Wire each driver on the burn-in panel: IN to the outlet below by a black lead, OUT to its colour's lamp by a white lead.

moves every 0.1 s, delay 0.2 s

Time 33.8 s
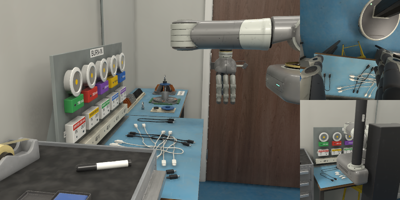C513 R587580609500600500489500401152t500408676i530590678m500590678r470590678e533509527

hold
Ri500503499r500503499
Ri500513494r500513494
Ri500520490r500520490
Ri500528482r500528482
Ri500522485r500522485
Ri500515489r500515489
Ri500508494r500508494
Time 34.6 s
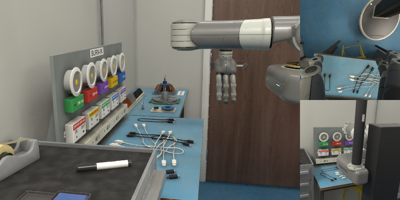C513 R587580609500600500489500401152t500407676i530613666m500590678r470613666e533509527

hold
Rt500501500m500499500
R497496494t500509500m500491500
R492491486t500512500m500488500
R487484476500499500500t500511500m500489500
R483479468500498499500t500509499m500490499
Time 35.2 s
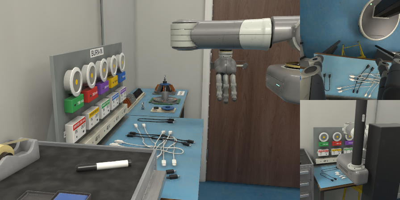C513 R587580608500600500489500401152t500409676i530624658m500588679r470624658e533509526

R480476463500498499500t500508499m500489499
R478474460499498499500t500507500m500489500
R477474458499498499500t500507500m500488500
R477475458t500507500m500488500
R476477457499498500500t500508500m500488500e506489446
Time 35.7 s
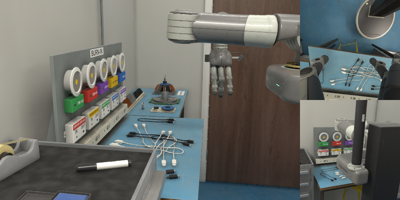C513 R577568591501600501492501400121t500425676i530623658m500569678r470623658e529501504

R476481455499497499500t500508500m500488500
R475486454t500508499m500488499
R475489453499498499500t500509500m500488495
R474492453t500509500m500488489
R474494453499498500500t500510500m500487483
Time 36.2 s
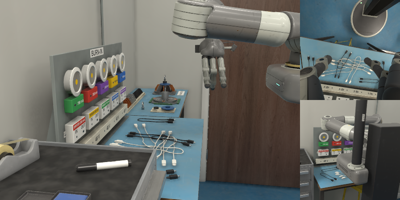C513 R563557568502600501495501400094t500434676i530623658m500551678r470623658e532497473

R474494453498497499500t500510500m500489487
R473494453t500510499m500489492
R473495452499498500500t500511493m500490498
R474495452499497499500t500512488m500494499
R474494452t500512484m500495500
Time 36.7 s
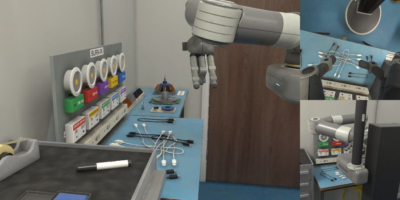C513 R548553542503600501499501400062t500447676i530623658m500532661r470623658e544499444

R473494453499498500500t500513487m500496500
R473494453499498500500t500510492
R474495452499498499500t500507497
R474495454499497499500t500505500
R475495457t500505501
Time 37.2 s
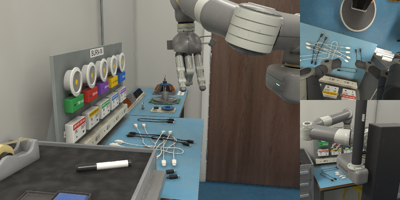C513 R533550517504600501503501400034t500467658i530623658m500523660r470623658e561504425

R479495463499498500500t500503500
R484496471t500506498i500499500m500493497r500499500
R490498482t500503500i500501499m500500501r500501499
R496500493t500504499i500500499m500494498r500500499
Rt500501501i500505496m500503501r500505496
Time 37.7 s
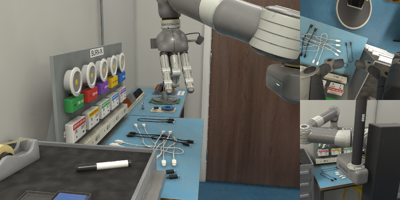C513 R520547495506600501507500400026t500473657i530623659m500522660r470623659e571505417

hold
Ri500503497m500504501r500503497
Ri500504496r500504496 B497500499
B489500495
Ri500503497r500503497 B478500490
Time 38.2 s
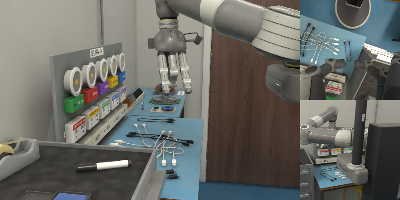C513 R519547493505600500507500400023t500475658i530622659m500521660r470622659e571506417

B467500485
Ri500503497r500503497 B458501481
Ri500503497r500503497 B450501477
B443501475
R501499500i500503497r500503497 B438502473
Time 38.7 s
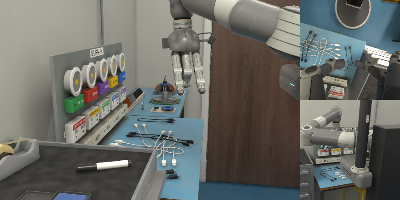C513 R532547497505600500503500400024t500475658i530620661m500522660r470620661e581506418

Ri500503497r500503497 B435502471
Ri500503497r500503497 B434502472
R500500500i500507494r500507494 B434502472
B437502473
Rr500507494 B442501476
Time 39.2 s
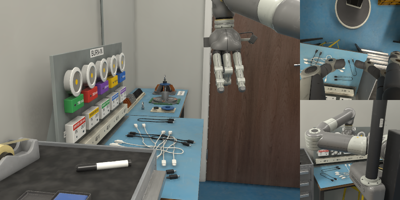C513 R566547503505600499492500400024t500475658i530617663m500522660r470617663e607505419

B448501478
Ri500501499 B456501480
B465501484
B475501490
R498501500 B485500495
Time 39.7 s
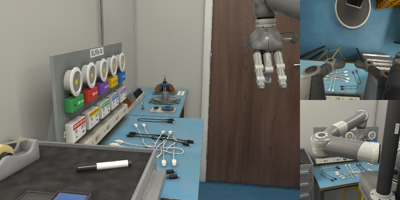C513 R598547505505600499483500401024t500475658i530625657m500522660r470624657e630505418

B496500497
B505500490
B513500477
B520500463
R500500502 B526499452
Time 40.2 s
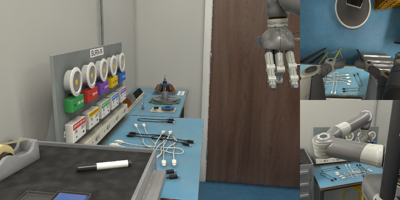C513 R605547506505600499480500402024t500475658i530625657m500522660r470625657e635506418

B531499442
B535498435
B539498429
R500500502 B541497426
B542497424
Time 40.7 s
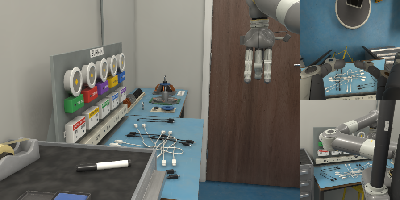C513 R599547534505600498463500407024t500475658i530625657m500522660r470625657e612506442

B542497424
R501500500 B541497427
B538497432
B534498440
R501499499 B529498449
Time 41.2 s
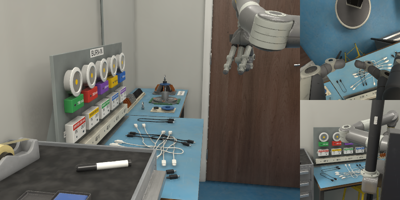C513 R601547578504600496438500422024t500475658i530625657m500522660r470625657e587505486

B523499459
B516499471
R500500498 B509499484
B504499496
R500499498 B505499510
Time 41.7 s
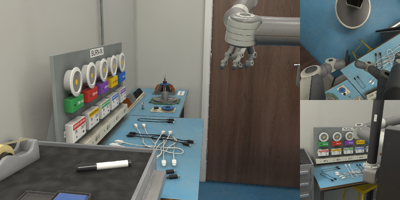C513 R608547605503600495425499434024t500475658i530625657m500522660r470625657e578505517

B511500523
B519500535
R498501501 B526500546
B531501557
R499500499 B534502567
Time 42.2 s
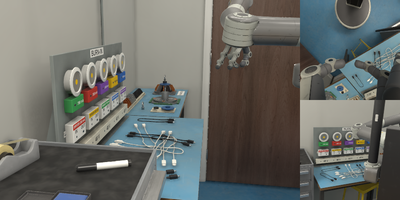C513 R601547605503600496428499431024t500475658i530625657m500522660r470625657e575505516

B537502572
B540502575
R500500500500499500500 B542503578
B541503578
B540503574
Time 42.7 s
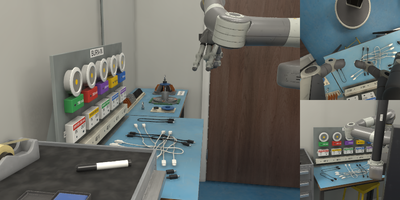C513 R568547598504600497447500415024t500475658i530625657m500522660r470625657e566506505

B537503569
R500500501 B533502562
B529502553
B523501543
R501500501 B517501531
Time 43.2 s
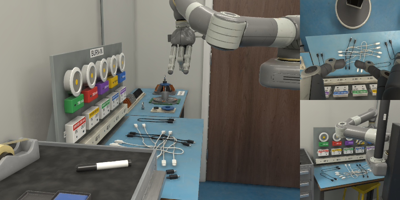C513 R536547581505600498472500404024t500475658i530625657m500522660r470625657e558505490

B510501517
R501499501500501500500
R501499501
hold
hold
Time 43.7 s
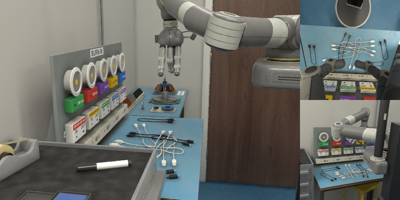C513 R525547572505600499482500402024t500475658i530625657m500522660r470625657e557506485

hold
R496505507500494501500 B500500500
R491511515500487502500
R486519522499480502500
R484526525499474503500
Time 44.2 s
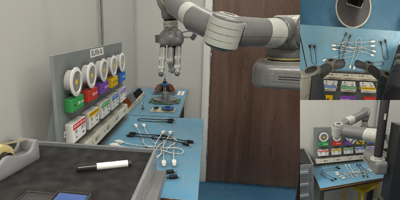C513 R525548573505600499485500401024t500475658i530625657m500522660r470625657e556506486

R484530527499469504500
R484531527499466505500
R484531527498466505500
R484531527497465504500
R484531527497465504500
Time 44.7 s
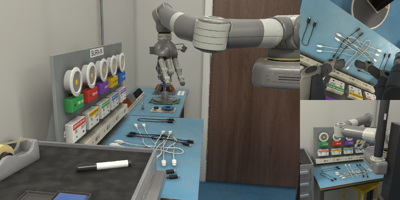C513 R517562587500600498535498406024t500475658i530625657m500522660r470625657e548508496

R484531527497465504500
R484531527496465503500
R484531527496466502500e483500541
R484531528496466502500e485505542
R484532528496466502500e487507543
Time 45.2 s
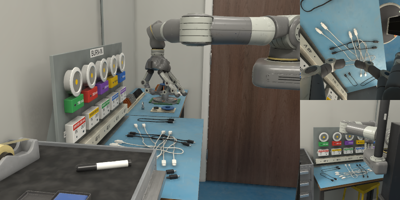C513 R509579602498599490586496448024t500475658i530625657m500522660r470625657e539504515

R483532528496466501500
R483533527497468500500
R485532525497473500500
R487528522498478500500
R490524517499485500500
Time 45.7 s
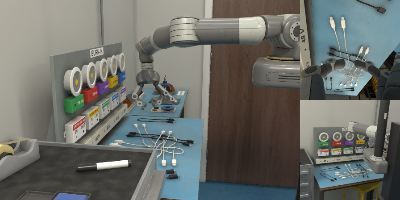C513 R501597617507598482599495510024t500475658i530625657m500522660r470625657e533508540

R493520511500492501500e500517516
R496512506500497501500
hold
hold
hold
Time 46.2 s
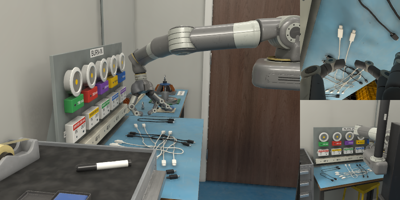C513 R496609625512598481594495534024t500475658i530625657m500522660r470625657e533515554

R501511500501506500500
R501523499501511500500
R502531499501513500500
R501532500501513501500
R501529500500509501500
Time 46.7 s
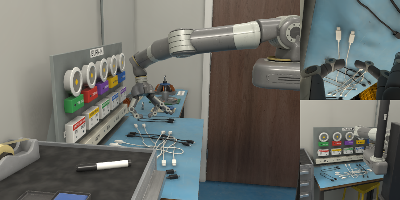C513 R496614625510598481596495526024t500475658i530625657m500522660r470625657e533519554

R500521500
R500512500
hold
R501501500
hold
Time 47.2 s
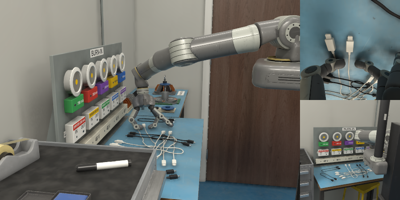C513 R496627625507598480599496514023t500476657i530625657m500522660r470625657e534526556

Rt500503500m500496500
Rt500504500m500495500
hold
Rt500504500m500495500
Rt500503501m500495501
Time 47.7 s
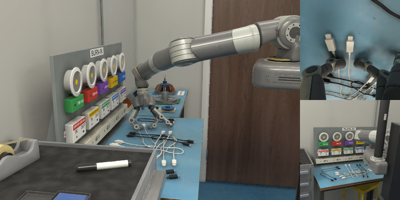C513 R496627625506598481599496514018t500478657i530625657m500519660r470625657e534526556

Rt500503501
Rt500503501m500495500
Rt500504500m500494499
Rt500504500
Rt500504500m500495500
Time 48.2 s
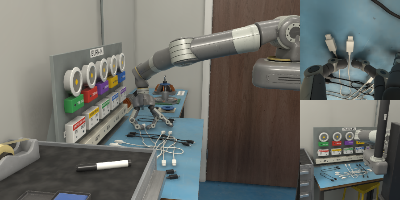C513 R496627625506598481599496514008t500482658i530625657m500513660r470625657e534526556

Rt500504500m500495500
Rt500504500
Rt500504500m500495500
Rt500504500
Rt500499500m500499499
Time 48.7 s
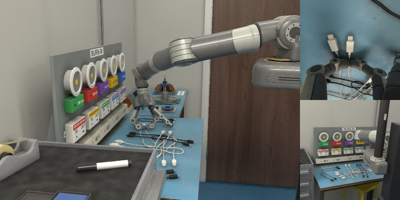C513 R496627625506598481599496514000t500486658i530625657m500506660r470625657e534526556

Rt500502498i500499501m500495497r500499501
Rt500505497i500495504m500492495r500496504
Rt500506497i500493506m500490494r500491507
Ri500493506r500491508
Ri500492506r500492506
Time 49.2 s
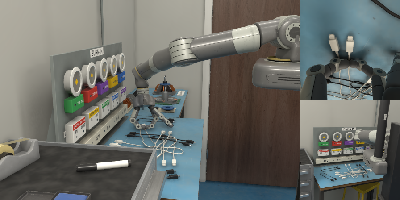C513 R496627625507598481599496514000t500487658i530622659m500506660r470623659e534526556

Ri500492506r500492506
Rr500492505
R500499500500500500500i500492506r500492505e501503498
R503489500r500492505
R509479500500502501500i500492506r500492505
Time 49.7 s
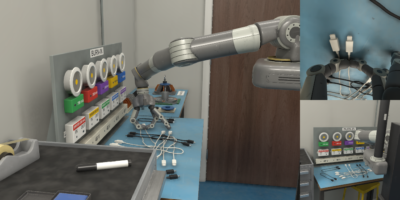C513 R497627625507598481599495513000t500487658i530618663m500506661r470609669e534526556

R524479503500508501500i500492505m500491495r500493504
R539485507499513500500t500503499i500492505m500494497r500496502e499489488
R546492508499517500500i500496502r500500499
R548496509499520500500t500504498i500497502r500501499
R549499508500521499500i500497502m500493496r500499500
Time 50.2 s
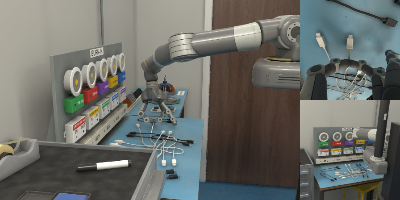C513 R509618626503598480600496499000t500487658i530605671m500506661r470600675e533521550

R548499509500521499500t500505497i500496502m500492495r500496502e500501502
R548500509500520499500i500497501m500491494r500495502e500503505
R548501510499519500500t500506497m500490494e500503508
R546505509499517500500i500497501e501507512
R540510508500514499500t500505497i500495502m500491495r500499501
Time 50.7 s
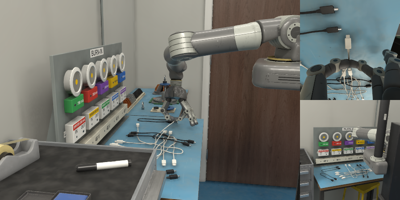C513 R535618630495598480592497461000t500487658i530601674m500506661r470597675e533520549

R526517505t500504498m500494496
R511520503500502499500t500503499i500501500m500495497r500503499
R503514501i500504498r500506497
Rt500503498i500506497r500507496
Ri500505497r500506497
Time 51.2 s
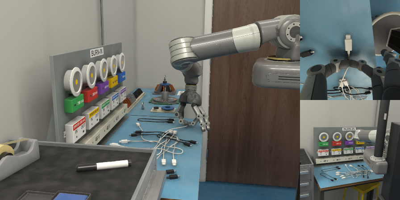C513 R550625633492598481584496446000t500487658i530598675m500506661r470596676e534526554

Rr500504498
Ri500503499
Ri500502499r500501499
R500500500t500502498i500503498m500497497r500503498
Rt500497499i500509494m500505498r500510493
Rt500491500i500516489m500513499r500516489
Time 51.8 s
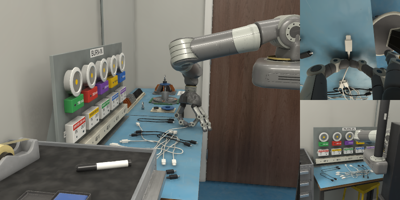C513 R550626633493598481584496446000t500487658i530605672m500506661r470604672e535526554

Rt500489500i500516489m500516500r500515489
Ri500512490r500511492
Rr500507494
Ri500503497
hold
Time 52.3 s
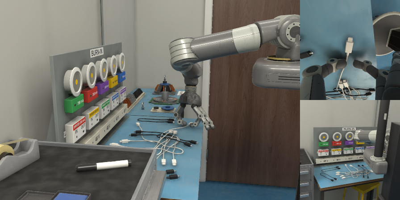C513 R550626633493598481584496446019t500478658i530622660m500520660r470620660e535526554

hold
hold
R500499500
R500498500
R500493500
R500485500
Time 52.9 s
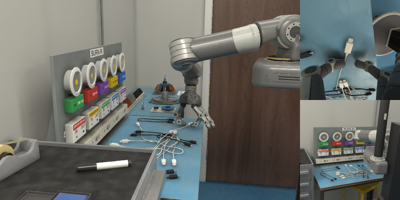C513 R550625633493598481584496446024t500476658i530625657m500522660r470624657e534526554

R499477500
R500472499e497480498
R500472500e498483499
R500477500
R500486500
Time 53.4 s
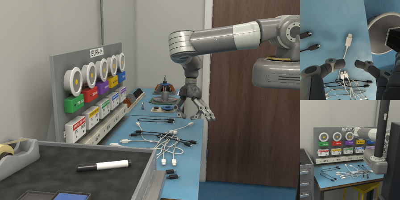C513 R550615632492598481584496446024t500476658i530625657m500522660r470624657e533519554

hold
hold
hold
R491496500500498500500
R479493499500495500500
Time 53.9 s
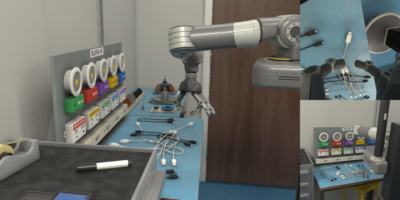C513 R550610632493598481584496446024t500476658i530625657m500522660r470624657e533515553

R467495499500491500500
R458498499500488500500
R452500499500484500500e500502499
R448501499500481501500e500504503
R448501499500480501500e500503507
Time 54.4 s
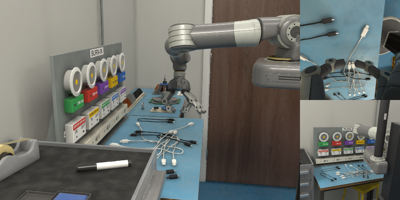C513 R534607633496598480591495460024t500476658i530625657m500523660r470624657e533513552

R448501500500480501500e500504512
R449502500500481500500
R450502500500483500500
R456502500500487501500
R463504499500490502500
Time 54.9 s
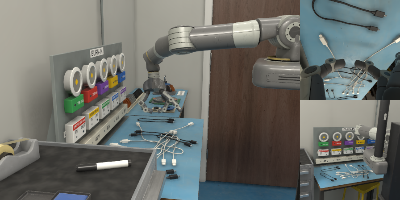C513 R505608633504598479600495496024t500476658i530625657m500523660r470624657e533515557

R472507499500493502500
R481508500500497501500
R491506500500499501500
hold
R500500500
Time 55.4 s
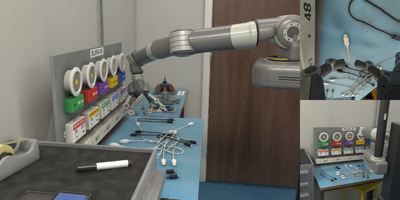C513 R489611634507598479599495511024t500476658i530625657m500522660r470624657e535518566

hold
R500502500
R500509499e501509499
R500518498
R499526498
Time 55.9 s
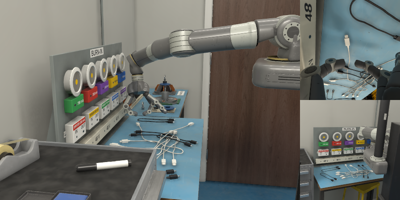C513 R489612634506598480599496511024t500476658i530625657m500522660r470624657e535519567

R499528499
R500525500
R501519500501501501500
R500510500
hold
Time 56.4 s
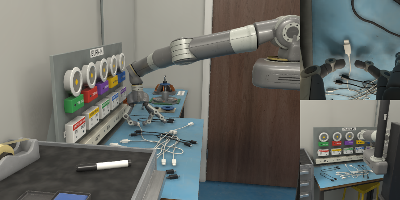C513 R489625633507598479599496511024t500476658i530625657m500522660r470624657e536527569

R500501500500500500500
Rt500499501
Rt500504501m500496500
Rt500505501m500495500
Rm500495500
Rm500495500
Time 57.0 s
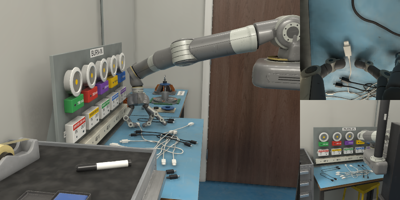C513 R489627633506598480599496510021t500477657i530625657m500521660r470624657e537528569

Rt500503501m500495500
Rm500495500
Rt500503500m500495500
Rt500503500m500495500
Rt500504500m500495500
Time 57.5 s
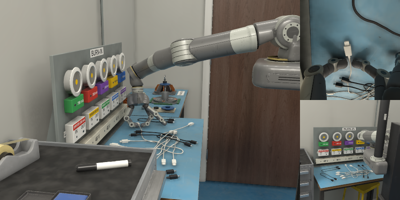C513 R489627633506598480599496510008t500482658i530625657m500514660r470624657e537528569

Rm500495500
Rt500504500
Rt500504500m500495500
Rt500504500m500495500
Rt500504501
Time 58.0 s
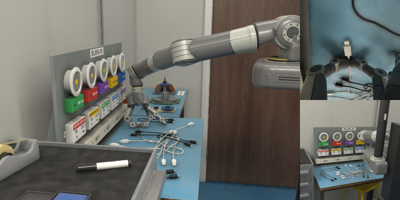C513 R489627633506598480599496510000t500486658i530625657m500507660r470624657e537528569

Rt500501499m500497498
Rt500504498i500496504m500493496r500498502
Rt500506496i500493506m500490493r500495504
Ri500493506m500489494r500492506
Ri500492506r500492506
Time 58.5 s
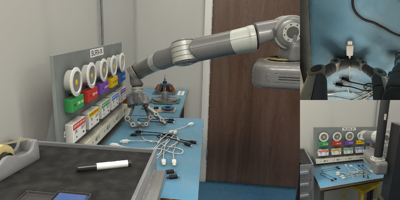C513 R489627633506598480599496510000t500487658i530624658m500507661r470624657e537528569

Ri500492506r500492506
Rr500492505
Ri500492506r500492505
Rr500492505
Ri500492506
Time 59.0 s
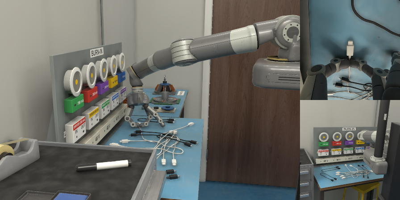C513 R489627633506598480599496510000t500488658i530618663m500507661r470612666e537528569

Rr500495503
Rr500495503
Rr500495503
Ri500492506r500495503
R500500500r500495503
R504492499499501501500r500495503
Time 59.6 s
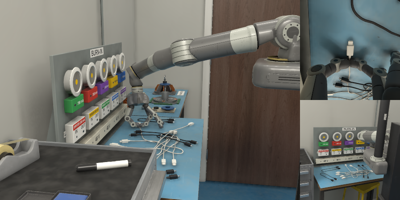C513 R489627633507598481599495510000t500488658i530617664m500507661r470602672e537528569

R509484498499503501500r500495503
R520480496499509501500i500493504e495487477
R531480494500517501500t500504497i500495503m500492495e494487470
R537486492500522500500t500504498m500493496r500501500e496489469
R538492490499525500500i500495503m500492495r500501500e498494473
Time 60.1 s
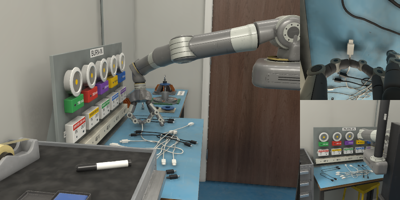C513 R494621632505598480600496504000t500487658i530609670m500507661r470596676e535524563

R538499491499526499500t500505497m500491495r500499500
R538505491499525499500t500506497m500490494r500499500
R535511491500521499500i500498501r500499500
R531516491500516499500e503512485
R521518494500508499500i500498501e503514492
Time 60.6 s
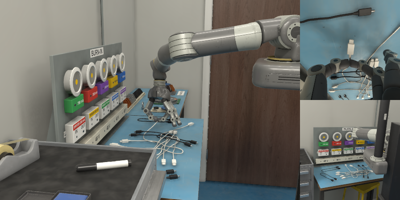C513 R514618627494598480591497459000t500487658i530602674m500507661r470595676e533521548

R511516497e502511499
R504510499t500505497m500491494e501507501
R502507499t500506497m500490494e501505500
Rt500506496
hold
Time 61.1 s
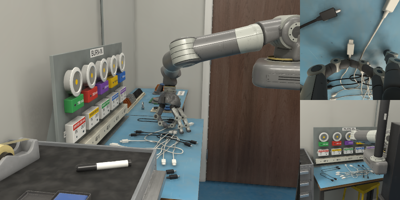C513 R523624624493598480584495446000t500487658i530603673m500507661r470595676e534526544

R501504500500500503500
hold
Rt500504497i500499500m500492494r500503499
R501504499t500498498i500508495m500501497r500514493
Rt500491499i500518487m500512498r500517491
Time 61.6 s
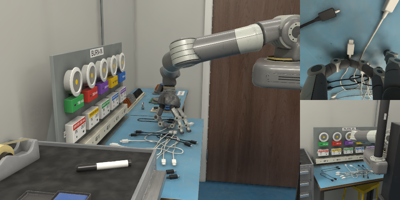C513 R523625624495598480583493445000t500488658i530603673m500507661r470595676e534526544

Rt500488500m500516499r500521487
Ri500513490r500516489
Ri500509493m500508501r500512490
Ri500505496r500507494
Rr500505496
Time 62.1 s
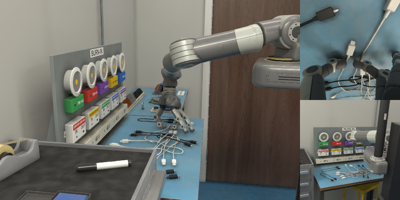C513 R523626623493598480584495445019t500478658i530620661m500520659r470617663e534527544

hold
hold
R500499500
R500498500
R500492500
R500485500
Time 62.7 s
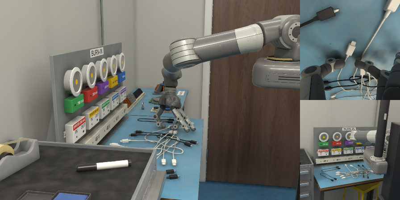C513 R523626623492598480584496446024t500475658i530625656m500523660r470623659e534526544

R499477500
R500472500
R500466500e498480495
R500460500
R500456500
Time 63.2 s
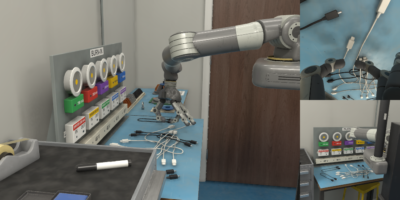C513 R523616623492598481584496445024t500475658i530625656m500523660r470623659e533519543

R500454500
R501465500
R500484500
hold
hold
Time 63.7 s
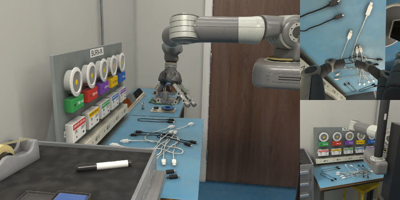C513 R523594623492598481584497445024t500475658i530625656m500523660r470623659e533504541

hold
Re500494503
Re501478506
Re502468511
Re504464512
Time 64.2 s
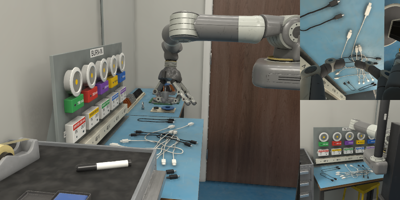C513 R523593623492598480584496446024t500475658i530625657m500523660r470623659e533502541

Re505465513
Re507465515
Re508466517
Re509469518
Re511469519
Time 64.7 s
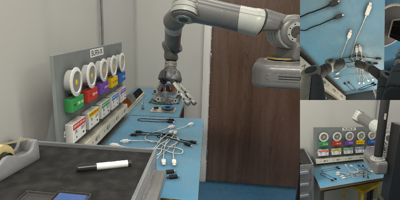C513 R523594623492598480584496446024t500475658i530625657m500523660r470623659e536483548

Re512471520
Re513472520
Re513475521
Re514477521
Re514480522
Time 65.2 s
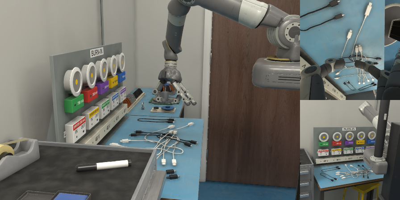C513 R523594623492598480584496446024t500475658i530625657m500523660r470623659e542467559

Re515481522
Re515483522
Re515485522
Re515486522
Re515488522
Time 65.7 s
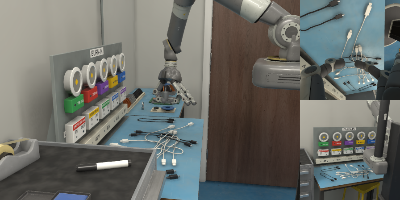C513 R523594623492598480584496445024t500475658i530625657m500523660r470623659e550456571

Re516489521
Re516491521
Re515492520
Re515493520
Re512496515
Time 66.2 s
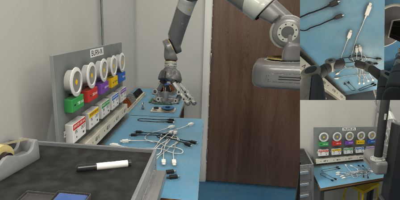C513 R523594623492598480584496446024t500475658i530625657m500523660r470623659e559449582

hold
hold
hold
R500500500
hold
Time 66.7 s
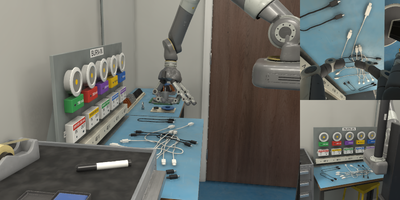C513 R523593623492598480584496446024t500475658i530625657m500523660r470623659e564447588

hold
R500501499500498500500
R501502498499496500500
R501504496499494499500e500503505
R502506494498492499500e499504507
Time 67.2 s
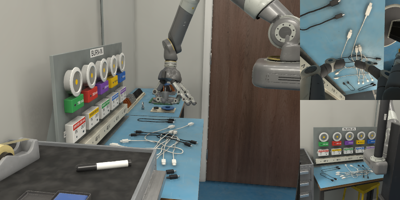C513 R523594623493598480585496447024t500475658i530625657m500523660r470623659e564448588

R502507493497489498500e498506508
R503508492497486498500e498508509
R504509491497484498500e499509510
R504509491496483498500e499510511
R504510490495481498500e499512513
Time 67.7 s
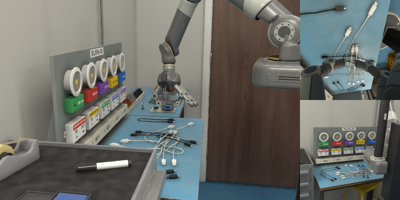C513 R525597619500597475594491466024t500475658i530625657m500523660r470623659e564451592

R505511491495479498500e500513515
R505510493495478499500e500514516
R504509495495477499500e500515516
R504509496494477499500e501516517
R503509498494476499500e502517518
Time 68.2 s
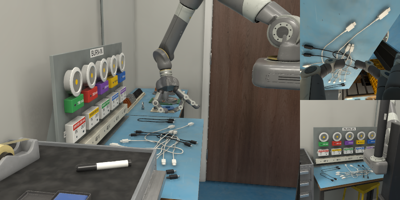C513 R528603614514594469599487505024t500475658i530625656m500523660r470623659e564457599

R502508502495476500500e504518520
R500507506495476501500e505517519
R499506508495476502500e505518518
R498506511496477502500e506518518
R496505514497478502500e508518519
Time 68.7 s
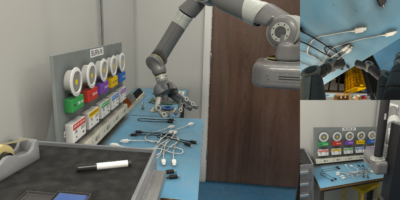C513 R529607615528591469586490551024t500475658i530625657m500523660r470623659e565466609

R495504517498480502500e508518518
R494503520499481503500e509518518
R493502522499482503500e510517517
R493501524500483503500e509516515
R493501525500485503500e510515514
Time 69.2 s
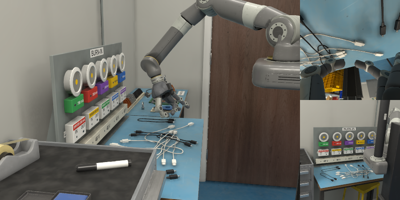C513 R527609625535591478559497581024t500475658i530625657m500523660r470623659e570476619

R493499525501486503500e511515514
R494498526502488503500e510514513
R495498526502490502500e510513511
R496498524502491502500e509512510
R496497522502492502500e509510509
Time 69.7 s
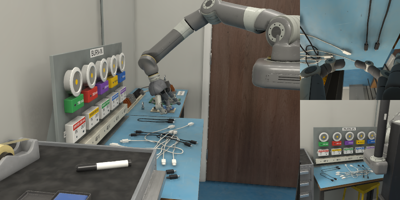C513 R524609639535593489536498593024t500475658i530625657m500523660r470623659e576485627

R497497520502494502500e508509508
R498497518502495501500e507507506
R499498515502496501500e505506505
R499498512501497501500e504505504
R500499508e503503502
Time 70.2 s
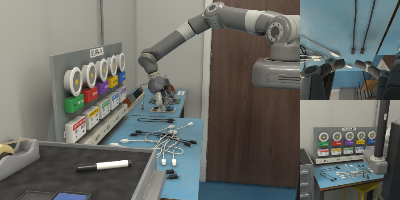C513 R522607650533594496523496597024t500475658i530625657m500523660r470623659e581490631

R500499504501499500500e500502501
R500500502
hold
hold
hold
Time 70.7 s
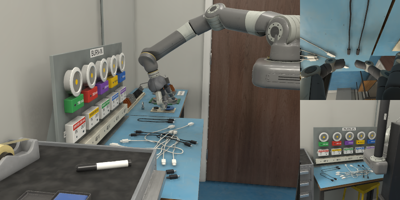C513 R522607654533595498521495598024t500475658i530625657m500523660r470623659e582492632

R499511499
R499523500500501500500
R499530500
R498531500
R499528500
R500523500e498519500
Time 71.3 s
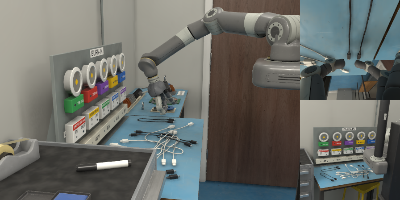C513 R522615654533594498522495597024t500475658i530625657m500523660r470623659e580498632

R500517500
R501512500
R501506500
R502503500
R505503500
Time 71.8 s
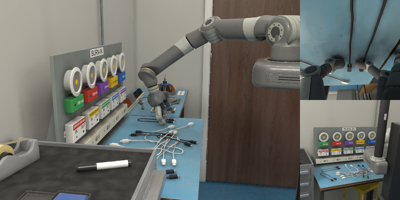C513 R522627654533594497522495597024t500476657i530625657m500523660r470623659e578507631

R509503499t500499502
R511503499
R511503498t500498503
R508503499
hold
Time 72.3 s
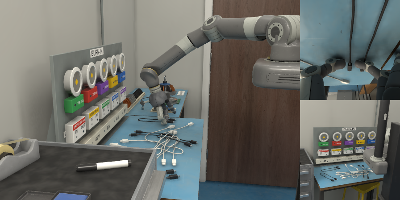C513 R524627653532595498522495597023t500477656i530625657m500523660r470623659e580505632

Rt500497503
hold
Rt500502502m500496500
R503503500t500503501m500495500
R503503500500499499500t500503501
Rt500503501m500495500
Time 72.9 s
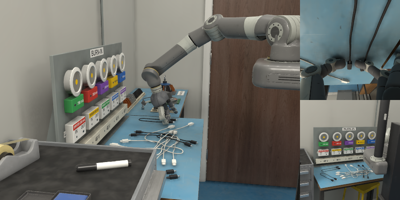C513 R526627653532595497522495597022t500477657i530625657m500522660r470623659e581504633

Rm500495500
Rt500502501m500495500
Rt500503501m500495500
Rt500499501m500499500
Rt500506497i500497502m500488493r500499500
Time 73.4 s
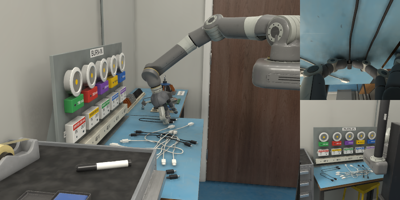C513 R526627653532595497521496598011t500481657i530625657m500515660r470623659e581504633

Rt500513492i500494505m500477484r500496503
Rt500519488i500493506m500470477r500493506
Ri500492506m500471479r500493505
Rt500520489m500470478r500495504
R501500499i500492506r500495503
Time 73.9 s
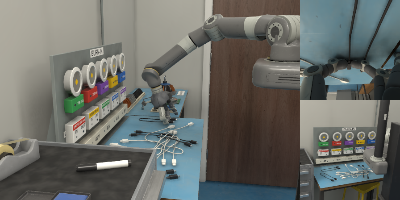C513 R526627653533595498521495598007t500482656i530623658m500512659r470615665e581504633

R501496499i500492506r500494504
R501492499i500492506m500469477
R501487499i500492506r500494504
R500481500499499500500t500516490i500492505m500472480r500494503
R500475500t500513493i500492505m500476485r500493504e507483502
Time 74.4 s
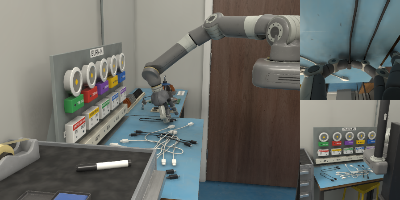C513 R527625653533594498521495598006t500483656i530614665m500513659r470607671e582503633

R500468499500494501500t500510495i500492505m500481489r500494503e509475502
R500460498500484502500t500508496i500492505m500485491r500494503e511466501
R499455497499475502500i500492505r500497501e513459498
R499458496499468503500t500510495i500491504m500481489e516460498
R499463497498464504500t500512493i500492504m500478486r500499500e519463498
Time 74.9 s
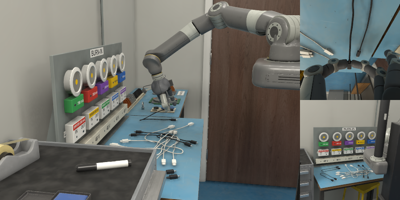C513 R526607652530595503504495600007t500483657i530603672m500513660r470598676e586490634

R500467497498462503500t500514492m500475484r500498500e521467498
R500470497497462503500t500516490i500498501m500473481e523472499
R499472497496462503500t500518489m500470478e525475499
R500473497496462503500t500519488m500469477e526478500
R500474497496462502500e526482500
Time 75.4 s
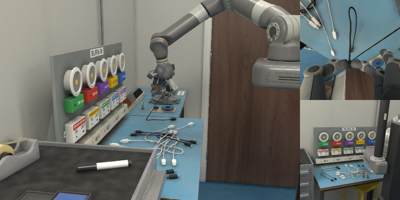C513 R526588651516597517439496579006t500483656i530594676m500512660r470595676e597470632

R500475497496462501500e525485500
R500476497495461501500e524489501
R500475497495461500500e523491501
R501476497495462499500e520494501
R500475497495462499500e517495501
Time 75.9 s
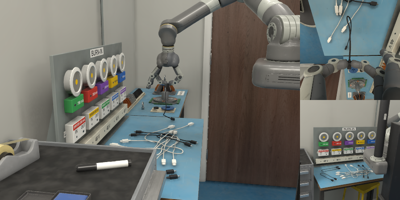C513 R525574649500599515401497517006t500483657i530594676m500512660r470595676e611460632

R500475497496461498500e513496500
R500474498496461497500e509496499
R500473497496462497500e505496498
R500470497497462496500e502493496
R500467496498462496500e499491494
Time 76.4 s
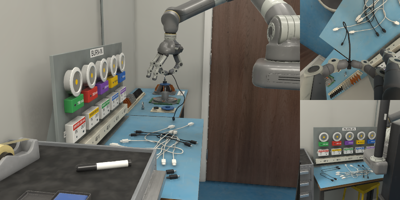C513 R525560647495600504416498446006t500483657i530594676m500512660r470595676e620457631

R500463496498463496500e497488492
R500458496499466496500e495484489
R500454497500472496500e495482486
R500454497500482497500e496482485
R500460498500491498500e497484486
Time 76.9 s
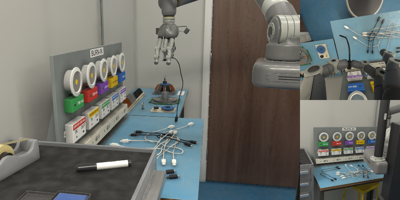C513 R525539645501600499468499405006t500483657i530594676m500512660r470595676e620451628

R500468499e498487489
R500479500500499499500
R500491500
Rt500518489m500470478r500499501
Rt500515491i500497501m500474482r500496502
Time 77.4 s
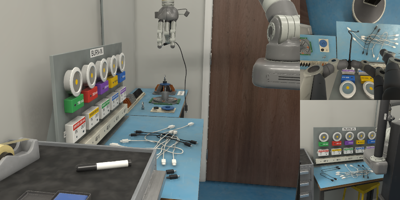C513 R525522644503600499481500402006t500483657i530594676m500512660r470595676e619443621

Rt500512494i500493503m500479487r500492503
Rt500509496m500484491r500494502
Rt500508496i500498501m500485491r500499501
R500501502i500503499r500503499
R498505505
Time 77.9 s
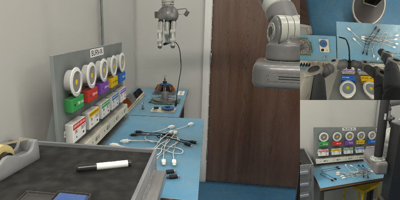C513 R525522644503600499481500402007t500483657i530589679m500512660r470589678e618443621

R495509509i500504498r500503499
R492513514500500501500
R490517518500500502500
R488521521501499504500
R486526523501499506500
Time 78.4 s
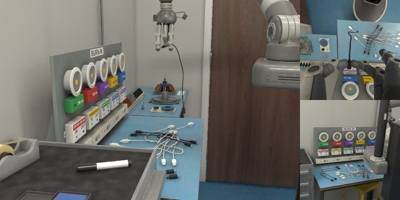C513 R523527649503600499481499402007t500482657i530593677m500512660r470593677e616446623

R486532523501499507500t500510494i500501500m500482489r500501499e501525518
R485538518502499509500t500513493m500479486e506528519
R483544503502498511500t500515491m500476483e511527518
R481546486502498512500t500517490m500473481e511525516
R479544475502498511500t500518488m500470478e506523513
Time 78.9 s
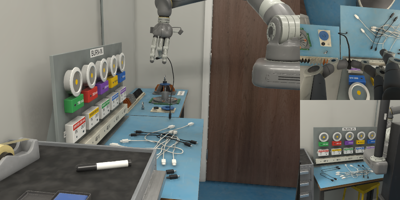C513 R515544661491600501483500401007t500483657i530594676m500512660r470594676e615458631

R476542472501498509500t500519487m500469476e498524511
R473543473498499507500
R474545477496500505500t500519488
R477548483495500503500
R481550487494500501500e481539506
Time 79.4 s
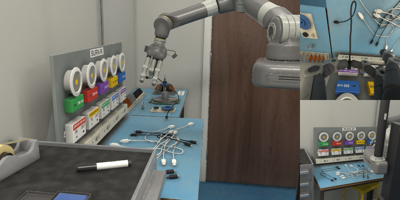C513 R502569649476597501486497401006t500483657i530594676m500512660r470594676e614472638

R488554490494500501500e486544507
R491555494495500501500e489542505
R487552498497500501500e485541501
R479547500498500501500e479538496
R473537503
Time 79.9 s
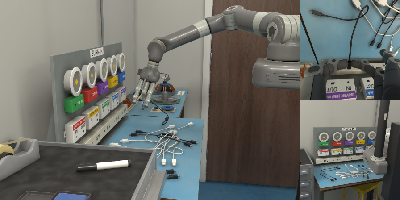C513 R493597644474596491486487402006t500483657i530594676m500512660r470594676e604493642

R471525505
R473513504501500501500
R480506503
R490501502
Rt500517490i500499500m500472480r500499501
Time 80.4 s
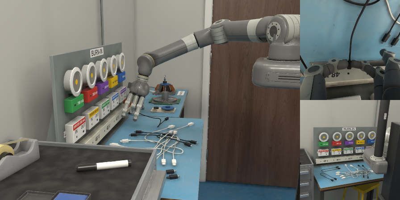C513 R479613646473596490486486402006t500483657i530594676m500512660r470594676e589509637

Rt500514492i500495502m500476484r500494502
Rt500510494i500493503m500481488r500492503
Ri500514493m500482489r500514493
Ri500520489r500520489
Ri500520489r500520489
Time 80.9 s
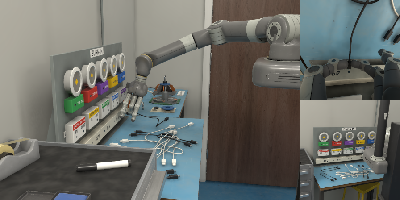C513 R478613646473596491486486402006t500483657i530590678m500512660r470589678e587510636

Ri500519487r500519487
Ri500515489r500514490
Ri500513491r500511492
Ri500508494r500507495
Ri500505496r500505496
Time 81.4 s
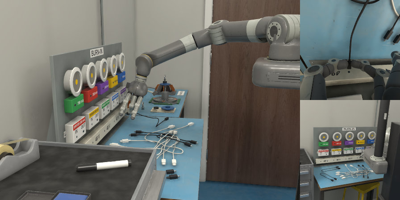C513 R478613646473596491486486402006t500483657i530619661m500512660r470619661e587510636

hold
hold
R497500500500499500500
R494501501500498501500
R493501501
R493500501
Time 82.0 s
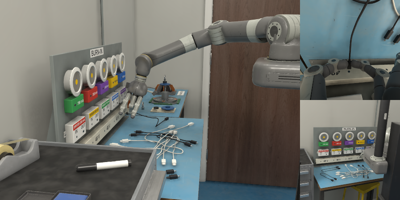C513 R477613646473596490487486402006t500483657i530626656m500512660r470625656e586510636

R494499500
R495500500
R496500501
R496500501500500500500
R496500500
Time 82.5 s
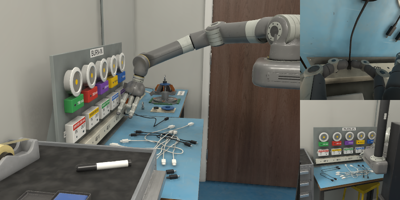C513 R474613647472596490488486402007t500483657i530626656m500512660r470625656e583512634

hold
hold
hold
R494501499
R491501499
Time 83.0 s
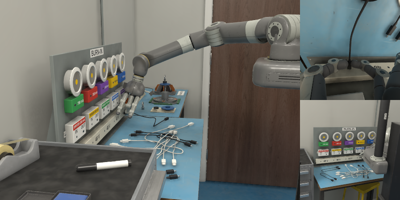C513 R474613647472596490487486402007t500483656i530626656m500513660r470625656e583512634

R490501498
R489501498
R489501498
R491502498
R491501498
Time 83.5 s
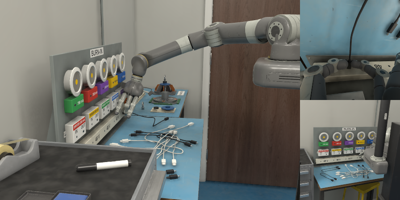C513 R472613647472596490487486402007t500483656i530626656m500512659r470625656e581512633

R491501497
hold
R492500499r500502499
Rr500500501
R493500499t500508496m500486492r500498502
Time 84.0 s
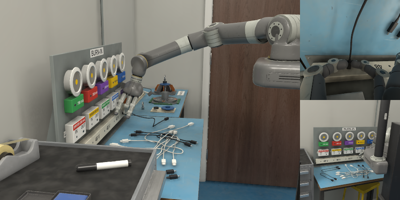C513 R471613647472596490487486402007t500482656i530626656m500512660r470625656e580513632

R496500499t500503499m500495498r500498502
R499500500t500499500m500501500r500496503
R500500501t500498500m500502500r500501499e501504501
Rt500497500m500503500e500504500
R500500500t500496500m500504500
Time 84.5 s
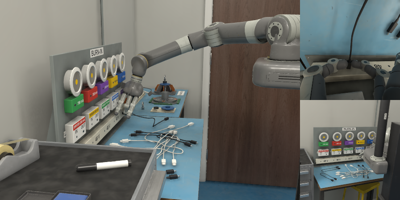C513 R471613647472595490488486402009t500481657i530626656m500514660r470623659e581512633

R500498500t500492501i500499501m500509500
R502494501t500495501m500507500r500502497
R506490501t500498501
R514486502m500501500r500503496
R522485503500502500500r500503497
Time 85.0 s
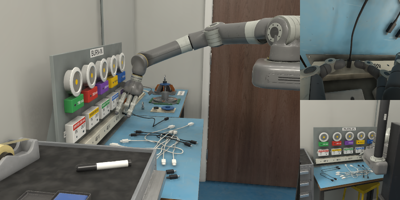C513 R472611647472596490488486402024t500475657i530625656m500522660r470622659e582512633

R532487505500512500500r500503497
R537491507500522500500e538475516
R535495508501526500500r500503497e533478512
R529499508501528500500r500503497e523481507
R525500507501530500500r500503497e518487505
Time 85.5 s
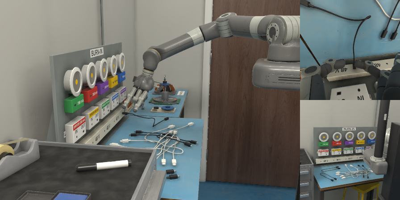C513 R488605649470595498466487407024t500475658i530625657m500522660r470619662e596501640

R524501507501531500500r500506495e513489503
R523501508502532500500e506486500
R522502509502534499500e500487498
R522502509502536499500e496490497
R522502510502537498500e493492496
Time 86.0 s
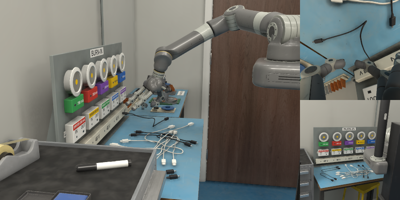C513 R502605654475595517420489441024t500475658i530625657m500522660r470623659e606493642

R522502512502538498500e491495496
R522503511501538498500e489498496
R521504511501537498500e488500496
R519504511501534498500e489504497
R518505511501529498500e492505498
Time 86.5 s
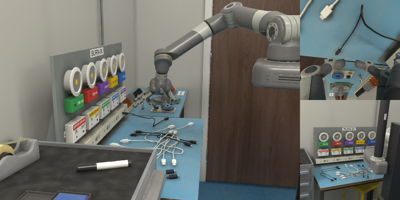C513 R514607659495595531401493507024t500475658i530625657m500522660r470625657e603490641

R514508508501521498500e494508499
R510511506500514499500
R506508504500507499500
hold
hold
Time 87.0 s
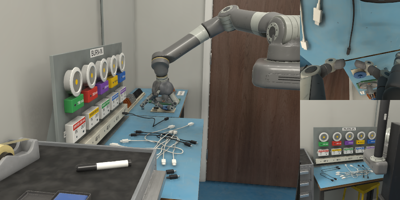C513 R523611664511595530413495548024t500475658i530625657m500522660r470625657e599493640

R500509500500503500500
R499519501500507501500
R499525501500507500500
R499525500501505500500
R500522500
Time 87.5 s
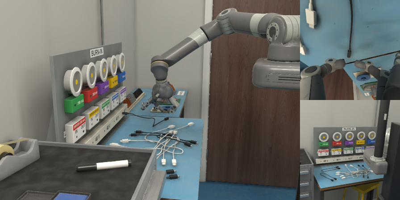C513 R523616665513595530416495554024t500475658i530625657m500522660r470625657e597497640

R500519500e499515500
R500513500e502512501
R500510499
R500505500
R500504500
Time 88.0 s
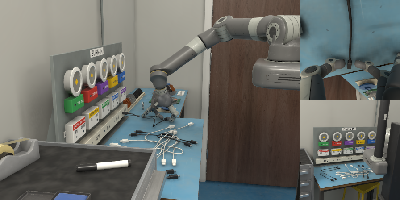C513 R523627664515594530418495557024t500476657i530625657m500522660r470625657e594505639

Rt500499502
hold
Rt500502502m500496500
Rt500503502m500495500
Rm500495500
Rt500503501m500495500
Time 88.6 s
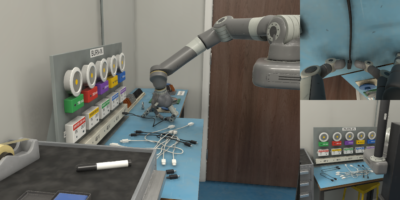C513 R523627664515594530418495557021t500477657i530625657m500521660r470625657e594506639

Rt500503501m500495500
Rm500495500
Rt500497501m500495500
Rt500497501m500498500
R500503500t500506498i500497502m500489494r500498501
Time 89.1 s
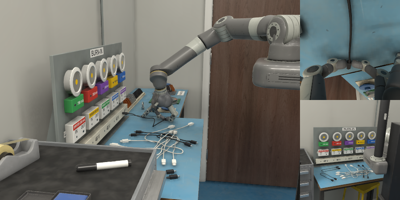C513 R523627664515594530418495557010t500480657i530625657m500514660r470625657e594506639

Rt500515493i500494505m500478485r500495504
Rt500521489i500493506m500471477r500492507
Rt500519489i500492506m500472479r500492506
Rt500520489m500470478r500492506
Ri500492506r500492506
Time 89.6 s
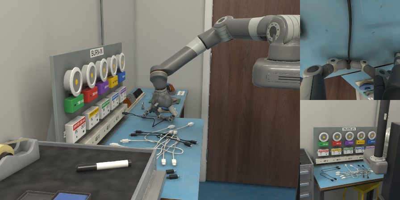C513 R523627664514594530418494557006t500482656i530622659m500511659r470619662e594506639

Ri500492506r500492505
Rr500492505
Ri500492506r500492505
Rr500492505
Rr500492504
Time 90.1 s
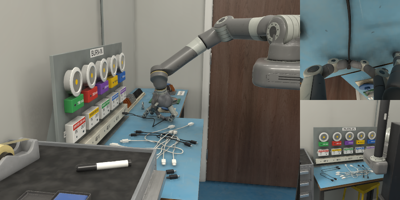C513 R523627665513594530418493557006t500483656i530620661m500511659r470607670e595506640

R501502500r500495502
R501499500
R501495499i500492506r500496501
R501489499
R500485499i500492505
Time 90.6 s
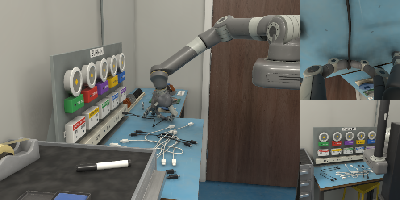C513 R523626665513594531418493557005t500483656i530617663m500511659r470598675e595505640

R496480498500496500500t500516491i500492505m500473481r500497501
R492478494500490502500t500513493i500492505m500477486r500494503
R486478491501480504500t500510495i500492505m500482489r500494503e515484504
R481479488501471506500t500511494i500492505m500480488r500498501
R479481487500466508500t500514492i500491504m500477485r500502499
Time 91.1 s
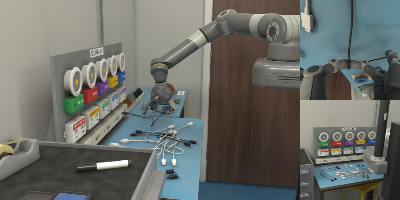C513 R520617663508594532412492547006t500483656i530605671m500511660r470591677e596498640

R479483487499463509500t500516491i500492504m500474482r500504499
R478484487498462509500t500517490m500472480r500503499e532498509
R479486489496463509500t500519488m500469477r500502499e530503508
R482489491496468508500e520497504
R486491493496473506500e508490500
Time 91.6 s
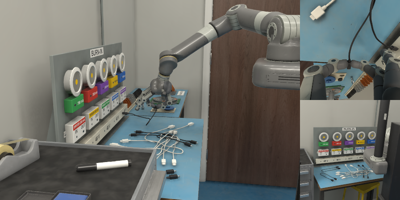C513 R507607656474593525404477483005t500483656i530595676m500511659r470593677e609492643

R487491493496476505500r500501500e505494500
R487492494495477504500e508509503
R488492495495478504500e511523506
R488492495495479504500
R487493494495479503500
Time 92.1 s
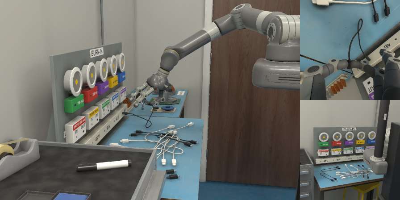C513 R499602651458591501426466442005t500483656i530594677m500511660r470594677e615491643

R485493493495477502500
R484492493495476502500
R483491493495477502500
R479491492495477501500
R474491491495477500500
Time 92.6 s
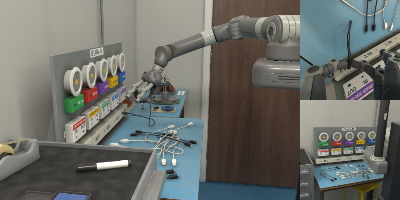C513 R491597648458587474458456421005t500483656i530594677m500511660r470594677e613504645

R473493493496483500500e455513482
R477497497498491500500
R487499500
R495499500t500517489i500499500m500472480r500499500
Rt500514492i500495502m500477485r500495502
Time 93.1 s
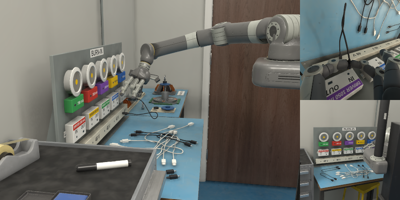C513 R479594645468584457483450415005t500483656i530594677m500511660r470594677e591512638

Rt500511494i500494502m500481489r500494502
R500500500500500501500t500508496i500496501m500485492r500496501
Ri500513494r500513494
Ri500521490r500517492
Ri500520489
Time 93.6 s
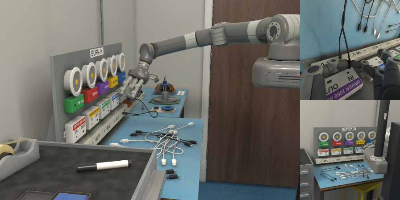C513 R478593645467584457484450415006t500482657i530589678m500511660r470589678e589512637

Ri500519487r500508496
Ri500519486
Ri500513490
Ri500509493
hold
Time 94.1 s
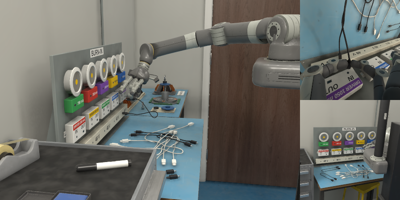C513 R478593645467584457484450415006t500482657i530620660m500511660r470607670e589512637

hold
R500500500
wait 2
R497500501500503500500
R494500502500505501500
R493500502
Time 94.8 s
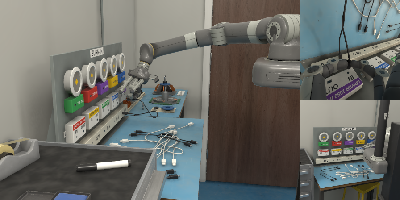C513 R478594645467584457483450415006t500482657i530626656m500511660r470607670e589512637

R493500502
R493500501
R495500500
R496500500
R496500501501501500500
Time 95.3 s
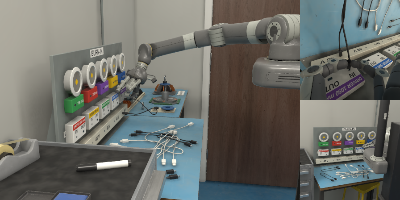C513 R474594646465584458480450416006t500482657i530626656m500511660r470608670e587513636

hold
hold
R499501501
hold
hold
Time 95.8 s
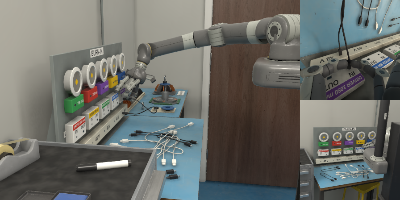C513 R473593646464584459480450416006t500482657i530626656m500511660r470608670e586513635

R495502499
R491502498
R490502498
R490502498r500498500
R489502497500500499500r500499499
R489502496r500501499
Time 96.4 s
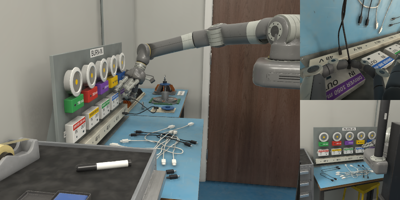C513 R472594646464584459480450416006t500482656i530626656m500511660r470608670e584513634

R489501495r500499500
Rr500497501
Rr500496502
hold
R492500496t500506497m500488494r500500501
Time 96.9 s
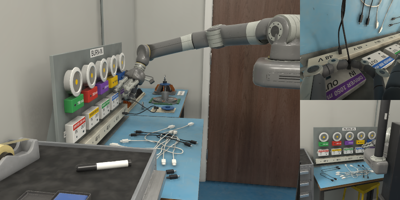C513 R471594646463583458482449416006t500482656i530626656m500511660r470608669e583515634

R495500498t500502499m500496498r500500499
R499501500t500499500m500501500r500500499
R500501501t500498500m500502500r500502499
Rt500497500m500503500r500499500
R499499499t500495500m500503500r500498501
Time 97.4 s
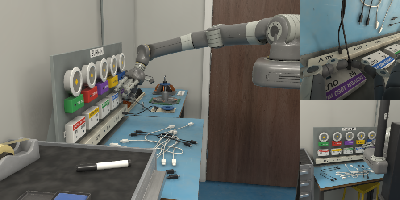C513 R471594646464583458481449416009t500481656i530626656m500513660r470609669e583514634

R501498500t500493501m500509500r500505497
R503494502t500496501i500499501r500510493
R506489504m500506500r500515488
R511484500501500500500t500500501m500502500r500516487
R516479492502500500500r500518485e526482515
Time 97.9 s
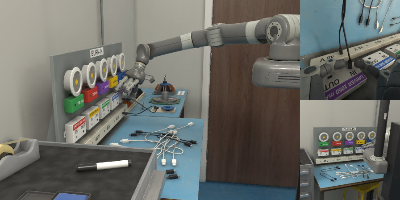C513 R472594647465584459480451415023t500475657i530626656m500522660r470611668e584513634

R517479479505501500500r500519484e531476515
R516487472509502498500r500511489e527472511
R515495467511502497500r500502498
R516503462514502497500r500499500
R519514457517502497500r500498502
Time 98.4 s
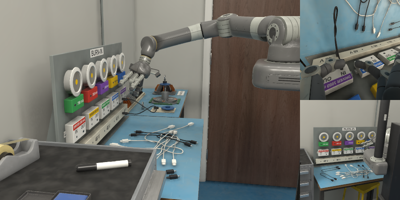C513 R480586638466589470477461411024t500475658i530625657m500523660r470627654e597502640

R518523456517502497500e490466489
R519533459516502497500r500502498e480477486
R517538467512501497500r500501499e477490487
R514537475507501498500
R509532485503501499500r500502498
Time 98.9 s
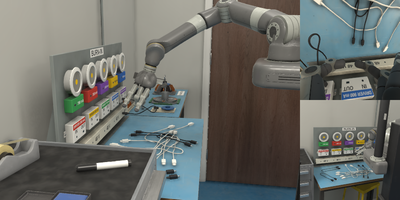C513 R489598617472596500472491404024t500475658i530625657m500523660r470624658e595484636

R506526491r500502498
R503515496
R501505499
hold
hold
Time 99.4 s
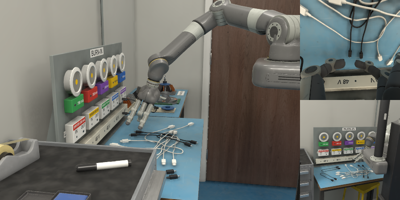C513 R493611611473596504471496404024t500475658i530625657m500523660r470623659e587487634

R499509499500500502500
R498518498500500504500e500514503
R499523497500500504500e500520504
R500524499501500503500e499519503
R500522500
R499518499
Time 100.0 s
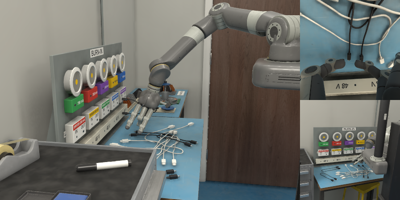C513 R492618610469595504471495404024t500475658i530625657m500523660r470623659e587492635

R500513500
R501509500
R500504501
R499502500
R497502500t500499501
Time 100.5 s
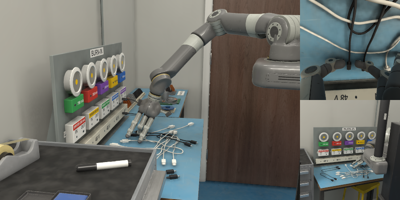C513 R492627610468595505471495404024t500476657i530625657m500523660r470623659e585498635

R495502501
R496502501
Rt500498502
R499502500
hold
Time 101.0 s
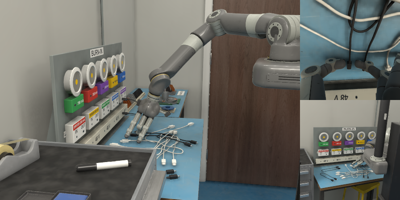C513 R491627610468595505471496404023t500476657i530625657m500522660r470623659e584499634

Rt500502502m500496500r500502498
R498502500t500503501m500495500
R498503501499499500500t500504501
R498503500t500503501m500495500
Rt500502501m500495500
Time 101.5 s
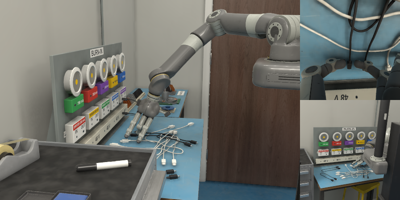C513 R491627611468595505471496404019t500478657i530625657m500520660r470622659e584499634

Rt500502501
Rt500502501m500495500
Rt500501500i500499501m500495498
Rt500509495i500496504m500483489r500499500
Rt500516490i500493506m500473480r500496503
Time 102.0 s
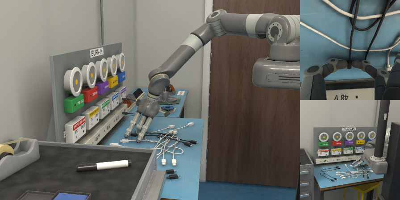C513 R490627611468595505472495404010t500481657i530625657m500514660r470622660e584499634

Rt500518489i500491507m500471478r500493506
Rt500519489i500489509m500471479r500494505
Rt500519489i500489509m500470479r500495503
Ri500489508r500495503
Ri500489508r500497502
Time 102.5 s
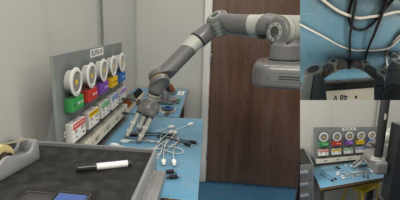C513 R490627610468595502472493404007t500483656i530619662m500513659r470613667e585499635

R500500502
R500497502503500500500i500492506
R500492502
R500487502i500492506r500503498
R498483500i500492505e503488500
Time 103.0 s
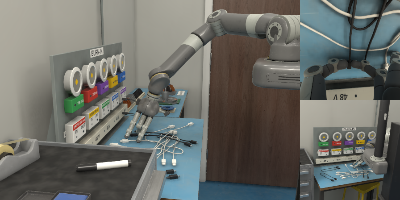C513 R490626610467595503472493404007t500483656i530616665m500512659r470605672e585499635

R495481499500499500500t500516491i500493504m500473482r500501499e503490500
R488481498498497500500t500513493i500494504m500478486r500499501e502493500
R477482496495492501500t500510495i500492505m500483490r500498501e497503499
R470487496494491501500t500508496i500493504m500486492r500502499e494510498
R468491497495493501500t500509495i500500499m500484491r500503498e490514496
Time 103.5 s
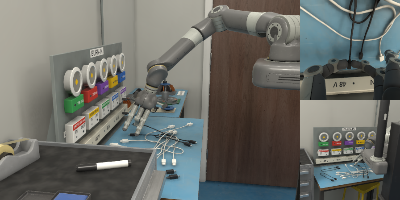C513 R486616610467594501476492403007t500483656i530605672m500512659r470603673e586494634

R472495499i500503498r500501499e487514494
R477500501t500508496i500501499m500485492r500502499
R485501502500499501500i500497502r500499500
R494501501i500497501
hold
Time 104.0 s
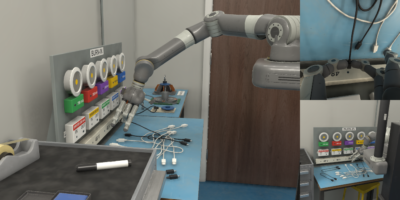C513 R471613609466594492484486402007t500482656i530602673m500513660r470606672e580500632

Ri500499500r500497501
R500500500i500497501r500496502
Ri500507496r500507495
Ri500519488r500519487
Rr500519487
Ri500519486r500517487
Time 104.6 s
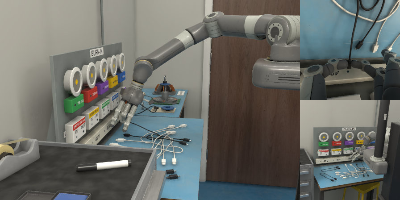C513 R471613610466594492485486402007t500482656i530599675m500513660r470602673e579501632

Ri500513489r500510492
hold
hold
hold
hold
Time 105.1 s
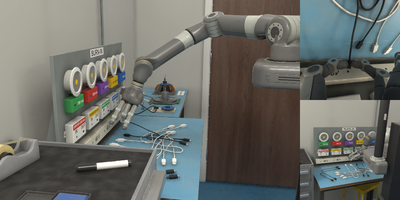C513 R471613610466594492485486402007t500482656i530624657m500513660r470626656e579501632

hold
R497499501
R494499502
R493499502
R493500501
R494500501
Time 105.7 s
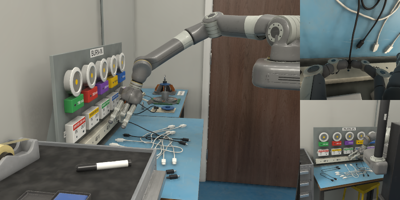C513 R469613610466594492485486402007t500482656i530626655m500513660r470626656e579501631

R495500501
R496500500
R496500500
hold
hold
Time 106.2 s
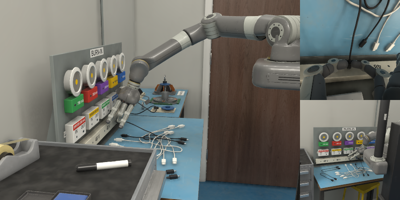C513 R467613611466594492485486402007t500482656i530626655m500513660r470626656e577502630

hold
R495500501
R491500501
R490500500
R490500500
R489501500
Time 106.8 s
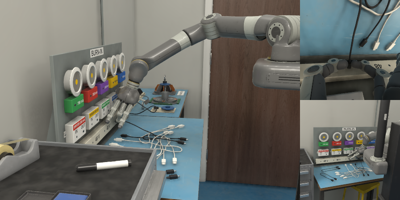C513 R466613611466594492485486402007t500483656i530626655m500513659r470626656e576503629

R489501500
Rr500501499
Rr500504496
hold
hold
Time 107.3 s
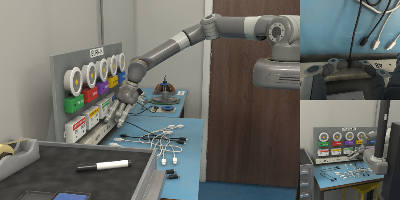C513 R464613611465593492485486402007t500482656i530626655m500512659r470627655e575503629

R491500500
R490500500
hold
hold
Rr500497503
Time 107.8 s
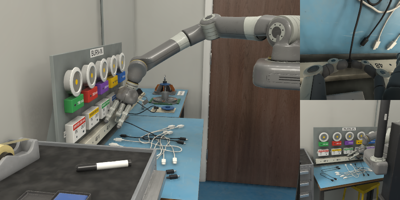C513 R464613611465593492486486402007t500482656i530626655m500512659r470629653e575503629

Rr500498502
Rt500506498m500489495r500501499
R495500500t500502499m500496498r500501499
R500500500t500499500m500501500
R507501499500503502500t500498500m500502500
R512503498501504505500t500497500m500503500e513495509
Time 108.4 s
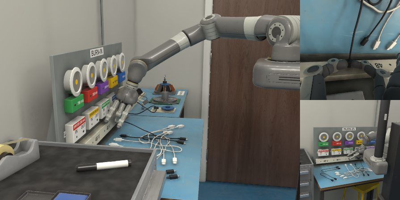C513 R464613611465593492486486402007t500482656i530626655m500513659r470628653e575503629

R513504498501504506500t500497500
R509503498500503507500t500497500m500502500
R504502498500502505500t500499500i500499501m500504500r500499501
Rt500500501r500497502
Rr500497503
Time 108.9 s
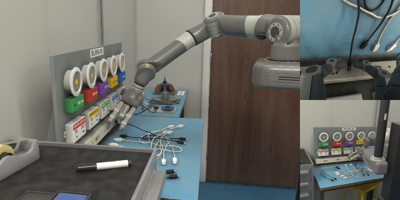C513 R468615610456590496482486403015t500478656i530626655m500516659r470629653e581501633

Ri500499501r500498502
Rt500504501m500496501r500499501
R501501500t500505501
R502502500r500499501
Rt500504500m500495500
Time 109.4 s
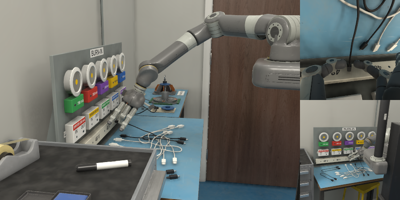C513 R469615610455589496481486403017t500479657i530625656m500519660r470626656e581501633

R500500500t500504500m500495500
Rm500495500
Rt500504500m500495500
Rt500504500m500495500
Rt500501499i500499501m500496498r500499501
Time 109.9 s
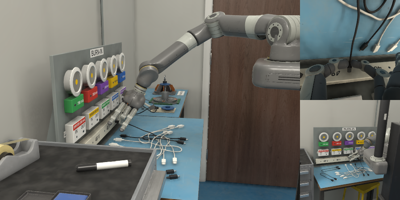C513 R469615610455589496481486403004t500485658i530625657m500512660r470625657e582501633

R499499500t500505497i500496504m500491495r500496503
R497499500t500508495i500493506m500486492r500492507
R494498501i500493506m500486492r500492507
R491497501i500492506r500492506
R488496501i500492506r500492506
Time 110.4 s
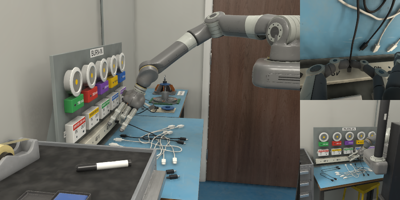C513 R469615610455589496481486403000t500486658i530622659m500510660r470621660e581501633

R486497502i500492506r500492505
R486497503i500492505r500492505
R488498502i500492505
R488498502500501500500i500492505r500492505
Ri500492505
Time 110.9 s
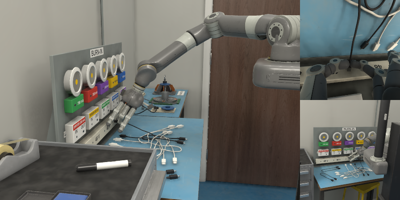C513 R467615610455589495482486403000t500486657i530610668m500509660r470613666e580501632

Ri500492504r500492505
hold
R490498502i500498501r500494504
R494498501t500504498i500507496m500493496r500497502
R499499500t500495500i500518489m500505499r500505496
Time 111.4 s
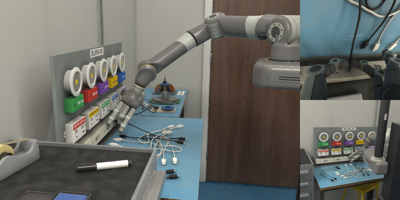C513 R467615610455589495483486402000t500486657i530598675m500509660r470612667e580502632

R500500500t500490500i500523485m500512500r500507495
Rt500489500i500519487m500513500r500509494
R499499500i500512491m500512501r500510492
R501497500t500496501m500505501
R503494500t500499500r500505495
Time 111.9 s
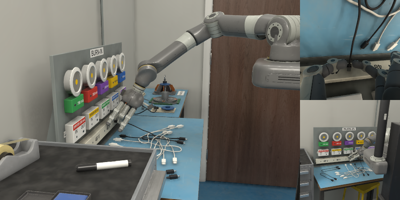C513 R467615610455589495482486403016t500479657i530620661m500518659r470618662e580501632

R505490501i500502498m500499500r500504497
R509487499
R514486495500502499500r500502498
R517490487501507498500e503482499
R518496478502512496500i500503497e492483492
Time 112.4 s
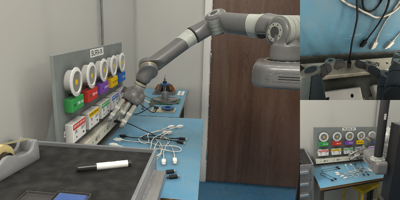C513 R470611610455589496481486403025t500475657i530623659m500523660r470624657e582497633

R515500475503515494500e483485486
R510502478503516494500
R504507484502512495500
R499510490501506497500
R498507496500503499500
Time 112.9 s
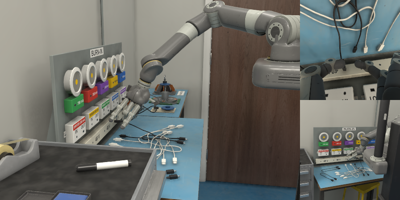C513 R478608600462592508459491409024t500475657i530622659m500522660r470625656e578489629

R499502499
hold
hold
R497504499500493499500
R495507498500487498500
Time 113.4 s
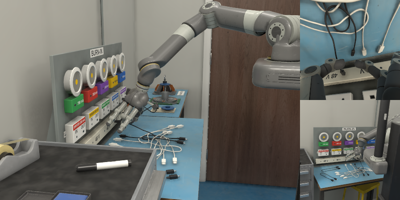C513 R477611598465593511453493412024t500475657i530622659m500522660r470625656e574490626

R494511497500483498500
R493514496500481498500e499515502
R493518497500481499500
R494520498500484499500
R496520498501490499500
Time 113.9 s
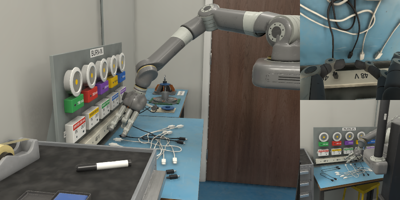C513 R474616596466594503476494403024t500475657i530622659m500522660r470625656e572494626

R499520499500496499500
R500517499500499500500t500501501
R500513499
R501508500499500500500
R501506500i500503497
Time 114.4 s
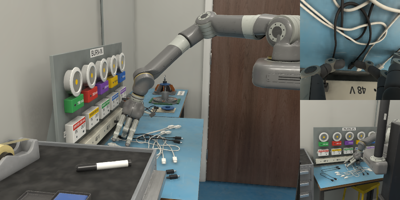C513 R473625595467595498492495400024t500475658i530622659m500522660r470625657e569501625

Ri500503497
Ri500504496
Rm500500501
Ri500504496
R498504498500498500500i500504496
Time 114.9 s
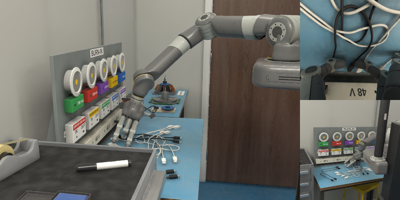C513 R472626596467594497493495400024t500475658i530624657m500522660r470625657e569502625

R491504495500493500500i500503496
R490505494499492500500i500503496m500501501
R494504496
Ri500504495m500502502
Rt500501500i500504494
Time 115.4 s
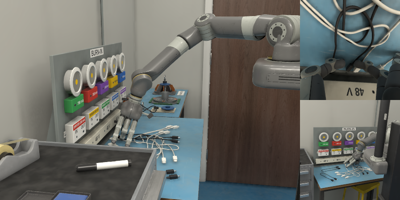C513 R470626595467594495500495400023t500475658i530625656m500521659r470625657e568504624

R499504497500499499500i500505493m500503502
Ri500506492
Rt500501499i500507491
Ri500507490
R498504497499500499500i500505494m500503502
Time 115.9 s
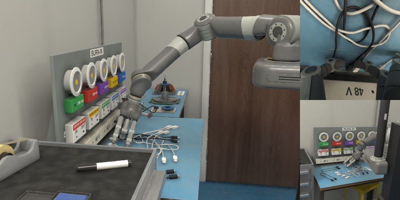C513 R469626594467594495501495400023t500475658i530626656m500521660r470625657e568504624

R495502496499504499500i500501499m500504502e498505498
R493499494499507500500i500499501
R492500494499509500500
R493502493499508499500t500501500i500499500
R495504494500505499500i500501499
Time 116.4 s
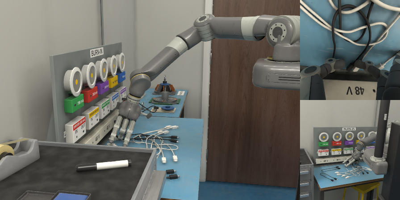C513 R468626594467594497495495400025t500475657i530626656m500523661r470625657e567504623

R497506496m500501500
Rt500502501m500501501
Ri500503497m500501501
Rt500503499i500501499m500497499r500498501
Rt500505498i500497502m500492497r500493506
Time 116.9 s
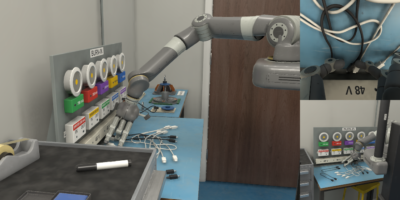C513 R467626593467594500486495401026t500474658i530623658m500523660r470625657e564504621

R499503498t500508496i500493505m500488495r500493506
R502495497t500506498i500491507m500493498r500492506
R505485497m500498500r500492506
R511475497500500498500t500497502i500506495m500508504r500507494
R516466497500500496500t500495503i500509493r500509493e510474506
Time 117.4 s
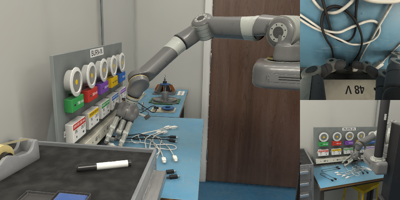C513 R467625592467594500486495401012t500478656i530616664m500514656r470618662e565503621

R517470498500500494500t500495502m500507503
R510485500
Rt500499500i500505496
Ri500505496r500501499
Ri500505496
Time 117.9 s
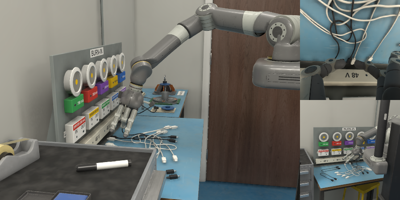C513 R473612591473596499486495401023t500476658i530618663m500522660r470624658e569492623

R501498500i500505496
R505490499500500497500
R510479498500501495500
R515470498500502492500
R519465497500502490500e506477498
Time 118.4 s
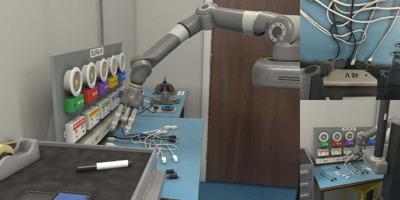C513 R474611591475597499485495401024t500475658i530624658m500522660r470625657e569490623

R520464496499501490500e507477498
R519466496499501490500e506477496
R516472496499501491500
R512480497499501493500
R506490499
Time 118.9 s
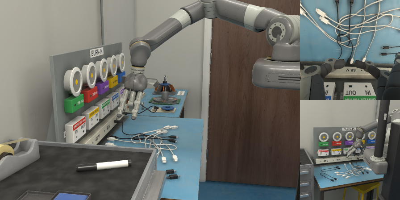C513 R484593589490599498482497402024t500475658i530625657m500522660r470625657e572477621

R502497500
hold
hold
R510501496500500499500
R521502491
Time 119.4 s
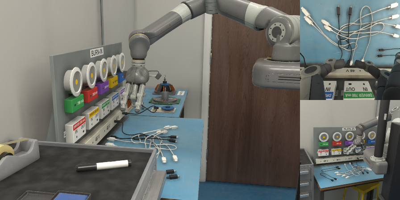C513 R487587588496600497481497402024t500475658i530625657m500522660r470625657e573474620

R530503487500500499500e512492506
R536504484e514492507
R537504484499500498500e513491505
R535503484e511491503
R529503487500499498500e508494503
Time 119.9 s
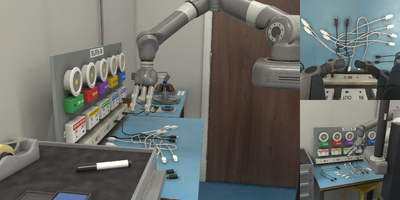C513 R499589582497600497481497402024t500475658i530625657m500522660r470625657e578470622

R522502490
R512501495
hold
R500500500
hold
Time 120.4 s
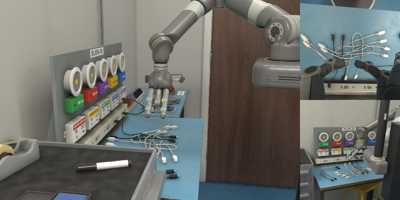C513 R513590575499600497482497402024t500475658i530625657m500522660r470625657e582467623

R500500498500502500500
R501499490500508500500
R501498481500514501500
R500501474500522503500
R501504471501529503500e486500489
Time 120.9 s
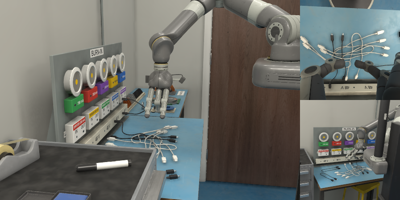C513 R513590573499600497477497403024t500475658i530625657m500522660r470625657e581466623

R502506471502531503500e482501486
R501506472502531503500e481505487
R501506473502532503500e480509487
R501507472502533503500e478508483
R501508472503534502500e475508478
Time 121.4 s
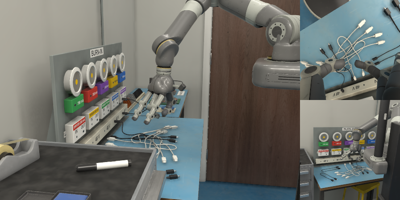C513 R513592559494600502432497427024t500475658i530625657m500522660r470625657e573466616

R501508471504536502500e472510474
R501508470504538502500e471513471
R501508469504539501500e471515468
R502508469505540500500e473517469
R501508469505540500500e475519468
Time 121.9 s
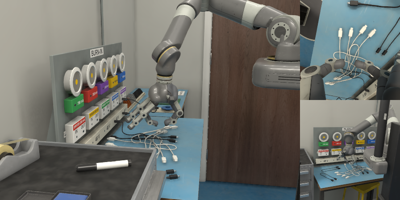C513 R513596543495599513401497486024t500475658i530625657m500522660r470625657e558472604

R501509469504539499500e478521471
R502510469504539498500e480523472
R502510469504539498500e482525473
R502510468504538497500e485526476
R502510467503537497500e488527480
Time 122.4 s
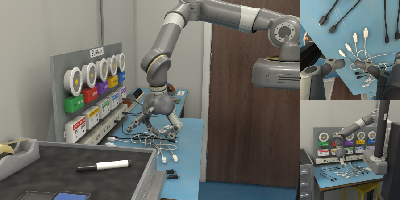C513 R513601526511597520418497558024t500475658i530625657m500522660r470625657e544483588

R502511468502533497500e491526484
R502512471501528497500e493525487
R501514477501520498500
R501514484500512499500
R501509491499505500500
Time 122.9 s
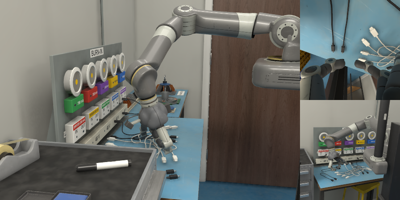C513 R514607509528595513471496596024t500475658i530625657m500522660r470625657e537498577

hold
R500500501500500501500
hold
R500500500
R500501500
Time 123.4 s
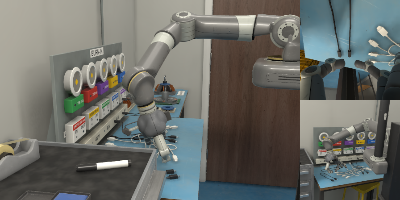C513 R514611504531595510482495598024t500475658i530625657m500522660r470625657e536502575

R499508501498503503500
R498516501497505507500
R499522502497506507500
R499524501498505506500e502516510
R499523500
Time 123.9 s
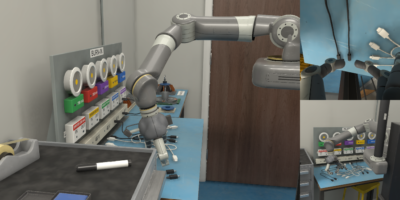C513 R513616504525597507487497599024t500475658i530625657m500522660r470625657e537504577

R500519500499501502500
R500515500
R501510500
R500505500
hold
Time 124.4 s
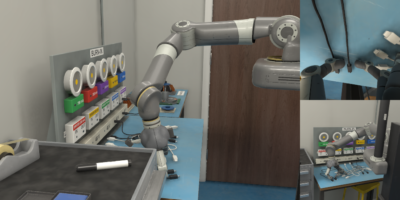C513 R513627504520598504491498600024t500475658i530625657m500522660r470625657e537511579

hold
Rt500503501m500497500
Rt500504500m500495500
hold
Rt500503501m500495501
Rt500503501m500496501
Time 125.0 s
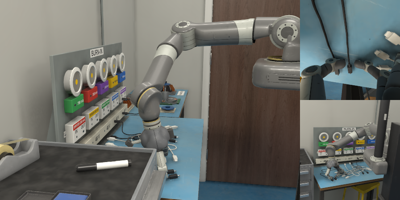C513 R513627504520598504491498600020t500477657i530625657m500520660r470625657e537511579

Rm500496501
Rt500503500m500495500
Rt500503500m500495500
Rt500504500m500495500
Rm500495501
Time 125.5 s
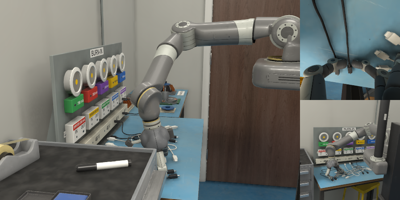C513 R513627504520598504491498600010t500481657i530625657m500514660r470625657e537511579

Rt500504501m500495501
Rm500495501
Rt500504501m500499500
Rt500501500m500498499
Rt500503499i500496503m500494497r500496503
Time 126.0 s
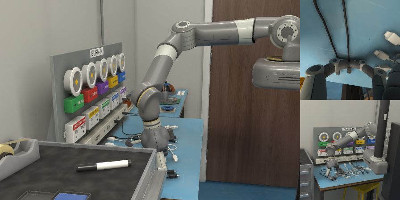C513 R513627504520598504491498600000t500485658i530625657m500507660r470625657e537511579

Ri500494505r500493506
Rt500502499i500493506r500493506
Ri500492506r500493505
Rr500492506
Ri500492506r500492506
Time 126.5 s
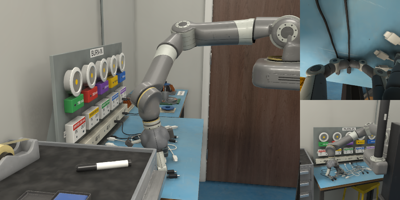C513 R513627504520598504491498600000t500486658i530622659m500507660r470621660e537511579

hold
Rr500493505
Ri500493505r500493505
Ri500493505r500493505
Rr500493505
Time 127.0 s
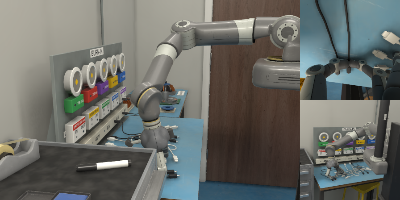C513 R513627504520598506491496600000t500485658i530619661m500507661r470617663e537511578

hold
R501502499
R501499500
R501495500
R501491500i500494504
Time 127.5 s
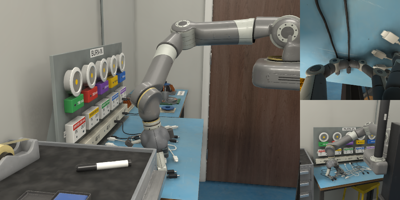C513 R513627504520598506491496600000t500485658i530618662m500507661r470615665e537511578

R501488500i500495504e502495507
R500485500i500495504r500496502e501494505
R499484500i500494504m500495497r500496503e501491503
R500489500r500496502e501493503
Ri500496502e500498500
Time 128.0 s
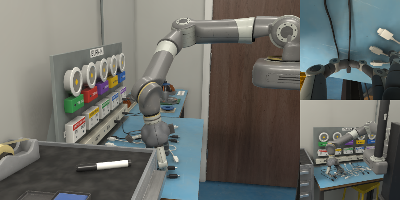C513 R513621504520598504491497600000t500485658i530611668m500507661r470609669e538508580

hold
hold
R495492499500495500500
R489485499500488500500
R484485499501479499500e496486483
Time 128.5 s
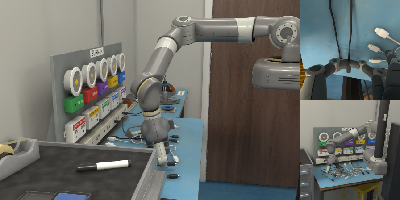C513 R513619504520598504491498600000t500485658i530605671m500507661r470605671e538506581

R481489499501471499500i500499501m500494497r500499501e495488478
R479493500501465500500i500498501r500498501e496488478
R479495501501463500500t500503498i500499501r500499501e497489479
R479495501501462500500i500501500r500501500e498489481
R479497502501462500500i500503499r500503499e498490482
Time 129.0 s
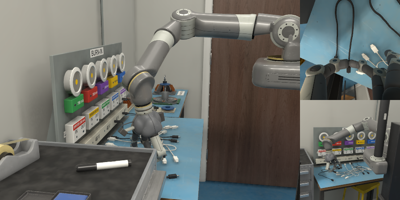C513 R504613505517598513449497586000t500485658i530604671m500506661r470604671e536499572

R480498502501461501500i500503498r500503498e499491487
R481499501501461501500r500503498e500492491
R481499501500462501500i500502498e500493494
R480499501500462501500e501491497
R481500500500462501500i500502499e501494501
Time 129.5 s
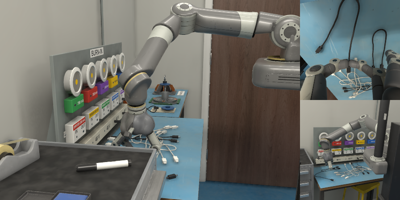C513 R493611506503597522405496530000t500485658i530607670m500506661r470607670e535494564

R481500500501462501500e501496503
R479500500500462501500
R479501499500462501500r500501499
R478501497500462501500
R477501496499463501500e501504511
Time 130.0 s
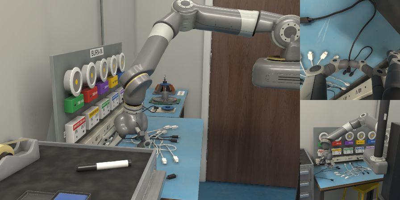C513 R481611506486597519409495458000t500485658i530609669m500506661r470608669e535491564

R475502495499464501500e500509511
R472502494499465501500e499511506
R470502491499470501500e498513500
R470503491500478501500e498516496
R473503494500487501500
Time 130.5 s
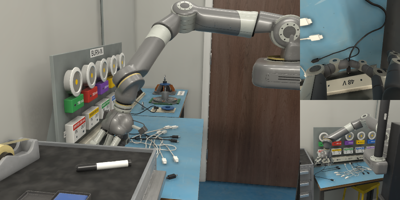C513 R467612504477597504458494409000t500485658i530609669m500506661r470609668e535494568

R479503498
R488501500
Ri500499501r500499501
Rt500503499i500497502m500495497r500497502
Rr500496502
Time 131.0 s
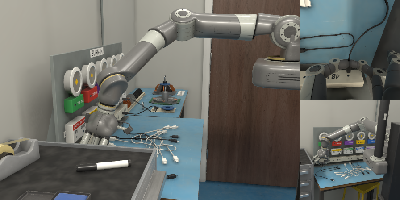C513 R455614502476597499479494402000t500485658i530609669m500506661r470609668e534501564

Ri500499501r500497502
R497499501500499501500i500499500
R495499502
R494499502499499500500i500500499
R494500501i500499500
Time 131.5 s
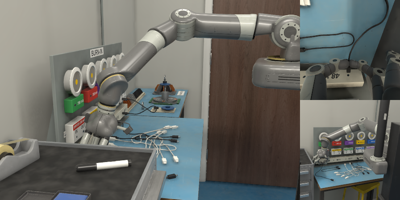C513 R454613502475597499479494402000t500485658i530607670m500506661r470606671e534501564

R495500501r500499500
R496500500
R496499501
R496499501
R497500501t500504498i500498501m500494496r500499501
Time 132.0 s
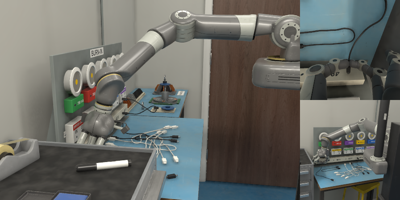C513 R451613502475597498480493402000t500485658i530605671m500506661r470605671e534502564

Ri500496503m500493496r500497502
Ri500494503m500492495r500494503
Rt500505497i500493504r500493504
R497499502t500506497i500494503m500490494r500494503
R493498503i500496502r500496502
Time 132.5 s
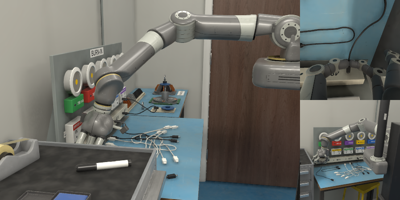C513 R451613502475597498480493402000t500485658i530602673m500506661r470602673e534502563

R489497504i500497501r500497501
R488497505i500498501
R487497506
R489498505
R488497505
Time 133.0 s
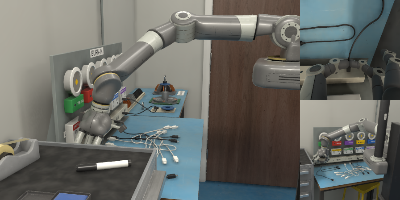C513 R449613503476597498480493402000t500485658i530595676m500506661r470595676e534503563

hold
R491498504
R497499502
R501499500
R501500500
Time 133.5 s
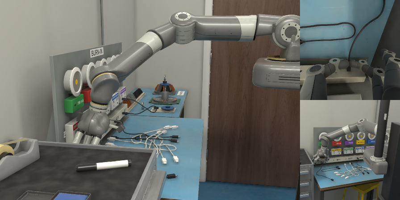C513 R448613503476597498480493402000t500485658i530595676m500507661r470595676e533504562

R501500500
hold
Ri500499500m500490494
Rt500505497m500492495
Rt500502498i500507496m500497496r500507497
R500500500500500501500t500497499i500521489m500506498r500517491
R501501501501499506500t500493499i500522487m500512499r500523487e501495506
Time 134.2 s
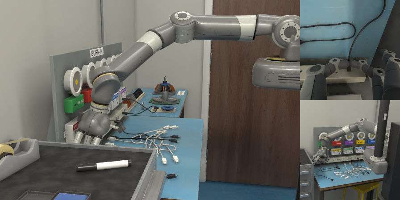C513 R448613503475597498480493402000t500485658i530594676m500507661r470595676e533503562

R504502501502498511500t500492500i500520487m500513500r500520487
R505504501502498514500i500508493m500509501r500514489
R503504500502498513500t500497500i500507494e501492504
R502504499501498508500i500506494r500505496e501498504
Ri500505495e500500501
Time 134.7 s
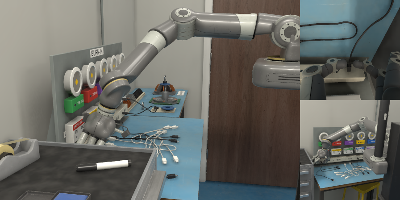C513 R449614504462592500483493402017t500479658i530618663m500519660r470619662e534499565

Rr500505496
hold
R500499500t500505501m500496500
R500498500m500495500
R501496500t500505500m500495500
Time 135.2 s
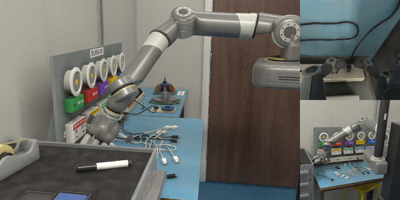C513 R449615503455589500485493401019t500477657i530624657m500520660r470624658e534498565

Rt500504500m500495500
Rt500504500m500495500
Rm500495500
Rt500504500m500495500
Rt500504500m500495500
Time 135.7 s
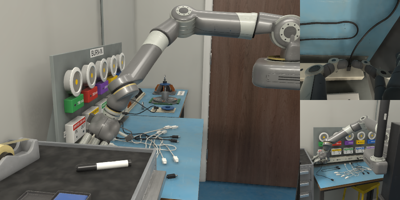C513 R449614503455589500485493401007t500483658i530624657m500513660r470623659e534498566

Rt500505500m500495500
R499501500t500505499m500494499
R497501500t500501499m500494499
R494501501t500503497i500500501m500495497
R492501502t500505497i500498502m500493496r500499501
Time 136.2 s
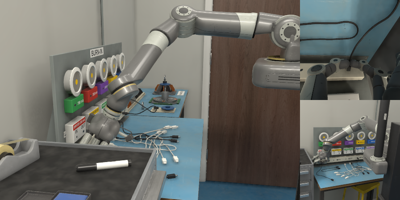C513 R449614503455590500485493401000t500487659i530624657m500509661r470623659e534498565

R489500504t500505497i500495504r500497502
R488499505t500505498i500493506r500496503
R487498506t500506498i500492506m500492497r500496503
R486498506t500506498i500493505m500492496r500492506
Ri500492506m500491496r500492506
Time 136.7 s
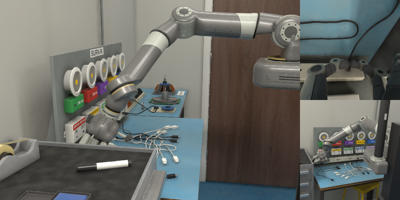C513 R449614503456590500486493401000t500487658i530620660m500508660r470620661e534499565

Rt500507497i500493505m500489495r500492506
Ri500493505r500493505
Ri500492505m500487494r500494504
R489499505t500507497i500493504
R494499505t500503498i500501500m500493496r500502498
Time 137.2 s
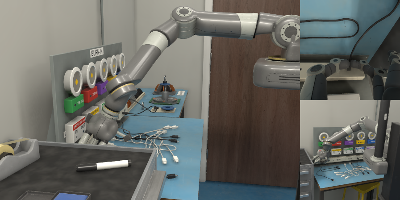C513 R448614504456590500485493401000t500487657i530610668m500509660r470610668e534499565

R500498504t500495500i500513492m500505499r500512491
R502493503500501499500t500489500i500516489m500512500r500517487
R502486501500501497500t500488501i500515488m500513500r500515489
R503483498499502495500
R502484496499502494500i500508493
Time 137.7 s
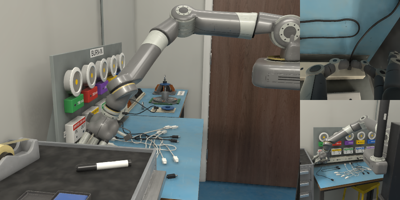C513 R448613505456590500485493401006t500484657i530616664m500513659r470616664e534497566

R501491498t500498500i500505496m500501500
Ri500505496
R500500500500500499500i500501498
R500500500
R500500501i500501499
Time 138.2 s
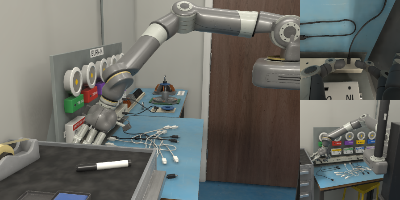C513 R449607503462592500482493402025t500475658i530624658m500523660r470625657e535493565

R502499501500502500500i500505496
R509495503500507500500i500505496e501496503
R517492505500513500500i500503497e502489502
R525491507500522500500e502483495
R531492506500531500500e501484488
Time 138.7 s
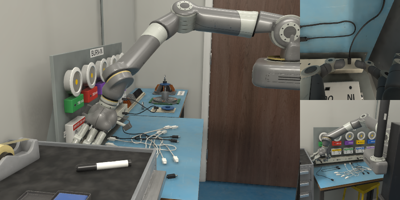C513 R451606504463593502478493403025t500475658i530624657m500523660r470625657e535493566

R533494502500536499500i500503497
R533495500500538498500
R532495500500539498500
R532496498500539499500e499499480
R530496497501539499500e499503483
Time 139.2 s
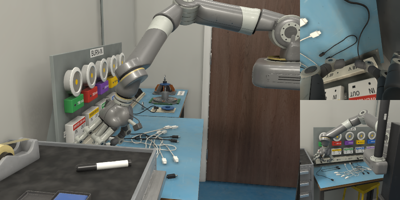C513 R467602506470593521429492430025t500475658i530622659m500523660r470625657e536485560

R529496496500539498500e498506485
R529496494499539498500e499504488
R530496494500539499500e499505492
R530495494500539499500e499506497
R529495493499539499500e499505502
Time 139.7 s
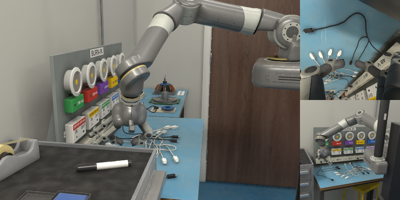C513 R484600504493594534400493497025t500475658i530622659m500523660r470625657e535486553

R529495493499539499500e499506508
R530495493499538500500e498508513
R531496493499538500500
R531496493499537500500
R530497494499533499500
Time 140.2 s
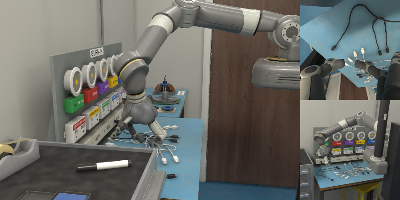C513 R501597499518594529425494566025t500475658i530622659m500523660r470625657e535489555

R528499496499529499500e501508524
R523503497499521500500e501510521
R517506498500513500500e501509515
R510505499500506500500e500506507
Re500503503
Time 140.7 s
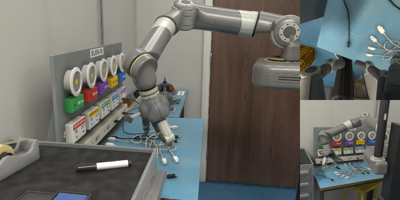C513 R516596495530594514473494596025t500475658i530622659m500523660r470625657e536492567

hold
R500500500500500499500
R500500500
hold
R500502501
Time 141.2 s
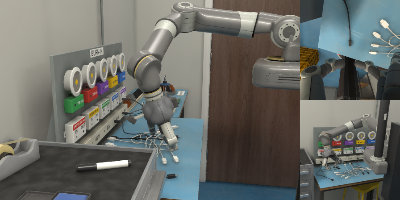C513 R519598495531594512478494597025t500475658i530622659m500523660r470625657e536494569

R499511502500499500500
R497523502499497500500
R497532502499497501500
R498536502500497501500
R499536501
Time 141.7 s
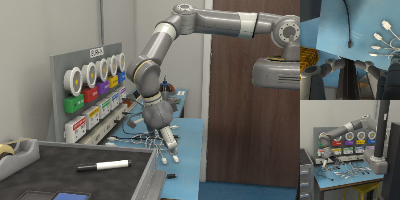C513 R518603495531594512476495597025t500475658i530622659m500523660r470625657e535496568

R499534501e498525495
R499530501
R500524501
R500517500
R500513499i500502498
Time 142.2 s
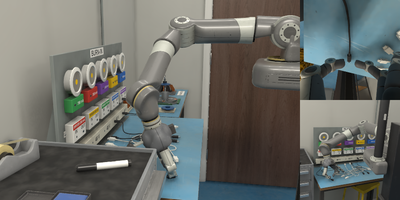C513 R518622496530594513474495596025t500475658i530622659m500523660r470625657e534508565

R501509501i500498502
R502505502498500499500i500497503
hold
Rt500500501
Ri500495504
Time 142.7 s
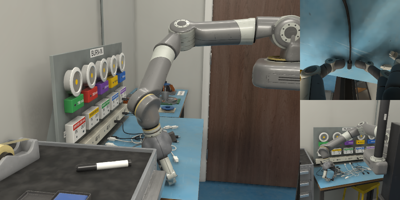C513 R517626496528595515473493596024t500475657i530628653m500523660r470625657e533510562

Rt500504501i500496504m500495500
R503503502
Rm500495500
R503503502t500503500m500495500
Rt500503500m500495500
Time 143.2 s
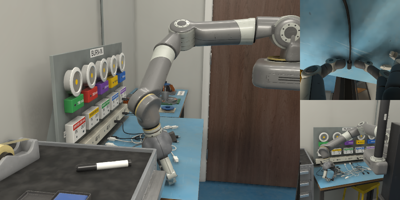C513 R517626496528595515472493596019t500478657i530629653m500520660r470625657e533510563

Rm500495500
Rt500503500m500495500
Rt500502499m500495497
Rt500510495i500492507m500483489r500497503
Rt500517489i500490509m500472479r500493506
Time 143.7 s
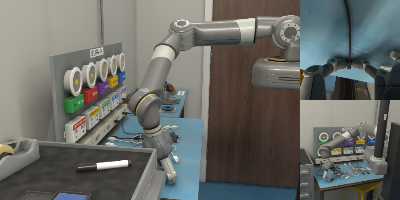C513 R518626496528595515472493596010t500481657i530629653m500514660r470625657e533510563

Rt500519488i500489510m500470478r500492506
Rt500520488i500488511m500469478r500492506
Ri500488511r500492506
Rr500492505
Ri500489509r500492505
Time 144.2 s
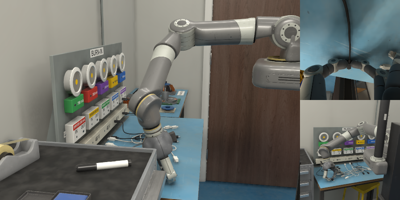C513 R517626496527595516472492596006t500482657i530626655m500512659r470616664e533510562

Ri500490509m500469477r500492505
Ri500491508r500492505
Ri500492507r500492505
Ri500490508r500492505
R502501500
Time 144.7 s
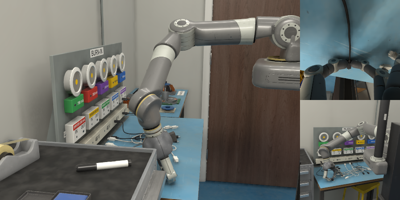C513 R517627496528595516472492596006t500483657i530627655m500512660r470607670e533510562

R502498500i500493506
R502493500i500493506r500495503
R502488500
R499484501497499498500i500493506r500499500
R494480503499496499500i500492506e501490506
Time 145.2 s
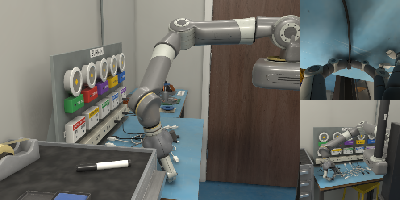C513 R518625497529595515473492596006t500483657i530624657m500512660r470600674e534509563

R488478506500490500500i500492506r500499500
R482477509500480500500i500492506r500497501
R477479511500471500500i500492505
R475480511500467500500i500492505r500496501
R474483510501465500500i500492505e502479488
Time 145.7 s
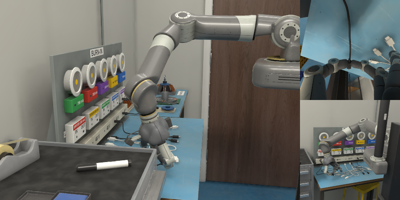C513 R513614499526595518457495590006t500483657i530612666m500512660r470598675e534501564

R475485509501463500500i500492505e502483491
R476487509501463501500i500492504
R476488508500463501500
R476489506500463501500i500496502
R476490505501463501500i500496502e503487502
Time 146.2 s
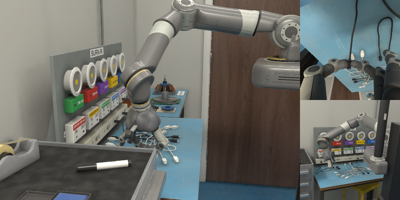C513 R499605506509595531410494544006t500483657i530601674m500512660r470594676e535490559

R476491503501463500500
R476491502500463500500
R476491501499463501500
R475492500499463501500e504492516
R475492498500463501500e503496516
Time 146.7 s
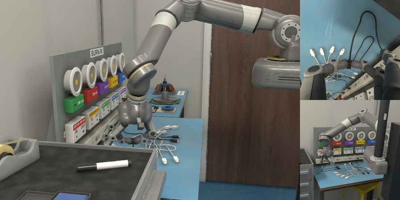C513 R485600508486595529403494474006t500483657i530595676m500512660r470594676e537481560

R473493497500464501500e503497515
R472493494500464500500e502501514
R470493492500465500500e501506514
R469494491499468500500
R469495492499474501500
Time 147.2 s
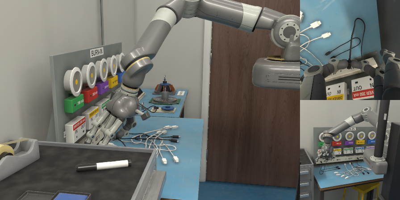C513 R470596507470595513443494418006t500483657i530595677m500512660r470594676e539479568

R472497493499481501500
R476499495500490500500
R482500498500496500500
R492501499
hold
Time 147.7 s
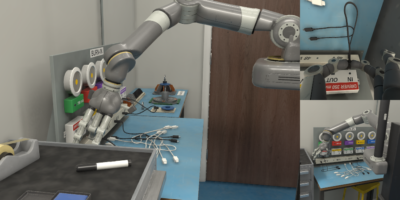C513 R454594503468595499482493402006t500483657i530595677m500512660r470594676e537485569

hold
hold
R497500500500501501500
R494499500
R492499500500501500500
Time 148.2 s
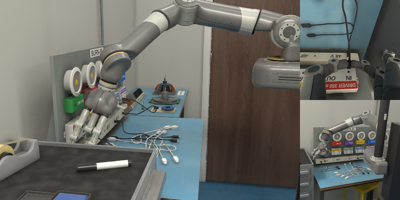C513 R452594503468595498483493402006t500483657i530595677m500512660r470594676e537486568

R492499501
R493500501
R495500501
R496500501
R496499501
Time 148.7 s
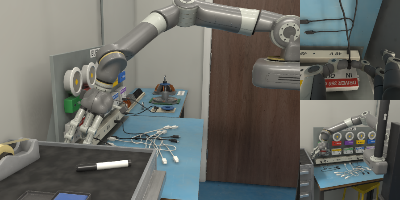C513 R448594504468595499482493402006t500483657i530595677m500512660r470594676e536488566

hold
hold
hold
R495500502
R492501503
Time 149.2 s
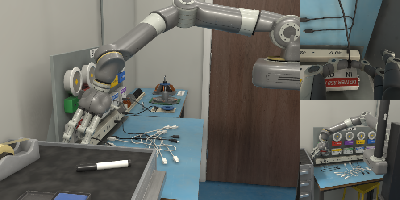C513 R447594504468595499482493402006t500483657i530595677m500512660r470594676e536488566

R491500504
R491500505e499507502
R491501505e499507502
R493501505
hold
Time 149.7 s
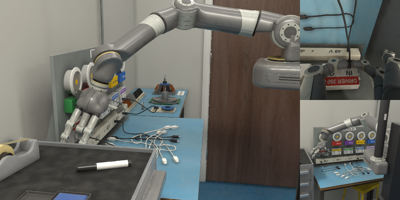C513 R445594504468595499482492402006t500483657i530595677m500512659r470594676e536490566

hold
R497500502t500510494m500482490
R499500500t500500501m500499500
R500500500t500498500m500501500
Rt500497500m500502500
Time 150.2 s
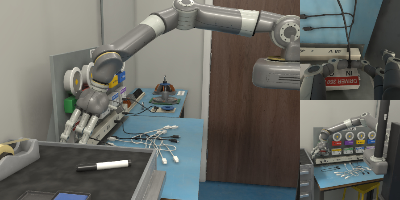C513 R445594504467594499482493402006t500483657i530595677m500512660r470594676e535490566

R500499501t500496499m500503499
R501498501t500493500i500509496m500508500r500509496
R503494501i500517491m500509499r500516492
R506491500t500497501i500521487m500506500r500521488
R514489503500498500500i500519487r500519487
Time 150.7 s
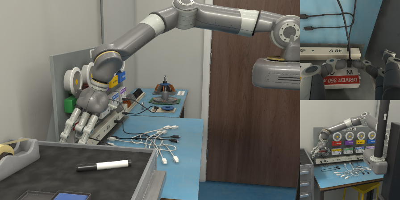C513 R445593505467595499482493402018t500477657i530599675m500518660r470598674e536490566

R523489509500496499500i500513490r500514490
R533493519500490499500i500509492r500510492
R541499526501483499500i500505495e516484544
R545505532501478498500
R545509534501476497500i500502498r500502499
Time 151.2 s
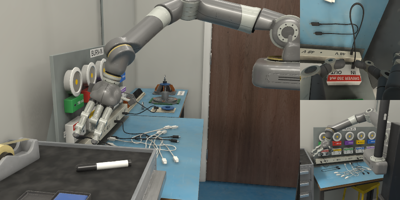C513 R457589509468595496493493400024t500475658i530621659m500522660r470622659e540481575

R545511534501474497500
R545513534501473497500i500501500e524500545
R544513534501472498500e525503543
R544514534501471498500e526503539
R543514534502471498500e526502535
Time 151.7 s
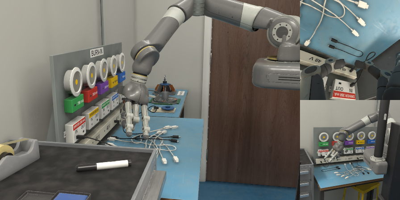C513 R483594526476596484539495408024t500475658i530625656m500522660r470625657e553476599

R543515534502472498500
R543515534502472498500
R543515534502472498500e526503527
R543515535502474498500
R542515534502476499500
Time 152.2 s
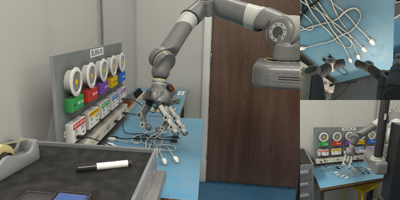C513 R508602544489597478581496442024t500475658i530625657m500522660r470625657e568477617

R538514531502479499500
R533514526502483499500e519501514
R525514520501489499500
R518513514501494499500
R509507507
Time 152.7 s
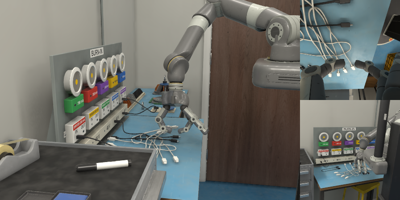C513 R529610559499598478597497478024t500475658i530625657m500522660r470625657e581477627

R502502501
R500500500500500500500
hold
R499501500
R497509498
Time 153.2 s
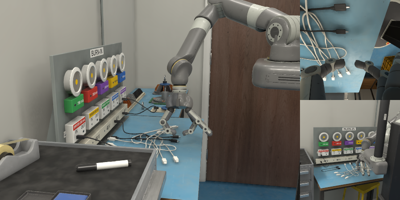C513 R533612562500598479598496481024t500475658i530625657m500522660r470625657e584478629

R496518496
R495525495
R495527496500499499500e485523497
R498524497e490521500
R499518499
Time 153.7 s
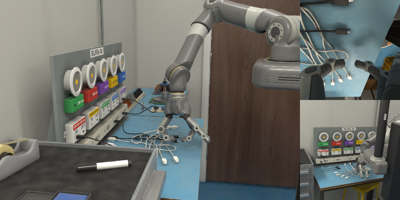C513 R531621561500598479598496481024t500475658i530625657m500522660r470625657e579483628

R500509500
R500502500
hold
hold
Rt500504501m500496500
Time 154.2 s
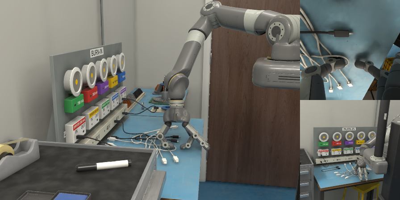C513 R530627560501598479598496482023t500476657i530625657m500522660r470625657e576490628

hold
Rm500496501
Rt500503501m500496501
Rt500503500m500495500
Rt500503501m500495500
Rt500503501m500495500
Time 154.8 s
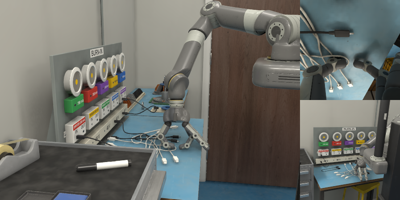C513 R530627560500598479598496482016t500479657i530625657m500518660r470625657e576490628

Rt500503501m500495500
Rt500503501m500495500
Rt500504500m500495500
R502502500t500504500m500495500
Rt500504500m500495500
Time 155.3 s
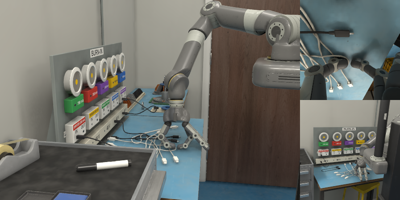C513 R530627560500598479598496482005t500483658i530625657m500511660r470625657e576489628

Rt500504501m500495500
hold
Rt500500499m500498499
R501502500t500502499i500498502m500494497r500497502
Rt500504497i500494505m500491495r500493506
Rt500506498i500491508m500490495r500493506
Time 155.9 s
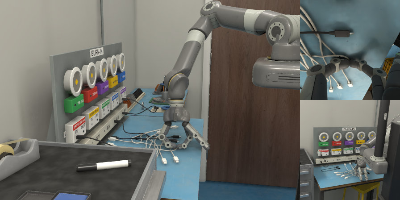C513 R530627560501598479598496482000t500486658i530625657m500506661r470625657e576489628

Ri500491507r500492506
Ri500492506r500492506
Ri500492506r500492506
Ri500492505r500492505
R502498497i500492505r500492505
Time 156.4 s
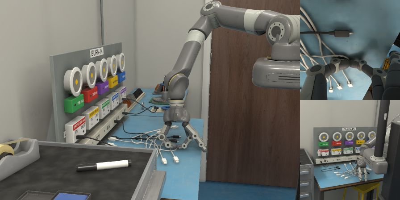C513 R530627560501598479598495482000t500487658i530614666m500506660r470614666e576490628

R503493492i500494504r500492505
R504490483t500506497i500492504m500490494r500492505
R505490473t500505497i500494503m500491494r500492504
R505492465t500503498i500496502m500494496r500496502e484499486
R505495463i500497501r500499500e483503486
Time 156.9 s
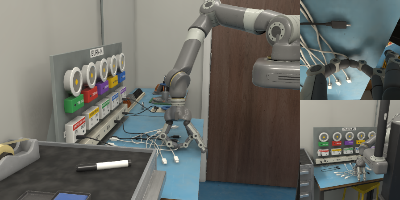C513 R532624555501598479598495482000t500487658i530603673m500506661r470602673e574488626

R505497462i500499500m500494497e480505483
R503497461i500501499r500503498e478505480
R502498460t500504498i500501499m500493496r500502499e478507479
R500498460i500499501m500492495r500499500e479508479
R498498461i500496502m500493496r500497502e479508477
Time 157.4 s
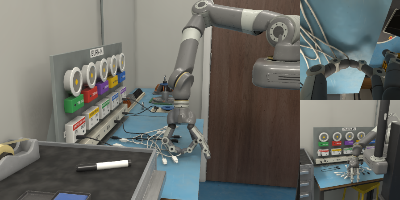C513 R533622534501598479598495482000t500486658i530601673m500506661r470600674e564489618

R496498461i500496502m500492495r500496502e479508475
R495498461t500505497i500496502r500496502e480508474
R495498461t500506497m500491494e481508473
R495499462i500498501m500490494e482508472
R494499463499500501500m500491494e484508472
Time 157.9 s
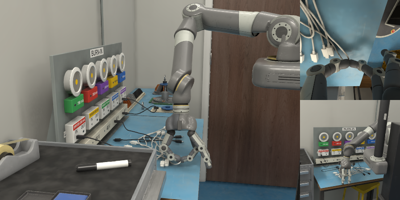C513 R530621513501598479598495482000t500486658i530597675m500506661r470597676e551493605

R495498466m500490494r500499500e487507476
R497498473i500499500e490506480
R498499483t500505497m500491494e494504487
R499500493m500492495e498502495
Rt500503498i500502499m500494496r500502500e500501500
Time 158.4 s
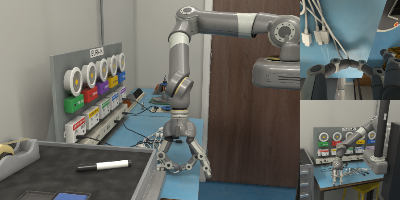C513 R527620495501598479598496482000t500487658i530595676m500506661r470595676e543497591

Ri500505498m500494497r500505498
Ri500507497r500507497
R499499495i500507497r500506497
R498495485i500505497r500505497
R497491474i500504498r500503498
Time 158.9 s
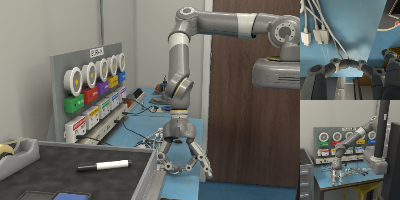C513 R527620494500598478598496482000t500486658i530600674m500506661r470600674e542497590

R495488465e490500471
R494482462r500502499e491499470
R494474466e494493474
R495466472500500500500e498484483
R495461479e500481487
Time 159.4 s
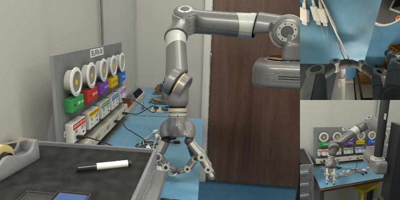C513 R524613478501598478598496482000t500486658i530605671m500506661r470604671e538497579

R494458485e502480492
R494457487e504477497
R495457488t500504498i500499500m500494496r500499501e504479495
R495456488i500496502m500493496r500496502e505478496
R495456489t500505497i500494503m500492495r500494503e505479495
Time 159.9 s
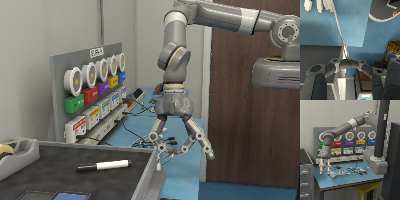C513 R520591468500598478598496482000t500486658i530605671m500506661r470605671e538486572

R495457490i500494503m500491494e505480495
R495457491t500506497i500494503m500490494r500494503e506480495
R494457492r500495502e507480495
R495461493i500497501r500496502e506483495
R496469494i500498501e504487495
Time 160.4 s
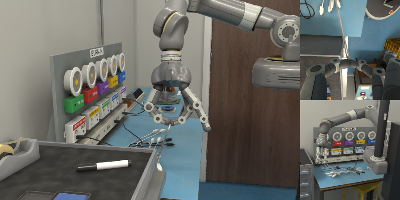C513 R517567463501598478598496482000t500486658i530597675m500506661r470598675e541474570

R498480496r500499501e503492496
R499492498
hold
Rr500499500
hold
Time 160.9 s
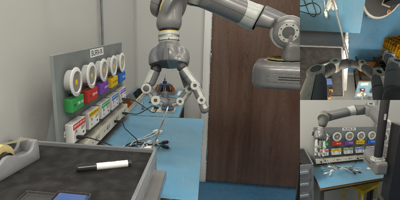C513 R516555460501598478598495482000t500486658i530595676m500506661r470595676e543468568

hold
R500499500
hold
R500498500
R500494502
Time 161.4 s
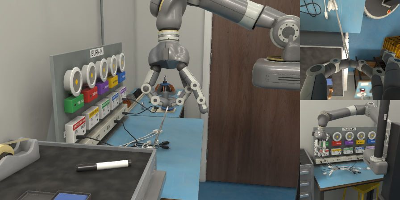C513 R515555460501598478598495482000t500486658i530595676m500506661r470594676e543468568

R500487505
R500479507
R500474509
R499473510
R500472511e508489509
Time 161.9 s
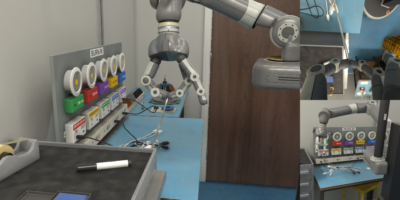C513 R515548463500598478598496482000t500486658i530595676m500506661r470594676e545465570

R500472512e508489510
R500472512e509488509
R500473512
R500475512
R499479510
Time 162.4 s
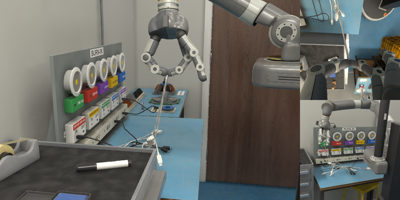C513 R516533469500598478598496482000t500486658i530595676m500506661r470594676e550458576

R499485508
R500492504
R501497501
hold
hold
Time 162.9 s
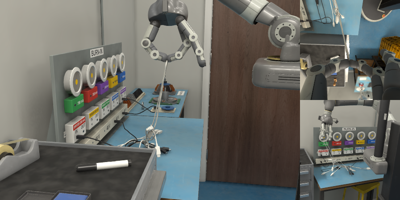C513 R515525473501598478598496482000t500486658i530595676m500506661r470594676e555454579

hold
R500495501500510500500
R499490502500521500500e508491502
R500484504500529500500e512485502
R499481505500536500500e516480499
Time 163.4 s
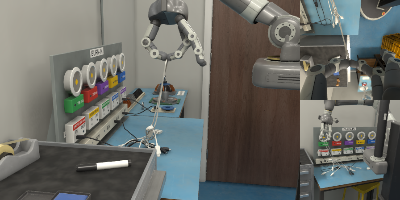C513 R515524474498598478596495472000t500486658i530595676m500506661r470594676e555452579

R498480504500539501500e519476495
R499481504500540500500t500507496m500490493e519476491
R499482504500541500500e519476488
R498482504500541500500e518477485
R498483504500540500500e517479482
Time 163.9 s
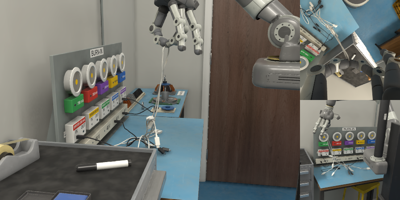C513 R514514476485598485555495417000t500487658i530595676m500506661r470594676e564442577

R499484504500538500500e516482481
R499487503500532500500e512486483
R499490503500525500500e508490486
R499494501500513500500e504495492
R500498501501504500500e502499497
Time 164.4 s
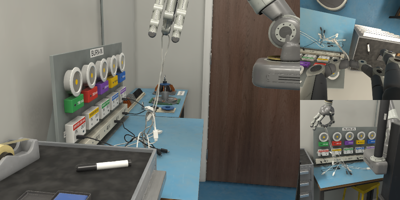C513 R513506478478598498489495401000t500487658i530595676m500506661r470594676e572431568

hold
hold
hold
hold
hold
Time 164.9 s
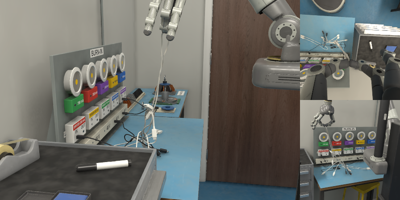C513 R513505479478598500482496402000t500487658i530595676m500506661r470594676e573430566

hold
R500500500
R499507501
R497515502
R494523504
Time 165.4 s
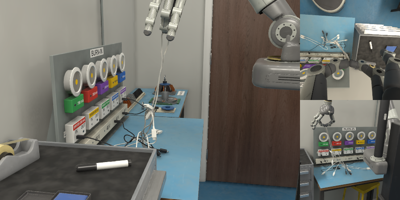C513 R513506479478598500482496402000t500487658i530595676m500506661r470594676e573430566

R493528505
R493531506e487511506
R493532507e487513507
R492532508e488512507
R493532509e489511507
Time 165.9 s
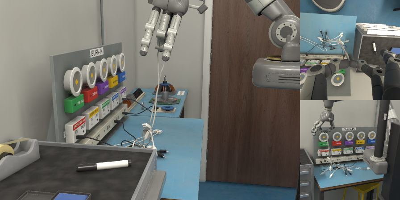C513 R510520481478598501482497402000t500487658i530595676m500506661r470594676e569434568

R494531510e490511507
R493531511e491512508
R493530511
R493528511
R495523509
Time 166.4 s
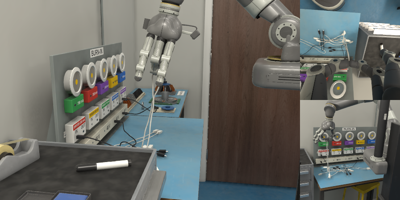C513 R506538487478598500482496402000t500487658i530595676m500506661r470594676e562441571

R497518507
R498509504
Rt500505497i500499500m500492495
Rt500503498i500502499m500494496r500503499
Ri500505497r500506497
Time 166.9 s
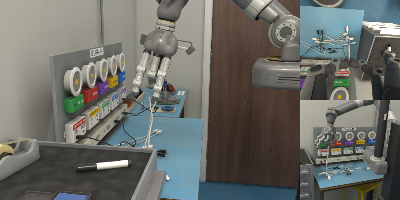C513 R504548491478598500482496402000t500487658i530595676m500506661r470594676e559445573

Ri500508497r500507497
Ri500507497r500507497
R501498501i500505498
R501493503i500502498r500503498
R500488506i500502499
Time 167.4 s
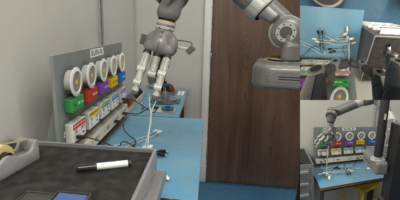C513 R504547490478598500482496402000t500486658i530602673m500506661r470603673e559445573

R500484509e508495510
R501481511i500501499
R501480510
R501479509
R500479509t500504498i500500501r500499500
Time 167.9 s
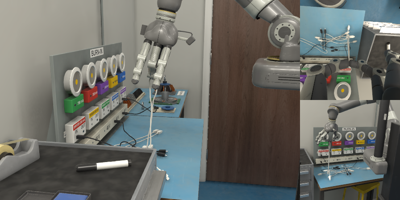C513 R504540495478598500482496402000t500486658i530604672m500506661r470604671e563442577

R500479509i500497502m500493495r500497502
R500480509t500505497i500494503m500492495r500494503
R500482508t500506497m500491494r500494503e508495507
R500485506i500494503m500490494r500494503
R500491504m500490493r500496502
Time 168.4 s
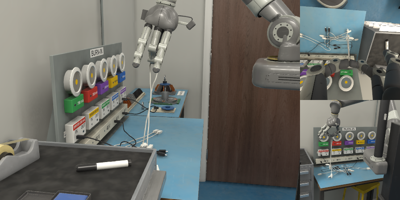C513 R504528499478598500482496402000t500486658i530600674m500506661r470601673e571437580

hold
Rt500506496i500498501r500498501
hold
hold
hold
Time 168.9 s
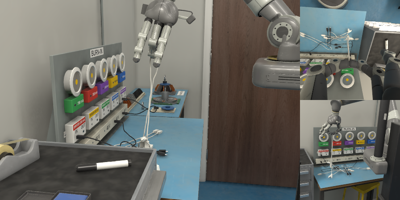C513 R505525501478598500482496402000t500487658i530596676m500506661r470596676e572436581

R500499500i500499500
hold
hold
hold
R501508499
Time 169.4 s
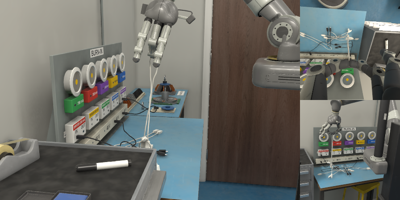C513 R504525501478598500482496402000t500487658i530594676m500506661r470595676e572436581

R501517498
R501525497
R501531497
R502534498t500506497m500490494e486513501
R503534500e487514502
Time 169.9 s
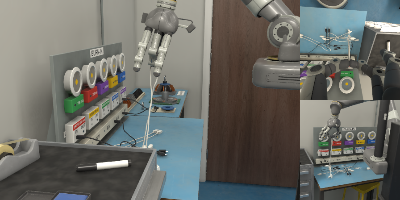C513 R505534500478598500482496402000t500487658i530594676m500506661r470595676e570438581

R505534505e491512504
R508532509e494510507
R512529514
R513528518t500505497m500492495
R513525521t500503498i500503499m500494496r500502499
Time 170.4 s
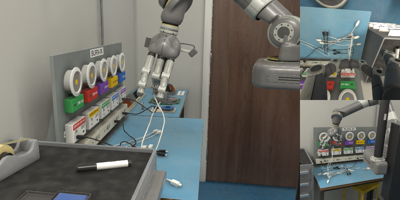C513 R508552502478598501482496402000t500487658i530594676m500506661r470595676e564444582

R513524523i500506498r500505498
R512522524i500507497r500507497
R511520523i500506497r500507497e504505517
R510517520i500504497r500505497
R507513514i500503498
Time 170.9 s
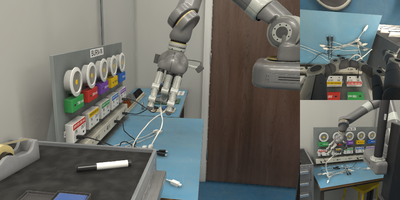C513 R515566514478598500482496402000t500486658i530600674m500506661r470600674e566446589

R504506507i500502499
Ri500502499
hold
Rr500501500
R499500500
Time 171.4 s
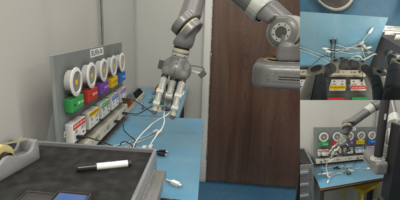C513 R518570519478598500482496402000t500486658i530604671m500506661r470604671e567448593

R492498499
R484495498
R477493496
R472491495
R469490494e491508496
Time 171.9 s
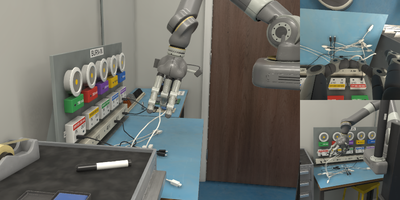C513 R513569518478598500482496402000t500486658i530605671m500506661r470605671e566448592

R468490494
R468491494
R467491494
R468492494
R468492494
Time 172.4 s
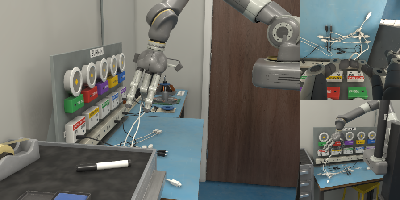C513 R496564516479598500482496402000t500486658i530605671m500506661r470605671e561452589

R468492493e488511491
R468491493
R470488494
R473482495
R482474496
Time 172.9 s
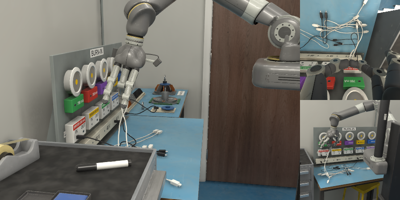C513 R478559513479598500482496402000t500486658i530605671m500506661r470605671e554457583

R491469498
R499467500e508487500
R506467500e511486503
R511468501
R516470500
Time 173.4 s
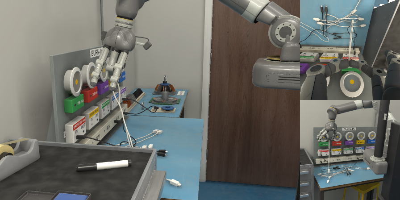C513 R472544511478598500482496402000t500486658i530605671m500506661r470605671e554454579

R520473500t500504498i500499501m500493496r500499500
R524476501t500505497i500496502r500497501
R526479502t500504498
R526481501i500495502r500496502e518486508
R522485500t500505497i500496502m500492495r500495503
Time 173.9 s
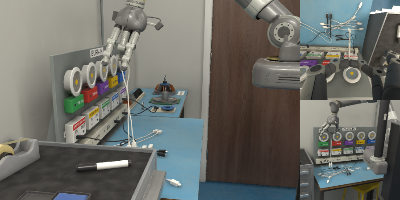C513 R482529511478597500482496402000t500486658i530603672m500506661r470603672e564443580

R516489500t500506497i500496502m500491494r500494503
R509495500t500505497i500496502m500492495
R503498500t500504498i500498501m500494496r500498501
Ri500503499r500503498
Ri500505498r500506497
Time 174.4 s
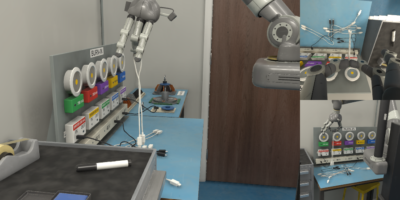C513 R491523511478598500482496402000t500487658i530597675m500506661r470597675e572437583

Ri500506497r500506497
Ri500504498r500505498
Ri500503498
Ri500502499r500502499
hold
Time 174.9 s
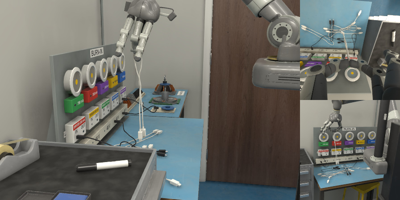C513 R491523511478598500482496402000t500487658i530603672m500506661r470603672e572437583

hold
hold
hold
hold
hold
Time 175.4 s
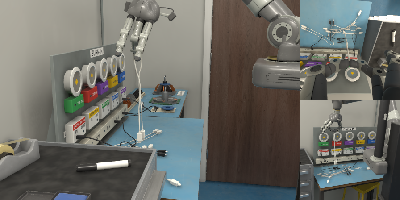C513 R491523511478598500482496402000t500487658i530604671m500506661r470604672e572438583

hold
hold
hold
hold
hold
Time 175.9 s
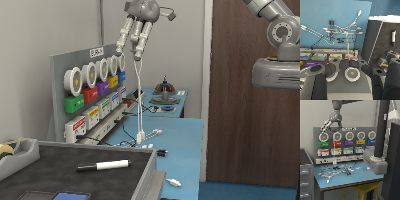C513 R491523511478598500482496402000t500487658i530604671m500506661r470604672e572438583

hold
hold
hold
hold
hold
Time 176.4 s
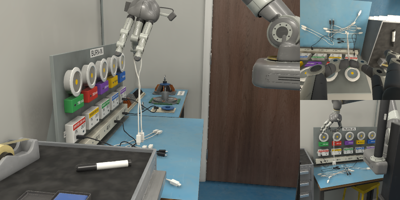C513 R491523511478598500482496402000t500487658i530604671m500506661r470604672e572438583

hold
hold
hold
hold
hold
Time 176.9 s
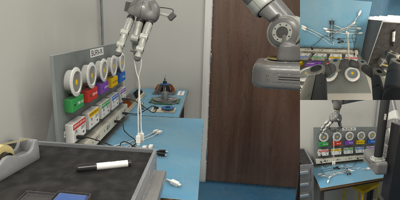C513 R491523511478598500482496402000t500487658i530604671m500506661r470604672e572438583

hold
hold
hold
hold
hold
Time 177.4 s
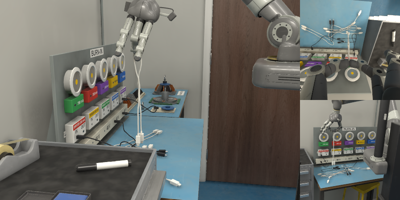C513 R491523511478598500482496402000t500487658i530604671m500506661r470604672e572438583

hold
hold
R507501506
R514502513
R520502519
R524503523499500500500e522494522
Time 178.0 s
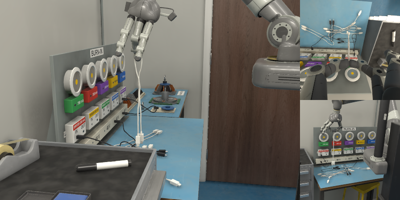C513 R492523512478598500482496402000t500487658i530604671m500506661r470604672e573437584

R528504527e527495526
R532505531e531495526
R534505532e534496526
R533505531i500498501m500493496r500498501e534498525
R529505528t500505497i500495502m500492495r500495502
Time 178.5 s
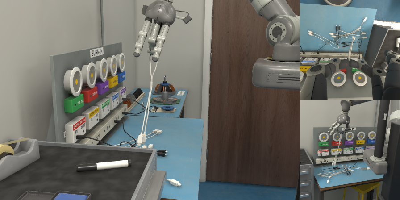C513 R506525525478597499482495402000t500487658i530604671m500506661r470604672e587434595

R525504524i500494503m500491494r500494503
R521503519t500506497i500494503m500490494r500494503
R516502515i500495503m500491494r500495503
R508501508t500505497i500496502m500492495r500496502
R502501502t500503498i500499500m500494496r500499500
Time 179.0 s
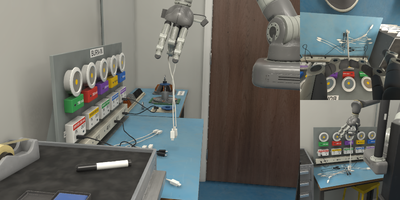C513 R522527538478597499482495402000t500487658i530599674m500506661r470599674e605433606

R499500500500500499500i500504498r500504498
R500500500i500507497r500507497
Ri500507497r500507497
hold
Ri500503498r500503498
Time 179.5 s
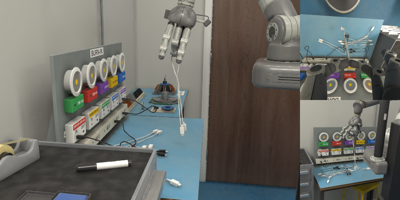C513 R524528540478598499482495402000t500486658i530599674m500506661r470599674e607434608

hold
hold
hold
R501500510500503500500
R502500522500507500500
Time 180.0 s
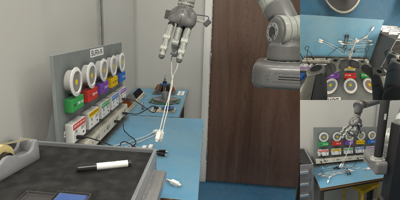C513 R524528540479598499482495402000t500487658i530604671m500506661r470604671e607434608

R504499532500510500500
R505499539500513500500
R505500546500515499500e527503511
R506501551500517499500e528504511
R506501554501518500500e529503507
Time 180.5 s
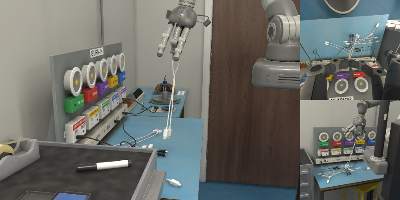C513 R526528553478598502468495406000t500487658i530605671m500506661r470605671e616434611

R506500554501517500500t500504498
R506500554501517500500i500498501m500493496r500498501
R506500555501518500500i500496502m500494496r500496502
R506500555501518500500m500493496
R506500554501518499500t500505497i500495503m500492495r500495503
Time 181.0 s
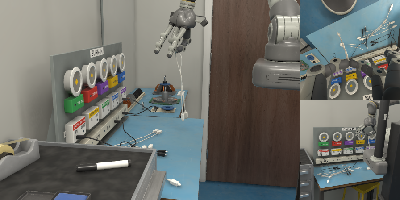C513 R531528582481598508439495421000t500487658i530604671m500506661r470604671e632436615

R506501554501518499500i500495503m500491494r500495503e511501500
R505503554501518500500t500506497i500495502m500490494r500495502
R506507554501518500500t500506496i500496502m500489493r500496502
R507509553501517500500
R507512550501517500500e501506506
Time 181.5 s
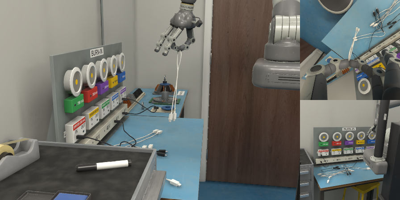C513 R535529613485598514416495446000t500487658i530597675m500506661r470598675e641437615

R507514547501516500500r500499500
R506514543500514500500i500499500r500499500
R505513539501513500500
R504512535501512500500e496508508
R504511533501511500500e497509509
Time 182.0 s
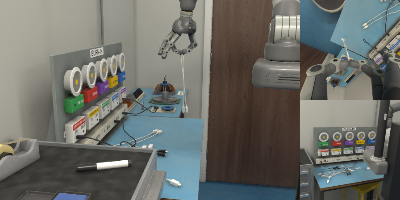C513 R540535640491598518403496475000t500487658i530595676m500506661r470595676e641440618

R505510530501510500500e497508508
R504508526501509500500t500506497m500490494
R503507521500508500500
R503508518500506500500m500491494
R502512506501503500500t500504498m500493496
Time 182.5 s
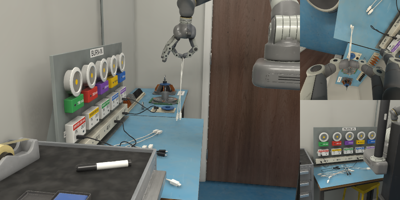C513 R544541657495598520400496495000t500487658i530594676m500506661r470594676e639444622

R501518493t500503498i500504498m500494496r500504498
R501524481i500506497r500506497
R502528474i500508497r500508497e500506505
R503527467i500506497r500506497e499506505
R503525462t500504498i500504498r500504498
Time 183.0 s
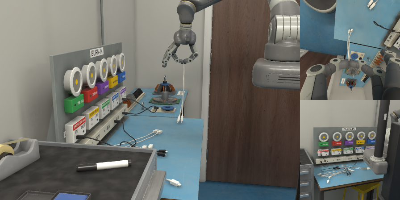C513 R545550658496598521400496501000t500487658i530597675m500506661r470597675e637447624

R503524459i500500499m500493496r500499500
R502524459t500505497i500497502m500492495r500497502
R503526461i500495503m500491494r500495503e489506505
R503527462t500506497i500494503m500490494r500494503e487510507
R502529463499500501500i500495502m500491494
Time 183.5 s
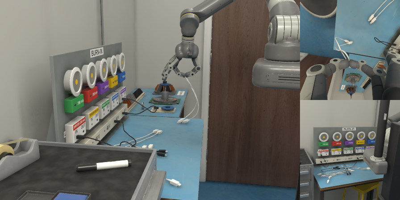C513 R545564637496598521400496501000t500487658i530602672m500506661r470602673e634448626

R502530464m500490494
R502531464t500506496i500498501m500489493r500498501
R502531465e473518509
R502532466e471522509
R502534468e469525508
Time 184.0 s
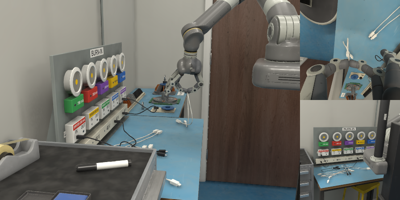C513 R546581617496598521400495501000t500487658i530596676m500506661r470596676e624454630

R501536470e467528507
R501537472e467531506
R501539474e467533504
R501539476e469535503
R501536479
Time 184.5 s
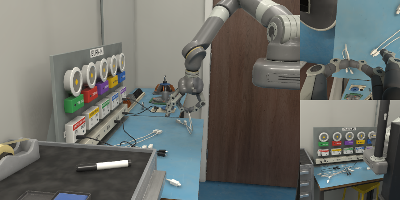C513 R546600600496598521400496501000t500487658i530595676m500506661r470595676e606468635

R501532482
R501526486
R500520490t500505497m500491494
R500511494t500504498m500493496
Rt500503498i500504498m500494496r500504498
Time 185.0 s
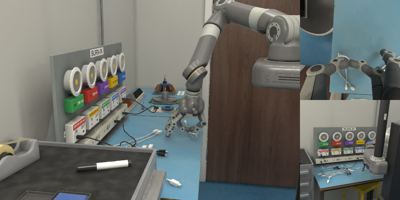C513 R546619589496598521400496501000t500487658i530595676m500506661r470595676e591485635

Ri500507497r500506497
Ri500508496r500507496
Ri500506497r500506497
Ri500504498
R498501501r500503498
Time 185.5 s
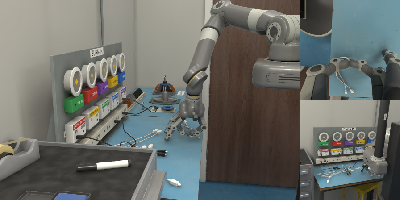C513 R546621588496598521400495501000t500487658i530600674m500506661r470600674e589488635

R494503501
R490506501
R488508502
R489508502r500501500
R492506501
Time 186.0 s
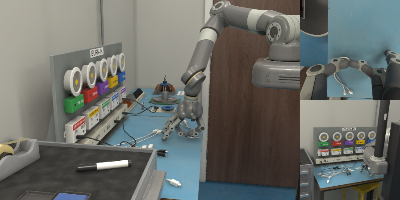C513 R543623588496598521400495501000t500487658i530604672m500506661r470604671e588489635

R496505501t500504498e499507501
Ri500497501m500493496r500498501
R500503500t500505497i500495503m500492495r500495503
Ri500493504m500491494r500493504
Rt500506497i500492505m500490494r500493504
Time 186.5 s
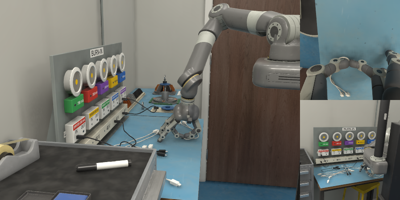C513 R540625589494598520400494501000t500487658i530606670m500506661r470605671e587492635

Rt500505497i500495503m500492494r500497501
Rt500499498i500504497m500501497r500509494
R501500500t500492499i500506496m500512498r500522486
R500497500t500489500i500516488m500516499r500523485
R499490500500499498500t500489501i500516488m500515501r500518487
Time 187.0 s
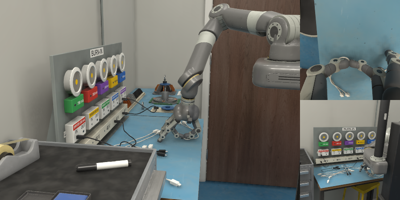C513 R540625589493598520400493501000t500487658i530606671m500506661r470599674e587492635

R500481500500497498500t500493501i500514490
R500471499500492499500t500497500i500506495m500503500
R498463498500486500500i500502498e512465496
R494461494500477500500e512463493
R488469490500466500500e507466490
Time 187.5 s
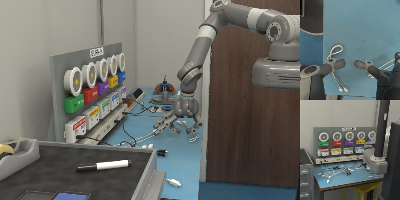C513 R539617589494598520400495495024t500476658i530624657m500522660r470624658e588484634

R484478486500459500500e502472488
R482486485500458500500e500479490
R481490485500457500500e498484491
R481492485500457500500e497486491
R480494485499458501500e496489491
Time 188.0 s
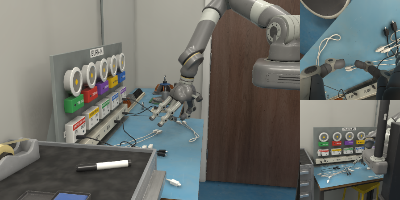C513 R532602583483598513423495436024t500475658i530624657m500522660r470624657e591467629

R480498485499458500500e489486485
R479502487499460500500e480481475
R481505489499466500500e477484473
R482505490499471501500e481495482
R483506491500472501500e487510498
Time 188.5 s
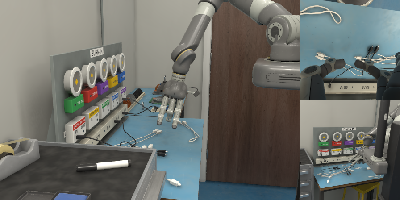C513 R521600575479598496493494400024t500475658i530624657m500522660r470624657e585459620

R483509492500472500500
R481510491499472500500
R480510490499471500500
R481510490500470500500
R480511490500469500500
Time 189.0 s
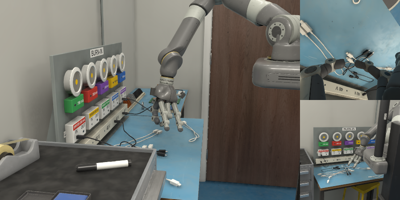C513 R511605570484598485546493411024t500475658i530624657m500522660r470624657e577465619

R481510491500471500500e486529501
R484508493500475500500e487526499
R490505495500484501500
R496502498
hold
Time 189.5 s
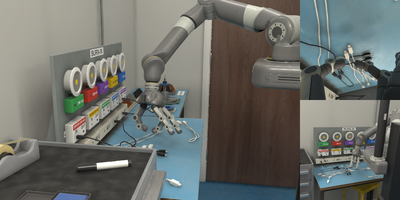C513 R501610565496597478585492448024t500475658i530624657m500522660r470624657e570481621

R501499500500500500500
hold
R500500500
Rt500502500m500499500
R498501495500498500500i500500501m500498500
R495503487500495499500t500501500m500499500
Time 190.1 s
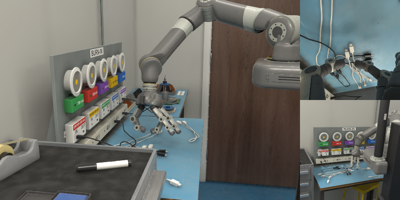C513 R500610564496597478588493452024t500475658i530624657m500522660r470624657e569482620

R492506479500492498500t500501500m500499500
R489508473499490498500
R489510470499490499500m500498500
R491513470500490499500t500503499i500497502m500495498r500495504
R493513475500492500500t500505498i500493506m500492497r500493506
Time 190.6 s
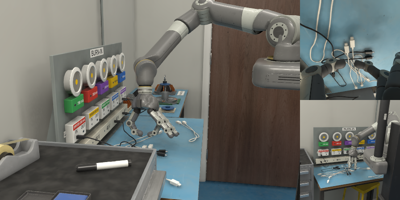C513 R496613556501597477592490463021t500477658i530624657m500521660r470624657e562486616

R495511481500495500500t500501500i500501499m500500501r500501499
R498507489500497500500
hold
R500500500
Rm500501500
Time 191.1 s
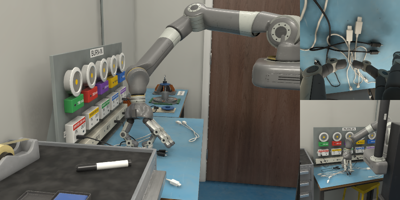C513 R492619544505597477596489475015t500479657i530622659m500517660r470622659e553493607

hold
R501501506500499501500e504502506
R504503513500498502500e507501510
R505506516500498502500e508502511
R504509514500498502500
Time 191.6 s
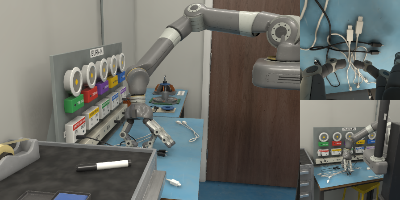C513 R492619545504597477596490476018t500478658i530624657m500519660r470624657e554493608

R503512510
R502512505
R500510502501500501500
R499506500
R500503500500500500500
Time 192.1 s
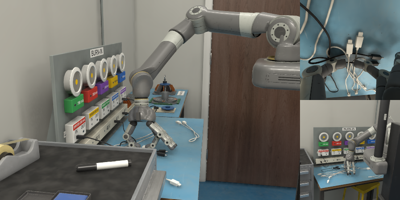C513 R495624552503597477597492478018t500478658i530624657m500519660r470624657e557496612

hold
hold
hold
Rt500499501m500501500
hold
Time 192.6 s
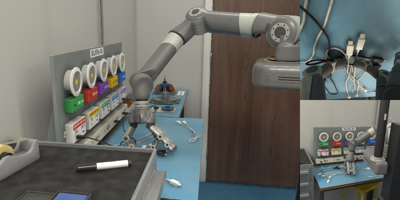C513 R495626552502597478597493478018t500479657i530624657m500519660r470624657e556496612

hold
hold
hold
hold
Rt500501501m500499501
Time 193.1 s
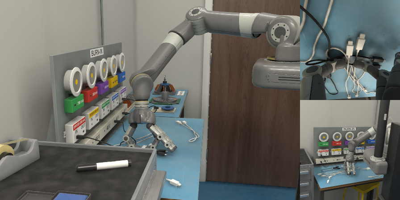C513 R495626552502597478597493478018t500478658i530624657m500519660r470624657e556496611

Rt500505500m500496500
hold
Rt500505500m500495500
Rt500504500m500495500
Rm500495500
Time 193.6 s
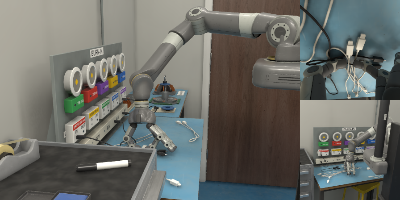C513 R495626552502597478597493478013t500481658i530624657m500517660r470624657e556496612

Rt500504500m500495500
Rm500495500
Rt500505499m500495500
Rt500505499m500495500
Rm500495500
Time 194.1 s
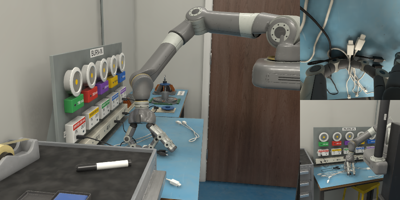C513 R495626552502597478597493478003t500485658i530624657m500511660r470624657e556496612

Rt500505500m500494500
Rt500501499m500497498
Rt500504497i500496503m500493496r500496504
Rt500507495i500493506m500489493r500493506
R500499499i500493506
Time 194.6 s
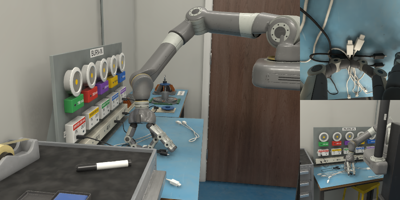C513 R495626552502597478597493478000t500488659i530624657m500508662r470624657e556496612

R500496499i500492506r500492506
R500491497i500492506r500492506
R501487495i500492506r500492506
R502486492500502500500i500492505r500492505
R503487490500505500500i500492505r500492505
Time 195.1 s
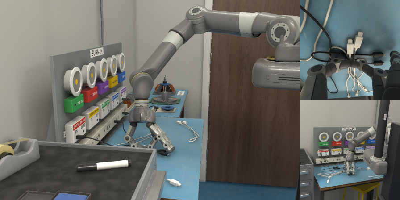C513 R495624551502597478597493478000t500488658i530614665m500508661r470615665e556495611

R501490492500504500500i500492505r500492505
Ri500492504r500492505
Rr500493504
Ri500496502
Ri500495502
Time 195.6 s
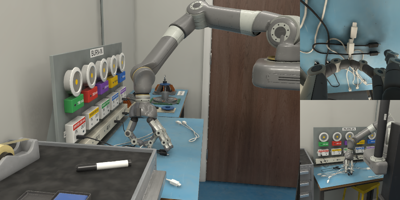C513 R495618547501598478596493473000t500488658i530603673m500508661r470603673e556490610

R501500499500502500500r500498501
R503499497500509500500
R506497495500516500500e503493502
R509495493500523499500r500499500
R510495491499528499500r500499500e500477491
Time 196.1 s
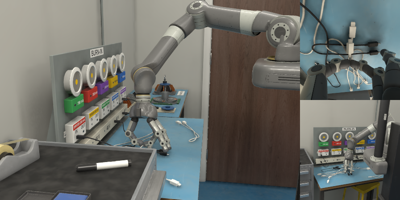C513 R496618547500597478594493468000t500488658i530595676m500508661r470598675e557489610

R510496489499529499500r500499500e495466478
R510496488499530499500r500498501e491460465
R509497489499529499500r500498501e489460455
R508499490499527499500e489463448
R507500490500525499500e490469445
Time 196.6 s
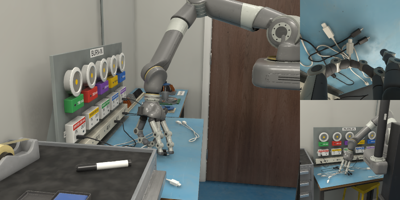C513 R500616542490597479567491426000t500488658i530595676m500508661r470596676e555475602

R506500490500523499500e492475447
R506500491500520499500e494481449
R506500492499518499500e496484447
R505501492499518500500e499486442
R505502491500518500500e501490438
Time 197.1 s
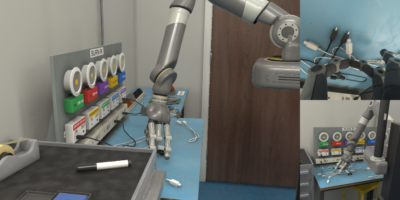C513 R504616536483597484527489404000t500488658i530595676m500508661r470595676e549459573

R505502491500519500500
R504502492500519500500
R505504492500519500500
R506509490500523500500
R507515488500527500500
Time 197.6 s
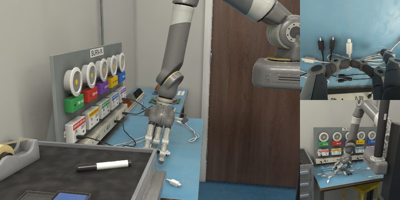C513 R506617532478597489492487401000t500488658i530595676m500508661r470595676e548455543

R506518489501524500500
R505517493501518500500
R503511497500510500500
hold
hold
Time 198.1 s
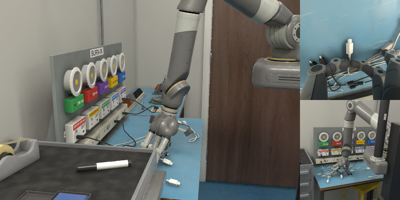C513 R508623526475597498452486414000t500488658i530601673m500508661r470595676e549461521

Ri500492504
hold
hold
hold
hold
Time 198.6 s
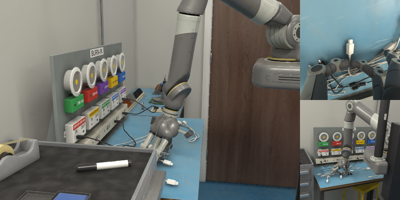C513 R509624526475597497449484416000t500488658i530603672m500508661r470595676e549462521

Ri500493504
Rt500506497i500495503m500490495r500501499
R501499500t500500498i500502499m500498496r500510495
R500493501504498499500t500492499i500509494m500508498r500519489
R497485503504493499500t500488500i500514491m500514499r500522487
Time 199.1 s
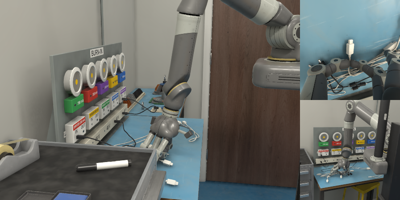C513 R509624526475597497449484416000t500488658i530604671m500508661r470595676e549462520

R493480506503487500500t500487500i500516489m500515500r500518488
R487482510502478501500t500492500i500512492m500510501r500514489
R484486509502472501500i500509493m500504501
R483491507501473501500t500499500r500504496
R484494504501476501500
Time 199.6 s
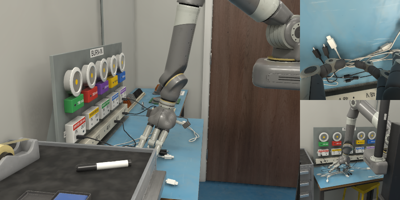C513 R505616529475597496472488405024t500475658i530621660m500522660r470622660e551455528

R484495504501477502500r500502498
R484496503500478502500r500504496
R485496502500479501500r500503497e495513564
R483496503500480502500r500504496e498516559
R483496501499478502500e500521559
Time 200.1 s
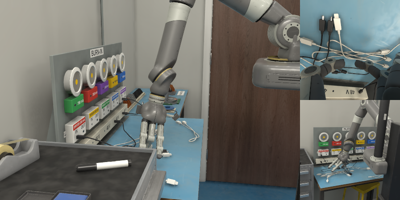C513 R496613531477596487518491402025t500475658i530625657m500523660r470622660e548455555

R482496501499476502500e501528559
R480496502499475502500e503535558
R478496502499474502500e504543555
R477496502499474502500e505547548
R477496502499474503500e504548537
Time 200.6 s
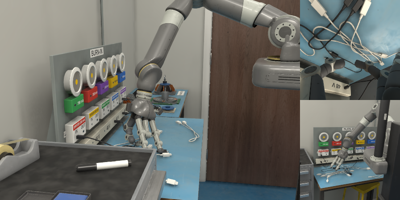C513 R486611533482596478558492419025t500475658i530625657m500523660r470621660e549469587

R476498502499474503500e500543521
R476499502499474502500
R479503502499479502500
R484508502499486502500
R492507502499493501500
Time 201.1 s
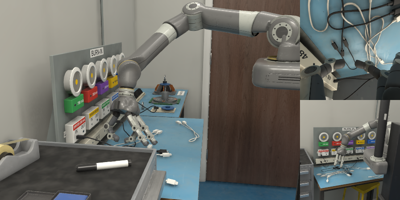C513 R473609534491595469590494456025t500475658i530625657m500523660r470622660e550492603

hold
hold
R499508506506504499500
R499517511510508498500
R499522509509507499500
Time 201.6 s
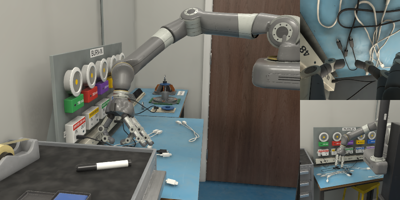C513 R471612535493595468593494464025t500475658i530625657m500523660r470622660e549498602

R500523507506505499500
R500519505
R500514501501501500500
R500508500
hold
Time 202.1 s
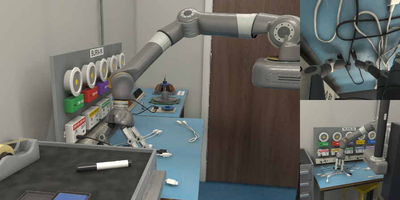C513 R470623540494598480589496455025t500475658i530625657m500523660r470622660e545499595

hold
R500500498
R500499495t500500501
R499500494
R499501495
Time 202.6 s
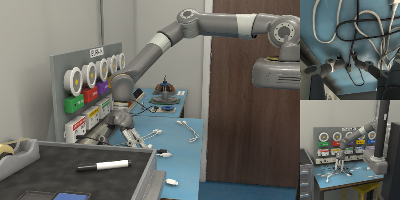C513 R470624539493598480589497455024t500475657i530625657m500523660r470622660e544499594

hold
Rt500500501
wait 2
R499499499498498501500
R497496497494497502500
R496497494489495502500
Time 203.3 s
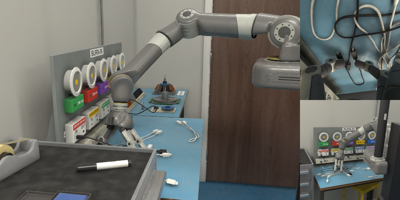C513 R470624537493598480589497455024t500476658i530625657m500523660r470622660e543499593

R495501494487494502500
R496504496491497502500
R498506499496499501500
R500507499
R501508501t500499500
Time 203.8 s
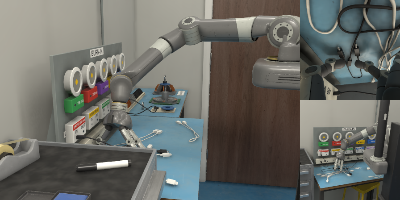C513 R467624535492593465592494462024t500475658i530625657m500523660r470622660e547507600

R501508502
hold
hold
hold
Ri500499500
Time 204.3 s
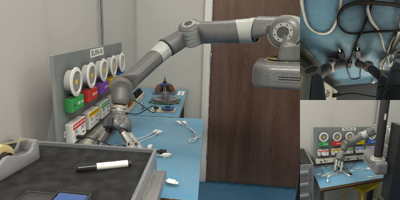C513 R467626534491593464593494463023t500476657i530625657m500523660r470622660e547510600

Rt500498502
Ri500499500
R500502499504502499500
R500502498510505497500e488486478
R499502497511505497500t500498502
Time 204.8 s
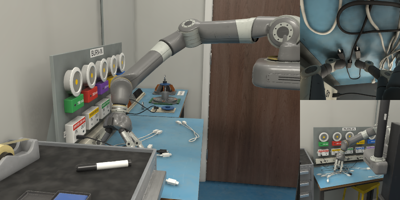C513 R467626534491593464593494463024t500476657i530625656m500523660r470622660e547510600

Ri500500501
Rt500497503
hold
hold
Ri500499501
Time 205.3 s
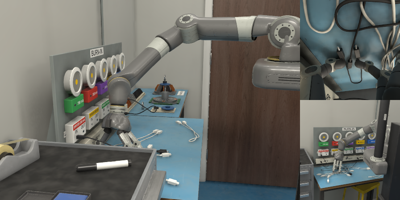C513 R467626534493597475590496457024t500476658i530626656m500523660r470622660e543505593

R500502501500501500500t500503501m500495500r500503497
R501502501t500504500
R502502501500502500500t500504500m500495500
Rt500504500m500495500
Rm500495500
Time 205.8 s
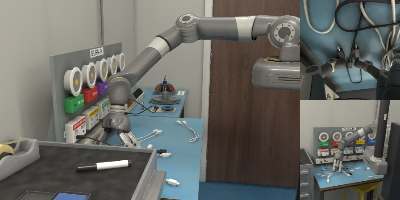C513 R467626534492597475590496457019t500477658i530625657m500520660r470621660e543504593

Rt500503500m500495500
R501502500t500503500m500495500
Rt500504500m500499500
Rt500504498m500491495r500503497
Rt500512493i500496503m500478486r500500499
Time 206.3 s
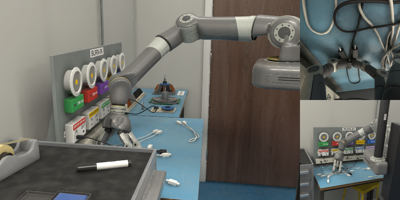C513 R467626534492597475590496456010t500481658i530625657m500514661r470621661e543504593

Rt500518488i500492507m500469478r500496503
Rt500516490i500492507m500473481r500495504
Rt500517490m500472481r500496503
Rt500518489i500491507m500471480r500498501
R500501500i500490508m500470479r500499501
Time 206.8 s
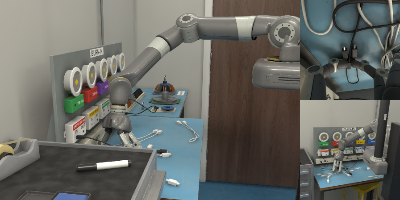C513 R468626534493597475590495456006t500483657i530622659m500512660r470614666e543504593

R500497500t500519488m500470478
R500492501t500520488m500469477r500502499
R500487501501501501500t500521487i500491506m500468476r500501499
R503483502500503501500
R507479505500505500500t500521486i500497502m500466474
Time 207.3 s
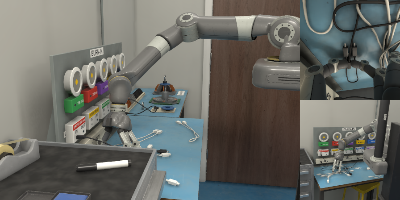C513 R468624534493597475589495456006t500483658i530615665m500512661r470609670e544503594

R509480507500506500500t500522485i500493504m500466473r500496502e509481513
R508485507500505500500
R506492504500504500500r500494503
R503497502i500495502r500494503
Ri500495502r500494503
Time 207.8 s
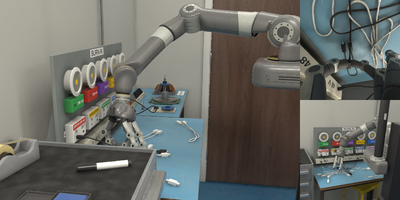C513 R471615537490597476585496448005t500484658i530605672m500512661r470606671e547493598

Ri500495502r500494503
Ri500495502r500495502
R503502499500497500500
R510508496500492500500r500497501
R516514493500487500500
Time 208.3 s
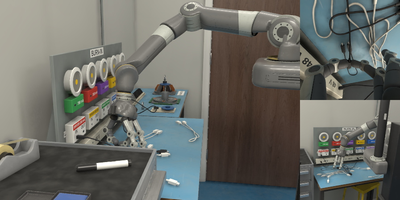C513 R472614537490597476584496447005t500484658i530597675m500512661r470598675e548492599

R520518492500483500500
R518520493500484500500
R511520496500490500500
R505517498500496500500
R502512500
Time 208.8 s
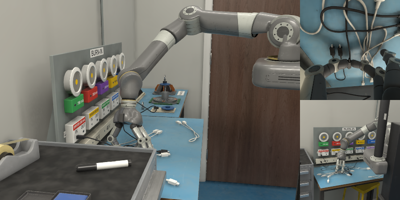C513 R480621533496597474595496468005t500484658i530595676m500512661r470595676e547497599

hold
hold
hold
Rt500514492i500497502m500477486
Rt500502499i500499500m500495498
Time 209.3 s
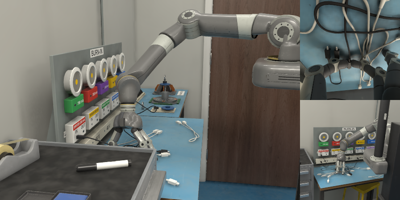C513 R481624533500597474596492472005t500484658i530600673m500512661r470595676e546500598

Rt500499500i500501500m500501500
Rt500497500i500499500m500503500
Rt500496500i500499501m500504500
Rt500493500i500502499m500508500r500505497
Rt500489500i500511494m500509499r500516492
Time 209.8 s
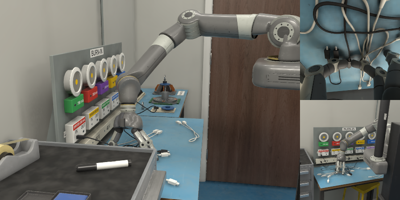C513 R481625533500597474596493472006t500483658i530603672m500512661r470595676e546500598

Rt500492499i500516490r500517491
Rt500493500i500513491r500520487
R500502501i500512491r500514489
R500502501i500509493r500512491
R499504501500500501500i500505496r500507494
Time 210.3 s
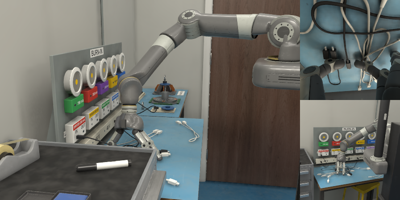C513 R481626533498597474596495472025t500473657i530617663m500522660r470612667e546500598

R499505501t500498501r500504497
R500505501t500499502m500501500
Rr500503497
Rt500500502r500502498
hold
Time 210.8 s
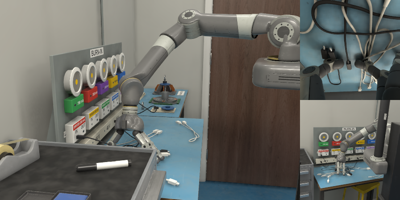C513 R481627533496597475596497473027t500472657i530625657m500522660r470623659e546500598

Rt500500502r500503497
R501503501500500499500t500500502r500503497
R500503500500493499500
R498503498500485499500
R498503497500488499500t500500502
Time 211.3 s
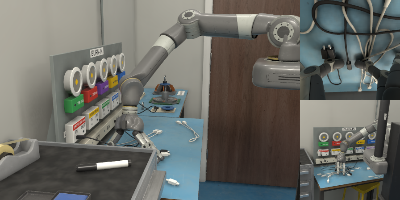C513 R481627533496597475596497473026t500473658i530625657m500523660r470623659e546500598

R498502498500495499500m500500501
Rt500498502
hold
Rt500500502m500497500r500502498
Rt500504501m500494500
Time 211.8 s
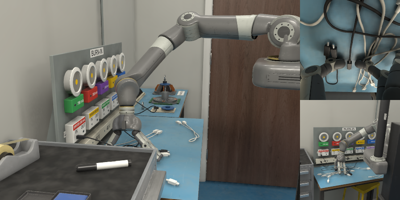C513 R480627532501597475599496488024t500476658i530625657m500523661r470622659e545502596

R500502498500501500500t500504500
Rt500504500m500494499r500503497
Rt500503500m500494499
R501502499t500503500m500495500
Rt500503500m500495500
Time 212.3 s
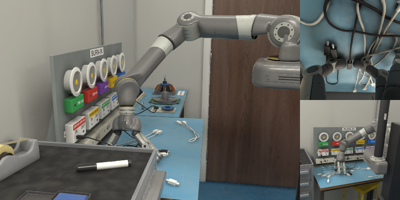C513 R480627532500597475599497487015t500479658i530625657m500517660r470621660e545502596

Rt500500499m500497499
Rt500509496i500497503m500484491r500501499
Rt500517490i500493506m500473481r500498502
Rt500521488i500491508m500469477r500494505
Rm500469477r500492506
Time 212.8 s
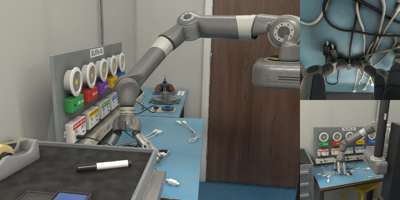C513 R480627532500597475599496487008t500481657i530624657m500512659r470620661e545502596

Rt500520488i500492506r500492506
Rt500520488i500491507r500494505
R500497500r500494504
R500486501499502500500m500468476r500497502
R501473506499507499500t500520487i500492506e508482512
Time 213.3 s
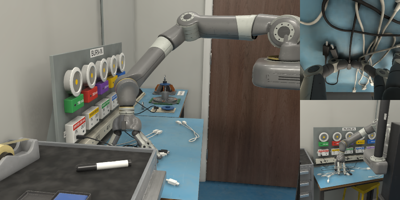C513 R480627532502597475599495487006t500483657i530620661m500512659r470611668e545502596

R505462515499516496500t500518489i500492505m500470479r500501499e514473519
R510459526498524493500t500515492i500492505m500475484r500500499e520470526
R511462536496530492500i500492505m500476485e527472533
R511469544496533492500t500517491i500492505m500473482r500504498e531476535
R510475549496532493500t500519489i500492505m500470479
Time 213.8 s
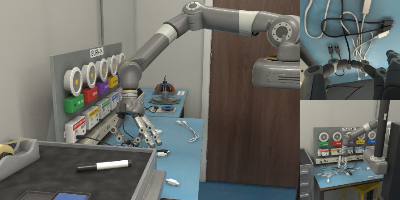C513 R483610540501596472591488460006t500483657i530608670m500512660r470602674e551491603

R509480552495530495500t500520487i500494503m500467476r500507496
R508484554495530496500
R507486552495528497500
R507488545496524497500i500498501
R504488537497518498500
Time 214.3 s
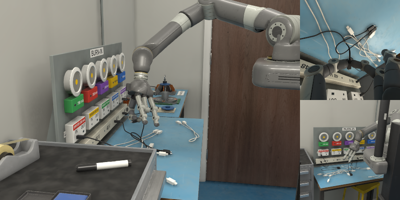C513 R489598567491593466551475418006t500483657i530598675m500512660r470607671e570480621

R501487528498511499500
R495488526497508499500
R487493532493513498500t500518489i500498500m500470479e512515513
R481499538490519497500t500516490m500472481r500499500e513525516
R478502542488524498500t500518488i500498500m500470478
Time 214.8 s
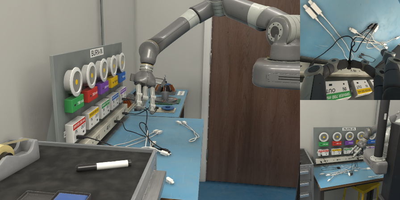C513 R490591585483591463526468409006t500483657i530597676m500512660r470607671e584476629

R475503539488524499500t500520487m500467475
R474504533490519500500r500496502
R475505526493512501500r500494503
R477505517497506501500
R482504508m500468476r500495503
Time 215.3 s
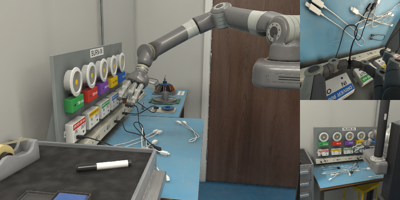C513 R477592606469583454490449415006t500483657i530594676m500512660r470605672e588490635

R490502502t500518489m500471479r500495502
Rt500515492i500496502m500475484r500494503
Rt500511494i500494503m500480488r500494503
Rt500509495i500497502m500483490r500495502
Ri500501500r500498501
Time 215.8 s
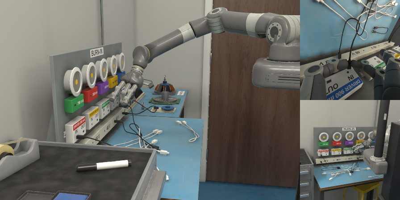C513 R471594610467582454487447416006t500483657i530592677m500512660r470596676e584496634

Ri500506497r500506497
Ri500520490r500515492
Ri500520489
Ri500520488
Ri500519486
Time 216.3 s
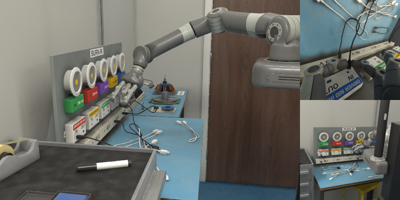C513 R471594610467582454487448416007t500482657i530602673m500512660r470601673e584496634

Ri500516487
hold
hold
Ri500504496
hold
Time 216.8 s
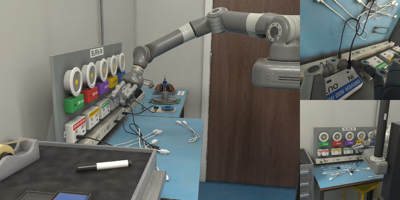C513 R471594610467582454487448416007t500482657i530623659m500512660r470607670e584496634

hold
R498500501499501500500
R495501502
R493501502
R493500501
R494500501
R495500501
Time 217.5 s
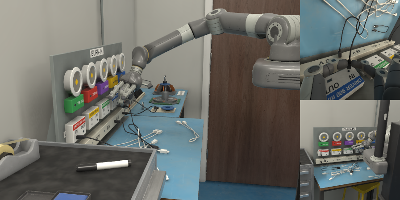C513 R469594610466582453487447416007t500482657i530624658m500512660r470607670e582497633

R496500501
R496500500
hold
hold
hold
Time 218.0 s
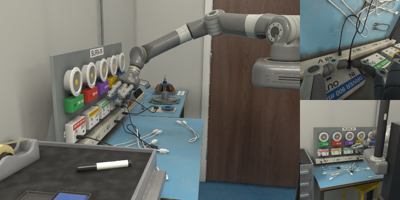C513 R466594611466582453487447416007t500482657i530624658m500512660r470607670e580498632

hold
R496500500
R492500500
R491501500
R491501499
R491501499
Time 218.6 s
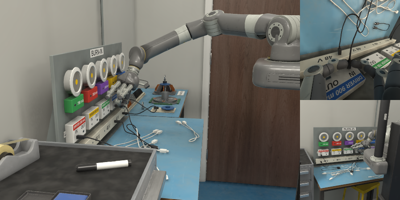C513 R465594611466582453486447416007t500482657i530624658m500512660r470607670e579499631

R491501499
R493500499
hold
hold
R497500500t500505498i500502498m500491496
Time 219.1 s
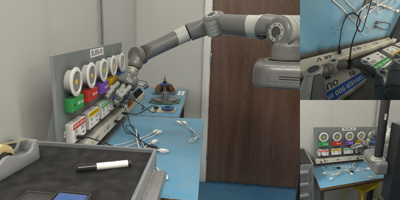C513 R464594611466582453487447416007t500482657i530624658m500512660r470607670e578500631

R500500500t500500501i500501500m500499500
R500500500500500499500t500498500m500501500
R500500500t500497500m500502500
R500499500t500496499i500500501m500503499
R500498501t500493500m500509500r500505497
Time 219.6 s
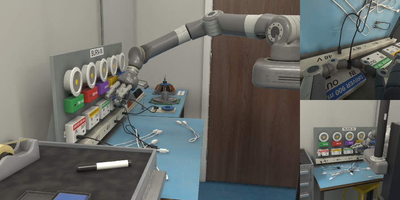C513 R464594611466582454486447416010t500481657i530623658m500514661r470607670e578499631

R502495502i500501500m500509499r500510494
R506490504t500497501m500506500r500513491
R514485502m500502500r500514490
R521481498499502500500r500514488
R526484491501508500500
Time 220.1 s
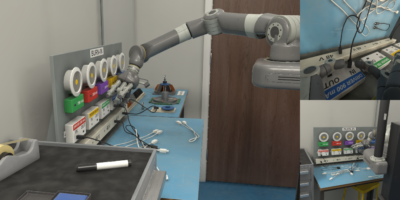C513 R467592612466582454486448416025t500475657i530624658m500523660r470612667e580498632

R528488485502514500500
R527491481502518499500
R522494482502520499500
R517498482503521499500r500505496
R515499483503521499500
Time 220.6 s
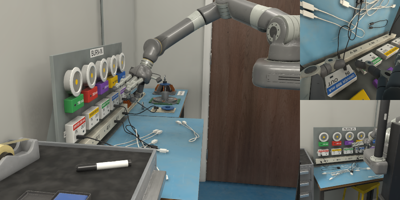C513 R480585605457584466467450420025t500475658i530625657m500523660r470619662e593479634

R512499486502519499500
R508500490502515499500r500504496
R506501492502513498500
R506501491502513498500
R507501490502513498500r500504496
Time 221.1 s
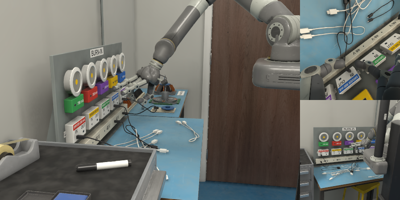C513 R486585598450586486440454434025t500475658i530625657m500523660r470622659e586453617

R507501490502513499500
R506501492502514499500
R505501492502514498500e479486445
R505501491502513498500e481490446
R505502491502513498500
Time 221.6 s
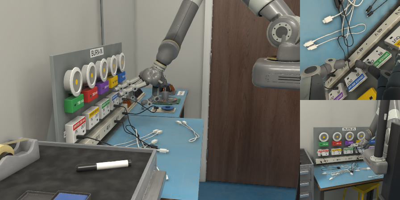C513 R489586594451587500424457451025t500475658i530625657m500523660r470622660e574440591

R505503492502514498500
R505503492502515497500
R506503491502515497500
R505503490502516497500
R506504490502517497500
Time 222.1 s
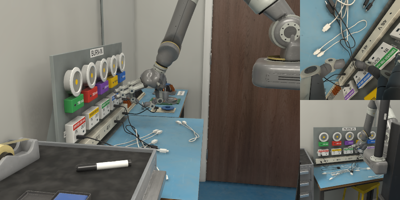C513 R492587589456589515412461472025t500475658i530625657m500523660r470622660e565437565

R505505490502517497500
R506506489501518497500
R506506488501520496500
R506506488501522496500e497519448
R505507486501525495500e497523451
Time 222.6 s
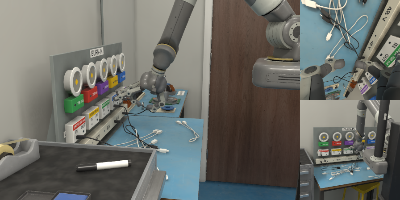C513 R495589584468590529406466503025t500475658i530625657m500523660r470622660e560441539

R507509484500532494500e496530451
R508511482499537494500e493535456
R507512481499539494500e490536468
R506512483498539494500e486535482
R506513485496539495500
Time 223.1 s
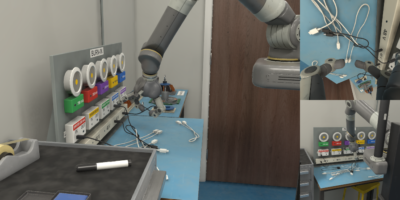C513 R499593576496593538421474555025t500475658i530625657m500523660r470622660e557454514

R505513486495539496500
R504513486495539496500
R503512487494538496500
R503513489494538498500
R503513492494536499500
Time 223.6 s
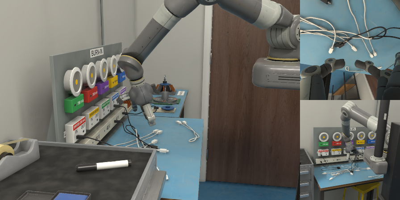C513 R502599566527594521479484597025t500475658i530625657m500523660r470622660e548470511

R502512494494532500500
R500512496495526500500
R499513497496518501500
R500512499498511501500
R501506500
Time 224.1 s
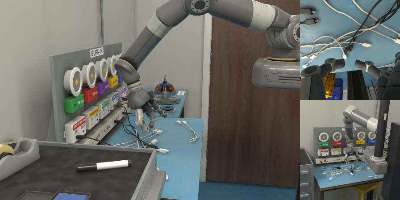C513 R502606562533594494537493593025t500475658i530625657m500523660r470622660e542478521

hold
R500500500
hold
R500502500500502501500
R501506501502507503500
R501510502503511505500
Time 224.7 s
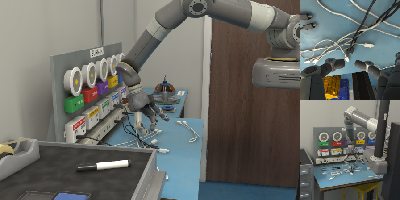C513 R502609561532594491543495590025t500475658i530625657m500523660r470622660e540479522

R501514502504513506500
R501515502505514506500e504505486
R502513502505513506500e504507485
R501509501504509504500e503504490
R500504500502504502500e501501496
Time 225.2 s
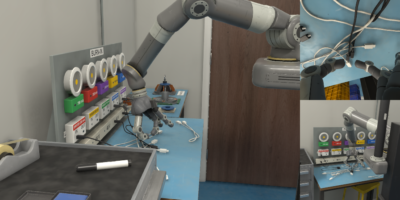C513 R502615562522597491561494579025t500475658i530625657m500523660r470622660e541481519

Re501499498
hold
hold
R498504502503499503500t500501500m500499500r500503497
R496510503507498506500t500503499i500497503m500495498r500501499
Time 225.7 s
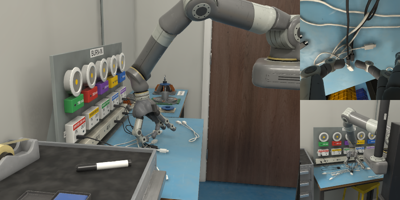C513 R502617562518598493567493574025t500475658i530625657m500523660r470622660e542482516

R497514502507498506500t500502499i500500501m500497499r500503497
R498514501505499504500t500505498i500495504m500492497r500500499
R499511501502499502500t500501500i500500499m500498500r500504497
R499508500t500500501i500502498m500502502r500503497
Ri500503497m500504502r500503497
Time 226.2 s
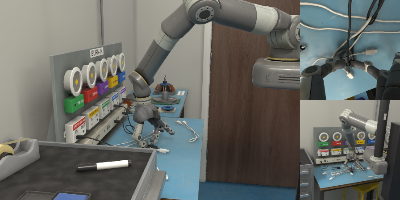C513 R501623564511599502566491574019t500477657i530623658m500519659r470620661e543485511

Ri500506495r500505496
Rm500502501
Rt500499500r500505496
Rt500504500m500496500r500504496
R501501499t500505500m500495500
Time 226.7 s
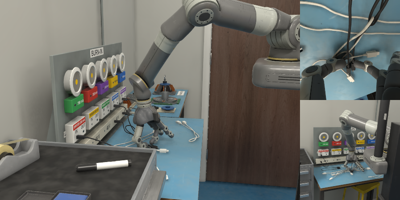C513 R501625564510599503566491575019t500478658i530622660m500520660r470621661e543486511

R502502498
R502501498t500504500m500495500
R501501499t500503500m500496501
Rt500503500m500496501
Rt500504500m500496501
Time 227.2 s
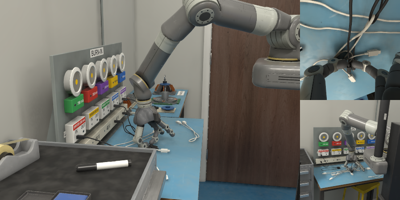C513 R501625563510599503566491575010t500482658i530625657m500515659r470624657e543486511

Rt500504500m500496501
Rt500504500m500496501
Rt500505500m500496501
Rt500502500m500501501
Rt500502498i500499500m500497499r500499501
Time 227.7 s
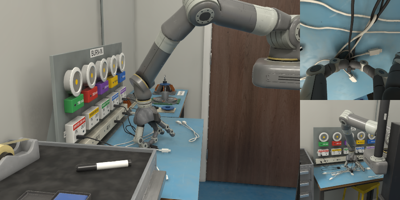C513 R501625563510599503566491575000t500486658i530625657m500509659r470624657e543486511

R501501500t500504497i500496503m500493497r500494505
R501498500t500506496i500492506m500490495r500493506
R500494500i500492506r500492506
R500489501t500505497i500492506m500493496r500492506
R500486501t500504498i500492506m500495498r500492506
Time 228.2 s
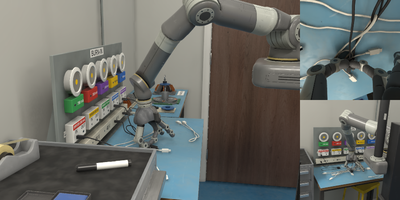C513 R501624563510599502566491575000t500487659i530621660m500508660r470620660e543486511

R500484501t500503498i500492505m500496498r500492505
R500485500i500492505r500492505
R500490500i500493505r500492505
Ri500496503r500496503
hold
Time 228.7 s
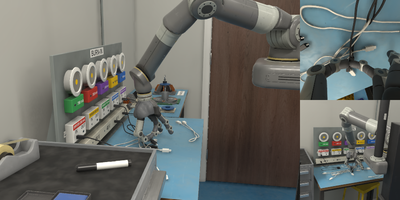C513 R501617563510599502566492575000t500487659i530608669m500508660r470608669e545480510

hold
R498493501500494500500
R496487502499486500500
R494488502499476499500
R493493503499468498500t500504497i500498501m500495497r500498501
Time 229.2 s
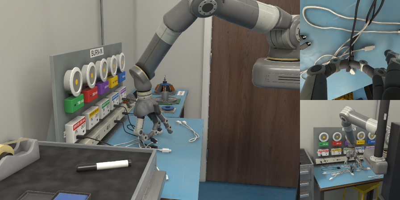C513 R501615563510599503563491577000t500487659i530605671m500508660r470605672e545479510

R492496503499464497500t500505497i500496502m500494497r500496502e498494509
R492497503499461497500i500494503m500493496r500495503e498495509
R492498503500460497500t500506497i500494503m500492496r500494503
R492499503500461497500t500506496i500494503m500491495r500495502
R492499503501461498500
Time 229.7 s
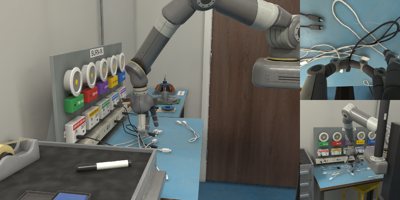C513 R497611565511599507508492599000t500487659i530601673m500508660r470602673e545474515

R493500503501460498500i500497501r500497501
R493500502501460497500
R492500502502461498500
R492500502502461498500
R493500502502460498500
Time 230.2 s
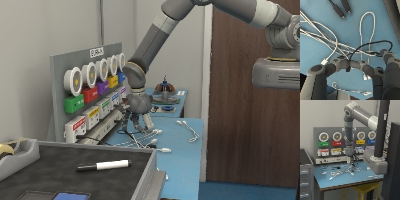C513 R493611567507599515436493577000t500487659i530595676m500508660r470596676e545470521

R492500502503460499500
R492501503503461500500
R492500502502461500500
R492500503503460500500
R491500503503460501500
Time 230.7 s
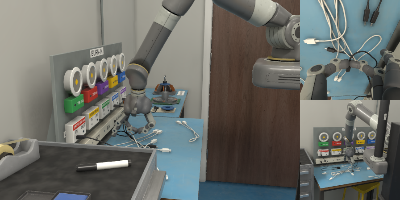C513 R488611568495598521401493511000t500487659i530595676m500508660r470595676e545465528

R491501502502461501500
R489501503502461501500
R489501504502460502500
R488501504502461502500
R486501505501462502500
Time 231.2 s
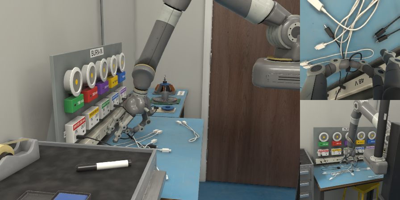C513 R483612570479596517421494439000t500487659i530595676m500508660r470595676e545460543

R483502505500465502500
R480502506500471502500
R479503505500481502500
R480503504500491501500
R489503502499497500500
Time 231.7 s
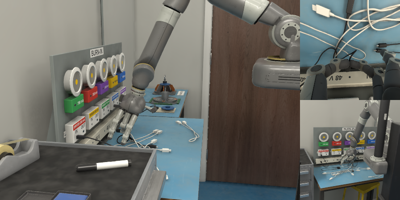C513 R474612572470595502478495403000t500487658i530595676m500508660r470595676e546462569

Rt500505497i500499500m500493496
Rt500504498i500500501m500495498
R500499499500500501500t500503498i500504498m500496498r500503499
Ri500507497r500506497
Ri500507496r500507497
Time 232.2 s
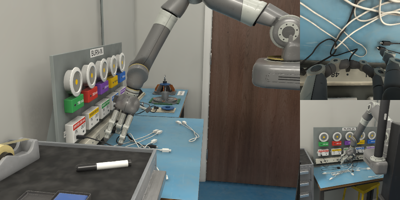C513 R469613573469595498487494401000t500487659i530595676m500508660r470595676e546466576

R500500501i500506497r500506497
R498500501499498500500
R495500502498495500500
R493500503498496500500i500502499r500502499
R492499502r500501499
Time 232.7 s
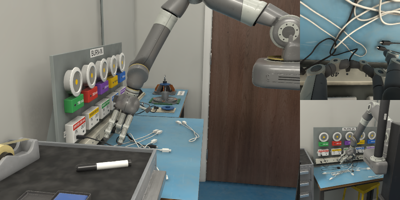C513 R468613573468595498488494401000t500487659i530603672m500508660r470603672e546467577

R494500500i500500499
R495500500
R496500501
R496499501i500501500
Rm500495498
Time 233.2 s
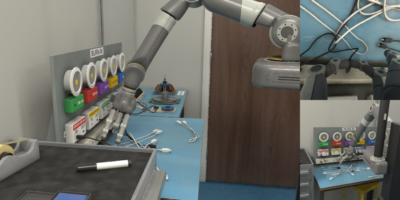C513 R465613574469595495492492401000t500487659i530603671m500508660r470604671e546469582

Rt500504497i500499501m500494497r500498501
R498500500t500505497i500495503r500496503
Ri500493504m500493496r500494503
Rt500506496i500493504m500491495r500494503
R499500501r500495502
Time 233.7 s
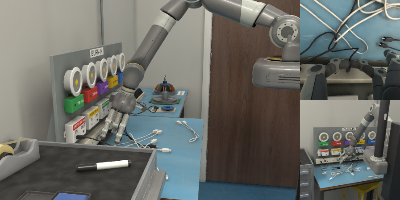C513 R464613574469595495491492401000t500487658i530602673m500508660r470602673e546470582

R500500502i500497501r500497502
R500500503i500498501r500497501
R500500503r500498501
R500500502t500506497m500492496
Rt500505497i500499500m500493496
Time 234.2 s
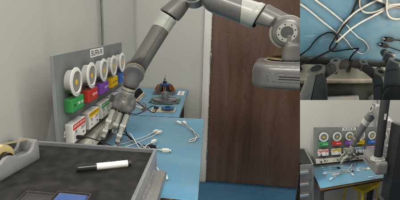C513 R464613575469595495492492401000t500487658i530596676m500508660r470595676e546470582

Rm500494497
Rt500503498i500502499m500496498r500502499
R499499500i500506497r500505498
R494498499i500507497r500507497
R489496498i500506497m500495498r500506497
R487496498t500504498i500503499m500494497r500503498
R487496500i500498501r500498501
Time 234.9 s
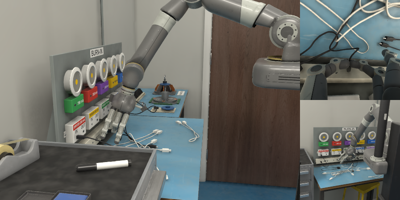C513 R463613575469595495491492401000t500487658i530600674m500508660r470600674e546470582

R488496501t500505497i500496502m500492496r500496502
R490496501t500506496i500495502r500495503
R490496501t500507496i500496502m500490495r500496502
R491497501i500497501r500497501
R496499500r500498501
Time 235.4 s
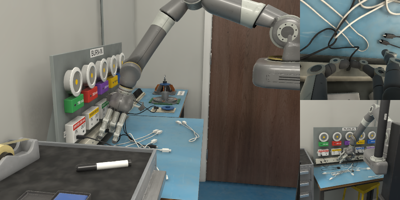C513 R462613575470595495491492401000t500486659i530598675m500509660r470598675e546471582

R501501499i500498501
R502501499
hold
hold
hold
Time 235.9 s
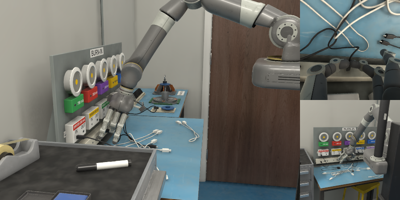C513 R462613575468595495491492401000t500486659i530595676m500508660r470595676e546471582

hold
R502500499
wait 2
Rt500505496i500503499m500493496r500502499
Rt500499498i500514492m500501498r500514492
R501500500t500492499i500521488m500511500r500522487
Rt500489500i500521487m500514500
Rt500490500i500518487m500514501r500516489
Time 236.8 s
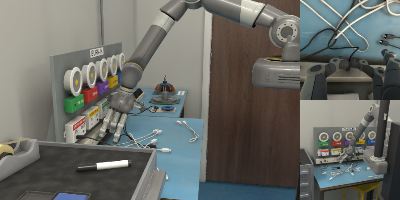C513 R462613575469595495492492401000t500486659i530602673m500508659r470602673e546471582

Ri500511491m500507501r500511491
Rm500503500
hold
hold
hold
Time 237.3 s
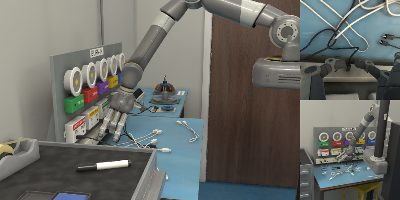C513 R462613575469595495492492401024t500475658i530624658m500522660r470624658e546471582

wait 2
R501499500
hold
R502496500
R504492501
R507488498500501500500
R511485494500502500500
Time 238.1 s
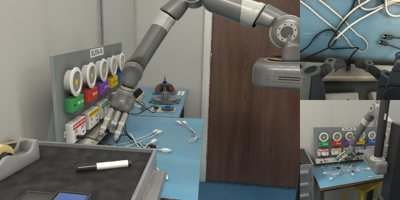C513 R463612575469595495492492401025t500475658i530624657m500523660r470625657e546470582

R516488483500506499500
R517493470500512499500
R518499461501517498500
R518503457501521498500
R517505456501523498500e499496429
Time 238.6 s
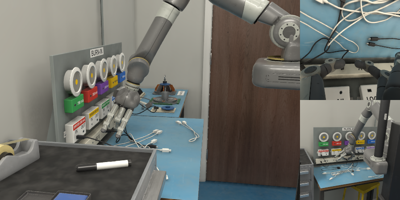C513 R470606565469595499478492403025t500475658i530624657m500523660r470625657e548460572

R515505456501524497500e502502433
R511505459501523497500e504506439
R506505462501521498500
R502506469500516498500
R499510479500510499500
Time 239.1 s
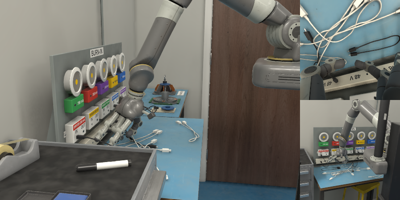C513 R477609542475596512439494421025t500475658i530624657m500523660r470625657e547459536

R497510489500505499500
R499505495
hold
hold
hold
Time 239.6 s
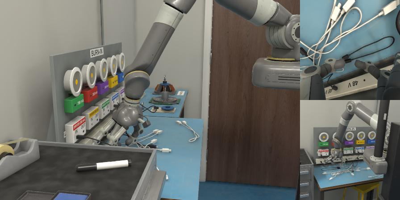C513 R476613534479597515429495430025t500475658i530624657m500523660r470625657e546464524

hold
hold
R499500501
R498500501
hold
hold
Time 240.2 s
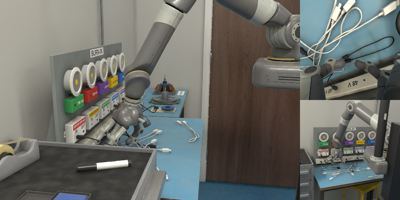C513 R476613534479597515429495430025t500475658i530624657m500523660r470625657e546464524

hold
R497511501500499499500t500494500m500506500
R493523502499498497500
R493529503499498497500t500495500
R495526502499498498500
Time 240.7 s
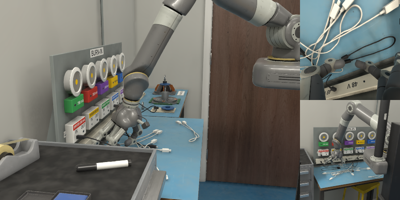C513 R475616534480597514430496429029t500473658i530624657m500525660r470625657e545466525

R499520500
R499514499
R499507500
hold
hold
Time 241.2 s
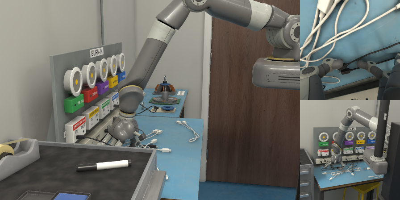C513 R473627535483598513431497428036t500470657i530624657m500529660r470625657e540477528

R503501501499502500500t500505501m500495500
R504501502499505500500
R505501502500506500500t500505501
R506501501500507500500m500495500
R506501500500506500500m500495500
R505501501500505500500t500501500m500495500
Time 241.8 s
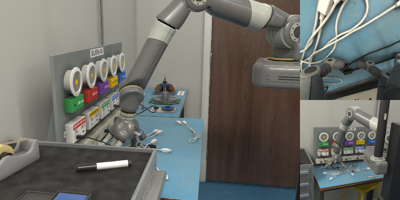C513 R474627535483598513427497432027t500475657i530624657m500524660r470625657e540477528

R504502501500505500500t500502500m500495500
R503502501t500503501m500495500
Rm500495500
R502501500500501500500t500503501m500495500
Rt500503501m500495500
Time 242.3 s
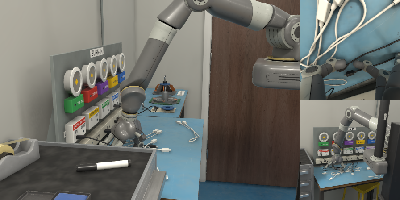C513 R476627536485598515421497439016t500478657i530624657m500518660r470625657e540477526

Rt500503500m500495500
Rt500504500m500495500
Rm500495500
R500501500t500504501m500495500
Rt500504501m500495500
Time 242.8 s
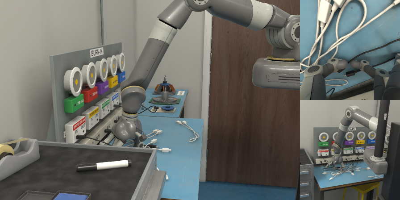C513 R476627536485598515421497439006t500482657i530624657m500511660r470625657e541476525

R501498500t500504501m500495500
R501494500t500504500m500495500
R501489500t500505499
R502486500t500506499
R502484500t500502498m500496497
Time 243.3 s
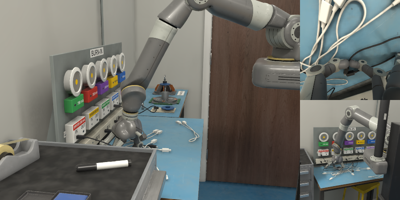C513 R476626536485598515421497439000t500486659i530624657m500506661r470625657e541475525

R502485500t500504497i500496503m500492495r500497503
R501490500t500506496i500493506m500488493r500493506
Rt500507496i500493506m500488493r500493506
Ri500492506r500492506
Ri500492506r500492506
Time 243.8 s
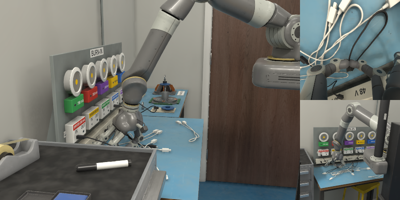C513 R477619536485598515421497439000t500487659i530621660m500506662r470623659e543469526

Ri500492506r500492506
R501500499501496500500i500492505r500492505
R502502499501489501500i500492505r500492505
R503505499501483503500i500492505r500492505
R503506499502479504500i500492505r500492505
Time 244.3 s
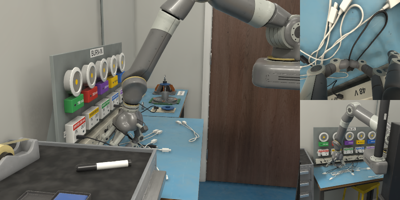C513 R477619536484598515422497437000t500487659i530610668m500506662r470611668e543469526

R504507499502477504500i500493504r500493504
R504509499501477503500i500496502r500496502
R503512500500480503500r500498501
R502514500500485502500i500498501r500498501
R503514499501490500500i500496502
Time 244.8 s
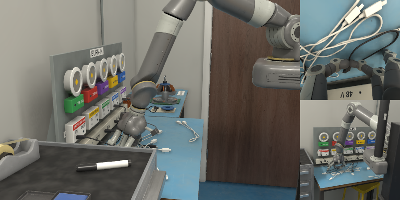C513 R479622535474596510452496412000t500487659i530599675m500506662r470600674e543469528

R503511499
Ri500493504
R504508499r500499500
hold
Ri500494503
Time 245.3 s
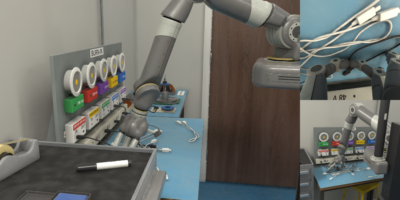C513 R478625535470595502466491407000t500487659i530605671m500506662r470598675e541470534

Rt500503497i500498501m500494495r500506497
Rt500496498i500509494m500506497r500517490
Rt500490499i500512492m500515498r500521486
Rt500489499i500509494m500517499r500520486
Rt500491500i500508494m500513501r500514489
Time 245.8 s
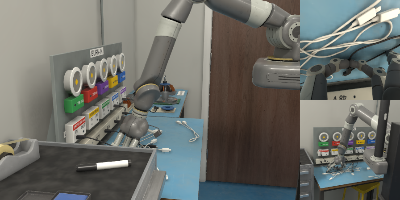C513 R479625535470595502466491406000t500486658i530609669m500507661r470603673e541470535

Ri500511491
Ri500510491
Rt500499501i500508493
R501501500501500500500i500501499
R500501500i500497502
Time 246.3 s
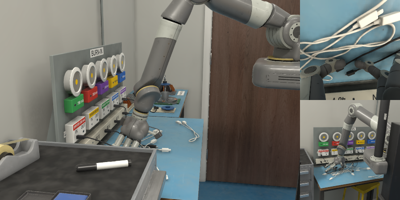C513 R479627534471596505467494406024t500476657i530626656m500523660r470624657e541471531

R500501500i500496503
Ri500499501
Ri500502498
Rt500499501
hold
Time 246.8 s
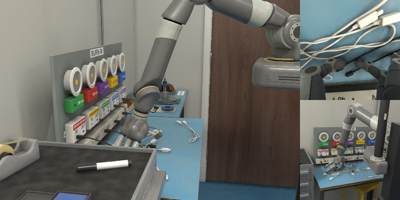C513 R479627534471596505467495406024t500476657i530622659m500523660r470624657e541471530

Rt500499502
R500500501
R500494501i500503497
R499488502500502500500i500504496
R497487505500509501500t500500499
R495490508500517501500i500504496
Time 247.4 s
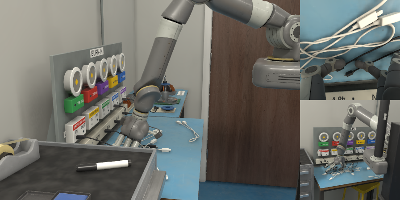C513 R479626534471596506467495406025t500475659i530622659m500523660r470624657e542470530

R494496509501521501500
R493500511501522502500
R494505510501520502500
R495509509501517501500
R497513505501510501500
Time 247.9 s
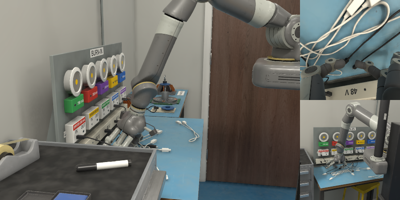C513 R477622539472595515440495420025t500475658i530622659m500523660r470624657e544470523

R499513502
R500508500500500500500
R501503500500500500500i500505496
hold
Ri500506495
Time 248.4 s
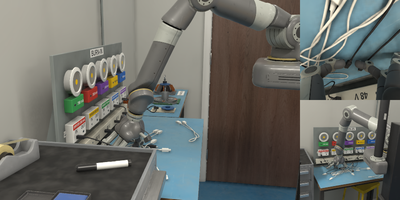C513 R476627541474594520428495431024t500476657i530622659m500523660r470624657e543476519

Rt500502501i500499500m500497500
Rt500504501m500495500
Ri500497503
Rt500503501m500495500
Rt500503501m500495500
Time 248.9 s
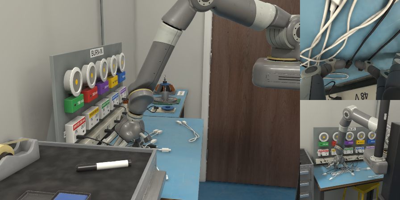C513 R476627542474594520428495431021t500477657i530624658m500521660r470624657e543476519

Rm500495500
Rt500503501m500495500
Rt500501499m500496497r500500501
R499503499t500509495i500497503m500484490r500495504
Rt500516490i500493506m500473481r500493506
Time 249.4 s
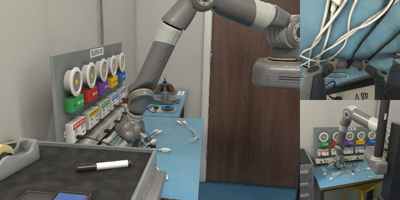C513 R476627542474594520428495431011t500480657i530625657m500515660r470624657e543476519

Rt500519488i500491508m500471479r500490508
Rt500520489m500471480r500493505
Ri500491507r500496503
Rt500520488i500489508m500470479r500498501
Ri500488509
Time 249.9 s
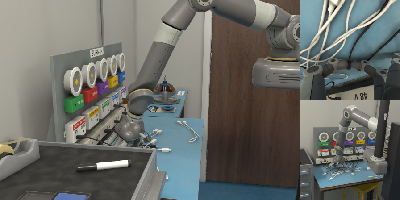C513 R475627541473594520428494431007t500482656i530621660m500512658r470611668e543476519

hold
hold
hold
Rr500505497
R502503503
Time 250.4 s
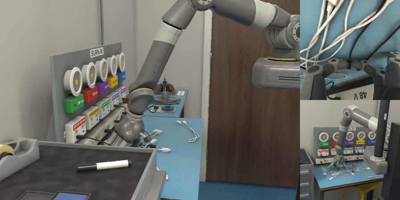C513 R475626541472594518428492431006t500483657i530616664m500513659r470603673e543475520

R502500503
R502496502
R502491501
R501486501
R501479500t500518488i500499500m500471479
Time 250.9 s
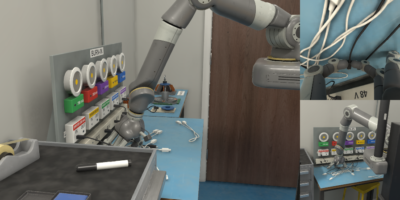C513 R475625541472594518428492431006t500483657i530612668m500513659r470608670e543474520

R502470500501499499500t500515491i500499500m500475484r500498501
R506459500500497498500t500512493i500499501m500480488r500496503
R510450499498495497500t500509495i500502499m500484491r500497502
R515444498497491495500t500511494i500505497m500481489r500498501
R517441498497487493500t500514492i500504497m500478486r500500499
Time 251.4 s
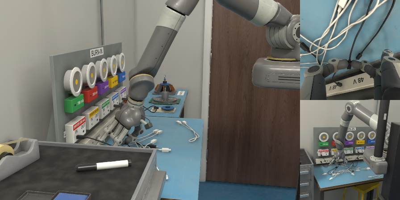C513 R477611541474595519429495429007t500483657i530601675m500513659r470606672e548463522

R518440498496485491500t500516490i500503498m500475483r500502498
R519441498496483490500t500518489i500503498m500472481r500499500e528462543
R519441497496482489500t500519487m500469478r500495503e529468535
R520442495496482488500
R519441495497483489500r500495502
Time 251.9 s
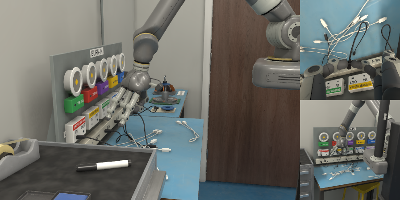C513 R486580539482598508448497415007t500483657i530603673m500513659r470605671e563437541

R519441496498485490500r500498501
R518440495499487491500
R515441495500490493500r500497501
R511446496500494495500r500498501
R507451498500497496500
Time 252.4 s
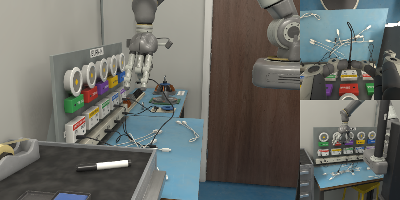C513 R497548536498600500476499403006t500483657i530604673m500512660r470599675e579424550

R504460499r500498501
R502471499
R500484499r500499500
hold
Rt500517489m500473481r500498500
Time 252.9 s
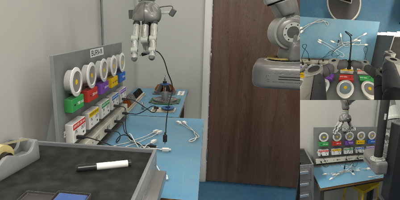C513 R501524535503600500482500402006t500483657i530604673m500512660r470596676e590419550

R500500500t500514491i500500499m500477485r500494502
Rt500511494i500499500m500482490r500493503
Rt500508495i500501499m500486492r500496502
Ri500505497r500501500
R503504500
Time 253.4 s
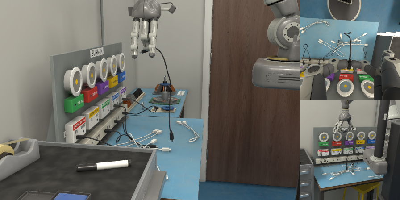C513 R501523535504600500482500402007t500483657i530601675m500513660r470591678e590419550

R507509499i500508495r500504498
R511513497500500501500
R514517496500499502500
R518522496500499504500
R520527496500499505500
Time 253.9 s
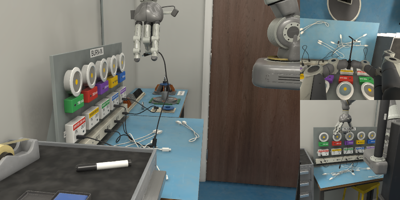C513 R504526534503600500482500402007t500482657i530603673m500512660r470593677e591418550

R517534496501499507500t500511493m500483490r500501500
R510541497501499510500t500513492i500505497m500480488
R493544499501498512500t500515491m500477485
R474542502501498514500t500517489m500474482
R463541504501498513500t500519487m500471479
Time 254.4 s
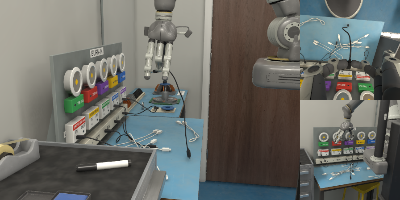C513 R512543532492600502484500401007t500482657i530604673m500512660r470594676e595417548

R459539504501498511500t500520487m500470478
R459539504499498509500
R460540504497499507500
R462542505496500504500
R465545504495500502500
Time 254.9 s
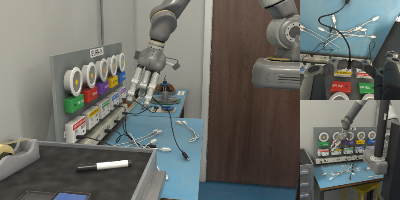C513 R493566533472596503487499401006t500483657i530608670m500512660r470594677e577426546

R471549502494500502500
R477551502493500502500
R480552502494500501500
R479551503
R475543504498500501500
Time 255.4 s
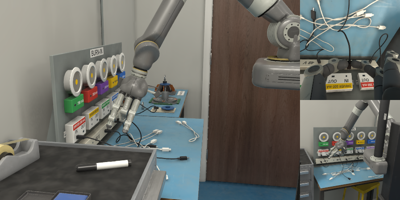C513 R476591535468595494487489401006t500483657i530608670m500513660r470594677e555446553

R470532505
R471520507
R475511505
R484504503t500519487m500470479
Rt500516490i500498501m500475484r500497501
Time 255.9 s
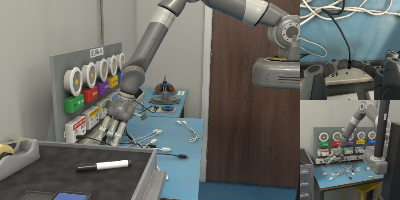C513 R463612538468594490487486402006t500483657i530608670m500513660r470594677e542467559

Rt500513492i500496502m500479488r500494502
Rt500509494m500485491
Rt500508495i500506495m500486493r500506497
Ri500516489r500520490
Ri500518487r500520489
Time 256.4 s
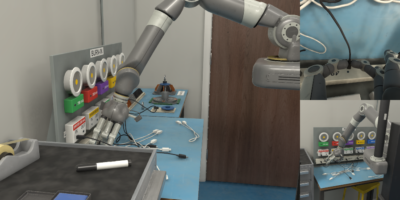C513 R459613539467594490487485402007t500483657i530604672m500513660r470590678e541470560

Ri500516487r500520488
Rr500518487
hold
Ri500505495r500510492
Rr500506495
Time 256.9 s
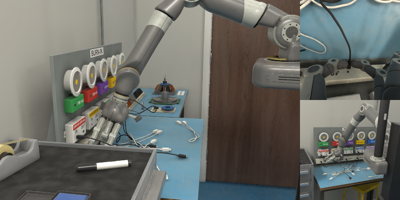C513 R459613539467594490487485402007t500482657i530622660m500512660r470615664e541470560

hold
hold
R497500500501500500500
R494500501
R492500501
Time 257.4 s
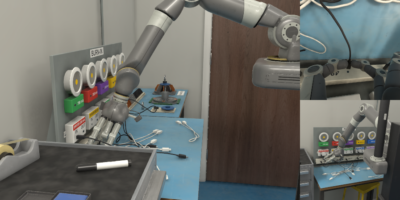C513 R458613539467594491487486402007t500482657i530622659m500512660r470626656e541470560

R492500502
R494500502
R495499501
R496499500
R496500500
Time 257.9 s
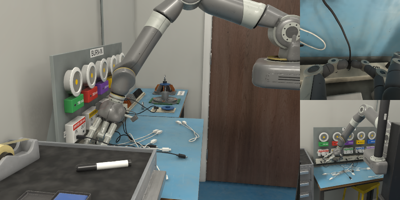C513 R455613540467594491487486402007t500482657i530622659m500512660r470626656e540473560

R497500500
hold
hold
R495500501
R491500501
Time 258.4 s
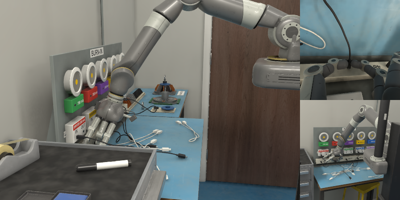C513 R454613540468594491487486402007t500483657i530622659m500512660r470626656e539473560

R491500501
R490500501
R490500501
R492500501
R492500501500500501500
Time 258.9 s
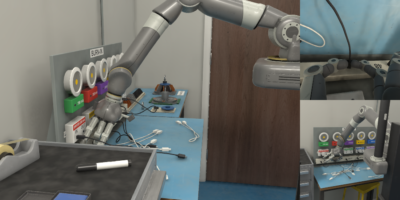C513 R452613540468594491487486402007t500483656i530622659m500513660r470626656e539475561

hold
hold
hold
hold
hold
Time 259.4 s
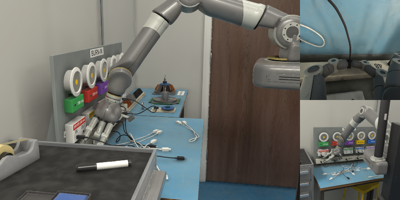C513 R452613540467594491486486402007t500483656i530622659m500513660r470626656e539475561

hold
hold
hold
hold
hold
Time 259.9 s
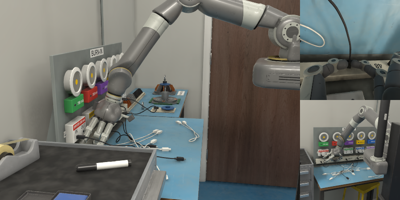C513 R452613540467594491486486402007t500483656i530622659m500513660r470626656e539475561

hold
hold
hold
hold
hold
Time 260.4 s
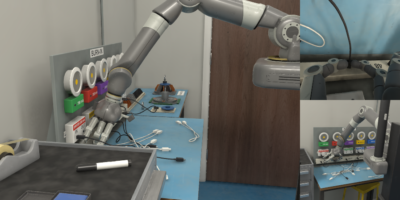C513 R451613540467594491486486402007t500483656i530622659m500513660r470626656e539475561

hold
hold
hold
hold
hold
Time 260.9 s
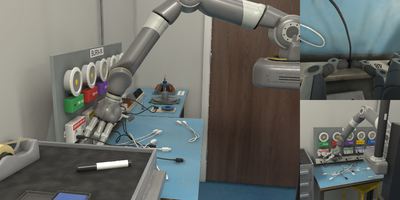C513 R451613540467594491486486402007t500483656i530622659m500513660r470626656e539475561

hold
hold
R496500500t500508496m500487494
R499500500t500503498i500502498m500494497
R500500500t500499500i500501500m500499500
Rt500498500m500502500
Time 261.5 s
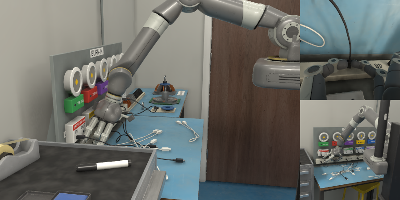C513 R452613540467594491486486402007t500483656i530622659m500513660r470626656e539475561

R500499500t500497500i500501499m500503500
R500498500t500496500i500499501m500504500
R502494500t500492501i500501500m500509499
R506490501t500495501i500501499m500507500r500499501
R514487502500502500500t500497501i500502498
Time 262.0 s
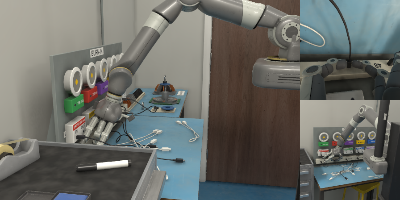C513 R452612540467594491487486402013t500480657i530622659m500516660r470626656e539474561

R524486503500505500500i500502498
R534489503501515499500i500504496
R539492504501525499500
R536495502501529500500i500505496
R531498501501530500500i500503497
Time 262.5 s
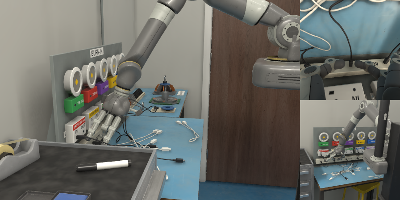C513 R462606541466594495476486404024t500475657i530621660m500522660r470625657e544462555

R528500500502531499500i500504496
R527500499502533499500i500501499
R528501497502535499500e520507438
R529502496502537499500
R529502494502539498500
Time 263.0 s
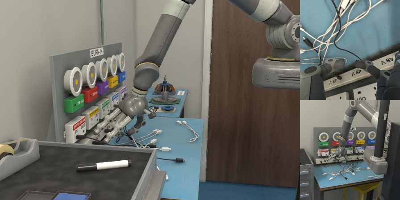C513 R479605541470594515427487433024t500475658i530625657m500522660r470625657e551456524

R530503494502540498500
R529503493501540499500
R529503493501540499500
R529502493501539498500
R529502492500539498500
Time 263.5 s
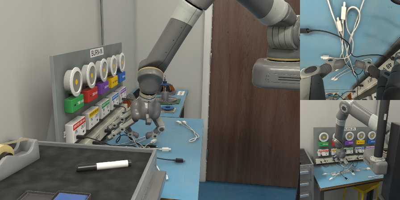C513 R496606538490594531401490499024t500475658i530625657m500522660r470625657e560462498

R530503492499539498500
R531503493499539498500
R531503494499538498500
R529504494499533498500e500504497
R526505496499528499500e500504497
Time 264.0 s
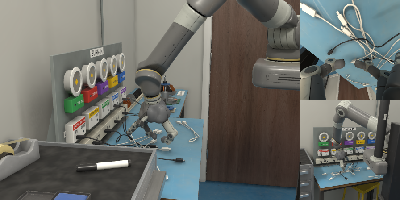C513 R512607533516595528427492568024t500475658i530625657m500522660r470625657e563468491

R522508497499520499500
R517510499499513499500
R508507500
R502502500500501500500
hold
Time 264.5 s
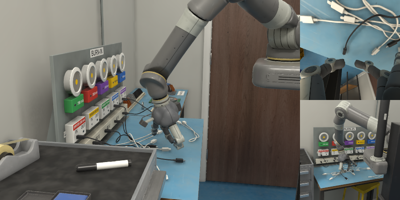C513 R526611530528595516465494594024t500475658i530625657m500522660r470625657e562470490

hold
R501503499500507500500
R502506498500515499500
R502510497500519499500
R502512496500521500500
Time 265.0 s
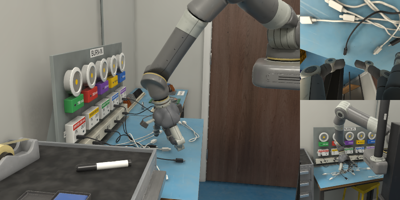C513 R526612530529595515471494595024t500475658i530625657m500522660r470625657e562471490

R502515496499522500500
R502517496499520500500
R502520498500514500500
R501520499500508500500
R501517499
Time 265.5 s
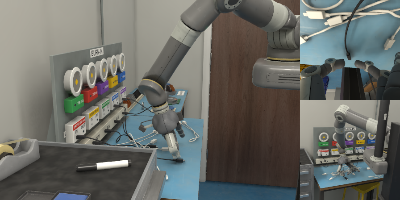C513 R528619528534594502509495599024t500475658i530625657m500522660r470625657e557477492

R501512500
R500506500
R499503501500500501500t500500501
R499502501
hold
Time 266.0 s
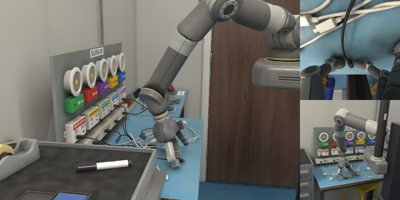C513 R528627527534594500516495599024t500475657i530625657m500522660r470625657e554483493

hold
R500502501t500499502m500499500
Rt500504502m500495500
Rt500504501
Rm500495500
Rt500503501m500495500
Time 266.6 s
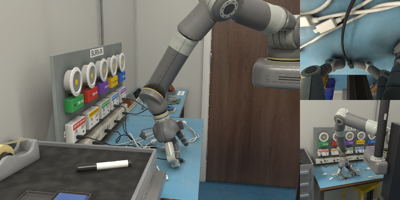C513 R528627527533594499516495599022t500476657i530625657m500521660r470625657e554483493

Rm500495500
Rt500502501m500495500
Rt500498501m500499500
Rt500507496i500496503m500487492r500496503
Rt500514492i500493506m500476483r500493506
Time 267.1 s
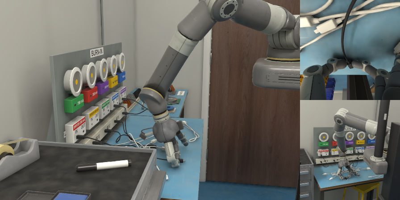C513 R528627527533594499516495599011t500480657i530625657m500515661r470625657e554483493

Rt500520488i500493506m500470477r500493506
Rt500518490i500492506m500472480r500492506
Rt500519490i500492506m500470479r500492506
Rr500492506
Rt500519489i500492506m500470478r500492505
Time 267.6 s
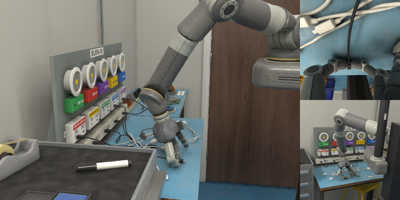C513 R528627527533594500516494598006t500482656i530622659m500511659r470617663e554483493

Rr500492505
Rr500492505
Ri500492506r500492505
Rr500492504
hold
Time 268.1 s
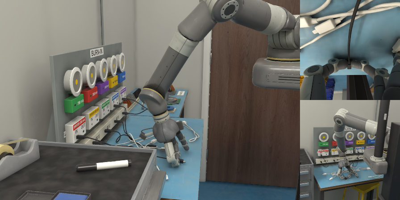C513 R528627527533594501516494598006t500483656i530620660m500512659r470606671e554483492

R500499500r500495502
R500496500r500496502
R501491500i500492506
R501486500i500492505
R497482500500497500500t500517490i500492505m500471480
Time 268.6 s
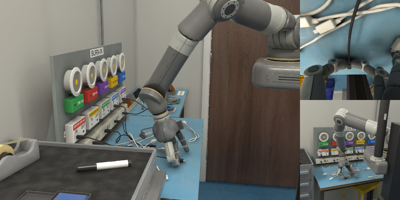C513 R528626527533594501516494598006t500483656i530617663m500512659r470596675e555483492

R492481501501493499500t500514492i500492505m500476484r500496502
R485481501503484499500t500511494i500492505m500480488r500493503e509495492
R479482502505475499500t500508496i500492505m500485491r500495502e512499487
R476483502507469500500t500509495i500491504m500484490r500499500e514500485
R475485503508465501500t500511494i500491504m500481488r500503498e516501483
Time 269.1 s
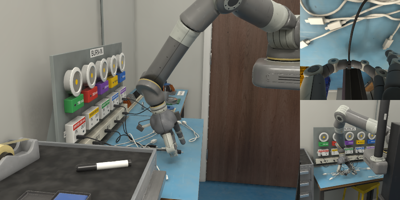C513 R524617528533594506504492600006t500483656i530605671m500512660r470592678e558477491

R475487503508464502500t500513493i500493503m500478485r500504498e518501482
R476489502507463503500t500515491i500497502m500475482r500504498e520499482
R476490502507463505500t500517490m500472480e521495484
R477491503507463506500t500519488m500469477e521492486
R478491503506463507500e519489490
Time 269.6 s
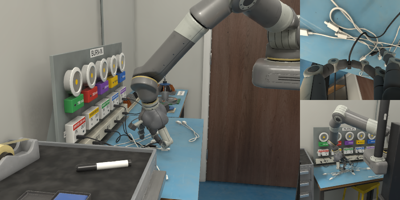C513 R511609530517592536443479580006t500483656i530594676m500512660r470593677e566477482

R478492503504463507500t500520488m500468476e516486495
R479493503503463508500e509483502
R479492504502463509500
R478492504501464509500
R479493504500465508500
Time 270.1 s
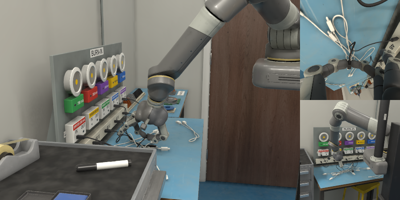C513 R497604533477587543409465523006t500483657i530594677m500512660r470594676e574470479

R479494504498465508500
R478493504497465508500
R477492505496466508500e466486554
R478493504495467506500e468494552
R478494503494468505500e469498555
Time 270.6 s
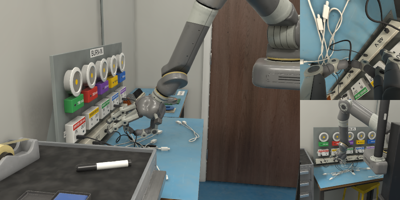C513 R484600534443581516421451462005t500483657i530594677m500512660r470594676e564458497

R476493505493468505500e469502561
R473493507492469504500
R471493507493472503500
R471494507494477502500
R474497506496486501500
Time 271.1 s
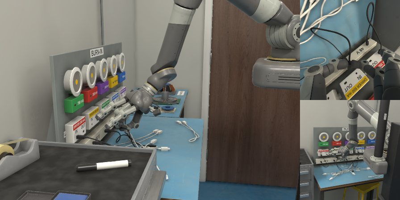C513 R470596535438573471461440430005t500483657i530594677m500512660r470594676e549458527

R478499505497494500500
R487500503499498500500t500519488m500469477
Rt500516491i500497501m500473482r500497502
Rt500513493i500494502m500478486r500493503
Rt500510495m500483490r500494503
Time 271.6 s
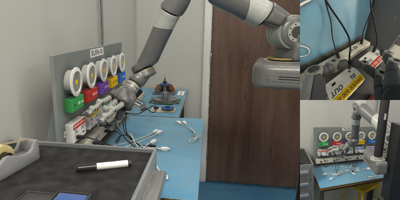C513 R458595538446570453480435426005t500483657i530594677m500512660r470594676e543465540

Rt500509496i500499500m500484491r500499500
Ri500503499r500503499
R499499501
R496499502500498501500i500504499r500504498
R493499503
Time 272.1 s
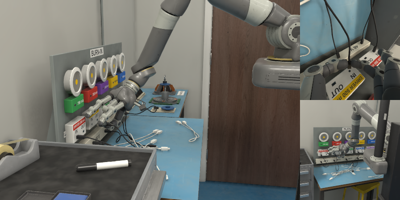C513 R458595538446570454480436426006t500483657i530590678m500512660r470590678e543465540

R492500502
R493499501
R495500500
R495500501
R496500501
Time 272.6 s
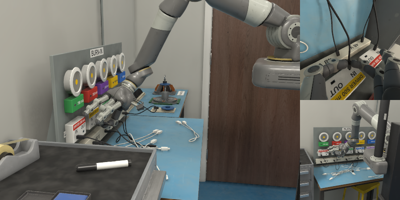C513 R455594539446570453481435426006t500483657i530594677m500512660r470594676e542466541

R497500501
hold
hold
Ri500500499r500501500
hold
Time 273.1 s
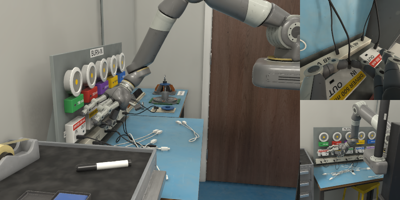C513 R453594539446570453482435426006t500483657i530594677m500512660r470594676e541467542

Rt500512494i500501499m500480488
R500500500t500514492m500477485
R498501500t500516490m500474482
R497502499t500517489m500471479
R496501500t500519488m500469477
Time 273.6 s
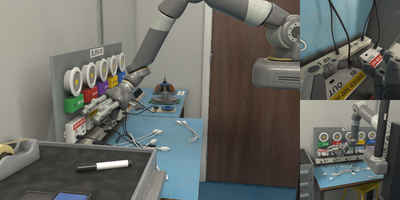C513 R453594539446570453482435426006t500483657i530594676m500512660r470595676e541467542

Rt500520487m500467475
R498500501
hold
hold
hold
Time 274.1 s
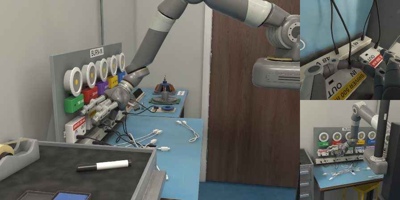C513 R452595539446570453482435426005t500483657i530595676m500512660r470595676e541468542

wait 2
R500501501
R500502502
R500502503
R501502503
R501502503
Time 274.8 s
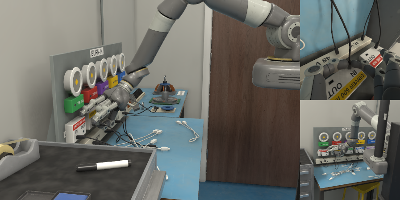C513 R451595539446570453482435426005t500484657i530595676m500512660r470595676e541468542

hold
hold
R496500502
R493499501
R491499501
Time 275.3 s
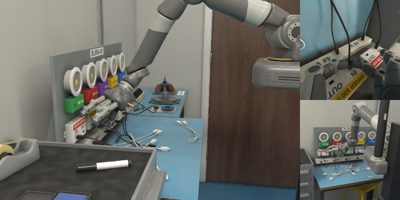C513 R451595539446569452482435426005t500484657i530595676m500512660r470595676e541469542

R490499502
R490499502
R489500502
hold
hold
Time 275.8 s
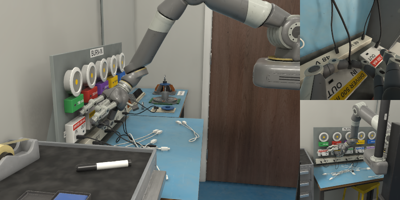C513 R451595539446570453482436426005t500484657i530595676m500512660r470595676e541469542

R495500501t500510494m500481489
R499500500t500501500m500499500
R500500500t500498500m500501500
Rt500497500m500502500
R499499501t500496500m500502500
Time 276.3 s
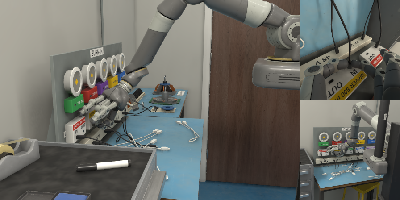C513 R451595540446570453482435426007t500483657i530595676m500513661r470595676e541469542

R500498501t500491501i500509496m500508499r500508496
R503495503t500493500i500516491m500509499r500517491
R507492505t500496500i500517491r500517491
R514487504501497500500t500499500i500516490m500503500r500516490
R520481498502493500500i500513491r500512492
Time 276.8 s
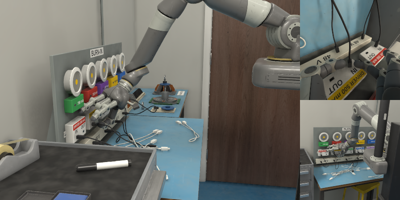C513 R451593541446570453481435426023t500475657i530605671m500522660r470604672e541468543

R527478487506485500500t500500501i500512491m500499500r500524482
R532479478510477500500r500521483
R532489472514471500500i500505496r500510491
R531496469516468502500r500502498e513490468
R532502468516467504500e512496465
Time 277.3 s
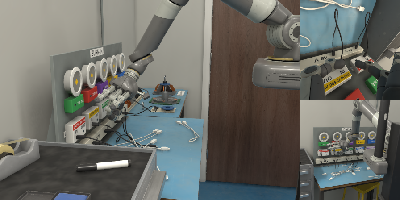C513 R465584534459576450502446416025t500475658i530624658m500523660r470625657e547457538

R532507469515467505500
R532515471515467507500r500503497
R532520471513468508500
R534526472511471509500
R534529473509474509500
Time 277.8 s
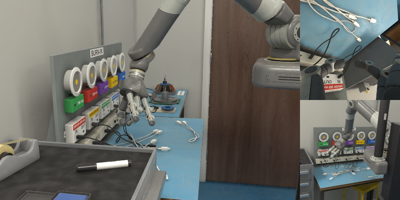C513 R482589517481588456558474423025t500475658i530625657m500523660r470622659e553454521

R530531477506480507500
R524531481504488505500e502514480
R516528486502494503500e499516484
R508522489
R503512495
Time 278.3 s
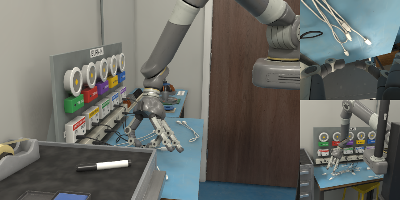C513 R497605504485591462585492448025t500475658i530625657m500523660r470622659e556459507

hold
Rr500504496
hold
R499501500
R495508497
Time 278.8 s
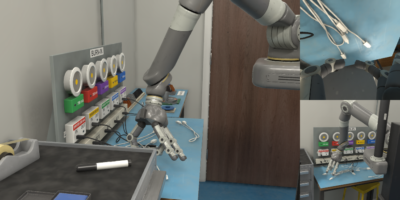C513 R498610502485591462585493448025t500475658i530625657m500523660r470622659e555462505

R489515494500499499500
R484521492
R482524492500499500500
R484524491
R487521491
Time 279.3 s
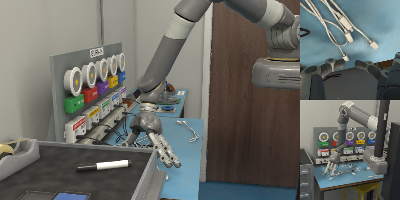C513 R493617500486592462586492449025t500475658i530625657m500523660r470622659e552469505

R491518494
R495514498
R498508499
hold
hold
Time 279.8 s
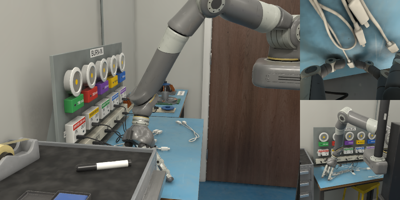C513 R487626497486591462586492449023t500476657i530625657m500523660r470622659e548480504

Rt500502502m500496500r500503498
R502503499t500503502m500495500
hold
R503503498t500503501m500495500
Rm500495500
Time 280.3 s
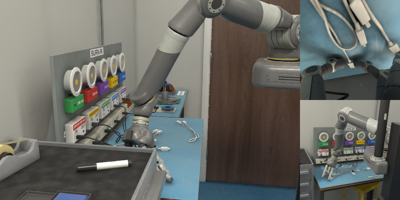C513 R487626497485591462586493449018t500478657i530625657m500519660r470624658e548480504

Rt500502501m500495500
Rt500501500m500494497r500499501
Rt500509495i500496503m500482489r500494505
Rt500516490i500493506m500472479r500493506
Rt500518489i500492507m500470478r500492506
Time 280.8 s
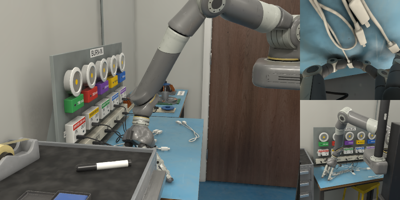C513 R487626497485591462586493449013t500480657i530624657m500516660r470624657e548480504

Rt500520489i500492506m500470479r500492506
Ri500492506m500470480r500492506
Rt500521488i500492506r500492505
Ri500492506m500470479r500492505
Rm500470478r500492505
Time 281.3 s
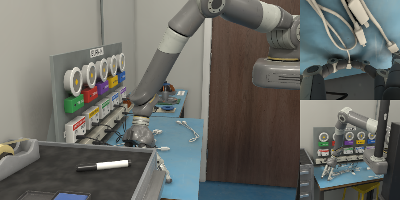C513 R487626496486591462586492449009t500481657i530619662m500513659r470613666e548481504

Ri500492506r500492505
Rr500492505
Rr500492504
R503497501
R508487505
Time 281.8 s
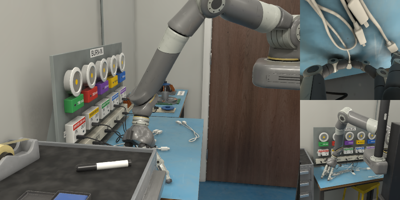C513 R488626496487591462586491449009t500481657i530618663m500514659r470601674e547481505

R514475510500501501500i500492505r500497501e511475498
R520467515500503501500t500518488i500492505m500471480r500497501
R518461518501509501500t500515490i500492505m500476484r500496502
R509456519501518501500t500517488i500492505m500474482r500498501
R499455518501525501500t500519486i500492504m500471479r500500501
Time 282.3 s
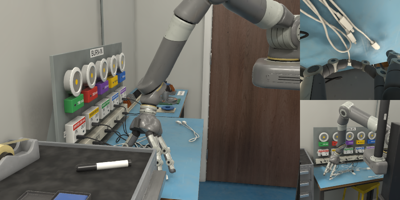C513 R494615501484591462584492446008t500482658i530607670m500513660r470594676e552470504

R490458516501529500500t500520485m500470478r500501500
R481463513502532500500t500523485m500468477
R474470511502534500500i500496502
R472478508501531500500r500500499
R472487505501526501500
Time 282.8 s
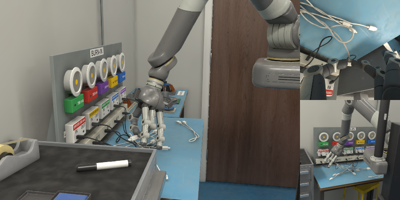C513 R490593510467592478546495411008t500482658i530598675m500513660r470594677e565449506

R472493503501522501500
R471496503501521500500e504522470
R468499504501521500500e504536459
R466502503501521500500e502545459
R466507503501516500500e494544473
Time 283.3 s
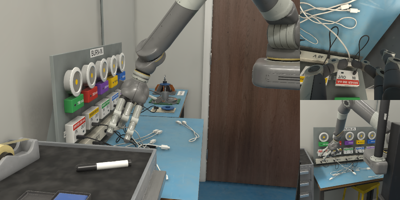C513 R474587515461592496500496400008t500482659i530595677m500513660r470594676e568452499

R466514504501510500500
R471516505500505501500
R478515504
R488509502
R496503501t500522483
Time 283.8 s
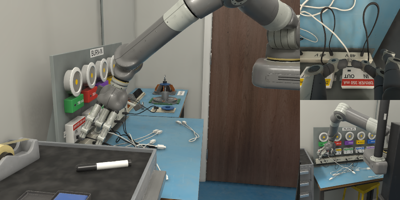C513 R457593517461592506479497402008t500482659i530595677m500513660r470594676e563473487

Rt500521484i500498500m500470480r500499501
Rt500518487i500496501m500475484r500496502
R500500500t500515489i500494502m500479488r500493503
R502499499t500512492m500484492r500495502
R508495499i500499500r500500501
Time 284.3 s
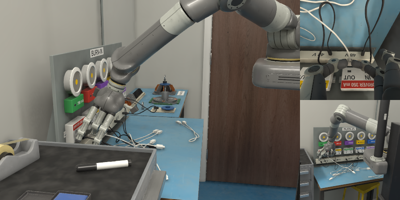C513 R455594518461592505480497402008t500482659i530592677m500513661r470592677e560476489

R516490498i500503499r500504499
R524485497500498500500
R530485497500494500500
R531490499500487500500t500511492i500502499m500480488r500502499e510464515
R530496501500482499500t500513491i500502499m500477484r500502499e502464525
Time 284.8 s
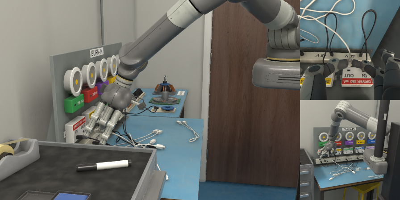C513 R463590516460592504482497402008t500484658i530592677m500514663r470592678e565470487

R528499503499479499500t500515490m500472480e498470527
R525502503499478499500t500517489m500468476r500501499e495475530
R524503503500477500500t500518489m500465472
R525504504499474500500m500463468
R529505504499470499500t500510500m500466469
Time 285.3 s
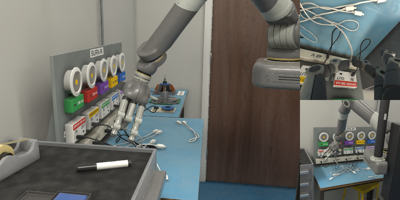C513 R478588516461592490518496402001t500490651i530594676m500514665r470594677e567452499

R531506504499468499500t500507505m500469471
R532507505499467499500m500469471e491500512
R531509506499467499500t500506505m500467471
R530513507500467499500t500506504m500466470
R528517507500467499500t500501507i500503499m500475480r500503499
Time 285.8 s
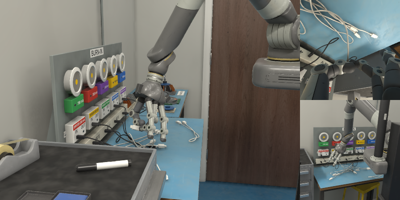C513 R495591517474591469569495427000t500501644i530594676m500507663r470594676e564448510

R527519507499467499500t500499508i500506497m500479483r500506497
R520516506499475499500t500498508i500508496m500480483r500508496
R509507503500489499500i500508496r500508496
R502501501i500507497m500480483r500506497
Ri500505498r500505498
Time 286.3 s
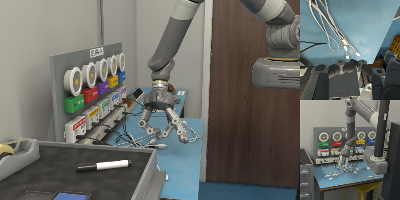C513 R508600520494591460596494473000t500500646i530600673m500508664r470600673e556454514

R500500500500500500500t500497508i500494503m500482485r500493503
Rt500496509i500492505m500485487r500491504
Rt500495509i500492505m500487489r500491504
Rt500493510i500491504m500490491r500491504
Rt500492510i500492504m500493492r500491504
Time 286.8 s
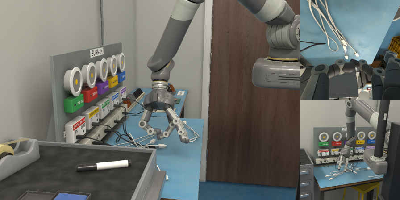C513 R509600520494592460596494473000t500500646i530600674m500509665r470598674e556454514

Rt500490511i500501499m500496494r500496502
Ri500510494r500511495
Ri500517490r500520490
Rt500492510i500517490m500494494r500520489
Ri500513492m500493493r500514491
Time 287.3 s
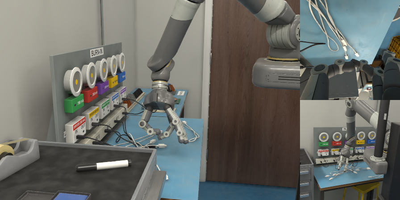C513 R509600519494592460596494473000t500499648i530599675m500511665r470596676e556454514

Rr500508495
Ri500504497
Rr500502499
hold
Rr500500499
hold
Rt500492509m500494493r500501499
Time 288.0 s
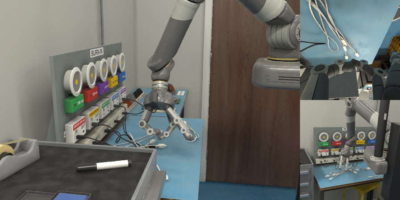C513 R509600519494592460596494473000t500499648i530615664m500511665r470615665e556454514

Rm500494494
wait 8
Rt500491509
hold
hold
Rt500492509r500499501
Ri500499500
Ri500499501m500494493r500498502
Rt500493508i500498502m500493493r500497502
R500500499i500498502r500497502
R498500492t500490508i500500499m500496494r500500499
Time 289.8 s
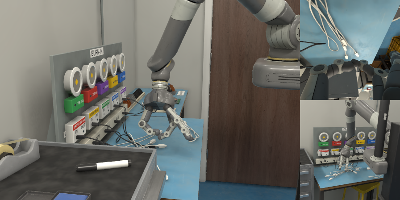C513 R509600519494592460596494473000t500497649i530615665m500512666r470615665e556454514

R495501482t500484509i500506495m500505495r500507494
R492507472500499499500t500479508i500511491m500510495r500511491
R491514465500498499500m500512498r500509493
R489517464501498499500i500506495m500508500
R487517468501498500500r500503498
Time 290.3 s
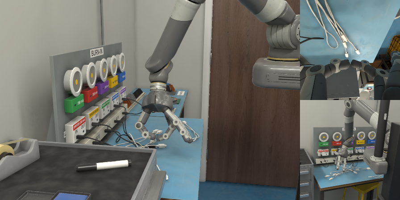C513 R506601512495592460596494474007t500484657i530619662m500515661r470618662e556456511

R489517478500499500500
R492516488
R495510495t500500501
hold
hold
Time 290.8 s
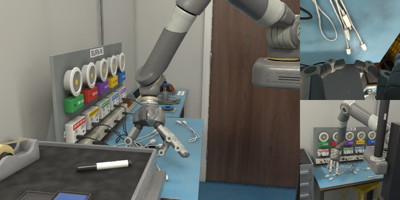C513 R500610498498592461597492476024t500475657i530624657m500522660r470625657e554465505

hold
R500509500
R500518498499499500500e494516497
R500523498
R499523498
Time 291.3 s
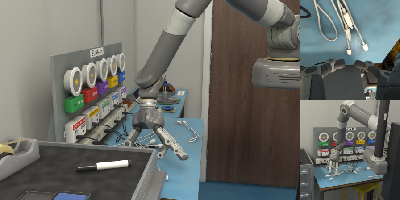C513 R499613498497592460597493476024t500475658i530624657m500522660r470625657e553467505

R500521499
R500518500
R500513500500500501500
R501509501
R500504500
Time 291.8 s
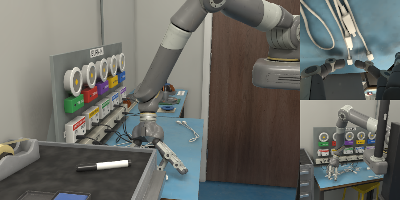C513 R499624497498591460597492477024t500475658i530624657m500522660r470625657e549477504

hold
hold
Rt500499501
Rt500503501m500495500
Rt500504501
Rm500494500
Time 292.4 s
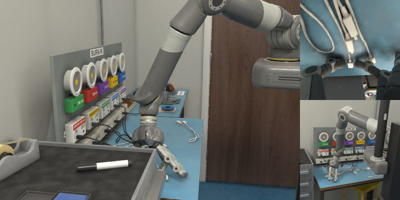C513 R499626497497591460597493477023t500476657i530624657m500522660r470625657e548479504

Rt500503501m500494500
R502502500t500503501m500494500
Rt500501499i500499501m500494497
Rt500509494i500494505m500482488r500497503
Rt500517489i500493506m500472479r500493506
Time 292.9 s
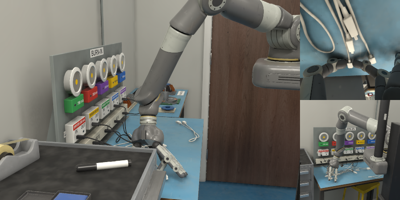C513 R499626497497592460597494477013t500480658i530624657m500516661r470625657e548479504

Rt500519488i500493506m500470477r500492507
Rt500520489i500492506m500469478r500492506
Ri500492506m500468478r500492506
Rr500492506
Ri500492506m500468477r500492505
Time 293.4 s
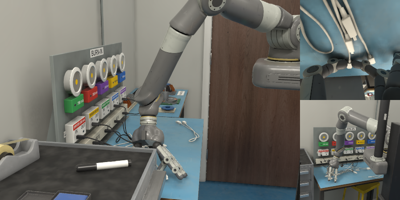C513 R499627497498592460597492477010t500481656i530621660m500514659r470617663e548479504

Rr500492505
hold
Ri500492506r500494503
hold
R500500500r500495503
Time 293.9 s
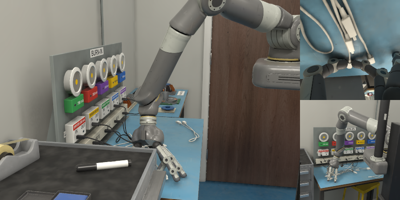C513 R499627497498591460597492477009t500482656i530619661m500514660r470605672e548479505

R500490501500501501500r500495503
R500477503500503501500
R501464508500508501500i500492505m500468477
R501457514500515501500t500516491i500492505m500473482r500497501
R496456517500524501500t500513494i500492505m500477486r500496502e520458505
R491458518500530501500i500492505m500478487r500498501e523461503
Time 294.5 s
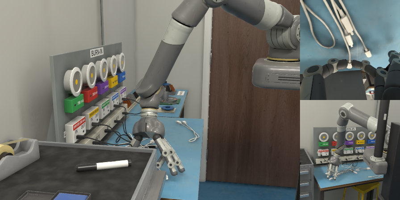C513 R500618498495592460595492471009t500482656i530611667m500514660r470598676e551470505

R486462517501534501500t500515492i500492505m500475484r500498500
R482465516501536501500t500517491i500492504m500472481r500501499
R476470514502536501500t500519489m500469478r500501499
R472476511502535501500t500520488i500497501m500466475r500500499
R471484507501530501500i500498501r500499500
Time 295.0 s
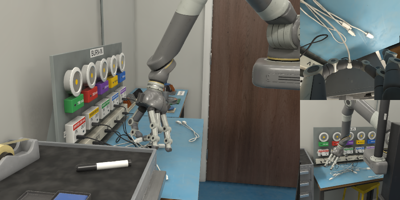C513 R494595508472591470564494424009t500482657i530599675m500514660r470594677e563450507

R472490505501525500500
R473494504501522500500t500520487
R471496503501521500500e502519476
R469499503501521500500e502531465
R467502503501521501500e501541461
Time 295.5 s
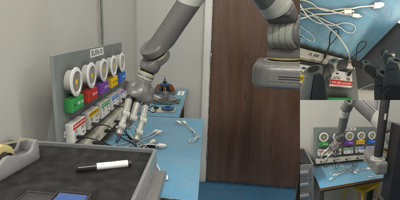C513 R479587514461592490515496401009t500482657i530595676m500514661r470594676e568448503

R465508503500516501500e493542473
R465514504500510500500e484539489
R470516506500505500500
R478514504500502501500
R489508502
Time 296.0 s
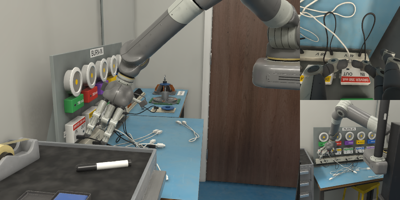C513 R460590517461592504484497401009t500482657i530595677m500514661r470594676e564469489

R496503500t500520488i500499500m500467476
Rt500517490i500497501m500471480r500497501
Rt500513493i500495502m500476485r500493503
Rt500510495i500494502m500481489
Rt500509496i500498501m500482490r500498501
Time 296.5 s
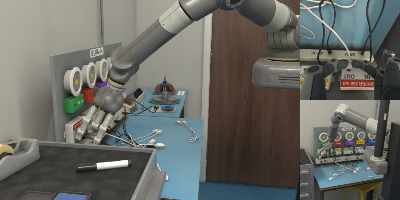C513 R454594518460592505482497402009t500482657i530594677m500514661r470594676e559475490

Ri500516492r500515493
Rt500510495i500520490r500521490
Ri500520489r500520489
Ri500519487r500519487
Ri500518487r500518487
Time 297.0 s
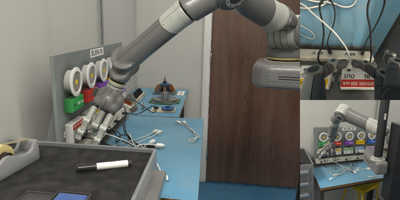C513 R454594518460592505482497402010t500481658i530601673m500514661r470600674e559475490

Ri500514489r500513490
Ri500508493r500509493
Rr500504496
hold
hold
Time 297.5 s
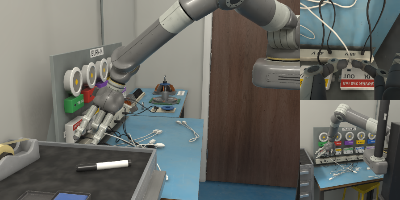C513 R454594518460592505482497402010t500481658i530624658m500514661r470623658e559475490

R497499501
R494499501500501500500
R493500501
R493500501
R494500501
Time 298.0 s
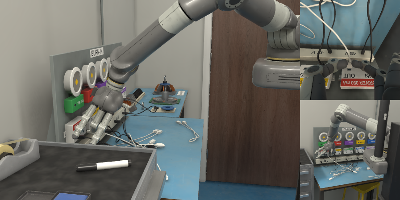C513 R453594518460592505481497402010t500481658i530622659m500514661r470626655e559476490

R495500501
R496500500
R497499500
hold
hold
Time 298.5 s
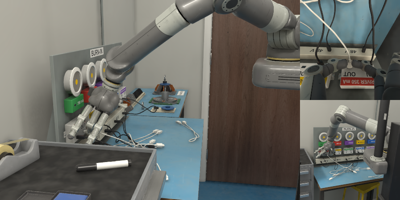C513 R450594519460592505481497402010t500481658i530622659m500514661r470626655e557478491

R498500500
hold
hold
hold
R495500501
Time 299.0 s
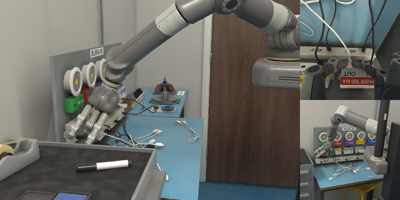C513 R450594519460592505481497402010t500482657i530622659m500514661r470626655e557478491

R492500502
R491500503
R490500503500501500500
R491501503
R490500503
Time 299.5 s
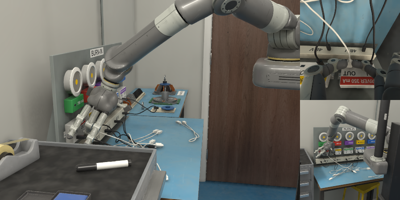C513 R449594519460592505482497402009t500482657i530622659m500514661r470626655e556479492

hold
hold
hold
R496500502t500505498i500503497m500490496
R501500500t500500499i500501500m500499500
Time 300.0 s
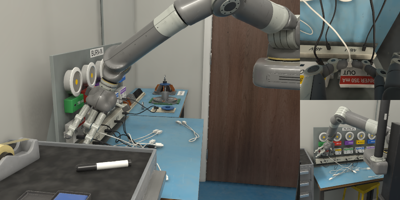C513 R448594519461592505481497402009t500482657i530622659m500514660r470626655e556479492

R507501499500500501500t500498500m500501500
R512503499500499502500t500497500m500502500
R512505499500499503500t500496500i500499501m500503499
R508506499500499503500t500497500i500497503
R504504500t500499500i500501500m500504499r500499501
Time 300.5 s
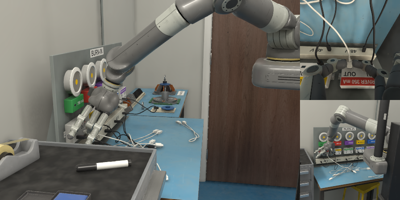C513 R450594519459591505481497402013t500480657i530622659m500516661r470626655e558477491

Ri500503498
hold
Rt500500501
Rt500505501i500502498m500496500
R500502501m500495500r500500501
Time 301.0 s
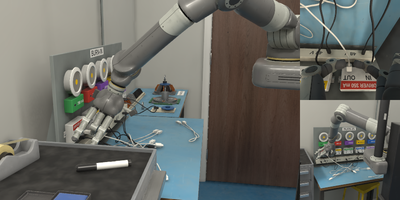C513 R453596518456590505482497402019t500478657i530623659m500520660r470625656e559475491

R501504501500501500500t500505500
Rt500504500m500495500
R500501500t500503500m500495500
Rt500503500m500495500
Rt500504500m500495500
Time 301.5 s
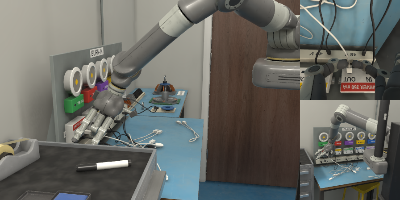C513 R453597518456590505481497402009t500483658i530624657m500515660r470625656e559476490

Rt500504500m500495500
Rt500504500m500498500
R499499500t500502498m500497498r500499501
R497498500t500504497i500495504m500492496r500496503
R494496500t500507495i500493506m500488493r500493506
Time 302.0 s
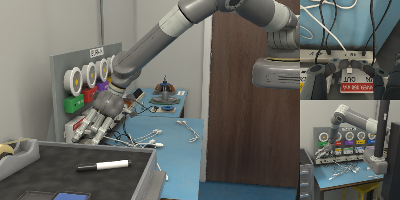C513 R453597519456590505481497402001t500486659i530625657m500510661r470625657e559476490

R491496502t500508495i500493506m500486492r500493506
R489496503i500492506r500492506
R487497504i500492506m500487493r500492506
R487497504i500492506r500492506
R488498504i500492505r500492505
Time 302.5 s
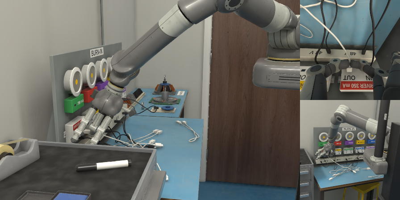C513 R452596518457590505482497402000t500487657i530617663m500509659r470617663e558477491

Ri500492505r500492505
Ri500492505r500492505
Ri500492505r500492504
Ri500493504
R491498504t500507497i500496502m500487494r500497502
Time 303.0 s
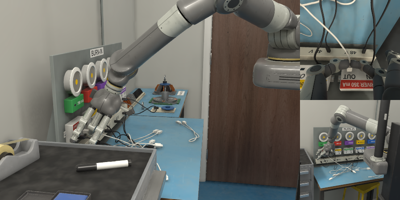C513 R450596519457590505482497402000t500487657i530605671m500509659r470605671e557478491

R495499502t500503498i500505497m500493496r500506497
R499500500t500495500i500515491m500504499r500516490
R500500500t500489501i500516490m500512501r500521486
Rt500489501i500516489m500513501r500519486
R500499500t500490502i500512490m500511501r500512490
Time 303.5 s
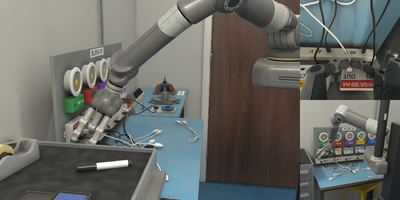C513 R451596519456590505481497402001t500486657i530605672m500510659r470605671e558477491

R501498500t500495501i500510492m500505501
R503494499t500498500m500501500r500502498
R506490499
R512485503500500499500
R520482508500501498500t500501500
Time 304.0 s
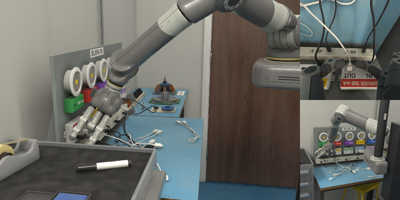C513 R451594519456590505481497402025t500475658i530621660m500523660r470624657e558476491

R530481516499503494500i500502498
R537482524499504489500
R541484532498506485500
R543487537498508482500
R544488538497509481500
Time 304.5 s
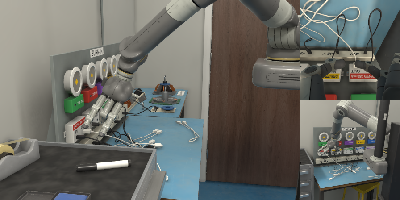C513 R464585524464593505478497402024t500475657i530623659m500523660r470625657e564464491

R543488537497508482500
R539489534497506485500i500503497
R534492531498505489500
R526496525499503493500
R519499519499502496500
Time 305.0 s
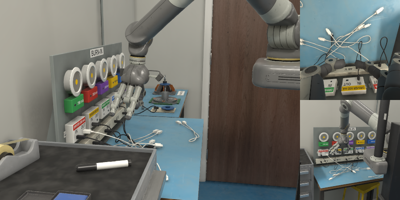C513 R488579542493600502465499407024t500476658i530623659m500523660r470625657e564455500

R510499511
hold
hold
hold
R501501502500492500500
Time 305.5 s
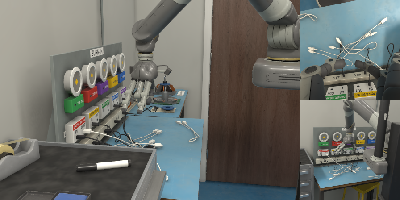C513 R498577550499600499461499408024t500475658i530622659m500523660r470625657e564452504

R502502504500482501500
R503505504500473503500
R503508504500467504500
R503510505499464504500
R503510505498462503500
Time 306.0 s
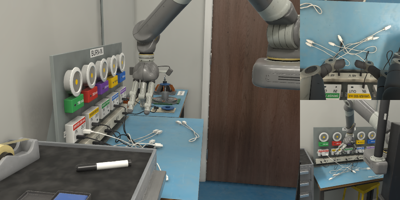C513 R498579551498600499485499401024t500475658i530622659m500523660r470625657e564450505

R503510505498461503500
R503509504497461504500
R503509504496460503500
R503510505496460502500
R502510505495460502500
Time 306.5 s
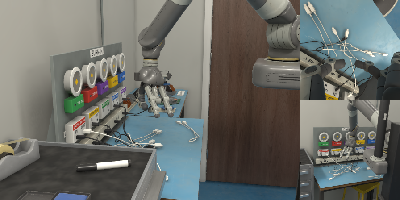C513 R500584553493600493554498416024t500475658i530622659m500523660r470625657e561447515

R502509504495460501500
R503509504495460501500e486510516
R503510504495460500500e486512514
R502510504496461499500
R502510505496461499500
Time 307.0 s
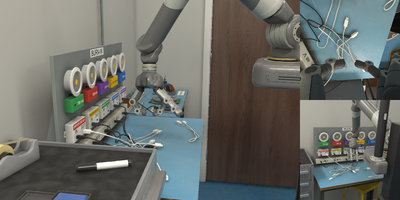C513 R501589556500598482597495478024t500475658i530622659m500523660r470625657e555449527

R502510505495460498500
R502510504496460497500
R501510504497461497500
R502510504497461496500
R502511505498461496500
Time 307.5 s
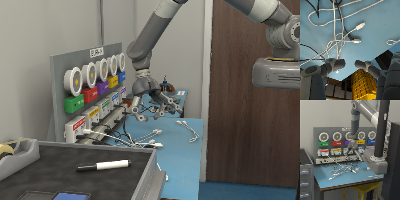C513 R503595558519596481585494552024t500476658i530622659m500523660r470625657e548458533

R502512505498461496500
R502513504499461496500
R502514504500461496500
R502514504501464496500
R503515505501470497500
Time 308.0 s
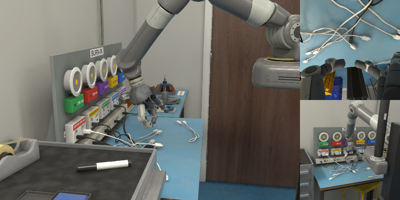C513 R505601561535594497525493596024t500476658i530622659m500523660r470625657e543467531

R502517504501478498500
R502517503501486499500e498514488
R501511502500493500500e499510490
R500504501500498500500e500504496
hold
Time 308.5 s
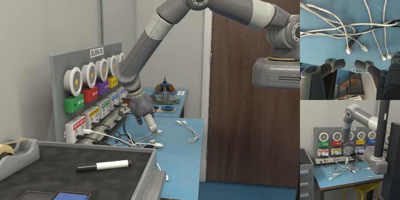C513 R506610563537591517475493596024t500475658i530622659m500523660r470625657e542475524

hold
R502505500498498505500
R504511499495495510500e506488496
R505516500494494513500e506489496
R504518501495494512500e503491503
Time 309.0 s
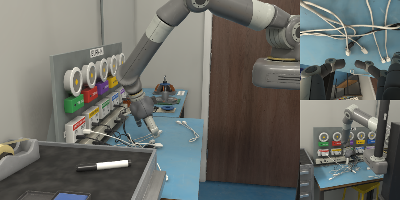C513 R506612564534593517472493596024t500476658i530622659m500523660r470625657e542475523

R503520501497496508500e498498507
R502518500498498505500e496504506
R501515500
R501511500
R500505500
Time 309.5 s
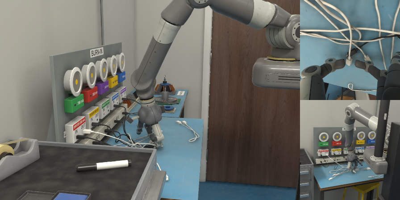C513 R507622564516598512464494593024t500475658i530622659m500523660r470625657e542473524

hold
hold
R500500499502500501500t500504500i500502498m500496500
R499501499503500501500t500505500m500495500
R499501499502500501500m500495500
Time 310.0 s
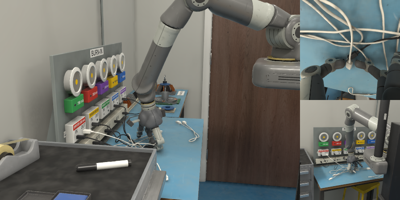C513 R507625564515598512464494593024t500475658i530622659m500523660r470625657e541475525

Rt500504500m500495500
Rt500502499m500494497r500499501
Rt500509494i500499500m500482489r500494505
Rt500517489i500496503m500471480r500493506
Rt500519488i500493505m500470479r500492506
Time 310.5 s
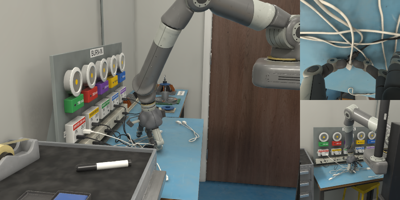C513 R507625563514598515464491593016t500479658i530621660m500518661r470625657e542475522

Rt500520488i500494504m500470480r500492506
Ri500496503r500492506
Rt500519489r500492505
Ri500501499r500492505
Rr500492505
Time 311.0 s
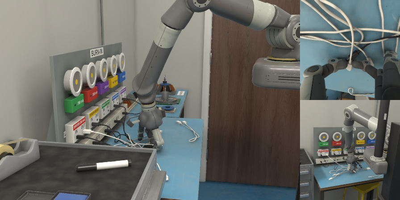C513 R507625563514598515464491593010t500482656i530607671m500515659r470614665e542475522

R501493500500501500500r500492505
R501482500500502499500t500520489i500502499m500468478r500492505
R501471496497507498500r500492504
R501463491494515496500
R500460487492524495500
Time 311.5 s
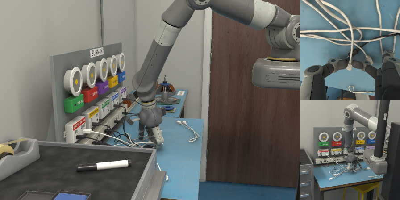C513 R507622563515598515466491594010t500482656i530604673m500515659r470602673e543473522

R499461483491530495500t500519488r500497501
R497465481491534496500
R495471479493536498500
R493476478495537499500
R492478477496538500500
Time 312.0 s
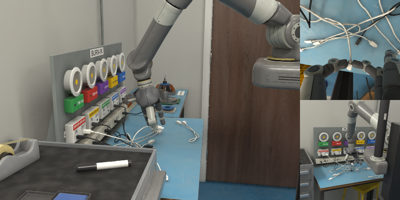C513 R507602555522597492511506599010t500483657i530607671m500515660r470595676e548459529

R492478478497538500500
R493479478497538501500
R492479478498538501500
R492479478498538501500
R491479477498537502500
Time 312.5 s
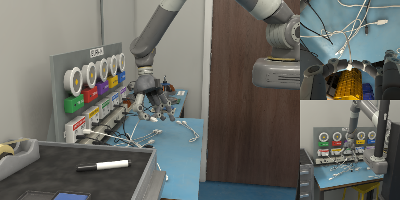C513 R502589543508596474574512567010t500483657i530607671m500515660r470595676e554449530

R491480477498537502500
R489481477499537502500
R487483477499537502500
R485485476500537502500
R483487475500537502500
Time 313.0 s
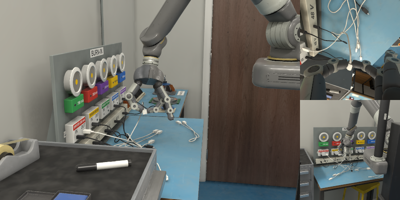C513 R496578530485595473599516501010t500483657i530607671m500515660r470595676e566438524

R483488477500535503500
R484489480501531503500
R485490482501529502500
R487491482501528501500e519521451
R487492482501527502500e522532442
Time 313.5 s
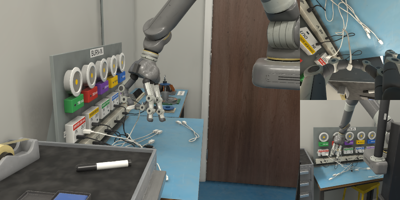C513 R486571519468594489577519440010t500483657i530607671m500515660r470595676e577437508

R486492482502527502500e522543441
R484492483502527502500e518552445
R483493484502527502500e513556453
R480495484503526502500e504556465
R473498485504525502500e490552479
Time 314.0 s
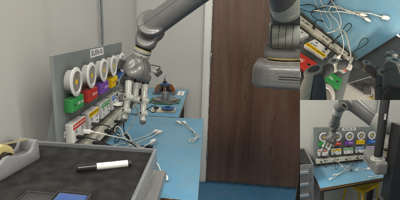C513 R478566510465593509537522410010t500483657i530607671m500515660r470595676e586456479

R467501488504523502500e479553489
R464504492504519502500e471546500
R463506496504514502500
R467504500502508502500
R475503503
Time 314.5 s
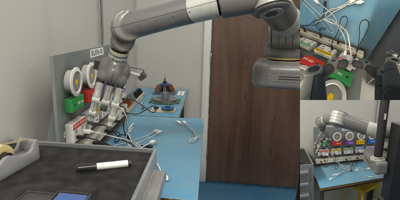C513 R463566503471591530494530405010t500483657i530607671m500515660r470595676e579484469

R486501503
hold
hold
hold
hold
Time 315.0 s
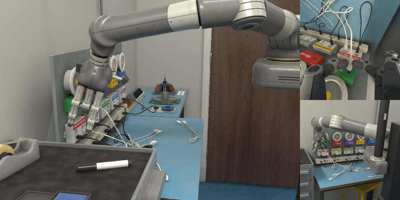C513 R451567504472590534487532406010t500483657i530607671m500515660r470595676e568490475

hold
R497499500
R494499501500501499500
R492499502
R492500502
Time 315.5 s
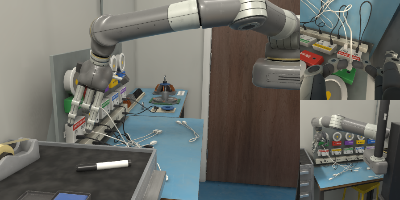C513 R451567504472590534487531406010t500483657i530607671m500515660r470595676e568490476

R494500501
R496500501
R496500501
R496499500
hold
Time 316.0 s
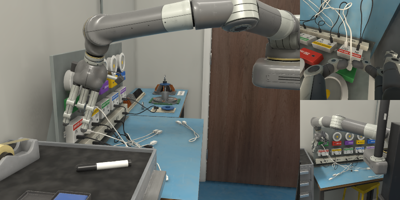C513 R447567505473590534487532406010t500483657i530607671m500515660r470595676e564492479

hold
R495500502
R492500503
R491501504
R490501504
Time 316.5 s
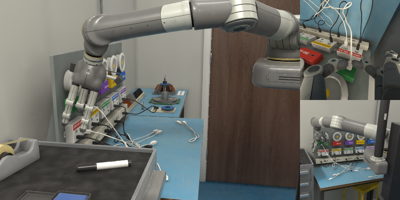C513 R447567505473590534487532406010t500483657i530607671m500516660r470595676e563492480

R490501504
R490501504
R493501503
hold
hold
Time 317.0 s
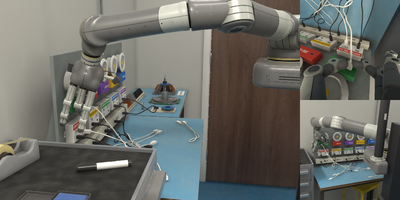C513 R445567506473590534487532406010t500483656i530607671m500516659r470595676e561493481

R496500502t500510495m500482490
R499500500t500500501i500501500m500499500
R500500500t500498500m500501500
R499500500t500497500m500502500
R499500500t500496499i500501500m500502499
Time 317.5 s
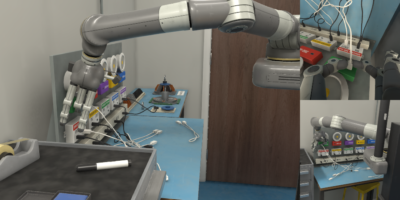C513 R445567505472590534487531406012t500482657i530607671m500517660r470595676e562492481

R500498500t500495500i500505497m500505499r500509496
R503494499t500494501i500510493m500505500r500519490
R506490497t500497501i500507495r500520489
R513487500499499500500i500506495m500501500r500516489
R521488505499497500500t500500501i500506495m500500501r500512491
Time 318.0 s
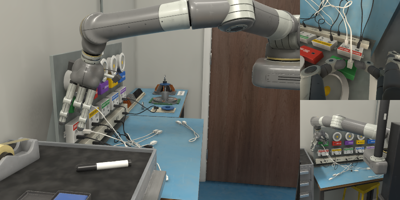C513 R446565505473590534487531406023t500476657i530613667m500522659r470607670e562492481

R529493516498493499500r500509492
R533500526496490499500i500507495r500507494
R534507534495487498500
R534513538495485497500i500505496
R532518540495484497500i500505495
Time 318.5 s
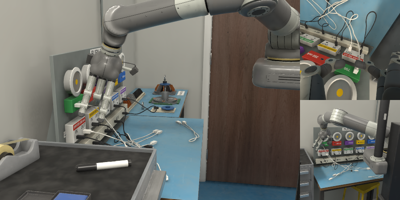C513 R459562512469592526499527404024t500475658i530619662m500523660r470621661e574481474

R530521541495484497500e495474516
R529523542495483496500e486478522
R528525543495483495500e478481528
R528527544495482495500e472486532
R528529545495482495500e469494533
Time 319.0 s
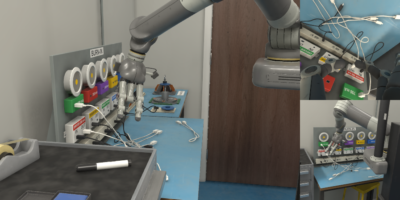C513 R477573533469595507530516406024t500475658i530624657m500523660r470621661e575465480

R527529545495483495500e466501535
R526529544496483495500e465507535
R526530544496484495500e465513535
R526530544497485494500e466519535
R524529543498486495500e470521533
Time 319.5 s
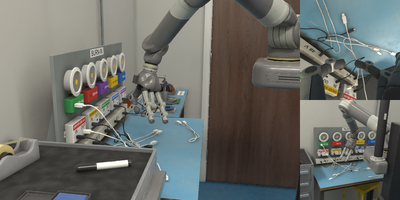C513 R493589556479597489559504420024t500475658i530624657m500523661r470621661e559463499

R521527537498489496500e475521529
R518524530498492497500e480520524
R513521520499495498500
R508517513
R503508505
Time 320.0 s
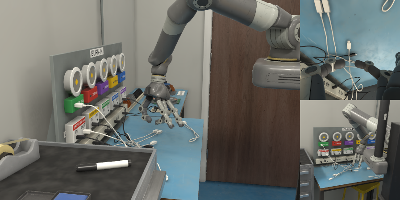C513 R506604576489598481575496434024t500475658i530624657m500523660r470621661e544474517

R501502501
hold
hold
R499512499500499500500
R498524498500497500500
R498533498501497500500
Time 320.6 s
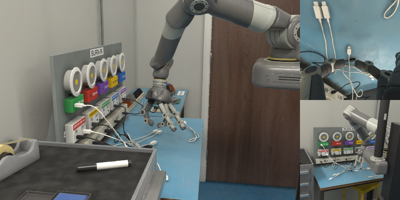C513 R507608578490598481576496435024t500475658i530624657m500523661r470621661e542477519

R499536498501498500500
R500531498500498500500e493526503
R500523499e496519500
R500512500
R500504500
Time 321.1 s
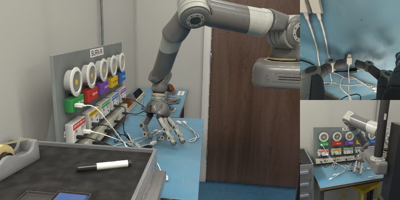C513 R507624576491598481579495438024t500475658i530624657m500523660r470621661e538490521

hold
Rt500499501
Rt500503501m500495500
Rt500504501
Rm500495500
Rt500503501m500495500
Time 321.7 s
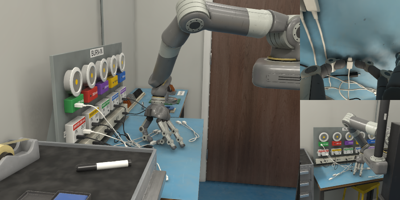C513 R506627577491598482579496439023t500476657i530624657m500522660r470621661e538492521

Rt500503501m500495500
Rt500499501m500498500
Rt500500499i500499501m500497498r500503497
Rt500501498i500496503m500494496r500499500
Rt500503498i500493506m500492496r500495504
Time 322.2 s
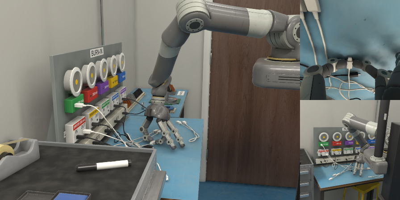C513 R506627577490598482579496439013t500480658i530624657m500516661r470621661e538492521

Ri500492506r500493505
Rt500505499i500492506r500495504
Ri500492506m500493497r500497502
Ri500492506r500499500
Rr500499501
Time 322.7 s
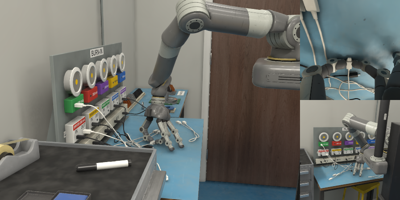C513 R506627576491598481579496439012t500480656i530619661m500514659r470610669e538492521

Ri500492506r500496502
Rr500494503
Rr500496502
Ri500492505r500495503
R500499500r500494503
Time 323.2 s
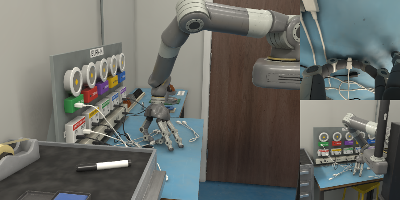C513 R507627576492598481579495439011t500480657i530617663m500515660r470605671e538492522

R501489498501501501500
R503479495501504502500i500492505r500497501
R510479483500514501500i500493505m500493497r500497501
R517484471500524500500t500502499i500494504m500496498r500497501
R520491466500530500500t500502500m500497499r500501499e521476469
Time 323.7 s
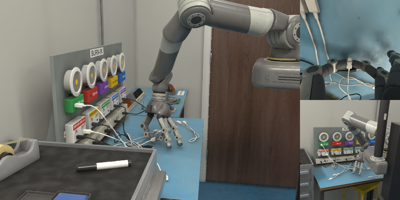C513 R508621575490598482575496434011t500480657i530609668m500515660r470598675e539488520

R520497466500533500500t500503499i500494503m500495498
R520500468500534500500i500494503r500501499
R519501468500533500500t500504498i500494503m500493496r500499501
R519505467500529500500i500495503m500492496r500498501
R517511469500523500500t500505498i500496503r500498501e517497478
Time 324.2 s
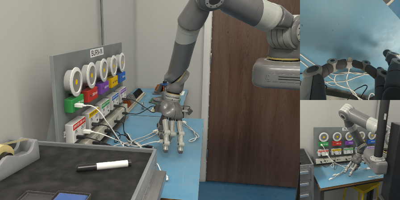C513 R517618556481598491525496403012t500480657i530601673m500515660r470597675e549475505

R511517481500513499500i500496502r500498501e507510483
R505520493500504499500t500506498m500492496e498517492
R501513500e496512498
R500508500e499508497
Re503506492
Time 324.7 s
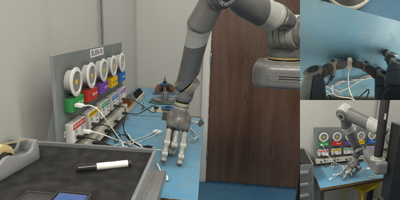C513 R523624546480598495496494400011t500481657i530600673m500515660r470595676e555474497

hold
R500505499504500501500t500503499i500497502m500493497
Rt500501499i500499501m500497499
Rt500499500i500499500m500501500
Rt500498500i500499500m500502500
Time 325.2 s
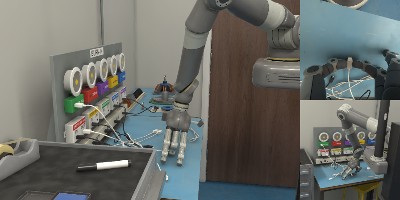C513 R523625546480598494495492400011t500481658i530600673m500515660r470595676e553475499

Rt500497500m500503500
Rt500496500i500499501m500504500
Rt500495500i500511494m500506500r500514492
Rt500498500i500513493r500520489
Ri500518489m500503499r500522486
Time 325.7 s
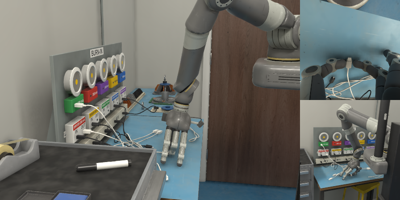C513 R523625546480598494495493400019t500477658i530603671m500519661r470595676e553475498

Ri500514490r500517488
Ri500514488r500511491
R500498500i500505496r500507494
R500495500r500504497
R500488500i500499501
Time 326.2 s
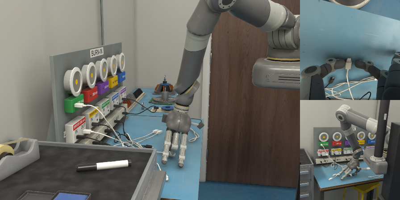C513 R523626546480598497496496400024t500475658i530625657m500523660r470622659e554476496

R500481500i500499501
R500475500
R500471501
R500475500
R500482500
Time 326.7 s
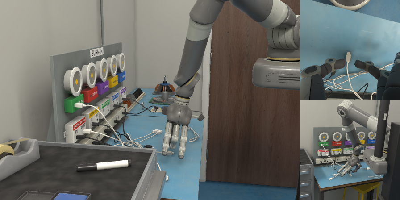C513 R523616546479598497496496400024t500475658i530625657m500523660r470625657e557468497

R499490500e505492500
hold
hold
hold
R497497503500492500500
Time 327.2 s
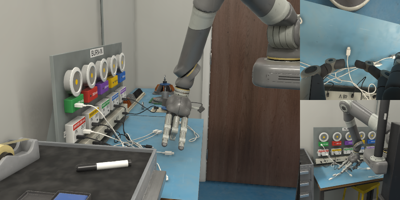C513 R523610546479598497496496400024t500475658i530625657m500523660r470625657e561460499

R493494506500483501500
R489495509500473501500
R488497509500466500500e488512507
R488499510499462500500e485515508
R488500510499460501500e484516510
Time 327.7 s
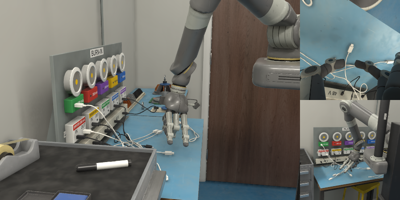C513 R520608548481598491527496404024t500475658i530625657m500523660r470625657e559461501

R488501510499459501500e484516510
R489501509499459501500e485516510
R489501509499460501500e486516510
R489501509499460501500e487516509
R489500509499460500500e488517508
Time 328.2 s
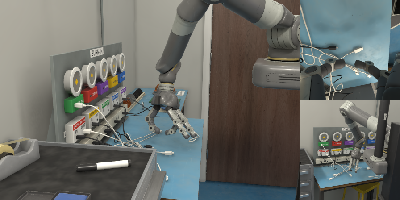C513 R514608553492597478587496450024t500475658i530625657m500523660r470625657e551469506

R488501509499460500500e489517508
R488501510499459500500e490518507
R488501510499459500500e492518504
R487501509499460500500e493519502
R487502509499461500500e494517502
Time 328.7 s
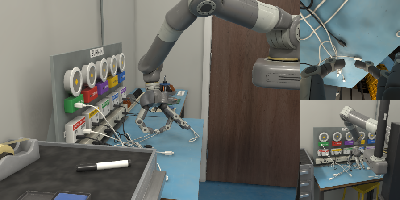C513 R508608559510597477596496526024t500475658i530625657m500523660r470625657e545479510

R487503510500465500500e495516502
R488505509500469500500e496515501
R490508507500477500500e496515501
R491510506500486500500e497514501
R495507504500493500500
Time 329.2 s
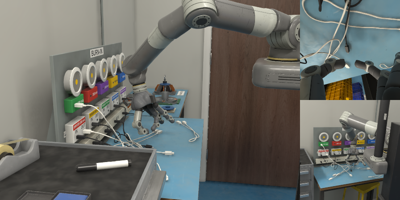C513 R501610564523597488559496581024t500475658i530625657m500523660r470625657e542488512

hold
hold
hold
R499505499500493501500
R498510498500485501500
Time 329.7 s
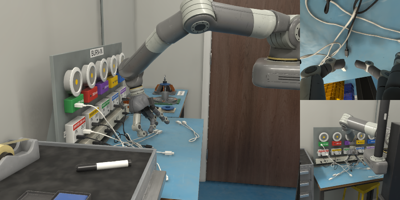C513 R500613566524596490551496586024t500475658i530625657m500523660r470625657e541493513

R498515497500481500500
R497519497500480500500
R498522498499485501500
R499522499500491501500
R500518500500496500500
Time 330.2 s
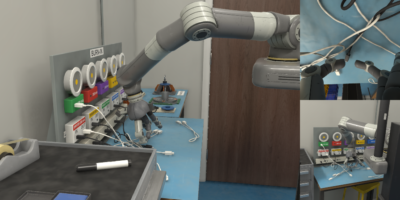C513 R499620565526597497523497597024t500475658i530625657m500523660r470625657e541498510

R500514499
R500507500
hold
Rt500499501
Ri500498501
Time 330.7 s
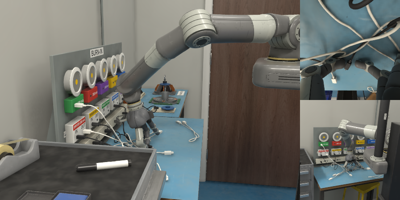C513 R498627564526597499518497598024t500476657i530626656m500523660r470625657e540504510

Rt500503501m500496500
Rt500504501i500499501
R500502500m500496500
R500502501t500503501m500496501
Rt500503501m500496501
R500502501500500500500m500495500
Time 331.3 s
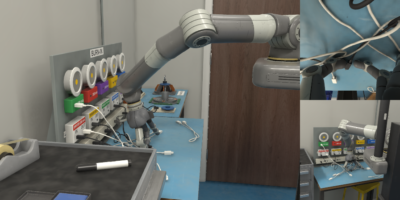C513 R498627564525597498518497598018t500479657i530626655m500519660r470625657e540504510

Rt500503501m500495500
Rt500502499i500498502m500494497
Rt500510494i500494505m500482489r500497503
Rt500518489i500493506m500471479r500493506
Rt500520488i500492507m500469477r500491508
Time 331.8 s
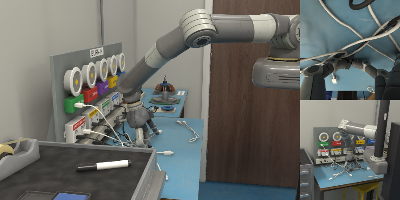C513 R498627564525597499518497598011t500481658i530626656m500515660r470625657e541504510

Rr500492507
Rt500520488m500470478r500492506
Ri500493506m500469478r500492505
Ri500493506r500494504
Rt500520488r500493504
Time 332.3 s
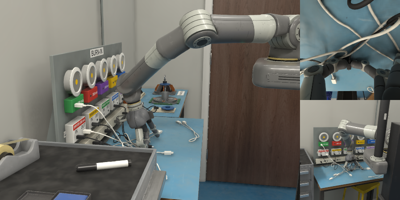C513 R498627565525597500518496598007t500483656i530624658m500512659r470614666e541504510

R501496500i500493506r500492505
R502485500
R503470500499505499500i500492506m500468477r500494503
R504459501499512498500t500518490i500491506m500471481r500496502e502472502
R504455503499521497500t500515492i500492506m500476485r500495502e501470507
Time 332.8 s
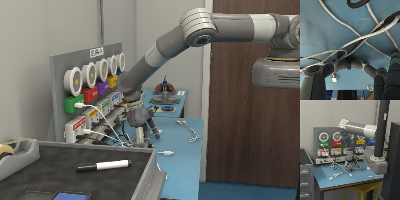C513 R498624565525597499518496598006t500483657i530618663m500513659r470603673e541502509

R503456505499529497500i500492505r500496502e499468514
R501464505499535497500t500517490i500492505m500473481
R498474505499539497500t500519489i500496503m500470479r500497501
R495482504499541498500t500521487i500496502m500468476
R493487503499541499500
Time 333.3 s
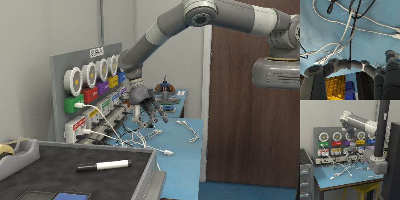C513 R500602566525596486558496581006t500483657i530606671m500513660r470597676e542486514

R492489503499541499500t500520487i500499500
R492489503499540500500i500498501
R492489503499540500500i500497501e504484507
R493489503499541500500e505485503
R492490503499541500500e507484500
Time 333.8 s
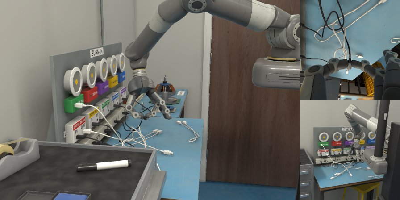C513 R496595567509595470598496517006t500483657i530602673m500513660r470594676e542475523

R491491503499540500500i500496502e508484498
R489494503499540500500e508487495
R485496503499540501500e507490492
R483500503499540501500e506495490
R481503503499540500500
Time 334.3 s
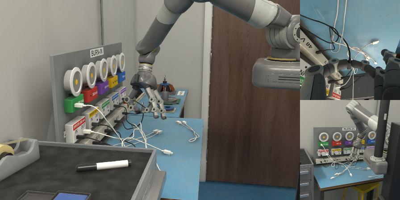C513 R490590569485594470582495443006t500483657i530597676m500513660r470594676e545467523

R479504502500540500500
R478504503500540501500
R475506503500534501500
R469507505500525501500e496517491
R468508505500515501500
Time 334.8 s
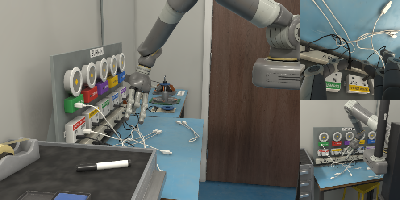C513 R479591571467594488519494402006t500483657i530595676m500513660r470595676e548466517

R474507504500506500500
R483504503
hold
Rt500517489i500498501m500471479r500498501
R500500499t500514492i500495502m500475484r500494502
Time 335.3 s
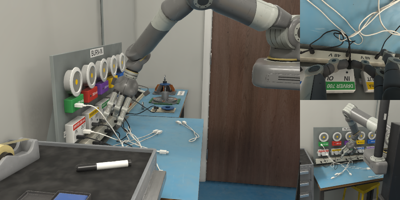C513 R465595574465594496493494400006t500483657i530595676m500513660r470595676e544474517

Rt500511494i500495502m500480488r500493503
R500500500497501500500t500509495i500497501m500483490r500497501
R500499501491501498500r500501499
R499498502487501496500i500502499r500504498
R499499504486501496500t500511494m500482489r500504498
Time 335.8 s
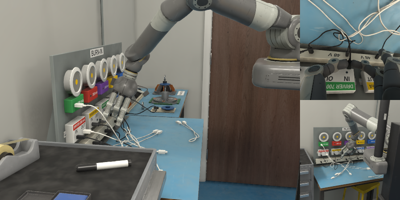C513 R465595574465593495493492401007t500483657i530591678m500513660r470589679e544474518

R500499503485501496500t500513493i500503498m500478487
R500498502485501496500t500515492m500475484r500502499
R499498502489501497500t500513493m500479487r500501500
R500499501494500498500t500515492i500501500m500476484
Rt500512494i500498501m500480488r500498501
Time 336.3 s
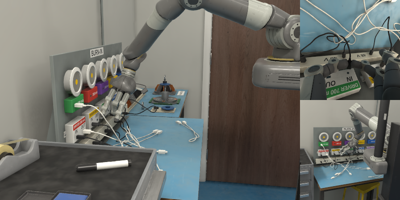C513 R465594575470591472489467406007t500483657i530593677m500513660r470593676e540473536

Rt500510495i500498501m500483490r500498501
Ri500499500r500499500
Ri500501500r500501500
R500500500i500509496r500509496
Ri500519490r500519490
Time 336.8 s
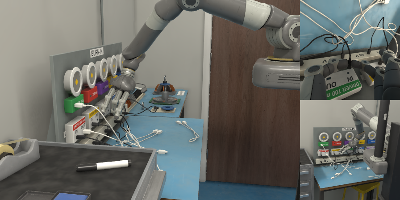C513 R464594575471590467489463408007t500483658i530592677m500513660r470592677e539473540

Ri500520488r500520488
Ri500519487r500519487
Ri500516488r500516488
hold
Ri500507495r500507495
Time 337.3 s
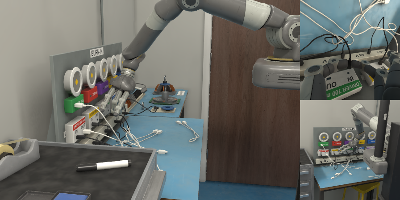C513 R464594575471590467489463408007t500483658i530613666m500513660r470613666e539473540

Ri500505496r500505496
hold
hold
R497500501500501500500
R494499501
R493500501
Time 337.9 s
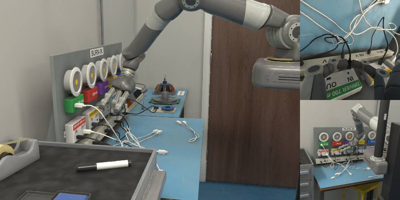C513 R464594575471590467489463408007t500483658i530626656m500513660r470626656e539473540

R493500501
R494500501
R495500501
R495500501
R496499501
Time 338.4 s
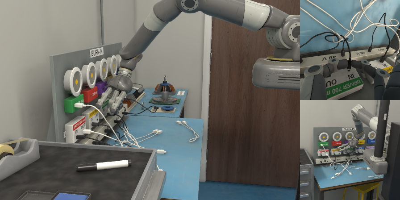C513 R461594575471590467488463408007t500483658i530626655m500513660r470626655e538475541

hold
R498500501500501500500
hold
hold
R495499500
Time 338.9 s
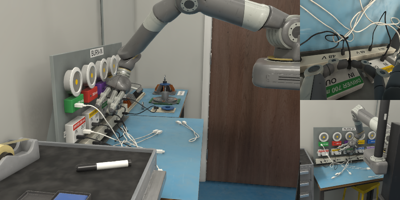C513 R460594576471590467488463408007t500483658i530626655m500513660r470626655e538476542

R491500500
R490500500
R490500499
R490500499
R491500499
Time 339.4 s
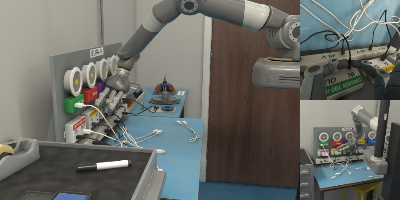C513 R459594575472590467487463408007t500483657i530626655m500513660r470626655e538477542

R492500499
hold
Rr500499501
hold
R493500499t500508496m500487493r500498502
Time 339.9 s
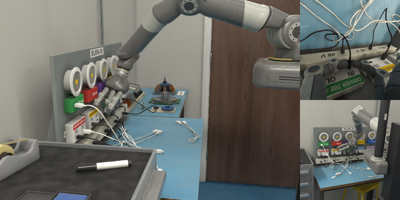C513 R458594575471590467488463408007t500483657i530626655m500513660r470626655e538477542

R496500500t500503499m500495498r500500501
R499500500t500499500m500501500
R500500500t500498500m500502500r500500499
Rt500497500m500503500r500501499
R500499500t500496500m500503500r500503497
R501498501t500492500i500499501m500508500r500503497
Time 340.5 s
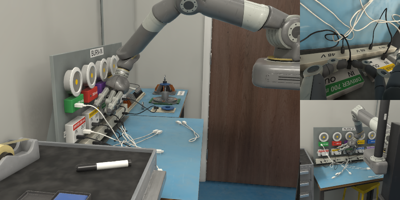C513 R458594576470590467488463408011t500481658i530626655m500515660r470625657e538477542

R502494502t500494500r500501499
R505490503t500497500r500501499
R512487503500500499500i500499501m500502499r500501499e505489494
R519485500501499498500t500501500
R529485492504496496500
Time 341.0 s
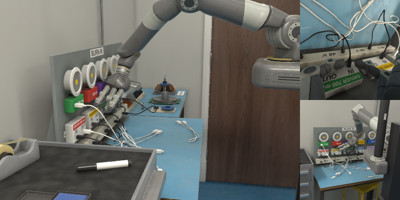C513 R459591576471590467488463408025t500474657i530626656m500523660r470624657e538475542

R537486486508494494500
R542489480512491491500
R544491476515490488500
R544492475516490488500e525494444
R543493475516491488500
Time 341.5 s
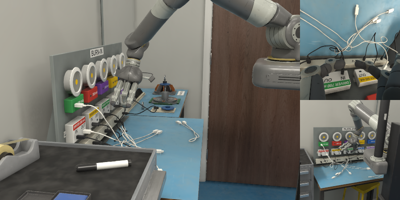C513 R478584569484596478494476403024t500475657i530625657m500523660r470624658e545464528

R538495478513493490500
R533496481510495493500
R526499485506497496500
R520501488
R510501494
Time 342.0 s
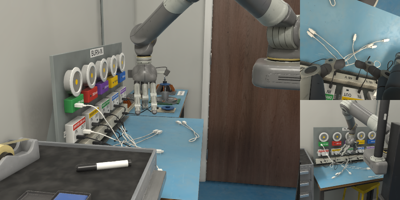C513 R498581557502600499505499400024t500475657i530625657m500523660r470624658e558461502

R503500498500500499500
hold
hold
R501500500500492500500
R502501500499484502500
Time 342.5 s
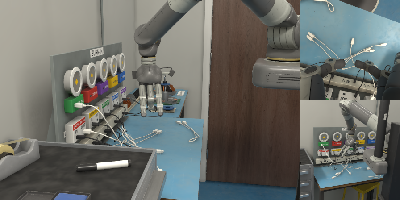C513 R502581554503600500505500400024t500475657i530625657m500523660r470624658e562460498

R503504500498476503500
R504507500498470504500
R504510500497466504500e498496506
R504511500496463504500e495497509
R504511501495463503500e492497513
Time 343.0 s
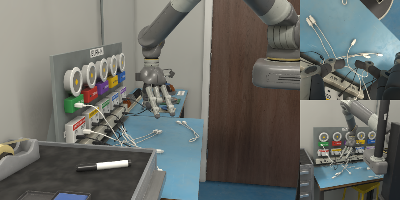C513 R504584554499600498545499411024t500475657i530625657m500523660r470624658e563458499

R504510501495463503500e490498515
R504510501494462502500e489500516
R504511500494462501500
R503511500494463500500
R503510500494463500500
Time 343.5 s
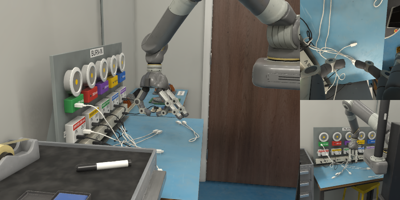C513 R506590554499599487593496463024t500475657i530625657m500523660r470624658e558457506

R503510501494463499500
R503511500494463498500e486515508
R502512500495463498500
R501512499495463497500
R501511499496463496500
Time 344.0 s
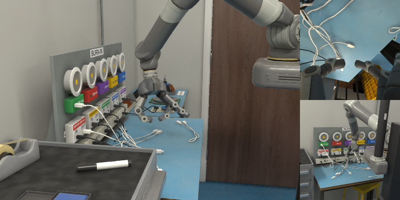C513 R507596554513597480594495533024t500475657i530625657m500523660r470624658e551462514

R501512499497463496500
R500513498497464495500
R499514497498465495500
R498515498499468496500
R499515498499473496500
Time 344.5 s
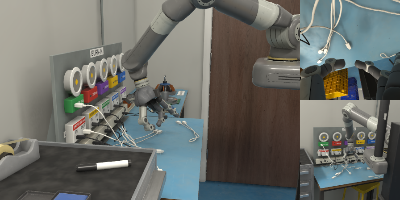C513 R508603553532594489549493587024t500475657i530625657m500523660r470624658e546473515

R499516498500481497500e499520489
R498516498500488499500
R499510498
R500503500500499500500
hold
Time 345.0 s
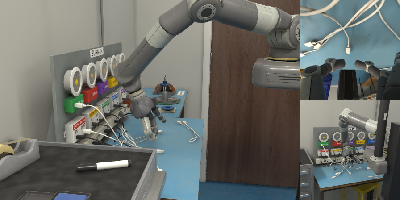C513 R507611552539592502511493599024t500475657i530625657m500523660r470624658e544483510

R500500500
R500501500
R500509500500501501500
R500518499
R500523499501501501500
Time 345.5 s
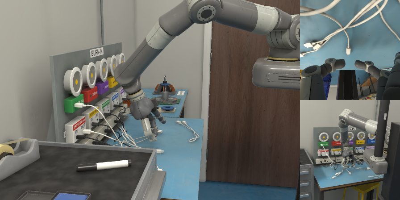C513 R507612552539592502512493599024t500475657i530625657m500523660r470624658e544484510

R500524500
R500521500
R500518500
R500514500
R500509500
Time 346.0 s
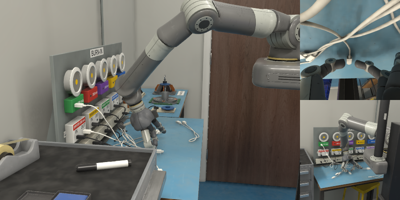C513 R507624552538592502513492599024t500475657i530625657m500523660r470624658e542492510

R500504500
hold
Rt500499502m500500501
hold
Rt500502502m500496501r500501499
Rt500504501m500495500
R500503501m500495500
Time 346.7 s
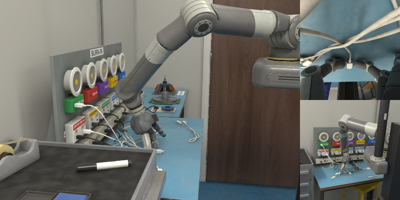C513 R507627552538593502512493599024t500476657i530625657m500523660r470624658e541495511

Rt500503501m500494500
Rt500502501m500495500
Rt500502501m500494500
Rt500501499i500499501m500494496
Rt500509495i500495504m500482488r500498501
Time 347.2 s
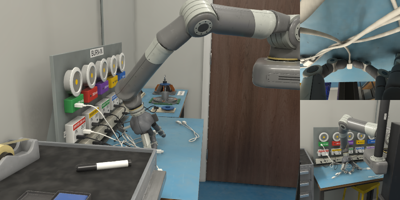C513 R507627552538593502513493599014t500480657i530625657m500516661r470623659e541495511

Rt500517490i500493506m500472479r500495504
Rt500519489i500493506m500471478r500492507
Rt500520489i500492506m500469478r500493505
Ri500492506r500495504
Ri500492506r500496503
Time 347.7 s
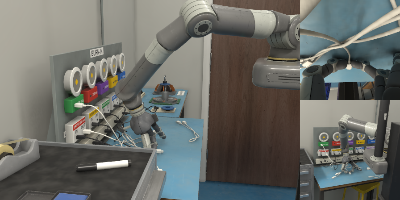C513 R507627552538593502513492599010t500481656i530621660m500514659r470615665e541495511

Ri500492506r500494504
Rr500496502
hold
Ri500492506r500498501
Rr500494503
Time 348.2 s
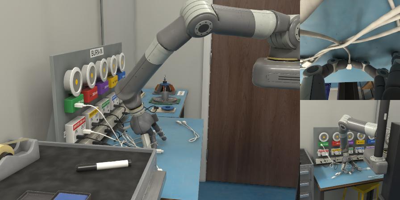C513 R507627552538593503513491599009t500481656i530618662m500514660r470607671e541495510

hold
R502501500498501500500
R502491502498504500500r500495502
R502479505498509500500
R501468510498519500500t500518489i500492505m500470479r500495502
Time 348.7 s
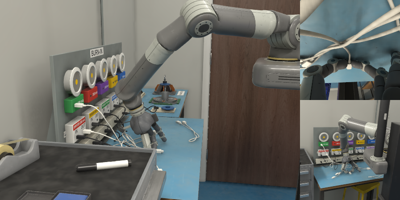C513 R507627552537593503513491599009t500481656i530617663m500514660r470601674e541495510

R501464514498528500500t500515491i500492505m500475483r500493503
R500467517498535500500t500512494i500492505m500479488r500491504
R500471518499538500500t500511494i500492505m500480488r500495502
R499474518499539500500t500514493i500493504m500477486r500499500
R497477518499540500500t500516491i500496502m500474483r500503499e500479526
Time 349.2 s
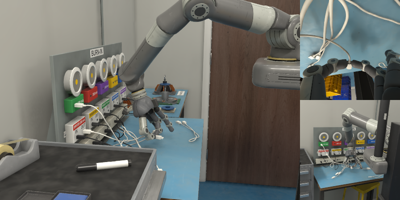C513 R507611557534593486552494585009t500481656i530605672m500514660r470592677e541481520

R495480518499540500500t500518489m500471480
R493483517499540500500t500519488i500499500m500468477r500503499
R492485516499540500500i500499500
R492487517500540500500i500498500
R490488517500540500500i500497501
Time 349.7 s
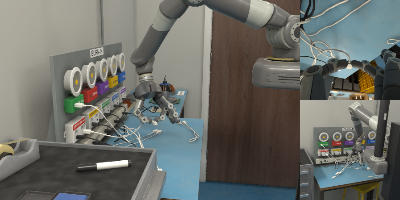C513 R505599567514593466597495526009t500482657i530598675m500514660r470593677e542469534

R489488516500540501500e507484506
R488489516500540501500e508486501
R485491514501539501500
R481493513501539500500
R478495512500540500500
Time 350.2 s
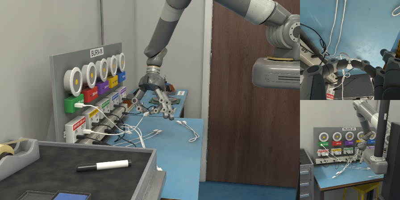C513 R499592576485593465587496451009t500481657i530595676m500514660r470594677e546460539

R477497512500540501500
R475496511501540501500
R474495509501540500500e503502477
R473496508502537500500
R469503507502528500500
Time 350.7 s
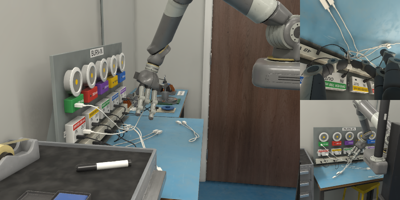C513 R487590584465593486528496404009t500481657i530595676m500514660r470594677e549456535

R466509506501518501500
R471513505501508501500
R479512503501502500500
R489507501
Ri500499500m500470479
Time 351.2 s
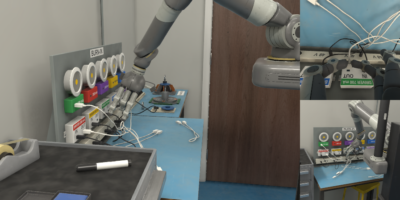C513 R471592589463593504483497402009t500481657i530595676m500514660r470594677e545464528

Rt500516490i500498501m500473482r500499500
R500499500t500513492i500495502m500478486r500495502
Rt500512493i500508496m500480488r500508496
Ri500520489r500514493
hold
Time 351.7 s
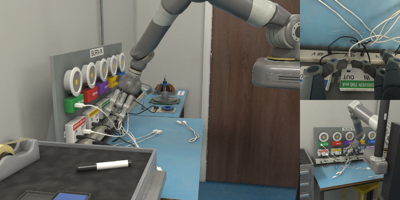C513 R468594589463593504483498402009t500481657i530593677m500514660r470593677e544467529

Ri500519487
Ri500516488
Ri500513490
hold
Ri500504497
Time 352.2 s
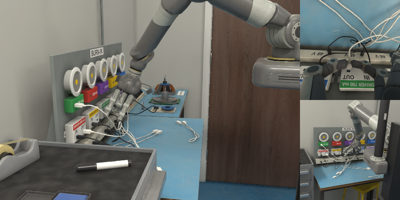C513 R468594589463593504483498401009t500481657i530617662m500514660r470606670e544467529

hold
hold
R497500501499500500500
R494500502
R493500503
R493500502
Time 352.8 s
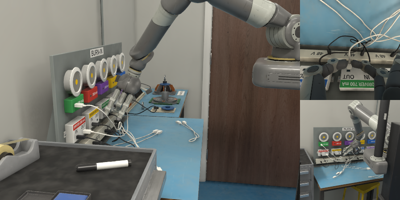C513 R467594589462593504483497401009t500481657i530626656m500514660r470606670e543467529

R494499501
R495500500
R496500500
R497500500
R497499501
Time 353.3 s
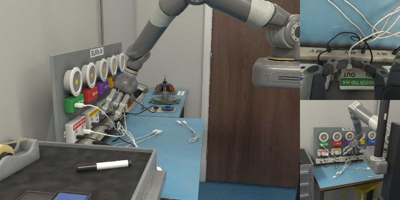C513 R464594590463593503483497401009t500481657i530626656m500514660r470606670e542469530

hold
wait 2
R498500500
R495500500
R492500500
R490500500
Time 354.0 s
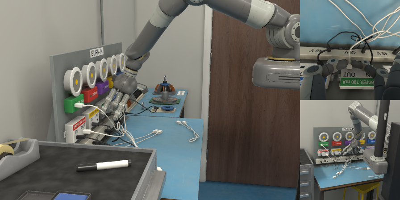C513 R463594590463593503483497401009t500481657i530626656m500514660r470606670e542469531

R489500499
R489500499
R489500499
hold
hold
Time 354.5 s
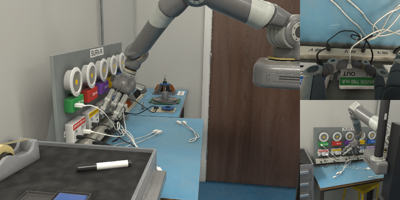C513 R462594590463593504483497402009t500481656i530626656m500514660r470606670e542470531

hold
R495500500t500509496m500484492
R500500500t500503499m500494498
R505502499500500502500t500499500m500501500
R509503499500500504500t500498500m500502500
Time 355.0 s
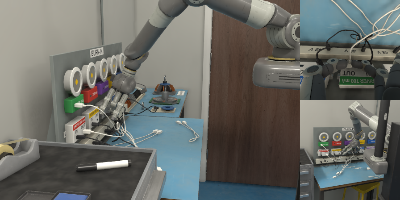C513 R462594590462593504483497402010t500481656i530626656m500514660r470606670e542470531

R510505499500501504500t500497499m500503499
R508505500500501504500t500497499
R504504500t500499500i500499500m500504500r500507496
R501501500t500500501r500512492
Rr500514490
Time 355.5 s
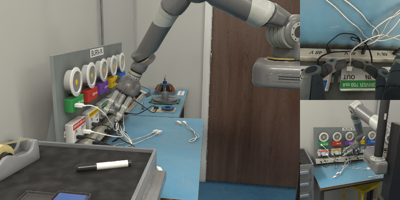C513 R465596590456590504482496402016t500478656i530626656m500517660r470606670e543467531

Rt500500502i500504496r500511491
Rt500500501i500503497r500508494
R500501500t500505501i500505496m500495500r500505496
R501502499501501500500
R502502499t500505500m500495500
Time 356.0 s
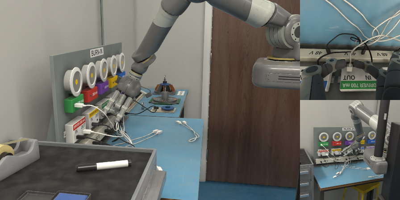C513 R465596590456590504482496402018t500478658i530620661m500519660r470623658e543467531

R501501499t500504500m500495500
Rt500503500m500495500
Rt500503500m500495500
Rt500504500m500495500
Rt500504500m500495500
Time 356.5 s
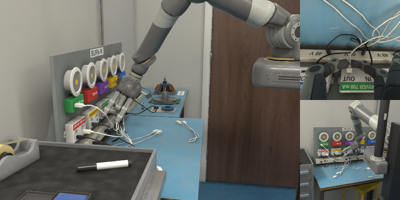C513 R466597589456590506481497402005t500484658i530623658m500512660r470625657e543467530

Rt500500499m500498499
R498499501t500503498i500501499m500495497r500499501
R496498501t500505497i500496503m500492495r500495504
R493497502t500506497i500492507m500491495r500492507
R490496502t500506497i500490508m500490495r500492506
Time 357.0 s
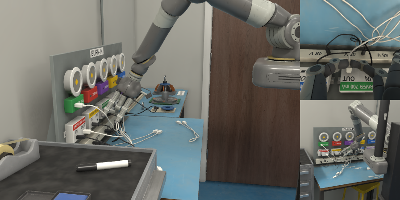C513 R466596589457590506481497402001t500485658i530623659m500510660r470624657e543467530

R488497502t500507496i500493505m500489494r500492506
R487497501i500494504m500487494r500492506
R486498501t500508496i500495503m500486493r500492505
R486498501i500494504r500492505
Ri500494504m500487494r500492505
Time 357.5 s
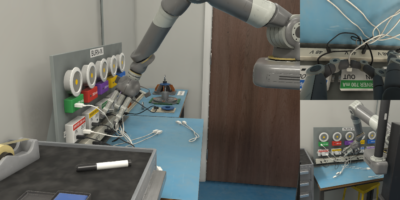C513 R464595590457590506481497402000t500486657i530610669m500509659r470613667e543468531

Ri500494503r500492505
Ri500497501r500492505
hold
Ri500496502r500496502
R490498501t500507497i500495502r500498501
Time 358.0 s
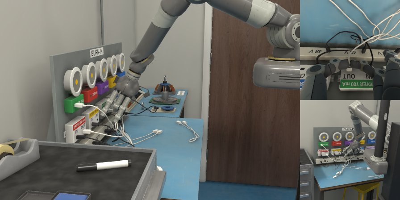C513 R464595590457590505481497402000t500486657i530602673m500509659r470602673e543468531

R495499501t500503498i500502499m500493496r500505497
R500500500t500495500i500516490m500504499r500515491
R500500500t500490501i500521486m500512501r500516490
Rt500489501i500519486m500514501r500520485
R500499501i500513490
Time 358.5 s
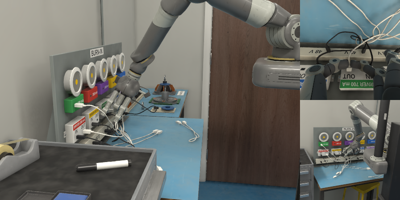C513 R464595590456590506481497402003t500484657i530608669m500511659r470608670e543467531

R501497500m500505501r500505496e501500498
R503494500t500498500m500501500r500504496e503497497
R506490498r500502498e505492497
R511486494500497500500e508485496
R517484487500493500500t500501501e511481495
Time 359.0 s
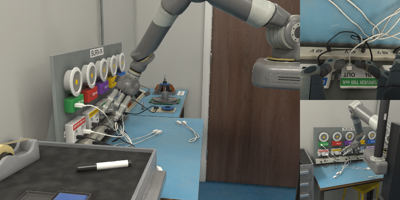C513 R465594590456590505481497402025t500475657i530625657m500523660r470623659e543467530

R521484476499485499500e514477495
R524485465499476499500e515478496
R524488460499470499500
R523491457500467498500
R522494456500465498500
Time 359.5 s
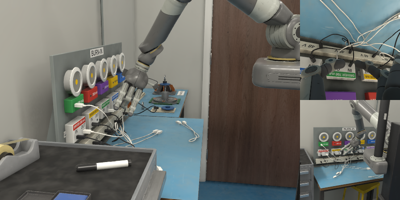C513 R475585577457590493509496400024t500475658i530625657m500523660r470625657e550456527

R521497457499465498500
R520499458499464497500
R519501459500463497500e501502492
R518503460500463498500e499506490
R517505461500462498500
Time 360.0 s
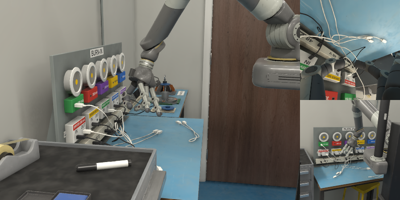C513 R485583552473591469568495427024t500476658i530625657m500523660r470625657e555450526

R517508464501462498500
R517512466501463499500
R518518469501464499500
R518524474501466499500
R515533485500477499500
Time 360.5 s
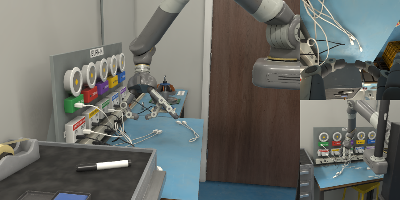C513 R495587532501592462599494490024t500476658i530625657m500523660r470625657e554454519

R511538496500489499500e488527492
R505533504
R500525506
R499513505
R500504502500500501500
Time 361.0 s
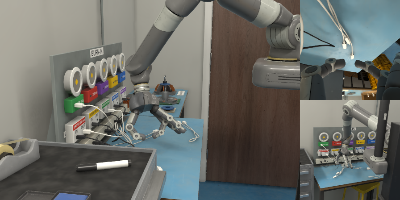C513 R501605527514592465598492520024t500476658i530625657m500523660r470625657e548467515

hold
hold
R497508493504498502500
R495518487508496504500
R495525484509496505500
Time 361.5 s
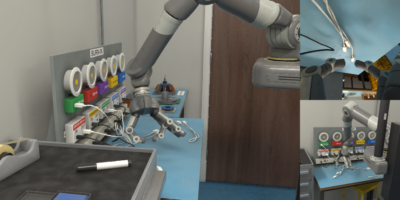C513 R501607528513593465598493520024t500476658i530625657m500523660r470625657e547470515

R496529486508496505500
R497528492506498503500
R498524497
R500518500
R500513501
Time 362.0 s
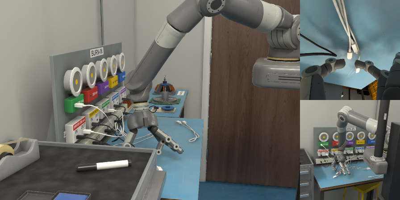C513 R498621521510597479597496525024t500476658i530625657m500523660r470625657e548479504

R500506501
R500502502
R499500505
R498500508
R497500510
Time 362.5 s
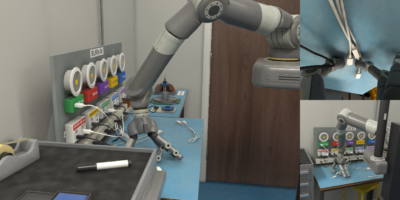C513 R498626522509597479597496525024t500476658i530625657m500523660r470625657e547484504

R497500511
R498499507
hold
hold
hold
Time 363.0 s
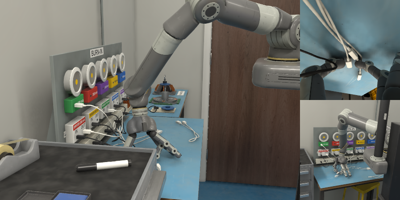C513 R497626526509597479597496525024t500476658i530625657m500523660r470625657e545484507

R500500500
R500500500500499500500
R498500503500496500500
R497500506500493500500
R497500506500493500500
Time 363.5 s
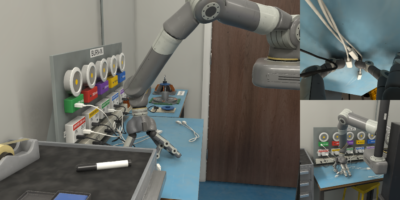C513 R497626526509597479596496526024t500476658i530625657m500523660r470625657e545484507

R497500505500495500500
R498500502500497500500
hold
hold
hold
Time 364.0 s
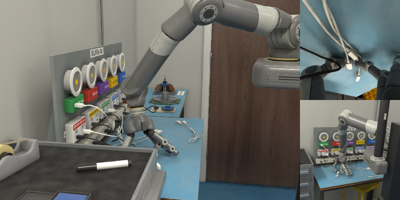C513 R495626529511597480593496535024t500476658i530625657m500523660r470625657e544486508

hold
R500500501500497500500t500505500m500495500
R500500501500495500500
R500500500500496500500m500495500e502502496
Rt500504500m500495500
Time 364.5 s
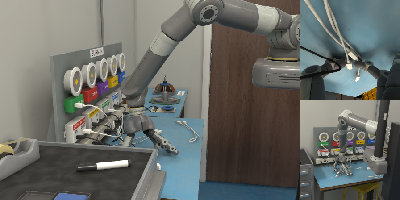C513 R495626529512597481592496538021t500477658i530625657m500521660r470625657e544486508

Rt500499500m500498500
Rt500506496i500498502m500487494r500497503
R500500501t500515490i500494505m500475484r500493506
Rt500522486i500491508m500467476
Ri500492507r500492506
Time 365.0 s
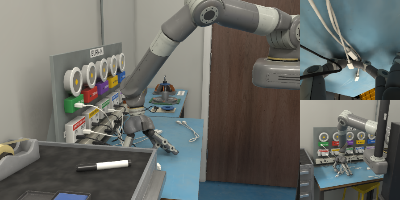C513 R495626529512597481591496540012t500480658i530624657m500516660r470624658e544487507

Ri500492506m500469478r500492506
Ri500492506r500492506
Ri500491506m500468477r500492505
Rt500520487i500493505r500492505
Rr500492505
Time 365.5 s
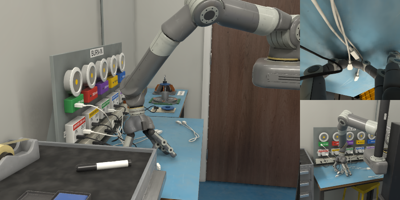C513 R496626529513597481592495540010t500482657i530615665m500515659r470612667e544487507

Rr500492505
Rr500492505
hold
hold
R503491497498500502500
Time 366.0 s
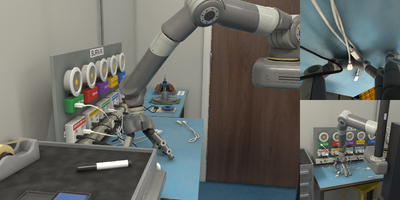C513 R496626529514597482591494540010t500482657i530612667m500515659r470600674e544487507

R507480495497502501500
R510468497497509500500t500519488i500499501m500469479
R509461501497517499500t500516491i500499500m500474484r500498501
R504459505498526499500t500513493i500499501m500478487r500496501
R499462509498532499500i500499500m500479488r500498501
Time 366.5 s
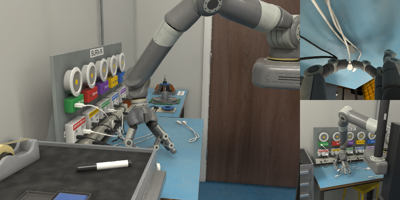C513 R498616528511597478595496531010t500482657i530606672m500515659r470598676e547479507

R494469512498535499500t500515492i500497501m500476485r500499500
R489476514499536500500t500517490i500499501m500473482r500499500
R485482514499537500500t500519489i500497502m500470480r500500499e506486504
R484484514499537500500t500521487m500468477r500499500e506489502
R483486514499537500500i500503498e506490502
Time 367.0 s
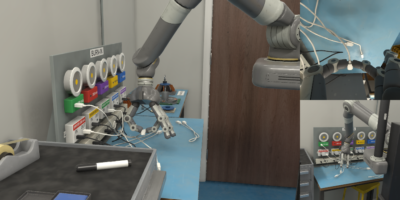C513 R496598533495596473595496468010t500482657i530604673m500515660r470594677e553461511

R481487515499537500500t500520487e506492500
R480489515499537500500
R478492515500537501500
R476494516500537501500
R475495517500537502500
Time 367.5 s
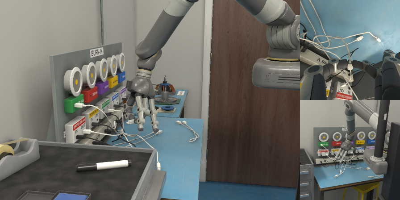C513 R485591542478595480551494414010t500483657i530604673m500515660r470594676e556456512

R474496516500537502500
R474497514500534502500
R472504511500524502500
R471511509500514502500
R474513507
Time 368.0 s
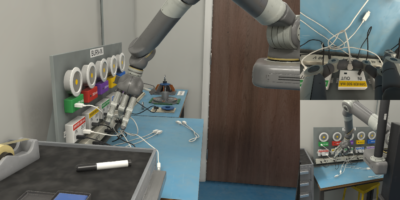C513 R471589551468595499487494401010t500483657i530605672m500515660r470594677e555460508

R481511504500501501500
R490506501t500520488m500469478
Rm500468478
Rt500521487m500467476
hold
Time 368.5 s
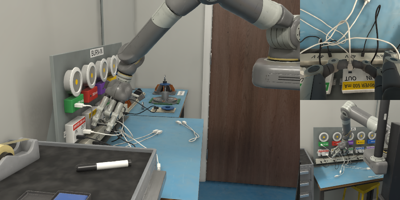C513 R461594554466594501479494402010t500483657i530605672m500515660r470595676e549470509

Ri500508495r500508496
Rr500512494
Ri500508494
Ri500510492
Ri500512491
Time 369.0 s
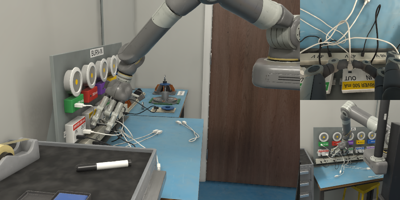C513 R461594554466594501479494402010t500483657i530611668m500515660r470603672e549469509

Ri500513489
hold
hold
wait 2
R497500501499499499500
R494499502
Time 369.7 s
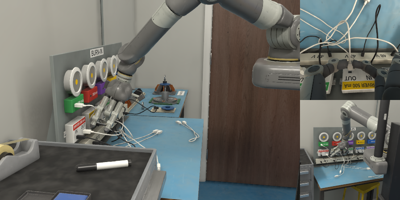C513 R461594554466594501479494402010t500483657i530624658m500515660r470607670e549469509

R493500503499499500500
R493500502
R494500501500500500500
R495500501
R495500501
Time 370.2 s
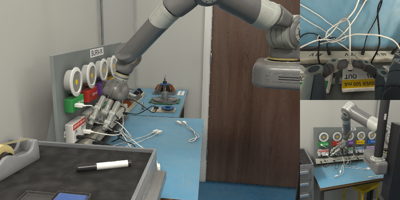C513 R458594555467594499481492402010t500483657i530624658m500515660r470607670e548471512

R496500501
hold
hold
hold
R498499501
R495499500500499500500
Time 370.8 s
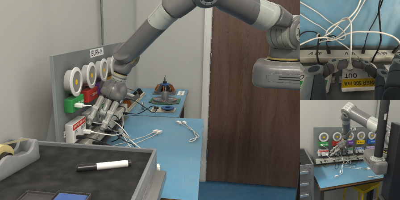C513 R456595555467594499481493402009t500483657i530624658m500515660r470607670e547472512

R492500500
R490499500
R489499501500499500500
R490500501
R491500501r500498501
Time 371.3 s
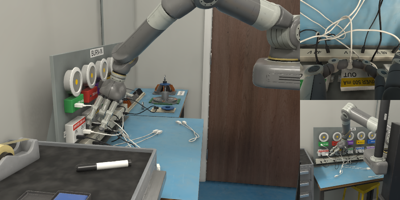C513 R455594555467594499482493402009t500483657i530624658m500515659r470608670e546473512

hold
Rr500497501
Rr500497502
hold
R492500501t500502498i500501499m500486492r500515490
R496500501t500494501m500506501r500515490
R500500500500502500500t500493501m500507501r500515489e502501494
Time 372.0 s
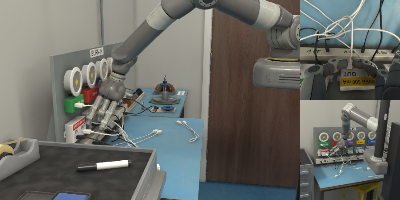C513 R455594555467594499484493402009t500483657i530624658m500515659r470607670e546473513

R506501498501502503500t500494501i500502498m500508501r500515488
R512502495502502506500t500497501r500517486
R511503493502501507500t500500501m500501500r500516486
R508504493503500506500t500501500m500498500r500517484
R504503498503500504500t500502500r500507493
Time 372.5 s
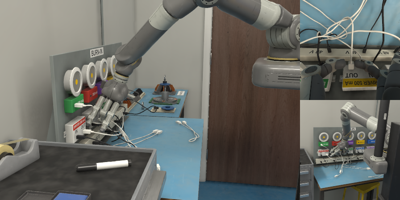C513 R457595556462592502481494402023t500476658i530623658m500522660r470614666e548471510

R502501501r500501499
R501500502500500500500
Ri500503497
Rr500500499
Ri500502498m500499500r500499500
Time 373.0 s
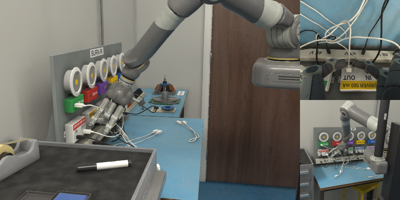C513 R459596554456590505482497402020t500478658i530623659m500520660r470625656e550470507

R501500500t500505499m500495500
R501500501
R501500501t500505500i500502498m500495500
Rm500495500
Rt500503500m500495500
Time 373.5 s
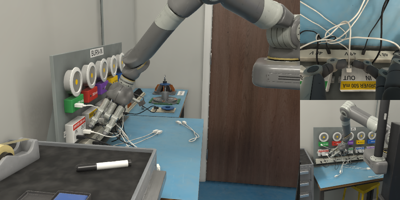C513 R459596554456590505482497402014t500481658i530623659m500517660r470620661e550470507

Rt500503500m500495500
Rt500504500m500495500
Rt500504500m500495500
R499500500t500505500m500495500
R498500500t500501499m500499499
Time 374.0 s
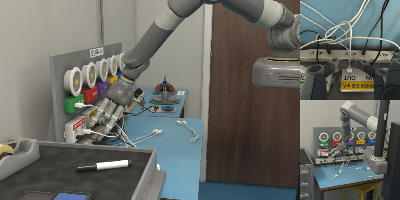C513 R459596554456590505482497402003t500485658i530622660m500511660r470619662e550469507

R496500500t500503498i500501499m500495497r500504496
R492499500t500506496i500498502m500491495r500501500
R490498501t500508495i500494505m500487493r500497503
R488497503t500508496i500492506m500486493r500494505
R487497503t500508496i500491507r500492506
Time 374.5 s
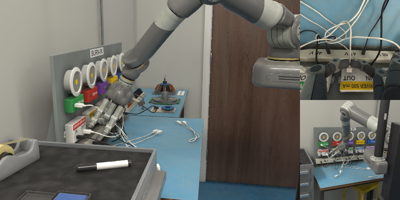C513 R459596554457590505482496402000t500486658i530621661m500510660r470619662e550470507

R489498503i500494504r500493505
R489497503i500497502r500495504
hold
Ri500496502
hold
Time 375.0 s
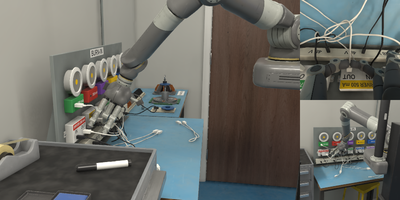C513 R457596554457590505482497402000t500487657i530609669m500509659r470608670e549471508

Ri500496502r500499500
R491498502i500497502
R495499501t500503498i500503498m500493496r500504497
R499500500t500495500i500514491m500504499r500512491
R500500500t500489501m500512500r500514489
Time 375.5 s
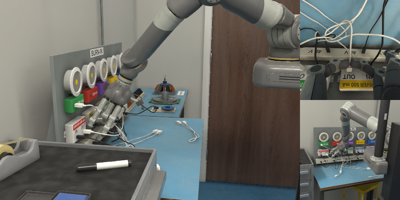C513 R457596554456590505482497402000t500487657i530604672m500509660r470607670e549471508

Rt500489502i500513490m500513501r500513490
R500499500t500491500m500511501r500509493
R501498500t500496500i500505496m500505501
R503494500i500504496m500501500
R506490500i500505496
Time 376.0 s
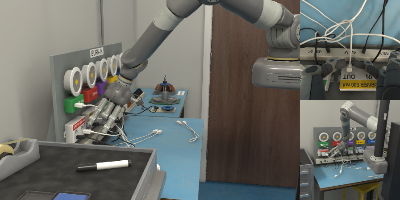C513 R457596554456590505482497402022t500476659i530617664m500521660r470623658e550470508

R513485500500498500500i500506495
R521484499500494500500e512480499
R529483497499484499500e513477502
R535484495499475499500e511476508
R535487491499468499500
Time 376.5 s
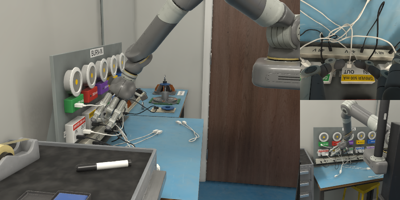C513 R463590553456590503486496401025t500475658i530624658m500523660r470625657e554463507

R533491488499464499500
R530495484499462498500
R527498481500462498500
R524501479500461498500e496502506
R523504476499461498500e494506503
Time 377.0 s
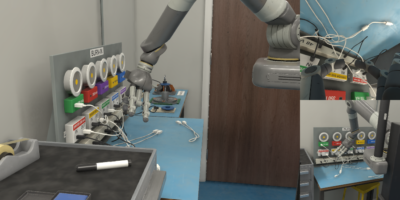C513 R481583546463590478544496410025t500475658i530624658m500523660r470625657e558452513

R521507475499462498500e493509500
R520510474500462498500
R519514474500463498500
R519519473500464498500
R520526472501466499500
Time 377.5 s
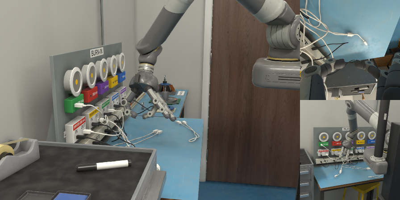C513 R493586532489591460592494462025t500475658i530624658m500523660r470625657e555455514

R521532473501470499500
R520535479500481499500e496525482
R517535486500491500500
R513530492500497500500
R508523497
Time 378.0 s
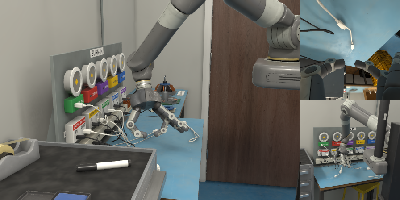C513 R504601518515591462598492518025t500475658i530624658m500523660r470625657e552467506

R504513499
hold
R500499501
hold
hold
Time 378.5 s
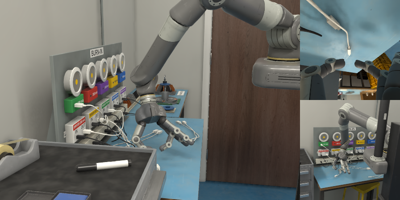C513 R508611515516591462597492521025t500475658i530624658m500523660r470625657e550474504

R500500500
R501504499500499501500
R503513497500497502500
R504519495500496502500
R504521494501496503500
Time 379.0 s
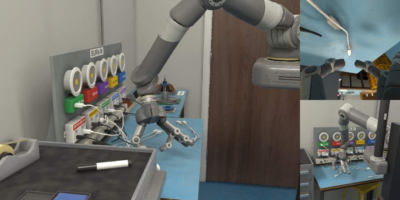C513 R508612515515592463597493522025t500475658i530624658m500523660r470625657e550474504

R504519495501496503500
R503515497501496502500
R503511498
R506509501
R509505503e501503497
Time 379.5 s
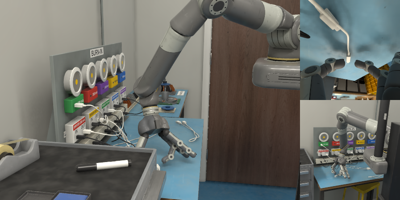C513 R510622513514593465595496530025t500475658i530624658m500523660r470625657e549481501

R510501504e502500497
R510500503e502498498
R507499502e502497499
R504496501e502496499
R499491500e502494500
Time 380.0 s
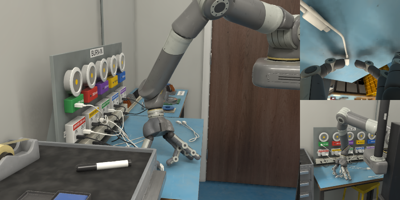C513 R514624514514593465596497529025t500475658i530624658m500523660r470625657e550481500

R493487506498500499500e497494508
R487484518496500496500
R486486521497500495500
R493493512
R499499502
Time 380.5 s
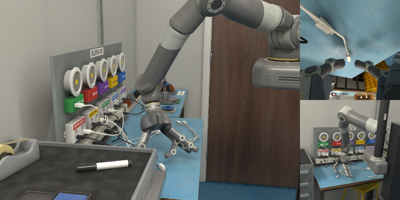C513 R511618519517591462595494529025t500475658i530624658m500523660r470625657e548479504

hold
hold
R500502501503496502500
R500505500508492505500
R499508499510490507500
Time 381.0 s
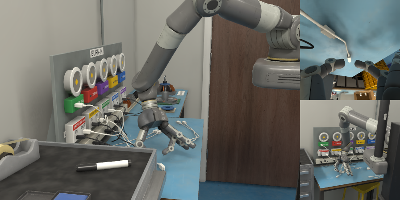C513 R510618521518591462595493530025t500475658i530624658m500522660r470625657e547479507

R499511500511490507500
R499513501509492506500
R500513500506494504500
R500512500503497502500
R500510501
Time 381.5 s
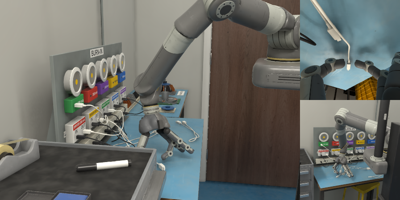C513 R510623521514597481589496545025t500475658i530624658m500523660r470625657e553482495

R500505501
hold
hold
R500502500
R500503500
hold
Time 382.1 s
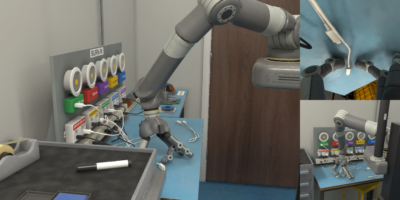C513 R510627521513598483588497547024t500475658i530624658m500523660r470625657e553486493

hold
R501502499t500504501m500495500
R502502498
Rm500495500
Rt500503501m500495500
Rt500503501m500495500
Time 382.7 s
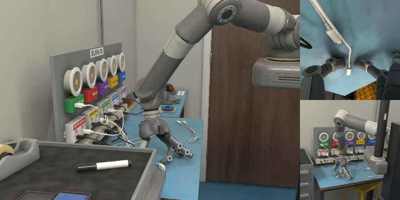C513 R510627521512598483589497546018t500478657i530624658m500519660r470625657e553486493

Rm500495500
Rt500503500m500495500
Rt500503500m500495500
Rt500503500m500495500
Rt500504501m500495500
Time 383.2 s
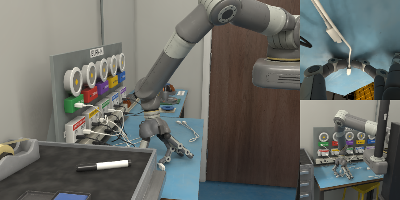C513 R510627520512598483588497546008t500482657i530624658m500513660r470625657e553486493

Rm500495500
Rt500504501m500495500
R501499500t500504500m500500499
R501495500t500500499m500498499
R501490501t500503498i500499500m500494497r500499501
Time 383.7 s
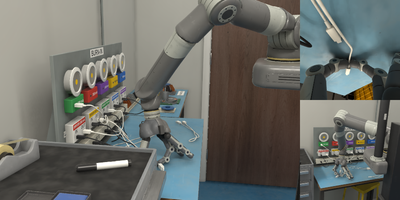C513 R510627520512598483588497547000t500485658i530624658m500508661r470625657e554486493

R500486501i500495504m500492496r500494505
R500484500i500494505m500494497r500492507
R500485500i500496503r500492507
R500490500i500498501r500493505
Rr500496503
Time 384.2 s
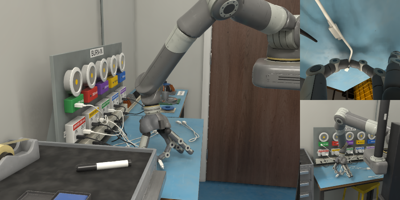C513 R510621521513598483589497546000t500486658i530616664m500507661r470620661e555481492

Ri500502499r500497502
Rr500496503
hold
hold
hold
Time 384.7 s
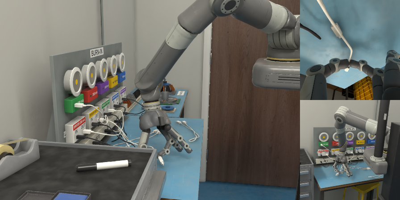C513 R510619521513598483588497546000t500486658i530612668m500507661r470613666e556479492

Ri500499500
hold
Ri500498501
Ri500495503
Ri500494504
hold
Ri500496502
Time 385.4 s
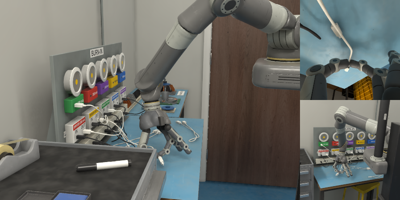C513 R510619521513598483588497546000t500486658i530611667m500507661r470610669e556479492

hold
hold
hold
hold
hold
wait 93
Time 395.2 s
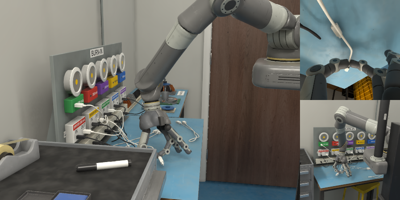C513 R510619520513598483588497546000t500486658i530605671m500507661r470610669e556479492

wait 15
R499489502499505502500e504490500
R497477504497512505500e506478504
R495467506495519507500e509467508
R493462508495524508500e512462511
R490461509497530507500i500499501m500494496
R488464509498535506500i500498501r500499500
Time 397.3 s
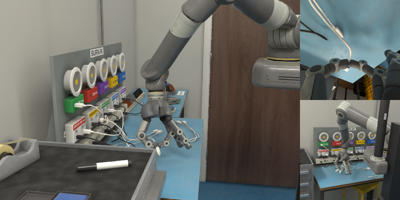C513 R508608522500597477596506526000t500486658i530605671m500507661r470610669e558471494

R486466509499537506500i500499501
R486467508500536506500i500501500m500494497
R483469508501537506500i500503498r500498501e527480492
R481472508502536505500i500503498r500499501e525487488
R480476507503532504500i500503498e520490491
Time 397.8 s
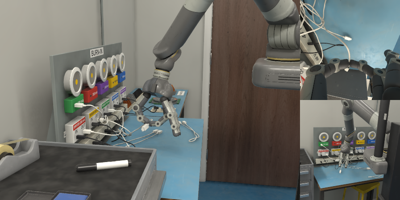C513 R500588528474595484590518461000t500486658i530605672m500507661r470609669e569452497

R480480507503528504500i500503498r500501499
R480482507503526504500
R481484505503525503500
R481484504503524503500e513529466
R480485505504524503500e512545458
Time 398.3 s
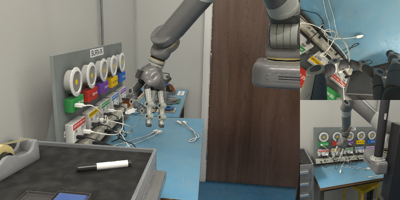C513 R490576533464593506554526420000t500486658i530608669m500507661r470608669e579448491

R477484504506523503500e509555459
R474484504507522503500e503559466
R471487504507521503500e494556478
R466492504507516503500e483544493
R465496504505511502500e477530504
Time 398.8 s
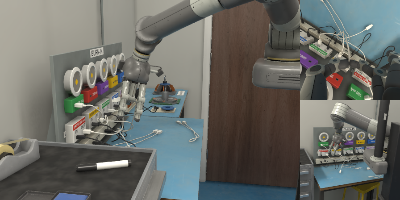C513 R477567536467590530514536408000t500486658i530609669m500507661r470609669e583472472

R470500505
R479502504
R491501502500500501500
hold
Ri500498502m500495497r500497502
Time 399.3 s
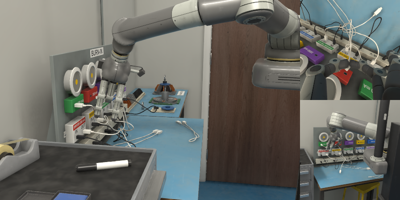C513 R462567539471587540501542409000t500486658i530609669m500507661r470609669e572486473

Ri500497502
hold
R499500500504499501500r500498501
R499500499509499502500
R499501498512499503500
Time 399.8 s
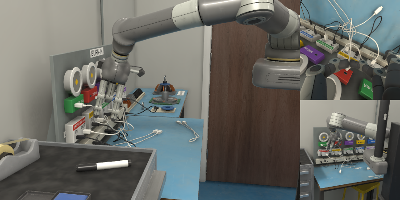C513 R462566539470586540501542409000t500486658i530606671m500507661r470606670e572487473

R498500498513499504500
R498500499509500503500
R497500500504500501500i500499500
R495500502
R492500502
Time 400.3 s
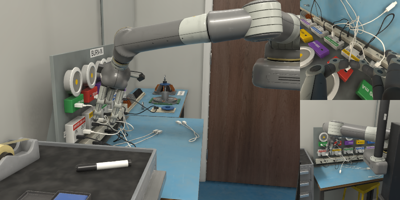C513 R461566538466576555500558419000t500486658i530605671m500507661r470605671e577498468

R492500502
R494500501
R495500501
R496500501
R496500500m500494497r500499501
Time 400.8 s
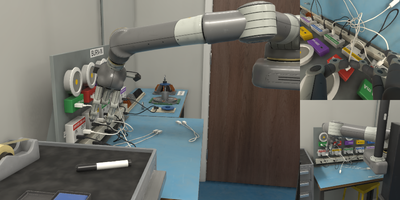C513 R458567539466576555500559419000t500486658i530604671m500507661r470605671e574500469

Ri500499501r500498501
Rm500494497
Ri500500501r500499500
Ri500502499r500502499
R493500502i500503498r500504498
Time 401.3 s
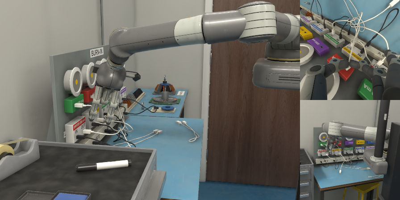C513 R458566539466576555500559419000t500486658i530604672m500507660r470604672e574500470

R488499502i500503498r500504498
R485498502i500503498
R484500501
R485503501t500504499i500499501m500492497r500499501
R484504501t500505499i500496502r500497502
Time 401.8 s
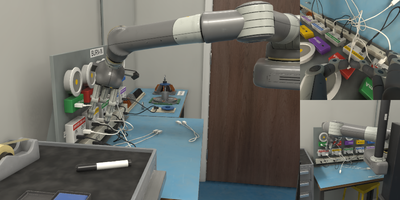C513 R456565540466576556500559419000t500485657i530607670m500508659r470607670e572500471

Ri500494503m500491497r500494503
Rt500506499i500493504m500490496r500494503
R490507501i500493504r500493503
R496508501i500494503m500490497r500494503
R498507501
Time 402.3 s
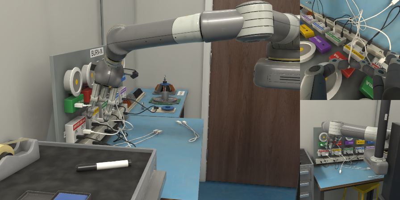C513 R456564539466576555500559419000t500485656i530602673m500508658r470602672e571500472

Ri500497501r500496502
R495503500
hold
hold
R492502501
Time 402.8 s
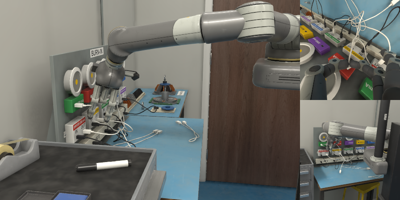C513 R456566539466576555500559419000t500485657i530596676m500508659r470596675e573500471

R489501501
R486501501
R484502501i500499501m500490496r500498501
R483503501
R482505502
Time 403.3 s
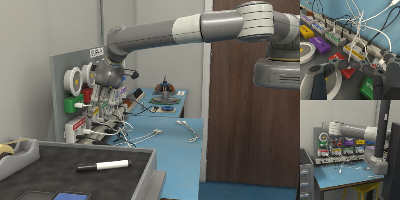C513 R456564540466576556500559419000t500485656i530596676m500508659r470596675e572500471

hold
R484507503
R490508503
R497510502
R499509502
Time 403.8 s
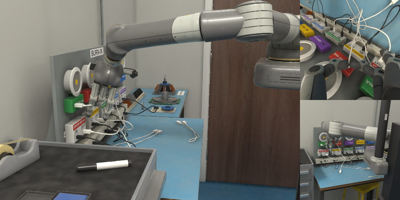C513 R455564539466576555500559419000t500485655i530595676m500508658r470594676e571499472

R497506501
hold
hold
R491502501
R488501501
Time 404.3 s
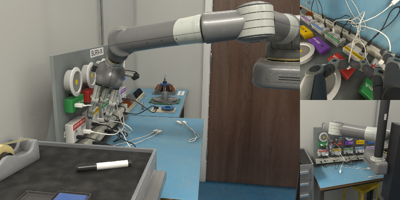C513 R456565539466576555500559419000t500485656i530595676m500508659r470594676e573500471

R485502501
R483503501
R483504502
R483506503
hold
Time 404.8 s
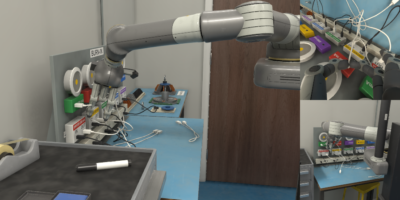C513 R455564539466576556500559419000t500485655i530595676m500508658r470594676e571500472

R485508504
R492509503
R499510502
R499509502
hold
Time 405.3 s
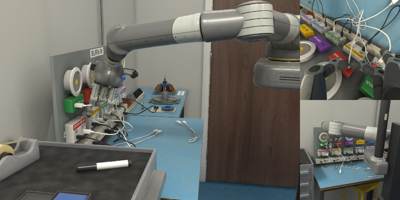C513 R456564539466576555500559419000t500485656i530595676m500508659r470594676e572499471

hold
hold
R500503500
R505503499
R509502499
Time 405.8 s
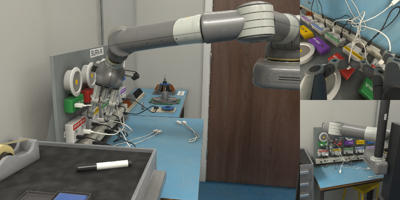C513 R457565539466576555500559419000t500485657i530595676m500508659r470594676e573500471

R515500498498500500500m500491495
R524499497491501500500t500504499m500494497r500501500
R531499497483501500500i500504498r500504498
R530498498475501500500i500506497r500506497e507450507
R525499500469502500500t500504498i500505497m500492496e496450517
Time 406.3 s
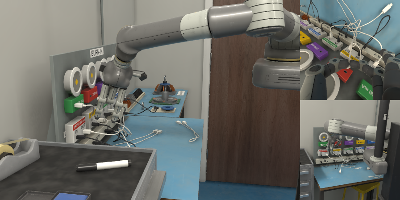C513 R465566537465581548499551414000t500485658i530595676m500508661r470595676e578495468

R515500501466502500500t500505497i500501500m500491495r500501500e483444532
R508500501464502501500i500497501r500497501e473441547
R501499502464503503500t500506497i500496502m500490494r500496502e467447557
R495499504465504504500
R486499505466505506500i500498501r500498501e461476562
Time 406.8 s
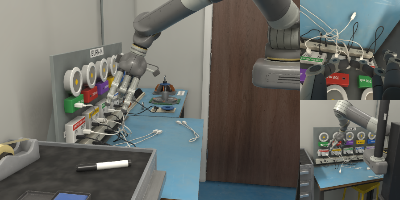C513 R475567535462592497495494400000t500485658i530598675m500508661r470598675e575466480

R477499507468506508500e461490559
R472499508476505508500
R472498507486503505500
R479499504494501502500
R490500501m500491495
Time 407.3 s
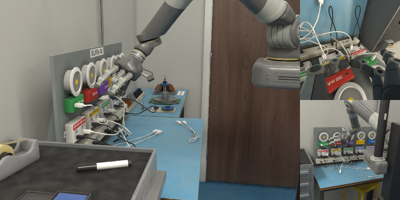C513 R464566538448573457491445417000t500485658i530595676m500508661r470595676e557455510

Rt500505497i500499500m500492495
R500500501t500503499i500501499m500494497r500501500
Ri500505498r500505498
R499501500500502503500i500507497r500506497
R498502500500504508500t500503498i500507497r500506497
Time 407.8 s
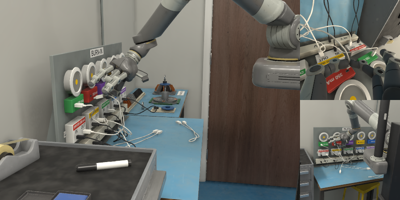C513 R460566539447571455491442419000t500485658i530595676m500508661r470596676e554457515

R497502499500506512500
R497502500501506513500i500504498r500504498e503505489
R498502500501505510500t500504498
R499501500i500501499
Rr500499500
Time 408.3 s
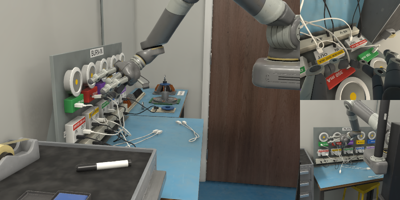C513 R459567539432562461494442419000t500485658i530603672m500508661r470603672e555458512

R500500501r500500499
hold
R500500499500500501500i500501500r500502499
R499500499501500501500
R498500500
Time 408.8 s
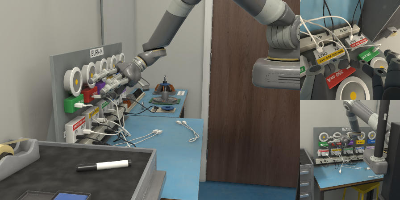C513 R458567539430560462494442419000t500485658i530604672m500508661r470603671e555458511

R497499500
R496500501
R496500501
R496500501
R494499500i500499500m500493496r500499501
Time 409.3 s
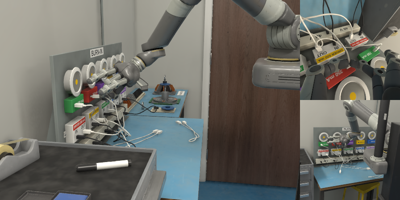C513 R457567539430560462495443418000t500485658i530605672m500508661r470605671e555459511

R494499500t500505498i500498501m500492496r500496502
Rt500505498i500496502m500491496r500494504
Ri500494503m500491495r500493504
Rt500506497m500490494r500494503
Ri500495502m500489494
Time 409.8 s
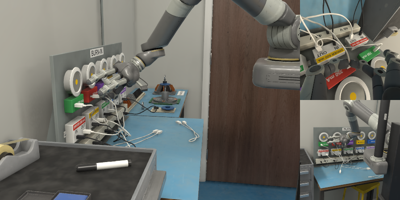C513 R457567539430560462495443418000t500485658i530602673m500508661r470601673e554459511

R496499500i500496502r500497501
R499499500
R501500500
R502500500
R502499501i500499500m500491495r500499500
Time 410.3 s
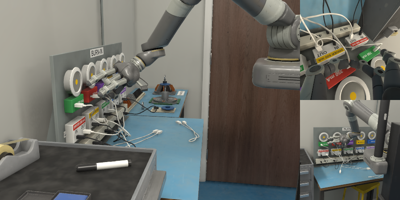C513 R457567539429560462495443418000t500485658i530595676m500508661r470595676e555459511

Rt500504499m500493497
Rt500503499i500504498m500494497r500504498
Ri500507497r500507497
Ri500508496r500508496
Ri500506497r500506497
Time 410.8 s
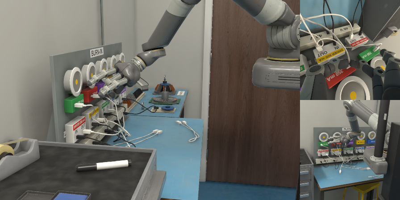C513 R457566539429560462495443418000t500485658i530596676m500508661r470596675e555458511

R499500501
R497500501
R497500501
R496499501i500502499r500502499
R495499501t500504498i500501500m500493496r500501500
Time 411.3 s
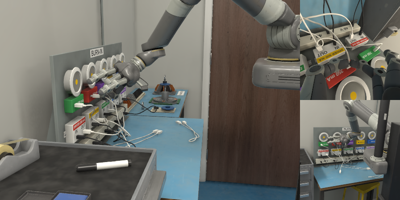C513 R457567539430560462495443418000t500485658i530603672m500508661r470603672e555459511

R495499501t500505498i500498501m500492496r500498501
Ri500495502m500491495r500494503
Rt500506498i500495502r500494503
Rt500506497i500494503m500490494r500494503
R496500500m500489494r500495502
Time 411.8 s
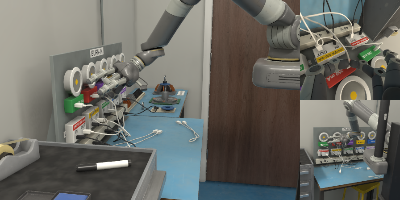C513 R456566540430560462495443418000t500485658i530601673m500508661r470601673e554459512

R495500500i500496502
R493499501500499501500r500498501
R491499502
R490499502500499501500
R490498501
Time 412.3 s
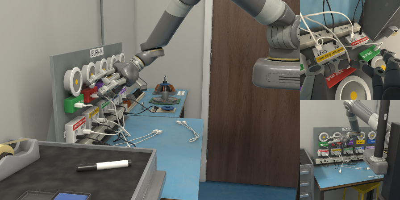C513 R456566540430560462496443418000t500485657i530595676m500508660r470595676e554459512

hold
hold
R491499498
R492500497
R490500497
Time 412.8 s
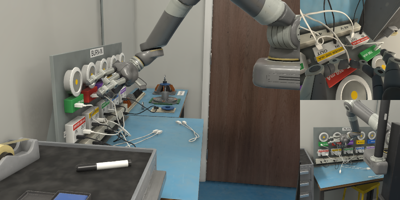C513 R455566540430560462496443418000t500485657i530595676m500508660r470595676e553459513

R488499498e497506498
R486498499
R486499500
hold
R487497502
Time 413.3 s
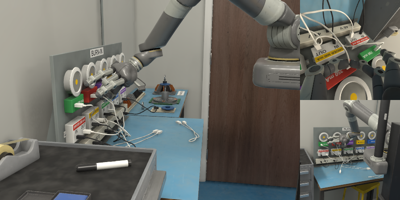C513 R454567539430560462496443418000t500485657i530595676m500508660r470595676e553461512

hold
hold
R494499501t500505499i500502499m500492496r500502499
R499500500t500499500i500514493m500501498r500514493
R500500500500499500500t500493501i500523486m500511499r500523486
R501499500501499499500t500490502i500522486m500514500r500522486
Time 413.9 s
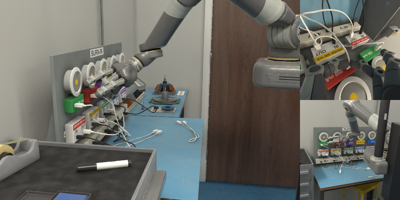C513 R454567539429559462496443418000t500485657i530596676m500508660r470596676e553460511

R503495501504499496500t500489502i500516489m500514501r500516489
R506491503507498493500t500491501i500510492m500507501r500511492
R507489502511498490500t500497500
R506487501513498489500e516495480
R504487499514498488500t500501500i500504496
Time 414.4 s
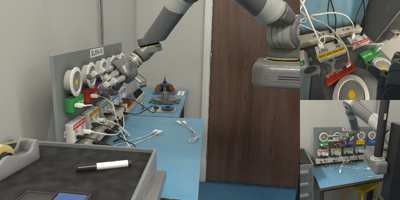C513 R456565540435567465494449414025t500474658i530622659m500523660r470623658e556458510

R503488499514499487500t500501500i500504496
R503489500512500488500
R503491500509500490500i500504496
R502495499506501494500
R500499500
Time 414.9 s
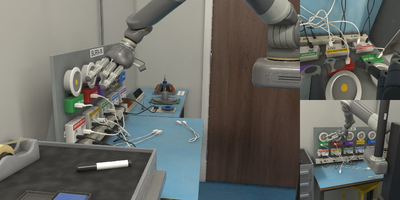C513 R459558540453586481487472405025t500475658i530622660m500523660r470624658e563456500

hold
hold
R508501509
R517503518
R524507528500503500500e502495503
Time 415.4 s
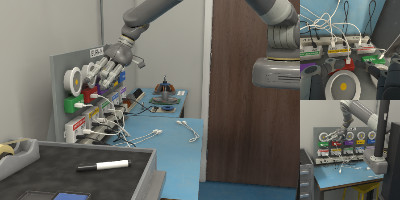C513 R460558541456589485486476404025t500475658i530622660m500523660r470624658e563457498

R529512535500506500500e501498502
R533516539501509499500e500499501
R535518541502511499500e499500501
R535519541502513499500e497503501
R535520542502514499500e495505501
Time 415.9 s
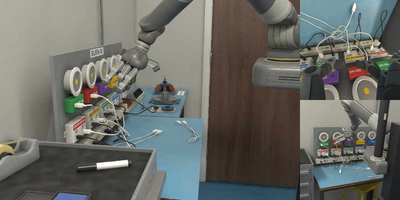C513 R475564558455589490475477406025t500475658i530622660m500523660r470624658e564455500

R534520542502514499500e492507502
R534520542502515499500e491509503
R534521541502516498500e489511504
R534521541503516498500e487513505
R534521541503516498500e486513507
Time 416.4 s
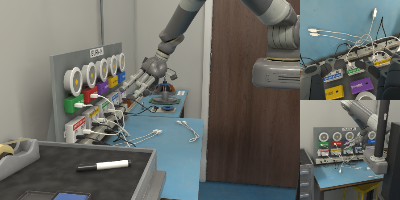C513 R495575580456589505451480415025t500475658i530622660m500523660r470624658e561458502

R534521541502516498500e483517510
R533521541502516498500e482518513
R533521542502516498500e481519516
R533521542502516498500e480520518
R533522541502517498500e480521521
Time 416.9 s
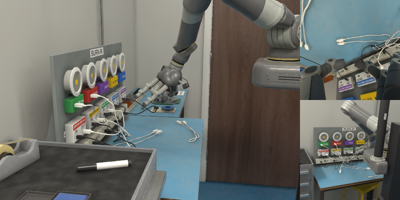C513 R515587603463591521427485434025t500475658i530622660m500523660r470624658e552466508

R533522542502516498500e480522525
R533523542501515498500e479525528
R532522541501515498500e481524530
R530523539501514498500e483523531
R527521535501511498500e486523530
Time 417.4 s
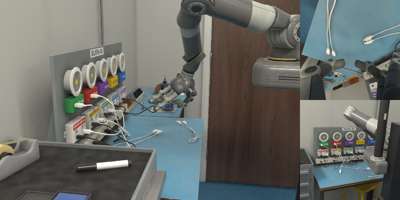C513 R534599625474591532410489459025t500475658i530622660m500523660r470624658e541478521

R523520530501509498500e489521527
R516518522500505499500e492519522
R511515515500503500500
R506508507
hold
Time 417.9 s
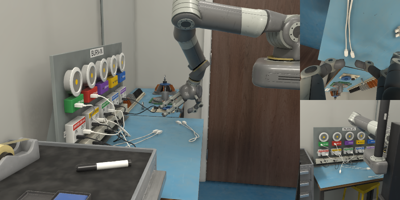C513 R547610641482591536404492474025t500475658i530622660m500523660r470624658e535490538

R500500500
hold
R500502500
R499509500500500499500
R498517501
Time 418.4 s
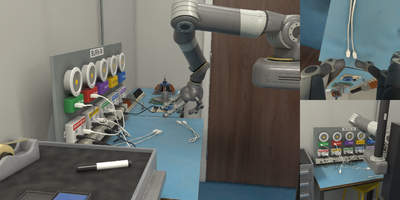C513 R548612642483591537404492475025t500475658i530622660m500523660r470624658e534492540

R498522502
R498523501500499500500e497522500
R499520500e498521498
R500517500e499517502
R500513500e499510501
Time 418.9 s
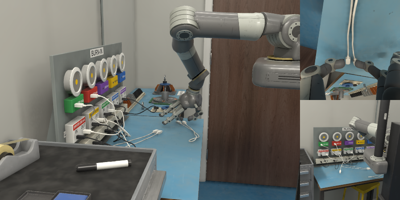C513 R547622643484592537404493474025t500475658i530622660m500523660r470624658e533500542

R500509501e500507501
R500505501e499504501
Ri500505495e500503502
R499503503
R499503505
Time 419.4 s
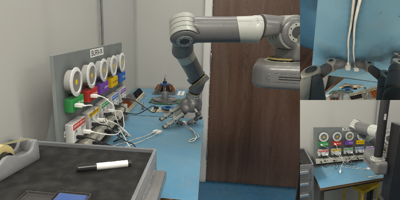C513 R547626643483592537404493474024t500476657i530622659m500523660r470624658e533505542

R497502508t500498503
R497502509t500497503i500505495
Rt500497504
hold
Rt500496504i500502498
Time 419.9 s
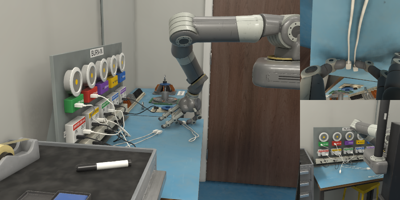C513 R547627646484592537404493474023t500477656i530624658m500523660r470624658e533505545

Rt500496504
Rt500495504
Ri500502498
R499503503t500495504
R498503505
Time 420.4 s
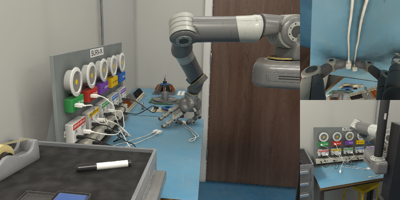C513 R546626646484592537404493474023t500477657i530624658m500523660r470624658e533505545

R497503505t500494505
hold
Ri500502498
hold
Rt500496504i500501499m500499500
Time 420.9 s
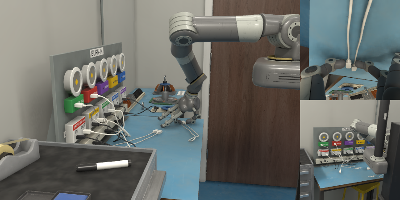C513 R546626647484592537404493474024t500476658i530624658m500523660r470624658e533505546

R499504502500499501500t500503501m500495500
R498503502500498501500t500504500
R498503502500498501500m500495500
Rt500503500m500495500
R499502500500499500500t500502501m500495500
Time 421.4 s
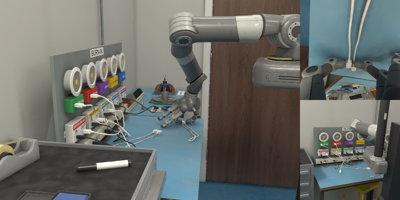C513 R546626647483592537404493473018t500478658i530623659m500519660r470624658e533505546

Rt500503501m500495500
Rt500498501m500494500
R499503500t500503498i500501499m500492496r500500499
Rt500512493i500498502m500479487r500497502
Rt500520488i500495505m500469477r500494505
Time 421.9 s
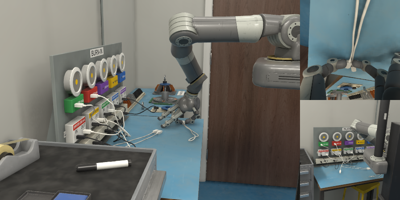C513 R546626647483591537404493472013t500479658i530623659m500515661r470624658e532505546

Rt500522487i500491507m500468475r500493505
Ri500491508m500468476r500494504
Ri500492506r500496503
Rt500521487m500467475r500499501
Ri500495504m500467475r500503498
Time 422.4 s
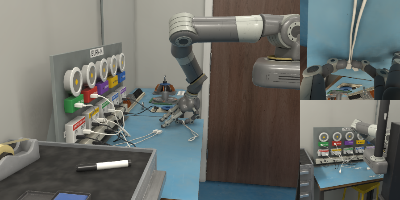C513 R545626647482592536404492472010t500481657i530621661m500514660r470608670e532505546

R501502501t500515491i500499501m500476483r500505496
R502501501t500504497i500502498m500493494r500510492
Rt500495501i500506495m500507499r500509493
R501499501501500499500t500494501i500506494m500509499r500512491
R499493500500500501500t500493501i500506494m500509500r500509493
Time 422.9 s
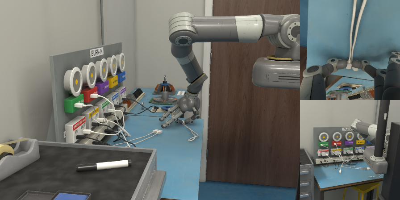C513 R545626647481592536404492472011t500481657i530619662m500515661r470614666e532505547

R496487500499500504500t500495501i500505495
R488489501499500505500t500498500m500501500
R482496502499500504500i500505496m500499500e500494502
R486502501t500501500i500505496e500501501
R495504501e500504502
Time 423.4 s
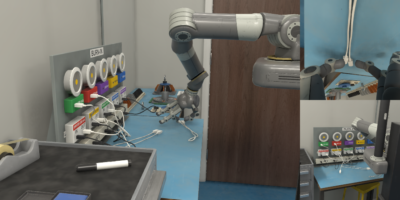C513 R542622648476591535405486472026t500474658i530621660m500524660r470624658e533501548

R504503502i500501499e500505504
R510503503
R514503504
R515502505t500498502
R514501505t500497502
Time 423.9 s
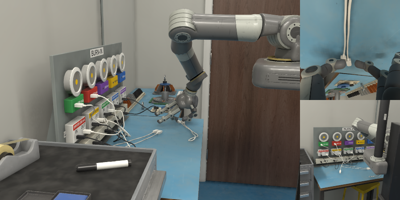C513 R542623649476591535405485472022t500478656i530624658m500522660r470623658e533502549

R511500504t500497502
R507497502500500499500
R505493500501500498500t500499500
R510493498501500496500t500501500e500500490
R517496498502500495500
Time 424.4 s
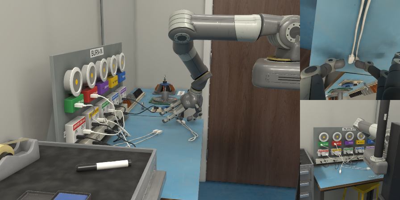C513 R548622651476591535405486472024t500475658i530624658m500522660r470623658e533502553

R515500498502501496500
R509502498501501497500
R504502498
hold
hold
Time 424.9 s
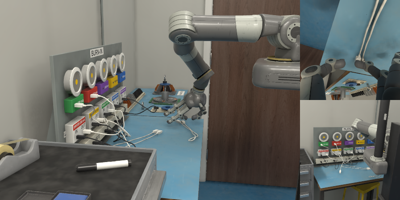C513 R554621649483591537404493472024t500476658i530624658m500522660r470623658e533503549

hold
R484500501500500501500
R470501501499500502500
R468501499499500502500r500502498e500495495
R474502497
R484504497500499501500
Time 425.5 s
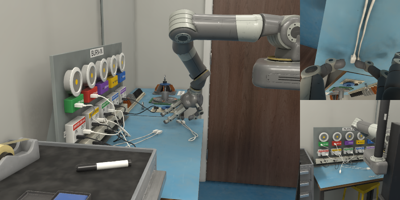C513 R547622650482591536404492472023t500476658i530624658m500522660r470623658e533502549

R493506498
R499506500
R499506499t500499500
R502506500t500498501
R505505501t500497502
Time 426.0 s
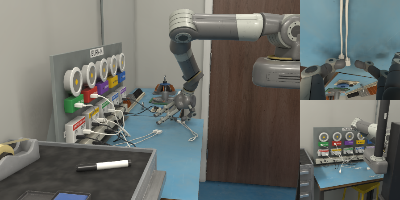C513 R540623649481591536404491472022t500477657i530624658m500522660r470623659e533502547

R510504503t500496503
R513504504t500495504
R515504504t500494505
R514503504e500508507
R510503503t500493506
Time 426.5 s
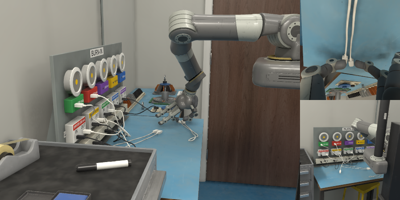C513 R543624650481591536405491472021t500478655i530624658m500522660r470623659e533503549

R505500503t500497502
R503494501t500501499
R504491499
R511492499500500499500t500502498
R518495499t500502499
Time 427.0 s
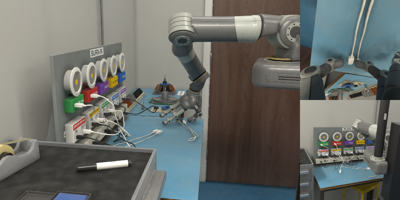C513 R548624651480591536405490472026t500473660i530624658m500522660r470623659e532504551

R516498499501500498500
R509501499
hold
hold
R500500500
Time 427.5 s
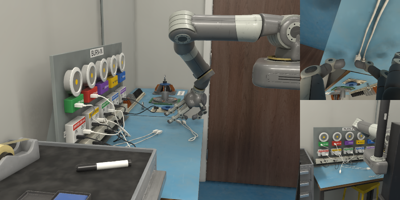C513 R554621650482591537404493472024t500475658i530624658m500522660r470623659e533503551

hold
R498499500
R492494502500498500500e500499496
R483490504500494500500
R475491507500489499500
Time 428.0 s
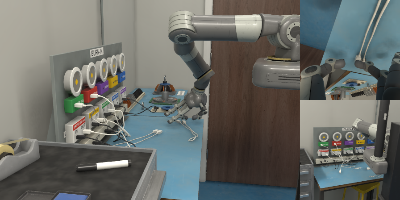C513 R554621650482591537404493472024t500475658i530624658m500522660r470623659e533503550

R471493511500486500500
R472496511500485500500e500503511
R476497509500487500500e500506509
R486498505500492500500
hold
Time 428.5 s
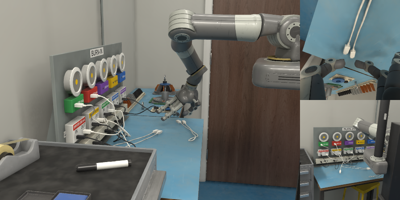C513 R541617655476591532412493453024t500475658i530624658m500522660r470623659e533502552

hold
hold
R499507502500506501500
R499514505499511501500
R499518505499510501500
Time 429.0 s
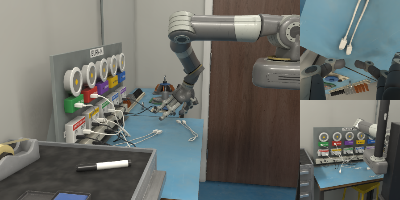C513 R538617656474592530416494447024t500475658i530624658m500522660r470623659e533503554

R499518503500507500500
R501516501
R500511500e500511499
R501505499
R501503497
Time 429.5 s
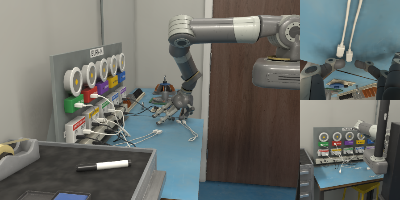C513 R537626658477592533409492459024t500475658i530624658m500522660r470623659e533507556

R502503494t500499501
R504503491
R505503489t500498502
R505503489
R506503488
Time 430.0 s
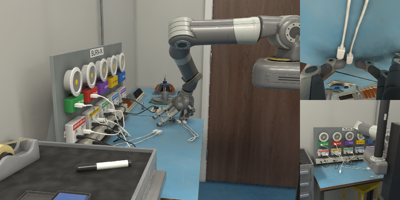C513 R538626657478591534409493459023t500477656i530624658m500522660r470623659e533508554

R506503488
R504503492t500497503
R501503496
hold
Rt500496503
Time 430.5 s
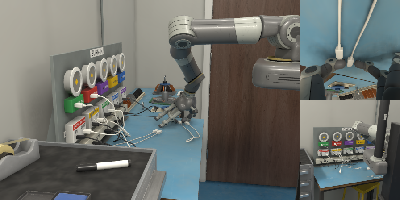C513 R541626652478591534409493459023t500477657i530624658m500522660r470623659e532508550

R500503497
R501503493499503501500t500496503
R502503489499506501500t500496503e500499489
R502504488500507501500e500500487
R502504489500506500500t500497503
R501504492499504500500
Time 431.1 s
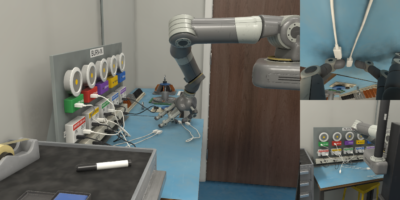C513 R541626650479591535407492463024t500475658i530624658m500522660r470623659e532507548

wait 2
Rt500498502
Rt500499502r500502498
Rt500504500m500495500
R501504497499501501500t500505500
hold
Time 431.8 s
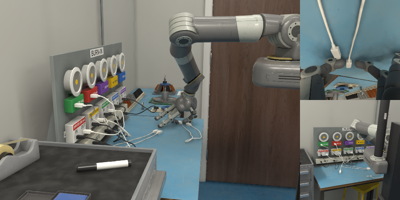C513 R541626647481591536405493469025t500475658i530624658m500522660r470623659e533505545

R499504498500501501500t500503500m500495500
Rt500503500m500495500
hold
Rt500498501i500501499m500499500
Rt500506496i500499501m500487492r500500499
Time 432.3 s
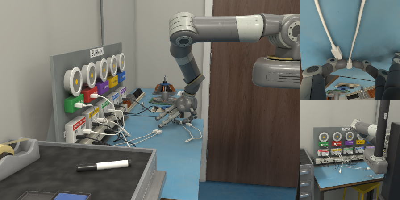C513 R542626647482591536405492471013t500479657i530624658m500516660r470622659e533505545

Rt500514492i500495504m500475483r500497503
Rt500519488i500492507m500470477r500493505
Rt500519490i500491507m500472480r500493506
R500500499t500520489m500470479r500492506
R500496499i500492506r500492505
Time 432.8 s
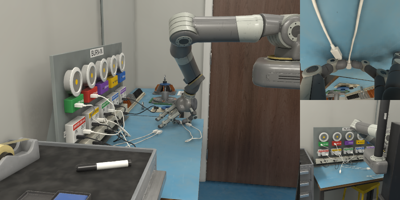C513 R541627647481591536405492471010t500480656i530621660m500513658r470616664e533505545

R501491500i500492506r500493505
R501486500i500492506r500495503
R500481499500498499500t500516490i500492505m500473482r500493504e501487493
R501477496500495499500t500513492i500492505m500478486r500493504
R499471494500488499500t500510495i500492505m500483490r500493504
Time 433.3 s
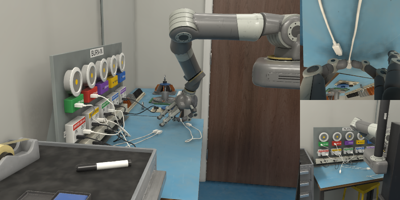C513 R542622646481591536405492471009t500481657i530611668m500513659r470606671e533502545

R494466493500479499500i500492505m500482490e503482495
R486464495500472499500t500513493m500479487r500498501e502484497
R478465498501468499500t500515491i500498501m500476484e502485504
R470468502501467499500t500517490m500473482r500501499e501488510
R465473506500468499500t500519488m500471479e500491516
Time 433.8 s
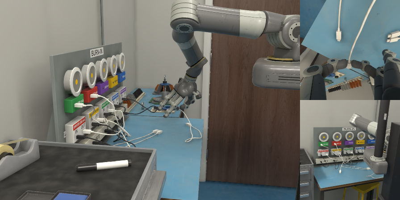C513 R537604643471592528421494439009t500481657i530600675m500513659r470599675e534493541

R459476510500471500500t500520487m500469477r500500499e500492521
R456480513501474500500t500521487i500499500m500468477r500498500e500496523
R453485514501477500500r500497501e499502523
R451489515500481500500r500496502e499505524
R450494516500487500500i500497501e499508524
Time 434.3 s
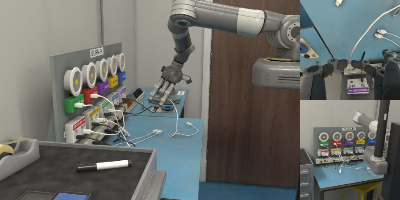C513 R516591648462592510466496406009t500481657i530600674m500513660r470598675e534488550

R450498516500492501500t500519488i500496501m500469478r500497501e499512523
R454503514t500520487r500499500
R460508512t500521486i500497501m500467476
R467510509501500501500
R476512505
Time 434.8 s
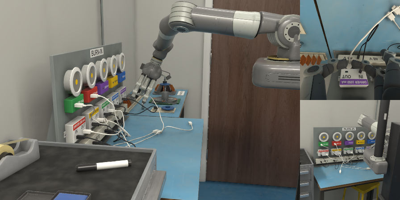C513 R490590657461592503483496401009t500482657i530595676m500513660r470594676e534494563

R486509502
R495504500
Rt500518489i500498501m500472480r500498501
Rt500515491i500494503m500476485r500494503
Rt500512494i500493503m500481489r500493503
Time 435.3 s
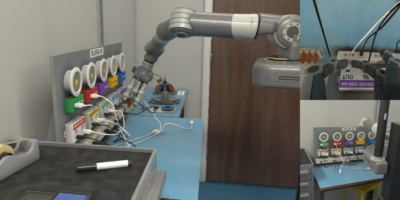C513 R481594660461592503483497401009t500482657i530594676m500513660r470594676e535499568

Rt500510495i500497501m500484491r500497501
Ri500511495r500511495
Ri500521490r500518492
Ri500520489
Ri500520488r500509495
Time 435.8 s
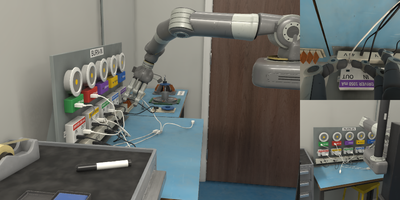C513 R481594660461592504483497401009t500481658i530594677m500513660r470594677e535499567

Ri500519486
Rt500511494
Ri500510492
hold
hold
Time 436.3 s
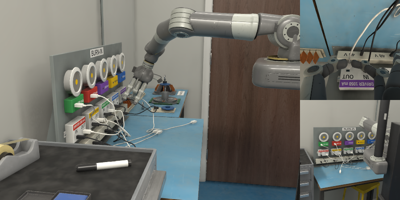C513 R481594660461592504483497401009t500481658i530623659m500513660r470607670e535499567

hold
R497500502
R494500503500501500500
R493500502
R493499501
R494499501
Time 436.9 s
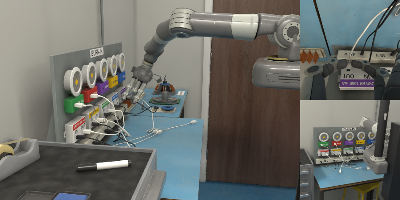C513 R480594660461592504483497402009t500481658i530626656m500513660r470607670e535499568

R494500501
R495500501
R496500500
hold
hold
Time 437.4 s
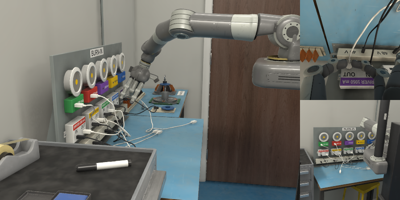C513 R477594661461592504482497402009t500481658i530626656m500513660r470607670e535500570

R494501499
R491501498
R491501498
R490501497
R490501497
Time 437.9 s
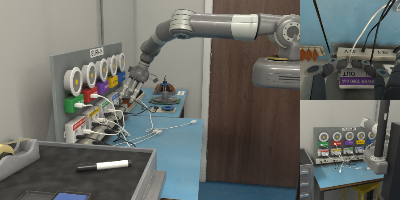C513 R476594661461592504482497402009t500481658i530626656m500513660r470607670e535500570

R491501497
hold
hold
R496501499t500506497m500491496
R500500501t500500501m500499500
R500500501t500498500m500501500
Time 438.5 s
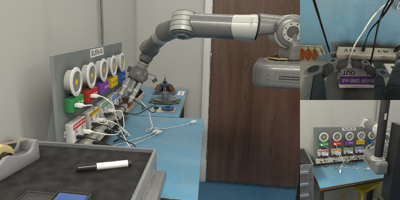C513 R474594661461592504482497402009t500481657i530626656m500513660r470606670e535501570

R499500500t500497500m500502500
R499499500t500496499m500503499
R500498500t500493500m500508499r500505497e500501498
R503494500i500499501r500507495e500499496
R506490498t500498500m500505500
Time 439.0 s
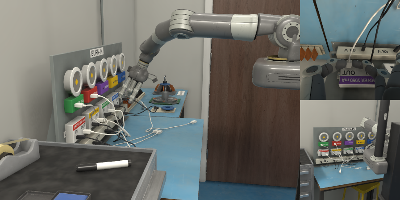C513 R474593661461592504482497402015t500478658i530626656m500516660r470606670e535500570

R513487494500502500500t500501500r500509494
R521486488500506500500r500514490
R529489479500515500500r500520484
R535492472500524500500r500511491e499485446
R536498468499531500500r500504496e502490439
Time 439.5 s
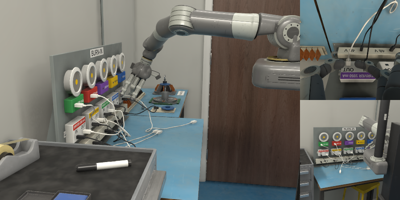C513 R480588659461592506478497403025t500475657i530625657m500522660r470615664e534496564

R533501467499536500500r500499501e506494439
R530505468499538499500e509499441
R526506470500539499500e511503447
R522508473500537500500e512498457
R519509475500534500500
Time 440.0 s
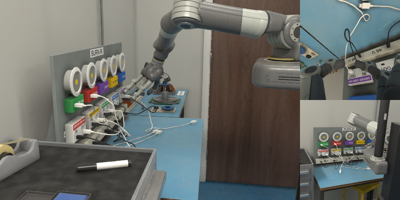C513 R498587642469592525428495431024t500475658i530625657m500522660r470625656e535490533

R516509477500532500500
R513510478500531500500
R512511479500530500500e507514479
R511513480500529500500e506518481
R511515480500529500500e505517485
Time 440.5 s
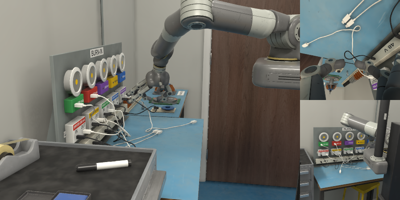C513 R507592628489591539401493489024t500475658i530625657m500522660r470625657e540491514

R510517479500529500500e504517488
R509520479500528500500
R507522480500524500500
R503519487500516500500e499507501
R501515493500508500500
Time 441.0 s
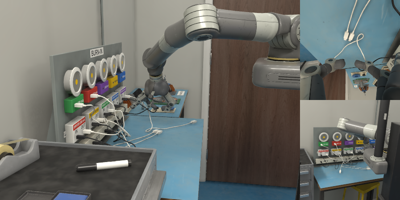C513 R513601616510591539409493542024t500475658i530625657m500522660r470625657e543500506

R499512495499504501500
R499508496
hold
hold
hold
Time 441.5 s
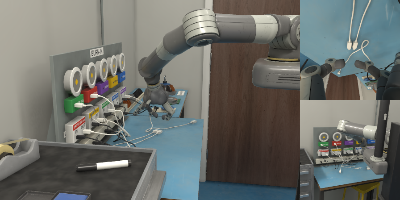C513 R514609612516592537418492556024t500475658i530625657m500522660r470625657e542503506

hold
R497508492500497500500e504513492
R493517484501494499500e507520486
R491524481501493499500
R491527484500493500500
R495528491500495500500
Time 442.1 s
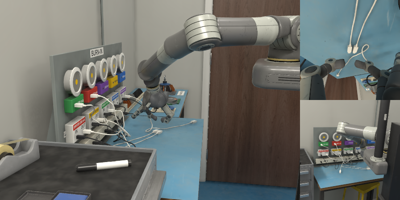C513 R512612608515591538415493552024t500475658i530625657m500522660r470625657e544508503

R498525495
R499519498
R500513500
R501506502
R501503503
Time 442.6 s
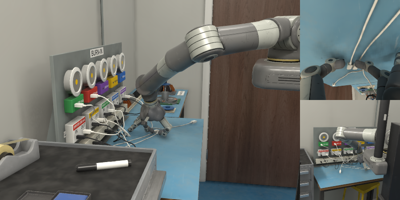C513 R509626604513591539412493546024t500475658i530625657m500522660r470625657e545516502

R502503506t500499502e499505503
R505502510
R507502513t500498503
R507502513
R504502509
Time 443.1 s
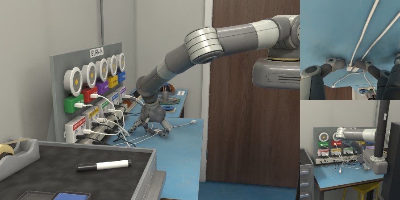C513 R510627605513591539412493546023t500477656i530625657m500522660r470625657e544517503

Rt500497503
Rt500497504
hold
Rt500502502m500496500
R501503502t500503501m500495500
R501503503t500504500
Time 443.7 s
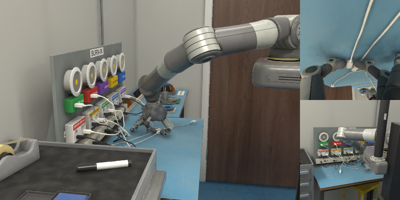C513 R511626609513591539412493546023t500477657i530625657m500522660r470625657e543517505

Rt500503501m500495500
Rm500495500
Rt500497501m500500501
R500503501t500505497i500497503m500489493r500497503
Rt500513493i500493506m500477485r500493506
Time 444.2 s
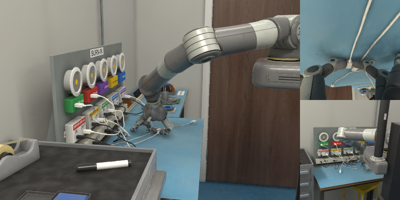C513 R512626609513591539412493546013t500480657i530625657m500516660r470625657e543517505

Rt500519489i500493506m500469477r500493506
Ri500492507m500472481r500492506
Rt500520489m500470480r500492506
R500500500i500492506r500492506
R501491500500499499500i500490508r500492505
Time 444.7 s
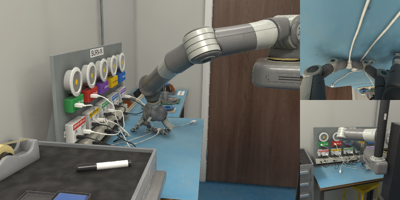C513 R512627609512591539412492546010t500481656i530622659m500514658r470616664e543517505

R501479501499496499500r500492505
R500467501499489498500t500518489i500492506m500471480r500492505
R499460502500482498500t500515491i500492505m500475484r500492505e506476488
R498462503500477499500t500516490i500495503m500473482r500492505e508476487
R498468503500474499500t500518489i500496503m500471480r500494503e508482488
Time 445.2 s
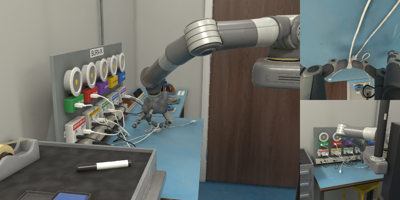C513 R511616609509591539407494535009t500482657i530611668m500514659r470605672e544511503

R497472504500472499500t500519488i500495503m500470478e506485492
R496475504500471499500e504483495
R495477504500471499500i500499500r500498500e501484501
R492480506500470499500i500499500r500498501e498486505
R490483507500469500500i500498501r500497501e494490512
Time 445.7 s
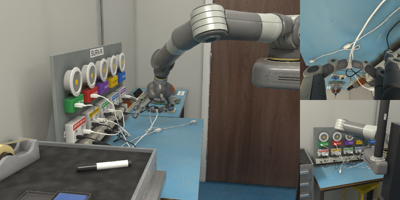C513 R509599611489591539401495485009t500482657i530603673m500514659r470597675e547500498

R487486509500467500500i500496502e491495515
R483488511500464499500e487497522
R479490512500463499500e484496530
R474491514500463500500i500497501e482498537
R469494514500465500500e482501541
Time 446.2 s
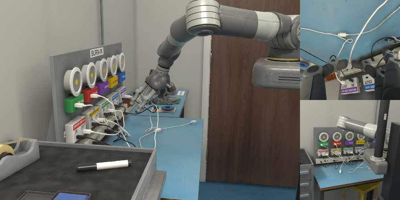C513 R502591616470592526429496429009t500482657i530600674m500514659r470594677e544495505

R463497514501468500500e484502541
R460503513501475500500i500497501e487506537
R463509510500484501500e490512530
R469513506499492501500e493514522
R476513504
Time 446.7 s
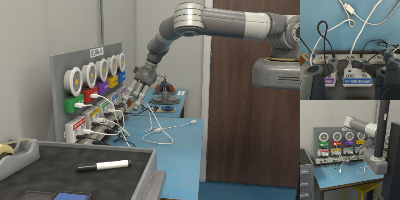C513 R483590623461592507479498402009t500482657i530596676m500514659r470594677e536496526

R485509502
R495504501
Rt500518489i500499501m500471481
Rt500515491i500496502m500476485r500497501
Rt500512493i500492503m500480489r500493503
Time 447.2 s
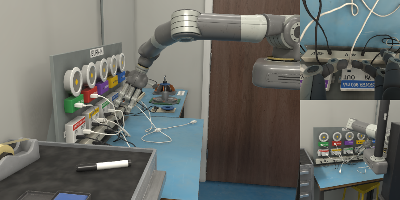C513 R474594625460592504483497402009t500482657i530595676m500514659r470594677e534501534

Ri500517491r500514493
Ri500520489r500515493
Ri500520489
Ri500519487
Ri500516488
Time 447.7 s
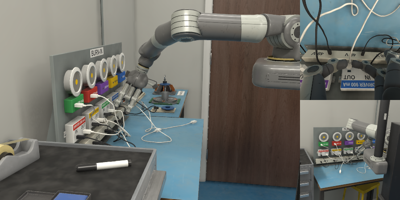C513 R474594625460592504483497402009t500482657i530607670m500514659r470604672e534501534

R500500500i500513489r500501499
hold
hold
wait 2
R498498499501499499500
R497497499502499499500
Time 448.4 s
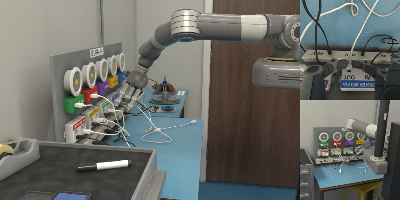C513 R474594625460592504483497402009t500482657i530622660m500514659r470607670e534501534

R496498500
R497500500
R496500501
R494500501
R494500501
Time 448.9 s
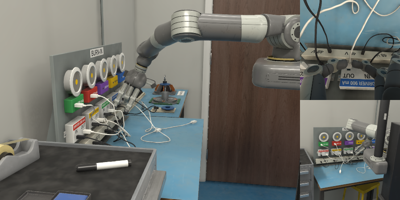C513 R472594625461592505483499401009t500482657i530622660m500514659r470607670e534502533

R495500501
R496500501
R496500500
hold
hold
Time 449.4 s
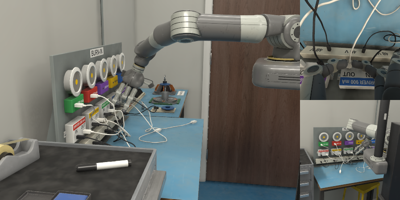C513 R470594626461592505484499401009t500482657i530622660m500514659r470607670e534502535

hold
hold
R495500500
R491500499
R490501498
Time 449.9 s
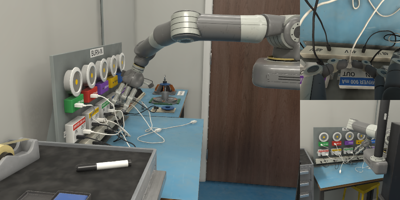C513 R469594626461592505483499401009t500482657i530622660m500514659r470607670e534502535

R489501498
R489501498
R489501497
hold
hold
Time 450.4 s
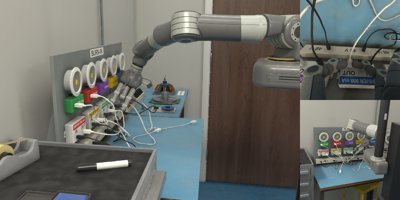C513 R468594626461592506483499401010t500482656i530622660m500514659r470607670e534503536

hold
hold
R495501499500499500500t500508496i500504497m500487494
R500500500t500501499i500501499m500497499
R506502499500500501500t500499500i500499500m500501500e501501495
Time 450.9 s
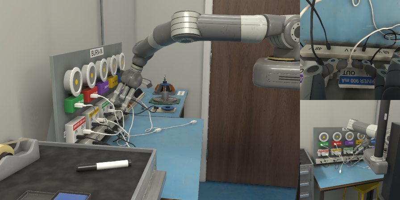C513 R468594626461592506483499402010t500481656i530622660m500514659r470607670e534503535

R512503499499501503500t500497500i500499501m500502500e501502494
R512505499499501503500t500497500m500503500
R508505500499500503500t500498500
R504504501m500503500r500507496
Rt500500501i500501499m500503500r500512492
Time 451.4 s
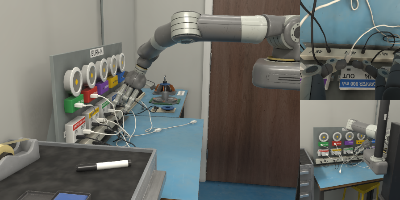C513 R471595625457590505482497402015t500479656i530623659m500517660r470606670e534503533

R500500499m500502500r500513491
Ri500502498r500511491
Rt500500501r500507494
Rr500505496
R506498499500499500500t500497500i500503497m500503500
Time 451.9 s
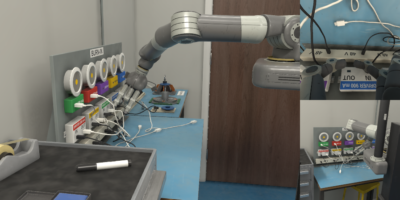C513 R472596625457590505482497402018t500478657i530622659m500520660r470621660e534503533

R515496496500496499500t500497500
R523496492500488497500
R528499490500478495500i500504496
R527505489500470493500e498500511
R523509487500465492500e497507513
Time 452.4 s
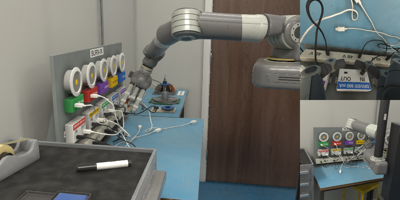C513 R479595622459591500495498400024t500476658i530622660m500522660r470625657e534501532

R517513486501463492500e497515511
R512516487503463492500
R506520488504466493500
R500522490503471495500
R497523493502477496500
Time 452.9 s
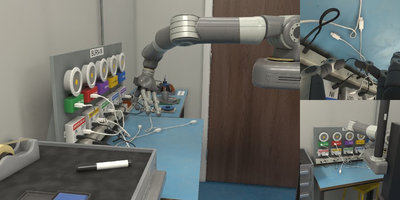C513 R489601614479596482557497418024t500475658i530622659m500522660r470624657e533505537

R496521497502483497500
R496514498502489499500
hold
hold
hold
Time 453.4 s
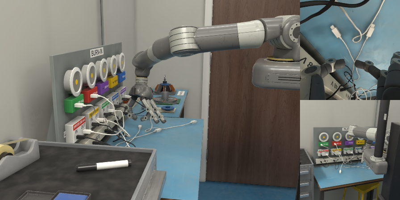C513 R488611612492598481582496442024t500475658i530622659m500522660r470624657e533515539

hold
R499508499500493500500
R499518498500486500500e501517505
R499526498500482500500e502525507
R499529498500482500500
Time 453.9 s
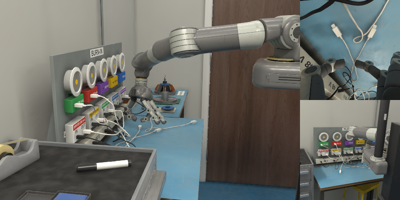C513 R488614611493598480586496448024t500475658i530622659m500522660r470624657e533516539

R500527499500488500500
R500522500500495500500
R500512500
hold
hold
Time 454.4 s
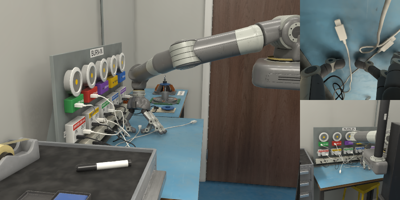C513 R487627611498598479595495468023t500476657i530622659m500522660r470624657e535528543

Rt500504501i500503497m500495500
hold
Rt500504501m500495500
Rt500503501i500503497m500495500
Rm500495500
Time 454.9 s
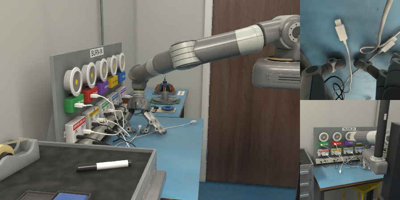C513 R487627611497598479595496468017t500478657i530622660m500519660r470624657e535528543

Rt500498501m500495500
Rm500495500
Rm500495500
Rm500495500
Rm500495500
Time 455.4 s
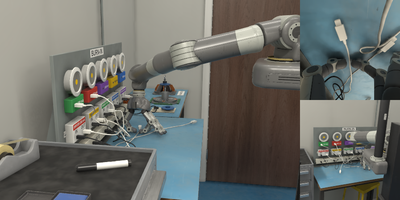C513 R487627611497598479595496468009t500480657i530621660m500512660r470624657e535528543

Rt500502500i500503497m500498498
Rt500505499i500499500m500495497r500496503
Rt500507499i500495504m500493496r500492507
Rt500506499i500492506m500494497r500492507
Rt500505499i500491507m500495498r500492506
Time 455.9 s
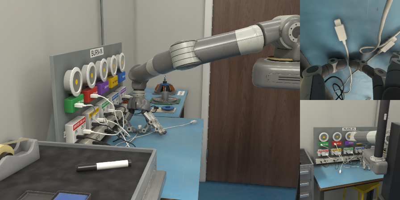C513 R488627611498598479595495468001t500482656i530620661m500506658r470622659e535528543

Rt500504499i500491507r500492506
Rt500504499i500492506m500496499r500492505
Rt500504499i500492506r500492505
Rm500495498r500492505
Rt500505499m500494498r500492505
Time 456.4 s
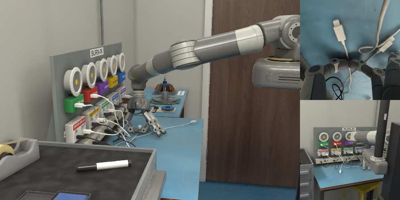C513 R488627611500598479595493468000t500485657i530616664m500503657r470610669e535528544

Rt500505498r500493504
Ri500492505r500496502
Rm500493497r500498501
Rr500498501
Rr500497501
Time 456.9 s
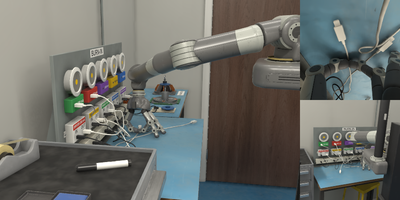C513 R488627611500598479595494468000t500485657i530615665m500504658r470600674e535528544

R500500500500500500500r500498501
Rr500498501
Ri500492505r500497501
Rt500505498i500492505r500498501
Ri500492505r500498500
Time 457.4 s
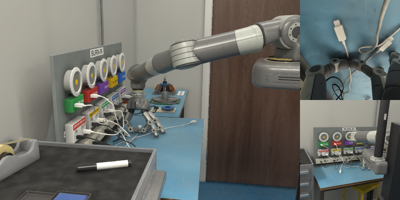C513 R488627611501598479595492468000t500485657i530613666m500504659r470598675e535528544

R499500500i500492505r500498500
R499497500t500506497
R500492500500500502500i500492505
R502487499500499504500i500492505
R504487497500498504500i500492505
R503492498i500492504m500495497r500499501
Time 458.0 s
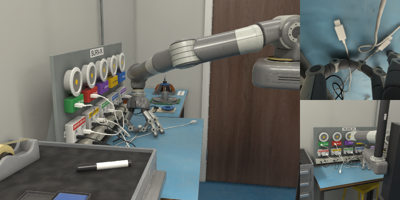C513 R488625611500598479595493468000t500486658i530607670m500504659r470594676e534527544

Rt500501499m500501499r500498501
Ri500501499r500506498
R500500500t500500499i500507496r500511495
R500499501501500500500i500508495m500500499r500512494
R499499508506498498500t500497500i500512493m500505501r500513492
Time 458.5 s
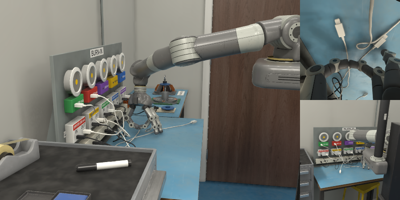C513 R489621610497598479595496470000t500486658i530597675m500506659r470594676e534524541

R499498515512495497500t500493501i500518488m500512502r500516489
R498499520515493496500t500491501i500519487m500515501r500516489
R497501523516492496500m500512501r500512491
R497508523514491497500i500507494r500509493
R499513519510492498500e507525500
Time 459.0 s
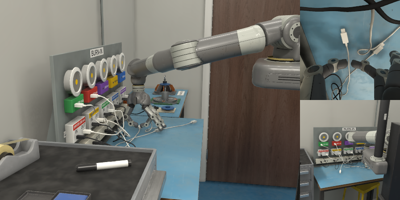C513 R489621616503600494597496476012t500480658i530618663m500515660r470616664e535529538

R500515511505496499500t500499500m500501500
R500514504m500499500
R500508501m500499500
Rt500500501
Rt500500501
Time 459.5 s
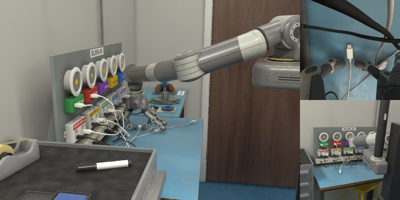C513 R488627625507599509599495485022t500476657i530625657m500522660r470625657e538538538

hold
Rt500504501m500495500
R502502500
Rt500504501m500495500
Rt500503501m500495500
Rt500503501m500495500
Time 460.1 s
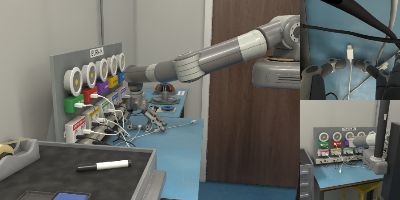C513 R488627625506599509599495485016t500479657i530625657m500518660r470625657e538538538

Rm500495500
Rt500503501m500495500
Rt500504501m500495500
Rm500495500
Rt500504500
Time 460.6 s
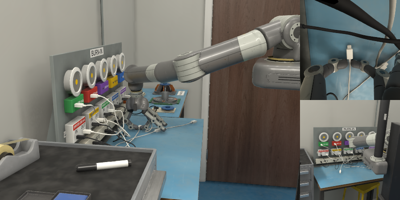C513 R488627625506599509599495485005t500483658i530625657m500511660r470625657e538538538

R502499499t500500499m500498499
R503492493t500502499i500497503m500495497r500497503
R505484484499500499500t500503498i500493506m500494496r500494505
R509479474497500499500i500493506r500493506
R514481468496501499500i500492506m500495498r500493506
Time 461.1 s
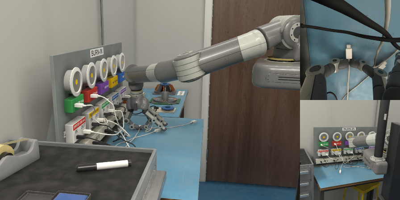C513 R489626624506599509599495485000t500485658i530625657m500507660r470625657e538538536

R521485467496501499500t500504498i500492506m500494497r500492506e507489466
R527490468497500499500i500492506m500493496r500492506e510494465
R532495471496500499500t500505498i500492505m500492496r500492506e512495466
R535499474496501499500t500505497i500492505m500492495r500492505
R538504477496501499500i500492505
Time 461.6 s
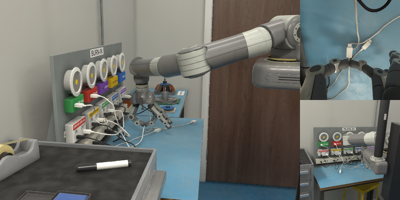C513 R498617607507600504599494485000t500486658i530613666m500506660r470613666e540531519

R538509480496502500500t500506497i500492505m500491495r500497502
R535514483497502500500t500505498i500492504m500492496r500496502e511505483
R530517487497502499500m500493496r500495503e510509487
R520519492t500503498m500495497r500497502e505508495
R510517497t500503499m500496498r500499500e501502499
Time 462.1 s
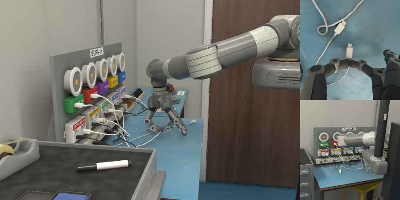C513 R517620594506600498598494483000t500486658i530601674m500506660r470606671e546531505

R503509499i500503499r500502498
Rt500503498i500503499m500495497r500503498
Rt500504498r500500499
Ri500501499r500499500
Ri500502499r500499500
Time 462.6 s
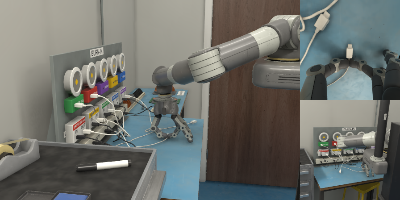C513 R522626591507600496598492482000t500486658i530602673m500506660r470603672e547533503

Ri500503498r500503498
Ri500504498r500504498
Rr500504498
Ri500500499r500501500
Ri500498501r500498501
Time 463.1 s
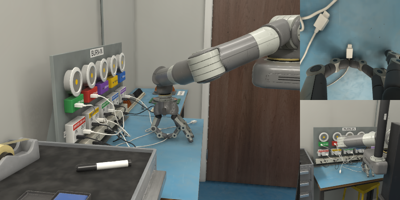C513 R522626591507600496598492482000t500486658i530607670m500506660r470606670e547533503

Rt500501499i500501499m500498498r500501499
Rt500496499i500510493m500506499r500510493
Rt500491500i500517488m500514500r500518487
Rt500489500i500517488m500516500r500517488
Rt500492500i500510492r500510493
Ri500504496r500504496
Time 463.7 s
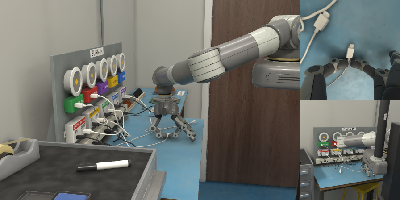C513 R522626591507600496598493482009t500482658i530617663m500514660r470617663e547533503

Ri500501499r500501499
Ri500503497
Ri500503497
Ri500505496
R500499500i500503497
R500497500
R501491500i500504496
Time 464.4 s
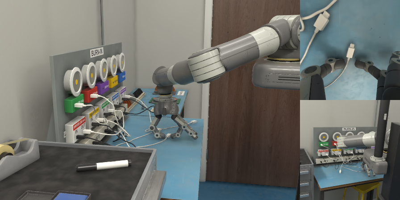C513 R522626591507600496598493482024t500475657i530620661m500523660r470625657e547533503

R501484500500501500500i500503497
R501479502499508501500i500503497
R502479503497518501500i500503497
R504480504495527502500i500503497e487470512
R504482505495533502500i500503497e488470513
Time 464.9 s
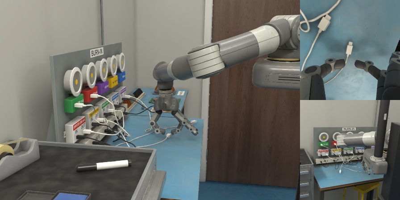C513 R523620591506600495597493477024t500475657i530619662m500523660r470625657e546528503

R504484504495536503500i500506494e489469515
R503487504496538503500e492468511
R503489504496539503500e494470509
R503489504496540504500e497472506
R504490503497539504500
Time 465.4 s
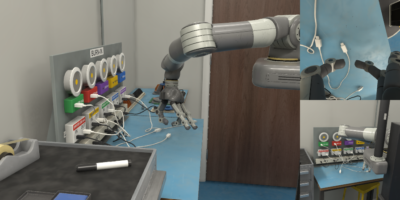C513 R524611593494599487566494425024t500475657i530618663m500523660r470625657e541511510

R504490503498539504500
R502491503499539505500e505477493
R501494502500539505500e508482487
R500497501501540504500e511484482
R499500499501540504500
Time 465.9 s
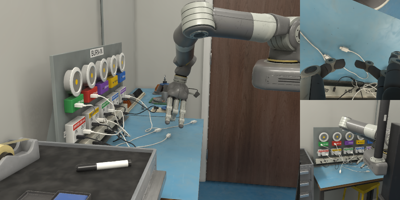C513 R526605595476597493496492400024t500475657i530619662m500523660r470625657e541496511

R497500499502539504500e516488476
R497501499503539503500
R497502498504539503500e517490479
R497503498504540502500e515488483
R496504499503535501500
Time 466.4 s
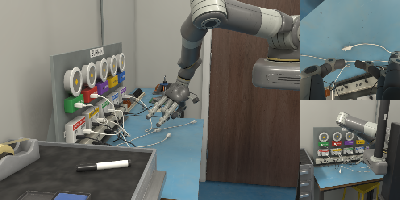C513 R525605596473595517429491431024t500475658i530619662m500523660r470625657e548488500

R495505498503528501500e504483502
R496506498502524500500e500485507
R496506498502522500500
R496506499502521500500
R496506498502520500500
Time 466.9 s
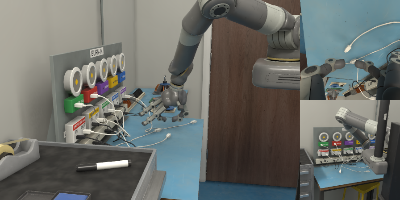C513 R523607595487593535402492485024t500475658i530619662m500523660r470625657e552480498

R497507498501519500500
R497506498501518500500
R498504499501514500500
hold
R501500500500502500500
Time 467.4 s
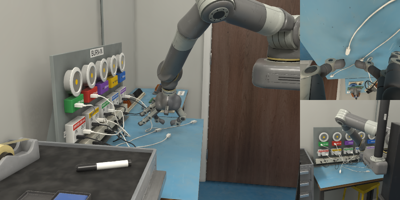C513 R522611595501592540403491522024t500475658i530619662m500523660r470625657e551485497

hold
hold
R500509503500503499500
R501518506500505499500
R501523506500505499500
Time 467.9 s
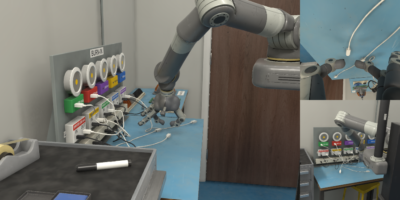C513 R521611594503592540404491528024t500475658i530619662m500523660r470625657e551487496

R501524504500504500500
R501522502500503500500
R500518501
R500513500
R500509500
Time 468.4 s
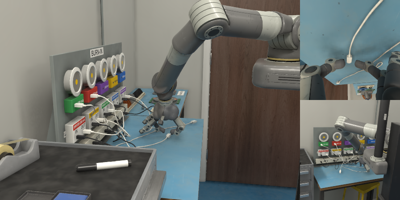C513 R522623597508591540407493536024t500475657i530619662m500523660r470625657e547497499

R501506500i500501500
hold
hold
Rt500499502i500504496
Rt500502502m500496500
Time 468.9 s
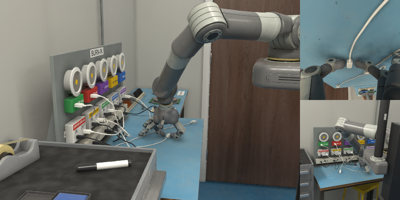C513 R522627597508591540407492536023t500476656i530622659m500523660r470625657e546499500

R499503499t500503502i500503498
R499504499m500495501
Rt500503501m500495500
Ri500499501m500495500
Rm500495500
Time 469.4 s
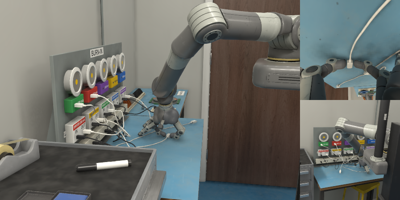C513 R523627597508592539407493536018t500478656i530626656m500519660r470625657e546500500

Rt500501500i500498501m500494497r500499501
Rt500509496i500495505m500482489r500495505
Rt500517491i500493506m500471480r500493506
Rt500520490i500493506m500469478r500493506
Ri500493506r500490507
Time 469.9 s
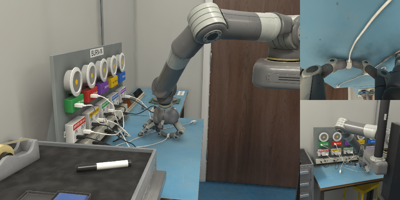C513 R522627597508592539407493536011t500480656i530624657m500514659r470624658e546500500

R500501500i500492506m500469478r500493505
R500492500500499499500t500520489m500468477r500495504
R500480501500496499500t500520489i500492506
R498467504500490499500t500519489i500492506m500469478r500501499
R497460506500483498500t500516492i500492505m500473482r500499500
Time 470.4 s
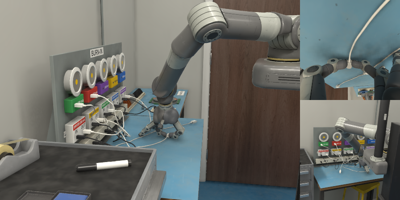C513 R522626597507592539407492535009t500481656i530618662m500514660r470607671e546499500

R495464507500479499500t500517490i500492505m500471480r500498501
R494471508500478499500t500519489i500492505m500468477r500496502e503460514
R493475508500477499500t500520488i500492505m500467476r500494503e502464518
R492479509500477499500i500492505e502477511
R491481509500477499500i500491504m500467475r500495503e502494501
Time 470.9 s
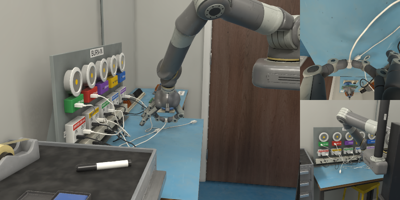C513 R520607600496592540400494504009t500482657i530607670m500514660r470606671e549479502

R489482509500476500500r500495502e501506494
R484482512500472500500e497512497
R479482516500467500500i500498501e491509509
R474485519500464500500r500497501e486499525
R471487521500464500500e483495537
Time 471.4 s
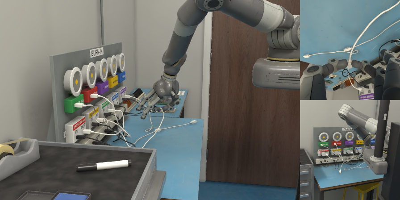C513 R514596605480592534409495459009t500482657i530596675m500514660r470597675e549476504

R468489522500465500500e482499540
R465491521500466500500e482504541
R461494520501469500500e483509542
R457498519501474500500e485512540
R459505515500482500500e487516534
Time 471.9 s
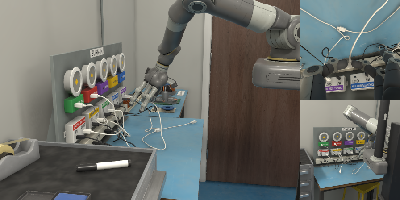C513 R497589616464592515454496411009t500482657i530595676m500514660r470595676e541477523

R464510511500489501500e490518526
R471513506500495501500
R478512503
R488508501
R496503500m500467476
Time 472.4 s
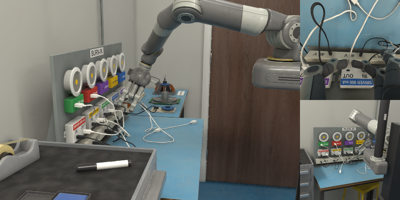C513 R477593624461592503484497401009t500482657i530595676m500514660r470595676e536485539

Rt500518490i500499501m500470479r500499501
Rt500515492i500496502m500474483r500496502
Rt500512494i500505498m500478487r500505498
Ri500519489r500513493
Ri500520489m500478486
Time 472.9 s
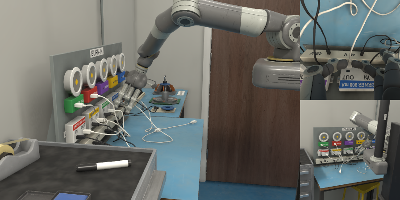C513 R473595624461592503484497401009t500482657i530594677m500514660r470594677e535487541

Ri500519488
Ri500517487
Ri500514489
hold
hold
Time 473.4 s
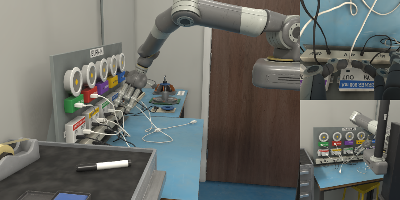C513 R473595624461592503484497401009t500481657i530617663m500514660r470606670e535487540

hold
hold
R499498502500499500500
R497497503
R497498503
R497499501
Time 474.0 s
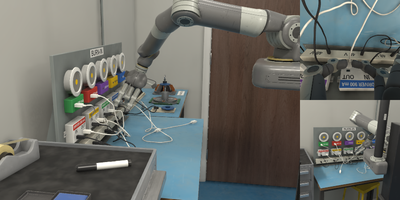C513 R473594625461592503484497401009t500481657i530626655m500514660r470607670e535487541

R495500500
R493500501501500500500
R494500501
R495499500
R496499501
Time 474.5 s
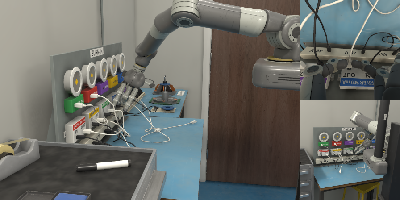C513 R470594626461592504484497401009t500481657i530626655m500514660r470607670e535488542

R496500501
hold
hold
R494500499
R491500498
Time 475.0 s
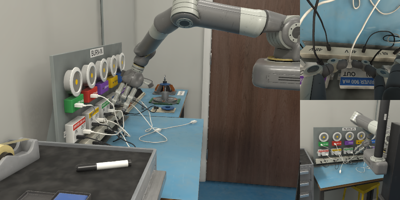C513 R469594626461592504485498401009t500481657i530626655m500514660r470607670e535489543

R490500498
R490501498
R489501498
R489501498
R489501498
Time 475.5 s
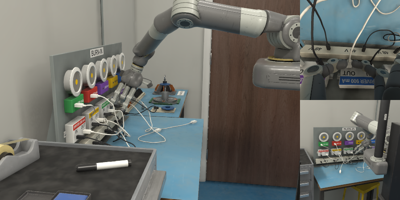C513 R468594626461592504484498401009t500481657i530626655m500514660r470607670e535489543

hold
hold
hold
R491502497
R491501497
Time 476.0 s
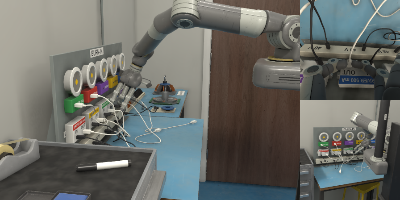C513 R467594626461592504484498401009t500481657i530626655m500514660r470606670e534489543

Rr500501500
hold
Rr500502499
Rr500503499
Rr500504498
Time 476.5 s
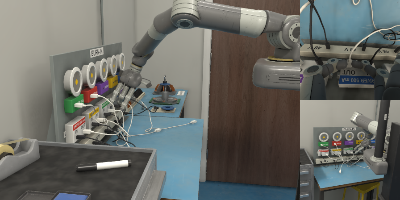C513 R467594626461592504484498401009t500481657i530626655m500514660r470606671e534489543

Rr500504497
Rt500512494m500479487r500502499
R494501498t500506498m500489495r500501500
R498500500t500499500m500499500r500498501
R499500501t500498500m500501500r500500499
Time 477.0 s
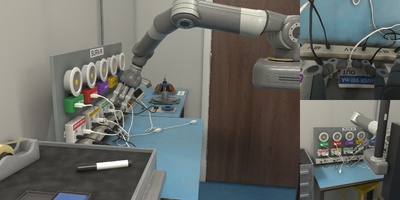C513 R467594626461592504484498401009t500481657i530626655m500514660r470606671e534489543

R499500501t500497500m500503500r500501500
Rt500496500m500503500r500501500
R500498500t500494500m500508499r500504498
R502495501t500496500i500499501r500512491
R503492501t500499501m500505500r500514490
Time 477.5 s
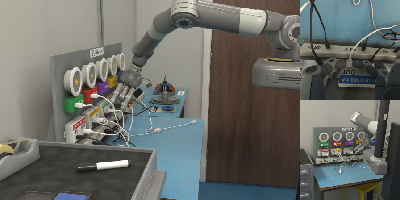C513 R467593626461592504485498401017t500477657i530626655m500517661r470605672e534489543

R510487498499502500500r500515489e503490493
R522483494499504500500i500499501r500520483e505485485
R532483491499509499500r500520482
R538487493499516499500m500499500r500509492
R541494494499523498500
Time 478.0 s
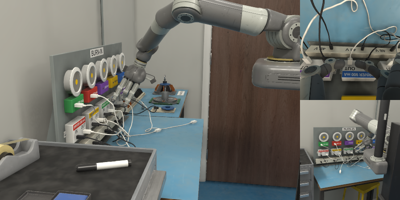C513 R474587625461592506480497402025t500475658i530625656m500523660r470622660e536484540

R541499493498529497500r500500499e511491468
R540501492498533497500r500498502e511496468
R538504492498535497500e510499471
R534506493498536497500r500499501e509501475
R529507493498537498500e507504479
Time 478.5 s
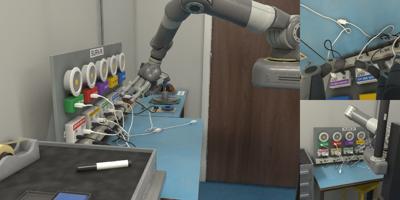C513 R495585620470593520435495425024t500475658i530625657m500522660r470626656e541477524

R525509493498537498500e505507482
R523509493498536498500r500503497e503510486
R520512493498535499500r500504496e501513490
R517514493498535500500e499514493
R514519492497535500500e496517498
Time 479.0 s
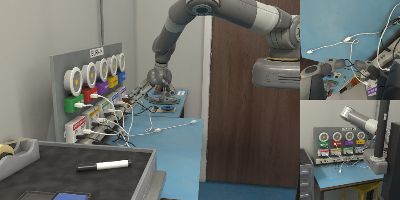C513 R510589616490595530401495484024t500475658i530625657m500522660r470622660e544479512

R509525493497536500500r500504496
R504530495498532500500r500503497
R499533496499525500500
R496531497499517501500
R495525498499511501500
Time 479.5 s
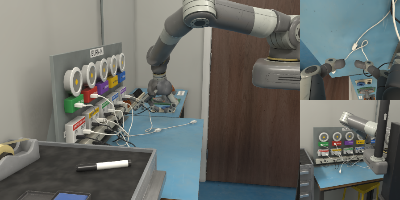C513 R516602612508596526411495545024t500475658i530625657m500522660r470622660e542488512

R496517499
R498508500500502500500r500503497
hold
hold
R495508498r500503497
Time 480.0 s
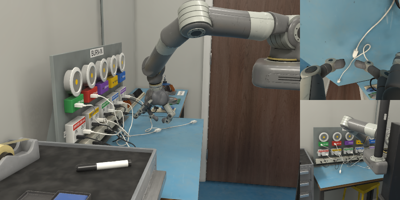C513 R514613612512596524419495558024t500475658i530625657m500522660r470621661e539496516

R490517495499501501500
R486524494499502501500
R487526496500502500500r500503497
R491524497500501500500
R495518500r500503497
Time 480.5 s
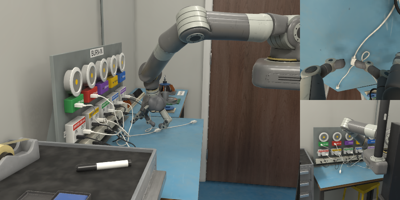C513 R509620610512597523420495560024t500475658i530625657m500522660r470619662e538501518

R498509502r500506494
R500503503r500507494
R500502506
R500502510m500501500r500503497
R502501512m500502501r500503497
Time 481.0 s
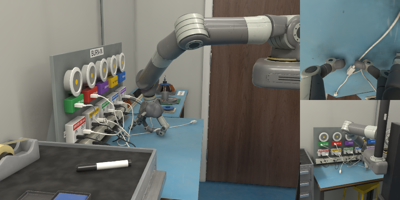C513 R507627610512597523420495560023t500476658i530625657m500521660r470620661e537506520

R504501512
R503501508r500505496
Rt500499501m500502502
Rm500503502
hold
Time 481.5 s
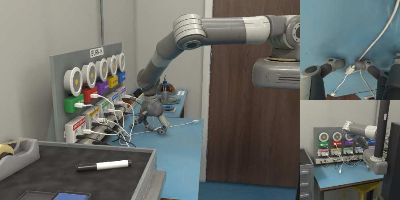C513 R508627615512597523420495560023t500476657i530625657m500522659r470623659e536507524

hold
R502502497
R503502493
R504502487e503500487
R506502481e506500483
R507502478
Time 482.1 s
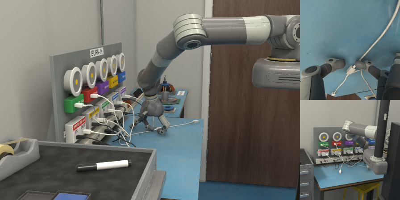C513 R509627614511597523420495560025t500476658i530625657m500524660r470625657e536506523

R508502477m500499500
R508502478t500498501m500498500
R507502479
R506501482m500497500
R505501486t500498502
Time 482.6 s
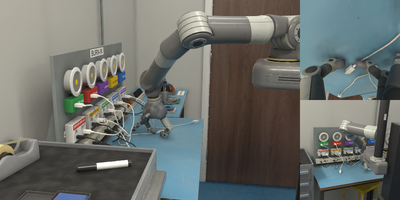C513 R512627604511597523420495560026t500476657i530625657m500525661r470625657e539505514

R503501492
hold
Rm500499499
Rm500500499
Rt500498502
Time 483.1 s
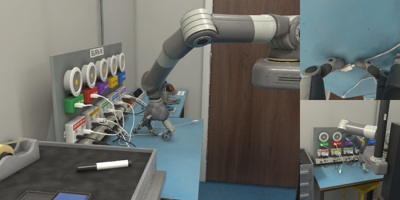C513 R513627598511597523420495560023t500476658i530625657m500522661r470625657e541503509

Re499497502
Re497491507
Re496485511
R502502498
R504502496
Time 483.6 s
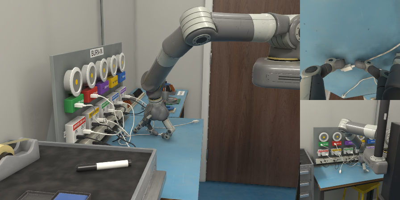C513 R513627598512597523420495560023t500476658i530625657m500522660r470625657e540501511

R510501491t500497502
R516501485
R519502482t500496502
R520502482
R515497486
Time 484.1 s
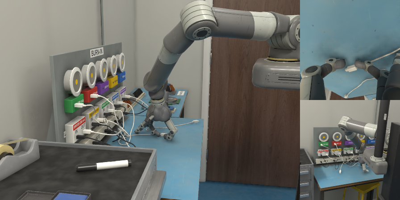C513 R517627594511597523420495560023t500476658i530625657m500522660r470625657e541497509

R508490492
R504482499500495500500t500499500
R506477504500485500500t500501499
R507477505500477500500t500502499
R508480504500473500500t500502499
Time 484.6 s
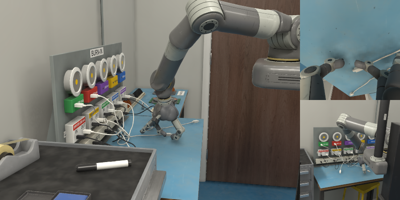C513 R523623589511597523419495558026t500473659i530625657m500522660r470625657e545491504

R507482504501472500500e509483494
R506486504501472500500e510502483
R505489503500471500500e510519476
R503491502500469500500e507519483
R502492503500468500500e504511490
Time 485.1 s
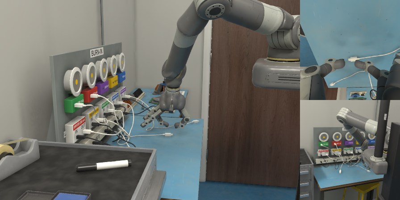C513 R526612591498596526401494512024t500475658i530625657m500522660r470625657e550482500

R503492504500467500500e500509497
R504492503500464500500e498510499
R503492503500461500500e495511503
R503492504500460500500e491512509
R503493504500460501500e488511514
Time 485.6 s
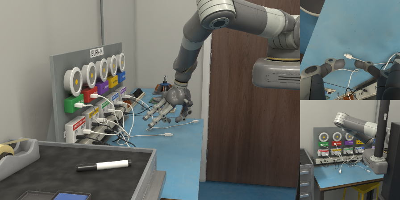C513 R528607592483596520413494452024t500475658i530625657m500522660r470625657e551490494

R502495503500460501500e487512516
R500498501500460500500e487513517
R499499501500460500500
R499500501500460501500e486513522
R499500502500460501500
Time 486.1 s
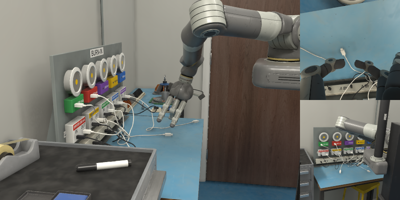C513 R529604593473596503471495404024t500475658i530625657m500522660r470625657e546497501

R498500501500460501500e489515520
R498500500499460500500
R498500501499460500500e492518516
R498500501500461501500
R498501501500461501500
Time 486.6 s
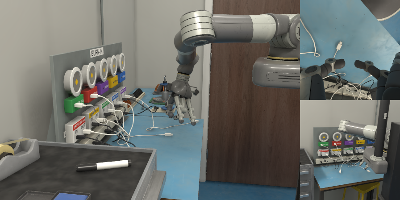C513 R528603593478596483546495411024t500475658i530625657m500522660r470625657e540504512

R498501500499460501500e497518508
R498502500499460500500
R497502500499461500500
R497502500499461500500e502524502
R497503500499460500500
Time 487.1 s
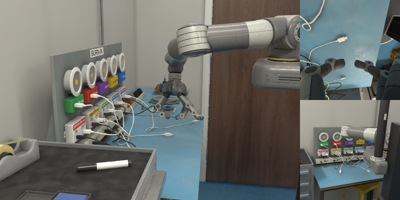C513 R527604593496596472595495469024t500475658i530625657m500522660r470625657e538515517

R497503499499460500500
R497503499499461500500
R497504499499461500500e509526493
R496506499499461499500
R496507499499461499500e509517491
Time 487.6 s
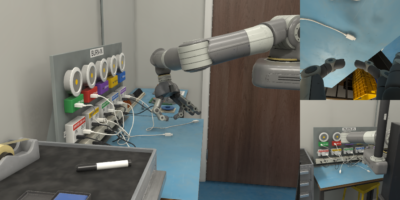C513 R526605593517595475590495543024t500475658i530625657m500522660r470625657e540527516

R496508499499465499500e506504490
R496509499500470499500e505499489
R497508499500475499500e505500490
R498506499500481499500e504500492
R498503500500490499500e503500495
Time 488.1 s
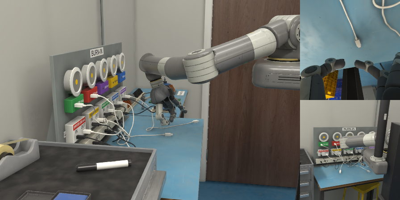C513 R524609593532594491542495591024t500475658i530625657m500522660r470625657e544535511

hold
hold
R501500500
R501500500500500500500
R500500500
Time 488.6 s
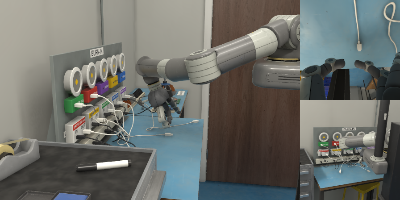C513 R523611593534594497525494597024t500475658i530625657m500522660r470625657e546535509

R498502504500498500500
R495508511501493499500e497502507
R493515518501489498500e494501512
R491521520500487498500e494502514
R492523517501489499500e495503513
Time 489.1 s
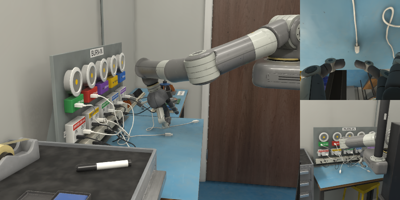C513 R522613596535593500518494598024t500475658i530625657m500522660r470625657e545535510

R495523510501493500500e498504508
R498521504e500506504
R499516501e500504502
R500510501e500501501
R500504500500499500500
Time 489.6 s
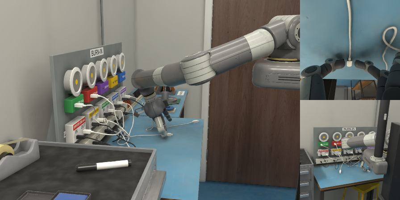C513 R520625603537593505504493600024t500475658i530625657m500522660r470625657e543537517

hold
hold
Rt500502501m500497500
R501502500t500503501m500495500
hold
Rt500503501m500495500
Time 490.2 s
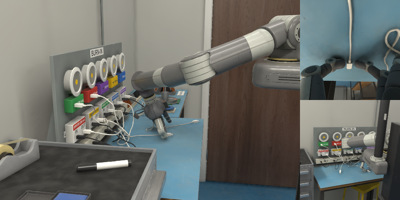C513 R520627603537593505503494600023t500476657i530625657m500522660r470625657e543537517

R501502501t500503501m500495500
Rt500503501m500495500
Rt500499501m500499500
Rt500506497i500498502m500488493r500497503
Rt500514492i500494505m500477484r500493506
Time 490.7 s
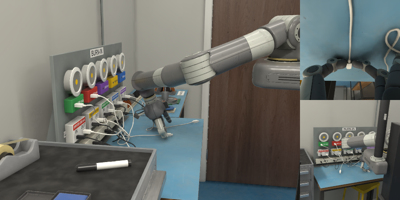C513 R520626603537593505503494600013t500479658i530625657m500515660r470625657e543537517

Rt500520488i500491508m500469477r500493506
R501501500i500491507m500471479r500492506
R501497500t500520488m500469478r500492506
R502491500t500520488i500492506r500492506
R502484500500502500500i500492506r500492505
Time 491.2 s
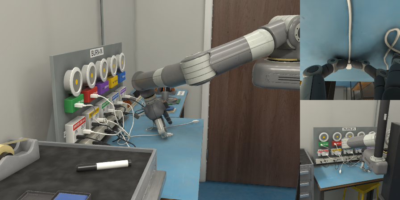C513 R520627603537593506503493600009t500481657i530620661m500513659r470617664e543537517

R502480500500503500500t500519488i500492505m500471479r500492505
R502486500t500516491i500492505m500475484r500492505
Rt500513493i500492505m500480487r500492505
R500499500t500509495i500492505m500485491r500492505
Ri500492505r500493504
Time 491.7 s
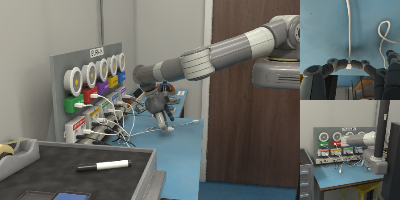C513 R521619603537593505506493600009t500481657i530607670m500513660r470605671e542533515

Ri500493504r500496502
hold
R501494501500503500500i500499500
R502483502499508500500
R504472503499515500500i500500499
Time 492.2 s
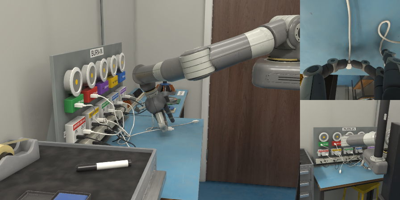C513 R521619603537593504506493600009t500481657i530598676m500513660r470597676e542533515

R505464505499522500500i500498501
R506460507499528500500t500510495i500497501m500483491e487462521
R507460509499533500500t500512493m500480488
R506463509499536500500t500514492m500477486
R504467510499538499500t500516490m500474482
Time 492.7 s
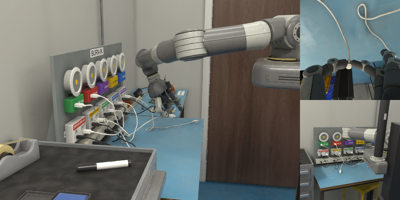C513 R523601605535593489544494590009t500481657i530596676m500513660r470597676e537518522

R502470512499538499500t500518489m500472480
R499474513499538500500t500520487m500469477e498464532
R498477513500539501500e501467528
R497479514500539500500t500521487m500468477e503469526
R497480514499539500500e504471524
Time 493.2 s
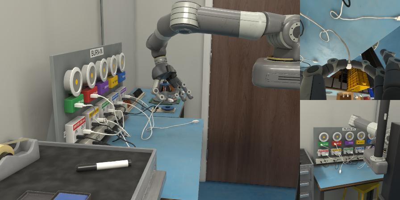C513 R524585610518593467593495538009t500481657i530595676m500513660r470597676e534495539

R496480515499538501500e506472519
R493481515500538501500e507473514
R489483516500539500500e507477510
R484486517500539500500e506481507
R480488519500538501500e506484504
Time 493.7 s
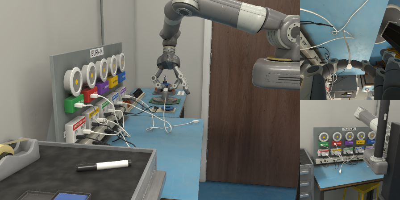C513 R521574618490593464594496465009t500481657i530595676m500513660r470597676e537478550

R476489519500537501500e505488500
R474491520500538500500e503493496
R472491521501538500500e502495492
R471491521501537501500e501498490
R467492522501534501500e499503491
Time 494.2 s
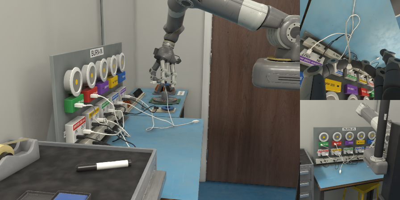C513 R509568630468592479546496411009t500481657i530595676m500513660r470597676e540471552

R461494523501529501500e496509496
R458497521501522501500e495513500
R459500516501514500500
R465502511501508500500
R472503507
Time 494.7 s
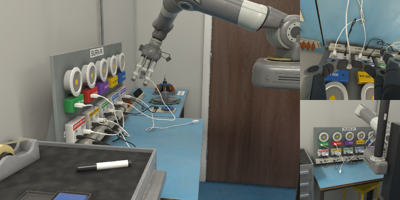C513 R489565643461592499493496400009t500481657i530595676m500513660r470597676e539473551

R482503502
R493501501t500520488i500499500m500469478r500499500
Rt500518489i500498501m500472481
Rt500515491i500495502m500476485r500497501
Rt500511494i500494502m500481489r500495502
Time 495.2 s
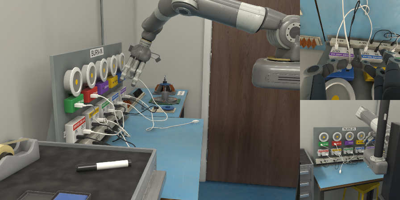C513 R478566646461592502489497401009t500481657i530594676m500513660r470597676e537478555

Rt500510495i500498501m500483491
Ri500511495r500510495
Ri500520490r500520489
Ri500520489r500520489
Ri500519488r500519487
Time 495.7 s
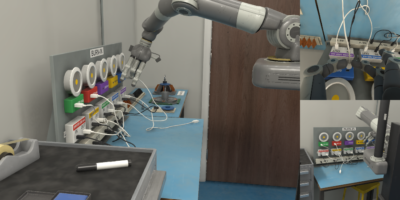C513 R479566646461592502489497401009t500481658i530595676m500513660r470597675e537478554

Ri500517488r500517486
R500500500i500513490
Ri500510492
hold
hold
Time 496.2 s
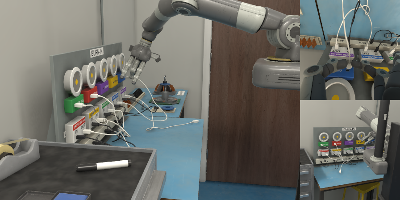C513 R478566646461592502489497401009t500481658i530622659m500513660r470624657e537478554

hold
R497500501500501500500
R494501502
R493501502
R492500502
R494500501
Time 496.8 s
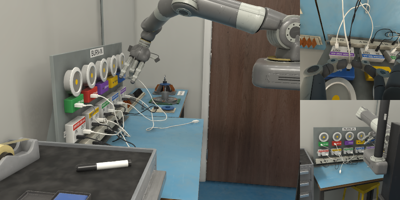C513 R477566647461592502488497401009t500481658i530626655m500513660r470626655e537478555

R495500501
R496500501
R497500501
R497500500
hold
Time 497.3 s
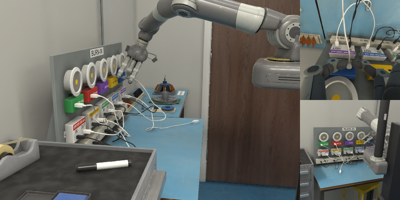C513 R474566647461592502488497401009t500481658i530626655m500513660r470626655e537479557

hold
R494501498
R491501497500498500500
R490501497
R488501496500498500500
R489502496500498500500
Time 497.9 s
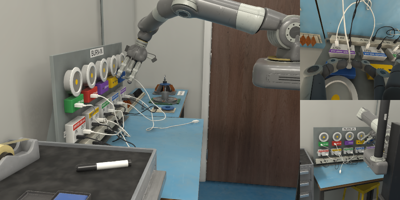C513 R473566647461592502489497401009t500481658i530626655m500513660r470626655e537480557

R489502495
R489502495
R488502495
hold
R493502497
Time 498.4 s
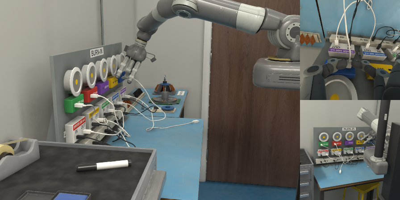C513 R472566647461592502490498401010t500481657i530626655m500513660r470626655e537480558

hold
R494501497t500506497m500490495
R498501499t500501500m500499500
R500500500t500499500m500501500
Rt500497500m500502500
Rt500496500m500503500
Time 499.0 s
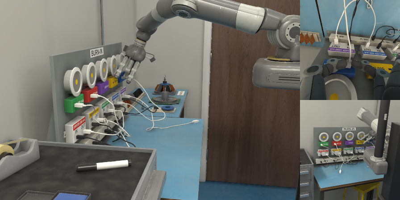C513 R472566647461592501490498400010t500480658i530626655m500514660r470626655e537480558

R500499499t500493500m500508499
R502497500t500493500i500499501r500499501
R504492501t500497500
R510487499t500501500m500502500e502493494
R521482494i500499501r500500501e504486486
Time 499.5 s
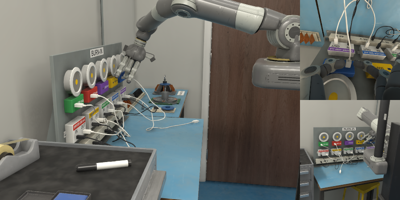C513 R472565647461592501491497400024t500474658i530626655m500521660r470626655e537479558

R532481487500501500500r500500501e507479477
R539484477500502499500e509478468
R541491468499504497500t500501500e511480460
R540498459499505496500e512484454
R537504453499506496500e514489449
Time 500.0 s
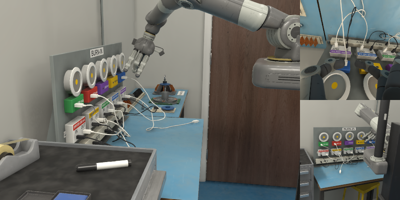C513 R485557641461592502489498401025t500475658i530625657m500523660r470626656e540471548

R531509448499507496500e516495447
R524514446499507496500e518499447
R518518444499507497500e520502448
R514519444499507497500e523504450
R512520443499506497500e525506452
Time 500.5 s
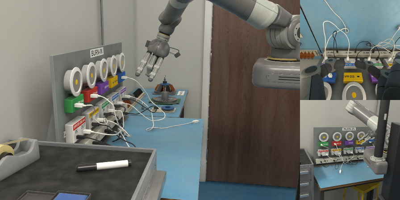C513 R502559615466594505478497403024t500475658i530625657m500523660r470625657e547465520

R512521443499506497500e527508455
R510522444499507497500e530506457
R508524445499508497500e530508462
R504527447499508497500e527511466
R500531449498509498500e523515471
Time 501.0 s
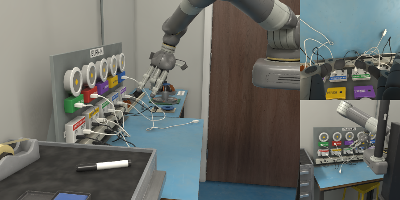C513 R508571583471596507465497406024t500475658i530625657m500523660r470625657e561469493

R496534450498509498500e520516476
R493537453499509498500e516518480
R491538456499510498500e510520485
R489538462498509498500e503522490
R485537472498507499500e495523496
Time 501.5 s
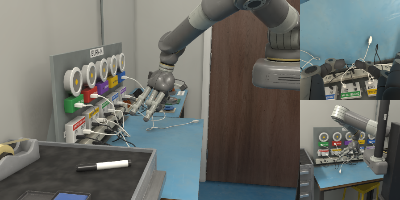C513 R506588555477597510449496414024t500475658i530625657m500523660r470625657e573477476

R484533483498505499500e490523500
R486527490499503499500e488518504
R490518495499502500500e491512504
R495508499
hold
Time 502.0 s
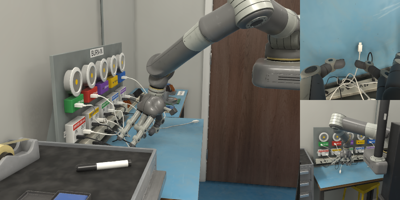C513 R498607542482598510438497422024t500475658i530625657m500523660r470625657e570489474

R500499500
hold
hold
R505498500500491499500
R511495500499482499500
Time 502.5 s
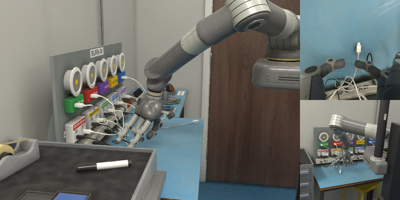C513 R497609541481598510437496422024t500475658i530625657m500523660r470625657e569491475

R516493501499474499500e502494500
R518493501499468498500e502496499
R517493499500463497500e499497502
R515494499500461497500e497501502
R511496498500460497500e496504502
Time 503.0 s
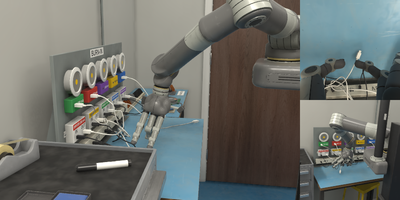C513 R504607541481598500477496403024t500475658i530625657m500523660r470625657e570488474

R508498497500460497500e495508502
R506499496501460497500e496510501
R505499496501461498500e497510500
R505499496501461498500e499513498
R505500496502460498500
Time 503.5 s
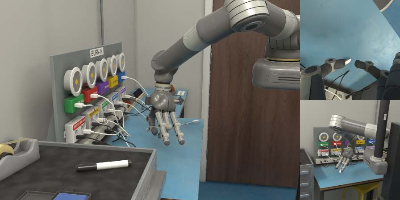C513 R509605539491599490551496414024t500475658i530625657m500523660r470625657e569491475

R503500495502460498500
R500501495502461499500e503515496
R498503495502461499500e505519494
R495504494503460500500e506521494
R493505494503460500500
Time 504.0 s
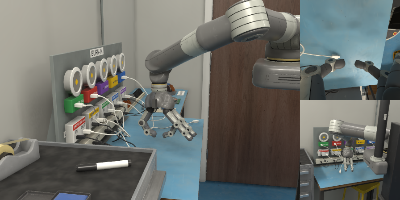C513 R511605536501600491596496473024t500475658i530625657m500523660r470625657e569498473

R492505494502461500500
R491506494502461501500e508524495
R489508495502462502500e509529495
R485511496502466502500
R482513497501471501500
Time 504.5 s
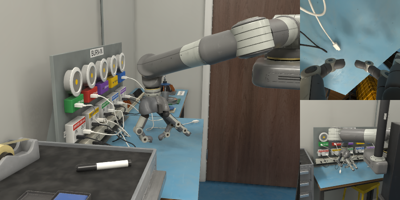C513 R506608533505600499588496547024t500475658i530625657m500523660r470625657e573510470

R482512499500478501500
R486510500500485502500
R492506500500492502500
hold
hold
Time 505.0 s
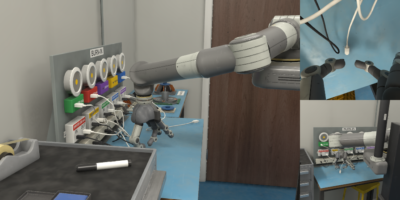C513 R498614532503600503560496580024t500475658i530625657m500523660r470625657e572521472

hold
R496505502
R491510504501501500500
R488515506
R487517506500501501500
R491517505e494514508
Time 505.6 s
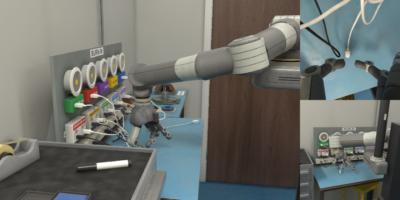C513 R496617533502600503560496580024t500475658i530625657m500523660r470625657e570523473

R495514502
R498507500
R500502500
hold
hold
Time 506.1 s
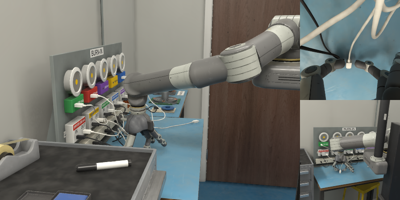C513 R492624535502600503560496580024t500475658i530625657m500523660r470625657e567528477

R499500500t500504500m500496500
R499501499t500505500
Rm500495500
Rt500504500m500495500
Rt500503500m500495500
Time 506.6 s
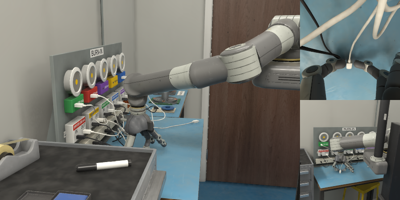C513 R491625535501600503560496580018t500478658i530625657m500520660r470625657e567528477

Rt500503500m500495500
Rt500507496i500498502m500488494r500498502
Rt500515491i500495505m500476485r500495505
Rt500522485i500491508m500467475r500491508
Rt500521487i500491507m500468477r500491507
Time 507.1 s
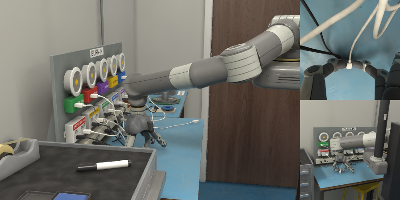C513 R491624535501600503560496580011t500481658i530624658m500515660r470624657e567528477

R501499500i500492506r500492506
R509495497499501498500i500492506r500492506
R520489493497503496500i500492505r500492505
R531481495496507495500t500521487i500492505r500492505
R538475500496513494500
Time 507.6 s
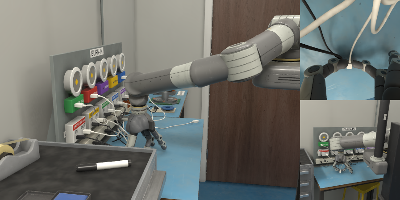C513 R494623534503600502561496579009t500482657i530612667m500515659r470612667e568527476

R537471508496521495500i500493504r500493504e501468495
R532468517496528496500e495466501
R523468525496532496500i500494503r500494503
R515470531496534497500
R509472534497535498500i500497501r500496502e478470520
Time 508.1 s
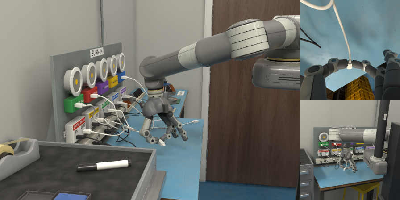C513 R512608537508599491586497552009t500482657i530602673m500515659r470602673e570511472

R504472535497535498500i500496501r500496501e479472521
R500473535497535499500e477471527
R497474536497535500500e479471528
R494475536498534500500e482474527
R491475536498534500500e484476527
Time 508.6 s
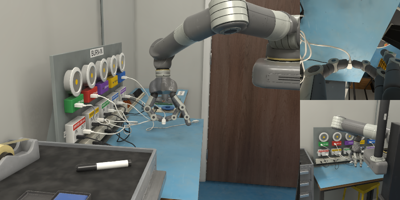C513 R516593555501598481599497487009t500482657i530595676m500515659r470595676e559493484

R489475536498534501500e487477526
R488476537499534502500i500499501r500499501e490478524
R484478536499534502500e491482523
R481479536499533502500e491485523
R477480536499533502500e492488521
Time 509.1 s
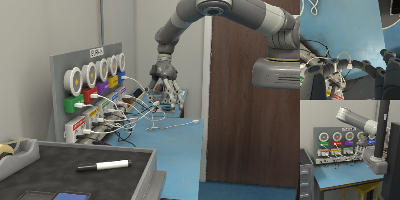C513 R510579575485597481571497429009t500482657i530595676m500515659r470595676e551480499

R476481534499530503500e493491518
R485489520500518502500
R495496506500506501500
hold
R500500500
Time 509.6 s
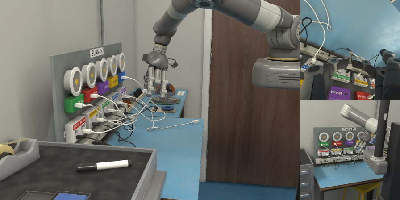C513 R501571591475596489530497405009t500483657i530594676m500515659r470594676e547474510

R499500502501501500500
R493497507500505501500
R486494513499510502500
R479492520499515503500
R474490525500518504500e493503513
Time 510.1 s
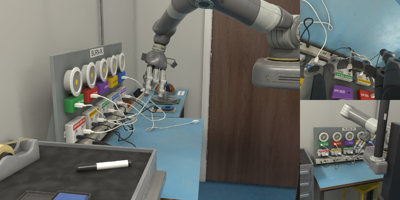C513 R499570593473596490525497403009t500483657i530594676m500515659r470594676e547474510

R469490528500519504500
R465491528500517505500
R465495522501511504500
R468499514501506502500e491511513
R473501507e493511510
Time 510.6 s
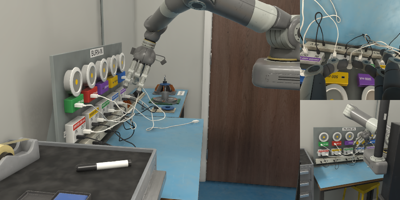C513 R483565608464593499494497400009t500483657i530594676m500515660r470594676e543474519

R479502504501501501500e495507508
R489501503e497504504
R497500501500500501500e499502501
hold
hold
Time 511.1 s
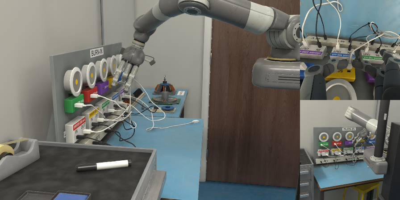C513 R472566611464593502490498401009t500483657i530594676m500515660r470594676e540478525

Ri500508496m500467477r500508496
Ri500520489r500520489
Ri500520488r500520488
Ri500519487r500519487
Ri500516487r500516487
hold
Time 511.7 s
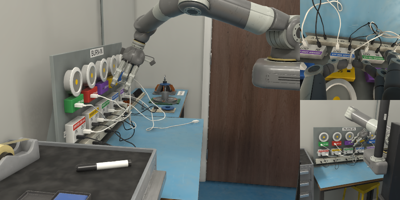C513 R472566611463593502490498401009t500483658i530610668m500515660r470610668e540478525

hold
hold
hold
R498499500
R495499501499499500500
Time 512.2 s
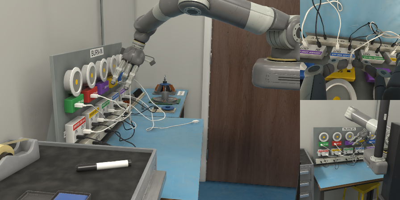C513 R472566611463593501490498401009t500483658i530625656m500515660r470625656e540478525

R492499502
R492500502500500500500
R494500501
R495499500
R496499501
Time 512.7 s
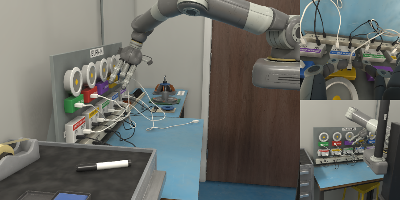C513 R468566612463593501490497401009t500483658i530626656m500515660r470626656e540479527

R497500501
R498500501
hold
hold
R495500499500499500500
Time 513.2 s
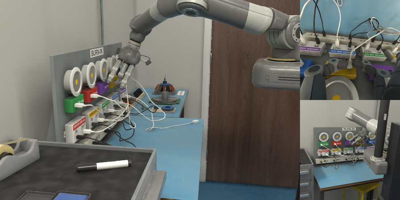C513 R467566612463593501490497401009t500483658i530626656m500515660r470626656e539479528

R491500498
R490500498500499500500
R489501497
R490501496500499501500
R491501495
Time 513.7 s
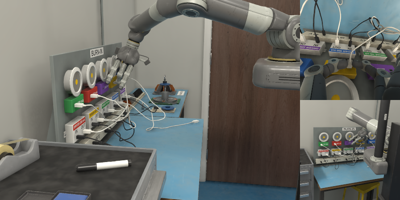C513 R465566612463593501491497400009t500483658i530626656m500515660r470626656e539480529

hold
hold
R496500498t500516491m500474484
R500500500t500506497m500490495
R501500500t500499500m500500501
R500499500t500498500m500502500
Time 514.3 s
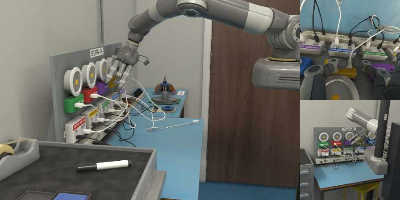C513 R465566612463593501491497400009t500483658i530626656m500515660r470626656e539480529

Rt500496500m500502500
R501498500t500496500m500503499
R503494501t500494500i500500501m500506499r500500501
R507489501t500496500
R517484498500501500500i500499501r500499501e506490490
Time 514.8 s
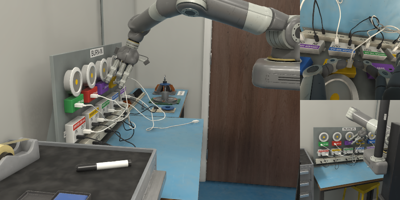C513 R465566612463593500492497400016t500479658i530626656m500519661r470626656e539479529

R528482497500504500500m500501500e510486482
R539485500500511499500e513485478
R547491506499519499500m500499500e513489477
R550498511499525499500
R550504514499528498500
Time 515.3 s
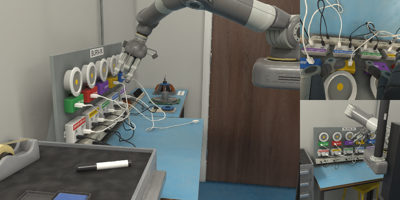C513 R477558612463593504484497401025t500475658i530625657m500523660r470625657e543473522

R549508516499530498500
R548510518500532498500e503508486
R546514519500532498500e500513488
R544517520499532499500e497514495
R542520522499532499500e494515500
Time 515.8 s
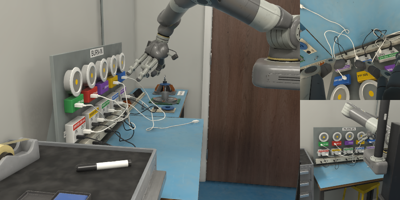C513 R504560619470593520436496423024t500475658i530625656m500523660r470625656e547472512

R540522523500532499500e492516503
R539523523500532499500e490517507
R538524523500533500500e489518511
R537526523500533500500e488519514
R534527522500533500500e487520518
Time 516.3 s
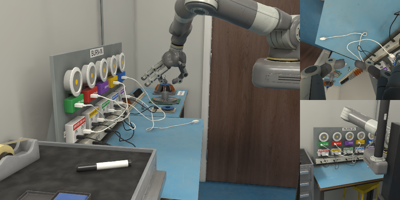C513 R528571630487594532403495475024t500475658i530625656m500523660r470625656e544480513

R530530521501533500500
R526535520501533500500
R522538519500533500500
R517540517500532500500e488529529
R513540514500527500500
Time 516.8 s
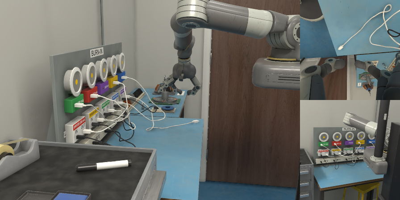C513 R547587641508594533407495537024t500475658i530625656m500523660r470625656e537491524

R510537510501521500500
R507531507501514500500
R504524505501509501500
R502513502500504501500
hold
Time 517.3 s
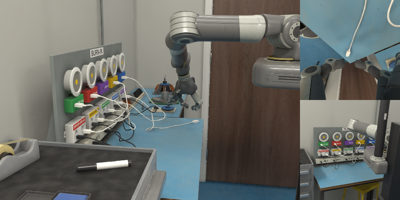C513 R554608648523594527434495575024t500475658i530625656m500523660r470625656e533504539

hold
hold
R505507505501505500500
R509514509501510499500
R510521511501512499500e499520516
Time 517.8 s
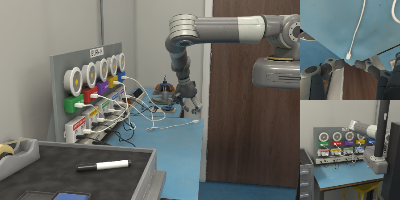C513 R555611648523594526437494577024t500475658i530625656m500523660r470625656e533506541

R508523510501510500500
R506523505501506500500
R503520502501503500500
R501516501
R500511500
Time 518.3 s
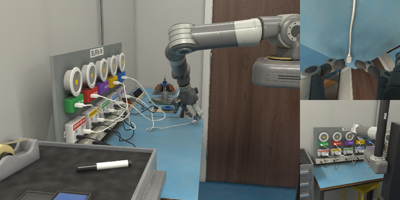C513 R560622653528593523451494587024t500475658i530625656m500523660r470625656e533514548

R500506500
hold
hold
Rt500504501m500495500
R499503500
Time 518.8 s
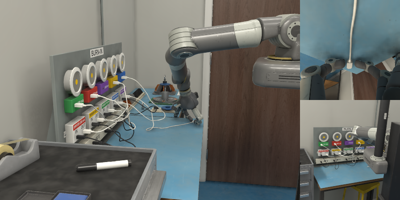C513 R560627653529593523452493587024t500476657i530625656m500523660r470625656e533517549

Rm500495500
Rt500503501m500495500
Rm500495500
Rt500502501m500495500
Rt500501499i500499501m500494497r500499501
Rt500509495i500495505m500482489r500495505
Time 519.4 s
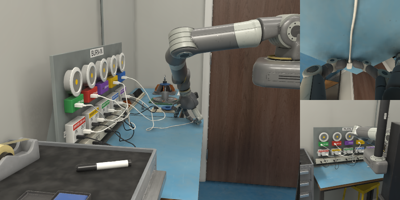C513 R560627653528593523452493587013t500480657i530625656m500516661r470625656e533517549

Rt500517490i500493506m500472479r500493506
Rt500519489i500493506m500471478r500493506
Rt500520489i500492506m500470478r500492506
Ri500492506r500492506
Rm500469478r500492506
Ri500492506r500492505
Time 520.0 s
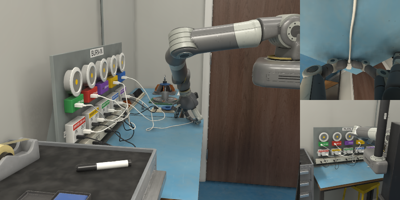C513 R560627653528593523452493587010t500481656i530621660m500514659r470617663e533517549

Rr500492505
Ri500492506r500492505
Rr500492505
hold
hold
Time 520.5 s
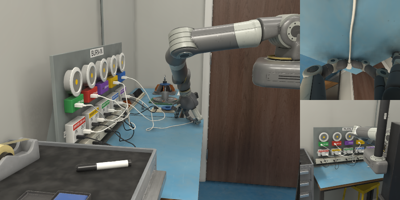C513 R560627653527593524452492587009t500481656i530619662m500514659r470605671e533517549

R499490498498499499500
R497478496498496498500
R493466491499491498500t500518490i500492505m500470479e500482479
R490459484499485499500t500515492i500492505m500474483r500498501
R488457478499478499500t500512494i500492505m500479487r500496502
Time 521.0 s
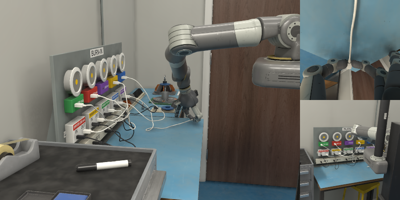C513 R559622652527593524450493586009t500481656i530613666m500514660r470600675e533514547

R486459474500473499500i500492505m500480488r500497501
R484462471500470499500t500514493i500492505m500477485r500499500e513475453
R483464469499470499500t500516491i500492504m500474482e515477456
R483467468499470499500t500518490m500471480r500499500e517478459
R482470467500469500500t500519488m500469477e520477460
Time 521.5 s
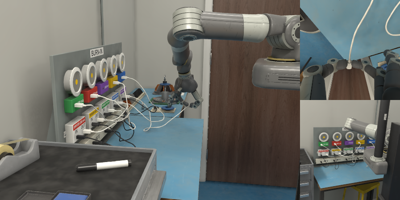C513 R551600640516593533418494557009t500481657i530602673m500514660r470596676e536499526

R481473464500469500500i500497501e522481462
R481474462500470499500r500499500
R480476462500470499500
R479478462499470499500e525483470
R478479462499470499500e524486474
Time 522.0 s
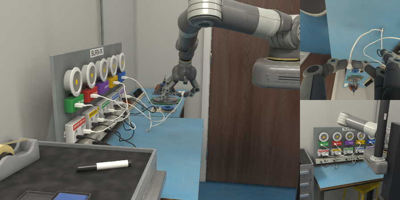C513 R540583622496593537400495502009t500482656i530595676m500514660r470595676e546488503

R475480463500470500500e523486478
R470482464500471500500e520487483
R467485466500472499500e516490487
R463488467499473500500e510492493
R462490471499476500500
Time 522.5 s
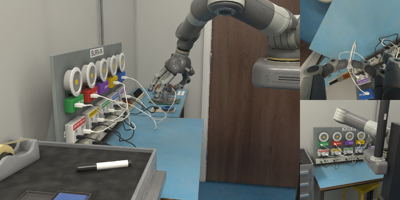C513 R525572601478593529415496447009t500482656i530594676m500514660r470594676e559479488

R476494483500485500500
hold
R500500500t500518489m500470479r500499500
Rt500515491i500496501m500474483r500496502
Rt500512494i500493503m500479487r500493503
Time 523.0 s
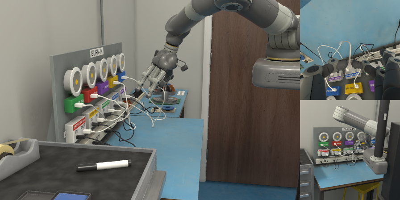C513 R510568589470593520438497422009t500482656i530594676m500514660r470594676e562477486

Rt500508496i500495502m500484491r500495502
R496499498499497500500i500499500r500499500
R487498492500493500500i500503499r500503499
R478497486500488500500
R470495481500483500500i500504499r500504499e498500502
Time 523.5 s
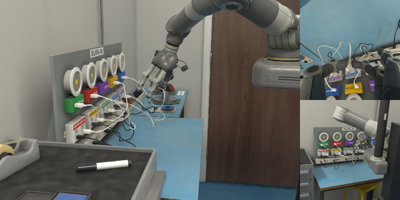C513 R509567589469593519439496421010t500481657i530589679m500514660r470589679e562476486

R464494479500481500500t500510495i500503499m500483490e495501505
R459495478500479500500t500512494m500480488r500502499e492500508
R456497480500480500500t500514492m500477485e489500512
R455498483500482500500t500516491m500474483e486502515
R456499488499486501500t500518489m500471480e484504517
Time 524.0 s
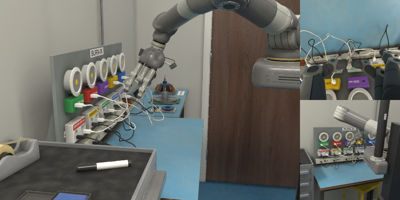C513 R492565579466593509467497406010t500481657i530594677m500514660r470594677e560476488

R461501494499491501500t500520488m500469477e483506518
R468503499500495501500
R475503502500498501500
R484502502t500519488
R493501502t500518489m500470479
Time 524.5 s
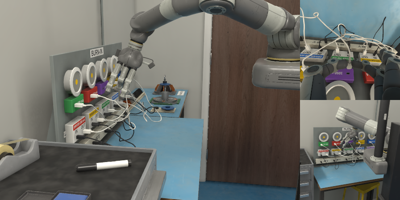C513 R469565575465594501489497401009t500482657i530594677m500514660r470594676e552479497

Rt500515491i500497501m500474483r500496501
Rt500512493i500494502m500479487r500493503
Rt500508495m500484491r500495502
Ri500499500r500499500
Ri500503499r500503499
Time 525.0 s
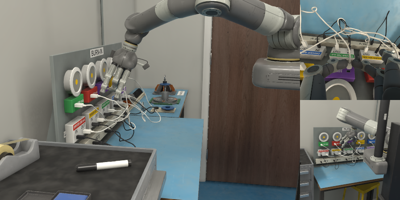C513 R465566575464593501490497401009t500482657i530592677m500514660r470591677e550480500

hold
Ri500504499r500504499
Ri500507497r500507497
Ri500519490r500519490
Ri500520489r500520489
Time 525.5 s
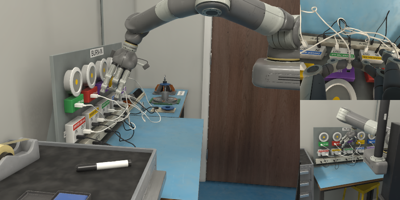C513 R465566575464593501490497401010t500481657i530593677m500514660r470593677e550480500

Ri500519488r500520488
Ri500518486r500518486
Ri500514489r500514489
hold
hold
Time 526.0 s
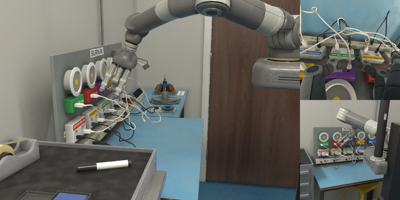C513 R465566575464593501490497401010t500481657i530620661m500514660r470620661e550480500

hold
hold
R497499500500501500500
R494499500
R493499501501501500500
R493500502
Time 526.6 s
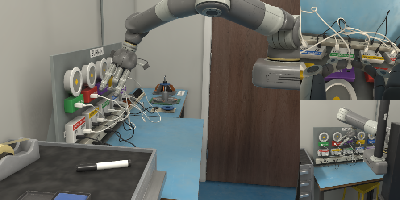C513 R464566575464593501489497401010t500481657i530626655m500514660r470626655e550480500

R493500501500500500500
R495500501
R496500501
R497500500
R498500500
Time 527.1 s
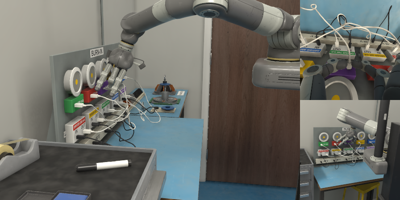C513 R461566576464593502488497401010t500481657i530626655m500514660r470626655e549481502

hold
hold
hold
R498500500
R495500500500499500500
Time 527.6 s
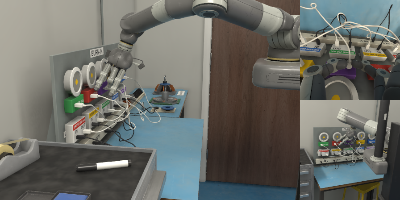C513 R460566576464593502488497401010t500481657i530626655m500514660r470626655e548481502

R492501499500498500500
R490501499500498500500
R490501498500498500500
R490502498
R492502498
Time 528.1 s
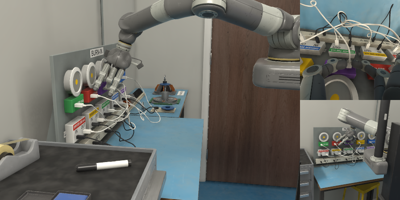C513 R458566576464593501491498400010t500481656i530626655m500513659r470626655e548482504

R492501498
hold
hold
R496500499t500505498m500492496
R500500500t500501500m500499500e500501499
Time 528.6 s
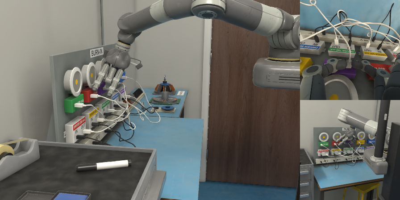C513 R458566576464593501491498400010t500480656i530626655m500514659r470626655e547482504

R500500500t500498500m500501500e500502499
R500500500t500497500m500502500
R500499500t500496500m500503500
R501497500t500492500m500510499
R503494500t500484503i500499501m500518500r500499501
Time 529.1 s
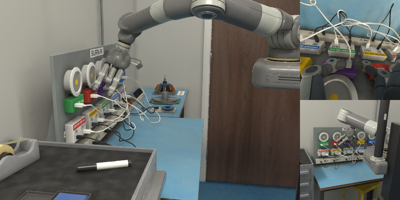C513 R458566576464593501491498400014t500478657i530626655m500516660r470626655e547482503

R505490500t500483509m500524511
R511486500t500483515m500518513
R519483498t500489511i500499501m500512511r500499501
R529480496500501498500
R537479494500501496500t500498502e519484483
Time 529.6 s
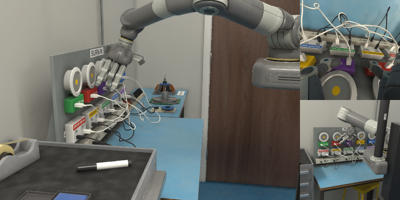C513 R462561576464593501491497400059t500459667i530625656m500541671r470625656e549479502

R544478493500502494500e522484481
R548479492500503492500e524482482
R550479492500504491500e525482484
R550479492501504490500t500500499e525483485
R549479492501503491500e525484486
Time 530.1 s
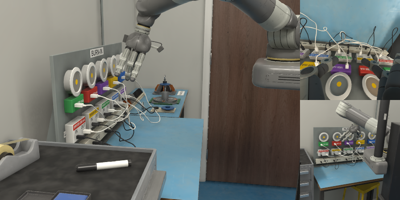C513 R484549571472596502488498401066t500455672i530625657m500543673r470625657e560469493

R547479492500503492500t500499500e525485487
R542482494500502494500e523488489
R536484495500501495500e521490491
R528487496
R520490497
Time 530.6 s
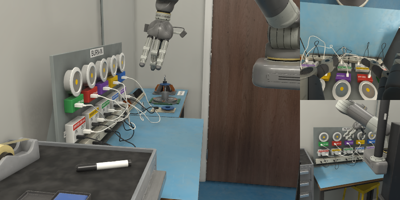C513 R509539566484599503483500402066t500454671i530625657m500543673r470625657e574461484

R511494498
hold
hold
hold
hold
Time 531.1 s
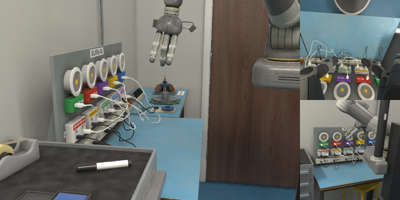C513 R516535565486599503482500402066t500454671i530625657m500543673r470625657e581458481

hold
hold
hold
hold
hold
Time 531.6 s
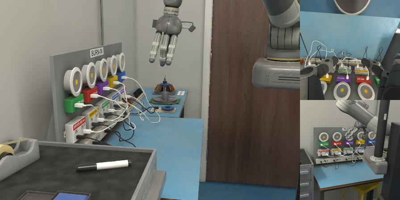C513 R516535565486599503482500402066t500454671i530625657m500543673r470625657e580458481

hold
hold
hold
hold
hold
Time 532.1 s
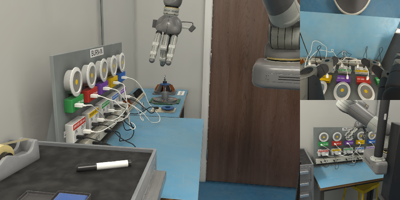C513 R516535565486599503482500402066t500454671i530625657m500543673r470625657e580458481

done
